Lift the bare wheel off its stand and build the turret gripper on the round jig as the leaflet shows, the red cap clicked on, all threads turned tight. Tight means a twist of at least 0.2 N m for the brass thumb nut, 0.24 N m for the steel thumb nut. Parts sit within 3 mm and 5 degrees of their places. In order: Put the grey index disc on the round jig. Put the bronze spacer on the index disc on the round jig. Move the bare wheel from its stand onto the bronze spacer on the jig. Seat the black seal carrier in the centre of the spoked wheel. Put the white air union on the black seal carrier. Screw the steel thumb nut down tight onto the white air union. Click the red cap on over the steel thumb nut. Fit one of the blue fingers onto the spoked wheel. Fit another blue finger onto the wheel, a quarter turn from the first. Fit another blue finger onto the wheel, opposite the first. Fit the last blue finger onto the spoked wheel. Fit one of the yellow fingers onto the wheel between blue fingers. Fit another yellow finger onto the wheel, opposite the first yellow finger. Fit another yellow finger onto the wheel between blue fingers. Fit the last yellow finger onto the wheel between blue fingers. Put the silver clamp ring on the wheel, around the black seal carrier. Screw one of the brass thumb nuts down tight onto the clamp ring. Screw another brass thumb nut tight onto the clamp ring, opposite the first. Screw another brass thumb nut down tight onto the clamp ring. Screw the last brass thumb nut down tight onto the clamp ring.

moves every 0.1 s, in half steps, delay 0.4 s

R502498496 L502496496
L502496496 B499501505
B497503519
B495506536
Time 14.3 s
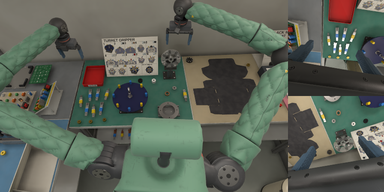C556 R541671456500600500400500509110e645635385 L381692456500600500600500491110e336634336

B492508550
B491510558
B491510560
B491510558
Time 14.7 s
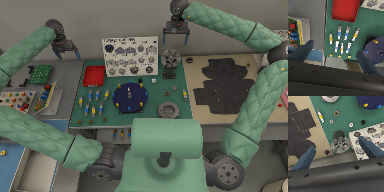C556 R533672457500600500400500505110e641635388 L373692450500600500600500495110e334634331

B492508548
B495505531
hold
hold
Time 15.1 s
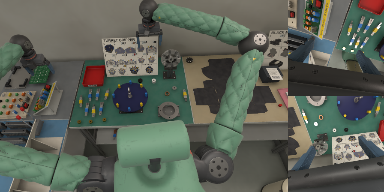C556 R495671453500600500401500487110e616635405 L339692419501600500599499513110e323635297

hold
hold
hold
hold
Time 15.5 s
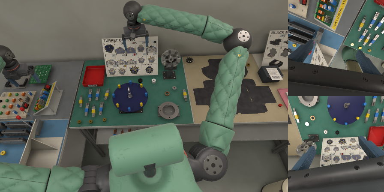C556 R482671451500600500402500480110e602636412 L329692405500600500598500520110e320634278

hold
hold
R507498502
hold
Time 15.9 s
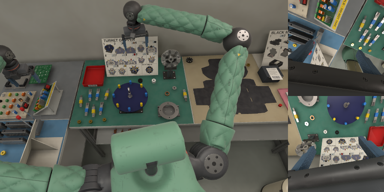C556 R481671450500600500402500480110e601635413 L328692405500600500598500520110e319635277

R504500499500502500500
R522504509497514500500
R541510524497528500500
R560518540496540501500
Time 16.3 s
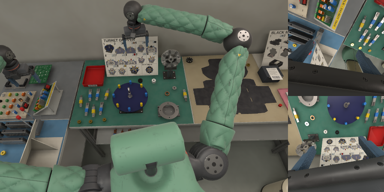C556 R482671451500600500402500480110e601635412 L328692405500600500598500520110e319634278

R575526551493550500500e533522498
R581528555493556500500e534520495
R579526553494556502500e534520495
R577524553492556503500e532524496
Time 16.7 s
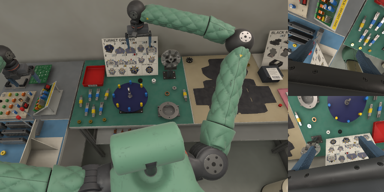C556 R489674456500600497400500499110e606638412 L328692405500600500598500520110e319634278

R578526554492558503500e532526496
R577528557495556504500e530526497
R580528557495556504500e529524496
R581528559494558505500
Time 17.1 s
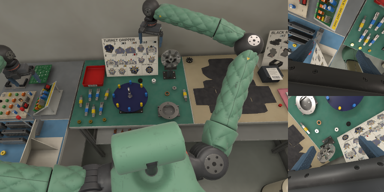C556 R504680467497600493406500535110e614640409 L328692405500600500598500520110e319634278

R577526557495556506500
R579526559498558507500
R579526559498558507500e524522495
R579526559498556507500
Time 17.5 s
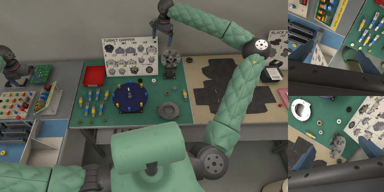C556 R522687481489599490434500575110e626646406 L328692405500600500598500520110e319635277

R577528560499556506500
R572532556500556507500
R573538555500558507500
R566548548500556507500e515524496
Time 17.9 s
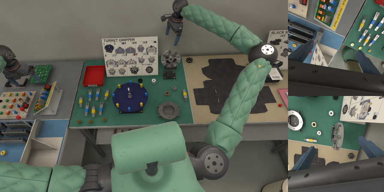C556 R537693493482598493467501594110e632650403 L328692405500600500598500520110e319635277

R559556546503556508464e513522498
R550564540505556506500
R546574535505556506500
R542588533505558506500
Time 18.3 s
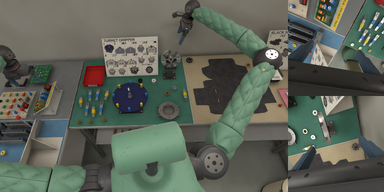C556 R553701505475597501509501600110e639656401 L328692405500600500598500520110e319635277

R538588531505556506500e507530502
R539588528505556506500e502526506
R538588527506556505500e499524508
R539588528508556504500e494524512
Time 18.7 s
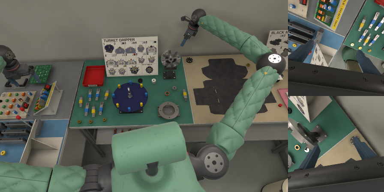C556 R563717514474595515550500587076e645661398 L328692405500600500598500520110e319635277

R542590529508558504500e488524517
R540588527508556504500e481522522
R540588527508556501500e476524525
R536578525508552501500e479540526
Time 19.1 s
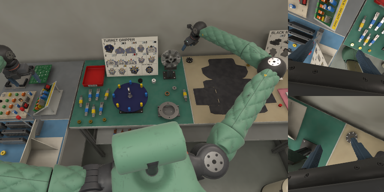C556 R571737521479594529581500558074e648666397 L328692405500600500598500520110e319635277

R533574520506546501500e479548526
R526554515506534501500
R517532510504524499500
R510512503
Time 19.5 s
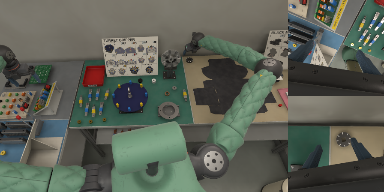C556 R580756527492591540598500520074e647670399 L328692405500600500598500520110e319635277

hold
hold
R500498497
hold
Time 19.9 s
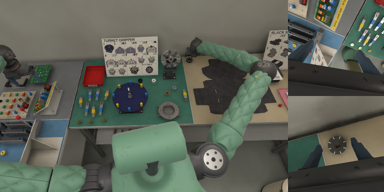C556 R585767531501590543600500497074e645676402 L328692405500600500598500520110e319635277

hold
R502496496
hold
hold
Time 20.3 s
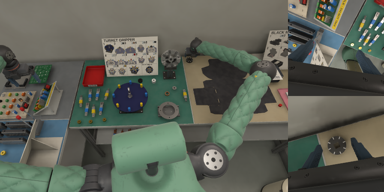C556 R585767531501590544600500497074e645677402 L328692405500600500598500520110e319635277

hold
R502500499
R500514500500502500500
R499530498
R499536498
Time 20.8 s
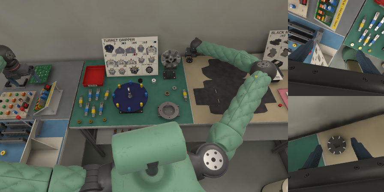C556 R585767530501590544600500497074e645676402 L328692405500600500598500520110e319635277

R500532500
R500522500
R500516497
hold
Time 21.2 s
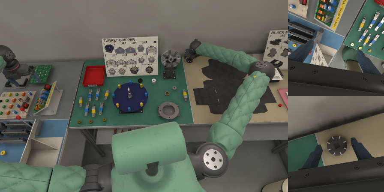C556 R584772530502590543600500496074e644678403 L328692405500600500598500520110e319635277

R502500499
R502496499500500500460
R502498499500500500460
R502496499501500502460
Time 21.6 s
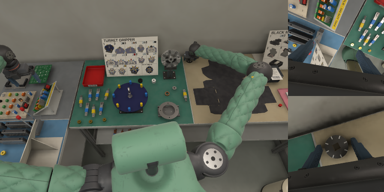C556 R584777531502590543600500496074e643681404 L328692405500600500598500520110e319635277

R500498497501500502490
R502498496500500500490
R502498496500500500490
R502498499
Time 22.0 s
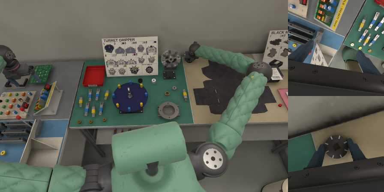C556 R584777531502590544600500496057e643681404 L328692405500600500598500520110e319635277

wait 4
R502476499e487494510
R502452499e491482504
R500424497500502500500
R502408496
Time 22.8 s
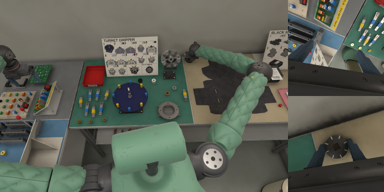C556 R584777531501590544600500496057e643681404 L328692405500600500598500520110e319635277

R502392496500502500500
R503388498500504500500e493462498
R502386499e488458501
R499384498500502500500e488462501
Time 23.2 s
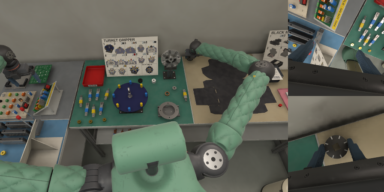C556 R584768531502590544600500495057e644677402 L328692405500600500598500520110e319635277

R502384499500504500500e486462501
R499384496
R489388486500504500500
R475392474
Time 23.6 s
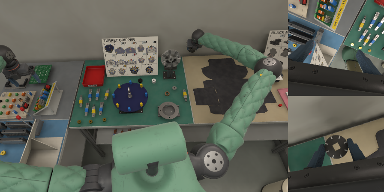C556 R584742531502590544600501493057e646666398 L328692405500600500598500520110e319634277

R454416455500504500500
R435444439499504498500e482468503
R423468430499504498500e481470504
R418484427e480476507
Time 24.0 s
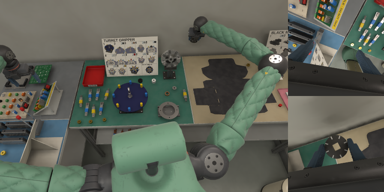C556 R583721530503590544600501491057e646659396 L328692405500600500598500520110e319635277

R418492424500502500500e480482510
R417490422500504500500e476478511
R416492421e471480514
R418490424498502501500e468480517
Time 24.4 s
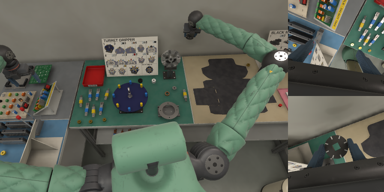C556 R570707518505590544599500488057e646652394 L328692405500600500598500520110e319635277

R418492424498502501500e464478519
R418492424498504501500e461480522
R419492425e457478522
R419492425500502500500e450472523
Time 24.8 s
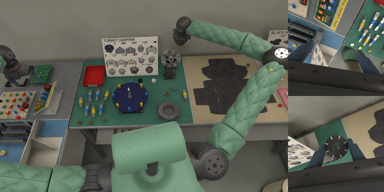C556 R549706500507590544599500486057e642646394 L328692405500600500598500520110e319635277

R418490424500502500500e445470523
R418490424498504501500e444474525
R421490424e439474525
R417492422500502500500e433472527
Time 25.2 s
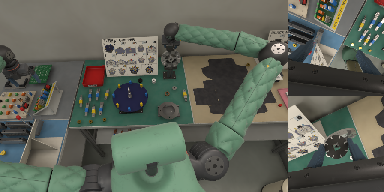C556 R530704484507590543599500483057e634639396 L328692405500600500598500520110e319635278

R418496424500502500500e428474527
R418502424498504501500e423476527
R419510425e422482529
R422522426500502500500e417486532
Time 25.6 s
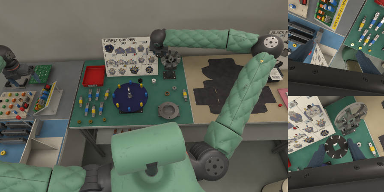C556 R514703470508590543598500481057e626634399 L328692405500600500598500520110e319635278

R427538429500504500500e412494533
R427546432e408500534
R429552435501502502500e408508534
R432554436501502502500e405512533
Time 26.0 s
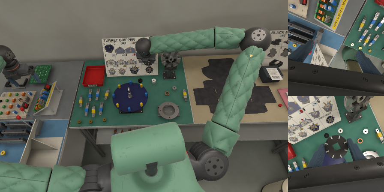C556 R495704453509590543598500479057e612628404 L328692405500600500598500520110e319634278

R436554438498502501500e407514532
R444546445498502501500
R456536455500502500500
R473524470500502500500
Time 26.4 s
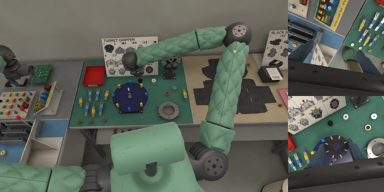C556 R479714439510590543597500477057e594626409 L328692405500600500598500520110e320634278

R488512484
hold
hold
hold
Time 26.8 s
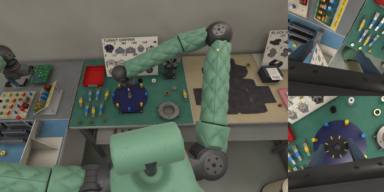C556 R465725427511590543597500475057e575628415 L328692405500600500598500520110e320634278

hold
hold
R503496498
hold
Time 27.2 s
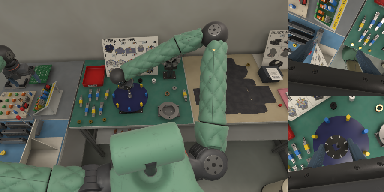C556 R464727426511590542597500475057e574628415 L328692405500600500598500520110e320634278

hold
hold
hold
R502496499
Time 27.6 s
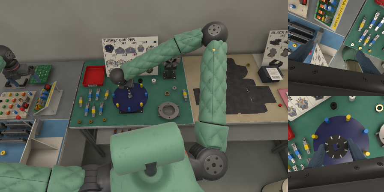C556 R464727426511590542597500475057e574628415 L328692405500600500598500520110e320634278

R503502498
R505512496
R506528495
R505546496e480528517
R503554498e477532520
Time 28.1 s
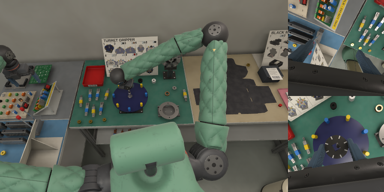C556 R464726426511590542597500475057e574628415 L328692405500600500598500520110e320634278

R500550497e477534520
R502538499e482528516
R503524498e487522512
R503514498e487516510
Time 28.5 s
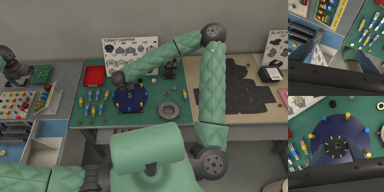C556 R465733425511590542597500475057e573631417 L328692405500600500598500520110e320634278

R503512498
R502508499
hold
hold
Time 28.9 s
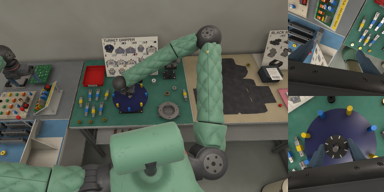C556 R464742425511590542597500475057e571636419 L328692405500600500598500520110e320634278

hold
R502514499
R502528499
R502532499
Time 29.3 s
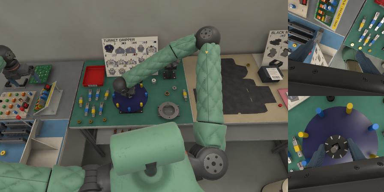C556 R465744425511590542597500475057e570637420 L328692405500600500598500520110e320634278

R502524499
R502516499
R502510499
hold
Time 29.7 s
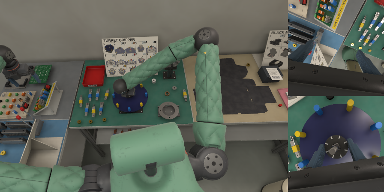C556 R465749425511590542597500475057e569639421 L328692405500600500598500520110e320634278

hold
hold
R502498499501500502512
hold
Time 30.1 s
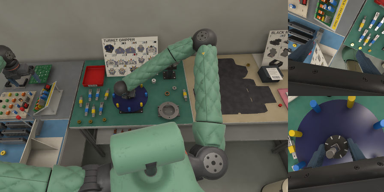C556 R465753425511590542597500475057e568642422 L328692405500600500598500520110e320634278

hold
hold
hold
hold
hold
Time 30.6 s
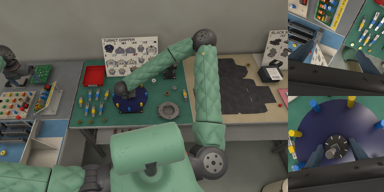C556 R464753425511590543597500475069e568642423 L328692405500600500598500520110e320634278

hold
hold
R504496499
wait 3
R502476499e495490496
R502452499e502476489
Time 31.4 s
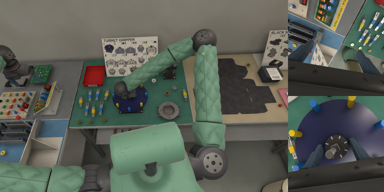C556 R465753425511590543597501475069e568642422 L328692405500600500598500520110e320634278

R502426496e512466483
R506410498e520462480
R524404505e540460477
R548420511e559472479
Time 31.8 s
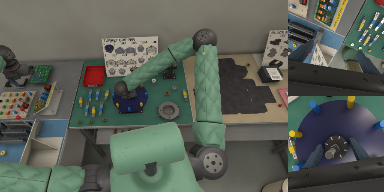C556 R465751426511590543597501475069e568641422 L328692405500600500598500520110e320634278

R574466519e575496487
R595512527e582520493
R599542529e582538499
R599548526e580542497
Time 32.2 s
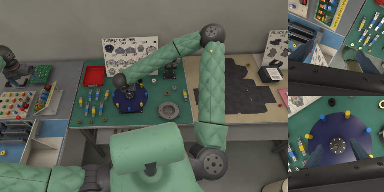C556 R466733426510590543597501475069e575631416 L328692405500600500598500520110e320634278

R596550525e578542494
R594550525e577542493
R595552524e577546490
R595556524500500500484e579556489
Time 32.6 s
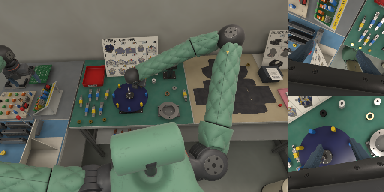C556 R485733431510590543597501475069e595633413 L328692405500600500598500520110e320634278

R590562523e584586492
R588566524e580590490
R578564521e570590487
R568558517e558586487
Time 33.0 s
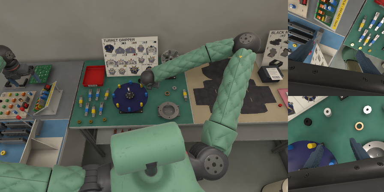C556 R505745437510590543597501475069e614641410 L328692405500600500598500520110e319634278

R551548512e540562490
R534530509e518530494
R517514502e503514500
Re494508505
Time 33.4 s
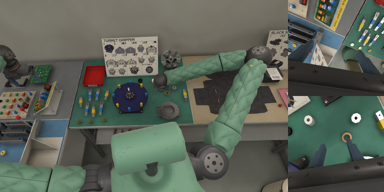C556 R523759442510590542597501475053e633659406 L328692405500600500598500520110e319634278

hold
hold
R504516499500500500500
R504532499
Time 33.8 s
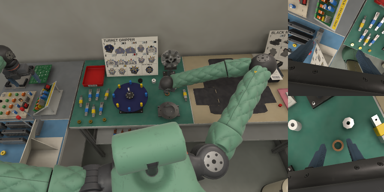C556 R531767444510590543597501475053e640667403 L328692405500600500598500520110e319635277

R503538498e495542514
R503532498e500552510
R503526498e499540508
R502518499e490520510
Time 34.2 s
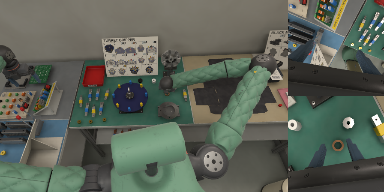C556 R531768444511590543597500475053e640668404 L328692405500600500598500520110e319635278

R502506499e489510508
Re492504506
hold
R502498499500500500460
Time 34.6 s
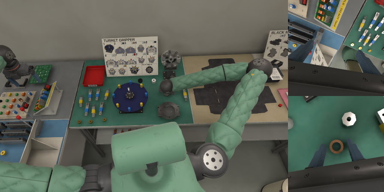C556 R532776444511590542597500475053e641676405 L328692405500600500598500520110e319635278

R502498499500500500460
R502498499500500500460
R502498499500500500490
R503498498500500500490
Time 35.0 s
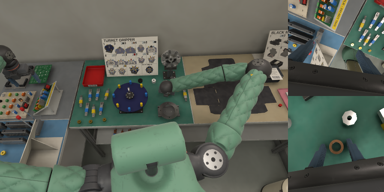C556 R531777444511590543597500475053e640677405 L328692405500600500598500520110e319634278

R503498498500500500490
hold
hold
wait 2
R502476499
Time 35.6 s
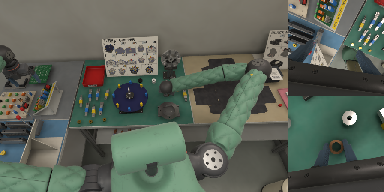C556 R531777444511590542597500475034e640677405 L328692405500600500598500520110e319634278

R498452497
R478436491
R456428485e464462519
R436422481e443456530
R425422476e429458535
R418422474e425454536
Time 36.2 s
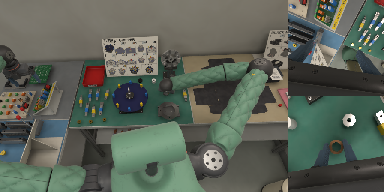C556 R531771444511590542597500475034e641675404 L328692405500600500598500520110e319634278

R419422475e424452532
R422424476e422456529
R420422473e418456527
R417424472e414456525
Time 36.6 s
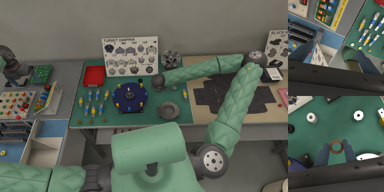C556 R516754440511590542597500475034e631666409 L328692405500600500598500520110e319635278

R416430475e414460522
R410438473e404464522
R407452472e397472522
R408470471e397482522
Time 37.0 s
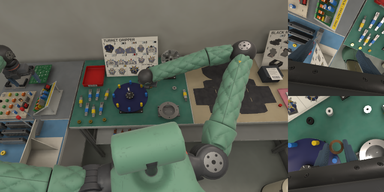C556 R498738435511590542597500475034e615655415 L328692405500600500598500520110e319634278

R415486473e401492521
R437498479
R460500487
R482498493
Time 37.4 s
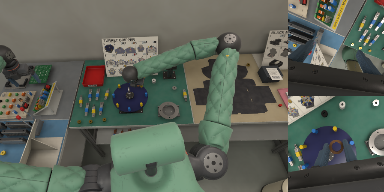C556 R478727429511590542597500475034e596646419 L328692405500600500598500520110e320634278

hold
hold
R503498498
hold
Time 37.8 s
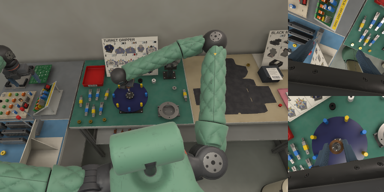C556 R465726426511590542597500475034e580644422 L328692405500600500598500520110e320634278

hold
hold
R502498499
hold
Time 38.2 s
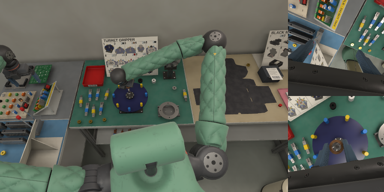C556 R465726425511590542597500475034e579644422 L328692405500600500598500520110e320634278

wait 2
R504508495
R504522495
R503542498
R503554498
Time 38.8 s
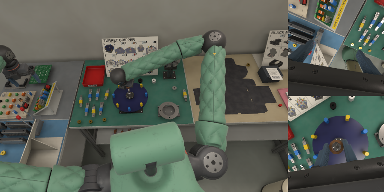C556 R464727426511590542597500475034e579644422 L328692405500600500598500520110e320634278

R503552498e482532513
R503542498e483524510
R503528498
R503518498
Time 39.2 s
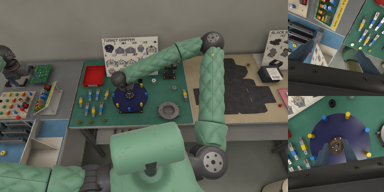C556 R465734425511590542597500475034e578647423 L328692405500600500598500520110e320634278

R500512497
R502510499
R502506499
hold
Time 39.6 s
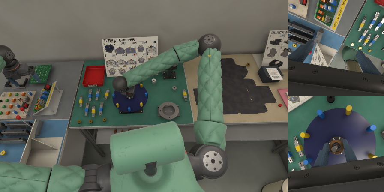C556 R465742425511590542597500475034e576652425 L328692405500600500598500520110e320634278

hold
hold
hold
R503510498
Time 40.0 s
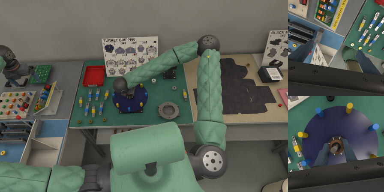C556 R465745425511590542597500475034e575654426 L328692405500600500598500520110e320634278

R503524498
R502524499
R502514499
R503504498
R503500498
hold
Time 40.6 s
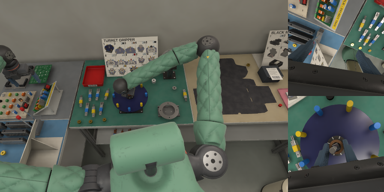C556 R465747425511590542597500475034e575655427 L328692405500600500598500520110e320634278

hold
R502498499500500500513
hold
hold
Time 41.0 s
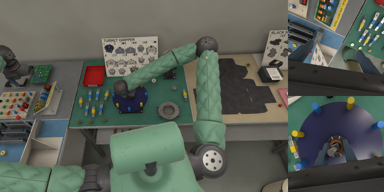C556 R465750425511590542597500475034e575657427 L328692405500600500598500520110e320634278

hold
R503496498
hold
hold
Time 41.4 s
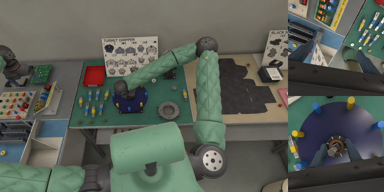C556 R465750425511590542597500475047e574657427 L328692405500600500598500520110e320634278

hold
R502476499503498500500
R502450499e498474491
R503426500504498499500e502458486
R504410502507496500500e510452483
R517402510512492499500e524450479
R534404522514492499506e544454475
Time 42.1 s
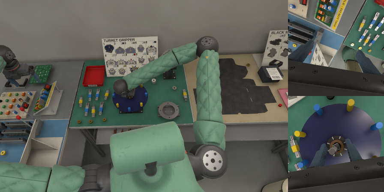C556 R465747425511589543597500476047e575656427 L328692405500600500598500520110e320634278

R558436541514492499500e569478479
R580468557514492502500e589500479
R591496562513492500500e594516482
R592510563512494499500e590526483
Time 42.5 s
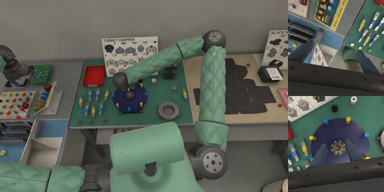C556 R468726428509586551598501480047e582642420 L328692405500600500598500520110e320634278

R591514565513494500500e590532480
R591514562511494502500e589534476
R590512560511494502500e590536473
R591514562513494500500e586538471
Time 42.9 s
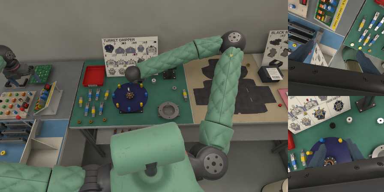C556 R484722439506581558599503486053e599642416 L328692405500600500598500520110e320634278

R591514562512494499500e582542469
R591514562510494500500e581542465
R591514562511494502500e576540461
R591514562511494502500e572538459
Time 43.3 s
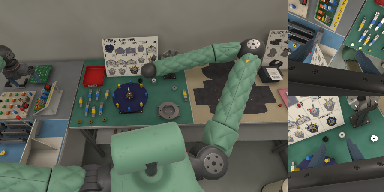C556 R503726453503576565599505491053e620648410 L328692405500600500598500520110e319634278

R582510556511494502500e558536464
R575510551511494502500e552534466
R559508539508496501500
R539504526
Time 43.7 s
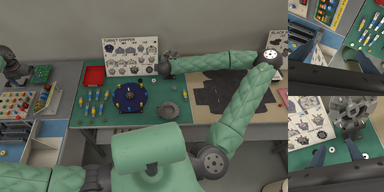C556 R523730467499570571600505496053e640656400 L328692405500600500598500520110e319635278

R520500513503498500500
hold
hold
hold
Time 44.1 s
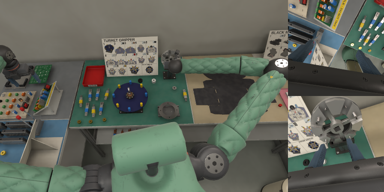C556 R537732477496566575600506500053e652663392 L328692405500600500598500520110e319635278

R502502516
R504506535
R503510540e475500524
R501510534e478498521
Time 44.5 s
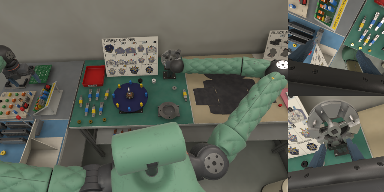C556 R538733478496565576600506501053e654664390 L328692405500600500598500520110e319635278

R502504526e477500520
R503502518500502500500
hold
hold
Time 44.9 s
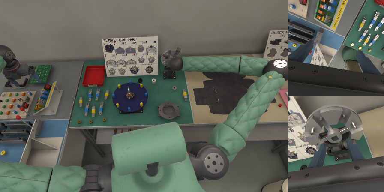C556 R538735486496565576600506501053e651664393 L328692405500600500598500520110e319634278

R503498498501500502460
R502498499500500500460
R502498499500500500460
R502496499500500500462
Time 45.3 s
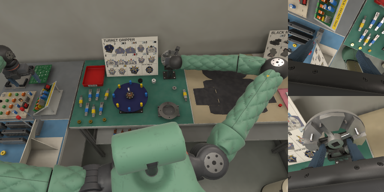C556 R538735489496565575600506500053e650664394 L328692405500600500598500520110e319635278

hold
hold
hold
hold
hold
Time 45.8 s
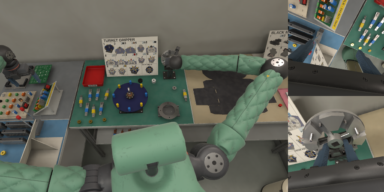C556 R538736489496566575600506500037e650665394 L328692405500600500598500520110e319635278

hold
R502484503
R502472506
R502466506
R503466500
R503468480e500490497
R503466460e504488492
R493468448496500501500e499486496
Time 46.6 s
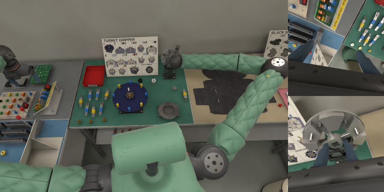C556 R538733489496566575600506500037e650664394 L328692405500600500598500520110e319635278

R480476443488502501500e485480506
R458482444480504500500e461468524
R441486444472504499500e445462536
R431488444464504499500e432462543
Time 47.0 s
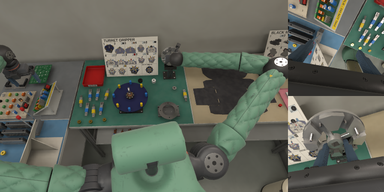C556 R538727486496566575600506500037e652661392 L328692405500600500598500520110e319635277

R429488441463504500500e428466544
R430486440466504501500e428470541
R429484438464506502500e428474541
R429484438464506502500e427482542
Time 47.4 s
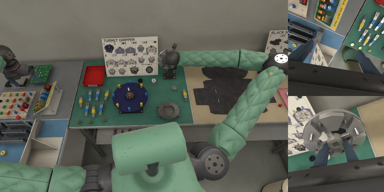C556 R530724474498576565600506497037e646655394 L328692405500600500598500520110e319635278

R429486438464504502500e426488541
R427486439464504502500e427492539
R429484441464506502500e427498539
R427484439464506505500e429502538
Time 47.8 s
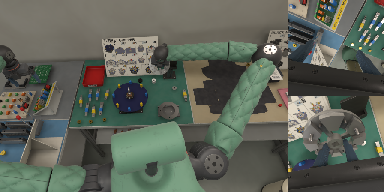C556 R512722461500592538599504490037e630647403 L328692405500600500598500520110e319634277

R429490438464506505500e430510537
R429494438464504505500e429518538
R429498438464504505500e430526540
R431504441464506505500e432532539
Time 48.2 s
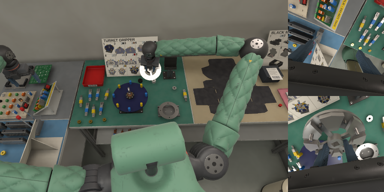C556 R496720448499599512599502486037e617645410 L328692405500600500598500520110e319634278

R433508443464506505500e433538537
R435512446466504505500e435544536
R441512451469504506500e444544532
R457510462476504505500e458538524
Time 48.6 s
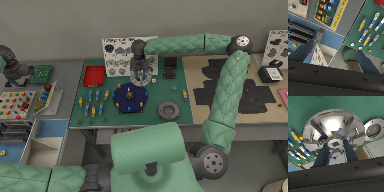C556 R482720437497599488598501482037e607647416 L328692405500600500598500520110e319634277

R472506473485504504500e466530518
R486502485491502502500e477520512
hold
hold
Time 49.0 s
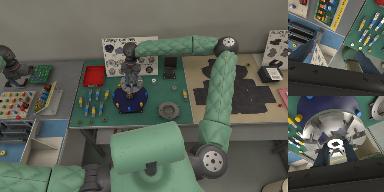C556 R467723425492592462598499479037e595656423 L328692405500600500598500520110e319634277

hold
R503506498
R502518496
R502536496498500501500
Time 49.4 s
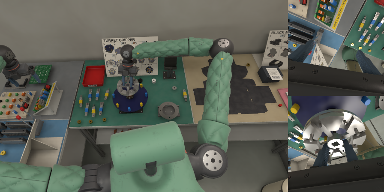C556 R464724422491590457597499477037e593657424 L328692405500600500598500520110e319634277

R502548499
R502550499
R503544498
R503530498
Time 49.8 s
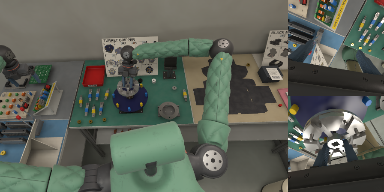C556 R464727422491590457597499477037e593659424 L328692405500600500598500520110e319634277

R503518498
R503510498
R503508498
R502502499
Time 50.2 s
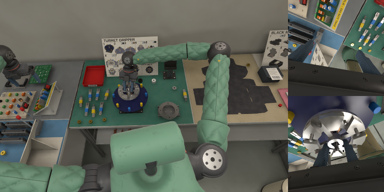C556 R464738422490590457597499478037e592665426 L328692405500600500598500520110e319634277

hold
hold
hold
R500498497
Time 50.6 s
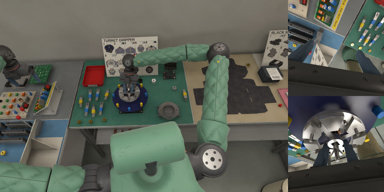C556 R464742422490590457597500477037e592667426 L328692405500600500598500520110e319634277

R500504497
R500508497
R500508497
R500504497
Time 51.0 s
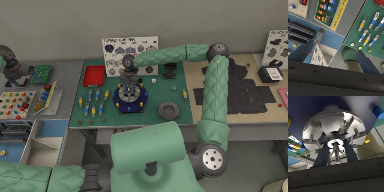C556 R464743422491590457597499477037e592667426 L328692405500600500598500520110e319634277

hold
hold
R500498497501500502512
hold
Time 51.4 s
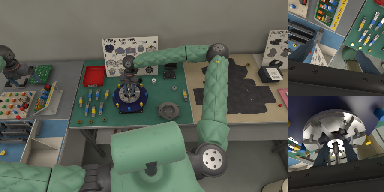C556 R464745422491590457597499477037e591668427 L328692405500600500598500520110e319634277

hold
hold
hold
hold
hold
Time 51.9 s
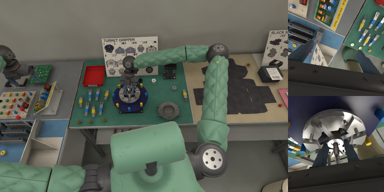C556 R464745422490590457597500477049e592668427 L328692405500600500598500520110e319634277

hold
R503496498
hold
hold
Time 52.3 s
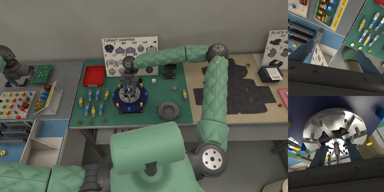C556 R464745422490590457597500477049e592668427 L328692405500600500598500520110e319634277

hold
R504476499
R504454502504500499500e492474496
R508444521512500499500e490460493
R515448544516500495500
R525476574519500496500
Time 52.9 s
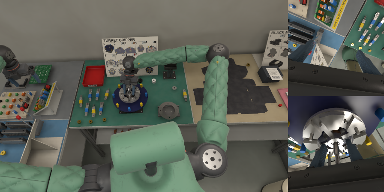C556 R464745422490590457597500477049e592668427 L328692405500600500598500520110e319634277

R530506597519500496500
R535526606518500497500
R533534608518500497500
R531542599519500496500
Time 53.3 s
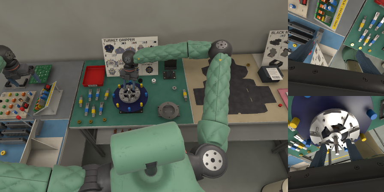C556 R465735427492593464597500477049e593660424 L328692405500600500598500520110e319634277

R531552594522500496505e480518510
R525566584522500496500
R523578575519500496500
R520582560518500497500
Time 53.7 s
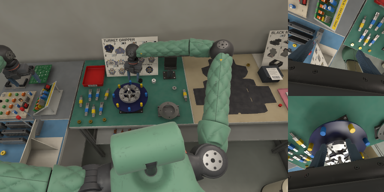C556 R472740449494597476597500477049e594661424 L328692405500600500598500520110e320634278

R516574548516500498500
R512558533513500498500
R508540521509500498500
R504518509
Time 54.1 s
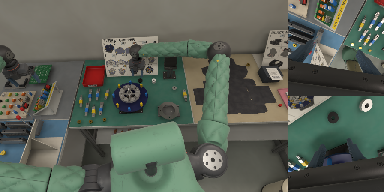C556 R477754468498599490597500477054e592665426 L328692405500600500598500520110e319634277

R503504500503500500500
hold
hold
R503516498
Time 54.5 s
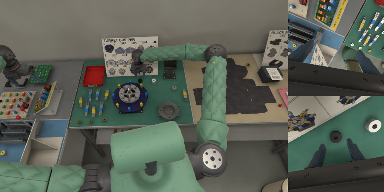C556 R480768477500600499597500477054e590671428 L328692405500600500598500520110e319634277

R503532498e479522508
R502538496
R500530497
R502524496
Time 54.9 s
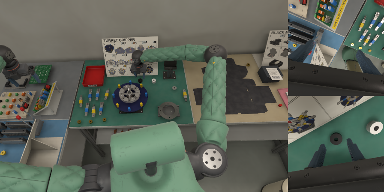C556 R480768477500600500597500477054e590671428 L328692405500600500598500520110e319634277

R503514498
R502506499
R502500499
hold
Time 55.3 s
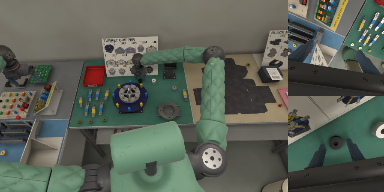C556 R480776476500600500597500477054e589674428 L328692405500600500598500520110e319634277

R502498499500500500460
R502496499500500500460
R503496498500500500460
R503496498500500500460
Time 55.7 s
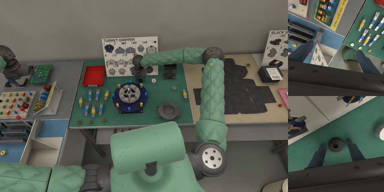C556 R480778476500600500597500477054e588675429 L328692405500600500598500520110e319634277

R502498499500500500490
R502498499500500500490
R502498499501500502490
hold
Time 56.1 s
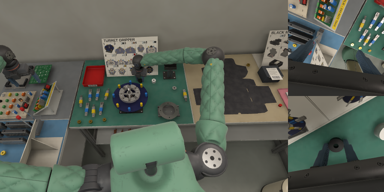C556 R480778476500600500597500477036e588675429 L328692405500600500598500520110e319634277

R503498498500500500500
hold
hold
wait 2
R502478496
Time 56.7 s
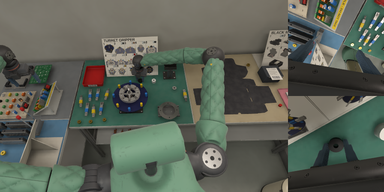C556 R480778476500600500597500477036e588675429 L328692405500600500598500520110e319634277

R500456493
R498434484
R495420474
R493406468e497458492
R494404465e496454491
R493402460e493454490
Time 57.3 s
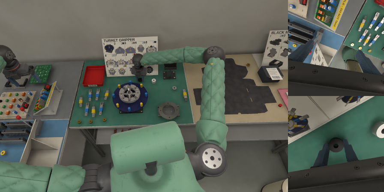C556 R480774476500600500597500477036e589673428 L328692405500600500598500520110e319634277

R490404453
R485410444
R484420432
R480434420
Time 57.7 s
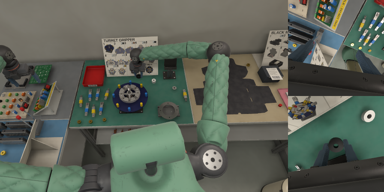C556 R477753468500600500597500477036e592659424 L328692405500600500598500520110e319634277

R477444410
R475460404e478468494
R475472404
R476484408
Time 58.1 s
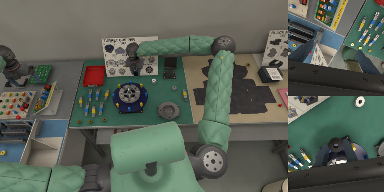C556 R474735455500600500597501477036e593650421 L328692405500600500598500520110e319634277

R481496422
R486502441
R491504462
R497502480
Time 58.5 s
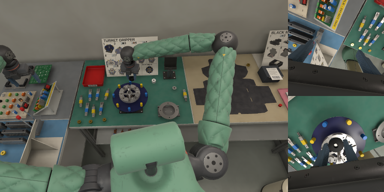C556 R468727437500600501597500477036e591643419 L328692405500600500598500520110e319634277

R501498492
hold
hold
R502504499
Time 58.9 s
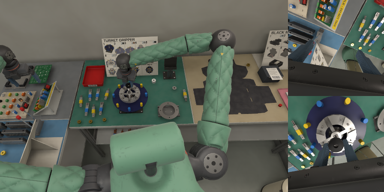C556 R465728425500600500597500477036e588641419 L328692405500600500598500520110e320634278

R502512499
R502514499
R502514499
R503522498
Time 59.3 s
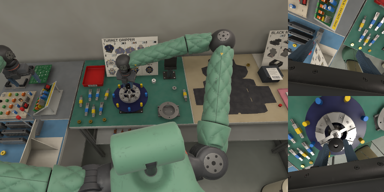C556 R464728424500600500597500477036e588641419 L328692405500600500598500520110e320634278

R503528498e484516509
R503524498
R502514499
R502510499
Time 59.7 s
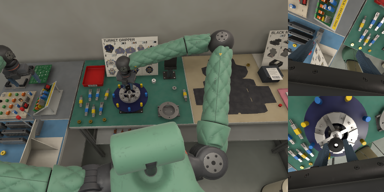C556 R464733424500600500597500477036e587644420 L328692405500600500598500520110e320634278

R503508498
R503504498
hold
hold
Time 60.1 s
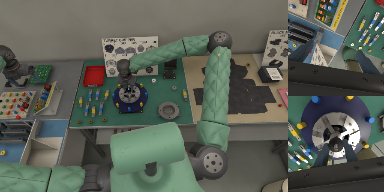C556 R464737424500600500597500477036e586645421 L328692405500600500598500520110e320634278

R503514498
R503528498
R502526499
R502518499
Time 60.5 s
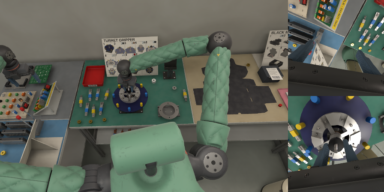C556 R464738424500600500597500477036e586646421 L328692405500600500598500520110e320634278

hold
hold
hold
R503498498500500500513
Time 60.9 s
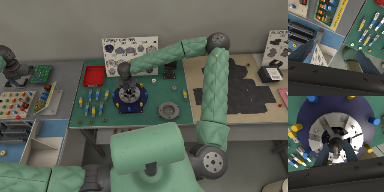C556 R464743424500600500597500477036e585648422 L328692405500600500598500520110e320634278

hold
hold
hold
R502496499
hold
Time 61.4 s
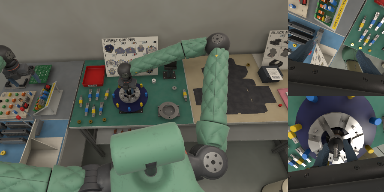C556 R464744424500600500597500477036e585649423 L328692405500600500598500520110e320634278

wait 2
R503478498
R503454498
R504430499
R508424504e506472488
R527438530e523482488
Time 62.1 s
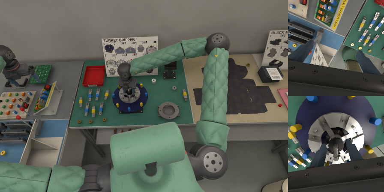C556 R464744424500600500597500477049e585649423 L328692405500600500598500520110e320634278

R550466557
R565500574
R569526576
R567536573
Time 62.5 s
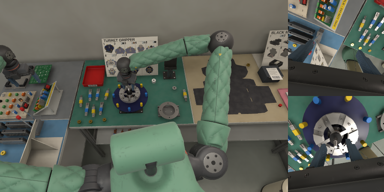C556 R465731424500600500597500477049e587643420 L328692405500600500598500520110e320634277

R564538572
R561540569e525534504
R560546567
R558552564
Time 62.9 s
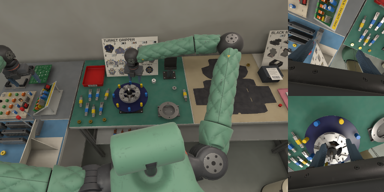C556 R477730439500600500597500477049e599646418 L328692405500600500598500520110e320634278

R557560563
R550570557
R545574551
R540574540e497544512
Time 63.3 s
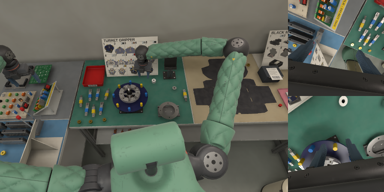C556 R490740454500600499597500478049e608653417 L328692405500600500598500520110e319635277

R531564532e490536513
R522546523
R516532515
R510514507
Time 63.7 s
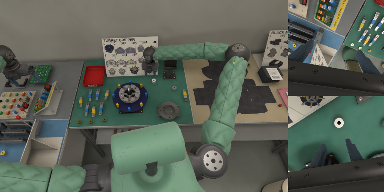C556 R501755467500600499597500477049e613663418 L328692405500600500598500520110e319635277

hold
R502496499
hold
R502498499
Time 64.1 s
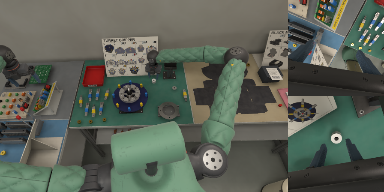C556 R506767473500600500597500477049e614669419 L328692405500600500598500520110e319635277

hold
R502498499
hold
R500498497
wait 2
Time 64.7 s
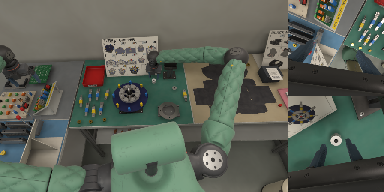C556 R507768473500600500597500477049e614669419 L328692405500600500598500520110e319635277

hold
R502514499
R502532499
R503538498
R503532498
R503522498
R503516498
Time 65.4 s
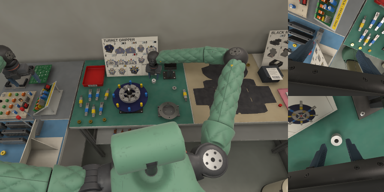C556 R506769473500600500597500477049e613670420 L328692405500600500598500520110e319635277

hold
hold
R502498499500500500460
R502498499500500500460
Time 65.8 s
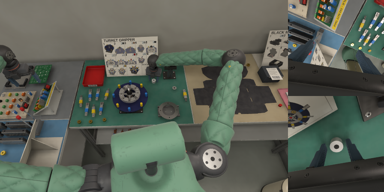C556 R506776473500600500597500477049e612674421 L328692405500600500598500520110e319635277

R502498499501500502460
R503498498501500502490
R503498498500500500490
R502496499500500500490
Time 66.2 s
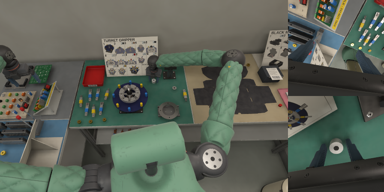C556 R506777473500600500597500477043e612674421 L328692405500600500598500520110e319635277

hold
hold
hold
R503498498
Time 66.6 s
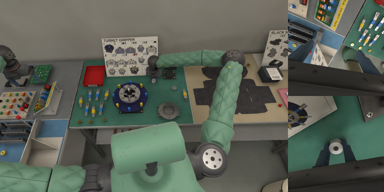C556 R506778473500600500597500477031e612674421 L328692405500600500598500520110e319635277

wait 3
R498478494
R493456488e487482502
R480440473e486470501
R468432457
R461424447
R455416444
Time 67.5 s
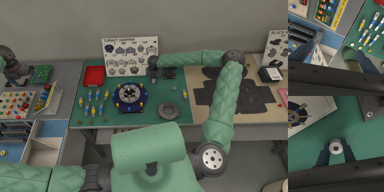C556 R506776473500600500597500477031e613674421 L328692405500600500598500520110e319635277

R454414442
R454416442e466456501
R454416442
R454414442
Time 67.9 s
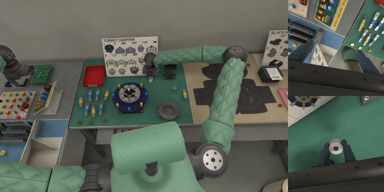C556 R500762465500600501597501477031e611665420 L328692405500600500598500520110e319635277

R456416441
R455422439
R447432432e450462503
R441452427e439466505
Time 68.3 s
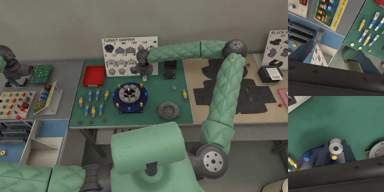C556 R489744453500600501597501477031e607655418 L328692405500600500598500520110e319635277

R441478427e436480511
R447498432
R463510450
R476512465
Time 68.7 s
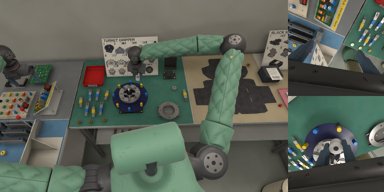C556 R476727438500600500597500477031e597643417 L328692405500600500598500520110e319634278

R490506483
hold
hold
hold
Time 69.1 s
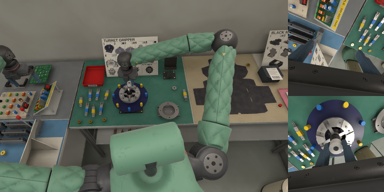C556 R466726426500600500597500477031e589641419 L328692405500600500598500520110e320634278

R502504499
R502512499
R503514498
R503514498
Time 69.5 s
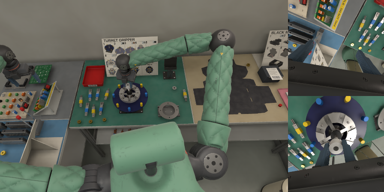C556 R464728424500600500597500477031e587641419 L328692405500600500598500520110e320634278

R503520498
R503528498
R503526498
R502516499
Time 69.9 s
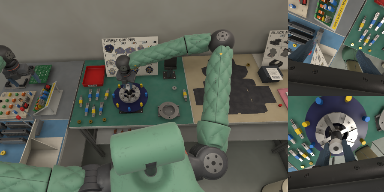C556 R464730424500600500597500477031e587642420 L328692405500600500598500520110e320634278

R502510499
R503508498
R503504498
hold
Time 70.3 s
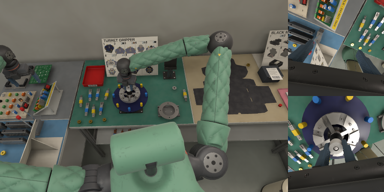C556 R464736424500600500597500478031e586645421 L328692405500600500598500520110e320634278

hold
hold
hold
hold
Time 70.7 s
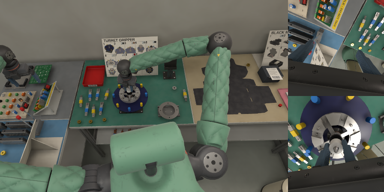C556 R464738424500600500597500477031e586646422 L328692405500600500598500520110e320634278

hold
hold
R503504498
R503510498
R503514498
R502512499e488510507
R502506499e486506505
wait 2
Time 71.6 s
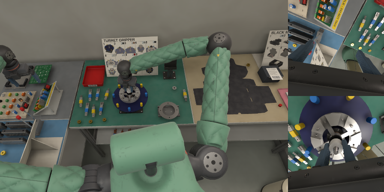C556 R464740424500600500597500477031e586647422 L328692405500600500598500520110e320634278

R503498498500500500513
hold
hold
hold
hold
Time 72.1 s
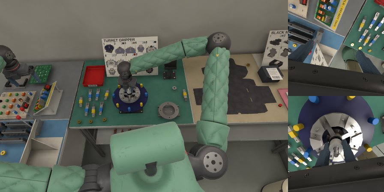C556 R464741424500600500597500477031e585647422 L328692405500600500598500520110e319634278

hold
R503476498501496502500
R503454498501488502500
R503434498500476500500
R503422498500464500500
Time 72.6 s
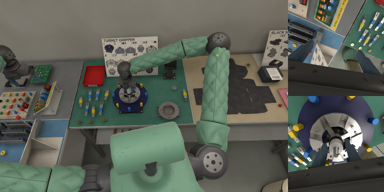C556 R464741424500600500597500477044e585647422 L328692405500600500598500520110e320634278

R506418501500456500500
R512420503500450500500e510488493
R526444508500448500500e518498494
R538472511500450500504
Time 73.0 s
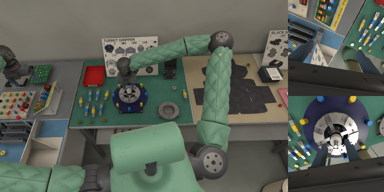C556 R464731424499600500600501490044e587644421 L328692405500600500598500520110e319634277

R553498518500450500500
R564518522500450500500
R572536526500450500500
R575546527500452500500
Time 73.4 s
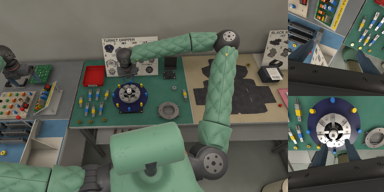C556 R469717426499600500595501532048e595642418 L328692405500600500598500520110e320634278

R578552527502450499500e558550494
R580552527502448499500e556548491
R580552527500448500500e556548488
R580552527500450500500
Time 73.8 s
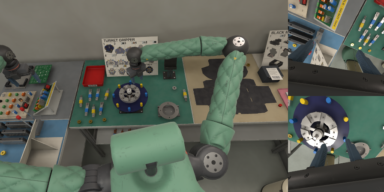C556 R482723430499600500579501561048e605649417 L328692405500600500598500520110e320634278

R578550527500452500500
R579552529500450500500
R580552530502448499500
R576550528502450499500e544536479
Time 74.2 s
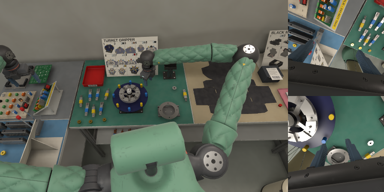C556 R500736437499600500546500589048e624661413 L328692405500600500598500520110e319634277

R579552529500448500500e545534476
R579550529500450500500e542536476
R578550527500450500500e538534477
R579552529500450500500
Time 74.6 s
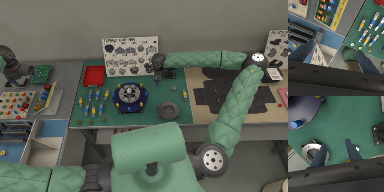C556 R515746443500600500514500599048e634669408 L328692405500600500598500520110e319634277

R572548526501454502500
R564542522503460500500
R548530514502470499500
R534520512500478500500
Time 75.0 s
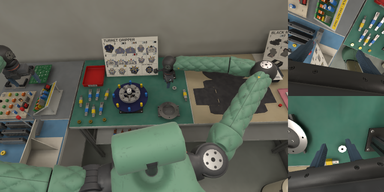C556 R532758449500600500476500597048e645676401 L328692405500600500598500520110e319635277

R518508507500488500500
hold
hold
hold
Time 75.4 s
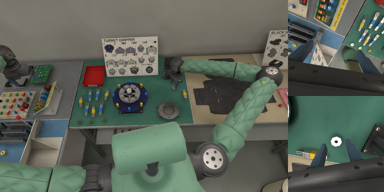C556 R544767454500600500451500587048e652682396 L328692405500600500598500520110e319635277

R503516498
R503534498e485508514
R503538498
R502530499
R502524499
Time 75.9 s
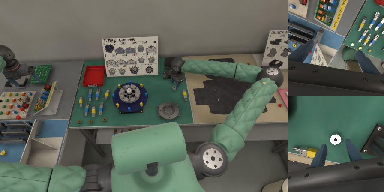C556 R545767455500600500448500586048e653683395 L328692405500600500598500520110e319635278

R503518498
hold
hold
R502498499500500500460
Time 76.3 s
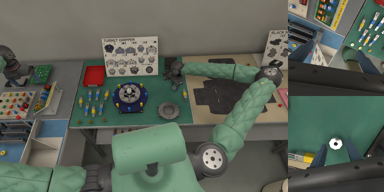C556 R545775455500600500448500586048e652685396 L328692405500600500598500520110e320635278

R502498499500500500460
R502498499500500500461
hold
hold
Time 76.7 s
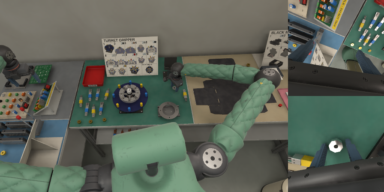C556 R546778455500600500448500586048e652686396 L328692405500600500598500520110e319635278

hold
R496480495500496500500
R487460492500490500500
R469446486500478500500
R452442479500468500500
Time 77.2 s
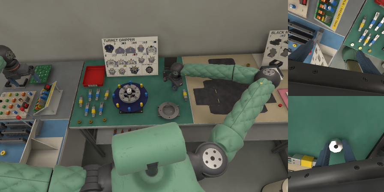C556 R546778455500600500448500586031e652686396 L328692405500600500598500520110e319635278

R438438474500458500500e461470532
R432438473500454500500
R426434471500452500500
R429442468498454501500
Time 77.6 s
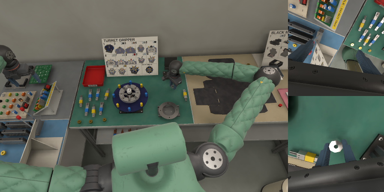C556 R540769453500600500438500579031e651683397 L328692405500600500598500520110e319635277

R426444468498452501500e445472536
R423444467500452500500e433470540
R420446467500454500500e430472540
R419448465500452500500
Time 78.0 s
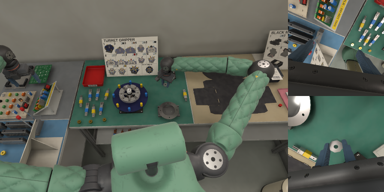C556 R525756447500600500416500554031e643677403 L328692405500600500598500520110e319635278

R420450467501452502500
R420450467501452502500
R420450467500454500500e421480534
R420448467498454501500e418476531
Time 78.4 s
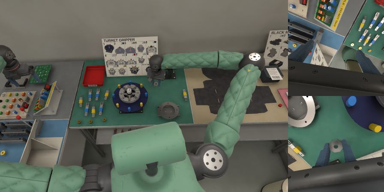C556 R508745440500600500402500521031e631670410 L328692405500600500598500520110e319635278

R422450466498454501500e420476527
R422450466500452500500
R426458468500452500500
R431466471501454502500
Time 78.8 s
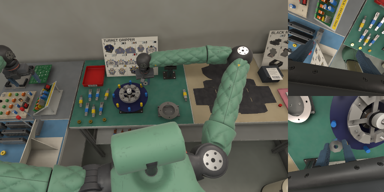C556 R487733433500600500402500481031e612663419 L328692405500600500598500520110e319634278

R445484476501458502500
R461498482500464500500e449508515
R480512490500472500500e468510511
R494516495501482502500
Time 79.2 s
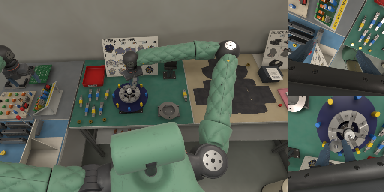C556 R472725427500600500413500451031e600660422 L328692405500600500598500520110e319634278

R500510497498492501500
hold
R502498499500500500500
hold
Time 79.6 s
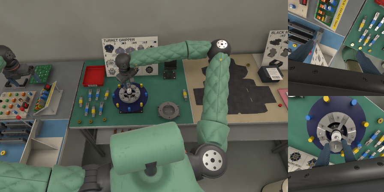C556 R464726424500600501428500431031e591660425 L328692405500600500598500520110e320634278

hold
R503502498
R503508498
R503510498
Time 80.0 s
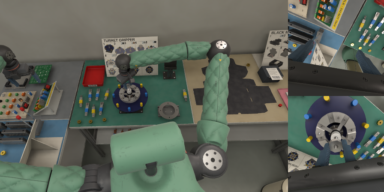C556 R464727424500600500429500429031e590661425 L328692405500600500598500520110e319634277

R502506499
R502504499
R502504499
R503502498
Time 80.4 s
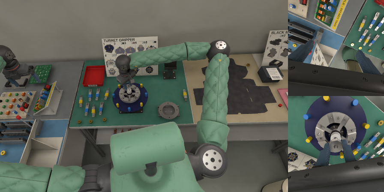C556 R464729424500600500429500429031e590662425 L328692405500600500598500520110e319634278

hold
hold
hold
R502506499
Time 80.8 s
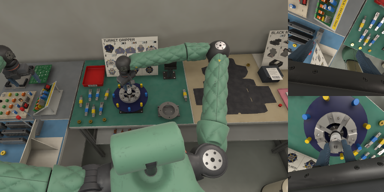C556 R464731424500600500429500429031e590663426 L328692405500600500598500520110e319634278

R502512499
R502512499
R503508498
R503506498
R503504498500506500500
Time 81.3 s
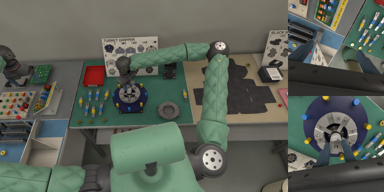C556 R464732424500600500429500429031e590663426 L328692405500600500598500520110e319634278

R503500498500542500500
R503498498501582502500e489486498
R503498498500600500500
R503498498500602500500
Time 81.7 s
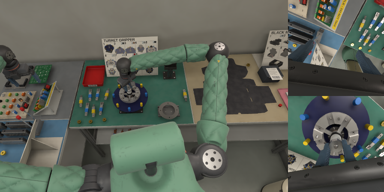C556 R464734424500600500429500430031e590665426 L328692405500600500598500520110e320634278

R503498498501604502500e489484498
R503498498500604500500
R503498498500602500500e486482498
R502498496501602502500
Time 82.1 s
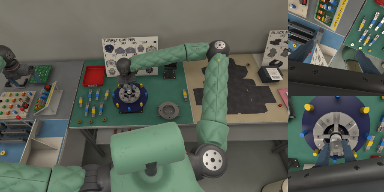C556 R464735424500600500402500481031e590662426 L328692405500600500598500520110e319634277

R502498496500602500500
R502498496500602500500e485478496
R502498496500602500500
R502498496500602500500
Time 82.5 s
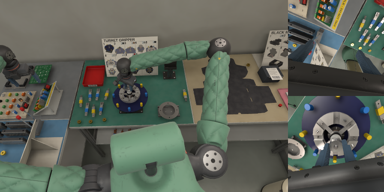C556 R464735424500600500417500556031e589657425 L328692405500600500598500520110e319634278

R500498497500602500500e482478496
R500498497500602500500
R500498497500602500500
R500498497500602500500e481476494
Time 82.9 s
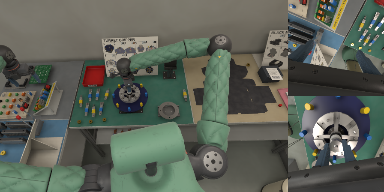C556 R465735424500600500479500598031e588651423 L328692405500600500598500520110e320634278

R500498497500602500500
R500498497500602500500
R502498499500602500500e478472491
R502498499500602500500
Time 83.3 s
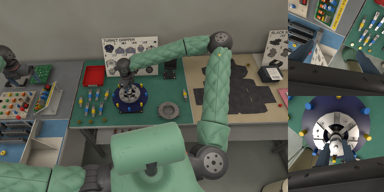C556 R464735424500600500561500579031e586643420 L328692405500600500598500520110e320634278

R502498499500602500500
R502498499500604500500
R502498499500602500500e470464487
R502498499500604500500
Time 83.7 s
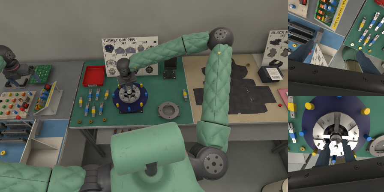C556 R464735424500600500597500524031e584638418 L328692405500600500598500520110e320634278

R502498499500600500500
R502498499500596500500
R502498499500560500500
R502498499500522500500
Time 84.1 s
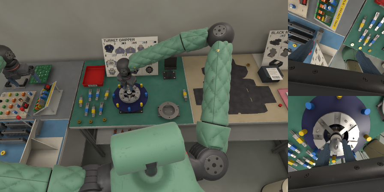C556 R464735424500600500586500449031e581629415 L328692405500600500598500520110e320634278

hold
hold
R502498499500500500510
hold
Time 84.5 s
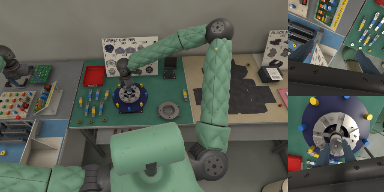C556 R464735424500600500546500411031e577622411 L328692405500600500598500520110e320634278

hold
hold
R503496498500492500500
R503496498500456500500
R503496498500416500500e508542524
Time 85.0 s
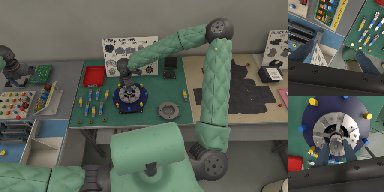C556 R464735424500600500545500411041e577621411 L328692405500600500598500520110e320634278

R504498499500400500500
R503498498500398500500
R503498498500396500500
R503498498501396502500e507546522
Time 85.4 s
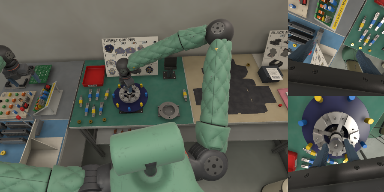C556 R464735424500600500565500424041e578624412 L328692405500600500598500520110e320634278

R503498498501396502500
R502496496500394500500
R503498498500394500500e500544520
R503498500500394500500
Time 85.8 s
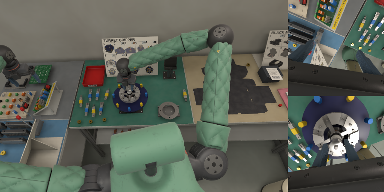C556 R464735424500600500600500490041e582633416 L328692405500600500598500520110e320634278

R502498499500396500500
R503500498500398500500e499540516
R503498498500396500500
R503496498500394500500e498536514
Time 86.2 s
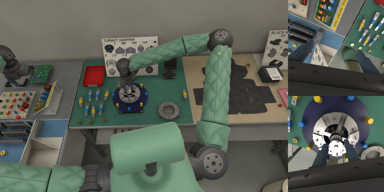C556 R464735424500600500577500564041e585641419 L328692405500600500598500520110e320634278

R502498499500396500500
R502498499500398500500e497534512
R502498499500398500500
R503496500500398500500e496532511
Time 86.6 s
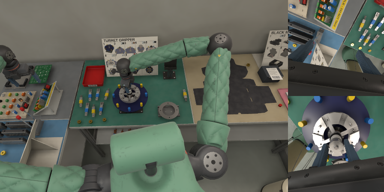C556 R464735424500600500508500600041e587648422 L328692405500600500598500520110e320634278

R503498498500396500500
R503498498500396500500e494530509
R502498499500398500500
R502498499500396500500e494528509
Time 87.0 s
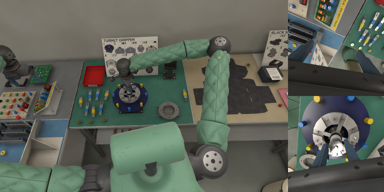C556 R464735424500600501436500577041e588654424 L328692405500600500598500520110e320634278

R502496499500396500500
R503498498500396500500
R503498498500396500500e493526508
R502496499500394500500
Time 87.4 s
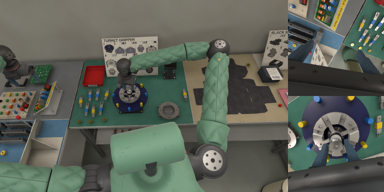C556 R464735424500600501400500509041e589660425 L328692405500600500598500520110e320634278

R502498499500398500500
R503500498500402500500e492522506
R502498499500440500500
hold
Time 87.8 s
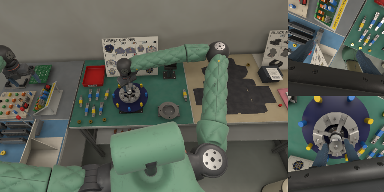C556 R464735424500600500423500436041e590664426 L328692405500600500598500520110e319634278

hold
R503496498502500499460
hold
hold
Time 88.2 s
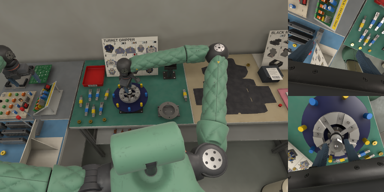C556 R464735424500600500469500405041e590667427 L328692405500600500598500520110e319634278

hold
R503498498500508500500
R503498498501544502500
R503498498501584502500
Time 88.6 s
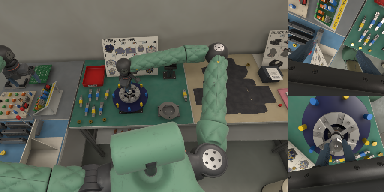C556 R464735424500600500470500405031e590667427 L328692405500600500598500520110e319634278

R503498498500602500500e490488500
R503498498500604500500
R503498498501606502500e489484498
R503498498501606502500
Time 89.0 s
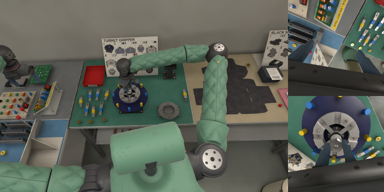C556 R464735424500600501449500414031e590667427 L328692405500600500598500520110e319634278

R503498498500604500500e489484498
R502498496501604502500
R502498496501606502500e489482498
R502498496500604500500
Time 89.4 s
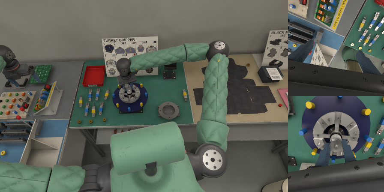C556 R464735424500600500401500484031e590662426 L328692405500600500598500520110e319634277

R502498496500602500500e486484498
R502498496501604502500
R502498496501604502500e485480496
R500498497501602502500
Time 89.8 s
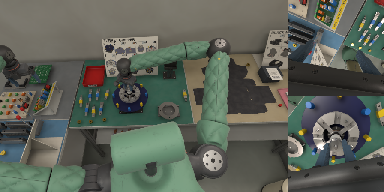C556 R464735424500600500414500551031e589658425 L328692405500600500598500520110e319634278

R500498497501604502500e485478496
R500498497501604502500
R500498497501606502500e484476495
R500498497501606502500
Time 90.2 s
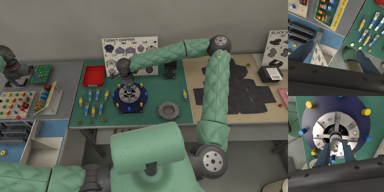C556 R465735424500600500484500599031e588651423 L328692405500600500598500520110e319634278

R500498497501606502500e480474493
R500498497501606502500
R500498497502606499500
R502498499502604499500e476470491
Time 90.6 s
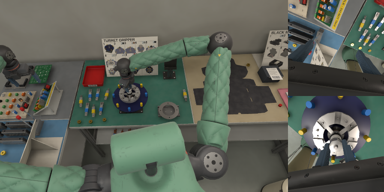C556 R465735424500600500550500587031e587646421 L328692405500600500598500520110e319634278

R502498499501604502500
R502498499500604500500e473466488
R502498499502606499500
R502498499502604499500
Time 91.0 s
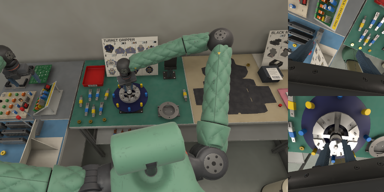C556 R464735424500600500597500525031e584639419 L328692405500600500598500520110e319634278

R502498499500604500500
R502498499500598500500
R502498499500562500500
hold
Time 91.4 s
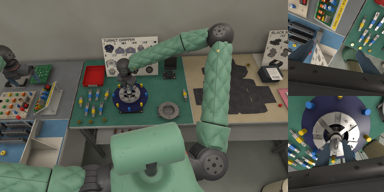C556 R464735424500600500586500450031e581630415 L328692405500600500598500520110e320634278

R503498498500504500500
hold
hold
R503498498500498500510
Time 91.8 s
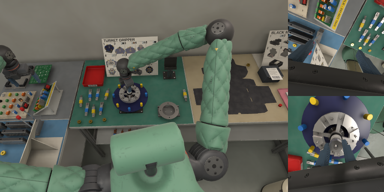C556 R464735424500600500546500411031e577623411 L328692405500600500598500520110e320634278

hold
hold
hold
R502496499500494500500
R502498499500458500500e496522515
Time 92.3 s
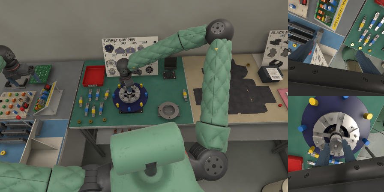C556 R464735424500600500546500411039e577623411 L328692405500600500598500520110e320634278

R502498499500418500500
R504498499500398500500
R504498499500394500500
R503498498501396502500e505546524
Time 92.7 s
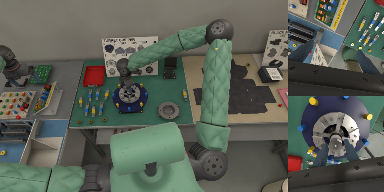C556 R464735424500600500547500412041e577623412 L328692405500600500598500520110e320634278

R502496496501396502500
R502498496500394500500
R502498499500396500500
R503498500500396500500e500542517
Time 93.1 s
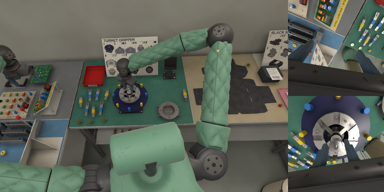C556 R464735424500600500593500463041e582632416 L328692405500600500598500520110e320634278

R503498498500398500500
R503496498500396500500
R503498498500394500500e499538516
R502498499500396500500
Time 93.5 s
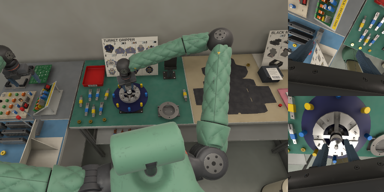C556 R464735424500600500588500548041e585642420 L328692405500600500598500520110e320634278

R502498499500396500500
R503498500500394500500e497536512
R503498498500396500500
R503498498500394500500e496532511
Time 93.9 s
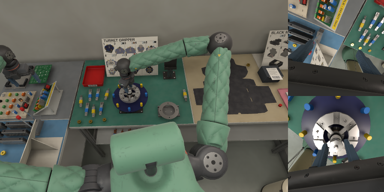C556 R464735424500600500538500593041e587647422 L328692405500600500598500520110e320634278

R502498499500396500500
R502498499500396500500e496530511
R502496499500394500500
R503496498500398500500
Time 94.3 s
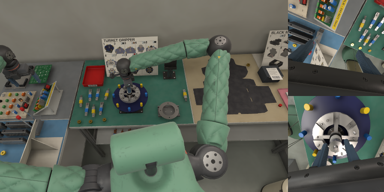C556 R464735424500600500461500592041e588653424 L328692405500600500598500520110e320634278

R503498498500396500500e496528508
R502498499500396500500
R502498499500394500500e493524508
R502498499500394500500
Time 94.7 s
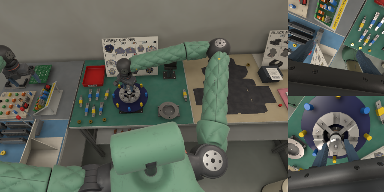C556 R464735424500600501407500538041e589659425 L328692405500600500598500520110e320634278

R502496499500398500500
R503498498500396500500e490526507
R503498498500404500500
R502498496502440499500
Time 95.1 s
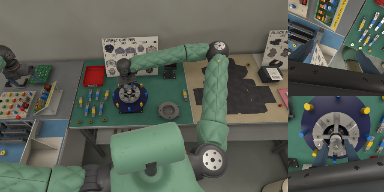C556 R464735424500600500408500461041e590663426 L328692405500600500598500520110e320634278

hold
R502496499500496500500
R502496499500500500460
hold
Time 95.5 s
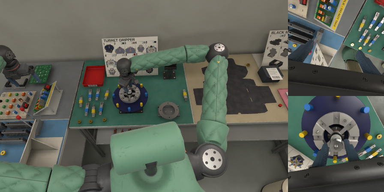C556 R464735424500600500460500409041e591668427 L328692405500600500598500520110e319634278

R503498498
hold
R503498498498508501500
R503498498498544501500
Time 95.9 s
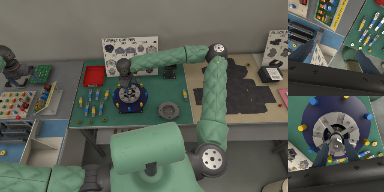C556 R464735424500600501469501405041e590668427 L328692405500600500598500520110e319634278

R503498498500582500500e490488500
R503498498500600500500
R503498498500604500500
R503498498500604500500e490488500
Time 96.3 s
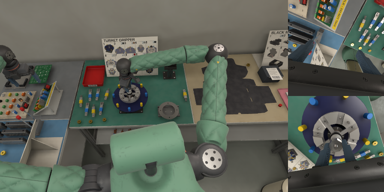C556 R464735424500600500467500406031e590668427 L328692405500600500598500520110e319634278

R503498498501604502500
R502498496501606502500e489482498
R502498496500604500500
R502498496500602500500e486482498
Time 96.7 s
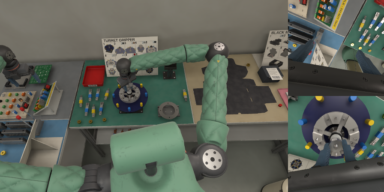C556 R464735424500600500415500448031e590665426 L328692405500600500598500520110e319634277

R502498496501604502500
R502498496501604502500e488482497
R502498496501606502500
R502498496501604502500e485480496
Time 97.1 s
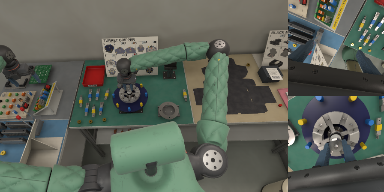C556 R464735424500600500406500533031e589659425 L328692405500600500598500520110e319634278

R500498497501604502500
R500498497501604502500
R500498497501604502500e482478496
R500498497501604502500
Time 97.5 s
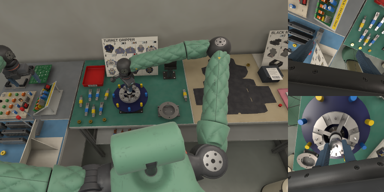C556 R465735424500600500448500585031e589655424 L328692405500600500598500520110e319634277

R500498497501604502500e481474494
R500498497500606500500
R499498498502606499500
R500498500502602499500e477472492
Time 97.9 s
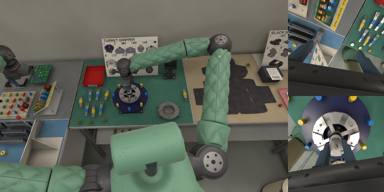C556 R465735424500600500523500597031e587649422 L328692405500600500598500520110e319634278

R500498500502604499500
R500498500502604499500e474468489
R502498499502604499500
R502498499500604500500e472466489
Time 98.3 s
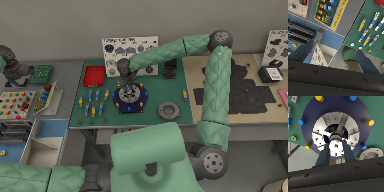C556 R465735424500600500585500552031e585642420 L328692405500600500598500520110e319634278

R502498499500606500500
R503498500502602499500
R503498500500598500500
R503498500500560500500
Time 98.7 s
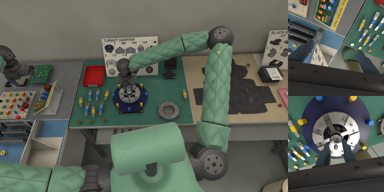C556 R464735424500600500597500477031e583634417 L328692405500600500598500520110e320634278

hold
R504498499502504499500
hold
hold
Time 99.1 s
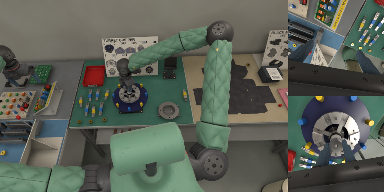C556 R464735424499600500549500413031e578625412 L328692405500600500598500520110e320634278

R504498499500498500510
hold
hold
hold
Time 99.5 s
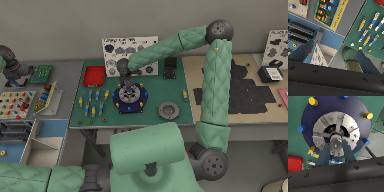C556 R464735424499600500545500411031e578624412 L328692405500600500598500520110e320634278

R502498499502492499500
R500498497502456499500e492522513
R500496497500418500500
R503496498500398500500
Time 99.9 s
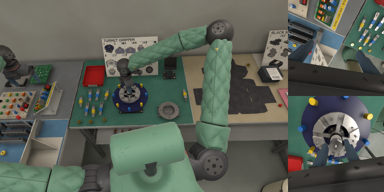C556 R464736424499600500545500411041e578624412 L328692405500600500598500520110e320634278

R504498499500396500500e509550526
R503500498500394500500
R502498496500394500500
R502498496500394500500e503544520
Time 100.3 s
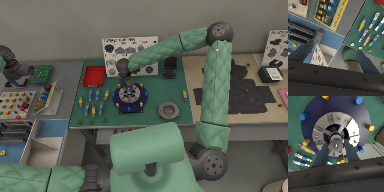C556 R464735424500600500577500436041e580628414 L328692405500600500598500520110e320634278

R503498498500398500500
R502496499500396500500
R504498499500396500500e500542517
R504498499500396500500
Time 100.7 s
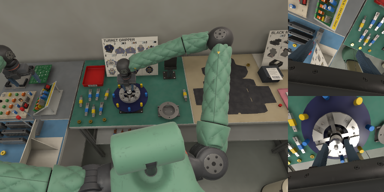C556 R464736424500600500599500511041e584637418 L328692405500600500598500520110e320634278

R502498499500394500500e498536514
R502498499500398500500
R502496499500398500500e497534512
R503498498500398500500
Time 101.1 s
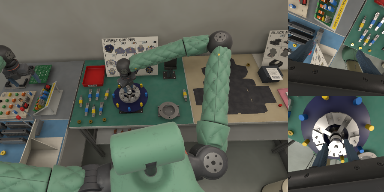C556 R464736424500600500563500578041e586645421 L328692405500600500598500520110e320634278

R503498498500396500500e497534512
R504498499500396500500
R502498499500396500500e496530511
R502498499500396500500
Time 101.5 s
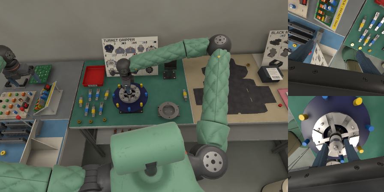C556 R464735424500600501489500599041e587651423 L328692405500600500598500520110e320634278

R502496499500396500500
R503498498500396500500e494532509
R502498499500394500500
R502498499500396500500e493524508
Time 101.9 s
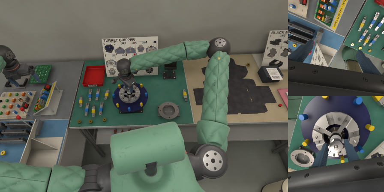C556 R464736424500600501422500563041e589657425 L328692405500600500598500520110e319634278

R502498499500396500500
R502496499500396500500
R503498498500398500500e490526507
R503498498502396499500
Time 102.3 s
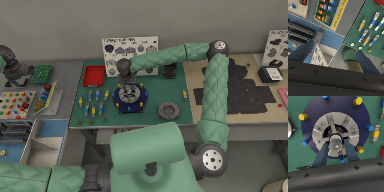C556 R464736424500600501401500489041e590662426 L328692405500600500598500520110e319634278

R502496496502402499500
R502498496500440500500e491514504
hold
R502496499500498500500
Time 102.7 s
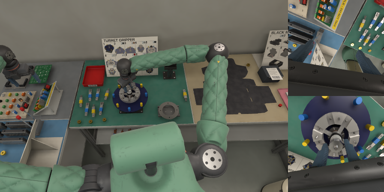C556 R464736424500600500437500422041e590667427 L328692405500600500598500520110e319634278

R502498499500500500460
hold
hold
hold
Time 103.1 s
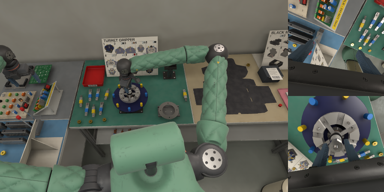C556 R464736424500600500469500405041e590668427 L328692405500600500598500520110e319634278

R503496498500508500500
R503496498500544500500
R503496498500582500500
R503498498500600500500e490486500
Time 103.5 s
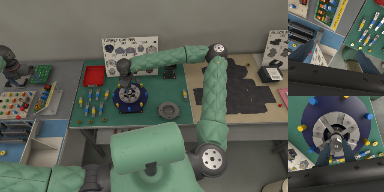C556 R464736424500600501469500405031e590668427 L328692405500600500598500520110e320634278

R503498498500604500500
R503498498500604500500e490486500
R503498498500602500500
R502498496501604502500e489484498
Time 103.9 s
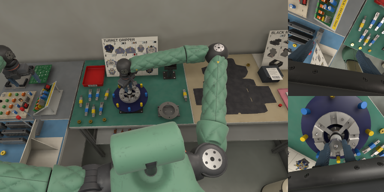C556 R464736424500600501433500425031e590668427 L328692405500600500598500520110e320634277

R502498496501604502500
R502498496501606502500e490480497
R502498496501606502500
R502498496501606502500
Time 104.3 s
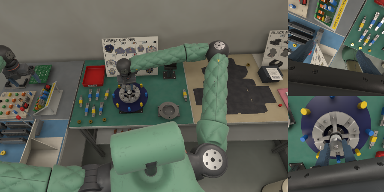C556 R464736424500600500400500494031e590663426 L328692405500600500598500520110e319634277

R502498496501606502500e489486498
R502498496501604502500
R500498497501602502500e485478496
R500498497501604502500
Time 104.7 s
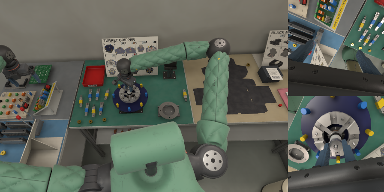C556 R465736424501600500432500574031e589657425 L328692405500600500598500520110e319634277

R500498497501606502500e484476495
R500498497501604502500
R500498497503604500500
R500498497503606500500e481474494
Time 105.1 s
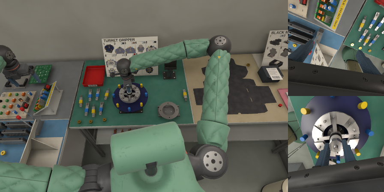C556 R465736424500600500494500600031e588653423 L328692405500600500598500520110e319634277

R499498498503604500500
R500498500503604500500e477470492
R502498499502606499500
R502498499502602499500e476468491
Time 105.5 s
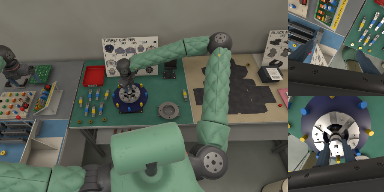C556 R465736424500600499574500567031e586645421 L328692405500600500598500520110e319634278

R502498499502602499500
R502498499502606499500
R502498499502606499500e469464486
R503498500502604499500
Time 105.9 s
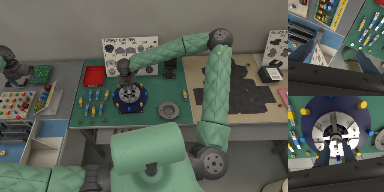C556 R464736424500600499600500506031e584639419 L328692405500600500598500520110e319634278

R503498500502598499500
R503498500502562499500
hold
R504496499500504500500
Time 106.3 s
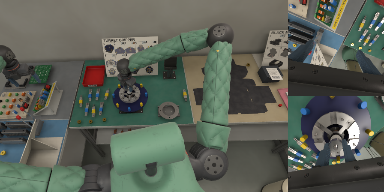C556 R464736424499600500568500427031e580629414 L328692405500600500598500520110e320634278

hold
hold
R503496498500498500510
hold
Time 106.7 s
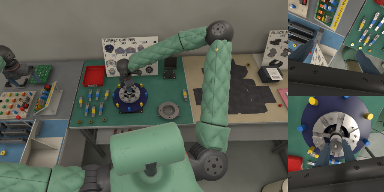C556 R464736424499600500546500411031e578626413 L328692405500600500598500520110e320634278

hold
R502498499
R502498499500492500500
R502498499500456500500e495522514
R503498498500418500500
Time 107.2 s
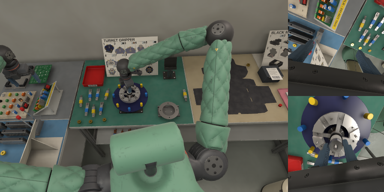C556 R464736424500600500545500411041e579626413 L328692405500600500598500520110e320634278

R503498498500400500500
R503498498500396500500
R504496499500396500500e504546522
R503498498500398500500
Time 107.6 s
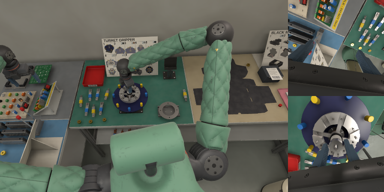C556 R464736424500600500557500418041e579627413 L328692405500600500598500520110e320634278

R500498497500398500500
R502498499501396502500e502542519
R504498499501396502500
R503496498500396500500
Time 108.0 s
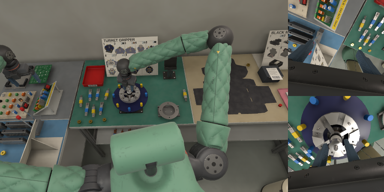C556 R464736424500600500598500482041e583636418 L328692405500600500598500520110e320634278

R503498498500398500500e496538515
R502498499500396500500
R503498498500394500500
R502498499500394500500e497536512
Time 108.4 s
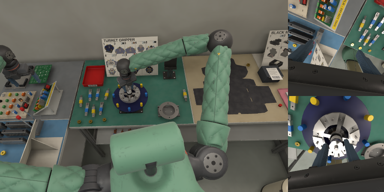C556 R464736424500600500582500557041e586643421 L328692405500600500598500520110e320634278

R504498499500396500500
R502496499500394500500e496532511
R502496499500398500500
R502498499500396500500e496530511
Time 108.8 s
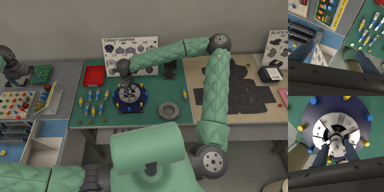C556 R464736424500600500519500598041e587651423 L328692405500600500598500520110e319634278

R503500498500396500500
R503498498500396500500
R502498499500398500500e492528509
R502496499500398500500
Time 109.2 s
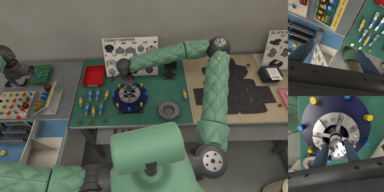C556 R464736424500600500444500583041e589656424 L328692405500600500598500520110e320634278

R503498498500398500500e493526508
R503498498500394500500
R502496499500396500500e490524507
R502498499500398500500
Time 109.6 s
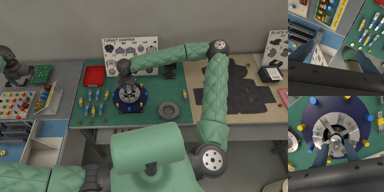C556 R464736424500600500402500518041e590661426 L328692405500600500598500520110e319634278

R502498499500396500500e490526507
R502498499500404500500
R503498498500438500500
hold
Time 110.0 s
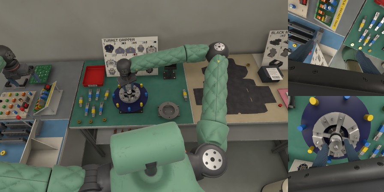C556 R464736424500600500423500436041e590667427 L328692405500600500598500520110e319634278

hold
R500496497500500500460
hold
hold
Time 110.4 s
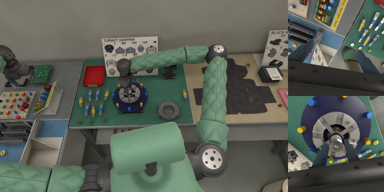C556 R464736424500600500468500405041e590670427 L328692405500600500598500520110e319634278

hold
hold
hold
hold
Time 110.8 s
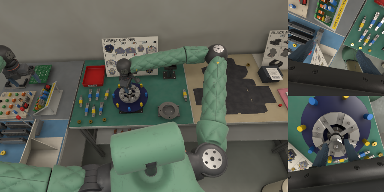C556 R464736424500600500470500405041e590670427 L328692405500600500598500520110e319634278

hold
R503496498501508502500
R503496498501544502500e490492500
R503498498500582500500
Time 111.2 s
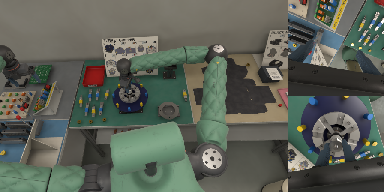C556 R464736424500600500469500405031e590670427 L328692405500600500598500520110e320634278

R503498498500602500500
R503498498500606500500e487484500
R503498498500604500500
R503498498500604500500
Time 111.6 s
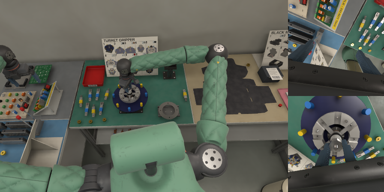C556 R464736424500600500442500419031e590668427 L328692405500600500598500520110e319634277

R502498496500604500500e487488500
R502498496500604500500
R502498496500602500500e486482498
R502498496500606500500
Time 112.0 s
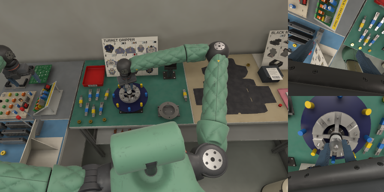C556 R464736424500600500403500475031e590664426 L328692405500600500598500520110e319634277

R502498496500606500500
R502498496500604500500e486480498
R502498496500602500500
R500498497500604500500
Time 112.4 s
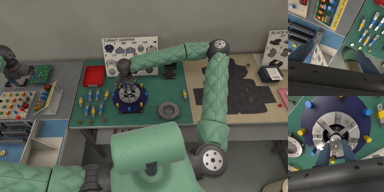C556 R465736424500600500414500551031e589660425 L328692405500600500598500520110e319634277

R500498497500606500500e485480496
R500498497500604500500
R500498497500604500500
R500498497501604502500e481474494
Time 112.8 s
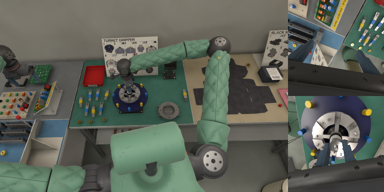C556 R465736424500600500475500597031e588655424 L328692405500600500598500520110e319634277

R500498497501606502500
R500498497500604500500
R502498499500606500500e478476494
R500498500500606500500
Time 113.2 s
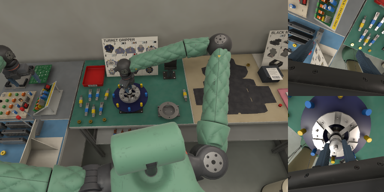C556 R465736424500600500551500586031e587649422 L328692405500600500598500520110e320634278

R500498500500606500500
R502498499500604500500e476470491
R502498499500606500500
R502498499502606499500
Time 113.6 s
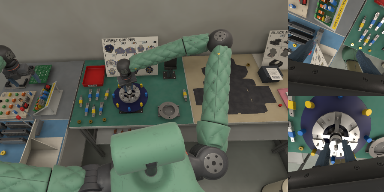C556 R464736424500600500597500525031e585642420 L328692405500600500598500520110e319634278

R502498499502606499500
R502498499500600500500e469466486
R503498500500562500500
R503498500500526500500
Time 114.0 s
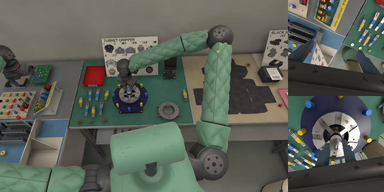C556 R464736424500600500587500451031e582634417 L328692405500600500598500520110e319634278

hold
hold
R503498498501504502510
hold
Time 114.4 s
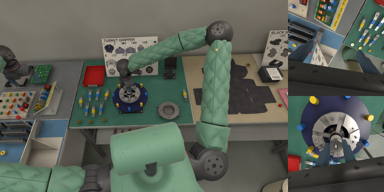C556 R464736424500600500548500412031e578626413 L328692405500600500598500520110e320634278

R503498498500502500500
R502496499
hold
hold
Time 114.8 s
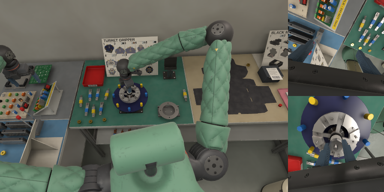C556 R464736424500600500546500411041e578626413 L328692405500600500598500520110e320634278

hold
R503480498
R503458498
R503440498
R503428498
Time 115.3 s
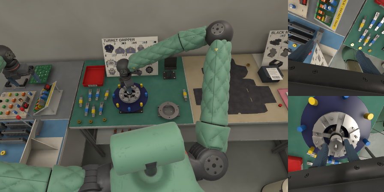C556 R464736424500600500545500411041e578626413 L328692405500600500598500520110e320634278

R503414498
R503408498
R502414499
R502428499
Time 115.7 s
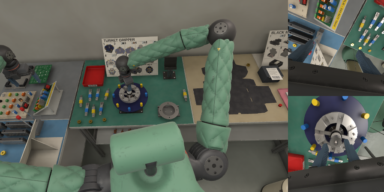C556 R464729424500600500546500411041e580623411 L328692405500600500598500520110e320634278

R502446499
R503462498
R503480498
hold
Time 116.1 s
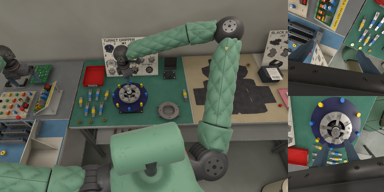C556 R464710424500600500545500411041e584617406 L328692405500600500598500520110e320634278

hold
B499501499
R503496498 B492504493
R503496498 B479511480
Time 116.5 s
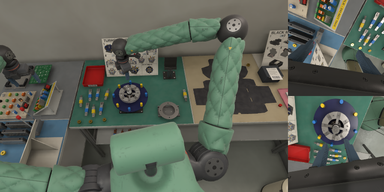C556 R464702424500600500546500411041e586614404 L328692405500600500598500520110e320634278

B466518467
B458523459
B455525457
B457523459
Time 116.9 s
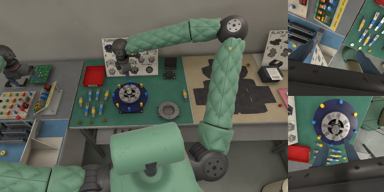C556 R465702423500600500545500411041e586614402 L329692406500600500598500519110e319634278

B465518466
B478511479
hold
hold
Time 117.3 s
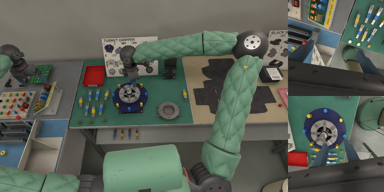C556 R478701404500600501533501406041e597614365 L341691404500600501600500506110e314634281

hold
hold
hold
hold
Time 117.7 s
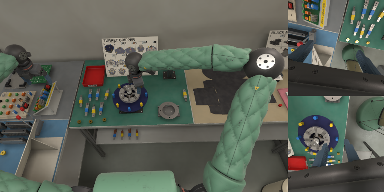C556 R483702398500600500528500404041e599615357 L346692405500600500600500501110e314633284

hold
hold
hold
hold
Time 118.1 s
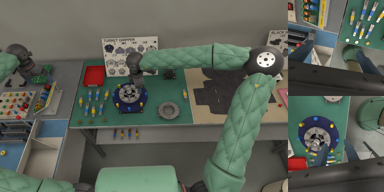C556 R483702399500600500528500404041e599614356 L346692406500600500600500501110e313634282

R526502495500500500495
R553510498
R581518502
R598524504
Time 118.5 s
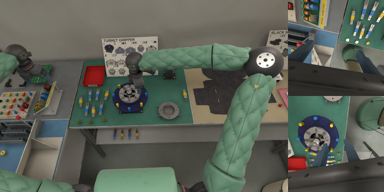C556 R483702399500600500528500404041e599614356 L346692406500600500600500501110e314634283

R608526507
R609526506e574532475
R611526505e576534471
R608526504e574536469
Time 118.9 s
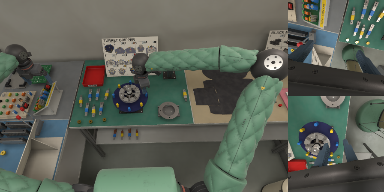C556 R493705399500600500528500404036e608617354 L346692405500600500600500501110e314634282

R608526504e573540468
R611526505e571542465
R609526506e567542463
R609528506e570554463
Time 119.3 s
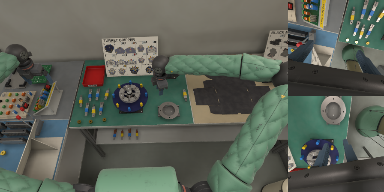C556 R519712401499600500528500404036e631625344 L346692406500600500600500501110e313634282

R609528506e575578467
R611528505e571578462
R612528506e561558455
R608526504e558564454
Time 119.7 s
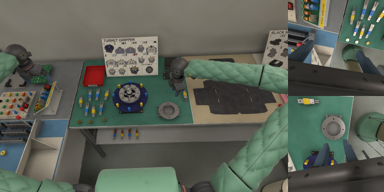C556 R539717402500600500528500404036e644632336 L346692406500600500600500501110e313634282

R608524504e556574455
R608528504
R609528506
R609528506
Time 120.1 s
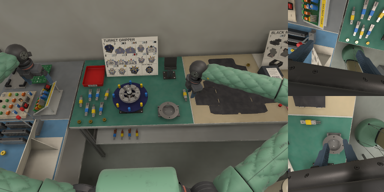C556 R563724404499600500528500404036e661647325 L346692406500600500600500501110e313635282

R608526507
R609526506e529556458
R611528505e526550458
R609528506
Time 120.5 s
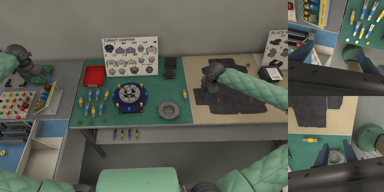C556 R590731405500600500528500404036e675664309 L346692406500600500600500501110e313635282

R609526506
R609528506
R606526505
R606526505e507514480
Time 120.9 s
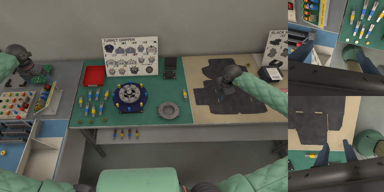C556 R613737406499600500528500404036e681675298 L346692406500600500600500501110e313635282

R608526504e505510484
R608524507502500499500e505514486
R608526507e502512496
R608526504e502514499
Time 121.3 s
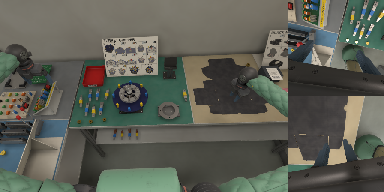C556 R634743408500600500528500404036e684681291 L346692406500600500600500501110e313635282

R606526505e501518502
R604526505e499510508
R606526505e497500512
R605524507
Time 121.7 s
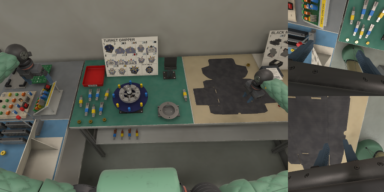C556 R658750409499600500528500404036e685684286 L346691406500600500600500501110e313635282

R608524507
R608524507
R606524505
R604524505
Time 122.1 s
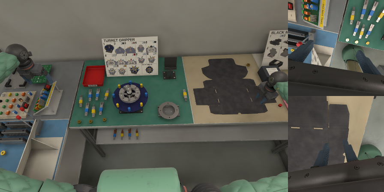C556 R681756411499600500528500404036e686687284 L346691406500600500600500501110e313635283

R595522507
R584518505e485496551
R564512505e485490546
R541506502e488494537
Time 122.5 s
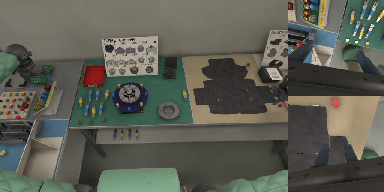C556 R705762412499600500528500404036e685688288 L346691406500600500600500501110e314635283

R520500500e491500524
hold
hold
hold
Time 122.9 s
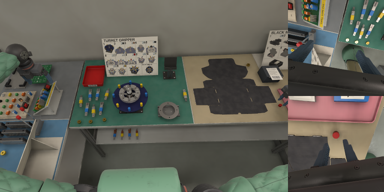C556 R724768413499600500528500404036e683687295 L347691406500600500600500501110e313635282

hold
hold
R494496499
R494494499
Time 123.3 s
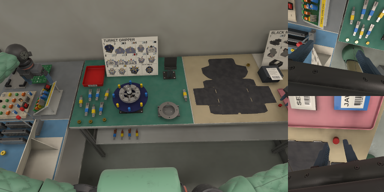C556 R727768413500600500528500404036e683687297 L346691406500600500600500501110e313635282

hold
R498494497
hold
hold
R495510496
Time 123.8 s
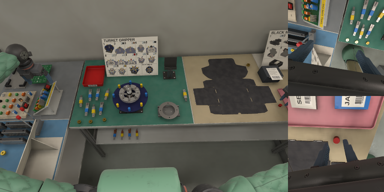C556 R726768414500600500528500404036e683687297 L346691406500600500600500501110e313634282

R494524495
R495532494
R496532495
R498526497
R499516498
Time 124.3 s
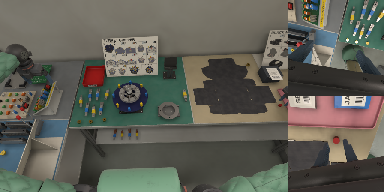C556 R726770413500600500528500404036e683688297 L346691406500600500600500501110e313634282

R499504498
hold
R498496497500500500464
hold
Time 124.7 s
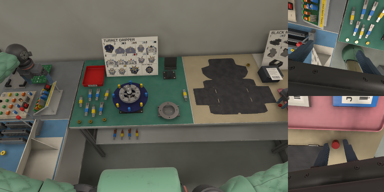C556 R725777413500600500528500404036e682689298 L347691406500600500600500501110e313634282

hold
hold
hold
hold
hold
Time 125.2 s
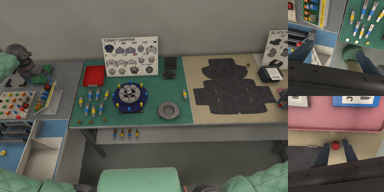C556 R726778413500600500528500404025e682690298 L346691406500600500600500501110e313634282

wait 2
R489478498
R474464499
R447462499
R422468499
R401468501
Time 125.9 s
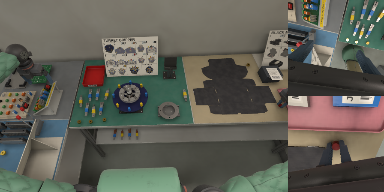C556 R725778413500600500528500404019e682690298 L346691406500600500600500501110e313634282

R396470501e500490497
R390470503e499488498
R391470501e498490504
R393470500e497492512
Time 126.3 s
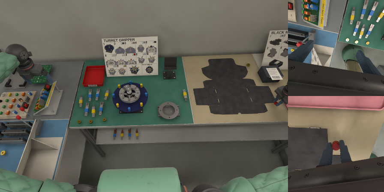C556 R713771414500600500528500404019e684689293 L346691406500600500600500501110e313635282

R391468501e495488514
R393470500
R391468501
R391470501
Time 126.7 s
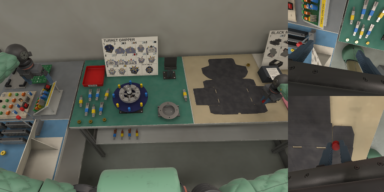C556 R689765414500600500528500404019e685687289 L346691406500600500600500501110e313635283

R392470503
R392470503e488478537
R391468501e486474541
R390468500e484474545
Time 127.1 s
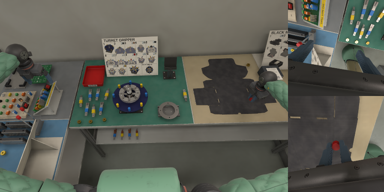C556 R663758415500600500528500404019e684685291 L346691406500600500600500501110e313635283

R391470501e481478549
R393470500e478476554
R391468501e476474555
R391468501e471470562
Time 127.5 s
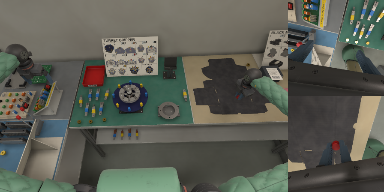C556 R639752416500600500528500404019e682681298 L346692406500600500600500501110e313634282

R393472500e468470564
R391470501e465468566
R394470502e463470565
R391470501e459470568
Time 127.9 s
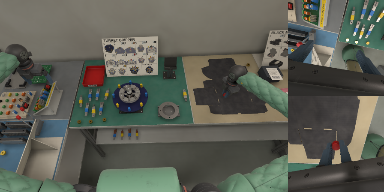C556 R619747417500600500528500404019e679677305 L346692406500600500600500501110e313634282

R391470501e454470572
R396470501e451468569
R396470501e447468569
R397470502e446470568
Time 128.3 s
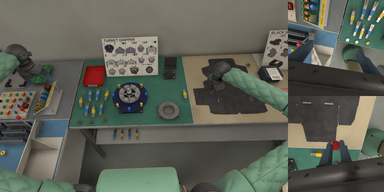C556 R595741418500600500528500404019e673671316 L346692406500600500600500501110e313635282

R394468502e440468570
R393470500e435472571
R393470500e431472569
R397472502e429472565
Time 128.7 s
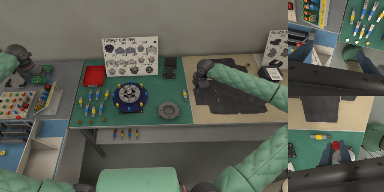C556 R572735419500600500528500404019e663664329 L346692406500600500600500501110e313635282

R394474502
R396478501
R394482502
R393488500e414484562
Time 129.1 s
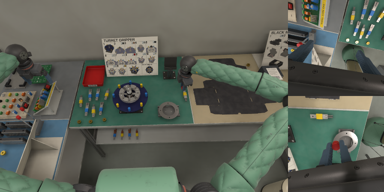C556 R548729420500600500528500404019e651657343 L346692406500600500600500501110e313635282

R394494499e410486560
R394498502e407492559
R393502500e403498557
R394502502e402500553
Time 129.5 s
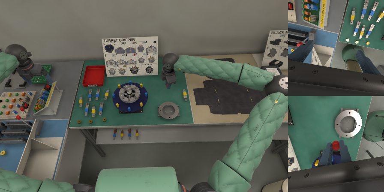C556 R525725421500600500528500404019e635651356 L346692406500600500600500501110e313635282

R391502501e398504551
R391500501e398504547
R396502501
R403502500
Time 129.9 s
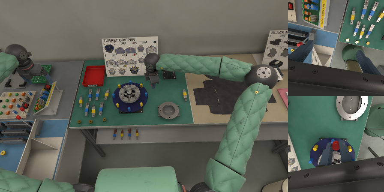C556 R501726422500600499528499404019e616647367 L346692406500600500600500501110e313634282

R417502499
R437500499
R459498498
R480498497
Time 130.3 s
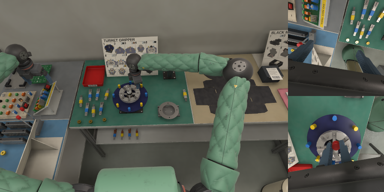C556 R477727423500600499528499404019e595646376 L346692406500600500600500501110e313634282

R496496498
hold
hold
R502498499
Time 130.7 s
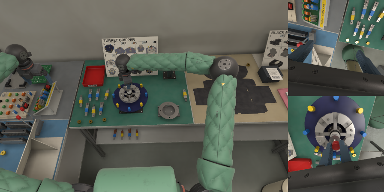C556 R464727423500600500528500404019e582647380 L346692406500600500600500501110e314634282

hold
R503498498
R506500498
hold
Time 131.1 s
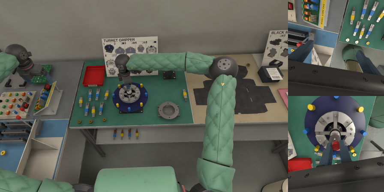C556 R464727423500600500528500404019e582647381 L346692406500600500600500501110e314634282

hold
R503496498
hold
R503498498
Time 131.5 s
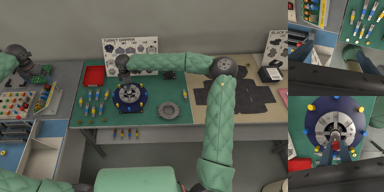C556 R464728423500600500528500404019e582647381 L346692406500600500600500501110e314634282

R503506500
R503510500
R503510500
R502506499
R502506499
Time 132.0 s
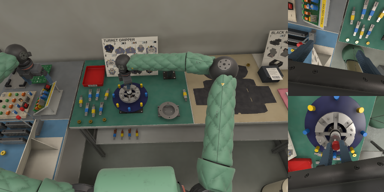C556 R464728423500600500528500404019e582648381 L346692406500600500600500501110e314634282

R502504496
hold
hold
hold
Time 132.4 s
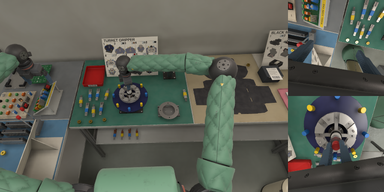C556 R464730424500600500528500404019e582649381 L346692406500600500600500501110e314634282

hold
hold
R503496498
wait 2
R503500498
R503506498
R503508498
R502508496
R502508496
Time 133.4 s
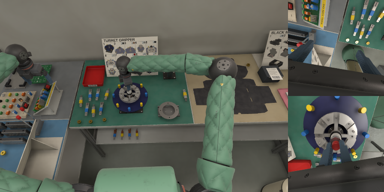C556 R464731424500600500528500404019e582649381 L346692406500600500600500501110e314634282

hold
hold
R504498495
R504492495
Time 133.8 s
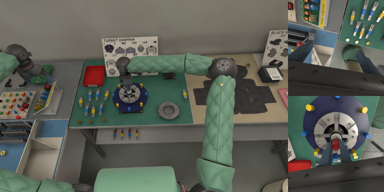C556 R464732424500600500528500404019e582650382 L346692406500600500600500501110e314634282

R504490495
hold
hold
hold
R502492496
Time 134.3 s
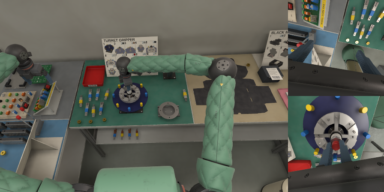C556 R464732424500600500528500404019e582650382 L346692406500600500600500501110e314634282

R502494496498500501510
hold
R503496498500500500500
hold
R502498499
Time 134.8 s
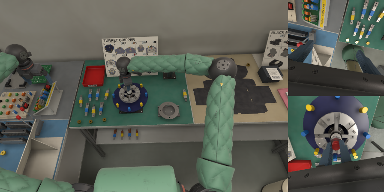C556 R464732424500600500528500404019e582650381 L346692406500600500600500501110e313634282

hold
hold
hold
R503474498
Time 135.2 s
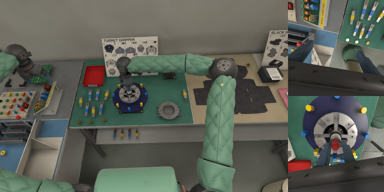C556 R465732424499600500528500404029e582650382 L346692405500600500600500501110e314634282

R503450498
R503424498
R502412496e487466490
R503406498
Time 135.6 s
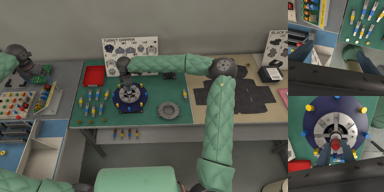C556 R465732424500600500528500404029e582650382 L346692406500600500600500501110e314634282

R502410496
R503430498
R502452499
R502472499
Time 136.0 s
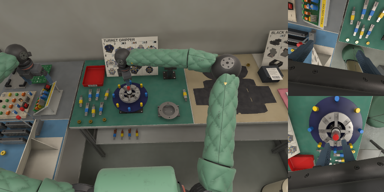C556 R465715424499600500528500404029e583643379 L346692406500600500600500501110e313634282

hold
R503498498
hold
hold
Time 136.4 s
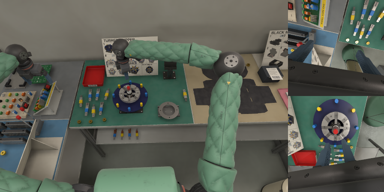C556 R465702424499600500528500404029e583637376 L346692406500600500600500501110e314634282

hold
B499497503
B499490511
B499478522
B499467532
B499457543
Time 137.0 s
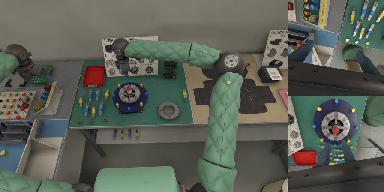C556 R465702424499600500528500404029e583636376 L346692406500600500600500501110e314634282

B500448551
B500440558
B499437562
B499435564
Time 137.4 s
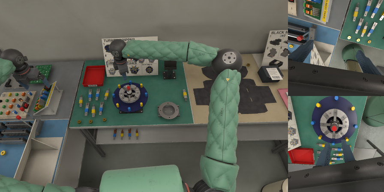C556 R461702421500600500534500406029e584636380 L344692396501600500600499507110e320634271

B499435564
B499438562
B499442558
B499447553
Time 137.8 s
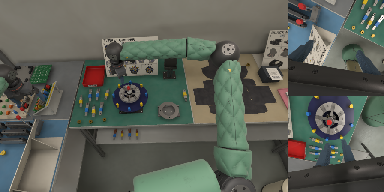C556 R456702413499600500551500414029e582636399 L346691366500600500596500526110e349634235

B499456543
B499465535
B499476523
B500488512
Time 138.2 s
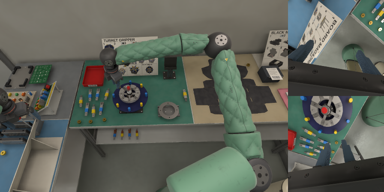C556 R451702405500600500565500424029e578636410 L350692341500600500591500542110e371634215

hold
hold
hold
L510492500
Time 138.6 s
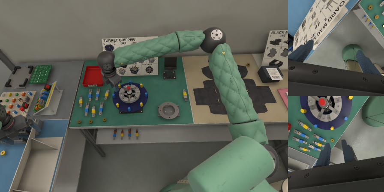C556 R449702400500600499572500431029e575636417 L356692325500600500586500551110e389635202

hold
hold
hold
hold
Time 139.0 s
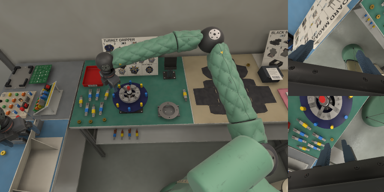C556 R448702400500600500573500431029e575636418 L355692324501600500586499552110e390634201

hold
R524508505500496500510
R548522514500492500500
R571534525500488500500
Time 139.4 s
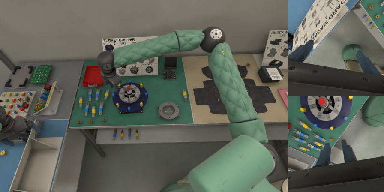C556 R449702400500600499573500431029e575636418 L356692325500600500586500551110e390634202

R583540528500484500500
R590546530500482500500
R590548530500482500500
R592550529500482500500
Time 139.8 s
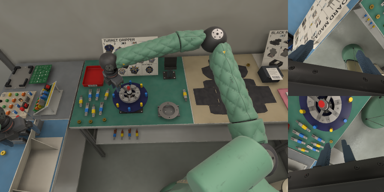C556 R453705401500600500575500433033e579638420 L355692324500600500586499551110e390634202

R592550529500482500500e574536519
R593548531500484500500
R594548532500482500500
R593548531500482500500
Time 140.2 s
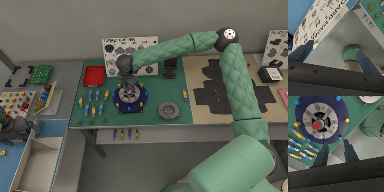C556 R472715408500600500583500444039e597644426 L356692325500600500586500551110e390634201

R593550531499482498500
R591548532500482500500e573534501
R593550531502482499500e576536498
R594548529502482499500e576540495
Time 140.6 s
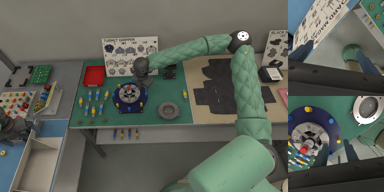C556 R491726415499600500589501455039e616651429 L355692324500600500586500551110e390634201

R594550529500482500500e577544493
R591548532500484500500e574540489
R594552532500484500500e574538485
R593550531500482500500
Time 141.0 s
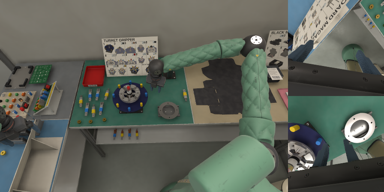C556 R514739422500600500595500470039e641661429 L355692324500600500586500551110e390635201

R593548531500482500500
R594550532502482499500
R590548530502482499500
R583546528500484500500e558528474
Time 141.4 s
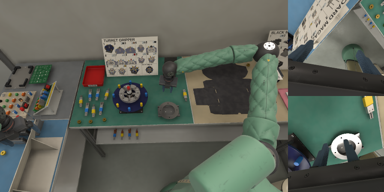C556 R531749428499600500598500480039e655667426 L356692324500600500586500551110e390635201

R575540527500486500500
R557528520500490500500
R538520511500492500500
R519508506
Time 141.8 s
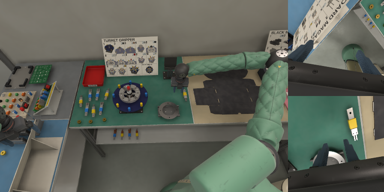C556 R550760435500600500600500494039e673677419 L356692324500600500586500551110e390635201

hold
hold
hold
hold
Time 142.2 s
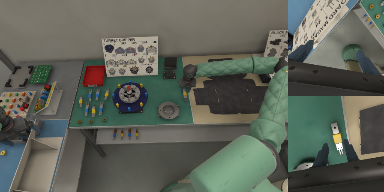C556 R564768439499600500600501503039e684681414 L356692324500600500586500551110e390635202

hold
R502498499
hold
hold
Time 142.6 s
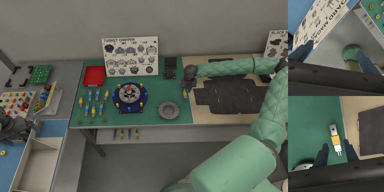C556 R564768440500600500600500503039e684681414 L356692325500600500586500551110e390635202

hold
L505498494
L508502487
L509504478500502500500
L512508469
L517512462497504500500e501510484
L520518460497504500500e503510480
L526520458497506500500e501518474
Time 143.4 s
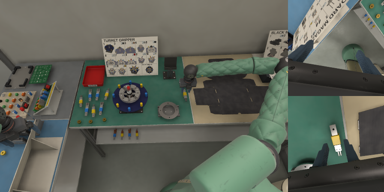C556 R563768440500600500600500503039e684681414 L356692323500600500586500551110e390636199

L531524454497506500500e500528470
L532526456499506498500e500530470
L537528460499508498500e499536468
L543530460499510498500e498538471
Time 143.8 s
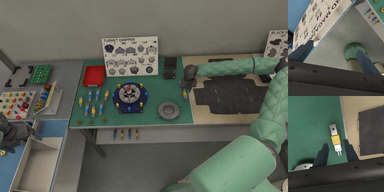C556 R563768439500600500600500503039e684681414 L359696316500600499587500549110e390640193

L548534464499510498500e498540474
L550532470500512500500e498540477
L549530476500512500500
L550528480500512500500
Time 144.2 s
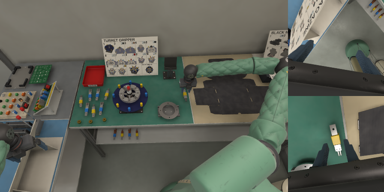C556 R563768439500600500600500503039e684681414 L366702307501600498590500544110e390650184

L552526483500512500500
L549522486500512500500
L546522488502512499500
L540516490503510500500
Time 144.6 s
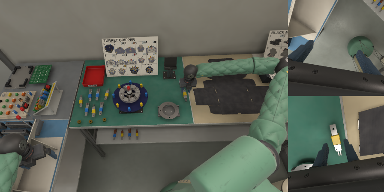C556 R563768439500600500600500503039e684681414 L375710301501600498593500537110e390662176

L533512490501508502500
L527508492500506500500
L521506494500506500500
L514502495
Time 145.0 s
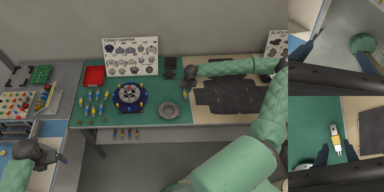C556 R563768440500600500600500503039e683681414 L386716299501600499596499528110e389673173

hold
L502498493
hold
hold
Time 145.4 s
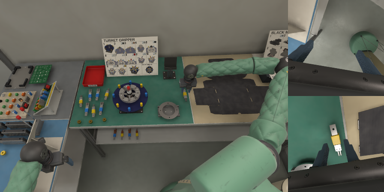C556 R564768439500600500600500503039e683681414 L391718298500600500597500523110e389675173

hold
hold
Le495510506
L501498494
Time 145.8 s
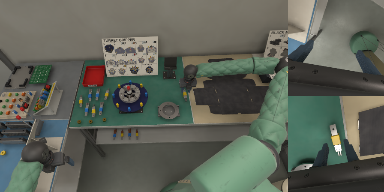C556 R563768439500600500600500503039e683681414 L392718298500600500598500522110e389675173

hold
L501500492
L501500492502498499500e497512502
Le495518504
L500500493
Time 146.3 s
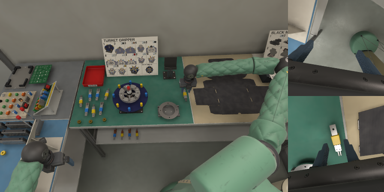C556 R563768440500600500600500503039e684681414 L391718298500600500598500522110e389676173

L500502493e492528506
L500500493502500499500e492534506
L501502494e490538507
L501502494502500499500e490540507
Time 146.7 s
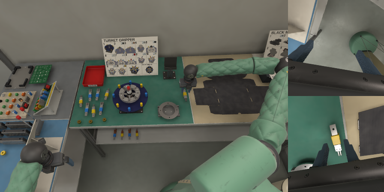C556 R563768439500600500600500503039e684681414 L391719298501600500597499523110e389676172

L501502494e490540510
L500502497502498499500e488544511
L502502499e487548512
L502502499502500499500e486548515
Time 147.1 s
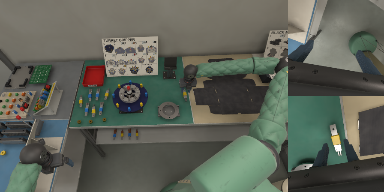C556 R563768440500600500600500503039e683681414 L391720298502600501597498523110e389678171

L502504499
L501502502502500499500
L502502503500500497500e484544519
L502500503e482550523
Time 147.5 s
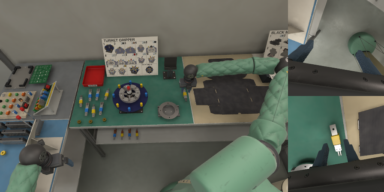C556 R563768440500600500600500503039e684681414 L390721298503600502597497524110e389680171

L502502506502502499500e484542522
L503502508e486536521
L505500506e487534522
L505500506500502500500
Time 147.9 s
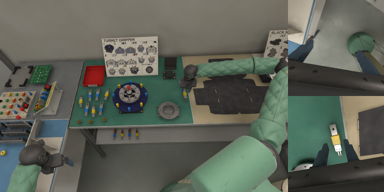C556 R564768439500600500600500503039e683681414 L390722299504600503597495524110e388684172

L504500509
L506500511502502499500e486532525
L506498511502502499500e486528525
L506498511500502500500
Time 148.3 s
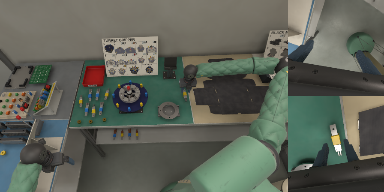C556 R563768440500600500600500503039e684681414 L390722300505600503597494523110e387689174

L507498512500504500500
L507498512
L507496512500502500500
L504496512498502501500
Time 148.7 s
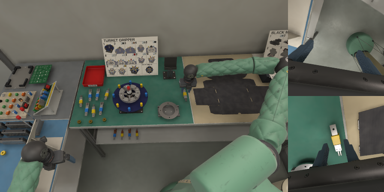C556 R563768440500600500600500503039e683681414 L391723303506600504598494521110e385692177

L505494514500504503500e484516532
L507494512
L508490514500504503500
L507490512
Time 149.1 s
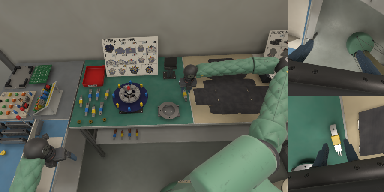C556 R563768440500600500600500503039e683681414 L392723306506600503598494519110e383698181

L506494511498502501500e488492524
Re489498506 L504492509500502503500e492454513
Re489500506 L506492511500504503500e492460516
L507492512e490474523
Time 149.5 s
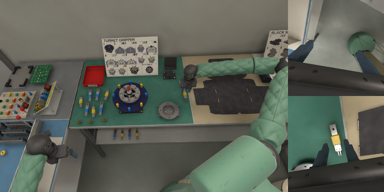C556 R564768439500600500600500503039e684681414 L393722309505600502599495516110e381700186

L505488514500504503500e488480527
L504486512e489484528
L504490509500502503500e491490524
Re489496506 L505494506500502503500e491494522
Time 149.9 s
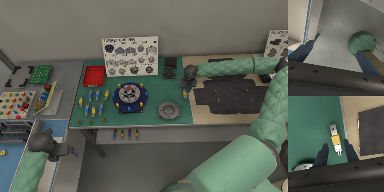C556 R564768439500600500600500503039e683681414 L393722311504600502599496515110e380697188

L504492505e493496520
L502492503498502501500e496498521
L504494505e493496520
L504494505e493500518
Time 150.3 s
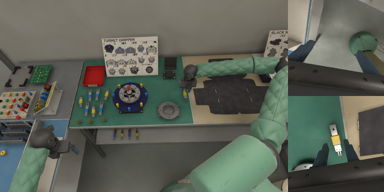C556 R563768440500600500600500503039e683680414 L394720314502600501599498513110e379694191

L504494502500500503500e495498514
L503494500
hold
hold
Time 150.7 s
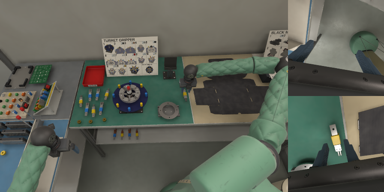C556 R563768440500600500600500503039e683680414 L394719315501600500599499512110e378692193

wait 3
L503494498
hold
hold
L508508521500502500460
L512522546500502500460
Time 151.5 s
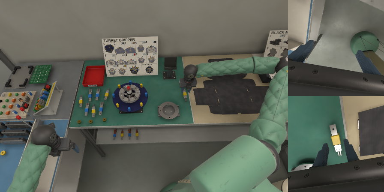C556 R563768440500600500600500503039e683680414 L394719316500600500599500512110e378692193

L514536572500502500460
L515544586500504500460
L518546594500504500471e475512604
L519546596501504502500
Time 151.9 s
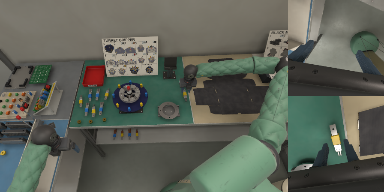C556 R564767439500600500600500503039e683680414 L395719317500600500599500512106e377692195

L520546597501504502500
L520548597503504500500
L519550598503504500500
L517550597500504500500
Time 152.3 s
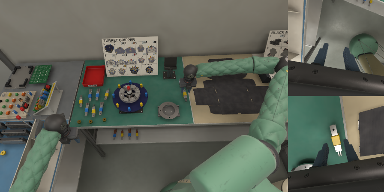C556 R563768440500600500600500503039e683680414 L398729335501600499600500509039e373694213

L519550598500504500500e503520610
L519548598501504502500
L519548598503504500500
L517548597503504500500
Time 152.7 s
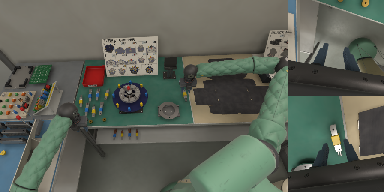C556 R564768440500600500600500503039e683680414 L402740357500600500600500506039e370699235

L516550598
L515546594501504502500
L516544588e527520597
L514540579503504500500
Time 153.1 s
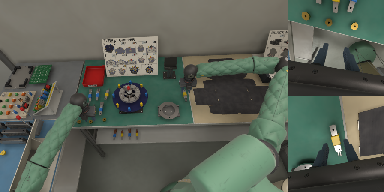C556 R564768440500600500600500503039e684680414 L406751378500600499600500503039e372703256

L510528560
L506518538
L500506517
hold
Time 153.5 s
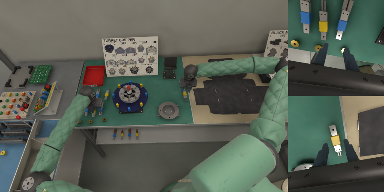C556 R564768440500600500600500503039e684680413 L409762400500600499600500501039e377708277

hold
L500496497
L502500499
L499516498
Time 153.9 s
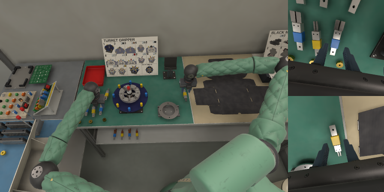C556 R564768440500600500600500503039e684680413 L411767410500600500600500500039e380711286

L498532497
L498536497
L499532496
L499522496
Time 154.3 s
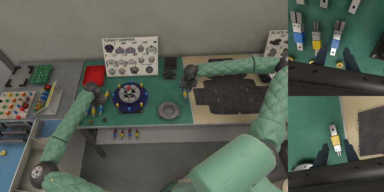C556 R564768440500600500600500503039e684680413 L411767410500600500600500500039e380711286

L500514497500500500500
L499506498
hold
hold
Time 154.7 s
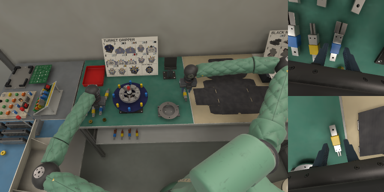C556 R564768440500600500600500503039e684680413 L411775409500600500600500500039e380714286

L500498497500500500461
hold
hold
hold
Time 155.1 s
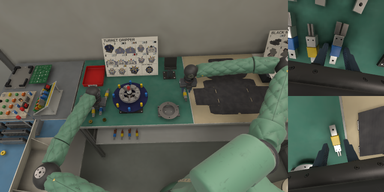C556 R564768440500600500600500503039e684680413 L411777409500600500600500500039e381715286

hold
hold
hold
hold
hold
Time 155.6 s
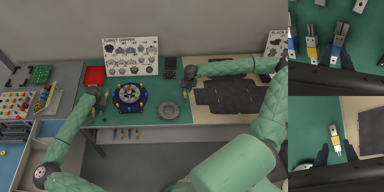C556 R564768440500600500600500503039e684680413 L411777409500600500600500500022e381715286

hold
L498498497
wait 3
L500478497500496500500e504488515
L503456498500490500500
L511436502501474502500
L519428506500460500500
L527414510500450500500
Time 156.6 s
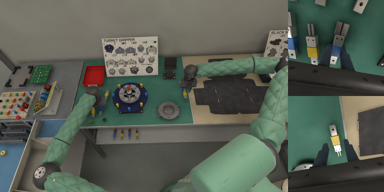C556 R564768440500600500600500503039e684680413 L411777409500600500600500500022e381714286

L531406512500442500500
L537414512500440500500e512468536
L542416516500440500500
L552426519500442500500
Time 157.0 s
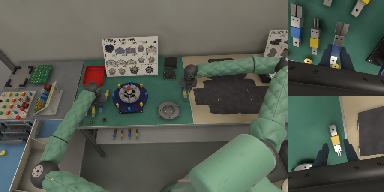C556 R564768440500600500600500503039e684680413 L413766410500600500598500518022e380710287

L560430523502440499500
L566440525502440499500
L564454525500440500500e530482560
L556476521500440500500
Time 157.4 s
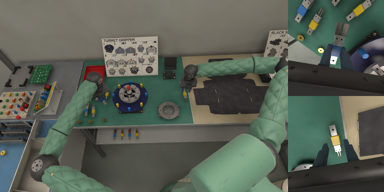C556 R564768440500600500600500503039e684680413 L421748414499600500581501558022e382703293

L545496516502440499500
L530518510502446499500
L518534504500454500500
L507536500500466500500
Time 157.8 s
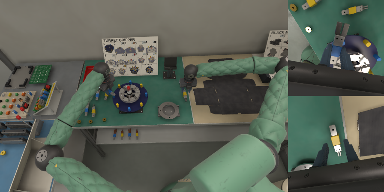C556 R564768440500600500600500503039e684681413 L435735419500600500548500588022e387698303

L503528498502476499500
L500516497
L499502496501496502500
hold
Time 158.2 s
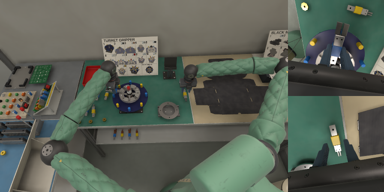C556 R564768440500600500600500503039e684681413 L442739422500600500509500600022e390701308

hold
L499502498
L498508501500502500500
L500508500
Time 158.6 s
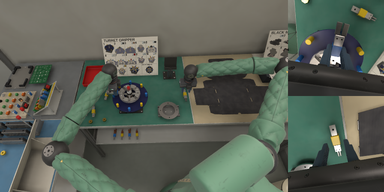C556 R564768440500600500600500503039e684681413 L442743423500600500497500600022e390704308

L499504498
L499502498
hold
L500502500
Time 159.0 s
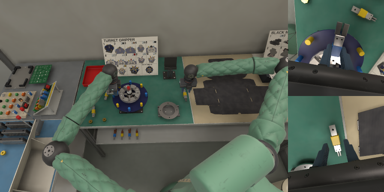C556 R564768440500600500600500503039e684681413 L442745423500600500498500600022e390704308

L498502501
hold
L499502498
L500500497
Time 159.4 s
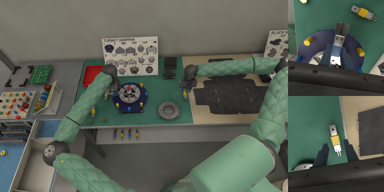C556 R564768440500600500600500503039e684681413 L443745423500600500498500600022e390704308

L499502496
L499504496
L499504496
L499502496
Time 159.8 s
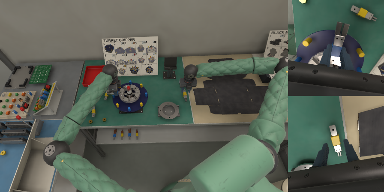C556 R564768440500600500600500503039e684681413 L442746423500600500498500600022e390705308

L499500496
hold
hold
L500500497499500498512
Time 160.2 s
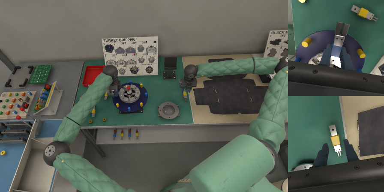C556 R564768440500600500600500503039e684681413 L442747423500600500498500600022e390706308

hold
hold
hold
hold
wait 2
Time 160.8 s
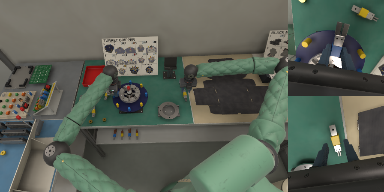C556 R564768440500600500600500503039e684681413 L442747423500600500498500600034e390706308

L499478496500506500500
L498458497500512500500
L493446500500526500500
L484448502500542500500
L464464512500552500500e507482512
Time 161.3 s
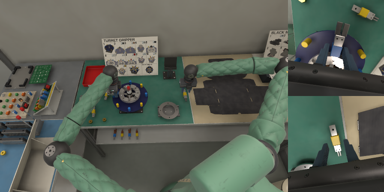C556 R564768440500600500600500503039e684681413 L443747423500600500499500600034e390706308

L443490520500556500500e507488512
L428510524500558500500
L420520527500558500500
L419528528500560500500
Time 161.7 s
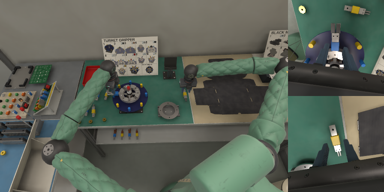C556 R564768440500600500600500503039e684681413 L440737424500600500523500597034e390701309

L423536527502560499500
L428542524503560500500e512514519
L434550522501558502505
L442558519501558502500
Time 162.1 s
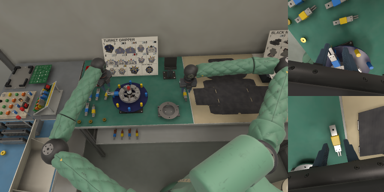C556 R564768440500600500600500503039e684681413 L424740431500600499562500579034e390700309

L450568517501558502500
L458564514501554502500
L467560510500546500500
L476546505500534500500
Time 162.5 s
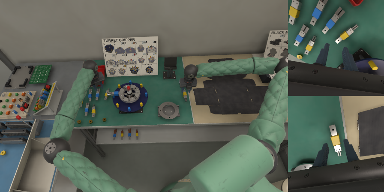C556 R564768440500600500600500503039e684681413 L409750437500600500590500544037e391702310

L485530504501524502500e516510521
L493514500e513504518
hold
L500498497502500499500
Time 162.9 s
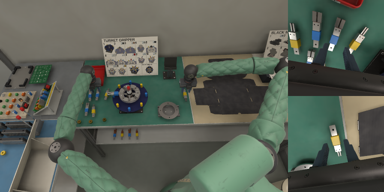C556 R564768440500600500600500503039e684681413 L400764440500600499600500508039e393709312

hold
L500502497500500500500
L500514497
L500530497
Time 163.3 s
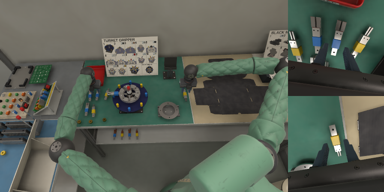C556 R564768440500600500600500503039e684681413 L399767440500600500600500500039e393709313

L500536497
L500530497
L500522497
L500516497
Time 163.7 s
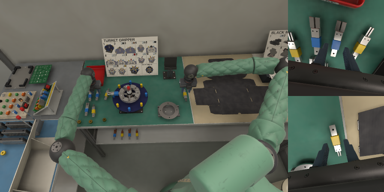C556 R564768440500600500600500503039e684681413 L399770440500600500600500500039e394710313

L500506497
hold
L500496497500500500461
hold
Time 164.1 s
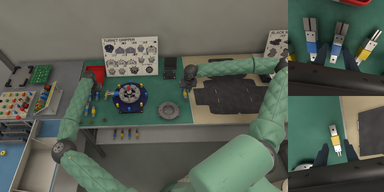C556 R564768440500600500600500503039e684681413 L399777440500600500600500500039e394714313

hold
hold
hold
hold
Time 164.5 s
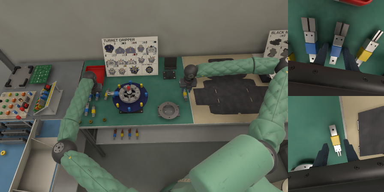C556 R564768440500600500600500503039e684681413 L399778440500600500600500500035e394715313

L503478498
L509456498
L523434500e510474520
L539424498e510468520
L550414500
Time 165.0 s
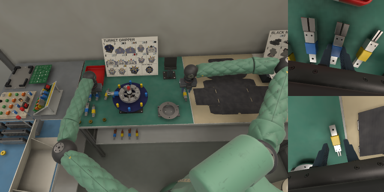C556 R564768440500600500600500503039e684681413 L399777440500600499600500500022e394715313

L558414501
L569416506
L578428504
L589442506e527476540
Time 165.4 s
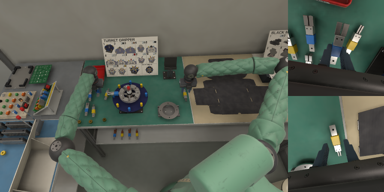C556 R564768440500600500600500503039e684681413 L406763441500600500600500500022e394709313

L596454505
L601464505500498500500
L604470505
L605474507
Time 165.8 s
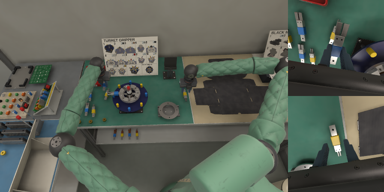C556 R564768440500600500600500503039e684681413 L421747442500600500600500500022e396702317

L602478506e541496549
L594492505e539500546
Re486502508 L575506504e536510535
L547518500e527518530
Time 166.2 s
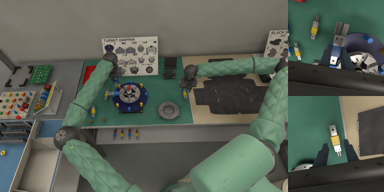C556 R564768440500600500600500503039e684681413 L444740444499600500600501501022e401699324

L522516499
L505520496
hold
hold
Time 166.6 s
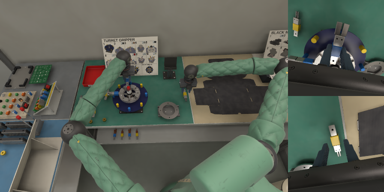C556 R564767440499600500600501503039e684681413 L463740446499600500600501501022e408698332

hold
L500502497
L499508498502500499500
L499508498
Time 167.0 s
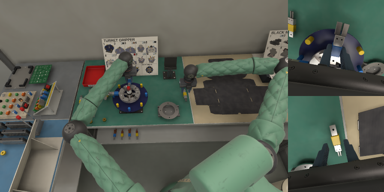C556 R564768440500600500600500503039e684682413 L464743446500600500600500501022e408700332

L498504497
L500502497
hold
L503502498
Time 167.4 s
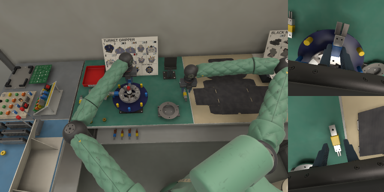C556 R564768440500600500600500503039e684682413 L464745446500600500600500501022e408701332

hold
L503502498
hold
L500498497
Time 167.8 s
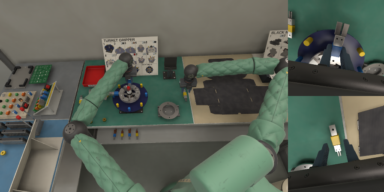C556 R564768440500600500600500503039e684682413 L464745446500600500600500501022e408701332

L499502496
L499504496
L498504497
L499502498
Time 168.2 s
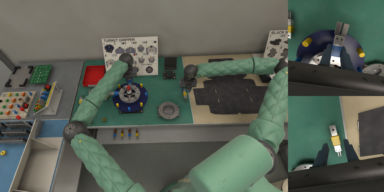C556 R564768440500600500600500503039e684682413 L464746446500600500600500501022e408702332

L499500498
hold
L499500496
hold
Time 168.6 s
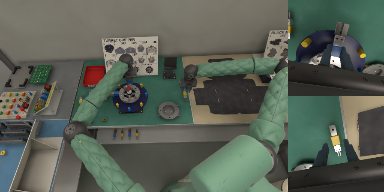C556 R564768440500600500600500503039e684682413 L464747446500600500600500501022e408702332

hold
L500500497500500500512
hold
hold
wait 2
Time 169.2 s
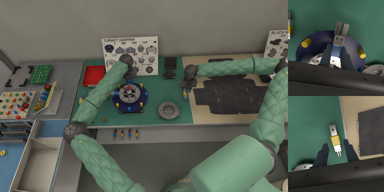C556 R564768440500600500600500503039e684682413 L464747446500600500600500501022e408703332

hold
L498496497
hold
L498496497
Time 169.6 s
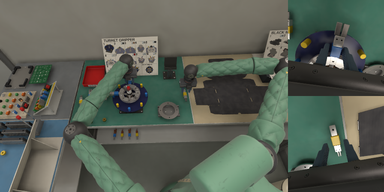C556 R564768440500600500600500503039e684682413 L464748446500600500600500501034e408703332

L498496497
hold
hold
hold
L500476497
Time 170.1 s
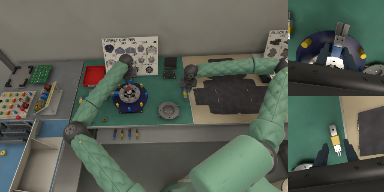C556 R564768440500600500600500503039e684682413 L464748446500600500600500501034e408703332

L498456497500498500500
L484444495
L461446492500496500500
L433472490e488488487
L409506488499496498500e480502477
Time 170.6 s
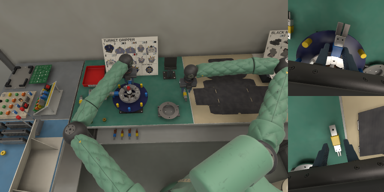C556 R564768440500600500600500503039e684682413 L464746446500600500600500501034e408702332

L398524487500496500500
L400528487500496500500
L399530488500496500500
L400530490500496500500
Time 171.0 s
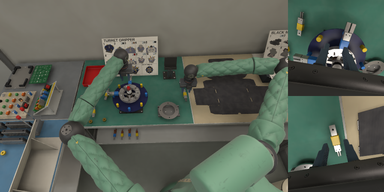C556 R564768440499600500600501503039e684682413 L456737445500600500600500503034e405697329

L400530487501496502500e488514484
L400530487501496502500e490510487
L402534489500496500500
L406540488500496500505
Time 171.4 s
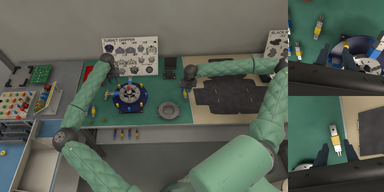C556 R564768440500600500600500503039e684682413 L434743443501600500600499506034e399700321

L408546487
L409550488501496502500
L421548491e507522510
L433544490500496500500e510518513
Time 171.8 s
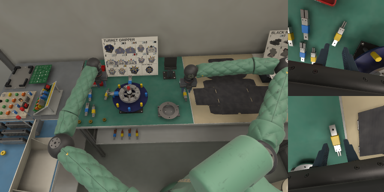C556 R564768440500600500600500503039e684682413 L412751441501600500600499509034e394703315

L448534491
L465522494
L484508495
L495500496
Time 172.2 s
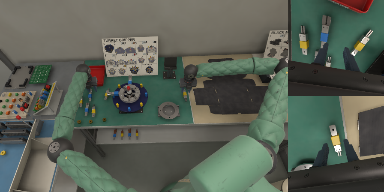C556 R564768440500600500600500503039e684682413 L393762440500600500599500512039e393707312

hold
hold
hold
hold
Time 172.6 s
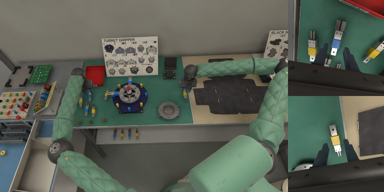C556 R564768440500600500600500503039e684682413 L385768439501600500599499513039e392710311

L503498498
hold
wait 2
L500514497
L500532497
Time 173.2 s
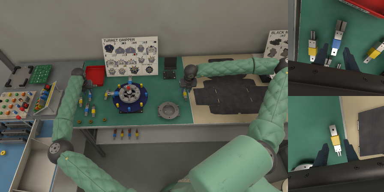C556 R564768440500600500600500503039e684682413 L385768439500600500599500513039e392710311

L500538497501500502500
L500532497
L500520497
L500514497
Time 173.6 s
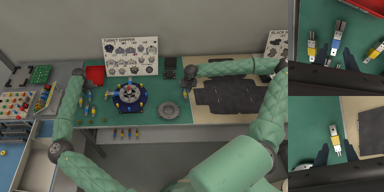C556 R564768440500600500600500503039e684682413 L386769439500600500599500513039e393710311

L500506497
hold
L500498497500500500461
hold
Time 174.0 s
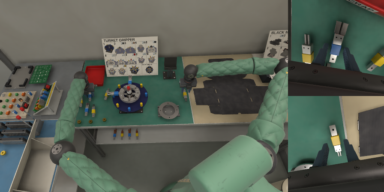C556 R564768440500600500600500503039e684682413 L386776439500600500599500513039e393714311

hold
hold
hold
hold
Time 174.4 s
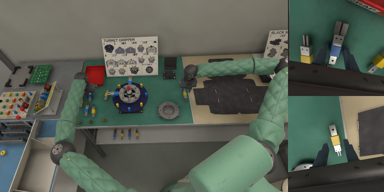C556 R564768440500600500600500503039e684682413 L386778439500600500599500513033e393715312

L502478496500502500500
L506456495500506500500
L519434496502514499500e505474514
L534424492502522499500e503470510
L543408490500528500500e504466512
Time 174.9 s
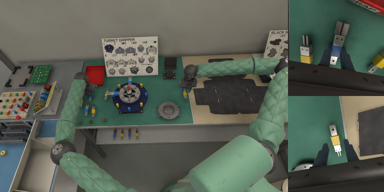C556 R564768440500600500600500503039e684682413 L386777439500600500599500513022e393715312

L547404490500532500500e505464514
L548402491499532498500e509462518
L548400491499534498500e511464522
L550404490500534500500e510462520
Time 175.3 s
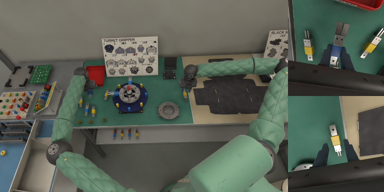C556 R564768440500600500600500503039e684682413 L391763438500600501600500500022e392709310

L554406489500534500500
L565416487500534500500
L575428487500534500500
L588446484500536500500
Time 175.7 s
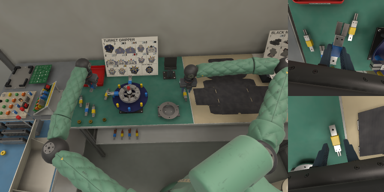C556 R564768440500600500600500503039e684682413 L402743437500600500597500475022e391700310

L595462484499536498500e518488527
L602476483499534498500e519492528
L605484484500534500500e520502530
L606488481500534500500e521504532
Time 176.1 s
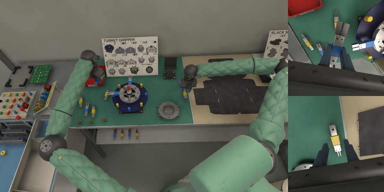C556 R564768440500600500600500503039e684682413 L416726434499600501587501451022e391692310

L606488481499532498500e525504536
L604488482499532498500e527506540
Re486502508 L604490482502532499500e528502541
L606490481502532499500e532502543
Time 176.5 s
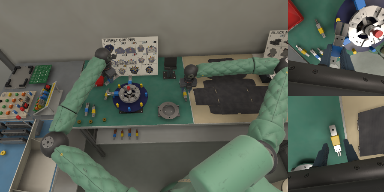C556 R564768440500600500600500503039e684682413 L439722431499600501572501430022e393690314

L601494482499532498500e533504540
Re486500508 L596502485499536498500
L584520485500536500500
L565540487502536499500
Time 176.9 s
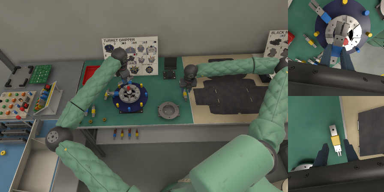C556 R564768440500600500600500503039e684682413 L465720427499600501550501413022e399689321

L544564489500536500500
L524574495500532500500
L509574496500526500500
L502560496502520499500
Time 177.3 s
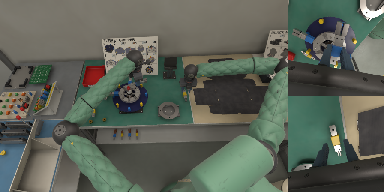C556 R564768440499600500600501503039e684682413 L482723425499600501528501404022e403689326

L500536497502512499500
L500518497500506500500
hold
hold
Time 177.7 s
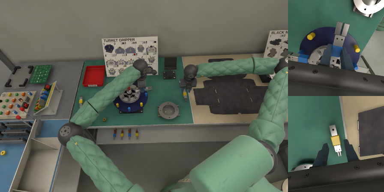C556 R564768440500600500600500503039e684682413 L486741424500600501505501400022e404700328

hold
hold
hold
L499496496
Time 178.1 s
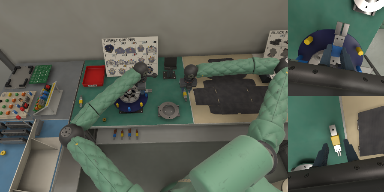C556 R564768440500600500600500503039e684682413 L487743424500600501502501400022e405701328

L498496497
L498496497
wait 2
L499502496
L499508496
L500508497
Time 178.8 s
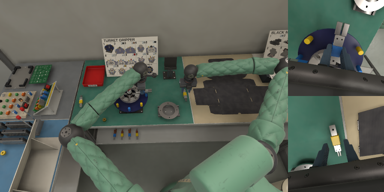C556 R564768440500600500600500503039e684682413 L486743424500600501502501400022e404701328

L500504497
L500500497
L500500500
L500500500500500497500
L500500500
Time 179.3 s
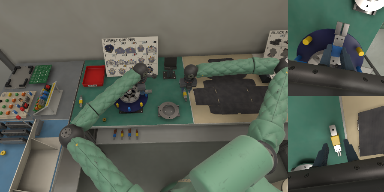C556 R564768440500600500600500503039e684682413 L486745424500600501502501400022e404702328

L497498500
L499498498
L499500498
L500504497
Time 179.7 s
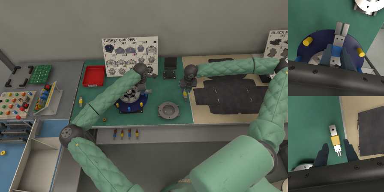C556 R564768440500600500600500503039e684682413 L486746424500600501502501400022e404703328

L499504496
L499504496
L499502496
hold
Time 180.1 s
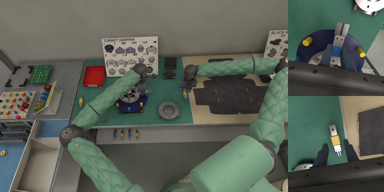C556 R564768440500600500600500503039e684682413 L486746424501600500502500400022e404703328

hold
L500500497500500500512
hold
hold
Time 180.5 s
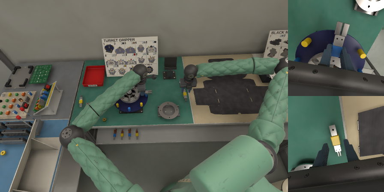C556 R564768440500600500600500503039e684682413 L486747424501600501502501400022e404704328

hold
hold
hold
hold
hold
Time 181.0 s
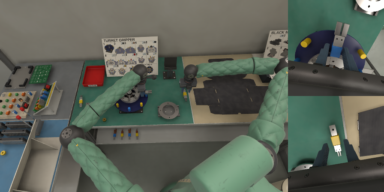C556 R564768440500600500600500503039e684682413 L486748424501600501502501400034e404704328

L500496497
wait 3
L499476496500498500500
L499452496500494500500e507474510
L500430497500484500500
L498414497500474500500
L491412494500470500500
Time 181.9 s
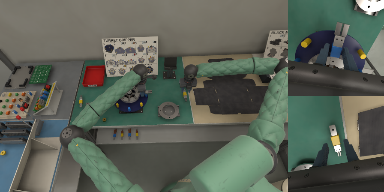C556 R564768440500600500600500503039e684682413 L487747424501600500502500400034e404704328

L480414493500466500500
L458440491500464500500
L439466488500464500500
L421498484500464500500e472502466
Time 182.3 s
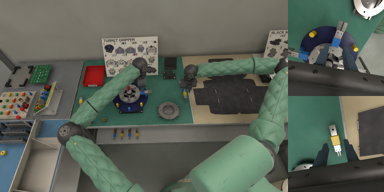C556 R564768440500600500600500503039e684682413 L486732424501600501516500401034e405697328

L407516482500464500500e466508455
Re492506506 L401526481500466500500
L398530481500466500500
L403524480500468500500
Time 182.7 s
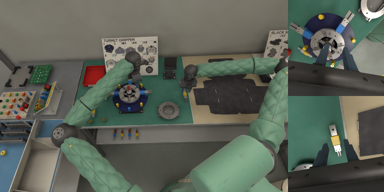C556 R564768440500600500600500503039e684682413 L476722422500600501542500409034e401691324

L399536478500466500500
L401530481500466500500
L400530483500466500500
L398532481500466500500
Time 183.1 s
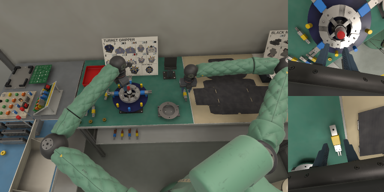C556 R564768440500600500600500503039e684682413 L455728419500600501564500423034e392692312

L398532481500466500500
L401536481500466500500e485516466
L404542482501466502505
L408550481501466502500
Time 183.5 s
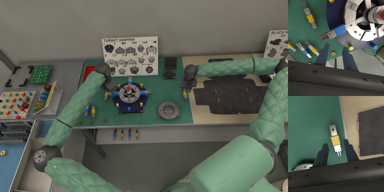C556 R564768440500600500600500503039e684682413 L433735416501600500581500442034e385697301

L414558482500466500500
L416562485500466500500
L422566486500466500500
L429564485500468500500e500528493
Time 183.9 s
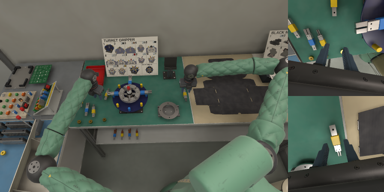C556 R564768440500600500600500503039e684682413 L412744412500600501594500465039e381700290

L438558487501472502500e500522497
L454542489501480502500
L471528492500486500500
L484512495
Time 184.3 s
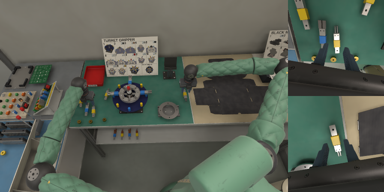C556 R564768440500600500600500503039e684682413 L394759410501600500599499490039e379707284

hold
hold
hold
L499514498
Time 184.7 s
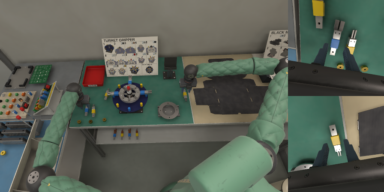C556 R564768440500600500600500503039e684682413 L385768408501600500600499504039e378710281

L499532498
L500538497
L499532496
L499522498501500502500
L500514497
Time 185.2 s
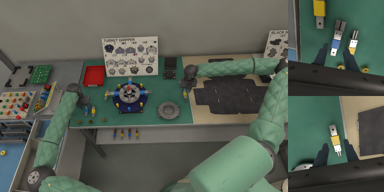C556 R564768440500600500600500503039e684682413 L385770408501600500600499504039e378712281

L500506497
hold
hold
L500498497500500500461
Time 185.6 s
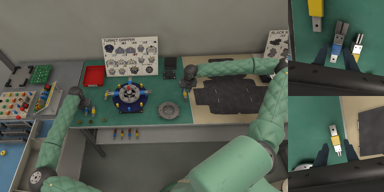C556 R564768440500600500600500503039e684682413 L385776408500600500600500504039e378715281

hold
hold
hold
hold
hold
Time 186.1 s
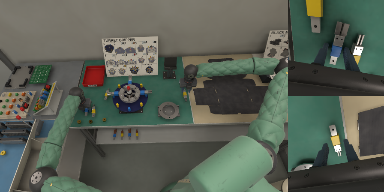C556 R564768440500600500600500503039e684682413 L385778408500600500600500504039e378715281

L500476497500504500500
L503454498500512500500e502480513
L518436497500530500500
L534430495500548500500
L550428493500560500500
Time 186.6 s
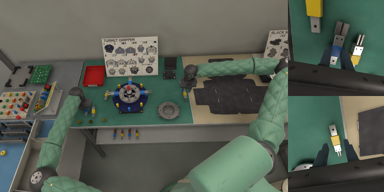C556 R564768440500600500600500503039e684682413 L385777408500600500600500504022e378715281

L562424493500566500500
L567424493499568498500e504470519
L570424493499568498500
L570422493500568500500
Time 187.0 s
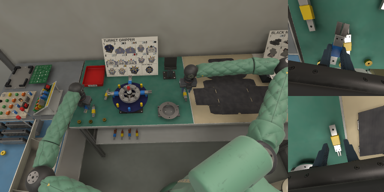C556 R564768440500600500600500503039e684682413 L390764408500600500597501476022e378710281

L571422492500568500500
L571424492500570500500
L570424493499568498500e511472532
L570424493499568498500e514466535
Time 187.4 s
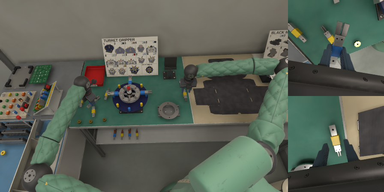C556 R564768440500600500600500503039e684683413 L405748407500600500573500432022e378703282

L568422491500568500500
L570426490500568500500
L570426493500568500500
L567442493499568498500
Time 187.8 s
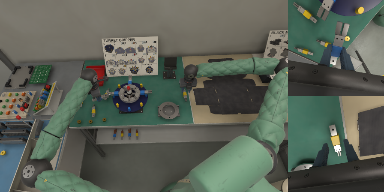C556 R564768440500600500600500503039e684682413 L420732405500600500529500404022e379697286

L566458491499570498500e516486535
L561482492500570500500e516496535
L558508491500568500500e514514532
L554536492499568498500e513530530
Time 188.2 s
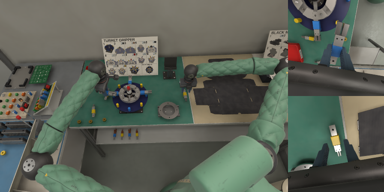C556 R564768440500600500600500503039e684682413 L435717404499600500478500403022e381690291

L550558493499568498500e510534523
Re486500508 L548574494502568499500
L548580494502568499500
L542576493500562500500
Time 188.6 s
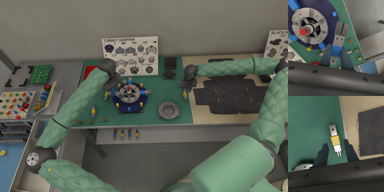C556 R564768440500600500600500503039e684682413 L449716403500600500431500427022e384688297

L538572491500554500500
L531552494500542500500
L519532496500528500500
L510516497500516500500
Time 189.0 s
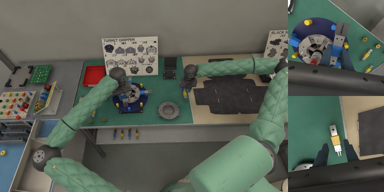C556 R564768440500600500600500503039e684682413 L459732402500600500405500470022e385695301

hold
hold
hold
L498504497
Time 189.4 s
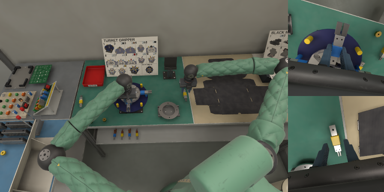C556 R564768440500600500600500503039e684682413 L465743402500600500400500499022e387703303

L496510498
L497508500
L499502498
L502502496
hold
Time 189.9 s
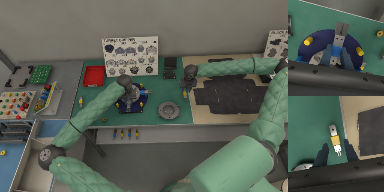C556 R564768440500600500600500503039e684682413 L465744402500600500400500499022e387703303

L503502498499500498500
L503500498
hold
hold
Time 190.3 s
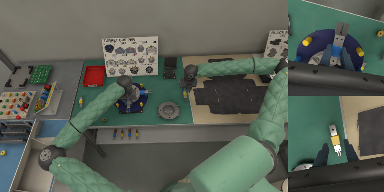C556 R564768440500600500600500503039e684682413 L465745402499600500400499499022e387704303

L502500496
L500502497
L500504497
L500504497
L499504496
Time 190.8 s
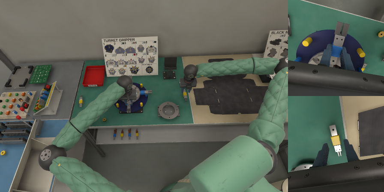C556 R564768440500600500600500503039e684682413 L465746402500600500400500498022e387704303

hold
hold
L500502497500502500512
hold
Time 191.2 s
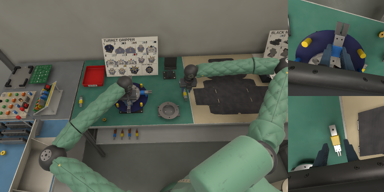C556 R564768440500600500600500503039e684682413 L465747402500600500400500498022e387705303

hold
hold
hold
hold
hold
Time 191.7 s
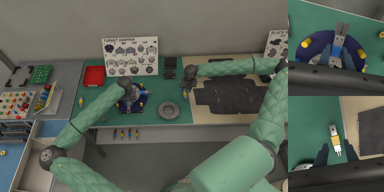C556 R564768440500600500600500503039e684682413 L465748402500600499400500499034e387705303

L498496497
hold
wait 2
L500478497502494499500
L500454497502484499500
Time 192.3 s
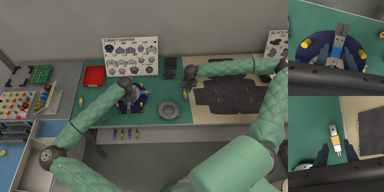C556 R564768440500600500600500503039e684682413 L465748402500600499400500499034e387705303

L500434497500466500500
L497426500500448500500
L484430509500438500500e504464512
L468442521500432500500
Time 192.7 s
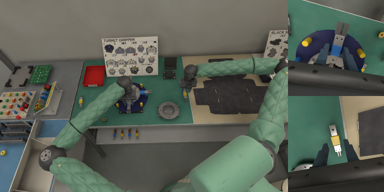C556 R564768440500600500600500503039e684682413 L465745402500600500400500496034e387705303

L452462533500428500500
L441480544500428500500
L431492551500428500500
L428500554500430500500e510496517
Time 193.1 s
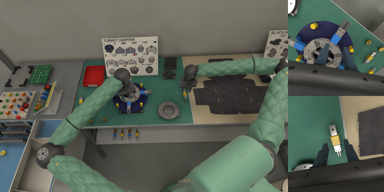C556 R564768440500600500600500503039e684682413 L463731404500600500409500458034e387698304

Re490502507 L423504557501428502500
L424502559501428502500e517500530
L426500558501430502500
L423508557501430502500
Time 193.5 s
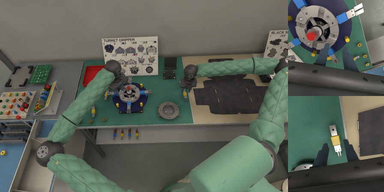C556 R564768440500600500600500503039e684682413 L450727414501600500444500417034e388695305

L428508554501430502500
L434518549501428502500
L447532539501428502500e522516533
L457544532501428502505e520520530
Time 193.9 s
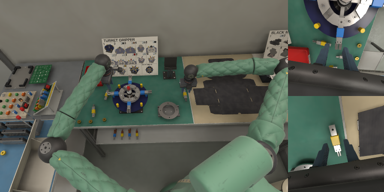C556 R564768440500600500600500503039e684683413 L434729428501600500495500400034e390694309

L471558522501430502500e517530522
Re484496509 L481570512501432502500
L488584507503428500500
L496588501502430499500
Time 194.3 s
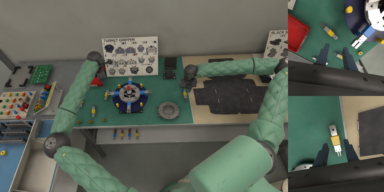C556 R564768440500600500600500503039e684683413 L420735438500600500548500412034e394695314

L499586496500436500500
L500574497500444500500
L500554497500458500500
L500534497500472500500
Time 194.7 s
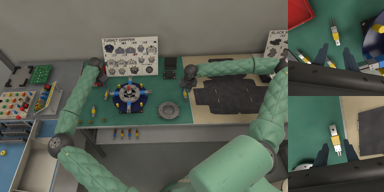C556 R564768440500600500600500503039e684682413 L417754441500600500589500454039e395705316

L500516497501486502500
hold
hold
L500514497502500499500
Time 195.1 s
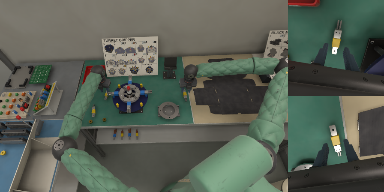C556 R564768440500600500600500503039e684682413 L417767441500600500599500486039e396712316

L500532497e511516512
L498538497
L499530498
L500524497
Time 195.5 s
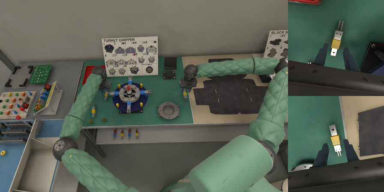C556 R564768440500600500600500503039e684682413 L417768441500600500599500487039e396713315

L500514497500498500500
L500506497
L500500497500500500500
hold
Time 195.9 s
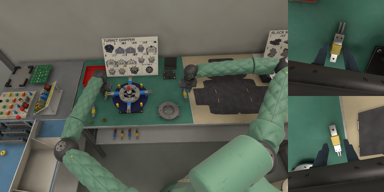C556 R564768440500600500600500503039e684682413 L417776441500600500599500487039e396716315

L500496497500500500461
hold
hold
hold
hold
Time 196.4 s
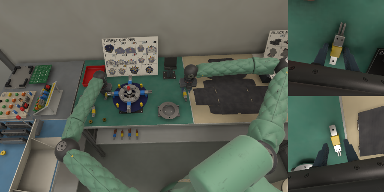C556 R564768440500600500600500503039e684682413 L417778441500600500599500488039e396717315

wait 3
L500478497500498500500
L500458497500494500500
L498440497502486499500
L499434496500478500500
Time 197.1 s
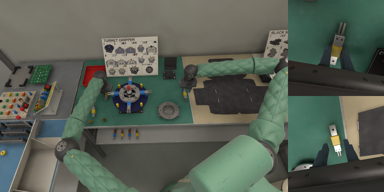C556 R564768440500600500600500503039e684682413 L417778441500600500599500488022e396717315

L499424496500470500500e506468515
L500418497500466500500
L506416498500464500500
L515426496500466500500
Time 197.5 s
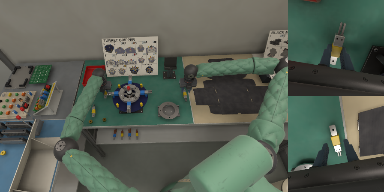C556 R564768440500600500600500503039e684682413 L417771441500600500600500493022e396714315

L526436495500466500500
L538448494500466500500
L552462493500466500500e516488521
L567472493502464499500
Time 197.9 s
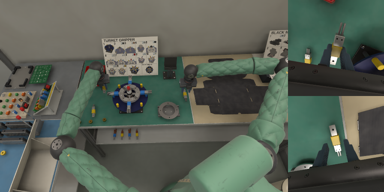C556 R564768440500600500600500503039e684682413 L417754441500600500598500518022e395707316

L576484491499464498500
L578494491499466498500
L571500492500470500500
L558504491500474500500
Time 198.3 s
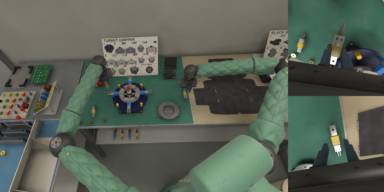C556 R564768440500600500600500503039e684682413 L426743441500600500590500543022e396702317

L542504493502482499500e517510522
L529504496502488499500e514504519
L514500495
L504498495500498500500
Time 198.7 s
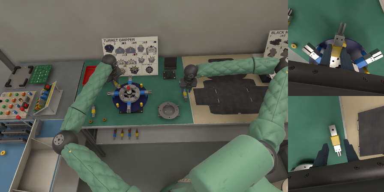C556 R564768440500600500600500503039e684681413 L442742439500600500577500564022e398703321

L498498497
hold
hold
hold
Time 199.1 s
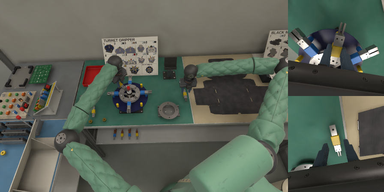C556 R564768440500600500600500503039e684682413 L449743439500600500570500571022e399704322

L499502498
L499506498500498500500
L498508497
L498504497
L500500497
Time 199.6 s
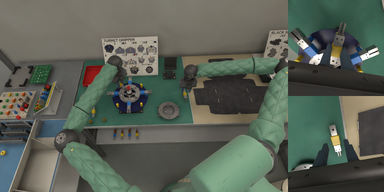C556 R564768440500600500600500503039e684682413 L449743439500600500570500572022e400704322

L502500499
L503500500
hold
hold
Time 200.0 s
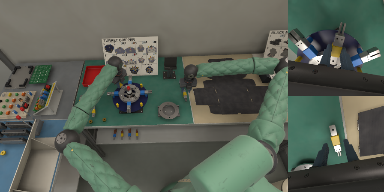C556 R564768440500600500600500503039e684682413 L448745439500600500569500572022e400705322

L502496499
L502500499
L500504497
L499506496
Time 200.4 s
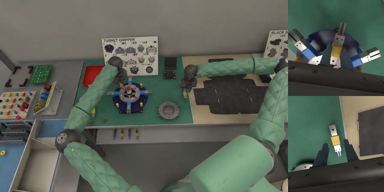C556 R564768440500600500600500503039e684682413 L449746439500600500569500572022e400705323

L498504497
L499502498
hold
hold
hold
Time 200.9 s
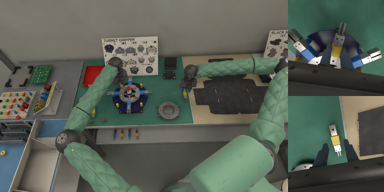C556 R564768440500600500600500503039e684682413 L449747439500600500569500572022e400706322

L500498497502500499512
hold
L499498498500500500500
hold
L499496496
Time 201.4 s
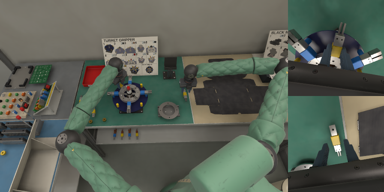C556 R564768440500600500600500503039e684682413 L449747439500600500569500572022e400706322

hold
hold
hold
L500476497500502500500
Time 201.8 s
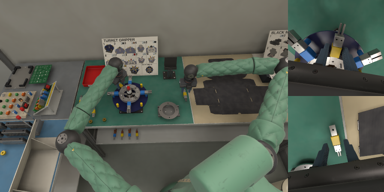C556 R564768440500600500600500503039e684682413 L449748439500600500569500572034e400706322

L496454495500506500500
L482440486500514500500
L465440474500520500500
L438460457500524500500e474484465
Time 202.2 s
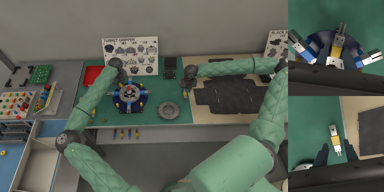C556 R564768440500600500600500503039e684682413 L449746439500600500570500572034e400705322

L417488442500526500500e462494446
L408504437500524500500
L409510438500522500500
L413512440500522500500
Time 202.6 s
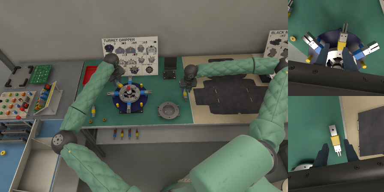C556 R564768440499600500600501503039e684682413 L443736436500600500577500564034e398701320

R502498499 L412512439499524498500e469508438
L412514439499524498500
L408516437500524500505
L409520438500522500500
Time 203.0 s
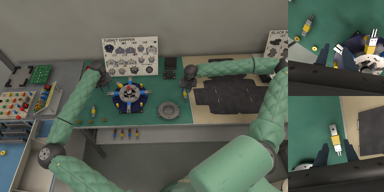C556 R564768440500600500600500503039e684681413 L423737423500600501587500548034e388701304

L410522440500522500500
L422524446500520500500e485510454
L431526451500518500500e488506461
L448520464501514502500
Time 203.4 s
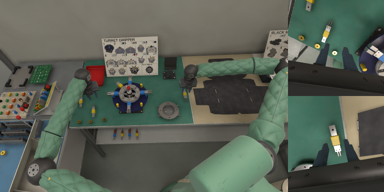C556 R564768440499600500600501503039e684682413 L404741410500600500595500532035e380703288

L466514475501510502500
L482504486
hold
hold
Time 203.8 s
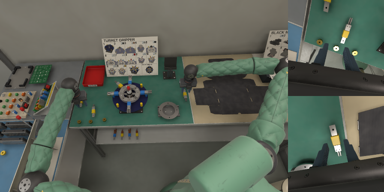C556 R564768440500600500600500503039e684682413 L387747399501600500598499518039e375704274

L502498499
hold
hold
hold
L502498499
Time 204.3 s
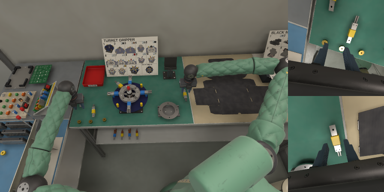C556 R564768440500600500600500503039e684682413 L384748397500600501599500515039e374705270

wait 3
R500514497
R500530497
R499536498
R499532498502500499500
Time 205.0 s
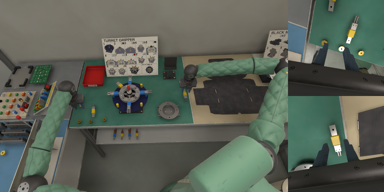C556 R564768440500600500600500503039e684682413 L384749398500600501599500515039e375705271

R499522498
R500514497
R500506497
hold
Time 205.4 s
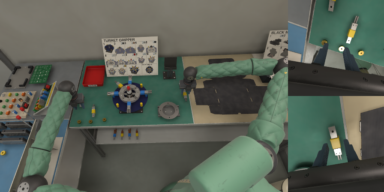C556 R564773440500600500600500503039e683684414 L384749398500600501599500515039e375705271

hold
R500496497500500500461
hold
hold
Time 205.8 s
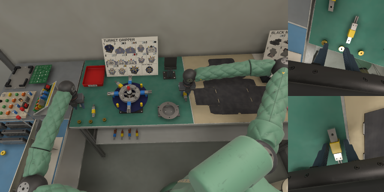C556 R564778440500600500600500503039e682685415 L384749398500600501599500515039e375705271

hold
hold
hold
hold
hold
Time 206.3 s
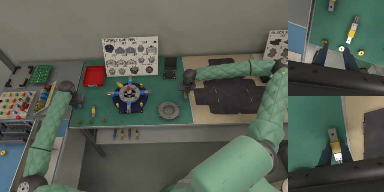C556 R564778440500600500600500503022e682685415 L384749398500600501599500515039e375705271

hold
hold
R499496498
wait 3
R494480495500498500500
R484462492500494500500
R462456483500488500500
R440458473500480500500e437474532
R423454467500476500500e423466537
R415446466500472500500
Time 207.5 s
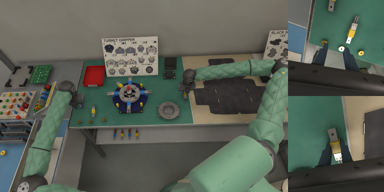C556 R563776440500600500600500504022e682685415 L384749398500600501599500515039e375705271

R415442463500472500500
R419440465500472500500
R419434465500470500500e413464527
R422434466500470500500e415462523
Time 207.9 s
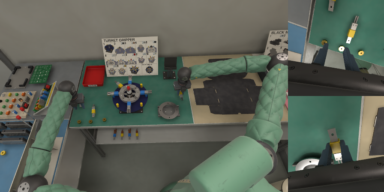C556 R551767435500600500599500517022e673679419 L384749398500600501599500515039e375706271

R424434469500472500500e417464519
R424434469500472500500
R422432469500472500500
R423438467500474500500
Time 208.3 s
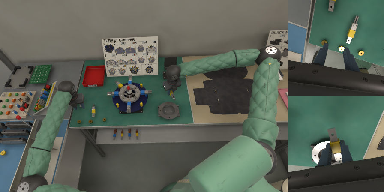C556 R531753427500600500591499541022e652669426 L384749398500600501599500515039e375705271

R416448465498474501500e406474511
R412466463498476501500
R410492463500482500500
R411516464501488502500
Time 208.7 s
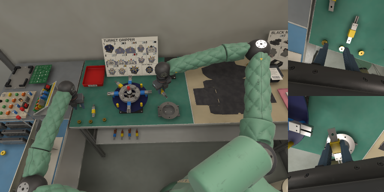C556 R516741422501600501582499557022e640663428 L384749397500600501599500515039e374705271

R424532469e402514506
R435536473e414518505
R456528481
R471520484
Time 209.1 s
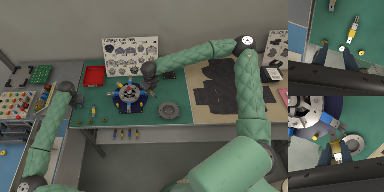C556 R496734414501600500571499570022e620658430 L384749397500600501599500515039e374705271

R487508492
R498502497500498500500
hold
hold
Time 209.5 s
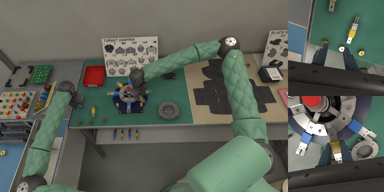C556 R482742409501600500570499572022e604660431 L384749397500600501599500515039e374705271

hold
hold
R506496501
hold
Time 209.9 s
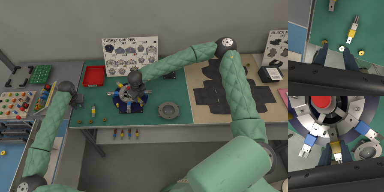C556 R480743408500600500569499572022e601661431 L384749397500600501599500515039e374705271

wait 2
R506502501
R507508502
R505508504
R503504500
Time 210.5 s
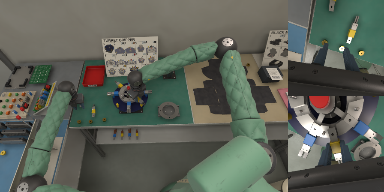C556 R480743408501600500569499572022e602661431 L384749397500600501599500515039e374705271

R503502498
R502502496
hold
R502502496
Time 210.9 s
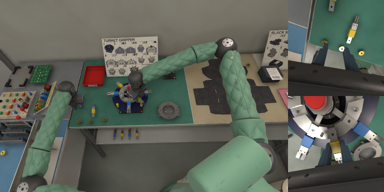C556 R480745409500600500569499572022e602662432 L384749397500600501599500515039e374705271

R500498497
hold
R502500499
R504502499
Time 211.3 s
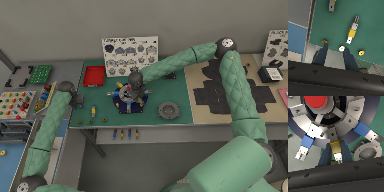C556 R480746408501600500569499572022e602663432 L384749397500600501599500515039e374705271

R504504499
R504504499
R503502500
R502500499
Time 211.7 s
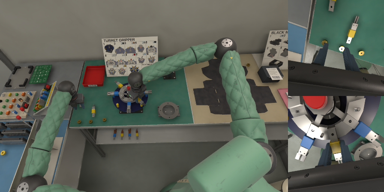C556 R480746408501600500569499572022e601663432 L384749397500600501599500515039e374705271

hold
hold
R504500499500500500512
hold
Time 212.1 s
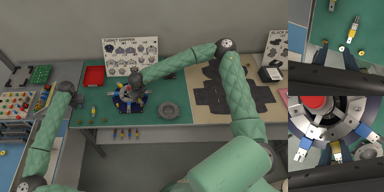C556 R480747409501600500569499572022e601664432 L384749397500600501599500515039e374705271

hold
hold
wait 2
R502476499 L514512505
R504456499 L525528514
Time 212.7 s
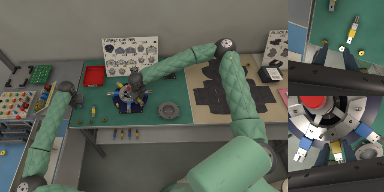C556 R480748408501600500569499572034e601664432 L384749397500600501599500515039e374705271

R518442501 L537546520
R536442505500500503509e531478494 L545554524
R567464510e560488497 L545554524
R594488512500500500500e581508502 L541548522
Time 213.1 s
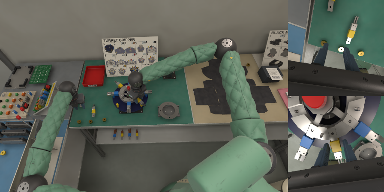C556 R481743409501600500569499572034e602662431 L386752399500600501599500515039e375707272

R602508513e587522503 L529536516
R604512515e589526499 L521524512
R602516513e594528495 L512512506500500500500
R604516512e593530491
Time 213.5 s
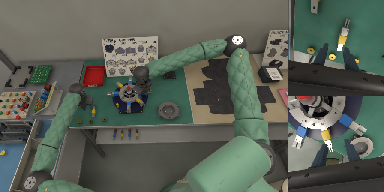C556 R491736410500600500569500572043e612658430 L394763403500600501599500514039e377711277

R601516512e592528486
R605516514e596528481
R604516515e593534478
R602516513e592534473
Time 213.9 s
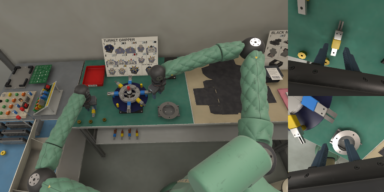C556 R513739413500600500569500572043e634662429 L397768406500600500599500515039e378714279

R602518513500502500500e595534467
R601516515e591534462
R591514512e580534463
R577510510e563530468
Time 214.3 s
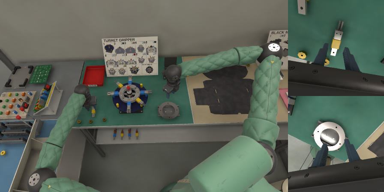C556 R535743416500600500569500572043e657667424 L398768406500600500599500515039e378714280

R558508507
R540506503
R520502500
hold
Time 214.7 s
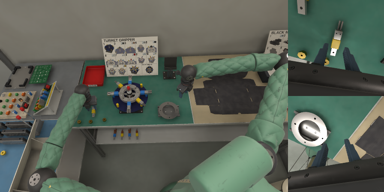C556 R556747419499600500570500572043e679675415 L398768406500600500599500515039e378714280

hold
hold
R500496497
R499496496 L499496496
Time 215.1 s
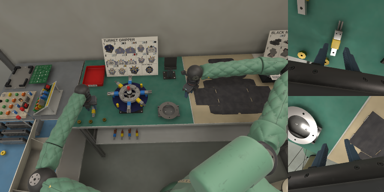C556 R563749420499600500570500572043e688679410 L398768406500600500599500515039e378714280

hold
R498496497
hold
hold
hold
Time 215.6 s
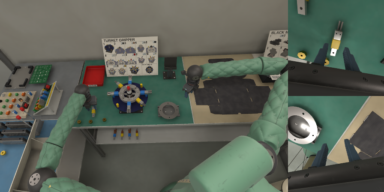C556 R563749420500600500570500572043e689679409 L398768406500600500599500515039e378714280

L500514497
L500532497
L500538497
L499530498e506512515
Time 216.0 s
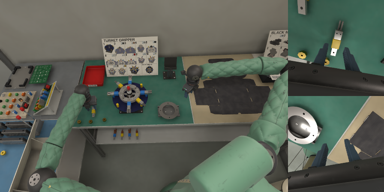C556 R563748420500600500570500572043e688678410 L397768406500600500599500515039e378714280

L500524497
L499516496
L499506496
hold
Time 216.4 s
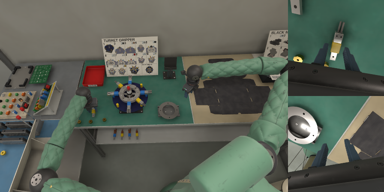C556 R563748420500600500570500572043e688678410 L398775406500600500599500515039e378717280

L500498497500502500461
hold
L500498497500500500500
hold
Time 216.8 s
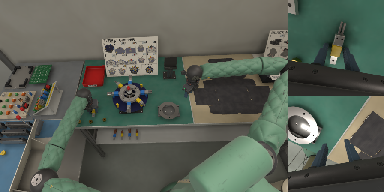C556 R563748420500600500570500572043e688679410 L397778405500600500599500515039e378718279

hold
L499496498
hold
hold
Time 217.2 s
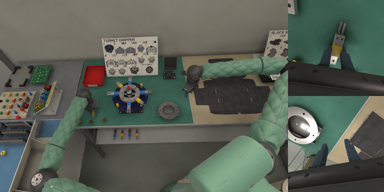C556 R563748420500600500570500572043e688679410 L398778405500600500599500514022e378718280

hold
L504478499
L508456501500504500500
L519440506500510500500
L534428512500514500500
L545416516500516500500e510468540
L549410519500518500500e511464542
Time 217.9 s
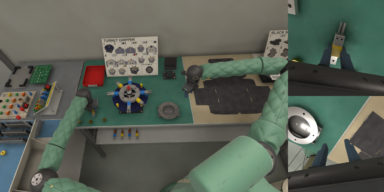C556 R563748420500600500570500572043e688679410 L398776406500600500599500514022e378717280

L552406519500520500500e514464545
L554410519500520500500
L564414525500522500500
L569426526499522498500
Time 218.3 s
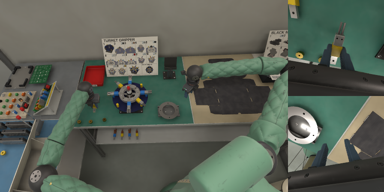C556 R563748420500600500570500572043e688679410 L404762408500600500600500505022e379712284

L577440530499522498500
L582448533500520500500e533476568
L589458536500520500500
L592464536502520499500
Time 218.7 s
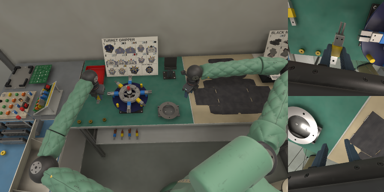C556 R563748420500600500570500572043e688679410 L417743413500600500599500489022e382703292

L594470535502520499500
L591468535502520499500e548488574
Re490492507 L594468535500520500500e552482573
L594470535500520500500e556484575
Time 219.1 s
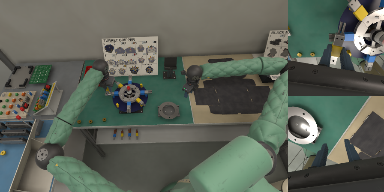C556 R563749420500600500570500572043e688679410 L435731421500600499596500473022e388698305

Re492502506 L595478537500522500500e561494572
L591488535502524499500e560498570
L582524529502526499500e553518558
Re490502507 L560552523503528500500e540532543
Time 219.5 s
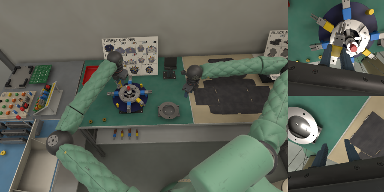C556 R563748420500600500570500572043e688677410 L455725429500600500591500459022e397694319

L531574512502524499500e524546525
L511570502502518499500
L501562494500512500500
L500540497500508500500
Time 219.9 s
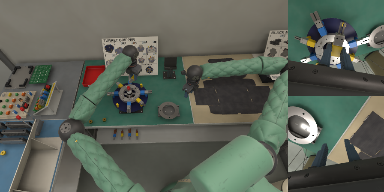C556 R563749420500600500570500572043e688678410 L475725437500600500582500443022e408693332

L502516499
hold
hold
hold
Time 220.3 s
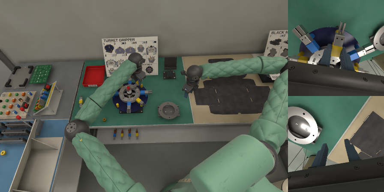C556 R563749420500600500570500572043e688677410 L479741439500600500573500432022e410701334

hold
hold
hold
L498496497
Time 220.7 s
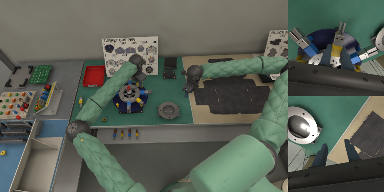C556 R563748420500600500570500572043e688677410 L480743439500600500572500431022e410703334

hold
hold
hold
L499504498
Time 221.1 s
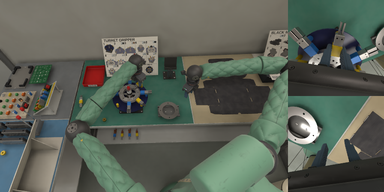C556 R563748420500600500570500572043e688677410 L480743439500600500572500431022e410703334

L497508500500502500500
L499508498
L500504497
hold
L502500496
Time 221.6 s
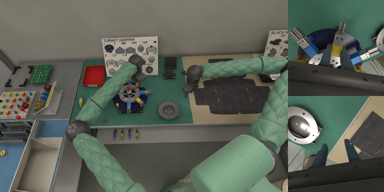C556 R563748420500600500570500572043e688677410 L479744439500600500572500431022e410703334

hold
L502502496
L501502494
hold
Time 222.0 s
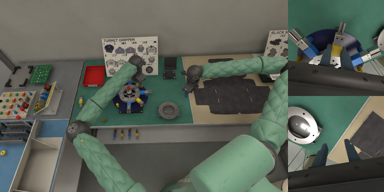C556 R563748420500600500570500572043e688677410 L479745440500600500571500430022e410704334

L500502497
L499502498
L499504498
L498504497
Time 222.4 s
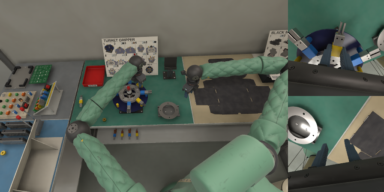C556 R563749420500600500570500572043e688677410 L480746439500600500571500430022e410704334

hold
L498500497
hold
hold
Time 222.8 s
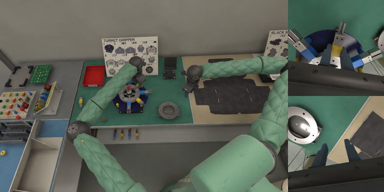C556 R563748420500600500570500572043e688677410 L480747439500600500572499430022e410705334

L498500497501500502512
hold
hold
hold
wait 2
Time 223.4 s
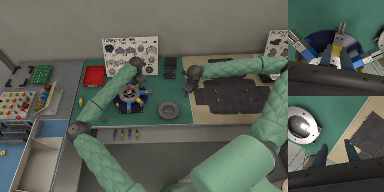C556 R563748420500600500570500572043e688677410 L480747439500600500572500430022e410705334

hold
hold
L500496497
hold
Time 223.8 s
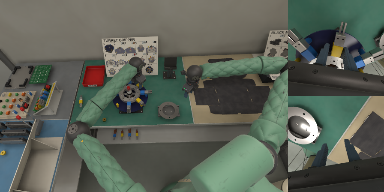C556 R563748420500600500570500572043e688677410 L479748439500600500572500430034e410705333

hold
L500476497500498500500
L498456497498494501500
L488442494495486504500e510468513
Re489504506 L471440492494476505500e507464510
L440458487492470506500e496474498
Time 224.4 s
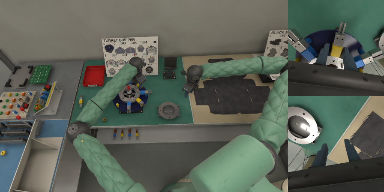C556 R563748420500600500570500572043e688677410 L479748439500600500572500430034e410705334

L414478485490468507500e485464484
L396500481489468506500e479462476
L392502483489468506500e483476480
R500496497 L395508483489470506500e486502485
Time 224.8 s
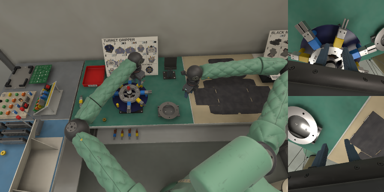C556 R563749420500600500570500572043e688679410 L476737439498600497579500438034e410699334

L395506483491470504500e486498485
L397512479490470503500e489478486
L396506481490470503500e493478490
L397502482490470503500e496494495
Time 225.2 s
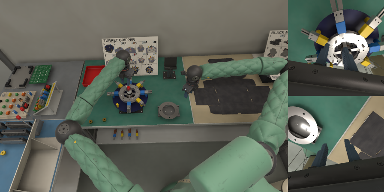C556 R563749420500600500570500572043e688678410 L456736436495599488591500459034e404691328

L398508481490470503500
L397510482488470501500e504496505
L400512483490472500500e506488508
L398514484491474502500e508498511
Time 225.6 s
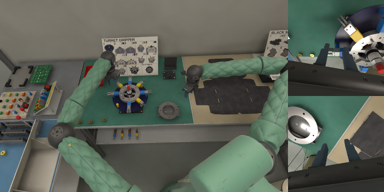C556 R563748420500600500570500572043e688678410 L433738433496598479598500480034e400687322

L401528481493478500505e507522512
L405540483494484499500e509534516
L409550485496490501500e513540520
L416558488498494501500e515540524
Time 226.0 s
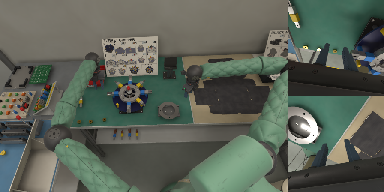C556 R563748420500600500570500572043e688678410 L411741430501596471600499503034e397685319

L422564489e517542530
L429562488
L439554488
L453542490
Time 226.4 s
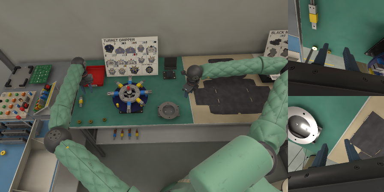C556 R563748420500600500570500572043e688678410 L390749427506594466599500516039e397689318

L468528494
L485512496
hold
hold
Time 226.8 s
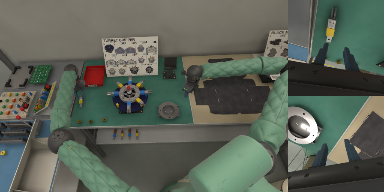C556 R563748420500600500570500572043e688678409 L375763426506594466599500517039e397696319

hold
hold
hold
L502498496
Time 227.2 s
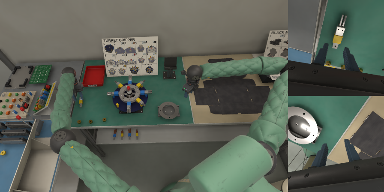C556 R563748420500600500570500572043e688678409 L370767425506594466599500517039e398699320

L502498496
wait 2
L500516497
L500532497
L500538497
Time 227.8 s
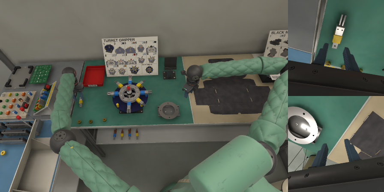C556 R563748420500600500570500572043e688678410 L371767425506594467599500517039e398698320

L500530497
L502522496
L501514494e520514527
L499506496
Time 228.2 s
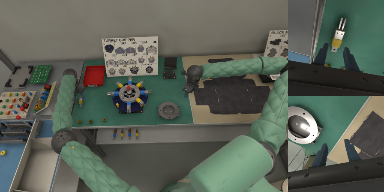C556 R563748420500600500570500572043e688678410 L371772425506594467599500517039e398701320

hold
hold
L500498497500500500461
hold
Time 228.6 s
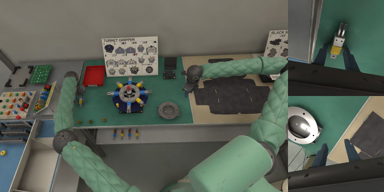C556 R563748420500600500570500572043e688678409 L371777425506594467599500517039e399703321

hold
hold
L501498494
hold
hold
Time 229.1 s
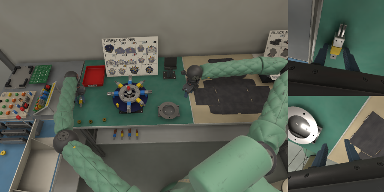C556 R563748420500600500570500572043e688678409 L371777425506594467599500517037e399703321

hold
L505478496500496500500
L511458494500490500500
L524442492500476500500
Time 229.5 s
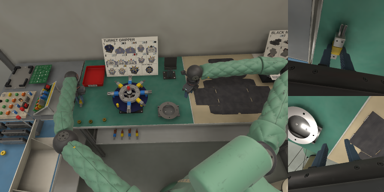C556 R563748420500600500570500572043e688678409 L371777425506594467599500517022e399703321

L539434488500460500500
Re487500510 L548424487502450499500e492478489
L552422486500446497500e490478483
Re489496508 L559422486500442497500e487480480
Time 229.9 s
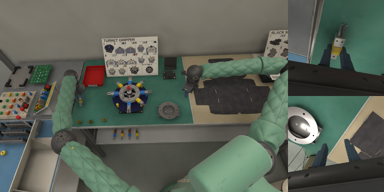C556 R563748420500600500570500572043e688678409 L372772425507594467597500523022e398701320

L562428486499442498500
L568434484500440500500
L572446483502440499500
L581458482500440497500e482496466
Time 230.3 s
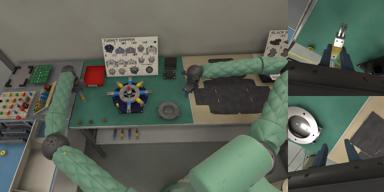C556 R563748420500600500570500572043e688678410 L385754422521594473579500561022e391693310

L584468479500442497500e484494472
L592474479502440499500e484492465
L592482479502442499500
L594484479500442497500
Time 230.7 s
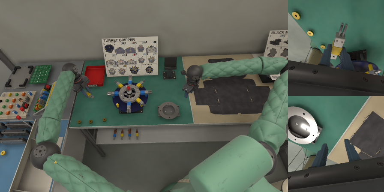C556 R563748420500600500570500572043e688678410 L401743419530594485545500589022e385690300

L593484481500442497500
L594486479502440499500
L590488477502442499500e495482484
L586492478502442499500
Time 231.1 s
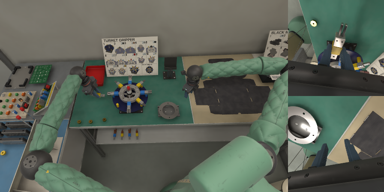C556 R563748420500600500570500572043e688678409 L418739415533594497508500600022e382688292

L580498480500442500500
L561510485499448498500
L540518490500456497500
L522522493502466499500
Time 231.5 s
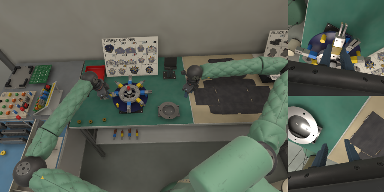C556 R563748420500600500570500572043e688678410 L438737411531594512465500594022e379685285

L509518496500480500500
L504510495500490500500e504504512
Le504502512
hold
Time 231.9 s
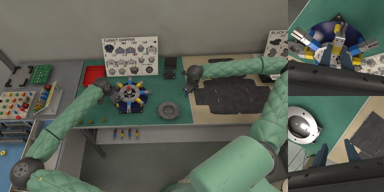C556 R563748420500600500570500572043e688678410 L450740409525594523433500574022e379682283

hold
L499498498497500502500
L498498501495500504500
L500502500495500504500
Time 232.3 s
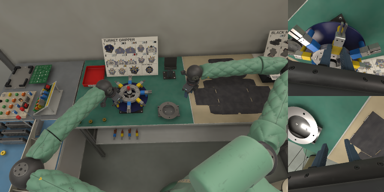C556 R563748420500600500570500572043e688678410 L450742408524594524428500570022e379682283

L499506496
L499506496
L499504496
hold
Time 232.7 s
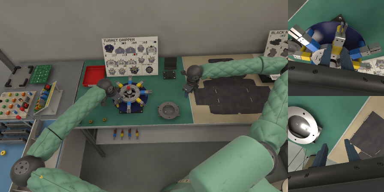C556 R563748420500600500570500572043e688678410 L450743409522595522428500570022e379681284

L498502497
L497502500
hold
L497502500
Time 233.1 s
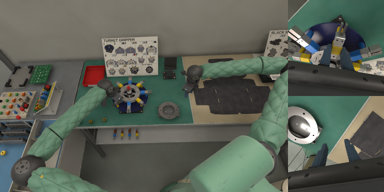C556 R563748420500600500570500572043e688678410 L450744409522595522428500570022e379681285

hold
L499502498
L499502496
L499506496
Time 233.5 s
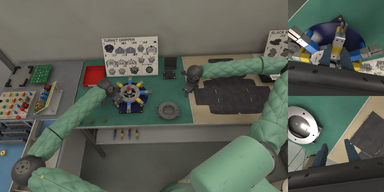C556 R563748420500600500570500572043e688678410 L450744409522595522429501570022e379682285

L500506497
L500502497
hold
hold
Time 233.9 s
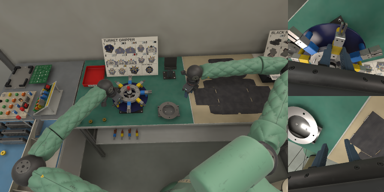C556 R563748420500600500570500572043e688678410 L450745409522595522428500570022e379682285

L499500496500500500512
hold
hold
hold
L500496497
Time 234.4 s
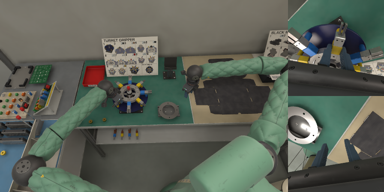C556 R563748420500600500570500572043e688678410 L450746409521595522428500570022e379683285

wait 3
R482510493 L499478498500502500500
R462524489 L498458497500508503500e507484512
R442536483 L494446492498520504500e507474510
R433542480 L486448485495530506507
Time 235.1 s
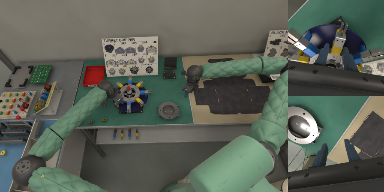C556 R563748420500600500570500572043e688678410 L450747409522595522428500570034e379683285

R433544480 L465464474493536508500
R438540484500500500500 L446486461493540508500
R452530486 L431504451494540509500
R466520488 L425514446496542511500e488512467
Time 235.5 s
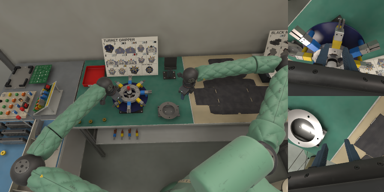C556 R556753419500600500570500572043e680677415 L450740408521596519434500575034e380679285

R484508492 L425520446496542511500e489512468
L422520446497542512500e488514464
L422520449497540512500e489514466
L419522448497540512500e490514463
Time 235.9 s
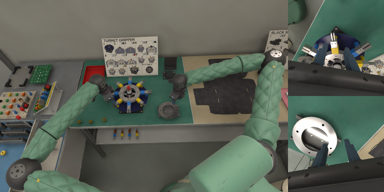C556 R542763415500600500570500572043e664678424 L437737400519598508461500592041e377679277

L420524450500542513500e490514460
L421522451501540512500
L426518455501538512500
L437516459500532510500
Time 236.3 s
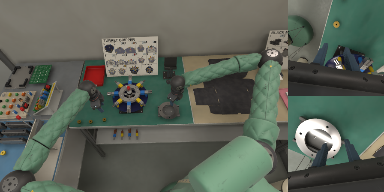C556 R541764415500600500570500572043e663678424 L422741390512599502488500599041e375680269

L453512470500524507500
L467506480501516504500
L487500490500508503500
L496498495501504502500
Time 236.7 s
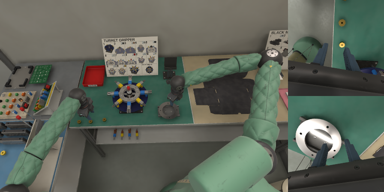C556 R540764415500600500570500572043e663678424 L405746380504600500518499598041e372683257

hold
hold
hold
hold
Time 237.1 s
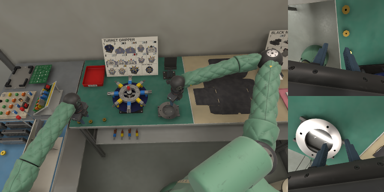C556 R540764415500600500570500572043e663678424 L397748376501600500531500595041e372685252

hold
R503498500 L503496500
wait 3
R503516498e485504506
R503532498e486510508
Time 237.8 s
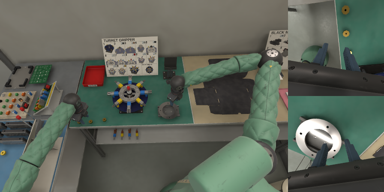C556 R540764415500600500570500572043e663678424 L397748376500600500532500595041e372685251

R503538500e484516509
R503532500
R502522499
R503516498
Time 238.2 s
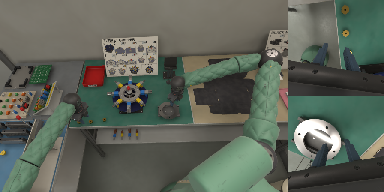C556 R541767415500600500570500572043e663678424 L397748376500600500532500595041e372685251

R502508499
hold
hold
R502496499500500500460
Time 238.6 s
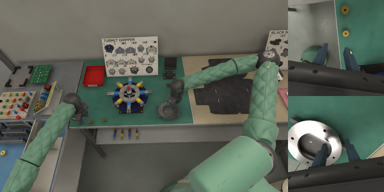C556 R541774415500600500570500572043e661681425 L397748376500600500532500595041e372685251

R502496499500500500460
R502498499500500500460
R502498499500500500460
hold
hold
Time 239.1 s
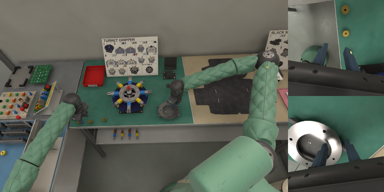C556 R541774415500600500570500572041e661682425 L397748376500600500532500595041e372685251

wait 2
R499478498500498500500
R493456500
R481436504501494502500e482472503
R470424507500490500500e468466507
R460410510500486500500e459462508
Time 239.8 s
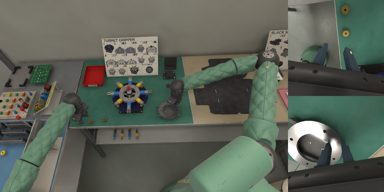C556 R541774415500600500570500572025e661681425 L397748376500600500532500595041e372685251

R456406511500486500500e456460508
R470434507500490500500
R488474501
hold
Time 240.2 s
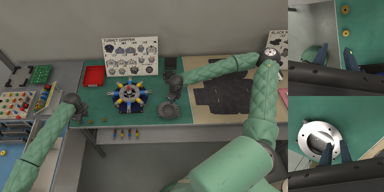C556 R537762416500600500566500575009e659676425 L397748376500600500532500595041e372685251

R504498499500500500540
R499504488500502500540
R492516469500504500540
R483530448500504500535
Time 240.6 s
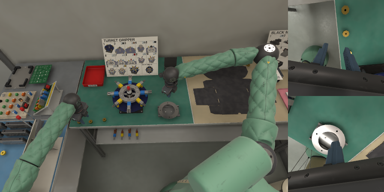C556 R530749418500600500561500580000e654670426 L397749376500600500532500595041e372685251

R474540432500506500500
R473544428500508500500e440510520
R476542431500508500500
R481534442500508503500
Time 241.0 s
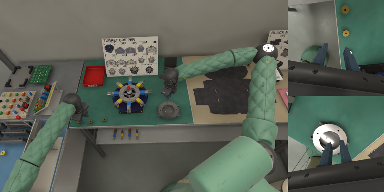C556 R529751415500600500562500579030e652670427 L397748376500600500532500595041e372685251

R488524457
R495512476500502500500
R498502491
hold
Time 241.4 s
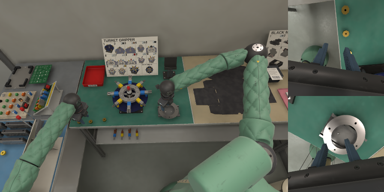C556 R523760401501600500566499575043e641672430 L397749376500600500532500595041e372685251

hold
R504500499
R504516499
R503532500
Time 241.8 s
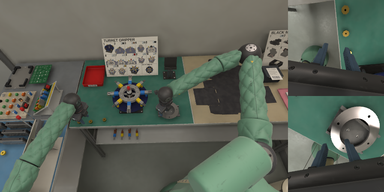C556 R521764395500600500568499574043e636673431 L397748376500600500532500595041e372685251

R503536500498500501500e486522505
R503534500
R502524499
R502516499
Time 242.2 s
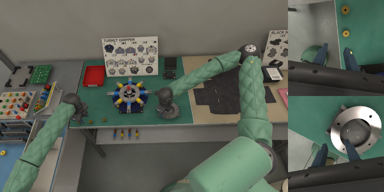C556 R521767395500600500568500574043e636674432 L397748376500600500532500595041e372685251

hold
hold
R503498498500502500460
R503498498500502500460
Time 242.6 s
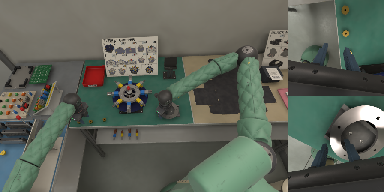C556 R521773395500600500568500574043e635678433 L397749376500600500532500595041e372685251

R503498500500500500461
hold
hold
R502498499
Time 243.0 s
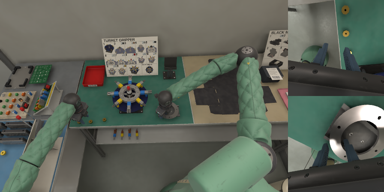C556 R521774395500600500568500573028e635679433 L397748376500600500532500595041e372685251

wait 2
R500476500
R496452501501498502500
R487430502501494502500e489466496
R478416504500490500500e482456496
R470400507500488500500e475454494
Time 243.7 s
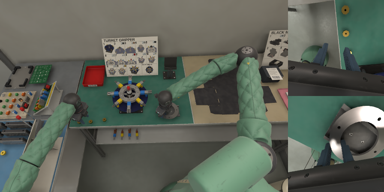C556 R521774395500600500568500573025e635679433 L397748376500600500532500595041e372685251

R466396508500486500500e472454493
R464392509500486500500
R461394512500486500500
R450402513502486499500
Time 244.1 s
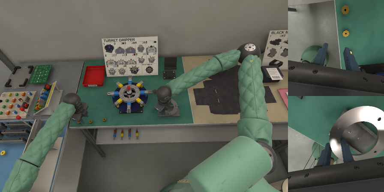C556 R518761396499600500565501576025e634671432 L397748376500600500532500595041e372685251

R435416516502486499500
R414436519500486500500e416476501
R404458522500486500500e403484500
R398474524500486500500e396496501
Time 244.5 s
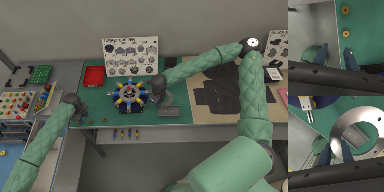C556 R509738398499600499557501583025e630661430 L397748376500600500532500595041e372685251

R399488525501486502500e396508501
R396498528501486502500e392516499
R402506526501488502500e395522496
R416516521501490502500e406526495
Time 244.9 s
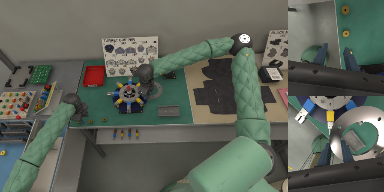C556 R491724402500600499547501588025e614654429 L397749376500600500532500595041e372685251

R438524514501492502500
R468540507
R492548503
R506548501
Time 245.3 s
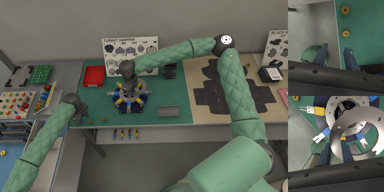C556 R469724408501600499538501593025e593655429 L397749376500600500532500595041e372685252

R506538501
R503520500
hold
hold
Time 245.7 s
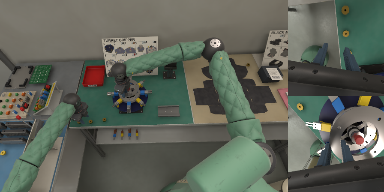C556 R459732410500600499534501594025e584660429 L397749376500600500532500595041e372684252

hold
hold
hold
R504496499
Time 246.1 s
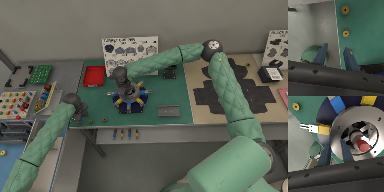C556 R459738411500600499535501594025e584663429 L397749376500600500532500595041e372685251

R506496501
hold
hold
hold
R502502499503500500500
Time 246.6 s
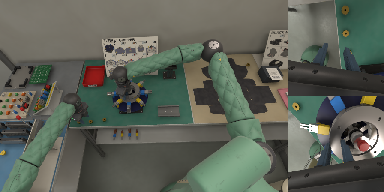C556 R460738411500600499535501594025e584663429 L397748376500600500532500595041e372684251

R502508499
R502510499
R502508499
R503506500
R503504500
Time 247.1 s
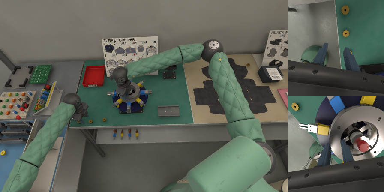C556 R460739411500600500535500594025e584663429 L397748376500600500532500595041e372685251

hold
hold
R503496498
hold
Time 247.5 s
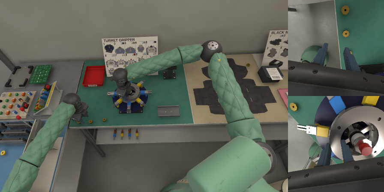C556 R460741411500600500535500594025e584665430 L397749376500600500532500595041e372685251

hold
hold
R503502500
R503506500
R504508499
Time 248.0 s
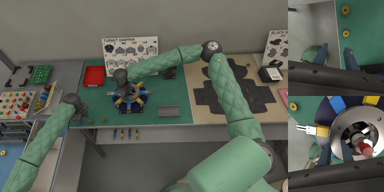C556 R460742411500600500535500594025e584665430 L397748376500600500532500595041e372685251

R503508498
hold
R503500500502500499500
hold
hold
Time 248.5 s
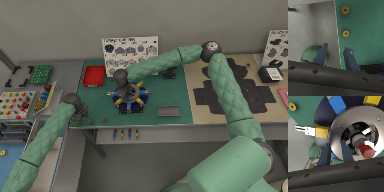C556 R460743411500600500535500594025e583666430 L397748376500600500532500595041e372685251

R503498498500500500510
hold
hold
R503496500
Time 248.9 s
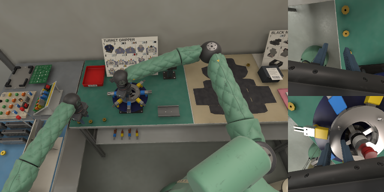C556 R460744411501600500535500594025e583666430 L397748376500600500532500595041e372684251

R503496500
hold
hold
R503476498 L503512508500486500500
R504450499501498502500e492480493 L500530517500468500500
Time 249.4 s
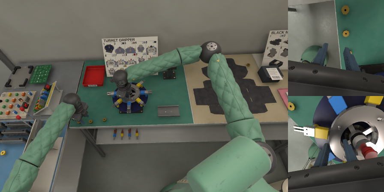C556 R460744411501600500535500594035e583666430 L397749376500600500532500595041e372685251

R506426501501496502500 L498546524500456500500
R515412504500496500500 L499556528500446500500
R545424516500494500500 L500554530500446500500
R577442530500492500500 L500550527500450500500e505522544
R599470539500494500500 L501534522501462502500e506510538
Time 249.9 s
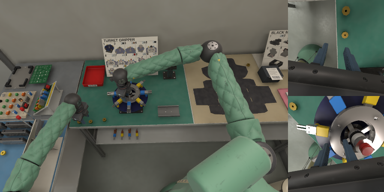C556 R460740411500600500534499594035e584663429 L397752378501600500521500598041e372686253

R606490541500496500500 L501522514501474502500e504512529
R608500544499494498500 L500512507
R602498543499494498500 L501500502500496500500
R603504541500494500500e590520500
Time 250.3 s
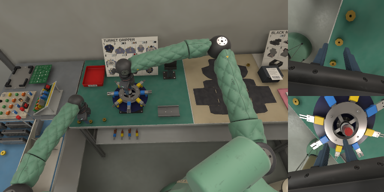C556 R468724414500600501530499596035e594657429 L396764384501600500482500598041e372690261

R606502541500494500500
R607500543500494500500
R605502544
R605504544499496498500e585524487
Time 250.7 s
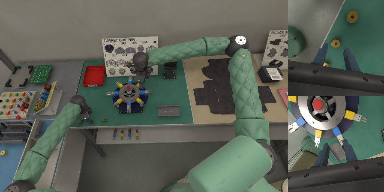C556 R494724425500600501525499597035e623659430 L395768386501600500470500595041e373691262

R606502545499494498500e584522482
R606500541500494500500e586524478
R604502539500494500500e580528477
R603500541502494499500e572528476
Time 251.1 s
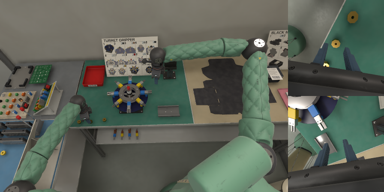C556 R513725433499600501522499598035e640663428 L396768386500600500470500595041e373691262

R604502542502494499500e574528472
R601502542500494500500e570528470
R604500542499496498500e564526469
R603500541499496498500e559524469
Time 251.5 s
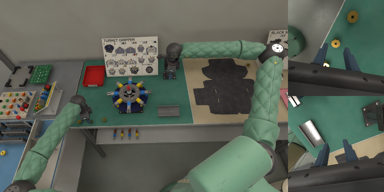C556 R536726442499600500517500598035e662668422 L396768386500600500470500595041e373691263

R604502542500494500500
R603502541502494499500
R603502541502494499500
R600500540500494500500
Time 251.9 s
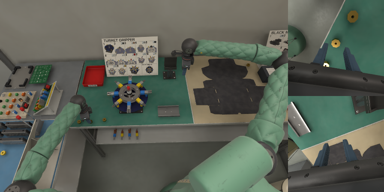C556 R559727452500600500513500599035e680674414 L396768386500600500470500595041e373691263

R600500540502496499500e537516470
R604500542502496499500
R600500540500494500500
R603500541500494500500
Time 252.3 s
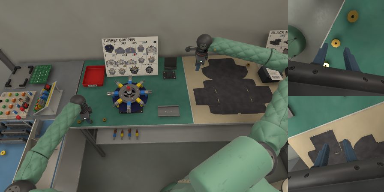C556 R582728461499600500509500600035e695681404 L396768386500600500470500595041e373691263

R600500540502494499500
R603500541502494499500
R600502540500494497500
R600508540500496497500
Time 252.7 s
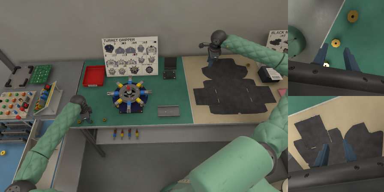C556 R604728471499600500505500600035e706686395 L396768386500600500470500595041e373692263

R600516540500496500506
R599524539500494500500
R596532538502494499500
R592540536502494499500
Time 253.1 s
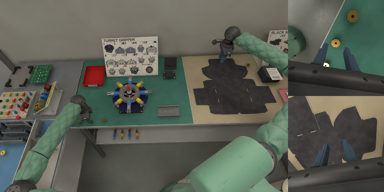C556 R627730480500600500500500600035e713691388 L396768386500600500470500595041e373692263

R592548536502494499500
R588550537502494499500
R586550535502496499500
R589552536502496499500
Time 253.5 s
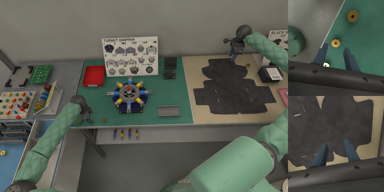C556 R648735489499600500496500600041e717694383 L396768386500600500470500595041e373692263

R588552534502494499500
R591552535502494499500e486496518
R588550534502494499500e482494523
R582548533500494500500e479492528 Le505502514
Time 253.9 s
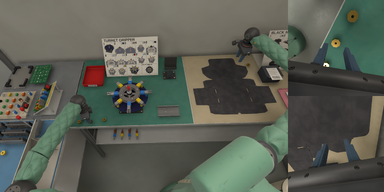C556 R671748498500600500492500600041e719697381 L396768386500600500470500595041e373692263

R569540529
R551526522503498500500
R535518514
R519506506502498499500
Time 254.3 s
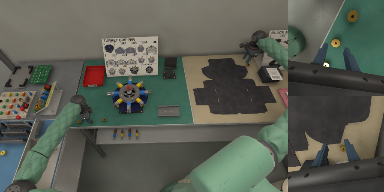C556 R688759505500600500488500599041e718696382 L396767387500600500470500595041e373691263

hold
R498496497
hold
hold
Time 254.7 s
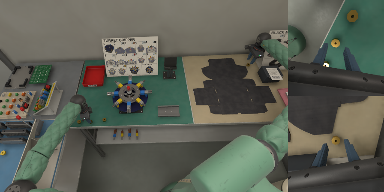C556 R701767511499600500486500599041e716696385 L396768387500600500470500595041e373691263

hold
hold
R495494494 L498498497
hold
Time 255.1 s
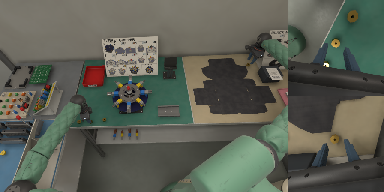C556 R701767511500600500485500599041e716696385 L396768386500600500470500595041e373691263

R496494495
hold
hold
L499516496
L499532496
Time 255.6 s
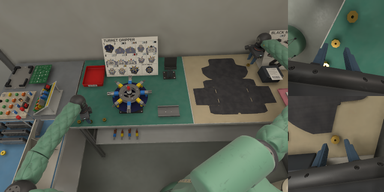C556 R701767511500600500485500599041e716696385 L396768386500600500470500595041e373691263

L498538497
L499532498
L500524497
L500516497
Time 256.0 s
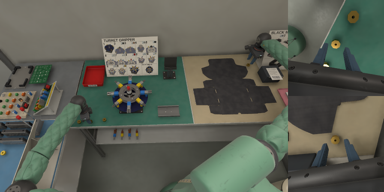C556 R701767511500600500485500599041e716696385 L396770386500600500470500595041e373692263

hold
hold
L500498497501500502460
hold
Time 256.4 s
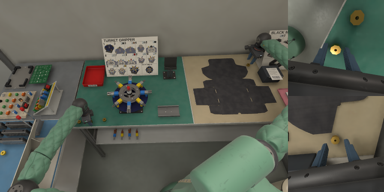C556 R700767511500600500485500599041e716696385 L396777386500600500470500595041e373695263

L499498498500500500500
hold
hold
hold
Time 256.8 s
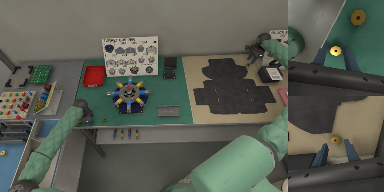C556 R701767511500600500485500599041e716696385 L396778386500600500470500595035e373696264

L503478498
L507456500500498500500e504482515
Re486498515 L519438508500496500500e508474524
L532428516500494500500e508474534
L541418522500490500500e510468540
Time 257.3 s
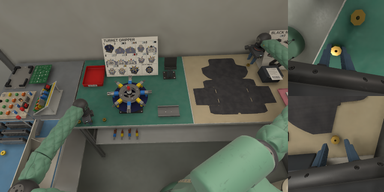C556 R701767511500600500485500599041e716696385 L396778386500600500470500595024e373696264

L548414524500488500500e511470542
L557416530500490500500e515468554
L564424535500490500500e518470561
L573434541500488500500e521476569
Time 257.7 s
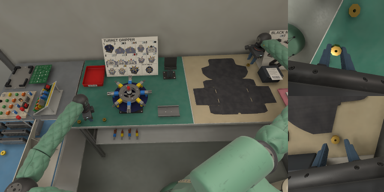C556 R701767511500600501485499599041e716697385 L400766389500600500468500595024e373690265

L580446543502488499500e525476574
L582458543502490499500e530478580
L585460547500490500500e535480586
L588464547500490500500e537484587
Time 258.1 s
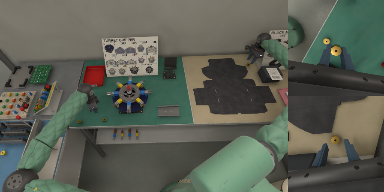C556 R701767511500600500485500599041e716696385 L412749395499600500460500592024e376683273

L584468545502490499500e538486581
L578470541502490499500e539486576
L569472536502492499500e538488571
L553476528500494500500
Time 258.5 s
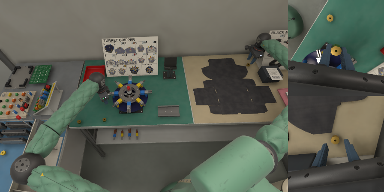C556 R701767511500600500485500599041e716696385 L430739406499600500452500588024e381677288

L532484516500496500500
L516492505
L504496499
hold
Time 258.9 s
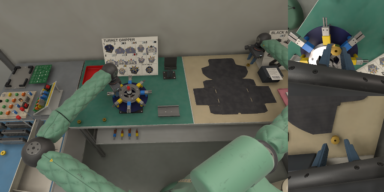C556 R701767511500600500485500599041e716696385 L448733416500600500446500584024e390672304

hold
L499514498
L499532498
L499536498
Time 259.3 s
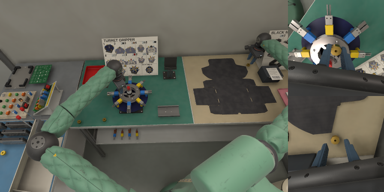C556 R700767511500600500485500599041e716696384 L452732418500600500444500583024e391672305

L499526498
L500516497
L500508497
L500506497
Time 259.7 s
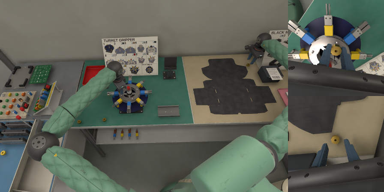C556 R701767511500600500485500599041e716696384 L452735418500600500445500583024e391674306

L500504497
L498502497
hold
hold
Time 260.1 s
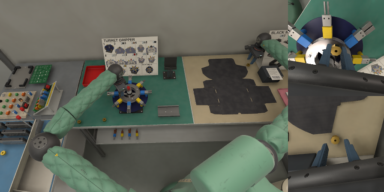C556 R701767511500600500485500599041e716696384 L452740418500600500445500583024e390677306

L500496497
hold
L500500497
L499502496500506500500e508502514
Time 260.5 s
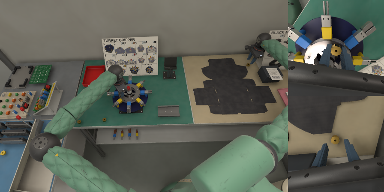C556 R701767511500600500485500599041e716696384 L451741418500600500445500583024e390677306

L499502496500542500500e507504512
L500498497500582500500
L499498496500602500500
L499498496500606500500e505518514
L499498496500606500500
L499498496500602500500e508514517
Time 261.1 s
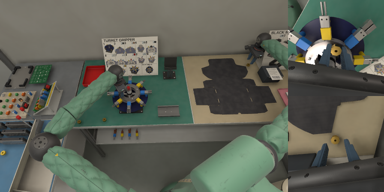C556 R701767511500600500485500599041e716696384 L452742418500600500455500590024e390677306

L499498496500602500500
L499498496500604500500e508516517
L499498496500604500500
L499498496500606500500e508514517
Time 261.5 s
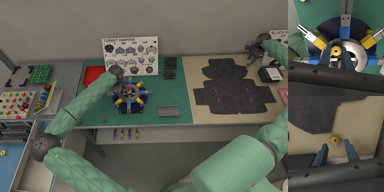C556 R701767511500600500485500599041e716697384 L452742418500600501532500595024e390680306

L499498496500604500500
L499498496500604500500e508508514
L499498496500604500500
L499498496500602500500
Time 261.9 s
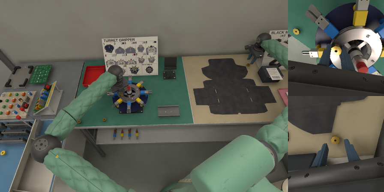C556 R701767511500600500485500599041e716696384 L452742418500600501589499545024e389682306

L498498497500606500500e509512518
L499498498500606500500
L499498498501606502500e509512518
L499498498501606502500
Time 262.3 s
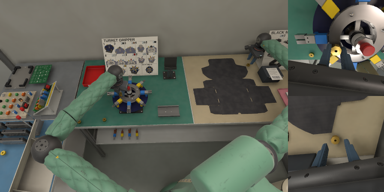C556 R701767511500600500485500599041e716697384 L451742418501600500595500469024e389684306

L499498498500604500500e507510512
L499498498500604500500
L500498497501606502500e508508514
L500498497501604502500
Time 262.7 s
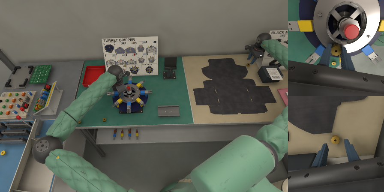C556 R701767511500600500485500599041e716696384 L451742418500600500545500411024e389686306

L500498497500604500500e507508512
L500498497500602500500
L500498497500606500500e507508512
L500498497500604500500
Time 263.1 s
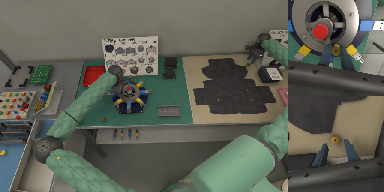C556 R701767511500600500485500599041e716697384 L451742418500600500469500405024e389687307

L500498497500602500500
L500498497500598500500e506510511
L500498497500562500500
L500498497500524500500
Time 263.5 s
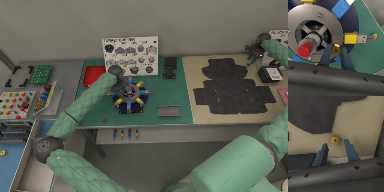C556 R701767511500600500485500599041e716697384 L451742418500600500410500455024e389688307

hold
hold
L500500497500498500510
hold
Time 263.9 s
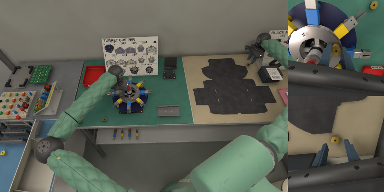C556 R700767511500600500485500599041e716696384 L451742418500600500402500518024e389689307

hold
hold
L498496497500492500500
L498496497500456500500
L498496497502418499500e508500514
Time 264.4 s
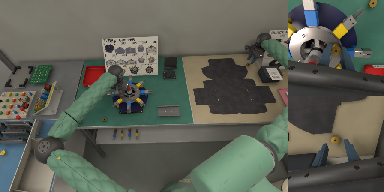C556 R701767511500600500485500599041e716696384 L452742418500600500402500519032e389689307

L499498496502400499500
L499496496500396500500e508498514
L500498497500394500500
L499496498500394500500e509498516
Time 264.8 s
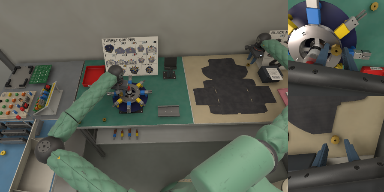C556 R701767511500600500485500599041e716696384 L452742418500600500400500497034e389689307

L499498496500394500500
L499496496500398500500e508492511
Re486502518 L499496496500396500500
L499496498500396500500
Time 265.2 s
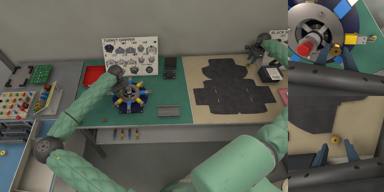C556 R701767511500600500485499599041e716696385 L451742418500600500424500435034e389688307

L500496497500396500500
L499500496500396500500
L498496497500396500500e508500514
L500496497500396500500
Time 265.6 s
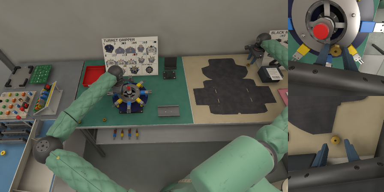C556 R701768511500600500485500599041e716697384 L451743418500600500493500400034e389686306

L500496497500396500500e509496516
L500498497500394500500
L499498496500396500500e507492510
L499498496500398500500
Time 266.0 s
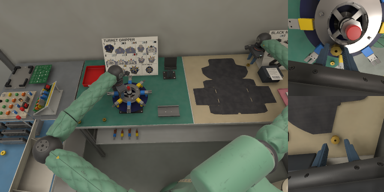C556 R701767511500600500485500599041e716696384 L451742418500600500566500425034e389685306

L500494497502394499500
L500496497502396499500e509496516
L500498497500398500500
L500498497500394500500
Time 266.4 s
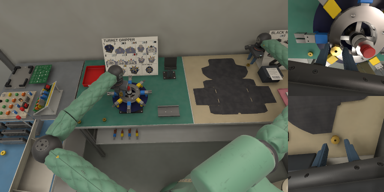C556 R701767511500600500485500599041e716696384 L451743418500600500600500492034e389683306

L500498497500396500500e509498516
L499498498500404500500
L499496498500438500500
hold
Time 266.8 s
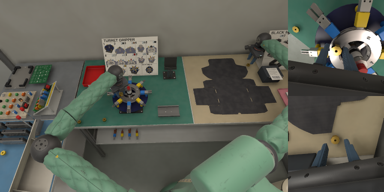C556 R701767511500600500485499599041e716696384 L452742418500600500575500566034e390681306

hold
L499496496502500499466
hold
hold
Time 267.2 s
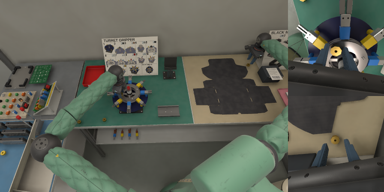C556 R701767511500600500485500599041e716696384 L452742418500600500521500598034e390681307

hold
L500498497501508502500e510500517
L500498497501544502500e509502516
L499498496500584500500
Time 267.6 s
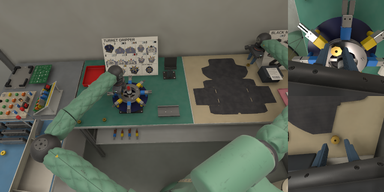C556 R701767511500600500485500599041e716696384 L452742418501600500519500598026e390681306

L499498496500602500500e508516517
L499498496500604500500
L499498496500602500500e508514517
L499498496500604500500
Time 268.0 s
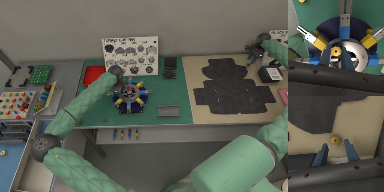C556 R701767511500600500485500599041e716696384 L452742418500600501532499595024e390680306

L499498496500606500500e508510514
L499498496500602500500
L499498496501604502500
L498498497501604502500e508512517
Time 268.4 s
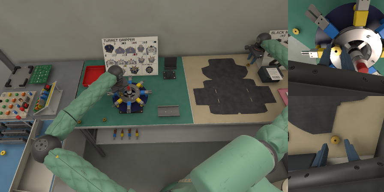C556 R701767511500600500485500599041e716696384 L452742418500600500589499546024e389682306

L498498497500606500500
L499498498500604500500e509510518
L499498498501606502500
L499498498501606502500e508506514
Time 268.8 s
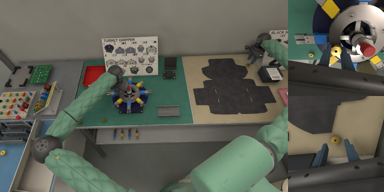C556 R701767511500600500485500599041e716697384 L451742418501600500592500460024e389685306

L499498498501604502500
L499498498501604502500
L499498498501606502500e507508512
L499498498500604500500
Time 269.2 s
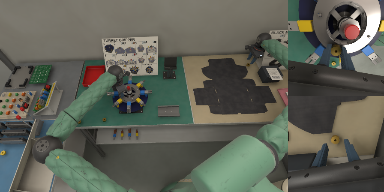C556 R701767511500600501485499599041e716696385 L451742418501600500545500411024e389686306

L499498498500602500500
L499498498500606500500e506510511
L500498497500606500500
L500498497500602500500e507508512
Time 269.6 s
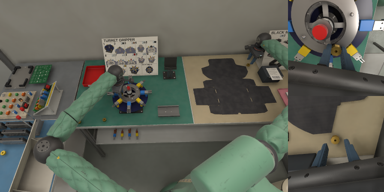C556 R700767511500600500485500599041e716697384 L451742418500600500460500408024e389687307

L500498497500604500500
L500498497500598500500
L500498497500562500500e507508512
L500498497502522499500
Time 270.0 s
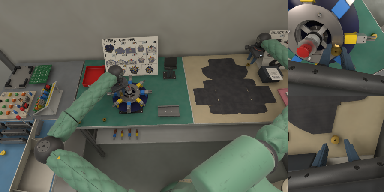C556 R701767511500600500485500599041e716696384 L451742418500600500411500455024e389688307

hold
hold
L500498497500500500510
hold
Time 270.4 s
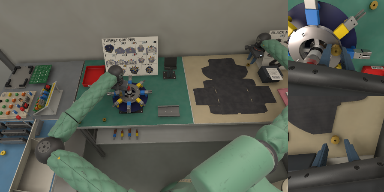C556 R700767511500600500485500599041e716697384 L451742418500600500402500518024e389689307

hold
hold
L498496497500492500500
L498496497500456500500
L498496497502418499500e508500514
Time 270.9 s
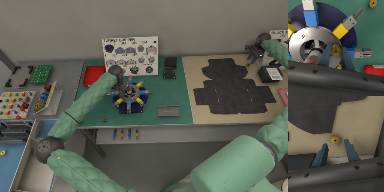C556 R701767511500600500485500599041e716696384 L452742418500600500402500520030e389689307

L500498497502398499500
L499496496500396500500e509498516
L499498496500396500500
L499496498500394500500e509498516
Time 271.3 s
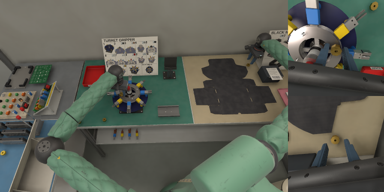C556 R701767511500600500485500599041e716696384 L451742418500600500400500506034e389689307

L500498497500394500500
L500496497500396500500e509496516
L499498496500398500500
L498496497500396500500e507494510
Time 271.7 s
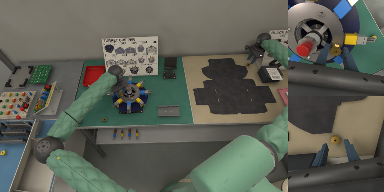C556 R701767511500600500485500599041e716696384 L451742418500600500424500435034e389688307

L499498496500396500500
L500496497500394500500
L500496497500396500500e508496514
L499498496500394500500
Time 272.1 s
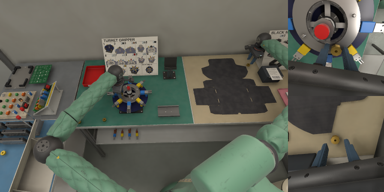C556 R701767511500600500485500599041e716696385 L451742418500600500493500400034e389687307

L499496496500394500500e508496514
L499498496500396500500
L499496498500396500500e509496516
L500498497500394500500
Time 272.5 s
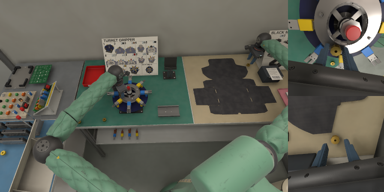C556 R701767511500600500485500599041e716697384 L451743418500600500565500424034e389686306

L500496497500394500500e508492511
L500498497502394499500
L500496497503394500500
L500496497500398500500e510494517
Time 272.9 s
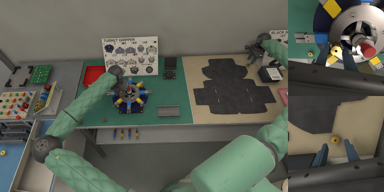C556 R701767511500600500485500599041e716696384 L451743418500600500600500492034e389684306

L500498497500398500500
L499498498500402500500
L498498497500438500500e509500516
hold
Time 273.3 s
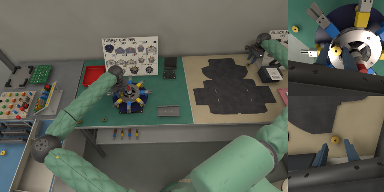C556 R701767511500600500485500599041e716697384 L452742418500600501575500566034e389682306

hold
L500496497502500499466
L500496497
hold
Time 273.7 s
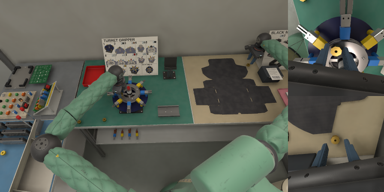C556 R701767511500600500485500599041e716696384 L451743418500600500519500598034e390680306

hold
L499498496500508500500
L499498496500544500500
L499498496500584500500e508514517
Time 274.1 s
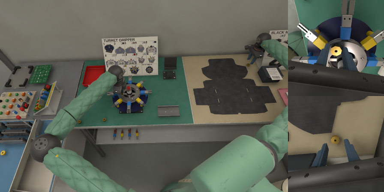C556 R701767511500600500485500599041e716696384 L452742418500600500519499598024e390680306

L499498496500602500500
L499498496500606500500e508514517
L499498496500604500500
L499498496500604500500e507508512
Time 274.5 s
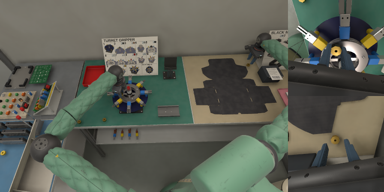C556 R701767511500600500485500599041e716696384 L452742418500600500540500592024e390681306

L498498497500604500500
L499498498500604500500
L499498498501602502500e508516517
L499498498501604502500
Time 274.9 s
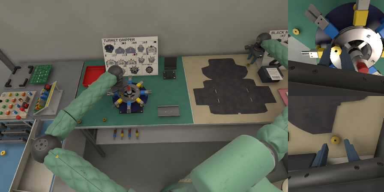C556 R701767511500600500485500599041e716696384 L452742418500600500589499545024e389683306

L499498498500604500500e507508512
L499498498500606500500
L499498498501606502500e507508512
L499498498500606500500
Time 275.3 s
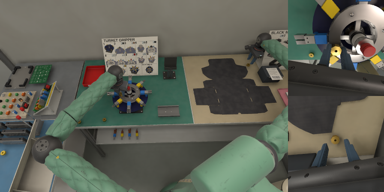C556 R701767511500600500485500599041e716696384 L451742418500600500595500469024e389685306

L500498497500606500500
L500498497500604500500e507508512
L500498497500602500500
L500498497500604500500
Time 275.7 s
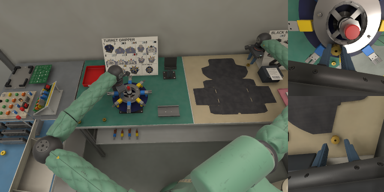C556 R701767511500600500485500599041e716697384 L451742418500600500546500411024e389686306

L500498497500604500500e507508512
L500498497500606500500
L500498497500604500500
L500498497500606500500e506508511
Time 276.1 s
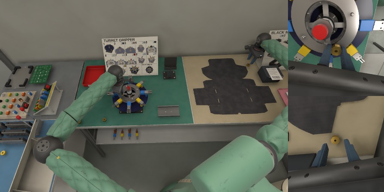C556 R700767511500600500485500599041e716697384 L451742418500600500469500405024e389687307

L500498497500606500500
L500498497500598500500
L500498497500560500500
L500498497500522500500
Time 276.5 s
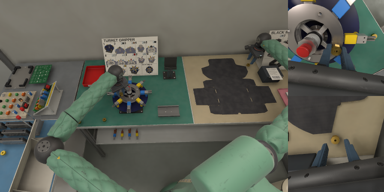C556 R701767511500600500485500599041e716697384 L451742418500600500407500463024e389689307

hold
hold
L500498497500500500510
hold
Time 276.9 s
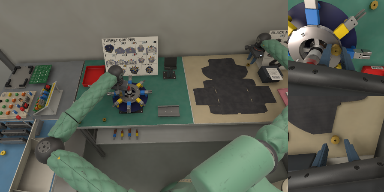C556 R701767511500600500485500599041e716697384 L451743418500600500402500518024e389690307

hold
hold
L498496497500476500500e508500514
L498496497500434500500
L498498497502406499500e508498514
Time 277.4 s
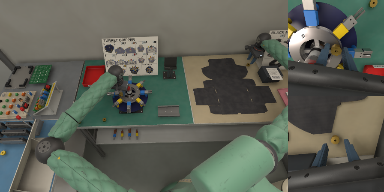C556 R701767511500600500485500599041e716696384 L452743418500600500402500520034e389690307

L499500496502396499500
L499496496500396500500e507494510
Re486504518 L499498496500398500500
L499494498500394500500
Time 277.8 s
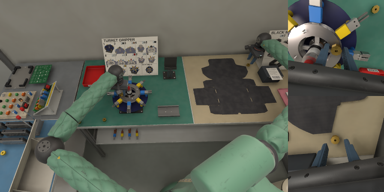C556 R701767511500600500485499599041e716696384 L452743418500600500401500488034e389689307

L499494498500394500500
R499498496 L499500496500396500500
L499498496500398500500e509500516
L500496497500396500500
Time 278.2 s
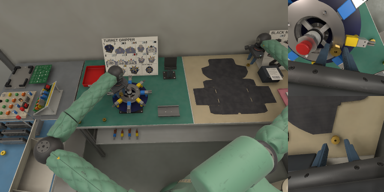C556 R701767511500600500485500599041e716696384 L451743418500600500438500421034e389687307

L500496497500394500500e509498516
L499498496500394500500
L499498496500396500500e508496514
L500498497502398499500
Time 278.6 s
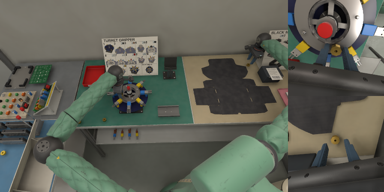C556 R700767511500600500485500599041e716697384 L451743418500600500502500400034e389687306

L500496497502398499500e507492510
L499498496500396500500
L500496497500394500500
L500494497500396500500e509496516
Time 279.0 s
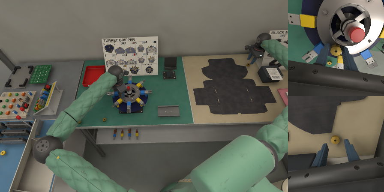C556 R701767511500600500485500599041e716696384 L451743418500600500573500431034e389686306

L499498496500396500500
L500496497500394500500e509496516
L500498497502396499500
L499496498502396499500e508492511
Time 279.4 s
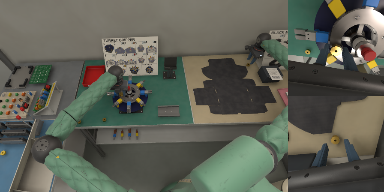C556 R701767511500600500485500599041e716697384 L452743418500600500600500503034e389684306

L499500496500396500500
L500496497500420500500
L500496497500462500500
hold
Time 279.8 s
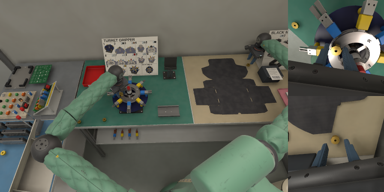C556 R701767511500600500485499599041e716696384 L452742418500600500569500572034e390682306

hold
L499496498502500499466
hold
L500496497500500500500
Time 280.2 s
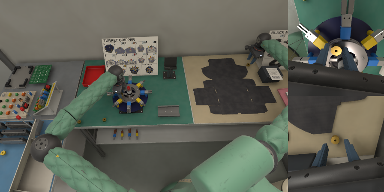C556 R701767511500600500485500599041e716697384 L452743418500600500520500598034e390680306

hold
hold
hold
L499498496500524500500
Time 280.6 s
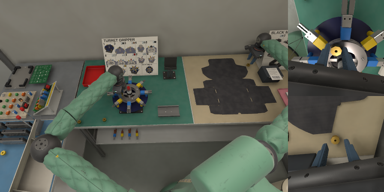C556 R701767511500600500485500599041e716697384 L452743418500600500519500598024e390681306

L499498496500566500500e508510517
L499498496500594500500
L499498496500602500500e508512517
L499498496500604500500
L499498496500604500500e507510512
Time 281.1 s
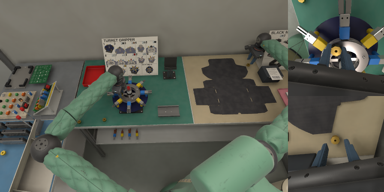C556 R701767511500600500485500599041e716697384 L452743418500600500533500595024e390681306

L499498496500606500500
L499498496501604502500
L498498497501602502500e508514517
L499498498500604500500
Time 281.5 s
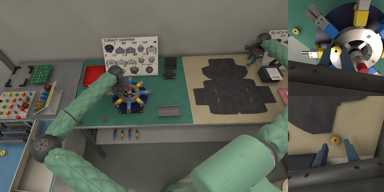C556 R701767511500600500485500599041e716696384 L452743418501600500589499545024e389683306

L499498498500606500500e508506514
L499498498500604500500
L499498498500604500500
L499498498500606500500e508514517
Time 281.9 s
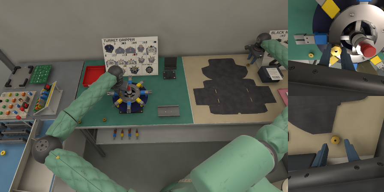C556 R701767511500600501485499599041e716696384 L451743418501600500591500459024e389685306

L499498498500604500500
L499498498500604500500e508504514
L499498498500604500500
L500498497500602500500
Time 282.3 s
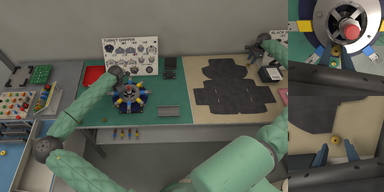C556 R701767511500600500485500599041e716696384 L451743418500600500536500407024e389687306

L500498497500604500500e507508512
L500498497500606500500
L500498497500606500500
L500498497500604500500e507508512
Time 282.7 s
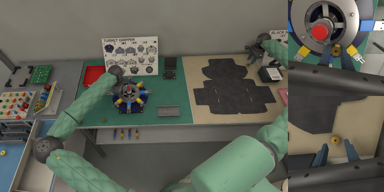C556 R701767511500600500485500599041e716697385 L451743418500600500469500405024e389687307

L500498497500606500500
L500498497500604500500
L500498497500582500500e507508512
L500498497500542500500
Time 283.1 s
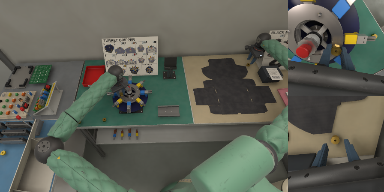C556 R701767511500600500485500599041e716697384 L451743418500600500407500464024e389689307

hold
hold
L500498497502504499510
hold
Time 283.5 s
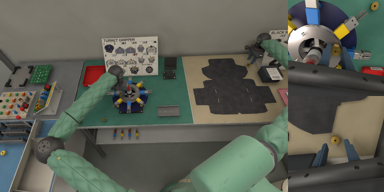C556 R701767511500600500485500599041e716697384 L451743418500600500401500517024e389689307

L499498496500504500500
hold
hold
hold
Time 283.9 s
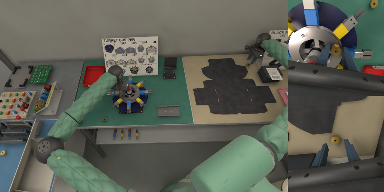C556 R701767511500600500485500599041e716697384 L452743418500600500402500518034e389689307

L500476497500492500500
L496458495500482500500
L481462482500462500500
L462476463500440500500e485494474
L445490446502426499500e475498454
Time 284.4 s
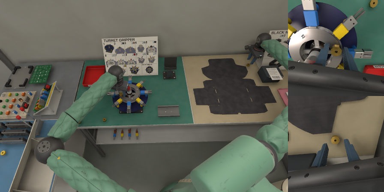C556 R701767511500600500485500599041e716697384 L452743418500600500402500520034e389689307

L432500436502420499500e471502442
L427508432500418500500e470506433
L428510434500418500500e473504433
L436516441500418500500
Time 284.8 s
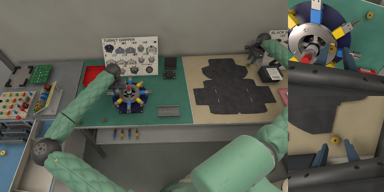C556 R701768511500600500485500599041e716696384 L448736415500600500400500492034e387686302

L441524444500416500500
L450538453499418498500
L458550461499418498507e490524470
L472562473498420501500e496520488
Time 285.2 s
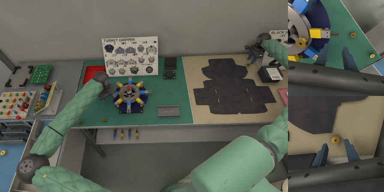C556 R701767511500600501485499599041e716697384 L433738401500600501423501436034e379686285

L483572480498418501500e499526498
L493574490500426500500
L498568497500436500500
L500554497500452500500
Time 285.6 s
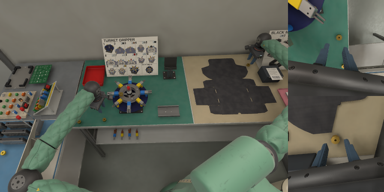C556 R701767511500600500485500599041e716696385 L422746392501600500475501403034e375690273

L499538496501466502500
L499518496503484500500
L500504497502496499500
hold
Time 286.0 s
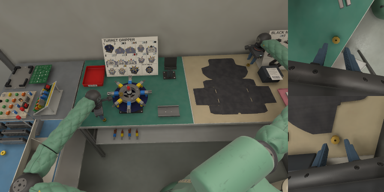C556 R701767511500600500485500599041e716697385 L419762389500600500530500405041e374697271

hold
L499514498
L499532498e506510521
Re488498514 L500538497e504514519
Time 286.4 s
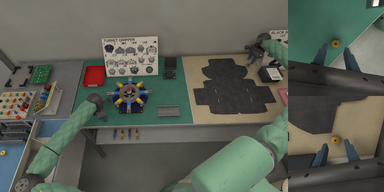C556 R701767511500600500485500599041e716697385 L419768389500600500545500411041e374699270

L500530497500500500500
L500522497
L500516497
L500506497
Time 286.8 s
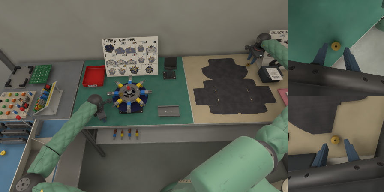C556 R701767511500600500485500599041e716697385 L419773389500600500545500411041e374700271

hold
L500498497500500500460
hold
hold
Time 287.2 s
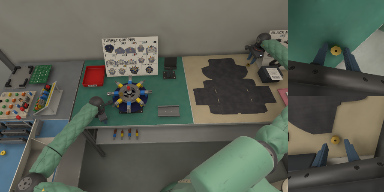C556 R701767511500600500485500599041e716697385 L419778389500600500545500411041e375703272

hold
hold
hold
L499476498501494502500
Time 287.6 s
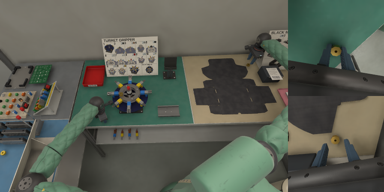C556 R701767511500600500485500599041e716697385 L420778389500600500545500411024e375703272

L499452498501486502500
L500432497500468500500
L500420497499448498500e500470507
L503410500500434500500e504464515
Re486492518 L508404504500428500500e504462519
L518410511500426500500e510466533
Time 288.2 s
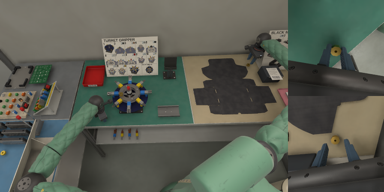C556 R700767511500600500485500599041e716697385 L419773390499600500549500413024e374701271

L532414519500424500500e514468545
L544420529500426500500e519466558
L554428535502426499500e522466563
L562432539502424499500e527464570
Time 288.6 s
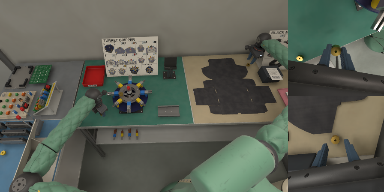C556 R701767511500600500485500599041e716696385 L420755390500600500583500444024e374693271

L563436541500426500500
L565434544500426500500
L564438542502426499500
L566438541502426499500e541462574
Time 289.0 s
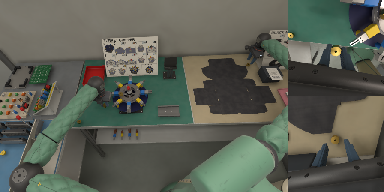C556 R701767511500600500485500599041e716696385 L430737397500600500600500498024e378685280

L564438542502426499500e545454574
L566448541502426499500e547460572
L563462541502424499500
L559484539500424500500
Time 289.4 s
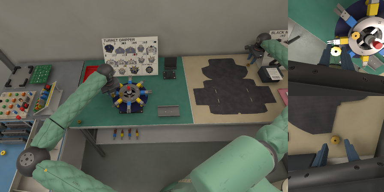C556 R701768511500600500485500599041e716697385 L444724406500600500586500552024e384677294

L556504538500424500500
L554530535501424502500e544498562
L551550532503426500500e541506559
L546560528502430499500e536518555
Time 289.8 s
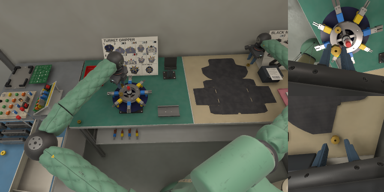C556 R701767511500600500485500599041e716696385 L458714416500600500545500589024e392668306

L538560524502438499500
L528550517502452499500
L520532510502468499500
L510514503500484500500
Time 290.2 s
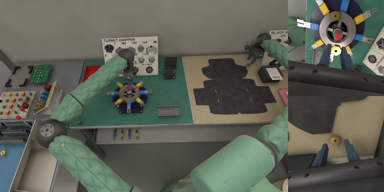C556 R701768511500600500485500599041e716697384 L472721425499600500484500599024e402667319

hold
hold
hold
L499514498
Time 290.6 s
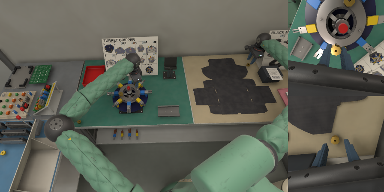C556 R700767511500600500485500599041e716696384 L477731429500600500455500589024e404670324

L499530498501500502500
L499534498
L499524498
L499516496e511508514
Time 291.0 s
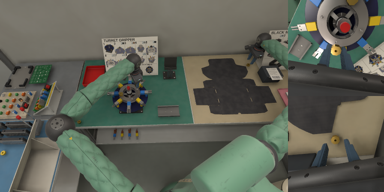C556 R701767511500600500485499599041e717696384 L477732429500600500453500588024e404670324

L499508496e511506514
L499504496
L499504496
L500502497
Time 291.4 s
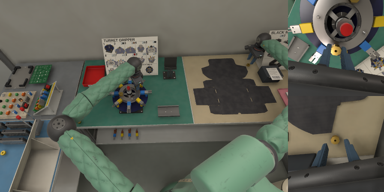C556 R701767511500600500485500599041e716696384 L477739429499600500453499588024e404674325

hold
hold
L498496497
hold
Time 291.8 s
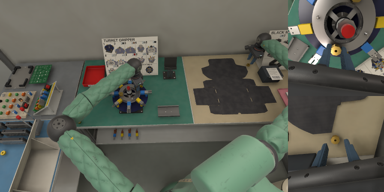C556 R701767511500600500485500599041e716696384 L477741429499600501453499588024e404674325

hold
L499500496
L499502496500506500500
L498502497500544500500
L499500498500584500500e509520516
L499500498498600501500
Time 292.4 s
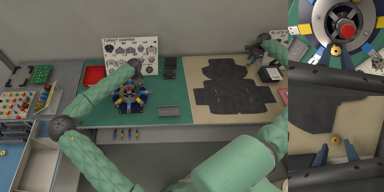C556 R701767511500600500485500599041e716696384 L477741429499600501453499588024e404674325

L499500498500604500500e509520516
L499500498500606500500
L499500498498604501500
L499500498500604500500e509522516
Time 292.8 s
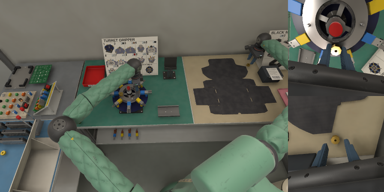C556 R701767511500600500485499599041e716696384 L477741429499600501501499600024e404677325

L499500498500604500500
L499500498500604500500e512512516
L499500498500606500500
L500500500501606502500
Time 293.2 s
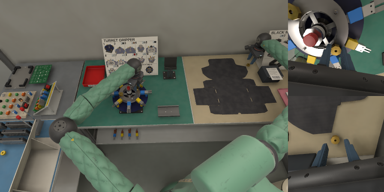C556 R701767511500600500485500599041e716696384 L477741430500600501565500576024e403679325

L499500498501604502500e509520516
L500500497500604500500
L500500497500606500500e511512514
L500500497501604502500
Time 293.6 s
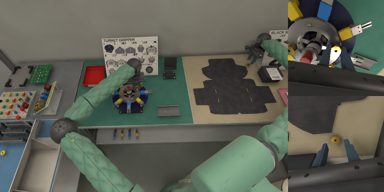C556 R701767511500600500485500599041e716697384 L478741430500600501600500507024e403681325

L500500497501606502500e511516514
L500500497500606500500
L500500497500604500500e512514516
L500500497501604502500
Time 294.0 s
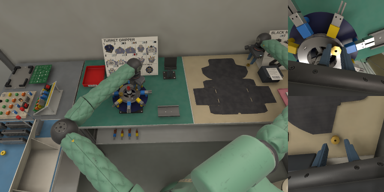C556 R701767511500600500485500599041e716696385 L478741430501600500576500436024e403684326

L500500497500606500500e510512513
L499500496500606500500
L499500496500606500500e510512513
L499500496500604500500
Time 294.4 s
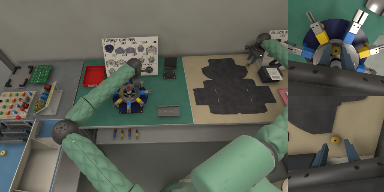C556 R701767511500600500485500599041e716696384 L478741429500600500508500400024e403686326

L499500496500604500500e508512511
L499500496500604500500
L498500497500606500500e510508510
Re486506518 L498500497500606500500
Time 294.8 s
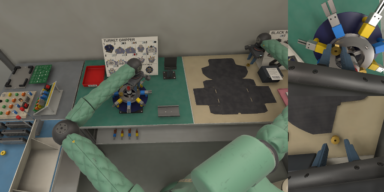C556 R701767511500600500485500599041e716696385 L478741429500600499435500424024e403687326

L498500497500596500500
L498500497500562500500
hold
hold
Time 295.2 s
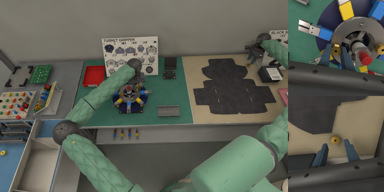C556 R701768511500600500485500599041e716697384 L478741429500600500400500492024e403688326

hold
L500502497500500500510
hold
hold
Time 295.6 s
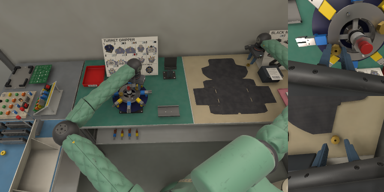C556 R701767511500600500485500599041e716697384 L478741429500600500404500529024e403689326

hold
hold
L499496498
L499496498502476499500
L499498498502434499500
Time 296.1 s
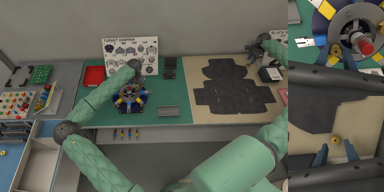C556 R701767511500600500485500599041e716697384 L478742429500600500404500529034e403689326

L499498498500406500500e512498513
Re483496518 L500496497500396500500
L500496497501396502500
L499496496500396500500
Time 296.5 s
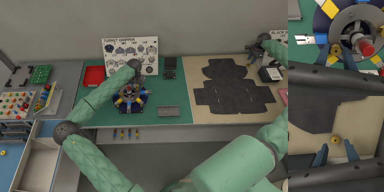C556 R701767511500600500485500599041e716697384 L478742429500600500401500516034e403689326

L499498496502396499500
L499496498502396499500e511498512
Re483496520 L500498497500396500500
L500496497500394500500
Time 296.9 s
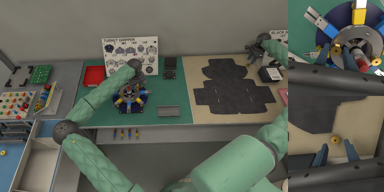C556 R701767511500600500485500599041e716696384 L478742430499600500418500443034e403687326

L500494497500396500500
L498500497500396500500
L498498497500394500500e511498512
L499498496500394500500
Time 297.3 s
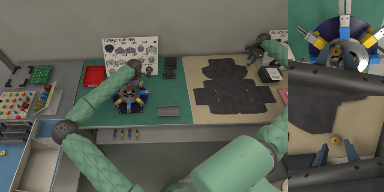C556 R701767511500600500485500599041e716697384 L478742430500600500483500402034e403686326

L500496497500398500500
L500494497502396499500e510500513
L499496496502398499500
L499498496500396500500e512492513
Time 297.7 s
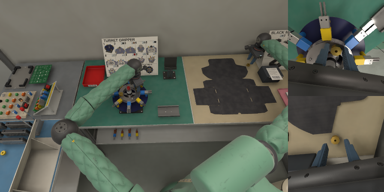C556 R700768511500600500485500599041e716697384 L477742429500600500558500418034e403685326

L499500498500396500500
L500496500500396500500
L500496497500394500500e511494512
L499496496502396499500
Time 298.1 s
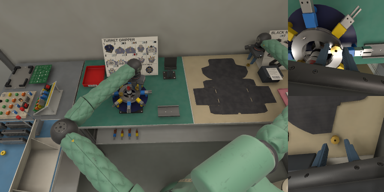C556 R701767511500600501485499599041e716696384 L478742429500600500599500483034e403683326

L499496496502398499500
L499498496500396500500e512494513
L499498498500420500500
L499496498500460500500
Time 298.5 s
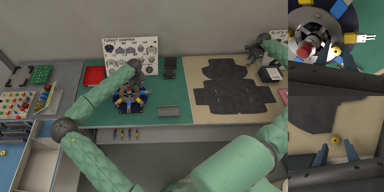C556 R701767511500600500485500599041e716697384 L478742430500600500581500558034e404681326

hold
hold
L500496497501502502466
hold
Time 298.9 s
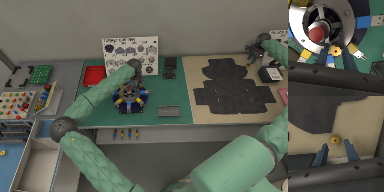C556 R701767511500600500485500599041e716697384 L478742430500600500530500595034e404679325

L500496497502500499500
hold
hold
hold
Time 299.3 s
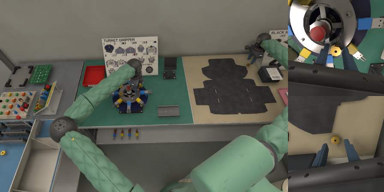C556 R701767511500600500485500599041e716697384 L478742430499600500529500596034e404679326

L500498497500524500500
L500498497500566500500
L500498497500594500500e508518514
L500498497500604500500
L500498497500604500500e510512513
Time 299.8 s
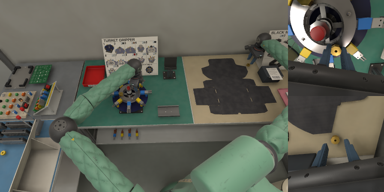C556 R701767511500600500485500599041e716697384 L478742429500600500529500596024e404679325

L500498497500606500500
L500498497500606500500
L500498497500604500500e508518514
L499498496498606501500
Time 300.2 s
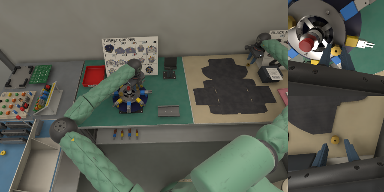C556 R700767511500600501485499599041e716696384 L478742430500600500578500562024e403681326

L499498496498606501500e511512514
L500498497500604500500
L499498498500604500500e511514514
L498498497500604500500
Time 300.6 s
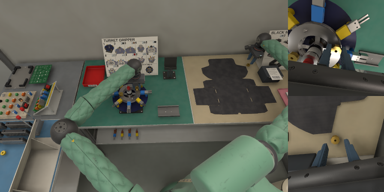C556 R701767511500600500485500599041e716696384 L478742430500600501599500489024e403683326

L498498497500606500500
L499498498500604503500e511512514
L499498498501606502500
L499498498500606500500e511510514
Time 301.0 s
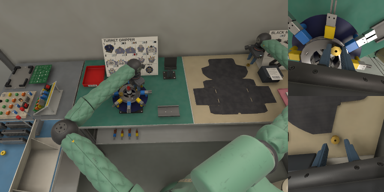C556 R701767511500600501485499599041e716696384 L478742430500600500553500416024e403686326

Re486504518 L499498498500602500500
L499498498500604500500e511506512
Re486502518 L499498498500604500500
L499498498500604500500
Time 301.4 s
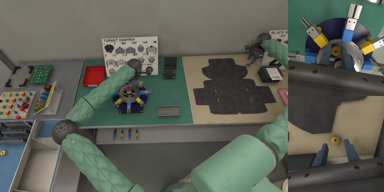C556 R701767511500600501485499599041e716695384 L478742429500600500487500401024e403687326

L499498498500606500500
L499498498500604500500
L499498498500604500500e511512514
L499498498500580500500
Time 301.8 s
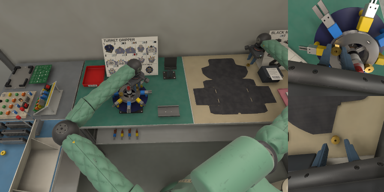C556 R701768511500600500485500599041e716697384 L478742429500600500422500438024e403687326

L499498498500540500500
hold
hold
L499498498500500500510
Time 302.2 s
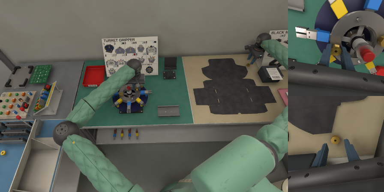C556 R701767511500600500485500599041e716696384 L478742429500600500401500511024e403689326

hold
hold
L500496497
L499496496501492502500
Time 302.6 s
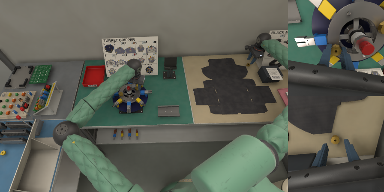C556 R701767511500600500485500599041e716695385 L478742429500600500404500529024e403690326

L499496496501456502500
L499496496500418500500e511500512
Re484496519 L500496497500400500500
L499496498500394500500
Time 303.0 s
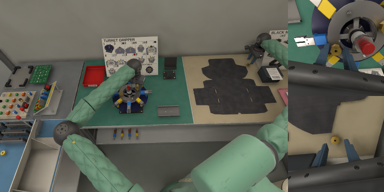C556 R701768511500600500485500599041e716695384 L478742430500600500404500529034e403690326

L500494497502396499500
L499502496502396499500
L498496497500398500500
L498498497500396500500e511498512
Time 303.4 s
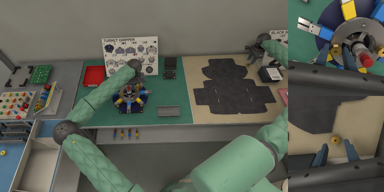C556 R701767511500600500485499599041e716697384 L478742430499600500405499468034e403688326

Re484498519 L500498497500394500500
L500496497500396500500
L500492497500396500500
L499500496500398500500
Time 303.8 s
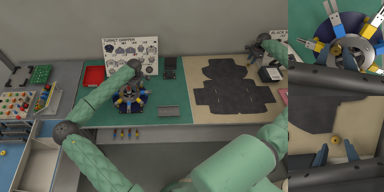C556 R701767511500600500485500599041e716695384 L477742430500600500455500411034e403689326

L500496497502394499500e510504513
Re484496519 L500498497502394499500
L498498497500396500500e511494512
L499500496500398500500
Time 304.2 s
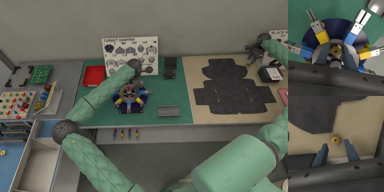C556 R701767511500600500485500599041e716695384 L478742429500600500531500405034e403687326

L500492497500396500500
L499496496500396500500e510502513
Re484496519 L498496497500396500500
L499498498500396500500e511494512
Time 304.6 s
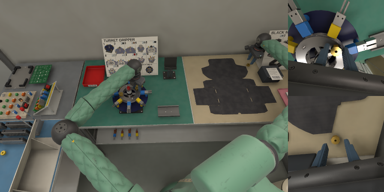C556 R701768511500600500485500599041e716696384 L477742430500600500589500455034e403686326

L500500497500398500500
L500492497503396500500
L499498496502396499500e510496510
L499498498502400499500
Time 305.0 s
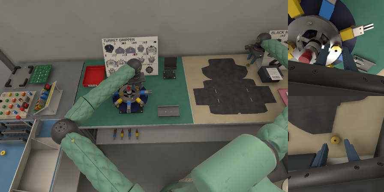C556 R701768511500600500485500599041e716696384 L477743429500600500592500540034e403684326

L499496498500440500500
L500496497500478500500
hold
L499498496500500500466
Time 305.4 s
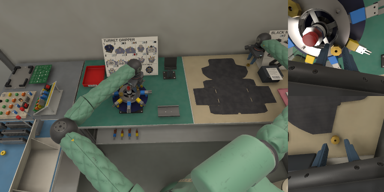C556 R701768511500600500485500599041e716696384 L477742430500600500546500589034e403682326

hold
hold
hold
L500496497500508500500
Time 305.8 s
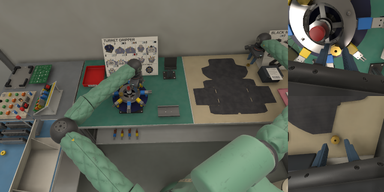C556 R701767511500600500485500599041e716696384 L478742430500600500529500596034e403682326

L500496497500544500500
L500496497500582500500e510510513
L500496497500602500500
L500496497500606500500
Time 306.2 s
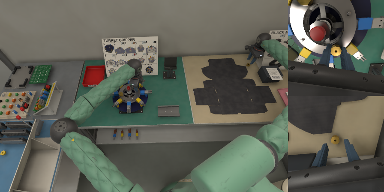C556 R701767511500600500485500599041e716696384 L478742430500600500531500595024e403682326

L500496497500606500500e510512513
L500496497500602500500
L500496497500604500500
L500496497500606500500e510512513
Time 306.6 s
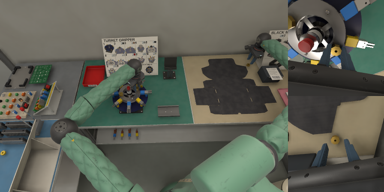C556 R701767511500600500485500599041e716696384 L478742430500600500579500561024e403683326

L500496497500604500500
L500496497500604500500
L499496496500604500500e511510514
L499496496500604500500
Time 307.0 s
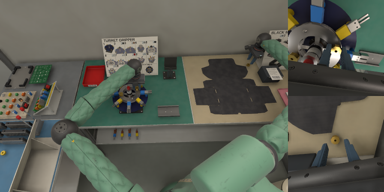C556 R701767511500600500485500599041e716696384 L478742430500600500599500488024e403685326

L500496497500602500500
L500496497500606500500e511512514
L500496497500606500500
L500496497501604502500e511510514
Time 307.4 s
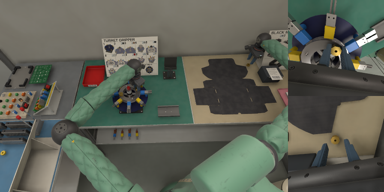C556 R701767511500600500485500599041e716696384 L478742430500600500562500421024e403686326

L499496498501604502500
L499496498500604500500e512506513
Re486504518 L499496498500606500500
L500496497501604502500
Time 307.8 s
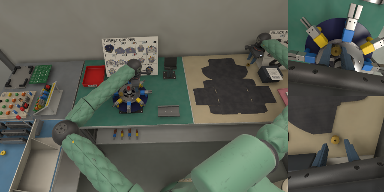C556 R701767511500600500485500599041e716695384 L478742430500600500488500401024e403688326

L500496497501604502500
L500496497500606500500
L500496497500606500500e511512514
Re484498519 L500496497500596500500
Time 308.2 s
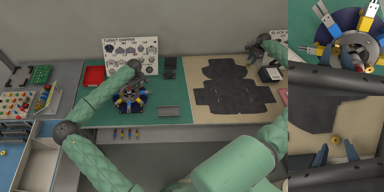C556 R701767511500600501485499599041e716696384 L478742430500600500422500438024e403688326

L500496497500562500500e512502513
Re486506518
Le510506513
Re484490519
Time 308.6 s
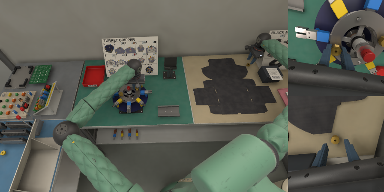C556 R701767511500600500485500599041e716695384 L478742430500600500401500512024e403690326

hold
hold
L500496497500500500510
hold
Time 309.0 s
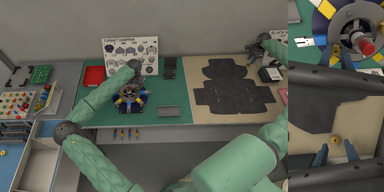C556 R700767511500600500485500599041e716695385 L478742430500600500404500529024e403690326

hold
L498498497
L498498497500492500500e511496512
Re484496519 L498498497500456500500
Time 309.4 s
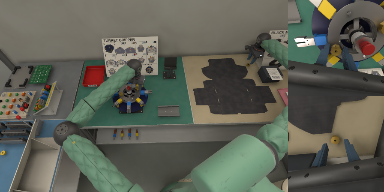C556 R701767511500600501485499599041e716696384 L478742430500600500404500529034e403691326

L499496498501418502500
L500494497501400502500
L499502496500394500500
L499496498502398499500
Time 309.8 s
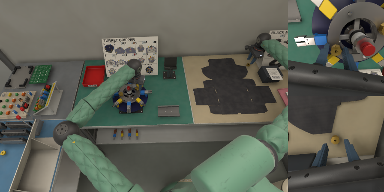C556 R701768511500600500485500599041e716696384 L478743430500600500403500523034e403690326

L499496496502396499500e508504511
Re484498519 L499496496500394500500
L499496496500396500500e512494513
L500500497500396500500
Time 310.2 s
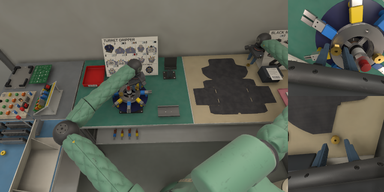C556 R701767511500600500485500599041e716695384 L478742430500600500413500451034e403689326

L500492500500398500500
L500498497500396500500e510504513
Re484494519 L498498497500394500500
L498496497502396499500e510494510
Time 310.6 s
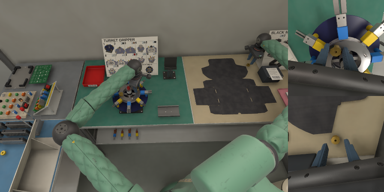C556 R701768511500600500485499599041e716696384 L478743429500600500473500404034e403688326

L499500496502396499500
L500492497500396500500
L500496497500396500500e511500514
L500498497500398500500
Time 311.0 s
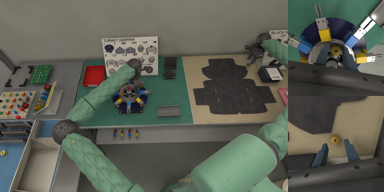C556 R701768511500600500485500599041e716694385 L477743430500600500549500413034e403687326

L499498496500398500500e511494512
L499500496500396500500
L499494498502396499500
L499494498502396499500e508500511
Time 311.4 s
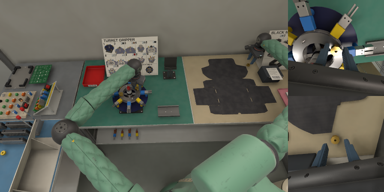C556 R701767511500600500485500599041e716695384 L478742430500600500596500474034e403686326

L499498496500396500500
L500496497500396500500e512494513
L500500497500402500500
L499496498500440500500
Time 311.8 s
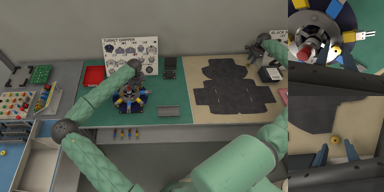C556 R701767511500600500485499599041e716696384 L478742430500600500587500549034e403684326

hold
L499496496
L499498496500500500466
hold
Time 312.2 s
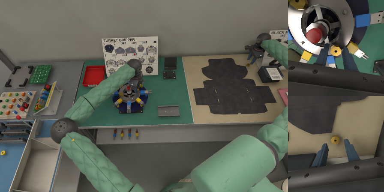C556 R701767511500600500485500599041e716696384 L478742430500600500530500595034e403682326

hold
L500496497
hold
hold
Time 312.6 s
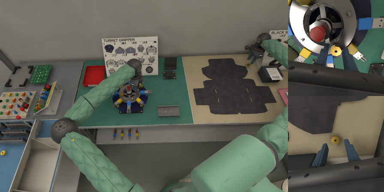C556 R701767511500600500485499599041e716696384 L477742430500600500529500596034e403682326

L500496497502508499500
L500496497502544499500e508508511
L500496497500582500500
L500496497500600500500e510512513
L500496497500606500500
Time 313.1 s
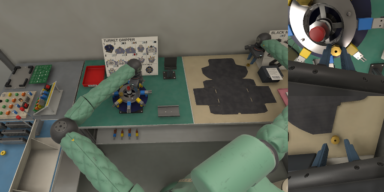C556 R701767511500600500485500599041e716696384 L477742430500600500531500595024e403682326

L500496497500604500500e508514511
L499496496500602500500
L499496496500604500500e510512513
L499496496500604500500
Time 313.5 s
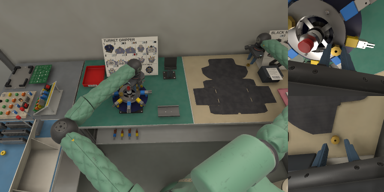C556 R701767511500600500485500599041e716696384 L478742430500600500579500561024e403683326

L499496496500606500500e510512513
L499496496500604500500
L499496496500606500500e511512514
L499496496500606500500
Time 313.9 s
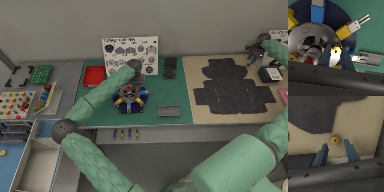C556 R701767511500600500485500599041e716696384 L478743430500600500599500488024e403685326

L499496496500604500500e511512514
L498496497498604501500
L498496497498602501500e512510516
Re484500519 L498496497500602500500
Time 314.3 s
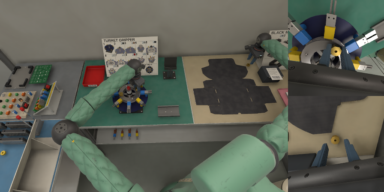C556 R701767511500600500485500599041e717696384 L478743430500600500562500421024e403687326

L498496497500604500500e511504512
Re484504519 L498496497498604501500
L499496498498604501500
L499496498500606500500
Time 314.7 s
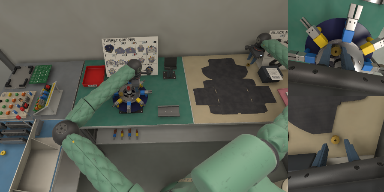C556 R701767511500600500485500599041e716695384 L478743430500600500488500401024e403688326

L499496498500604500500
L499496498500606500500e510512513
Re484496519 L499496498500606500500
L499496498500596500500e511502512
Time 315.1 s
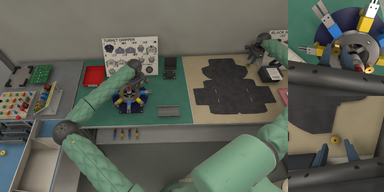C556 R700767511500600501485499599041e716695384 L478743429500600500422500438024e403688326

Re486506518 L499496498500562500500
Le510506513
Re483490520
Le511506512
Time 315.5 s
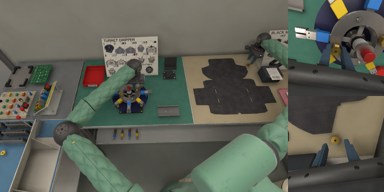C556 R701768511500600500485500599041e716694385 L478743429500600500401500511024e403690326

Re486506518
Le510504513
hold
hold
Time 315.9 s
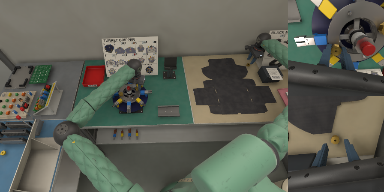C556 R701768511500600500485500599041e716694385 L478743430500600500404500528024e403690326

L499496496500502500510
hold
hold
hold
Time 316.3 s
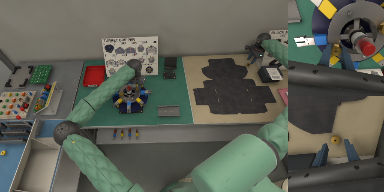C556 R701768511500600500485500599041e716695384 L478743430500600500404500528024e403690326

hold
hold
L500476497500496500500
L500450497500488500500
L500426497503476500500
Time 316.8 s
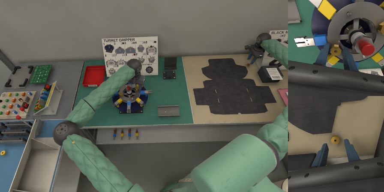C556 R701767511500600500485500599041e716695384 L477742429500600500404500529034e403690326

L498414497501464502500e514456509
L492414493500456500500e513454508
L486422491500454500507e508466504
L468444484500452500500e497476492
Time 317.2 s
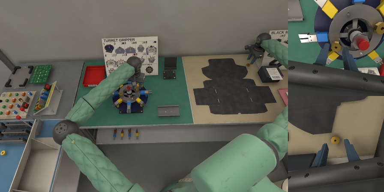C556 R701767511500600500485500599041e716695384 L478736430500600500403500522034e403688326

L450476477500450500500e487494482
L434502469500450500500e476508471
L426520465500452500500e470516463
L418536461500452500500e464518452
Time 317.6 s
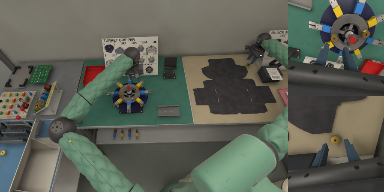C556 R701767511500600501485499599041e716695384 L476719429500600500400500490041e403678325

L416542461500452500500
L416542461500452500500
L416546461500452500500
L414544462500452500500e471526452
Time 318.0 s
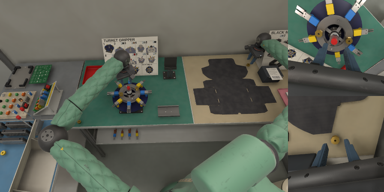C556 R700767511500600500485500599041e716695384 L461721422499600500411500454041e396678316

L413542460500452500500e474520452
L414544459500452500500e475526449
L414546459500452500500e478528454
L414544459500452500500e480526453
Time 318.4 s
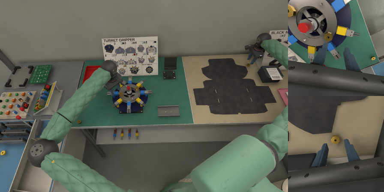C556 R701767511500600500485500599041e716696384 L442731415500600500434500425041e387683302

L412544459500452500500e481524452
L416544461500452500500e486522461
L414544462501450502500
L413542460501452502500
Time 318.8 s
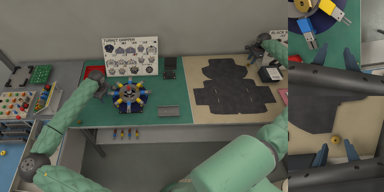C556 R701767511500600500485500599041e716695385 L424741406500600500465500406041e380687289

L414544459500454500500
L412546459500450500500e492520466
L416544461500452500500e494514472
L420540463500454500500
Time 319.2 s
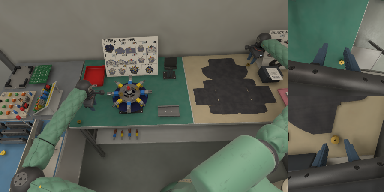C556 R701767511500600500485500599041e716696385 L403753398500600500505500400041e375693273

L430534467500460500500
L444526475501470502500
L461518482501480502500
L482508489500490500500
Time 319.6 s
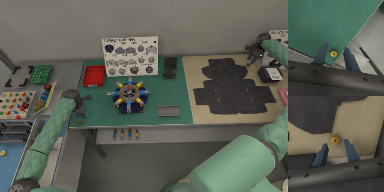C556 R701767511500600500485500599041e716696385 L386762391500600500536500407041e373696265

L494500495500496500500
hold
L500498497
L500502497
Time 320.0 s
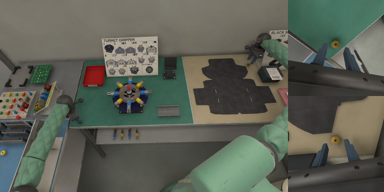C556 R701767511500600500485500599041e716696385 L376767386500600500555500416041e372699259

L500516497
L500532497
L500536497
L499532498e503508518
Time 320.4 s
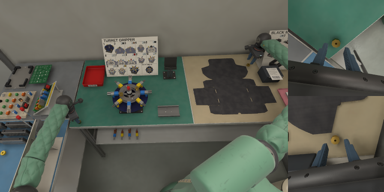C556 R701767511500600500485500599041e716696385 L376767386500600500555500417041e372699259

L499524498e503506518
L500514497
L500506497
hold
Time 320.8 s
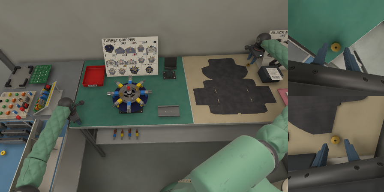C556 R700767511500600500485500599041e716696385 L376774386500600500555500417041e372702259

hold
L500498497500500500460
hold
hold
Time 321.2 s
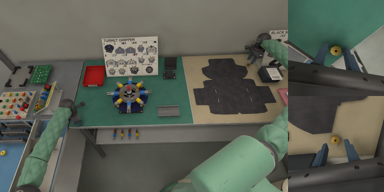C556 R701767511500600500485500599041e716696385 L376777386500600500555500417041e372702260

hold
hold
hold
L504480499500494500500
L516462501500484500500
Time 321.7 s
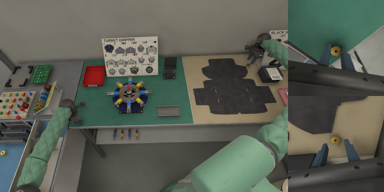C556 R701767511500600500485500599041e716696385 L376778386500600500555500417024e372702260

L538454507500464500500
L558452514500444500500
L573448518500432500500e506482538
Re486494515 L579446519502426499500e507480540
L582444519502424499500e508484544
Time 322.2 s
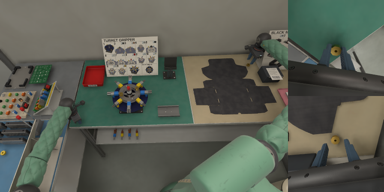C556 R700767511500600500485500599041e716696385 L377774386500600500560500420024e372701260

L582444519500422500500e510482547
L580448517499422498500e512486553
L579446519500422497500e513482550
L582444519502422499500
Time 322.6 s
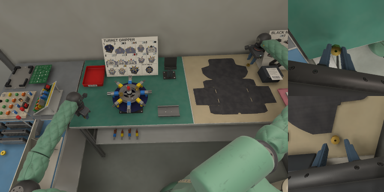C556 R701768511500600500485500599041e716696385 L392763390499600500590501457024e373697264

L583444521500420500500
L582442519500422500500
L583444518500420500500e522472563
L582448519502422499500e524470562
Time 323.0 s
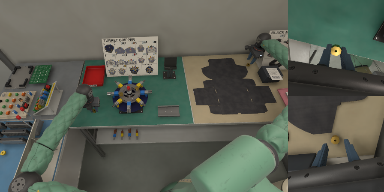C556 R701767511500600500485500599041e716695385 L410752395500600500599500514024e375693272

L584448519502420499500e526474565
L586458518500420497500e528476564
L586466521502422499500
L587478520500422500500
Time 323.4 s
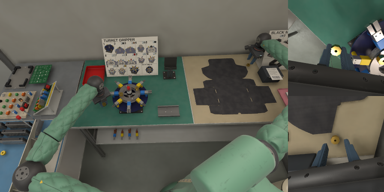C556 R701767511500600500485500599041e716695385 L430739400499600500569501572024e379685285

L588486521500422500500
L583496521502430499500e536488565
L576500518502436499500
L557502510502452499500
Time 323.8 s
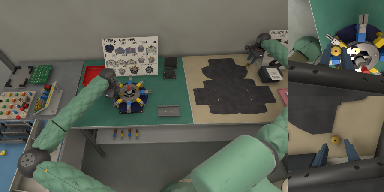C556 R701768511500600500485500599041e716696385 L447732404500600500524500597024e383681294

L536502505502468499500
L518500501500482500500
hold
hold
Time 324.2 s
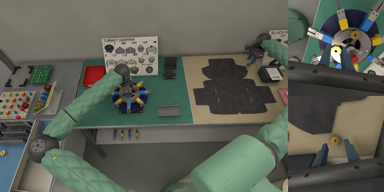C556 R701768511500600500485500599041e716696385 L467731409500600500467500594024e391677307

hold
L500514497
L500532500
L500534500
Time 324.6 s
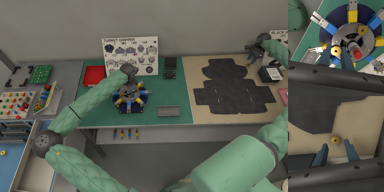C556 R700767511500600500485499599041e716696384 L470731410500600500457500590024e392677309

L499526498
L499516496
L499510496
L500506497
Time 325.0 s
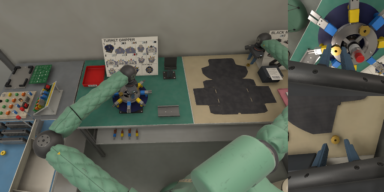C556 R701767511500600500485500599041e716696384 L470737411500600500457500590024e392680310

L500506497
hold
hold
L500496497
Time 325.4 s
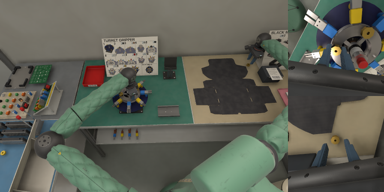C556 R701767511500600500485500599041e716696384 L470740411500600500457500590024e392682310

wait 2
L500500497
L500502497502508499500
L500502497502544499500e507506512
L500500497500582500500
L500500497500600500500
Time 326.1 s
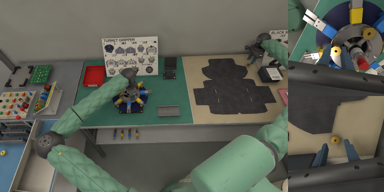C556 R701767511500600500485500599041e716696384 L470741411500600500457500590024e392682310

L502500499500606500500e508512514
L502500499500606500500
L502500499500604500500
L502500499500604500500e508512514
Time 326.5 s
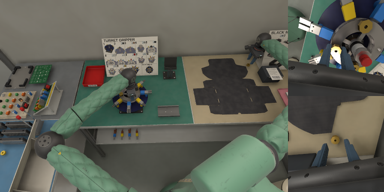C556 R701767511500600500485500599041e716695385 L470741411500600500487500599024e392683310

L502500499500606500500
L500500497500606500500
L500500497500606500500e507512512
L500500497500606500500
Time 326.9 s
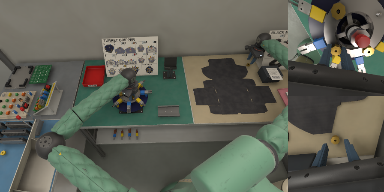C556 R701767511500600500485500599041e716696385 L470741411500600500560500580024e392685310

L502500499500606500500
L502500499500606500500e509508516
L502500499500608500500
L500500497500608500500
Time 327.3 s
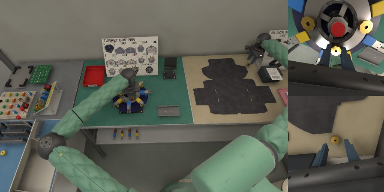C556 R701767511500600500485500599041e716696385 L470741411500600500600500504024e392687310

L500500497501604502500e508514514
L500500497501604502500
L500500497500604500500e508510514
L500500497500608500500
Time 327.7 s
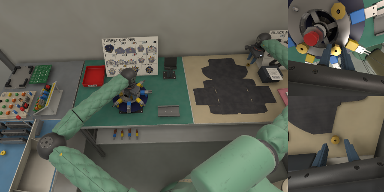C556 R700767511500600500485499599041e716696385 L470742411500600500579500439024e392687311

L500500497501606502500e507510512
Re488504517 L500500497500606500500
L500500497500608500500e508504511
Re486504515 L500500497500606500500
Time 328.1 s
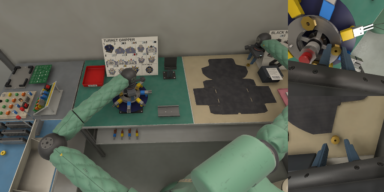C556 R701767511500600500485500599041e716695385 L470742411500600500514500401024e392689311

L500500497500606500500
L500500497500606500500
L500500497500604500500
L500500497500606500500
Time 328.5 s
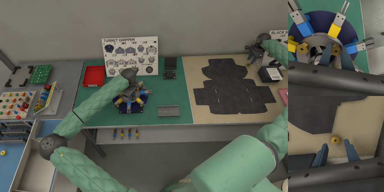C556 R701768511500600501485499599041e716697385 L470742411500600500432500427024e392689311

L500500497500600500500e507508512
Re486496518 L500500497500562500500
Le508504511
Re486510515 L502500499500506500500
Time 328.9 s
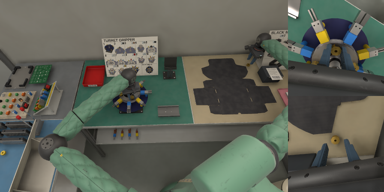C556 R701767511500600500485500599041e716695385 L470742411500600500401500486024e391691311

Le507506512
Re484484519
hold
hold
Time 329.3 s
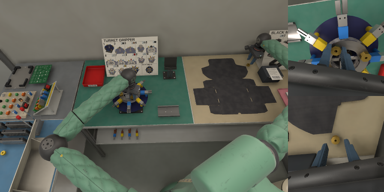C556 R701768511500600501485499599041e716697384 L470742411500600500405500533024e391691311

L500500497500500500510
hold
hold
hold
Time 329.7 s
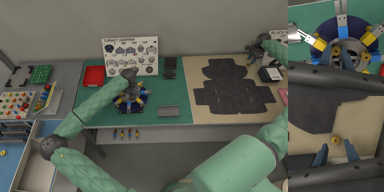C556 R701768511500600500485500599041e716695385 L470742411500600500406500533024e392692311

L499496496502492499500e507496510
Re486498518 L500496497502456499500
L500496497500416500500
L500494497500400500500
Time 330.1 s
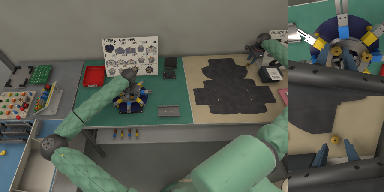C556 R701768511500600500485500599041e716695385 L471742411500600500406500534034e391692311

L499502496500396500500
L499498498500396500500
L500498497500398500500e508500514
Re486496518 L500498497500398500500
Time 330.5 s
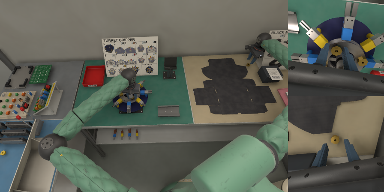C556 R701767511500600501485499599041e716695385 L471742411500600500400500492034e391690311

L500496497500394500500e510494513
Re488510517 L500500497500398500500
L500490500501396502500
L498496497500396500500
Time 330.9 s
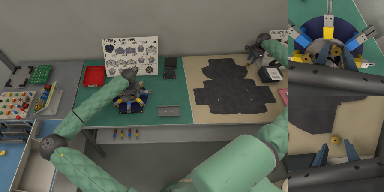C556 R701767511500600500485500599041e716694385 L471742411500600500427500431034e391690311

L498502497500396500500
L499498498500394500500
L500498497500396500500e508496511
Re486496518 L498496497502396499500
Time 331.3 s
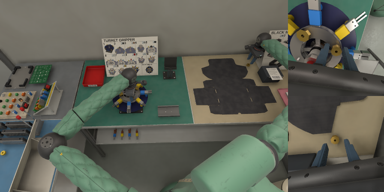C556 R701767511500600501485499599041e716695385 L471741411500600500498500400034e392688311

L498496497500398500500
L499494498500396500500
L500502497500396500500
L499496498502396499500
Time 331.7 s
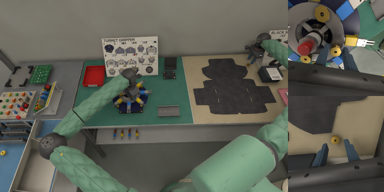C556 R700767511500600501485499599041e716696384 L471742411500600500570500428034e392688311

L499496496502394499500e507498510
L499496496500396500500
L499496496500398500500
L499498496500396500500e506500511
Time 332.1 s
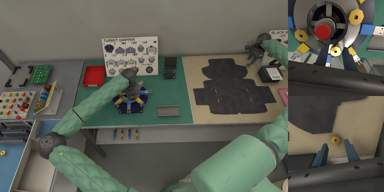C556 R701767511500600500485500599041e716695385 L470742411500600500600500497034e392686311

L498498497500404500500
L499496498500438500500
hold
hold
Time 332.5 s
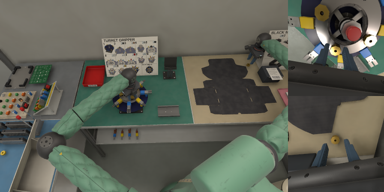C556 R701767511500600500485499599041e716696384 L470742411500600500572500569034e392686311

L499498496502500499466
L499498496
hold
hold
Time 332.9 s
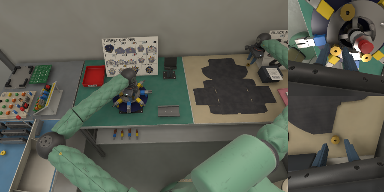C556 R701767511500600500485500599041e716695385 L470742411500600500533500594034e392685311

L500496497501508502500
L500496497501544502500e510498513
Re484502519 L500496497500582500500
L500496497500600500500
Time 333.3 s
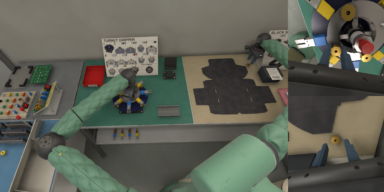C556 R701767511500600500485500599041e716695385 L470742411501600500533500594024e391685310

L500496497500604500500
L502496499500604500500
L502496499500606500500e509510516
L502496499500604500500
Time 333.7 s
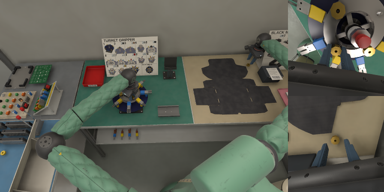C556 R701768511500600500485500599041e716696385 L470742411500600500561500579024e392685310

L502496499500602500500
L502496499500604500500e508510514
L502496499500604500500
L502496499500602500500e508508514
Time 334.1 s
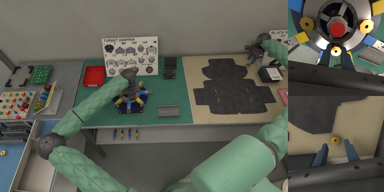C556 R700767511500600500485500599041e716696385 L470742411500600500600500503024e392687311

L502496499501602502500
L502496499501606502500e508508514
L503496498500604500500
L503496498500602500500e508506511
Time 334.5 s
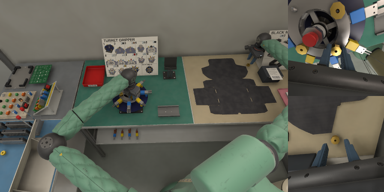C556 R700767511500600500485500599041e716695385 L470742411500600500579500438024e392688311

Re488506517 L502496496500604500500
L502496496500604500500
L502496496500606500500
L502496496500606500500
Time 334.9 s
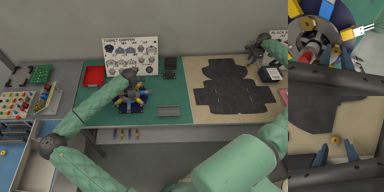C556 R701767511500600500485500599041e716694385 L470742411500600500513500401024e392689311

L502496496500606500500e507510512
Re485498516 L502496496500606500500
L502496496500606500500e508502511
Re485508516 L502496496500606500500
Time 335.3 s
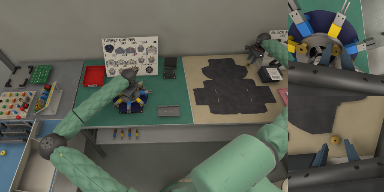C556 R701767511500600500485500599041e716695385 L470742411500600500440500420024e391690311

L502496496500598500500
L500496497500560500500
hold
hold
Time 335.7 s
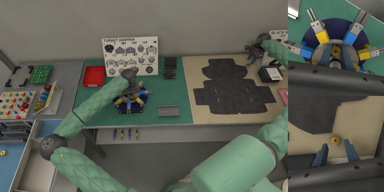C556 R701768511500600500485499599041e716697384 L470742411500600500401500487024e391691311

L500496497500500500500
L500496497500500500510
hold
hold
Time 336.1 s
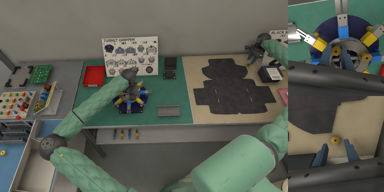C556 R701767511500600500485500599041e716696384 L470742411500600500406500533024e391691311

hold
L499498496500492500500
L499498496500456500500
L500498497500418500500
L500498497500402500500
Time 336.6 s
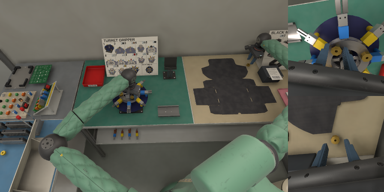C556 R701767511500600500485500599041e716696384 L471742411500600500406500533034e391691311

L500498497500394500500e507502512
Re486496518 L500496497500394500500
L500496497500394500500e508494511
Re488510517 L498500497500396500500
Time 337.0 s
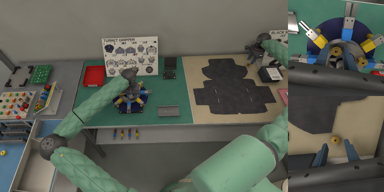C556 R701767511500600500485500599041e716696385 L471742411500600500400500502034e391691311

L500490500501394502500
L500496497501398502500
L499502496500396500500
L496496498502396499500
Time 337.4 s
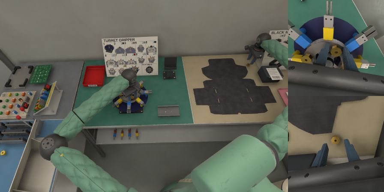C556 R701768510500600500485500599041e716696384 L471743410500600500427500431034e392691311

L499496498502396499500e508498511
Re486496518 L500498497500398500500
L500496497500396500500
L499494498500396500500
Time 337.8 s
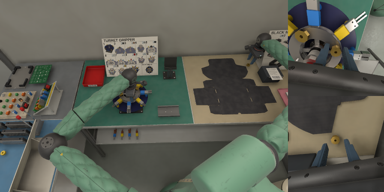C556 R701767511500600500485500599041e716696385 L471742411500600500498500400034e392689311

L498502497500396500500
L499498498502396499500
L498496497502394499500e506498508
Re486498518 L499496496500394500500
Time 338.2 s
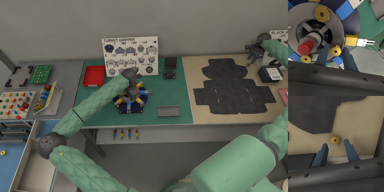C556 R701767511500600501485499599041e716695385 L471742411500600500569500428034e392687311

L500496497500396500500
L500496497502396499500
L496500495502396499500
L498496497500396500500e508496511
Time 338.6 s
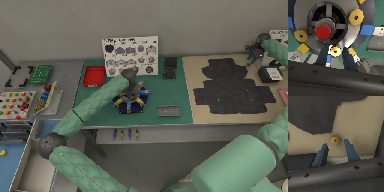C556 R700767511500600500485500599041e716696385 L470742411500600500600500498034e392687311

Re484498519 L499496496500404500500
L500496497500438500500
hold
hold
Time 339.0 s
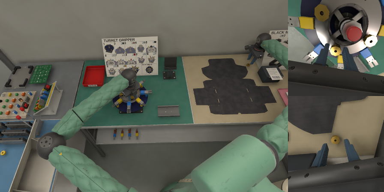C556 R701767511500600500485500599041e716695385 L470742411500600500572500569034e392686310

L499498496502500499466
hold
hold
hold
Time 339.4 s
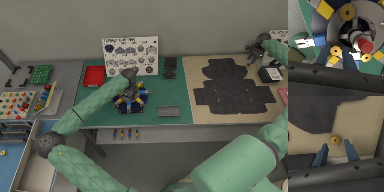C556 R701767511500600500485500599041e716696385 L470742411500600500533500594034e392684311

L500496497
hold
L500496497500508500500
L500496497500544500500
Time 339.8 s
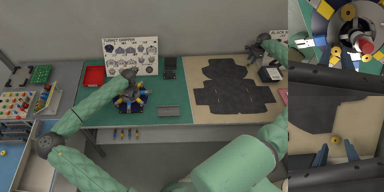C556 R701767511500600500485500599041e716696385 L470742411500600501533499594024e392684310

L500496497498582501500
L500496497498600501500
L500496497500606500500e509510516
L500496497500604500500
L500496497500604500500
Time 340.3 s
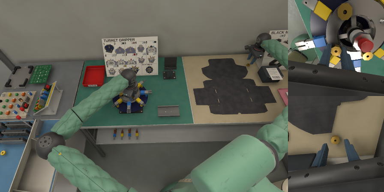C556 R701767511500600500485500599041e716696385 L470742411500600501546499589024e392685310

L502496499500604500500e509508516
L502496499500604500500
L502496499501604502500
L502496499501606502500e508510514
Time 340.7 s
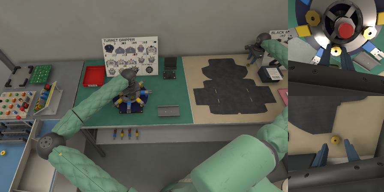C556 R701767511500600500485500599041e716696385 L470742411500600500595500532024e391687310

L502496499501604502500
L502496499501604502500e508506514
Re486502518 L500496497501606502500
L500496497501606502500e508504511
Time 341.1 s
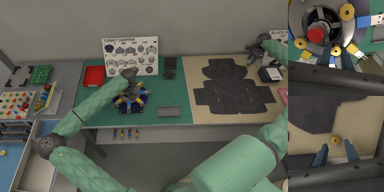C556 R701767511500600500485500599041e716695385 L470742411500600500585500447024e392689311

Re488504517 L500496497500604500500
L502496496500602500500
L502496496500606500500
L502496496500604500500
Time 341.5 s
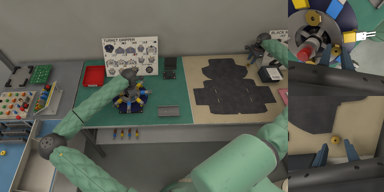C556 R700767511500600500485500599041e716695385 L470742411500600500532500405024e392689311

L502496496500604500500e507514512
Re485498516 L502496496500606500500
L502496496500606500500e508506511
Re486502518 L500496497500606500500
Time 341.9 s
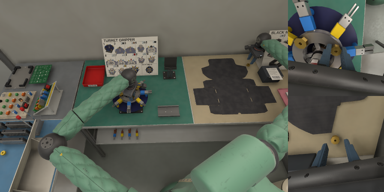C556 R701767511500600500485500599041e716695385 L470742411500600500456500410024e392690311

L500496497500606500500
L500496497500596500500
L500496497500560500500
L500496497500524500500
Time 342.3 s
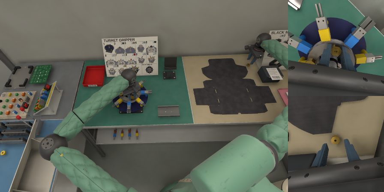C556 R701768511500600501485499599041e716697384 L470742411500600500406500467024e392691311

hold
hold
L500496497500498500510
hold
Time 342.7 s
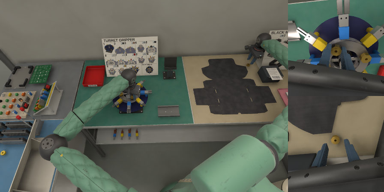C556 R701767511500600500485500599041e716695384 L470742411500600500405500532024e391691311

hold
L499498496
L499498496500492500500
L499498496500456500500
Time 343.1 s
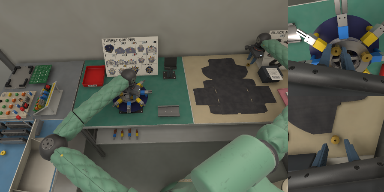C556 R701767511500600500485500599041e716695385 L470742411500600500406500533034e391691311

L500498497500418500500e508500511
Re486498518 L500498497502400499500
L499496498500396500500
L499492498500396500500
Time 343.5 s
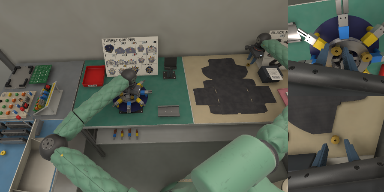C556 R701767511500600500485500599041e716695385 L471742411500600500405500531034e391692311

L500502497500394500500
L499496498501396502500
L499496498500396500500
L500498497500396500500e508500514
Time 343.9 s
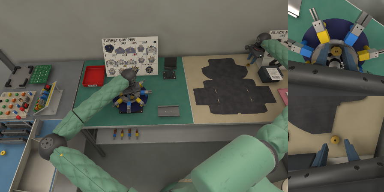C556 R700767511500600501485499599041e716695385 L471742411500600500407500464034e391689311

Re486496518 L500498497500398500500
L500498497500396500500e510494513
L498500497500394500500
L497492500501398502500
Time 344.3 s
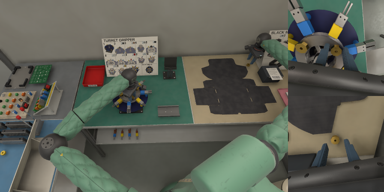C556 R701768511500600500485500599041e716694385 L471742411500600500470500405034e392690311

L498498497500396500500e507502512
L499498496502396499500
L498496497502396499500e507494510
L499500496500398500500
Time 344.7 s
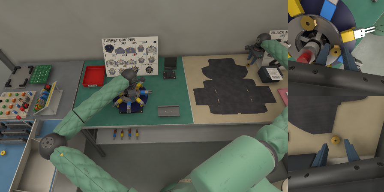C556 R701768511500600500485500599041e716697384 L471742411500600500537500407034e392689311

L500496497500396500500
L502494499502396499500e507500512
L498496497502394499500
L498496497500398500500e508492511
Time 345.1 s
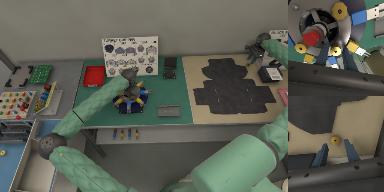C556 R700767511500600500485499599041e716696385 L470743411500600500591500460034e392688311

Re486504518 L499500496500396500500
L500496497500396500500
L499496496502404499500
L499500496502442499500
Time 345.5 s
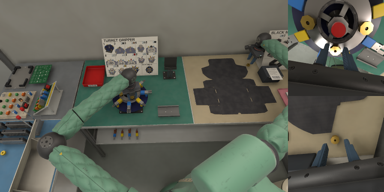C556 R701767511500600500485500599041e716696385 L470742411500600500589500546034e392686311

L498496497500480500500
hold
L500498497500500500466
hold
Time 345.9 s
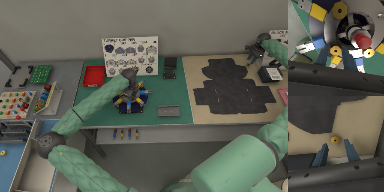C556 R701768511500600500485500599041e716695385 L470742411500600500541500591034e392685310

hold
hold
L499496498500508500500
L499496498500544500500
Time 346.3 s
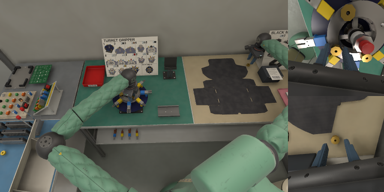C556 R701767511500600500485500599041e716695385 L470742411500600500533500594034e392685310

L499496498500582500500e507510512
L499496498500600500500
L499496498500606500500e508510514
L499496498500604500500
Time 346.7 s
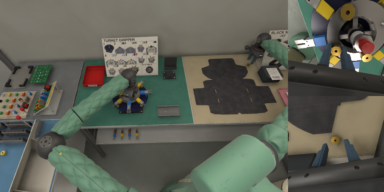C556 R701767511500600500485500599041e716695385 L470742411500600500535500594024e392685310

L500496500500606500500e508510514
L502496499500606500500
L502496499500604500500e508508514
L502496499500606500500
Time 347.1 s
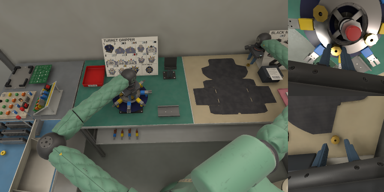C556 R701767511500600500485500599041e716695385 L470742411500600500586500551024e392687311

L502496499500606500500e508508514
Re488502517 L502496499500606500500
L502496499500606500500e510504513
Re488504517 L502496499500606500500
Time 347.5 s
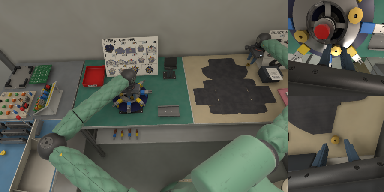C556 R700767511500600500485500599041e716695385 L470742411500600500597500475024e392688311

L502496499500604500500
L502496496500606500500
L502496496500604500500
L502496496500606500500
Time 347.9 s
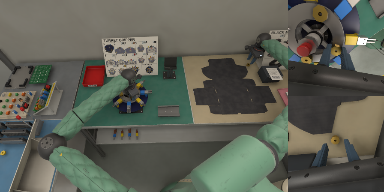C556 R700768511500600501485499599041e716697385 L470742411500600500550500413024e392689311

L502496496500606500500e507512512
Re486496518 L502496496500604500500
L502496496500606500500e508504511
Re486504518 L502496496500606500500
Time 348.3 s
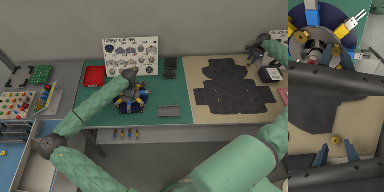C556 R701768511500600500485500599041e716696385 L470743411500600500474500403024e392690311

L502496496500606500500
L501496494500606500500
L499496496500598500500
L500496497500562500500
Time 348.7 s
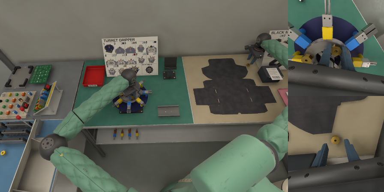C556 R701768511500600500485499599041e716697384 L470743411500600500414500450024e392691311

L500496497500524500500
hold
hold
hold
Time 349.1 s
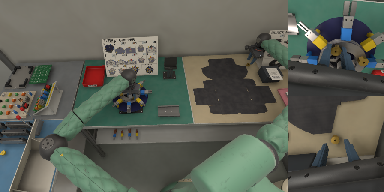C556 R701768511500600500485500599041e716695384 L470743411500600500403500523024e391692311

hold
L502496496
hold
hold
L502496496500504500510
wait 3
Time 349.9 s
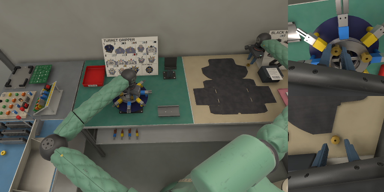C556 R700767511500600500485500599041e716695385 L470743411500600500405500532024e391692311

hold
hold
L498496497
hold
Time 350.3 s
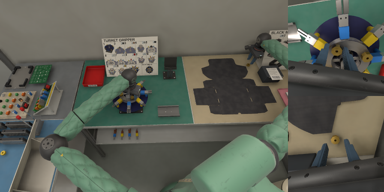C556 R701767511500600500485499599041e716695384 L471742411500600500406500533034e392692311

L498496497
hold
hold
hold
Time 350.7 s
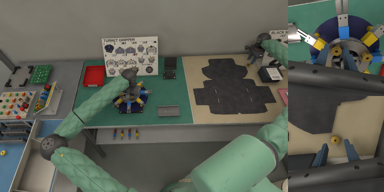C556 R701767511500600500485500599041e716695385 L471742411500600500406500533034e391692311

L490480490
L478462484
L457452470e484482472
L435452456500498500500e474480452
L421452447500492500500e468484437
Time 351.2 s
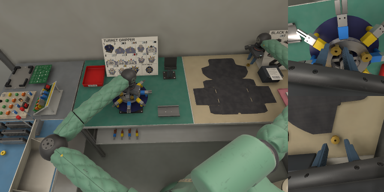C556 R701767511500600500485500599041e716695385 L470742410500600500406500533034e391692311

L415460443500484500500e469490436
L410466443500476500500e470492430
L410474443500468500500e471492424
L411482441500464500500
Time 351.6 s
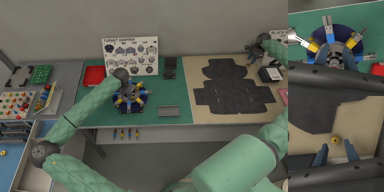C556 R700767511500600501485499599041e716696384 L457731402500600500405500531034e384687298

L415482443500464500500
L415486443499462498500
L414486445500462500500e484498432
L414486445498462501500
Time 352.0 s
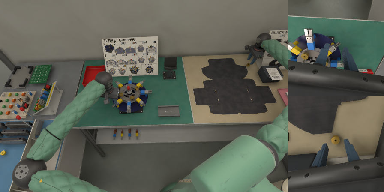C556 R701767511500600500485500599041e716696385 L440726392500600501401500513034e378685283

L417486445498462501500
L425486449500466500500
L430488453500468500500
L446490465500476500500e497500470
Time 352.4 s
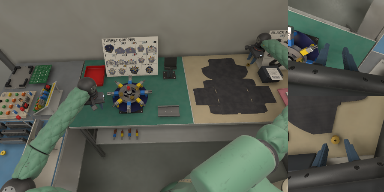C556 R700767511500600500485500599041e716695385 L421724380500600501401500484034e373685265

L464492475500484500500e500492483
L482494486e500494497
Le501500512
hold
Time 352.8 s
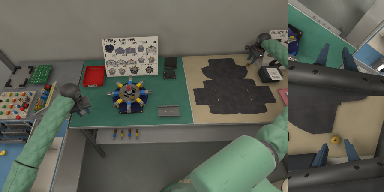C556 R701767510500600500485500599041e716695385 L404721369500600500409500458034e371686248

hold
L499498496
hold
L499500496
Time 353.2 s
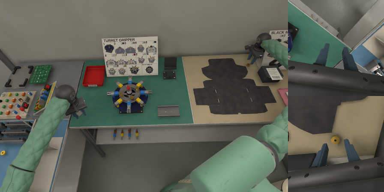C556 R701768511500600500485500599041e716696385 L402721368500600500410500455034e371685246

L500500497
hold
hold
hold
R502510496500502500500
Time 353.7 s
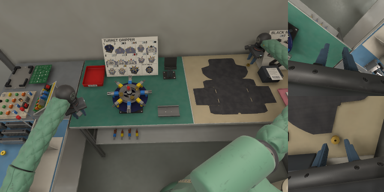C556 R701767511500600500485500599041e716696385 L402721368500600500410500456034e371685246

R504524495
R504534495500502500500
R501536494
R499526496
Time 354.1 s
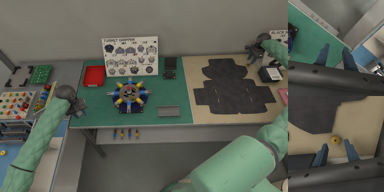C556 R701768511500600500486500599041e716696385 L402721368500600500410500456034e371685246

R500518497
R500506497
hold
hold
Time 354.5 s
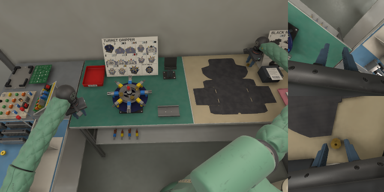C556 R701776510500600500486500599041e715696386 L402721368500600500410500456034e371685246

R499494498500500500460
hold
hold
hold
hold
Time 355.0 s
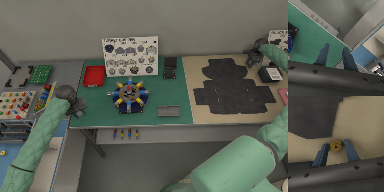C556 R701778510500600500486500599041e715697386 L402721368500600500410500456034e371685246

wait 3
R490480493500498500500
R477466490500494500500
R448466481500484500500
R422476473500476500500
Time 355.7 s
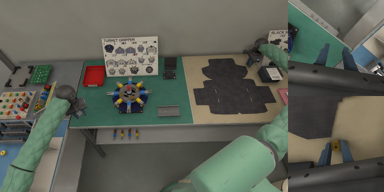C556 R701778510500600500486500599024e715697386 L402721368500600500410500456034e371685246

R406478468500470500500
R398478464500466500500
R396480465500466500500
R394478465498468501500
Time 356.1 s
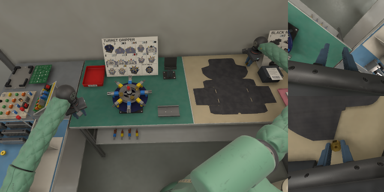C556 R696773509500600500481500598024e716697385 L402721368500600500410500456034e371685246

R396478465498468501500e482490523
R396476465500466500500e479486526
R392476463500466500500e476486528 Le502508516
R392478463498466501500e472488533
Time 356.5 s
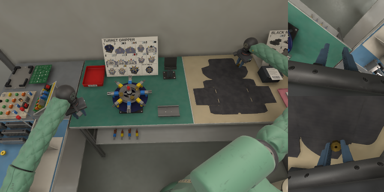C556 R674769502500600501457499591024e717697383 L402721368500600500410500456034e371685246

R392476466498466501500
R394476465500466500500
R395478463500468500500
R395476463498468501500
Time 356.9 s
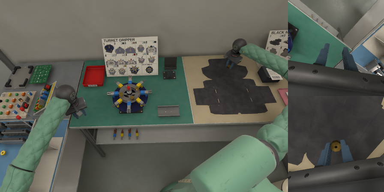C556 R652766495501600501437500577024e715694386 L402721368500600500410500456034e371685246

R395478463498466501500e457480542
R396478465500466500500e454476545
R396476465500468500500
R395478463500466500500
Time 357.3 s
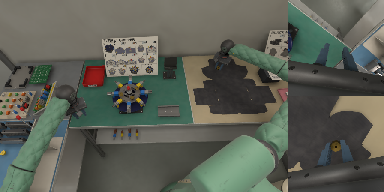C556 R628761488501600500419500559024e710693392 L402721368500600500410500456034e371685246

R396480465500466500500
R396478465498468501500e435480551
R396478465498468501500e434478549
R396476465501466502500e427474549
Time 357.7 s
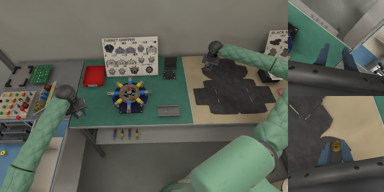C556 R605757481501600500407500537024e702689400 L402721368500600500410500456034e371685246

R395478463501466502500
R396476465500468500500
R394476465500468500500
R396478465500468500500e414480545
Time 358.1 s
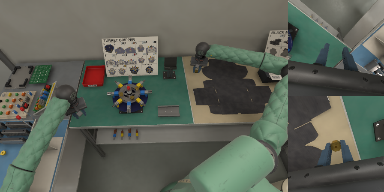C556 R583753474500600500401500512024e691685409 L402721368500600500410500456034e371685246

R395478463500466500500e410480543
R394478465500466500500e406482541
R394478465500466500500e403482537
R398478467498466501500e401486534
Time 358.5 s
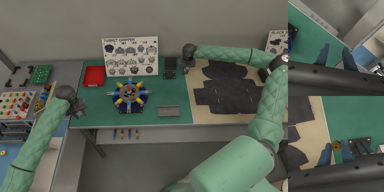C556 R560749467500600500401500487024e676680418 L402721368500600500410500456034e371685246

R399478465498468501500e398490531
R398478464501468502500e398488527
R396478465501466502500
R396478465500466500500
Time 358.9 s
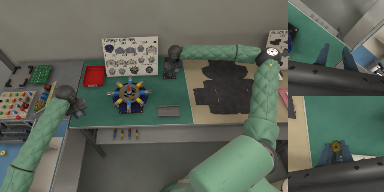C556 R537745460501600500407501462024e658675426 L402721368500600500410500456034e371685246

R396478465500466500500
R398478467501468502500e391494511
R400480467501468502500e390494507
R400478467500466500500e390498503
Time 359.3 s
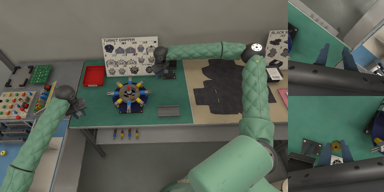C556 R514741453500600500420500441024e638672431 L401721368500600500410500456034e371685246

R399478465500466500500e384502499
R400480467501468502500e386504495
R407480469501470502500e394504492
R420482473500474503500e406508491
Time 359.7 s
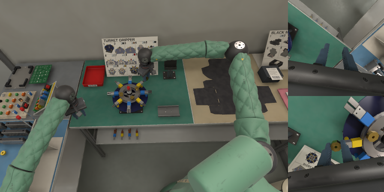C556 R491737446501600500437501422024e617669433 L401721368500600500410500456034e371685246

R439484478498480501500e423508490
R462488486500486500500
R481492492501492502500
hold
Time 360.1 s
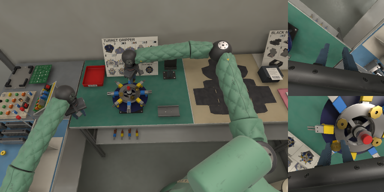C556 R469733439501600500458501409024e595668433 L401721368500600500410500456034e371685246

hold
hold
hold
hold
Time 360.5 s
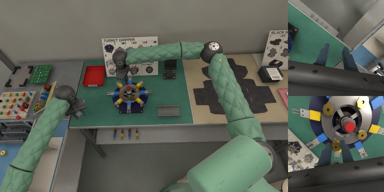C556 R458732436501600500468500405024e585668431 L401721368500600500410500456034e371685246

R506496501
R507498502
hold
hold
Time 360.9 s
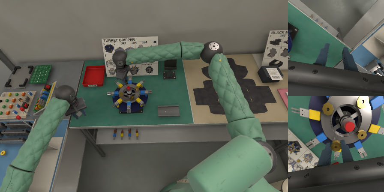C556 R458732436500600500468500405024e585668431 L401721368500600500410500456034e371685246

R504496499
hold
R503502500
R503518500
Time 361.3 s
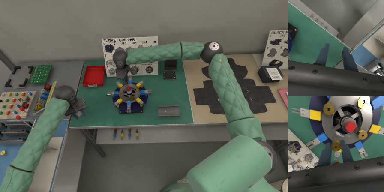C556 R459732436500600500468500405024e586668431 L401721368500600500410500456034e371685246

R503532500
R503532500
R503524500
R503512500
R504506499
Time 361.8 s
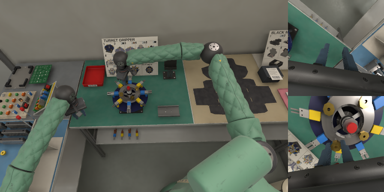C556 R459735436500600500468500405024e586669431 L401721368500600500410500456034e371685246

R503504498
R503504498
hold
hold
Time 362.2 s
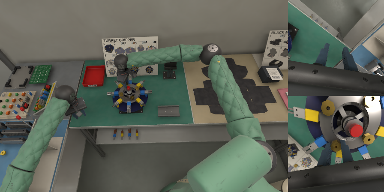C556 R459740437500600500468500405024e586672432 L401721368500600500410500456034e371685246

R503482498
R503462498
R504452499
R504458499e485484494
R502476499e484492495
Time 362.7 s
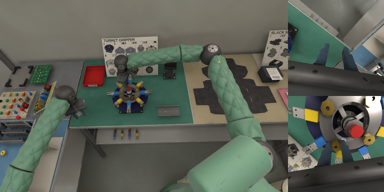C556 R459740437500600501468501405024e586672432 L401721368500600500410500456034e371685246

R502488499e483504498
Re482510499
hold
R503500500
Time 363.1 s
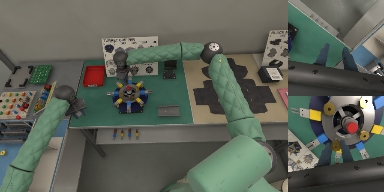C556 R459733437500600500468500405024e586668431 L401721368500600500410500456034e371685246

R504514499
R504530499
R503532500
R503526500
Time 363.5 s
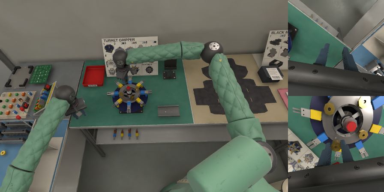C556 R459732437500600500468500405024e586667431 L401721368500600500410500456034e371685246

R502516499
R503510498
R503506498
R504504499
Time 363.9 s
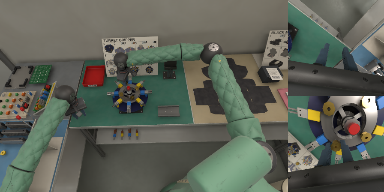C556 R459737437500600500468500405024e586670432 L401721368500600500410500456034e371685246

R503504500
hold
hold
hold
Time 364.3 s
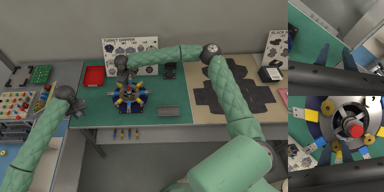C556 R459740437500600500468500405024e585672432 L401721368500600500410500456034e371685246

R503498498
R503502498500508500500
R504502499500544500500
R503500498500582500500
R503500498500600500500e484492495
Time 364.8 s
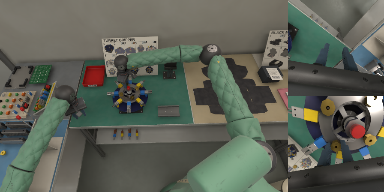C556 R459741437500600500468500405024e585672432 L401721368500600500410500456034e371685246

R503498498500604500500
R503500498500606500500
R503500498500606500500
R503500498500606500500e481492494
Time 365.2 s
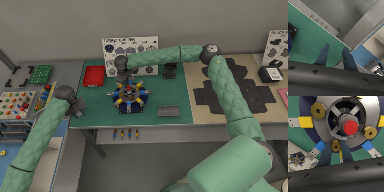C556 R459742437500600500440500420024e585672432 L401721368500600500410500456034e371685246

R503500498500606500500
R503500498500604500500
R503500498500604500500e482490493
R503500498500604500500
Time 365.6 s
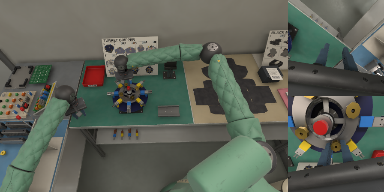C556 R459742437500600500400500495024e585667431 L401721368500600500410500456034e371685246

R503500498500604500500
R503500498500606500500e480488493
R503500498500606500500
R503500498500604500500
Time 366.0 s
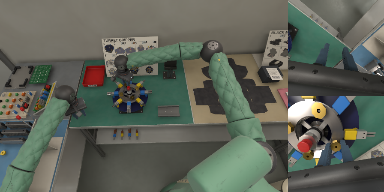C556 R459742437500600500420500559024e584664430 L401721368500600500410500456034e371685246

R503500498500602500500
R503500498500604500500e474484489
R503500498500604500500
R503500498502604499500
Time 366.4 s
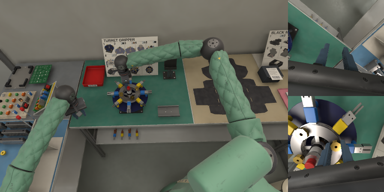C556 R459742437500600500486500599024e583659428 L401721368500600500410500456034e371685246

R503500498500602500500
R503500498500604500500e472482486
R503500498500606500500
R503500498500602500500
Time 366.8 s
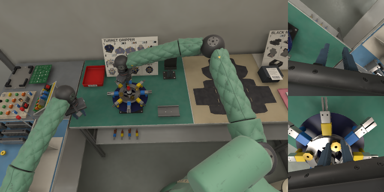C556 R459742437500600500560500580024e582653426 L401721368500600500410500456034e371685246

R503500498500604500500
R503500498500606500500e467478482
R503500498500606500500
R503500498500602500500
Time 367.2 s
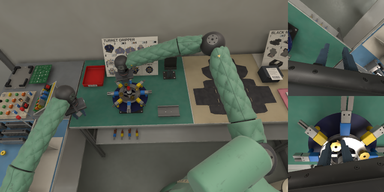C556 R459742437500600500600500505024e579645422 L401721368500600500410500456034e371685246

R504500499500598500500
R504500499500560500500
hold
hold
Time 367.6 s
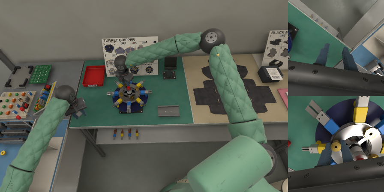C556 R459742437500600500580500440024e576639419 L401721368500600500410500456034e371685246

R504500499500500500500
hold
R504500499500498500510
hold
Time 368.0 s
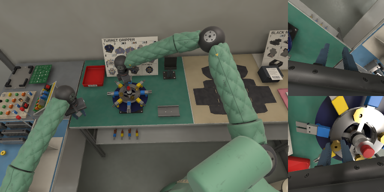C556 R459742437500600500545500410024e574634416 L401721368500600500410500456034e371685246

hold
R502496499500500500500
R502494499500492500500
R503494498500456500500
R504496499500418500500
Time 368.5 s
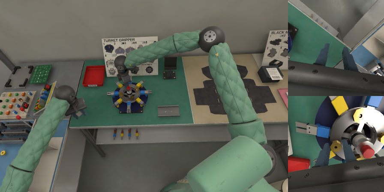C556 R459742437500600500545500410034e574634416 L401721368500600500410500456034e371685246

R503498500500400500500e500550523
R503500500500396500500
R503498498500398500500
R503498498500398500500
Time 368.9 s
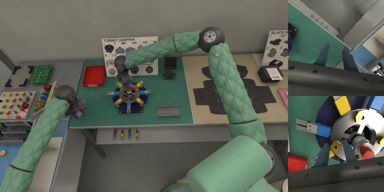C556 R459742437500600500557500418034e575636417 L401721368500600500410500456034e371685246

R503496498500396500500e496546518
R503496498498396501500
R502496499498396501500
R503500500500398500500e492542513
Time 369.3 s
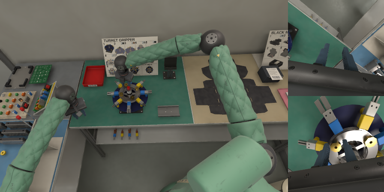C556 R459742437500600500598500480034e578644422 L401721368500600500410500456034e371685246

R503498500501398502500
R503498498500396500500
R504498499500396500500e490540510
R502496499500396500500
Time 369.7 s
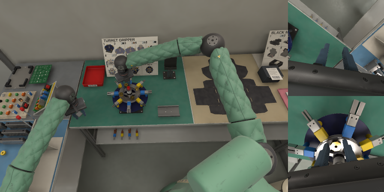C556 R459742437500600500583500556034e581651425 L401721368500600500410500456034e371685246

R503496500500394500500
R503496498498396501500e490534507
R504498499500398500500
R503496500500398500500
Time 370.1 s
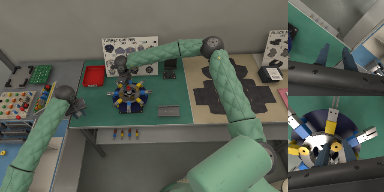C556 R459742437500600500520500598034e583657428 L401721368500600500410500456034e371685246

R502498499500396500500e488536507
R503498498500396500500
R503498498500396500500e488528504
R503498500500396500500
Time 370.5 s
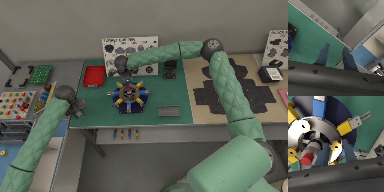C556 R459742437500600500445500584034e584662429 L401721368500600500410500456034e371685246

R503498500500394500500
R503498498500402500500e484524502
R502496499500440500500
R502496499
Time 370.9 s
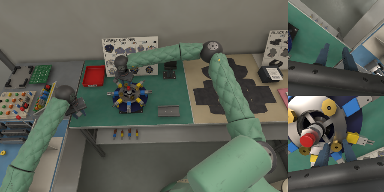C556 R459742437500600500402500520034e585666431 L401721368500600500410500456034e371685246

hold
R504498499500500500466
hold
hold
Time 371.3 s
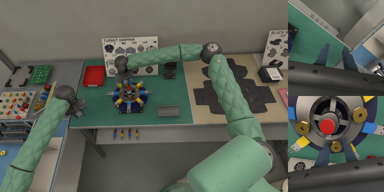C556 R459742437500600500411500455034e585669431 L401721368500600500410500456034e371685246

hold
R503496500500508500500
R503496500500544500500
R503496500500584500500
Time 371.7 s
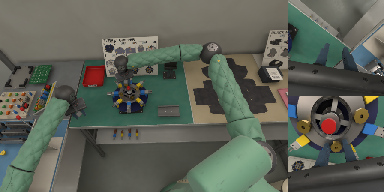C556 R459742437500600500411500455025e585669431 L401721368500600500410500456034e371685246

R503496500500602500500
R504496499500604500500e481490494
R504496499500604500500
R504496499500606500500
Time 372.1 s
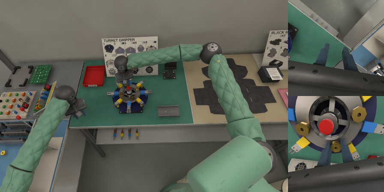C556 R459742437500600500403500476024e585669431 L401721368500600500410500456034e371685246

R504496499500604500500e480488493
R504496499500604500500
R504496499500606500500
R504496499500606500500
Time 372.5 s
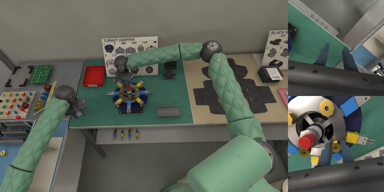C556 R459742437500600500410500543024e584665430 L401721368500600500410500456034e371685246

R504496499500606500500e477482490
R506496498500606500500
R506496498502606499500
R506496498502604499500
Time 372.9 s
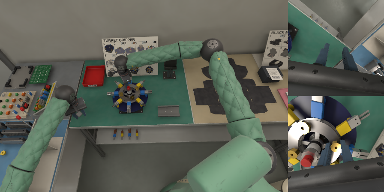C556 R459742437500600500466500594024e584661429 L401721368500600500410500456034e371685246

R505496496500606500500e472484489
R505496496500606500500
R505496496502604499500
R505496496500604500500
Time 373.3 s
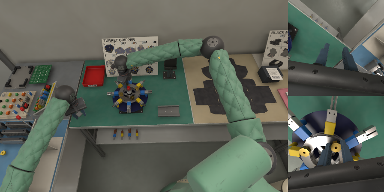C556 R458742437500600500542500591024e582655427 L401721368500600500410500456034e371685246

R503496498500604500500e468480484
R503496498500606500500
R503496498500604500500
R503496498500604500500
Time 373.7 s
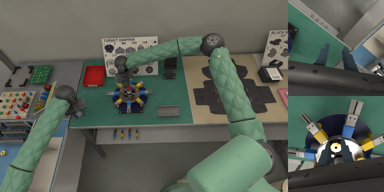C556 R459742437499600500594500534024e581649425 L401721368500600500410500456034e371685246

R503496498500604500500e464478479
R503496498500598500500
R503496498500562500500
hold
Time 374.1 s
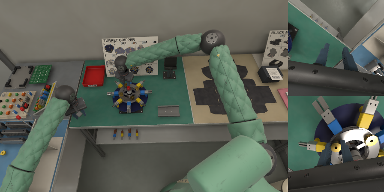C556 R459742437500600500590501457024e578642421 L401721368500600500410500456034e371685246

hold
hold
R503496498500500500510
hold
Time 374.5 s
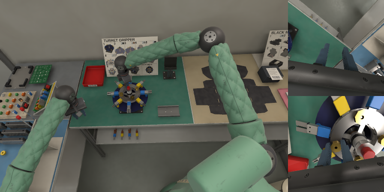C556 R459742437500600500545500410024e574635416 L401721368500600500410500456034e371685246

hold
hold
R503498500500492500500
R503498500500456500500
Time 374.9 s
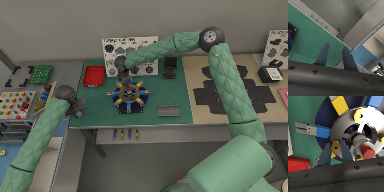C556 R459742437500600500544500410032e574635416 L401721368500600500410500456034e371685246

R503496500500418500500
R504496499500400500500
R504498499500394500500e500550523
R504498499500394500500
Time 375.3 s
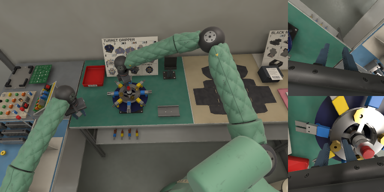C556 R459742437500600501550500414034e574635417 L401721368500600500410500456034e371685246

R500498497500396500500
R502498499500394500500
R504498499500396500500e494542515
R503496498500396500500
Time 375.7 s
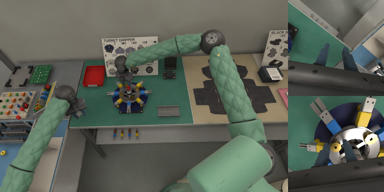C556 R459742437500600500598500480034e579644422 L401721368500600500410500456034e371685246

R503496498500394500500
R503498500500396500500
R503498500500396500500e491542512
R503498498498396501500
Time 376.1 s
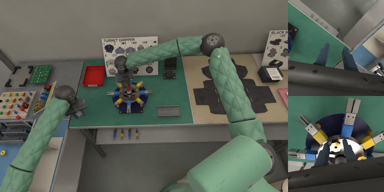C556 R459742437500600500589500547034e581649425 L401721368500600500410500456034e371685246

R503498498498394501500e489536508
R504498499500396500500
R502496499500394500500
R503498500500396500500
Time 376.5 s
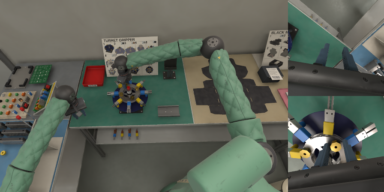C556 R459742437500600500529500596034e582656427 L401721368500600500410500456034e371685246

R503496500500398500500e486530505
R504496499500396500500
R503498498500394500500
R502498499500394500500e485530504
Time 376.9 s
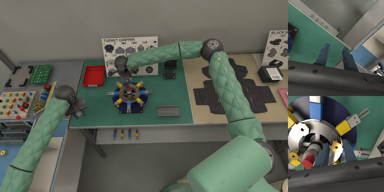C556 R459742437500600500453500588034e584661429 L401721368500600500410500456034e371685246

R502496499500396500500
R502496499500396500500
R504498499500402500500
R504498499500438500500
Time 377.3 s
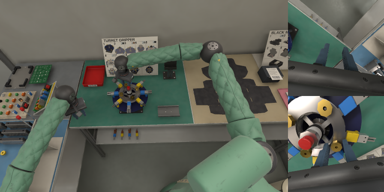C556 R459742437500600500405500530034e585666431 L401721368500600500410500456034e371685246

hold
hold
R502496499500500500466
hold
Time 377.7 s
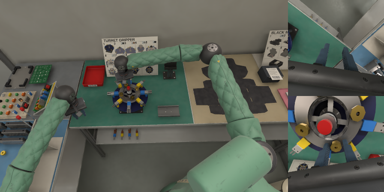C556 R459742437500600500410500456034e585671432 L401721368500600500410500456034e371685246

hold
hold
R503498500500508500500e483506498
R503498500500544500500e485498496
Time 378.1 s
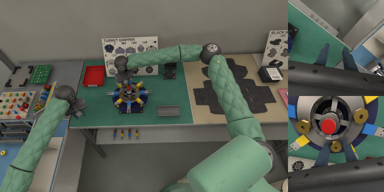C556 R459742437500600500411500455030e585671432 L401721368500600500410500456034e371685246

R503498500500584500500
R503498500500602500500
R504498499501606502500e484492495
R504498499501604502500
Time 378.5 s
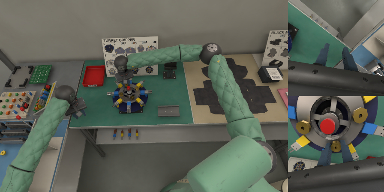C556 R459742437500600500408500461024e585670431 L401721368500600500410500456034e371685246

R504498499500606500500e482490493
R504498499500602500500
R504498499501604502500
R504498499500602500500e480488493
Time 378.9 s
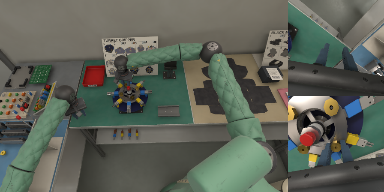C556 R459742437500600500406500535024e584667431 L401721368500600500410500456034e371685246

R504498499500604500500
R504498499502604499500
R504498499502606499500
R506498498500602500500e477482490
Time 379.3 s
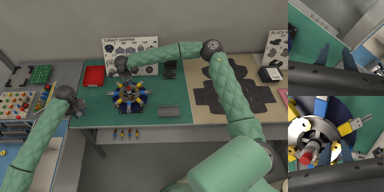C556 R459742437500600500458500591024e584663430 L401721368500600500410500456034e371685246

R505498496500604500500
R505498496502604499500
R505498496502604499500
R505498496500606500500
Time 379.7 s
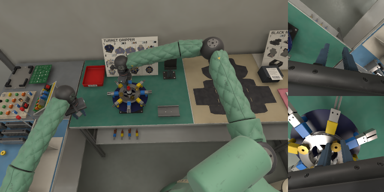C556 R459742437500600500534500594024e583658428 L401721368500600500410500456034e371685246

R505498496500606500500e469480486
R503498498500602500500
R503498498500602500500
R503498498500606500500
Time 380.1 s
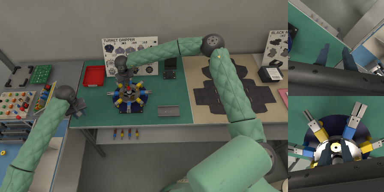C556 R459742437499600500591500542024e581651425 L401721368500600500410500456034e371685246

R503498498500604500500e466478481
R503498498500604500500
R503498498500598500500
R503498498500560500500
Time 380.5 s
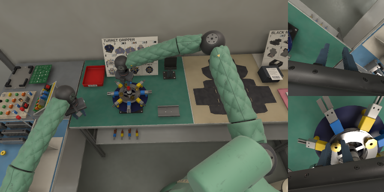C556 R459742437500600500594501467024e579644422 L401721368500600500410500456034e371685246

R503498498500520500500
hold
hold
R503498498500500500510
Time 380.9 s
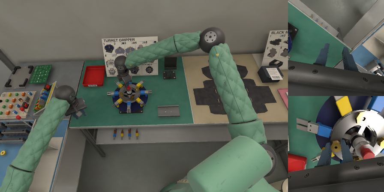C556 R459742437500600500548500412024e575637417 L401721368500600500410500456034e371685246

hold
hold
hold
R503496500500492500500
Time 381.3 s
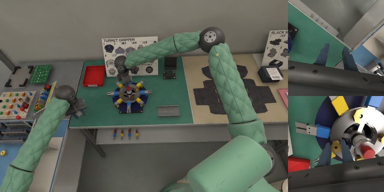C556 R459742437500600500544500410030e575636417 L401721368500600500410500456034e371685246

R503496500500456500500
R503496500500416500500
R504498499500400500500
R503498498500396500500
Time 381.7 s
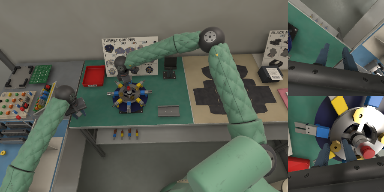C556 R459743437500600500545500411034e575636417 L401721368500600500410500456034e371685246

R502498499500396500500e497548520
R502496499500396500500
R503496498500396500500
R503498498500396500500e496544515
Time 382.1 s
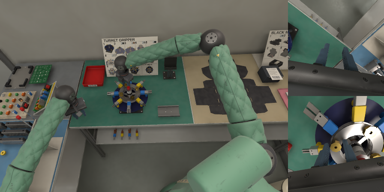C556 R459742437500600500588500452034e577641420 L401721368500600500410500456034e371685246

R503498498498396501500
R503498500500398500500
R503498500500396500500e491540512
R504498499500394500500
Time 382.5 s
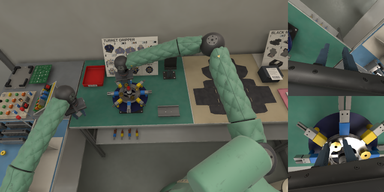C556 R459742437500600500596500529034e580649424 L401721368500600500410500456034e371685246

R503496498500398500500
R503498498500396500500e489538508
R502496499498396501500
R503498500500396500500
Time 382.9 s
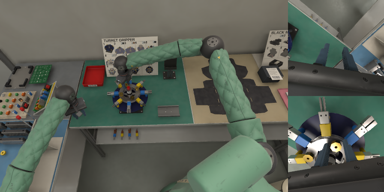C556 R459742437500600500539500592034e583656428 L401721368500600500410500456034e371685246

R503498500500396500500e489532506
R503496500500396500500
R504496499500394500500
R503498498500398500500e488530504
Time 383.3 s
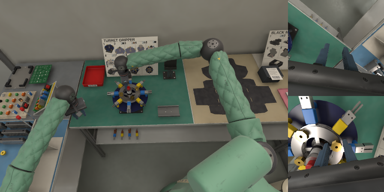C556 R459742437500600500462500592034e584662429 L401721368500600500410500456034e371685246

R502498499500396500500
R502498499500396500500
R504498499500396500500e488530504
R504496499500404500500
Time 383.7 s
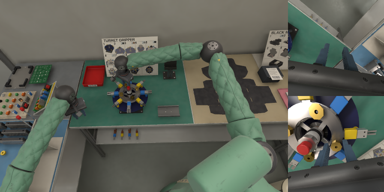C556 R459742437500600500408500538034e585666431 L401721368500600500410500456034e371685246

R502496499500440500500
R502498499500478500500
hold
R504496499500500500466
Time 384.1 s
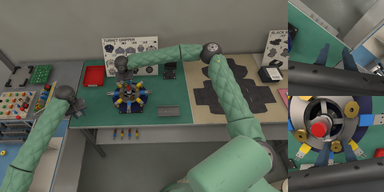C556 R459742437500600500404500472034e585670431 L401721368500600500410500456034e371685246

hold
hold
hold
R503498500500508500500
R503498500500544500500e482500496
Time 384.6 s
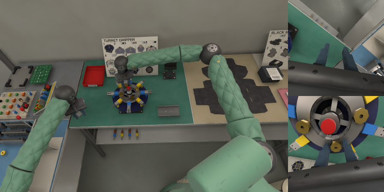C556 R459742437500600500411500455034e585671432 L401721368500600500410500456034e371685246

R503498500500584500500
R503498500500602500500
R504498499500604500500e481490494
R504498499500604500500
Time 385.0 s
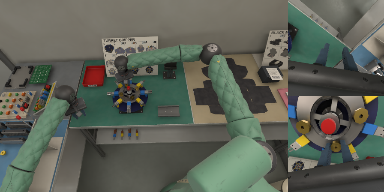C556 R459742437500600500410500457024e585671432 L401721368500600500410500456034e371685246

R504498499500602500500
R504498499500606500500
R504498499500606500500e480488493
R504498499500604500500
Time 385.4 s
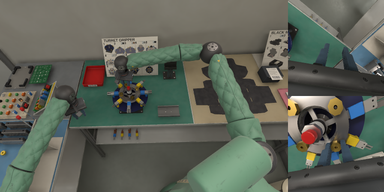C556 R459742437500600500403500525024e584667431 L401721368500600500410500456034e371685246

R504498499500606500500
R504498499500604500500e478486491
R504498499500604500500
R503498498500604500500
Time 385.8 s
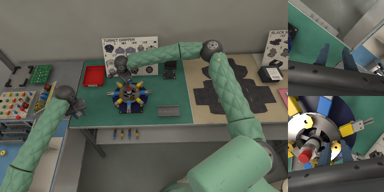C556 R459742437500600500448500586024e584663430 L401721368500600500410500456034e371685246

R503498498500604500500
R505498496502604499500
R505498496502604499500e473482488
R503498498500606500500
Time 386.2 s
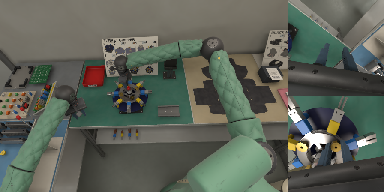C556 R459742437500600500524500597024e583658428 L401721368500600500410500456034e371685246

R503498498500606500500e469480486
R503498498502604499500
R503498498502602499500
R503498498500604500500
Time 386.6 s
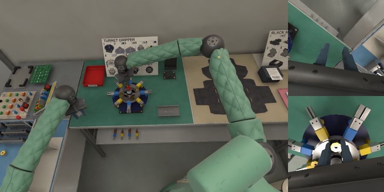C556 R459742437500600500591500542024e581651425 L401721368500600500410500456034e371685246

R503498498500604500500e467480482
R503498498500604500500
R503498498500598500500
R503498498500562500500
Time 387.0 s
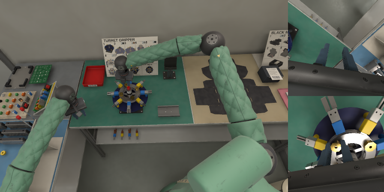C556 R459742437500600500597500475024e579645422 L401721368500600500410500456034e371685246

R503498498500526500500
hold
hold
R504498499500504500510
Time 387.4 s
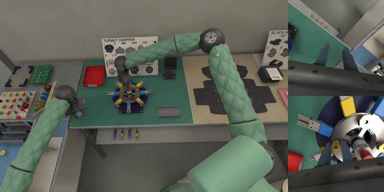C556 R459742437500600501554500416024e575638418 L401721368500600500410500456034e371685246

hold
hold
hold
hold
hold
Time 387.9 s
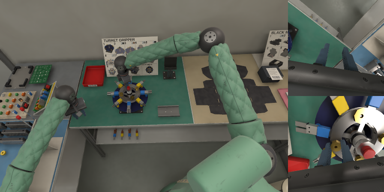C556 R459742437500600501546500411024e575637418 L401721368500600500410500456034e371685246

hold
hold
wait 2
R502478499500496500500
R503458498500492500500
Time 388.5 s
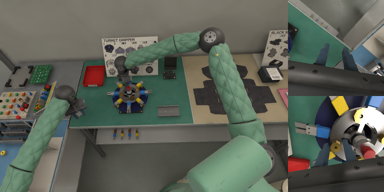C556 R459743437500600501545500411034e575637418 L401721368500600500410500456034e371685246

R506444498498484501500
R514442499498476501500
R533448498500470500500
R554460495500468500500
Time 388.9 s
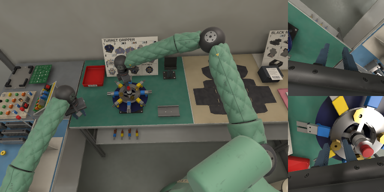C556 R459739437500600501547500412034e576635417 L401721368500600500410500456034e371685246

R567470493500466500500
R574472492500466500500e556498508
R578478491500466500500
R583480491500464500500
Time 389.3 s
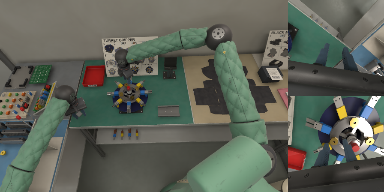C556 R463729436500600500562500422034e582633417 L401721368500600500410500456034e371685246

R586482491499466498500
R591486492499468498500
R598494491500470500500
R600504490500474500536
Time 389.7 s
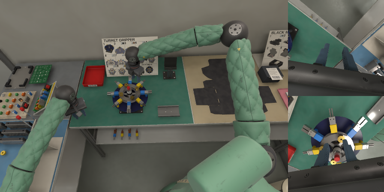C556 R479724435500600501580501441034e598630418 L401721368500600500410500456034e371685246

R587512490499482498500e565518504
R576518491499488498500e551516502
R554518492e535520506
R535514496e522532513
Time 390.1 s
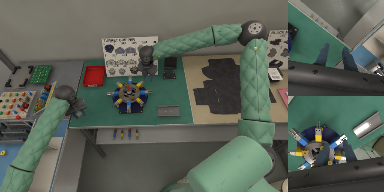C556 R499722433499600501592501461034e618631419 L401721368500600500410500456034e371685246

R519506498e507528512
hold
hold
hold
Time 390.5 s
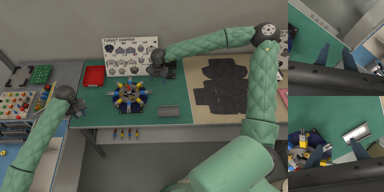C556 R513727431500600500595500468070e635635419 L401721368500600500410500456034e371685246

hold
hold
hold
hold
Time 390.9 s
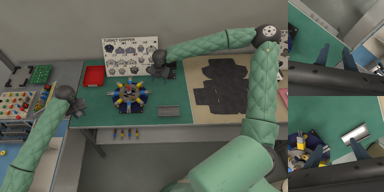C556 R514727431500600500595500468070e636636420 L401721368500600500410500456034e371685246

hold
hold
hold
hold
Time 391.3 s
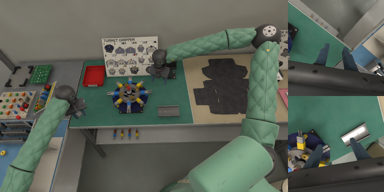C556 R514727431500600500595500468070e636636420 L401721368500600500410500456034e371685246

hold
hold
hold
hold
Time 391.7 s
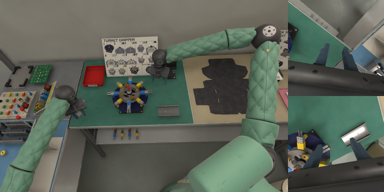C556 R514727431500600500595500468070e636636420 L401721368500600500410500456034e371685246

done
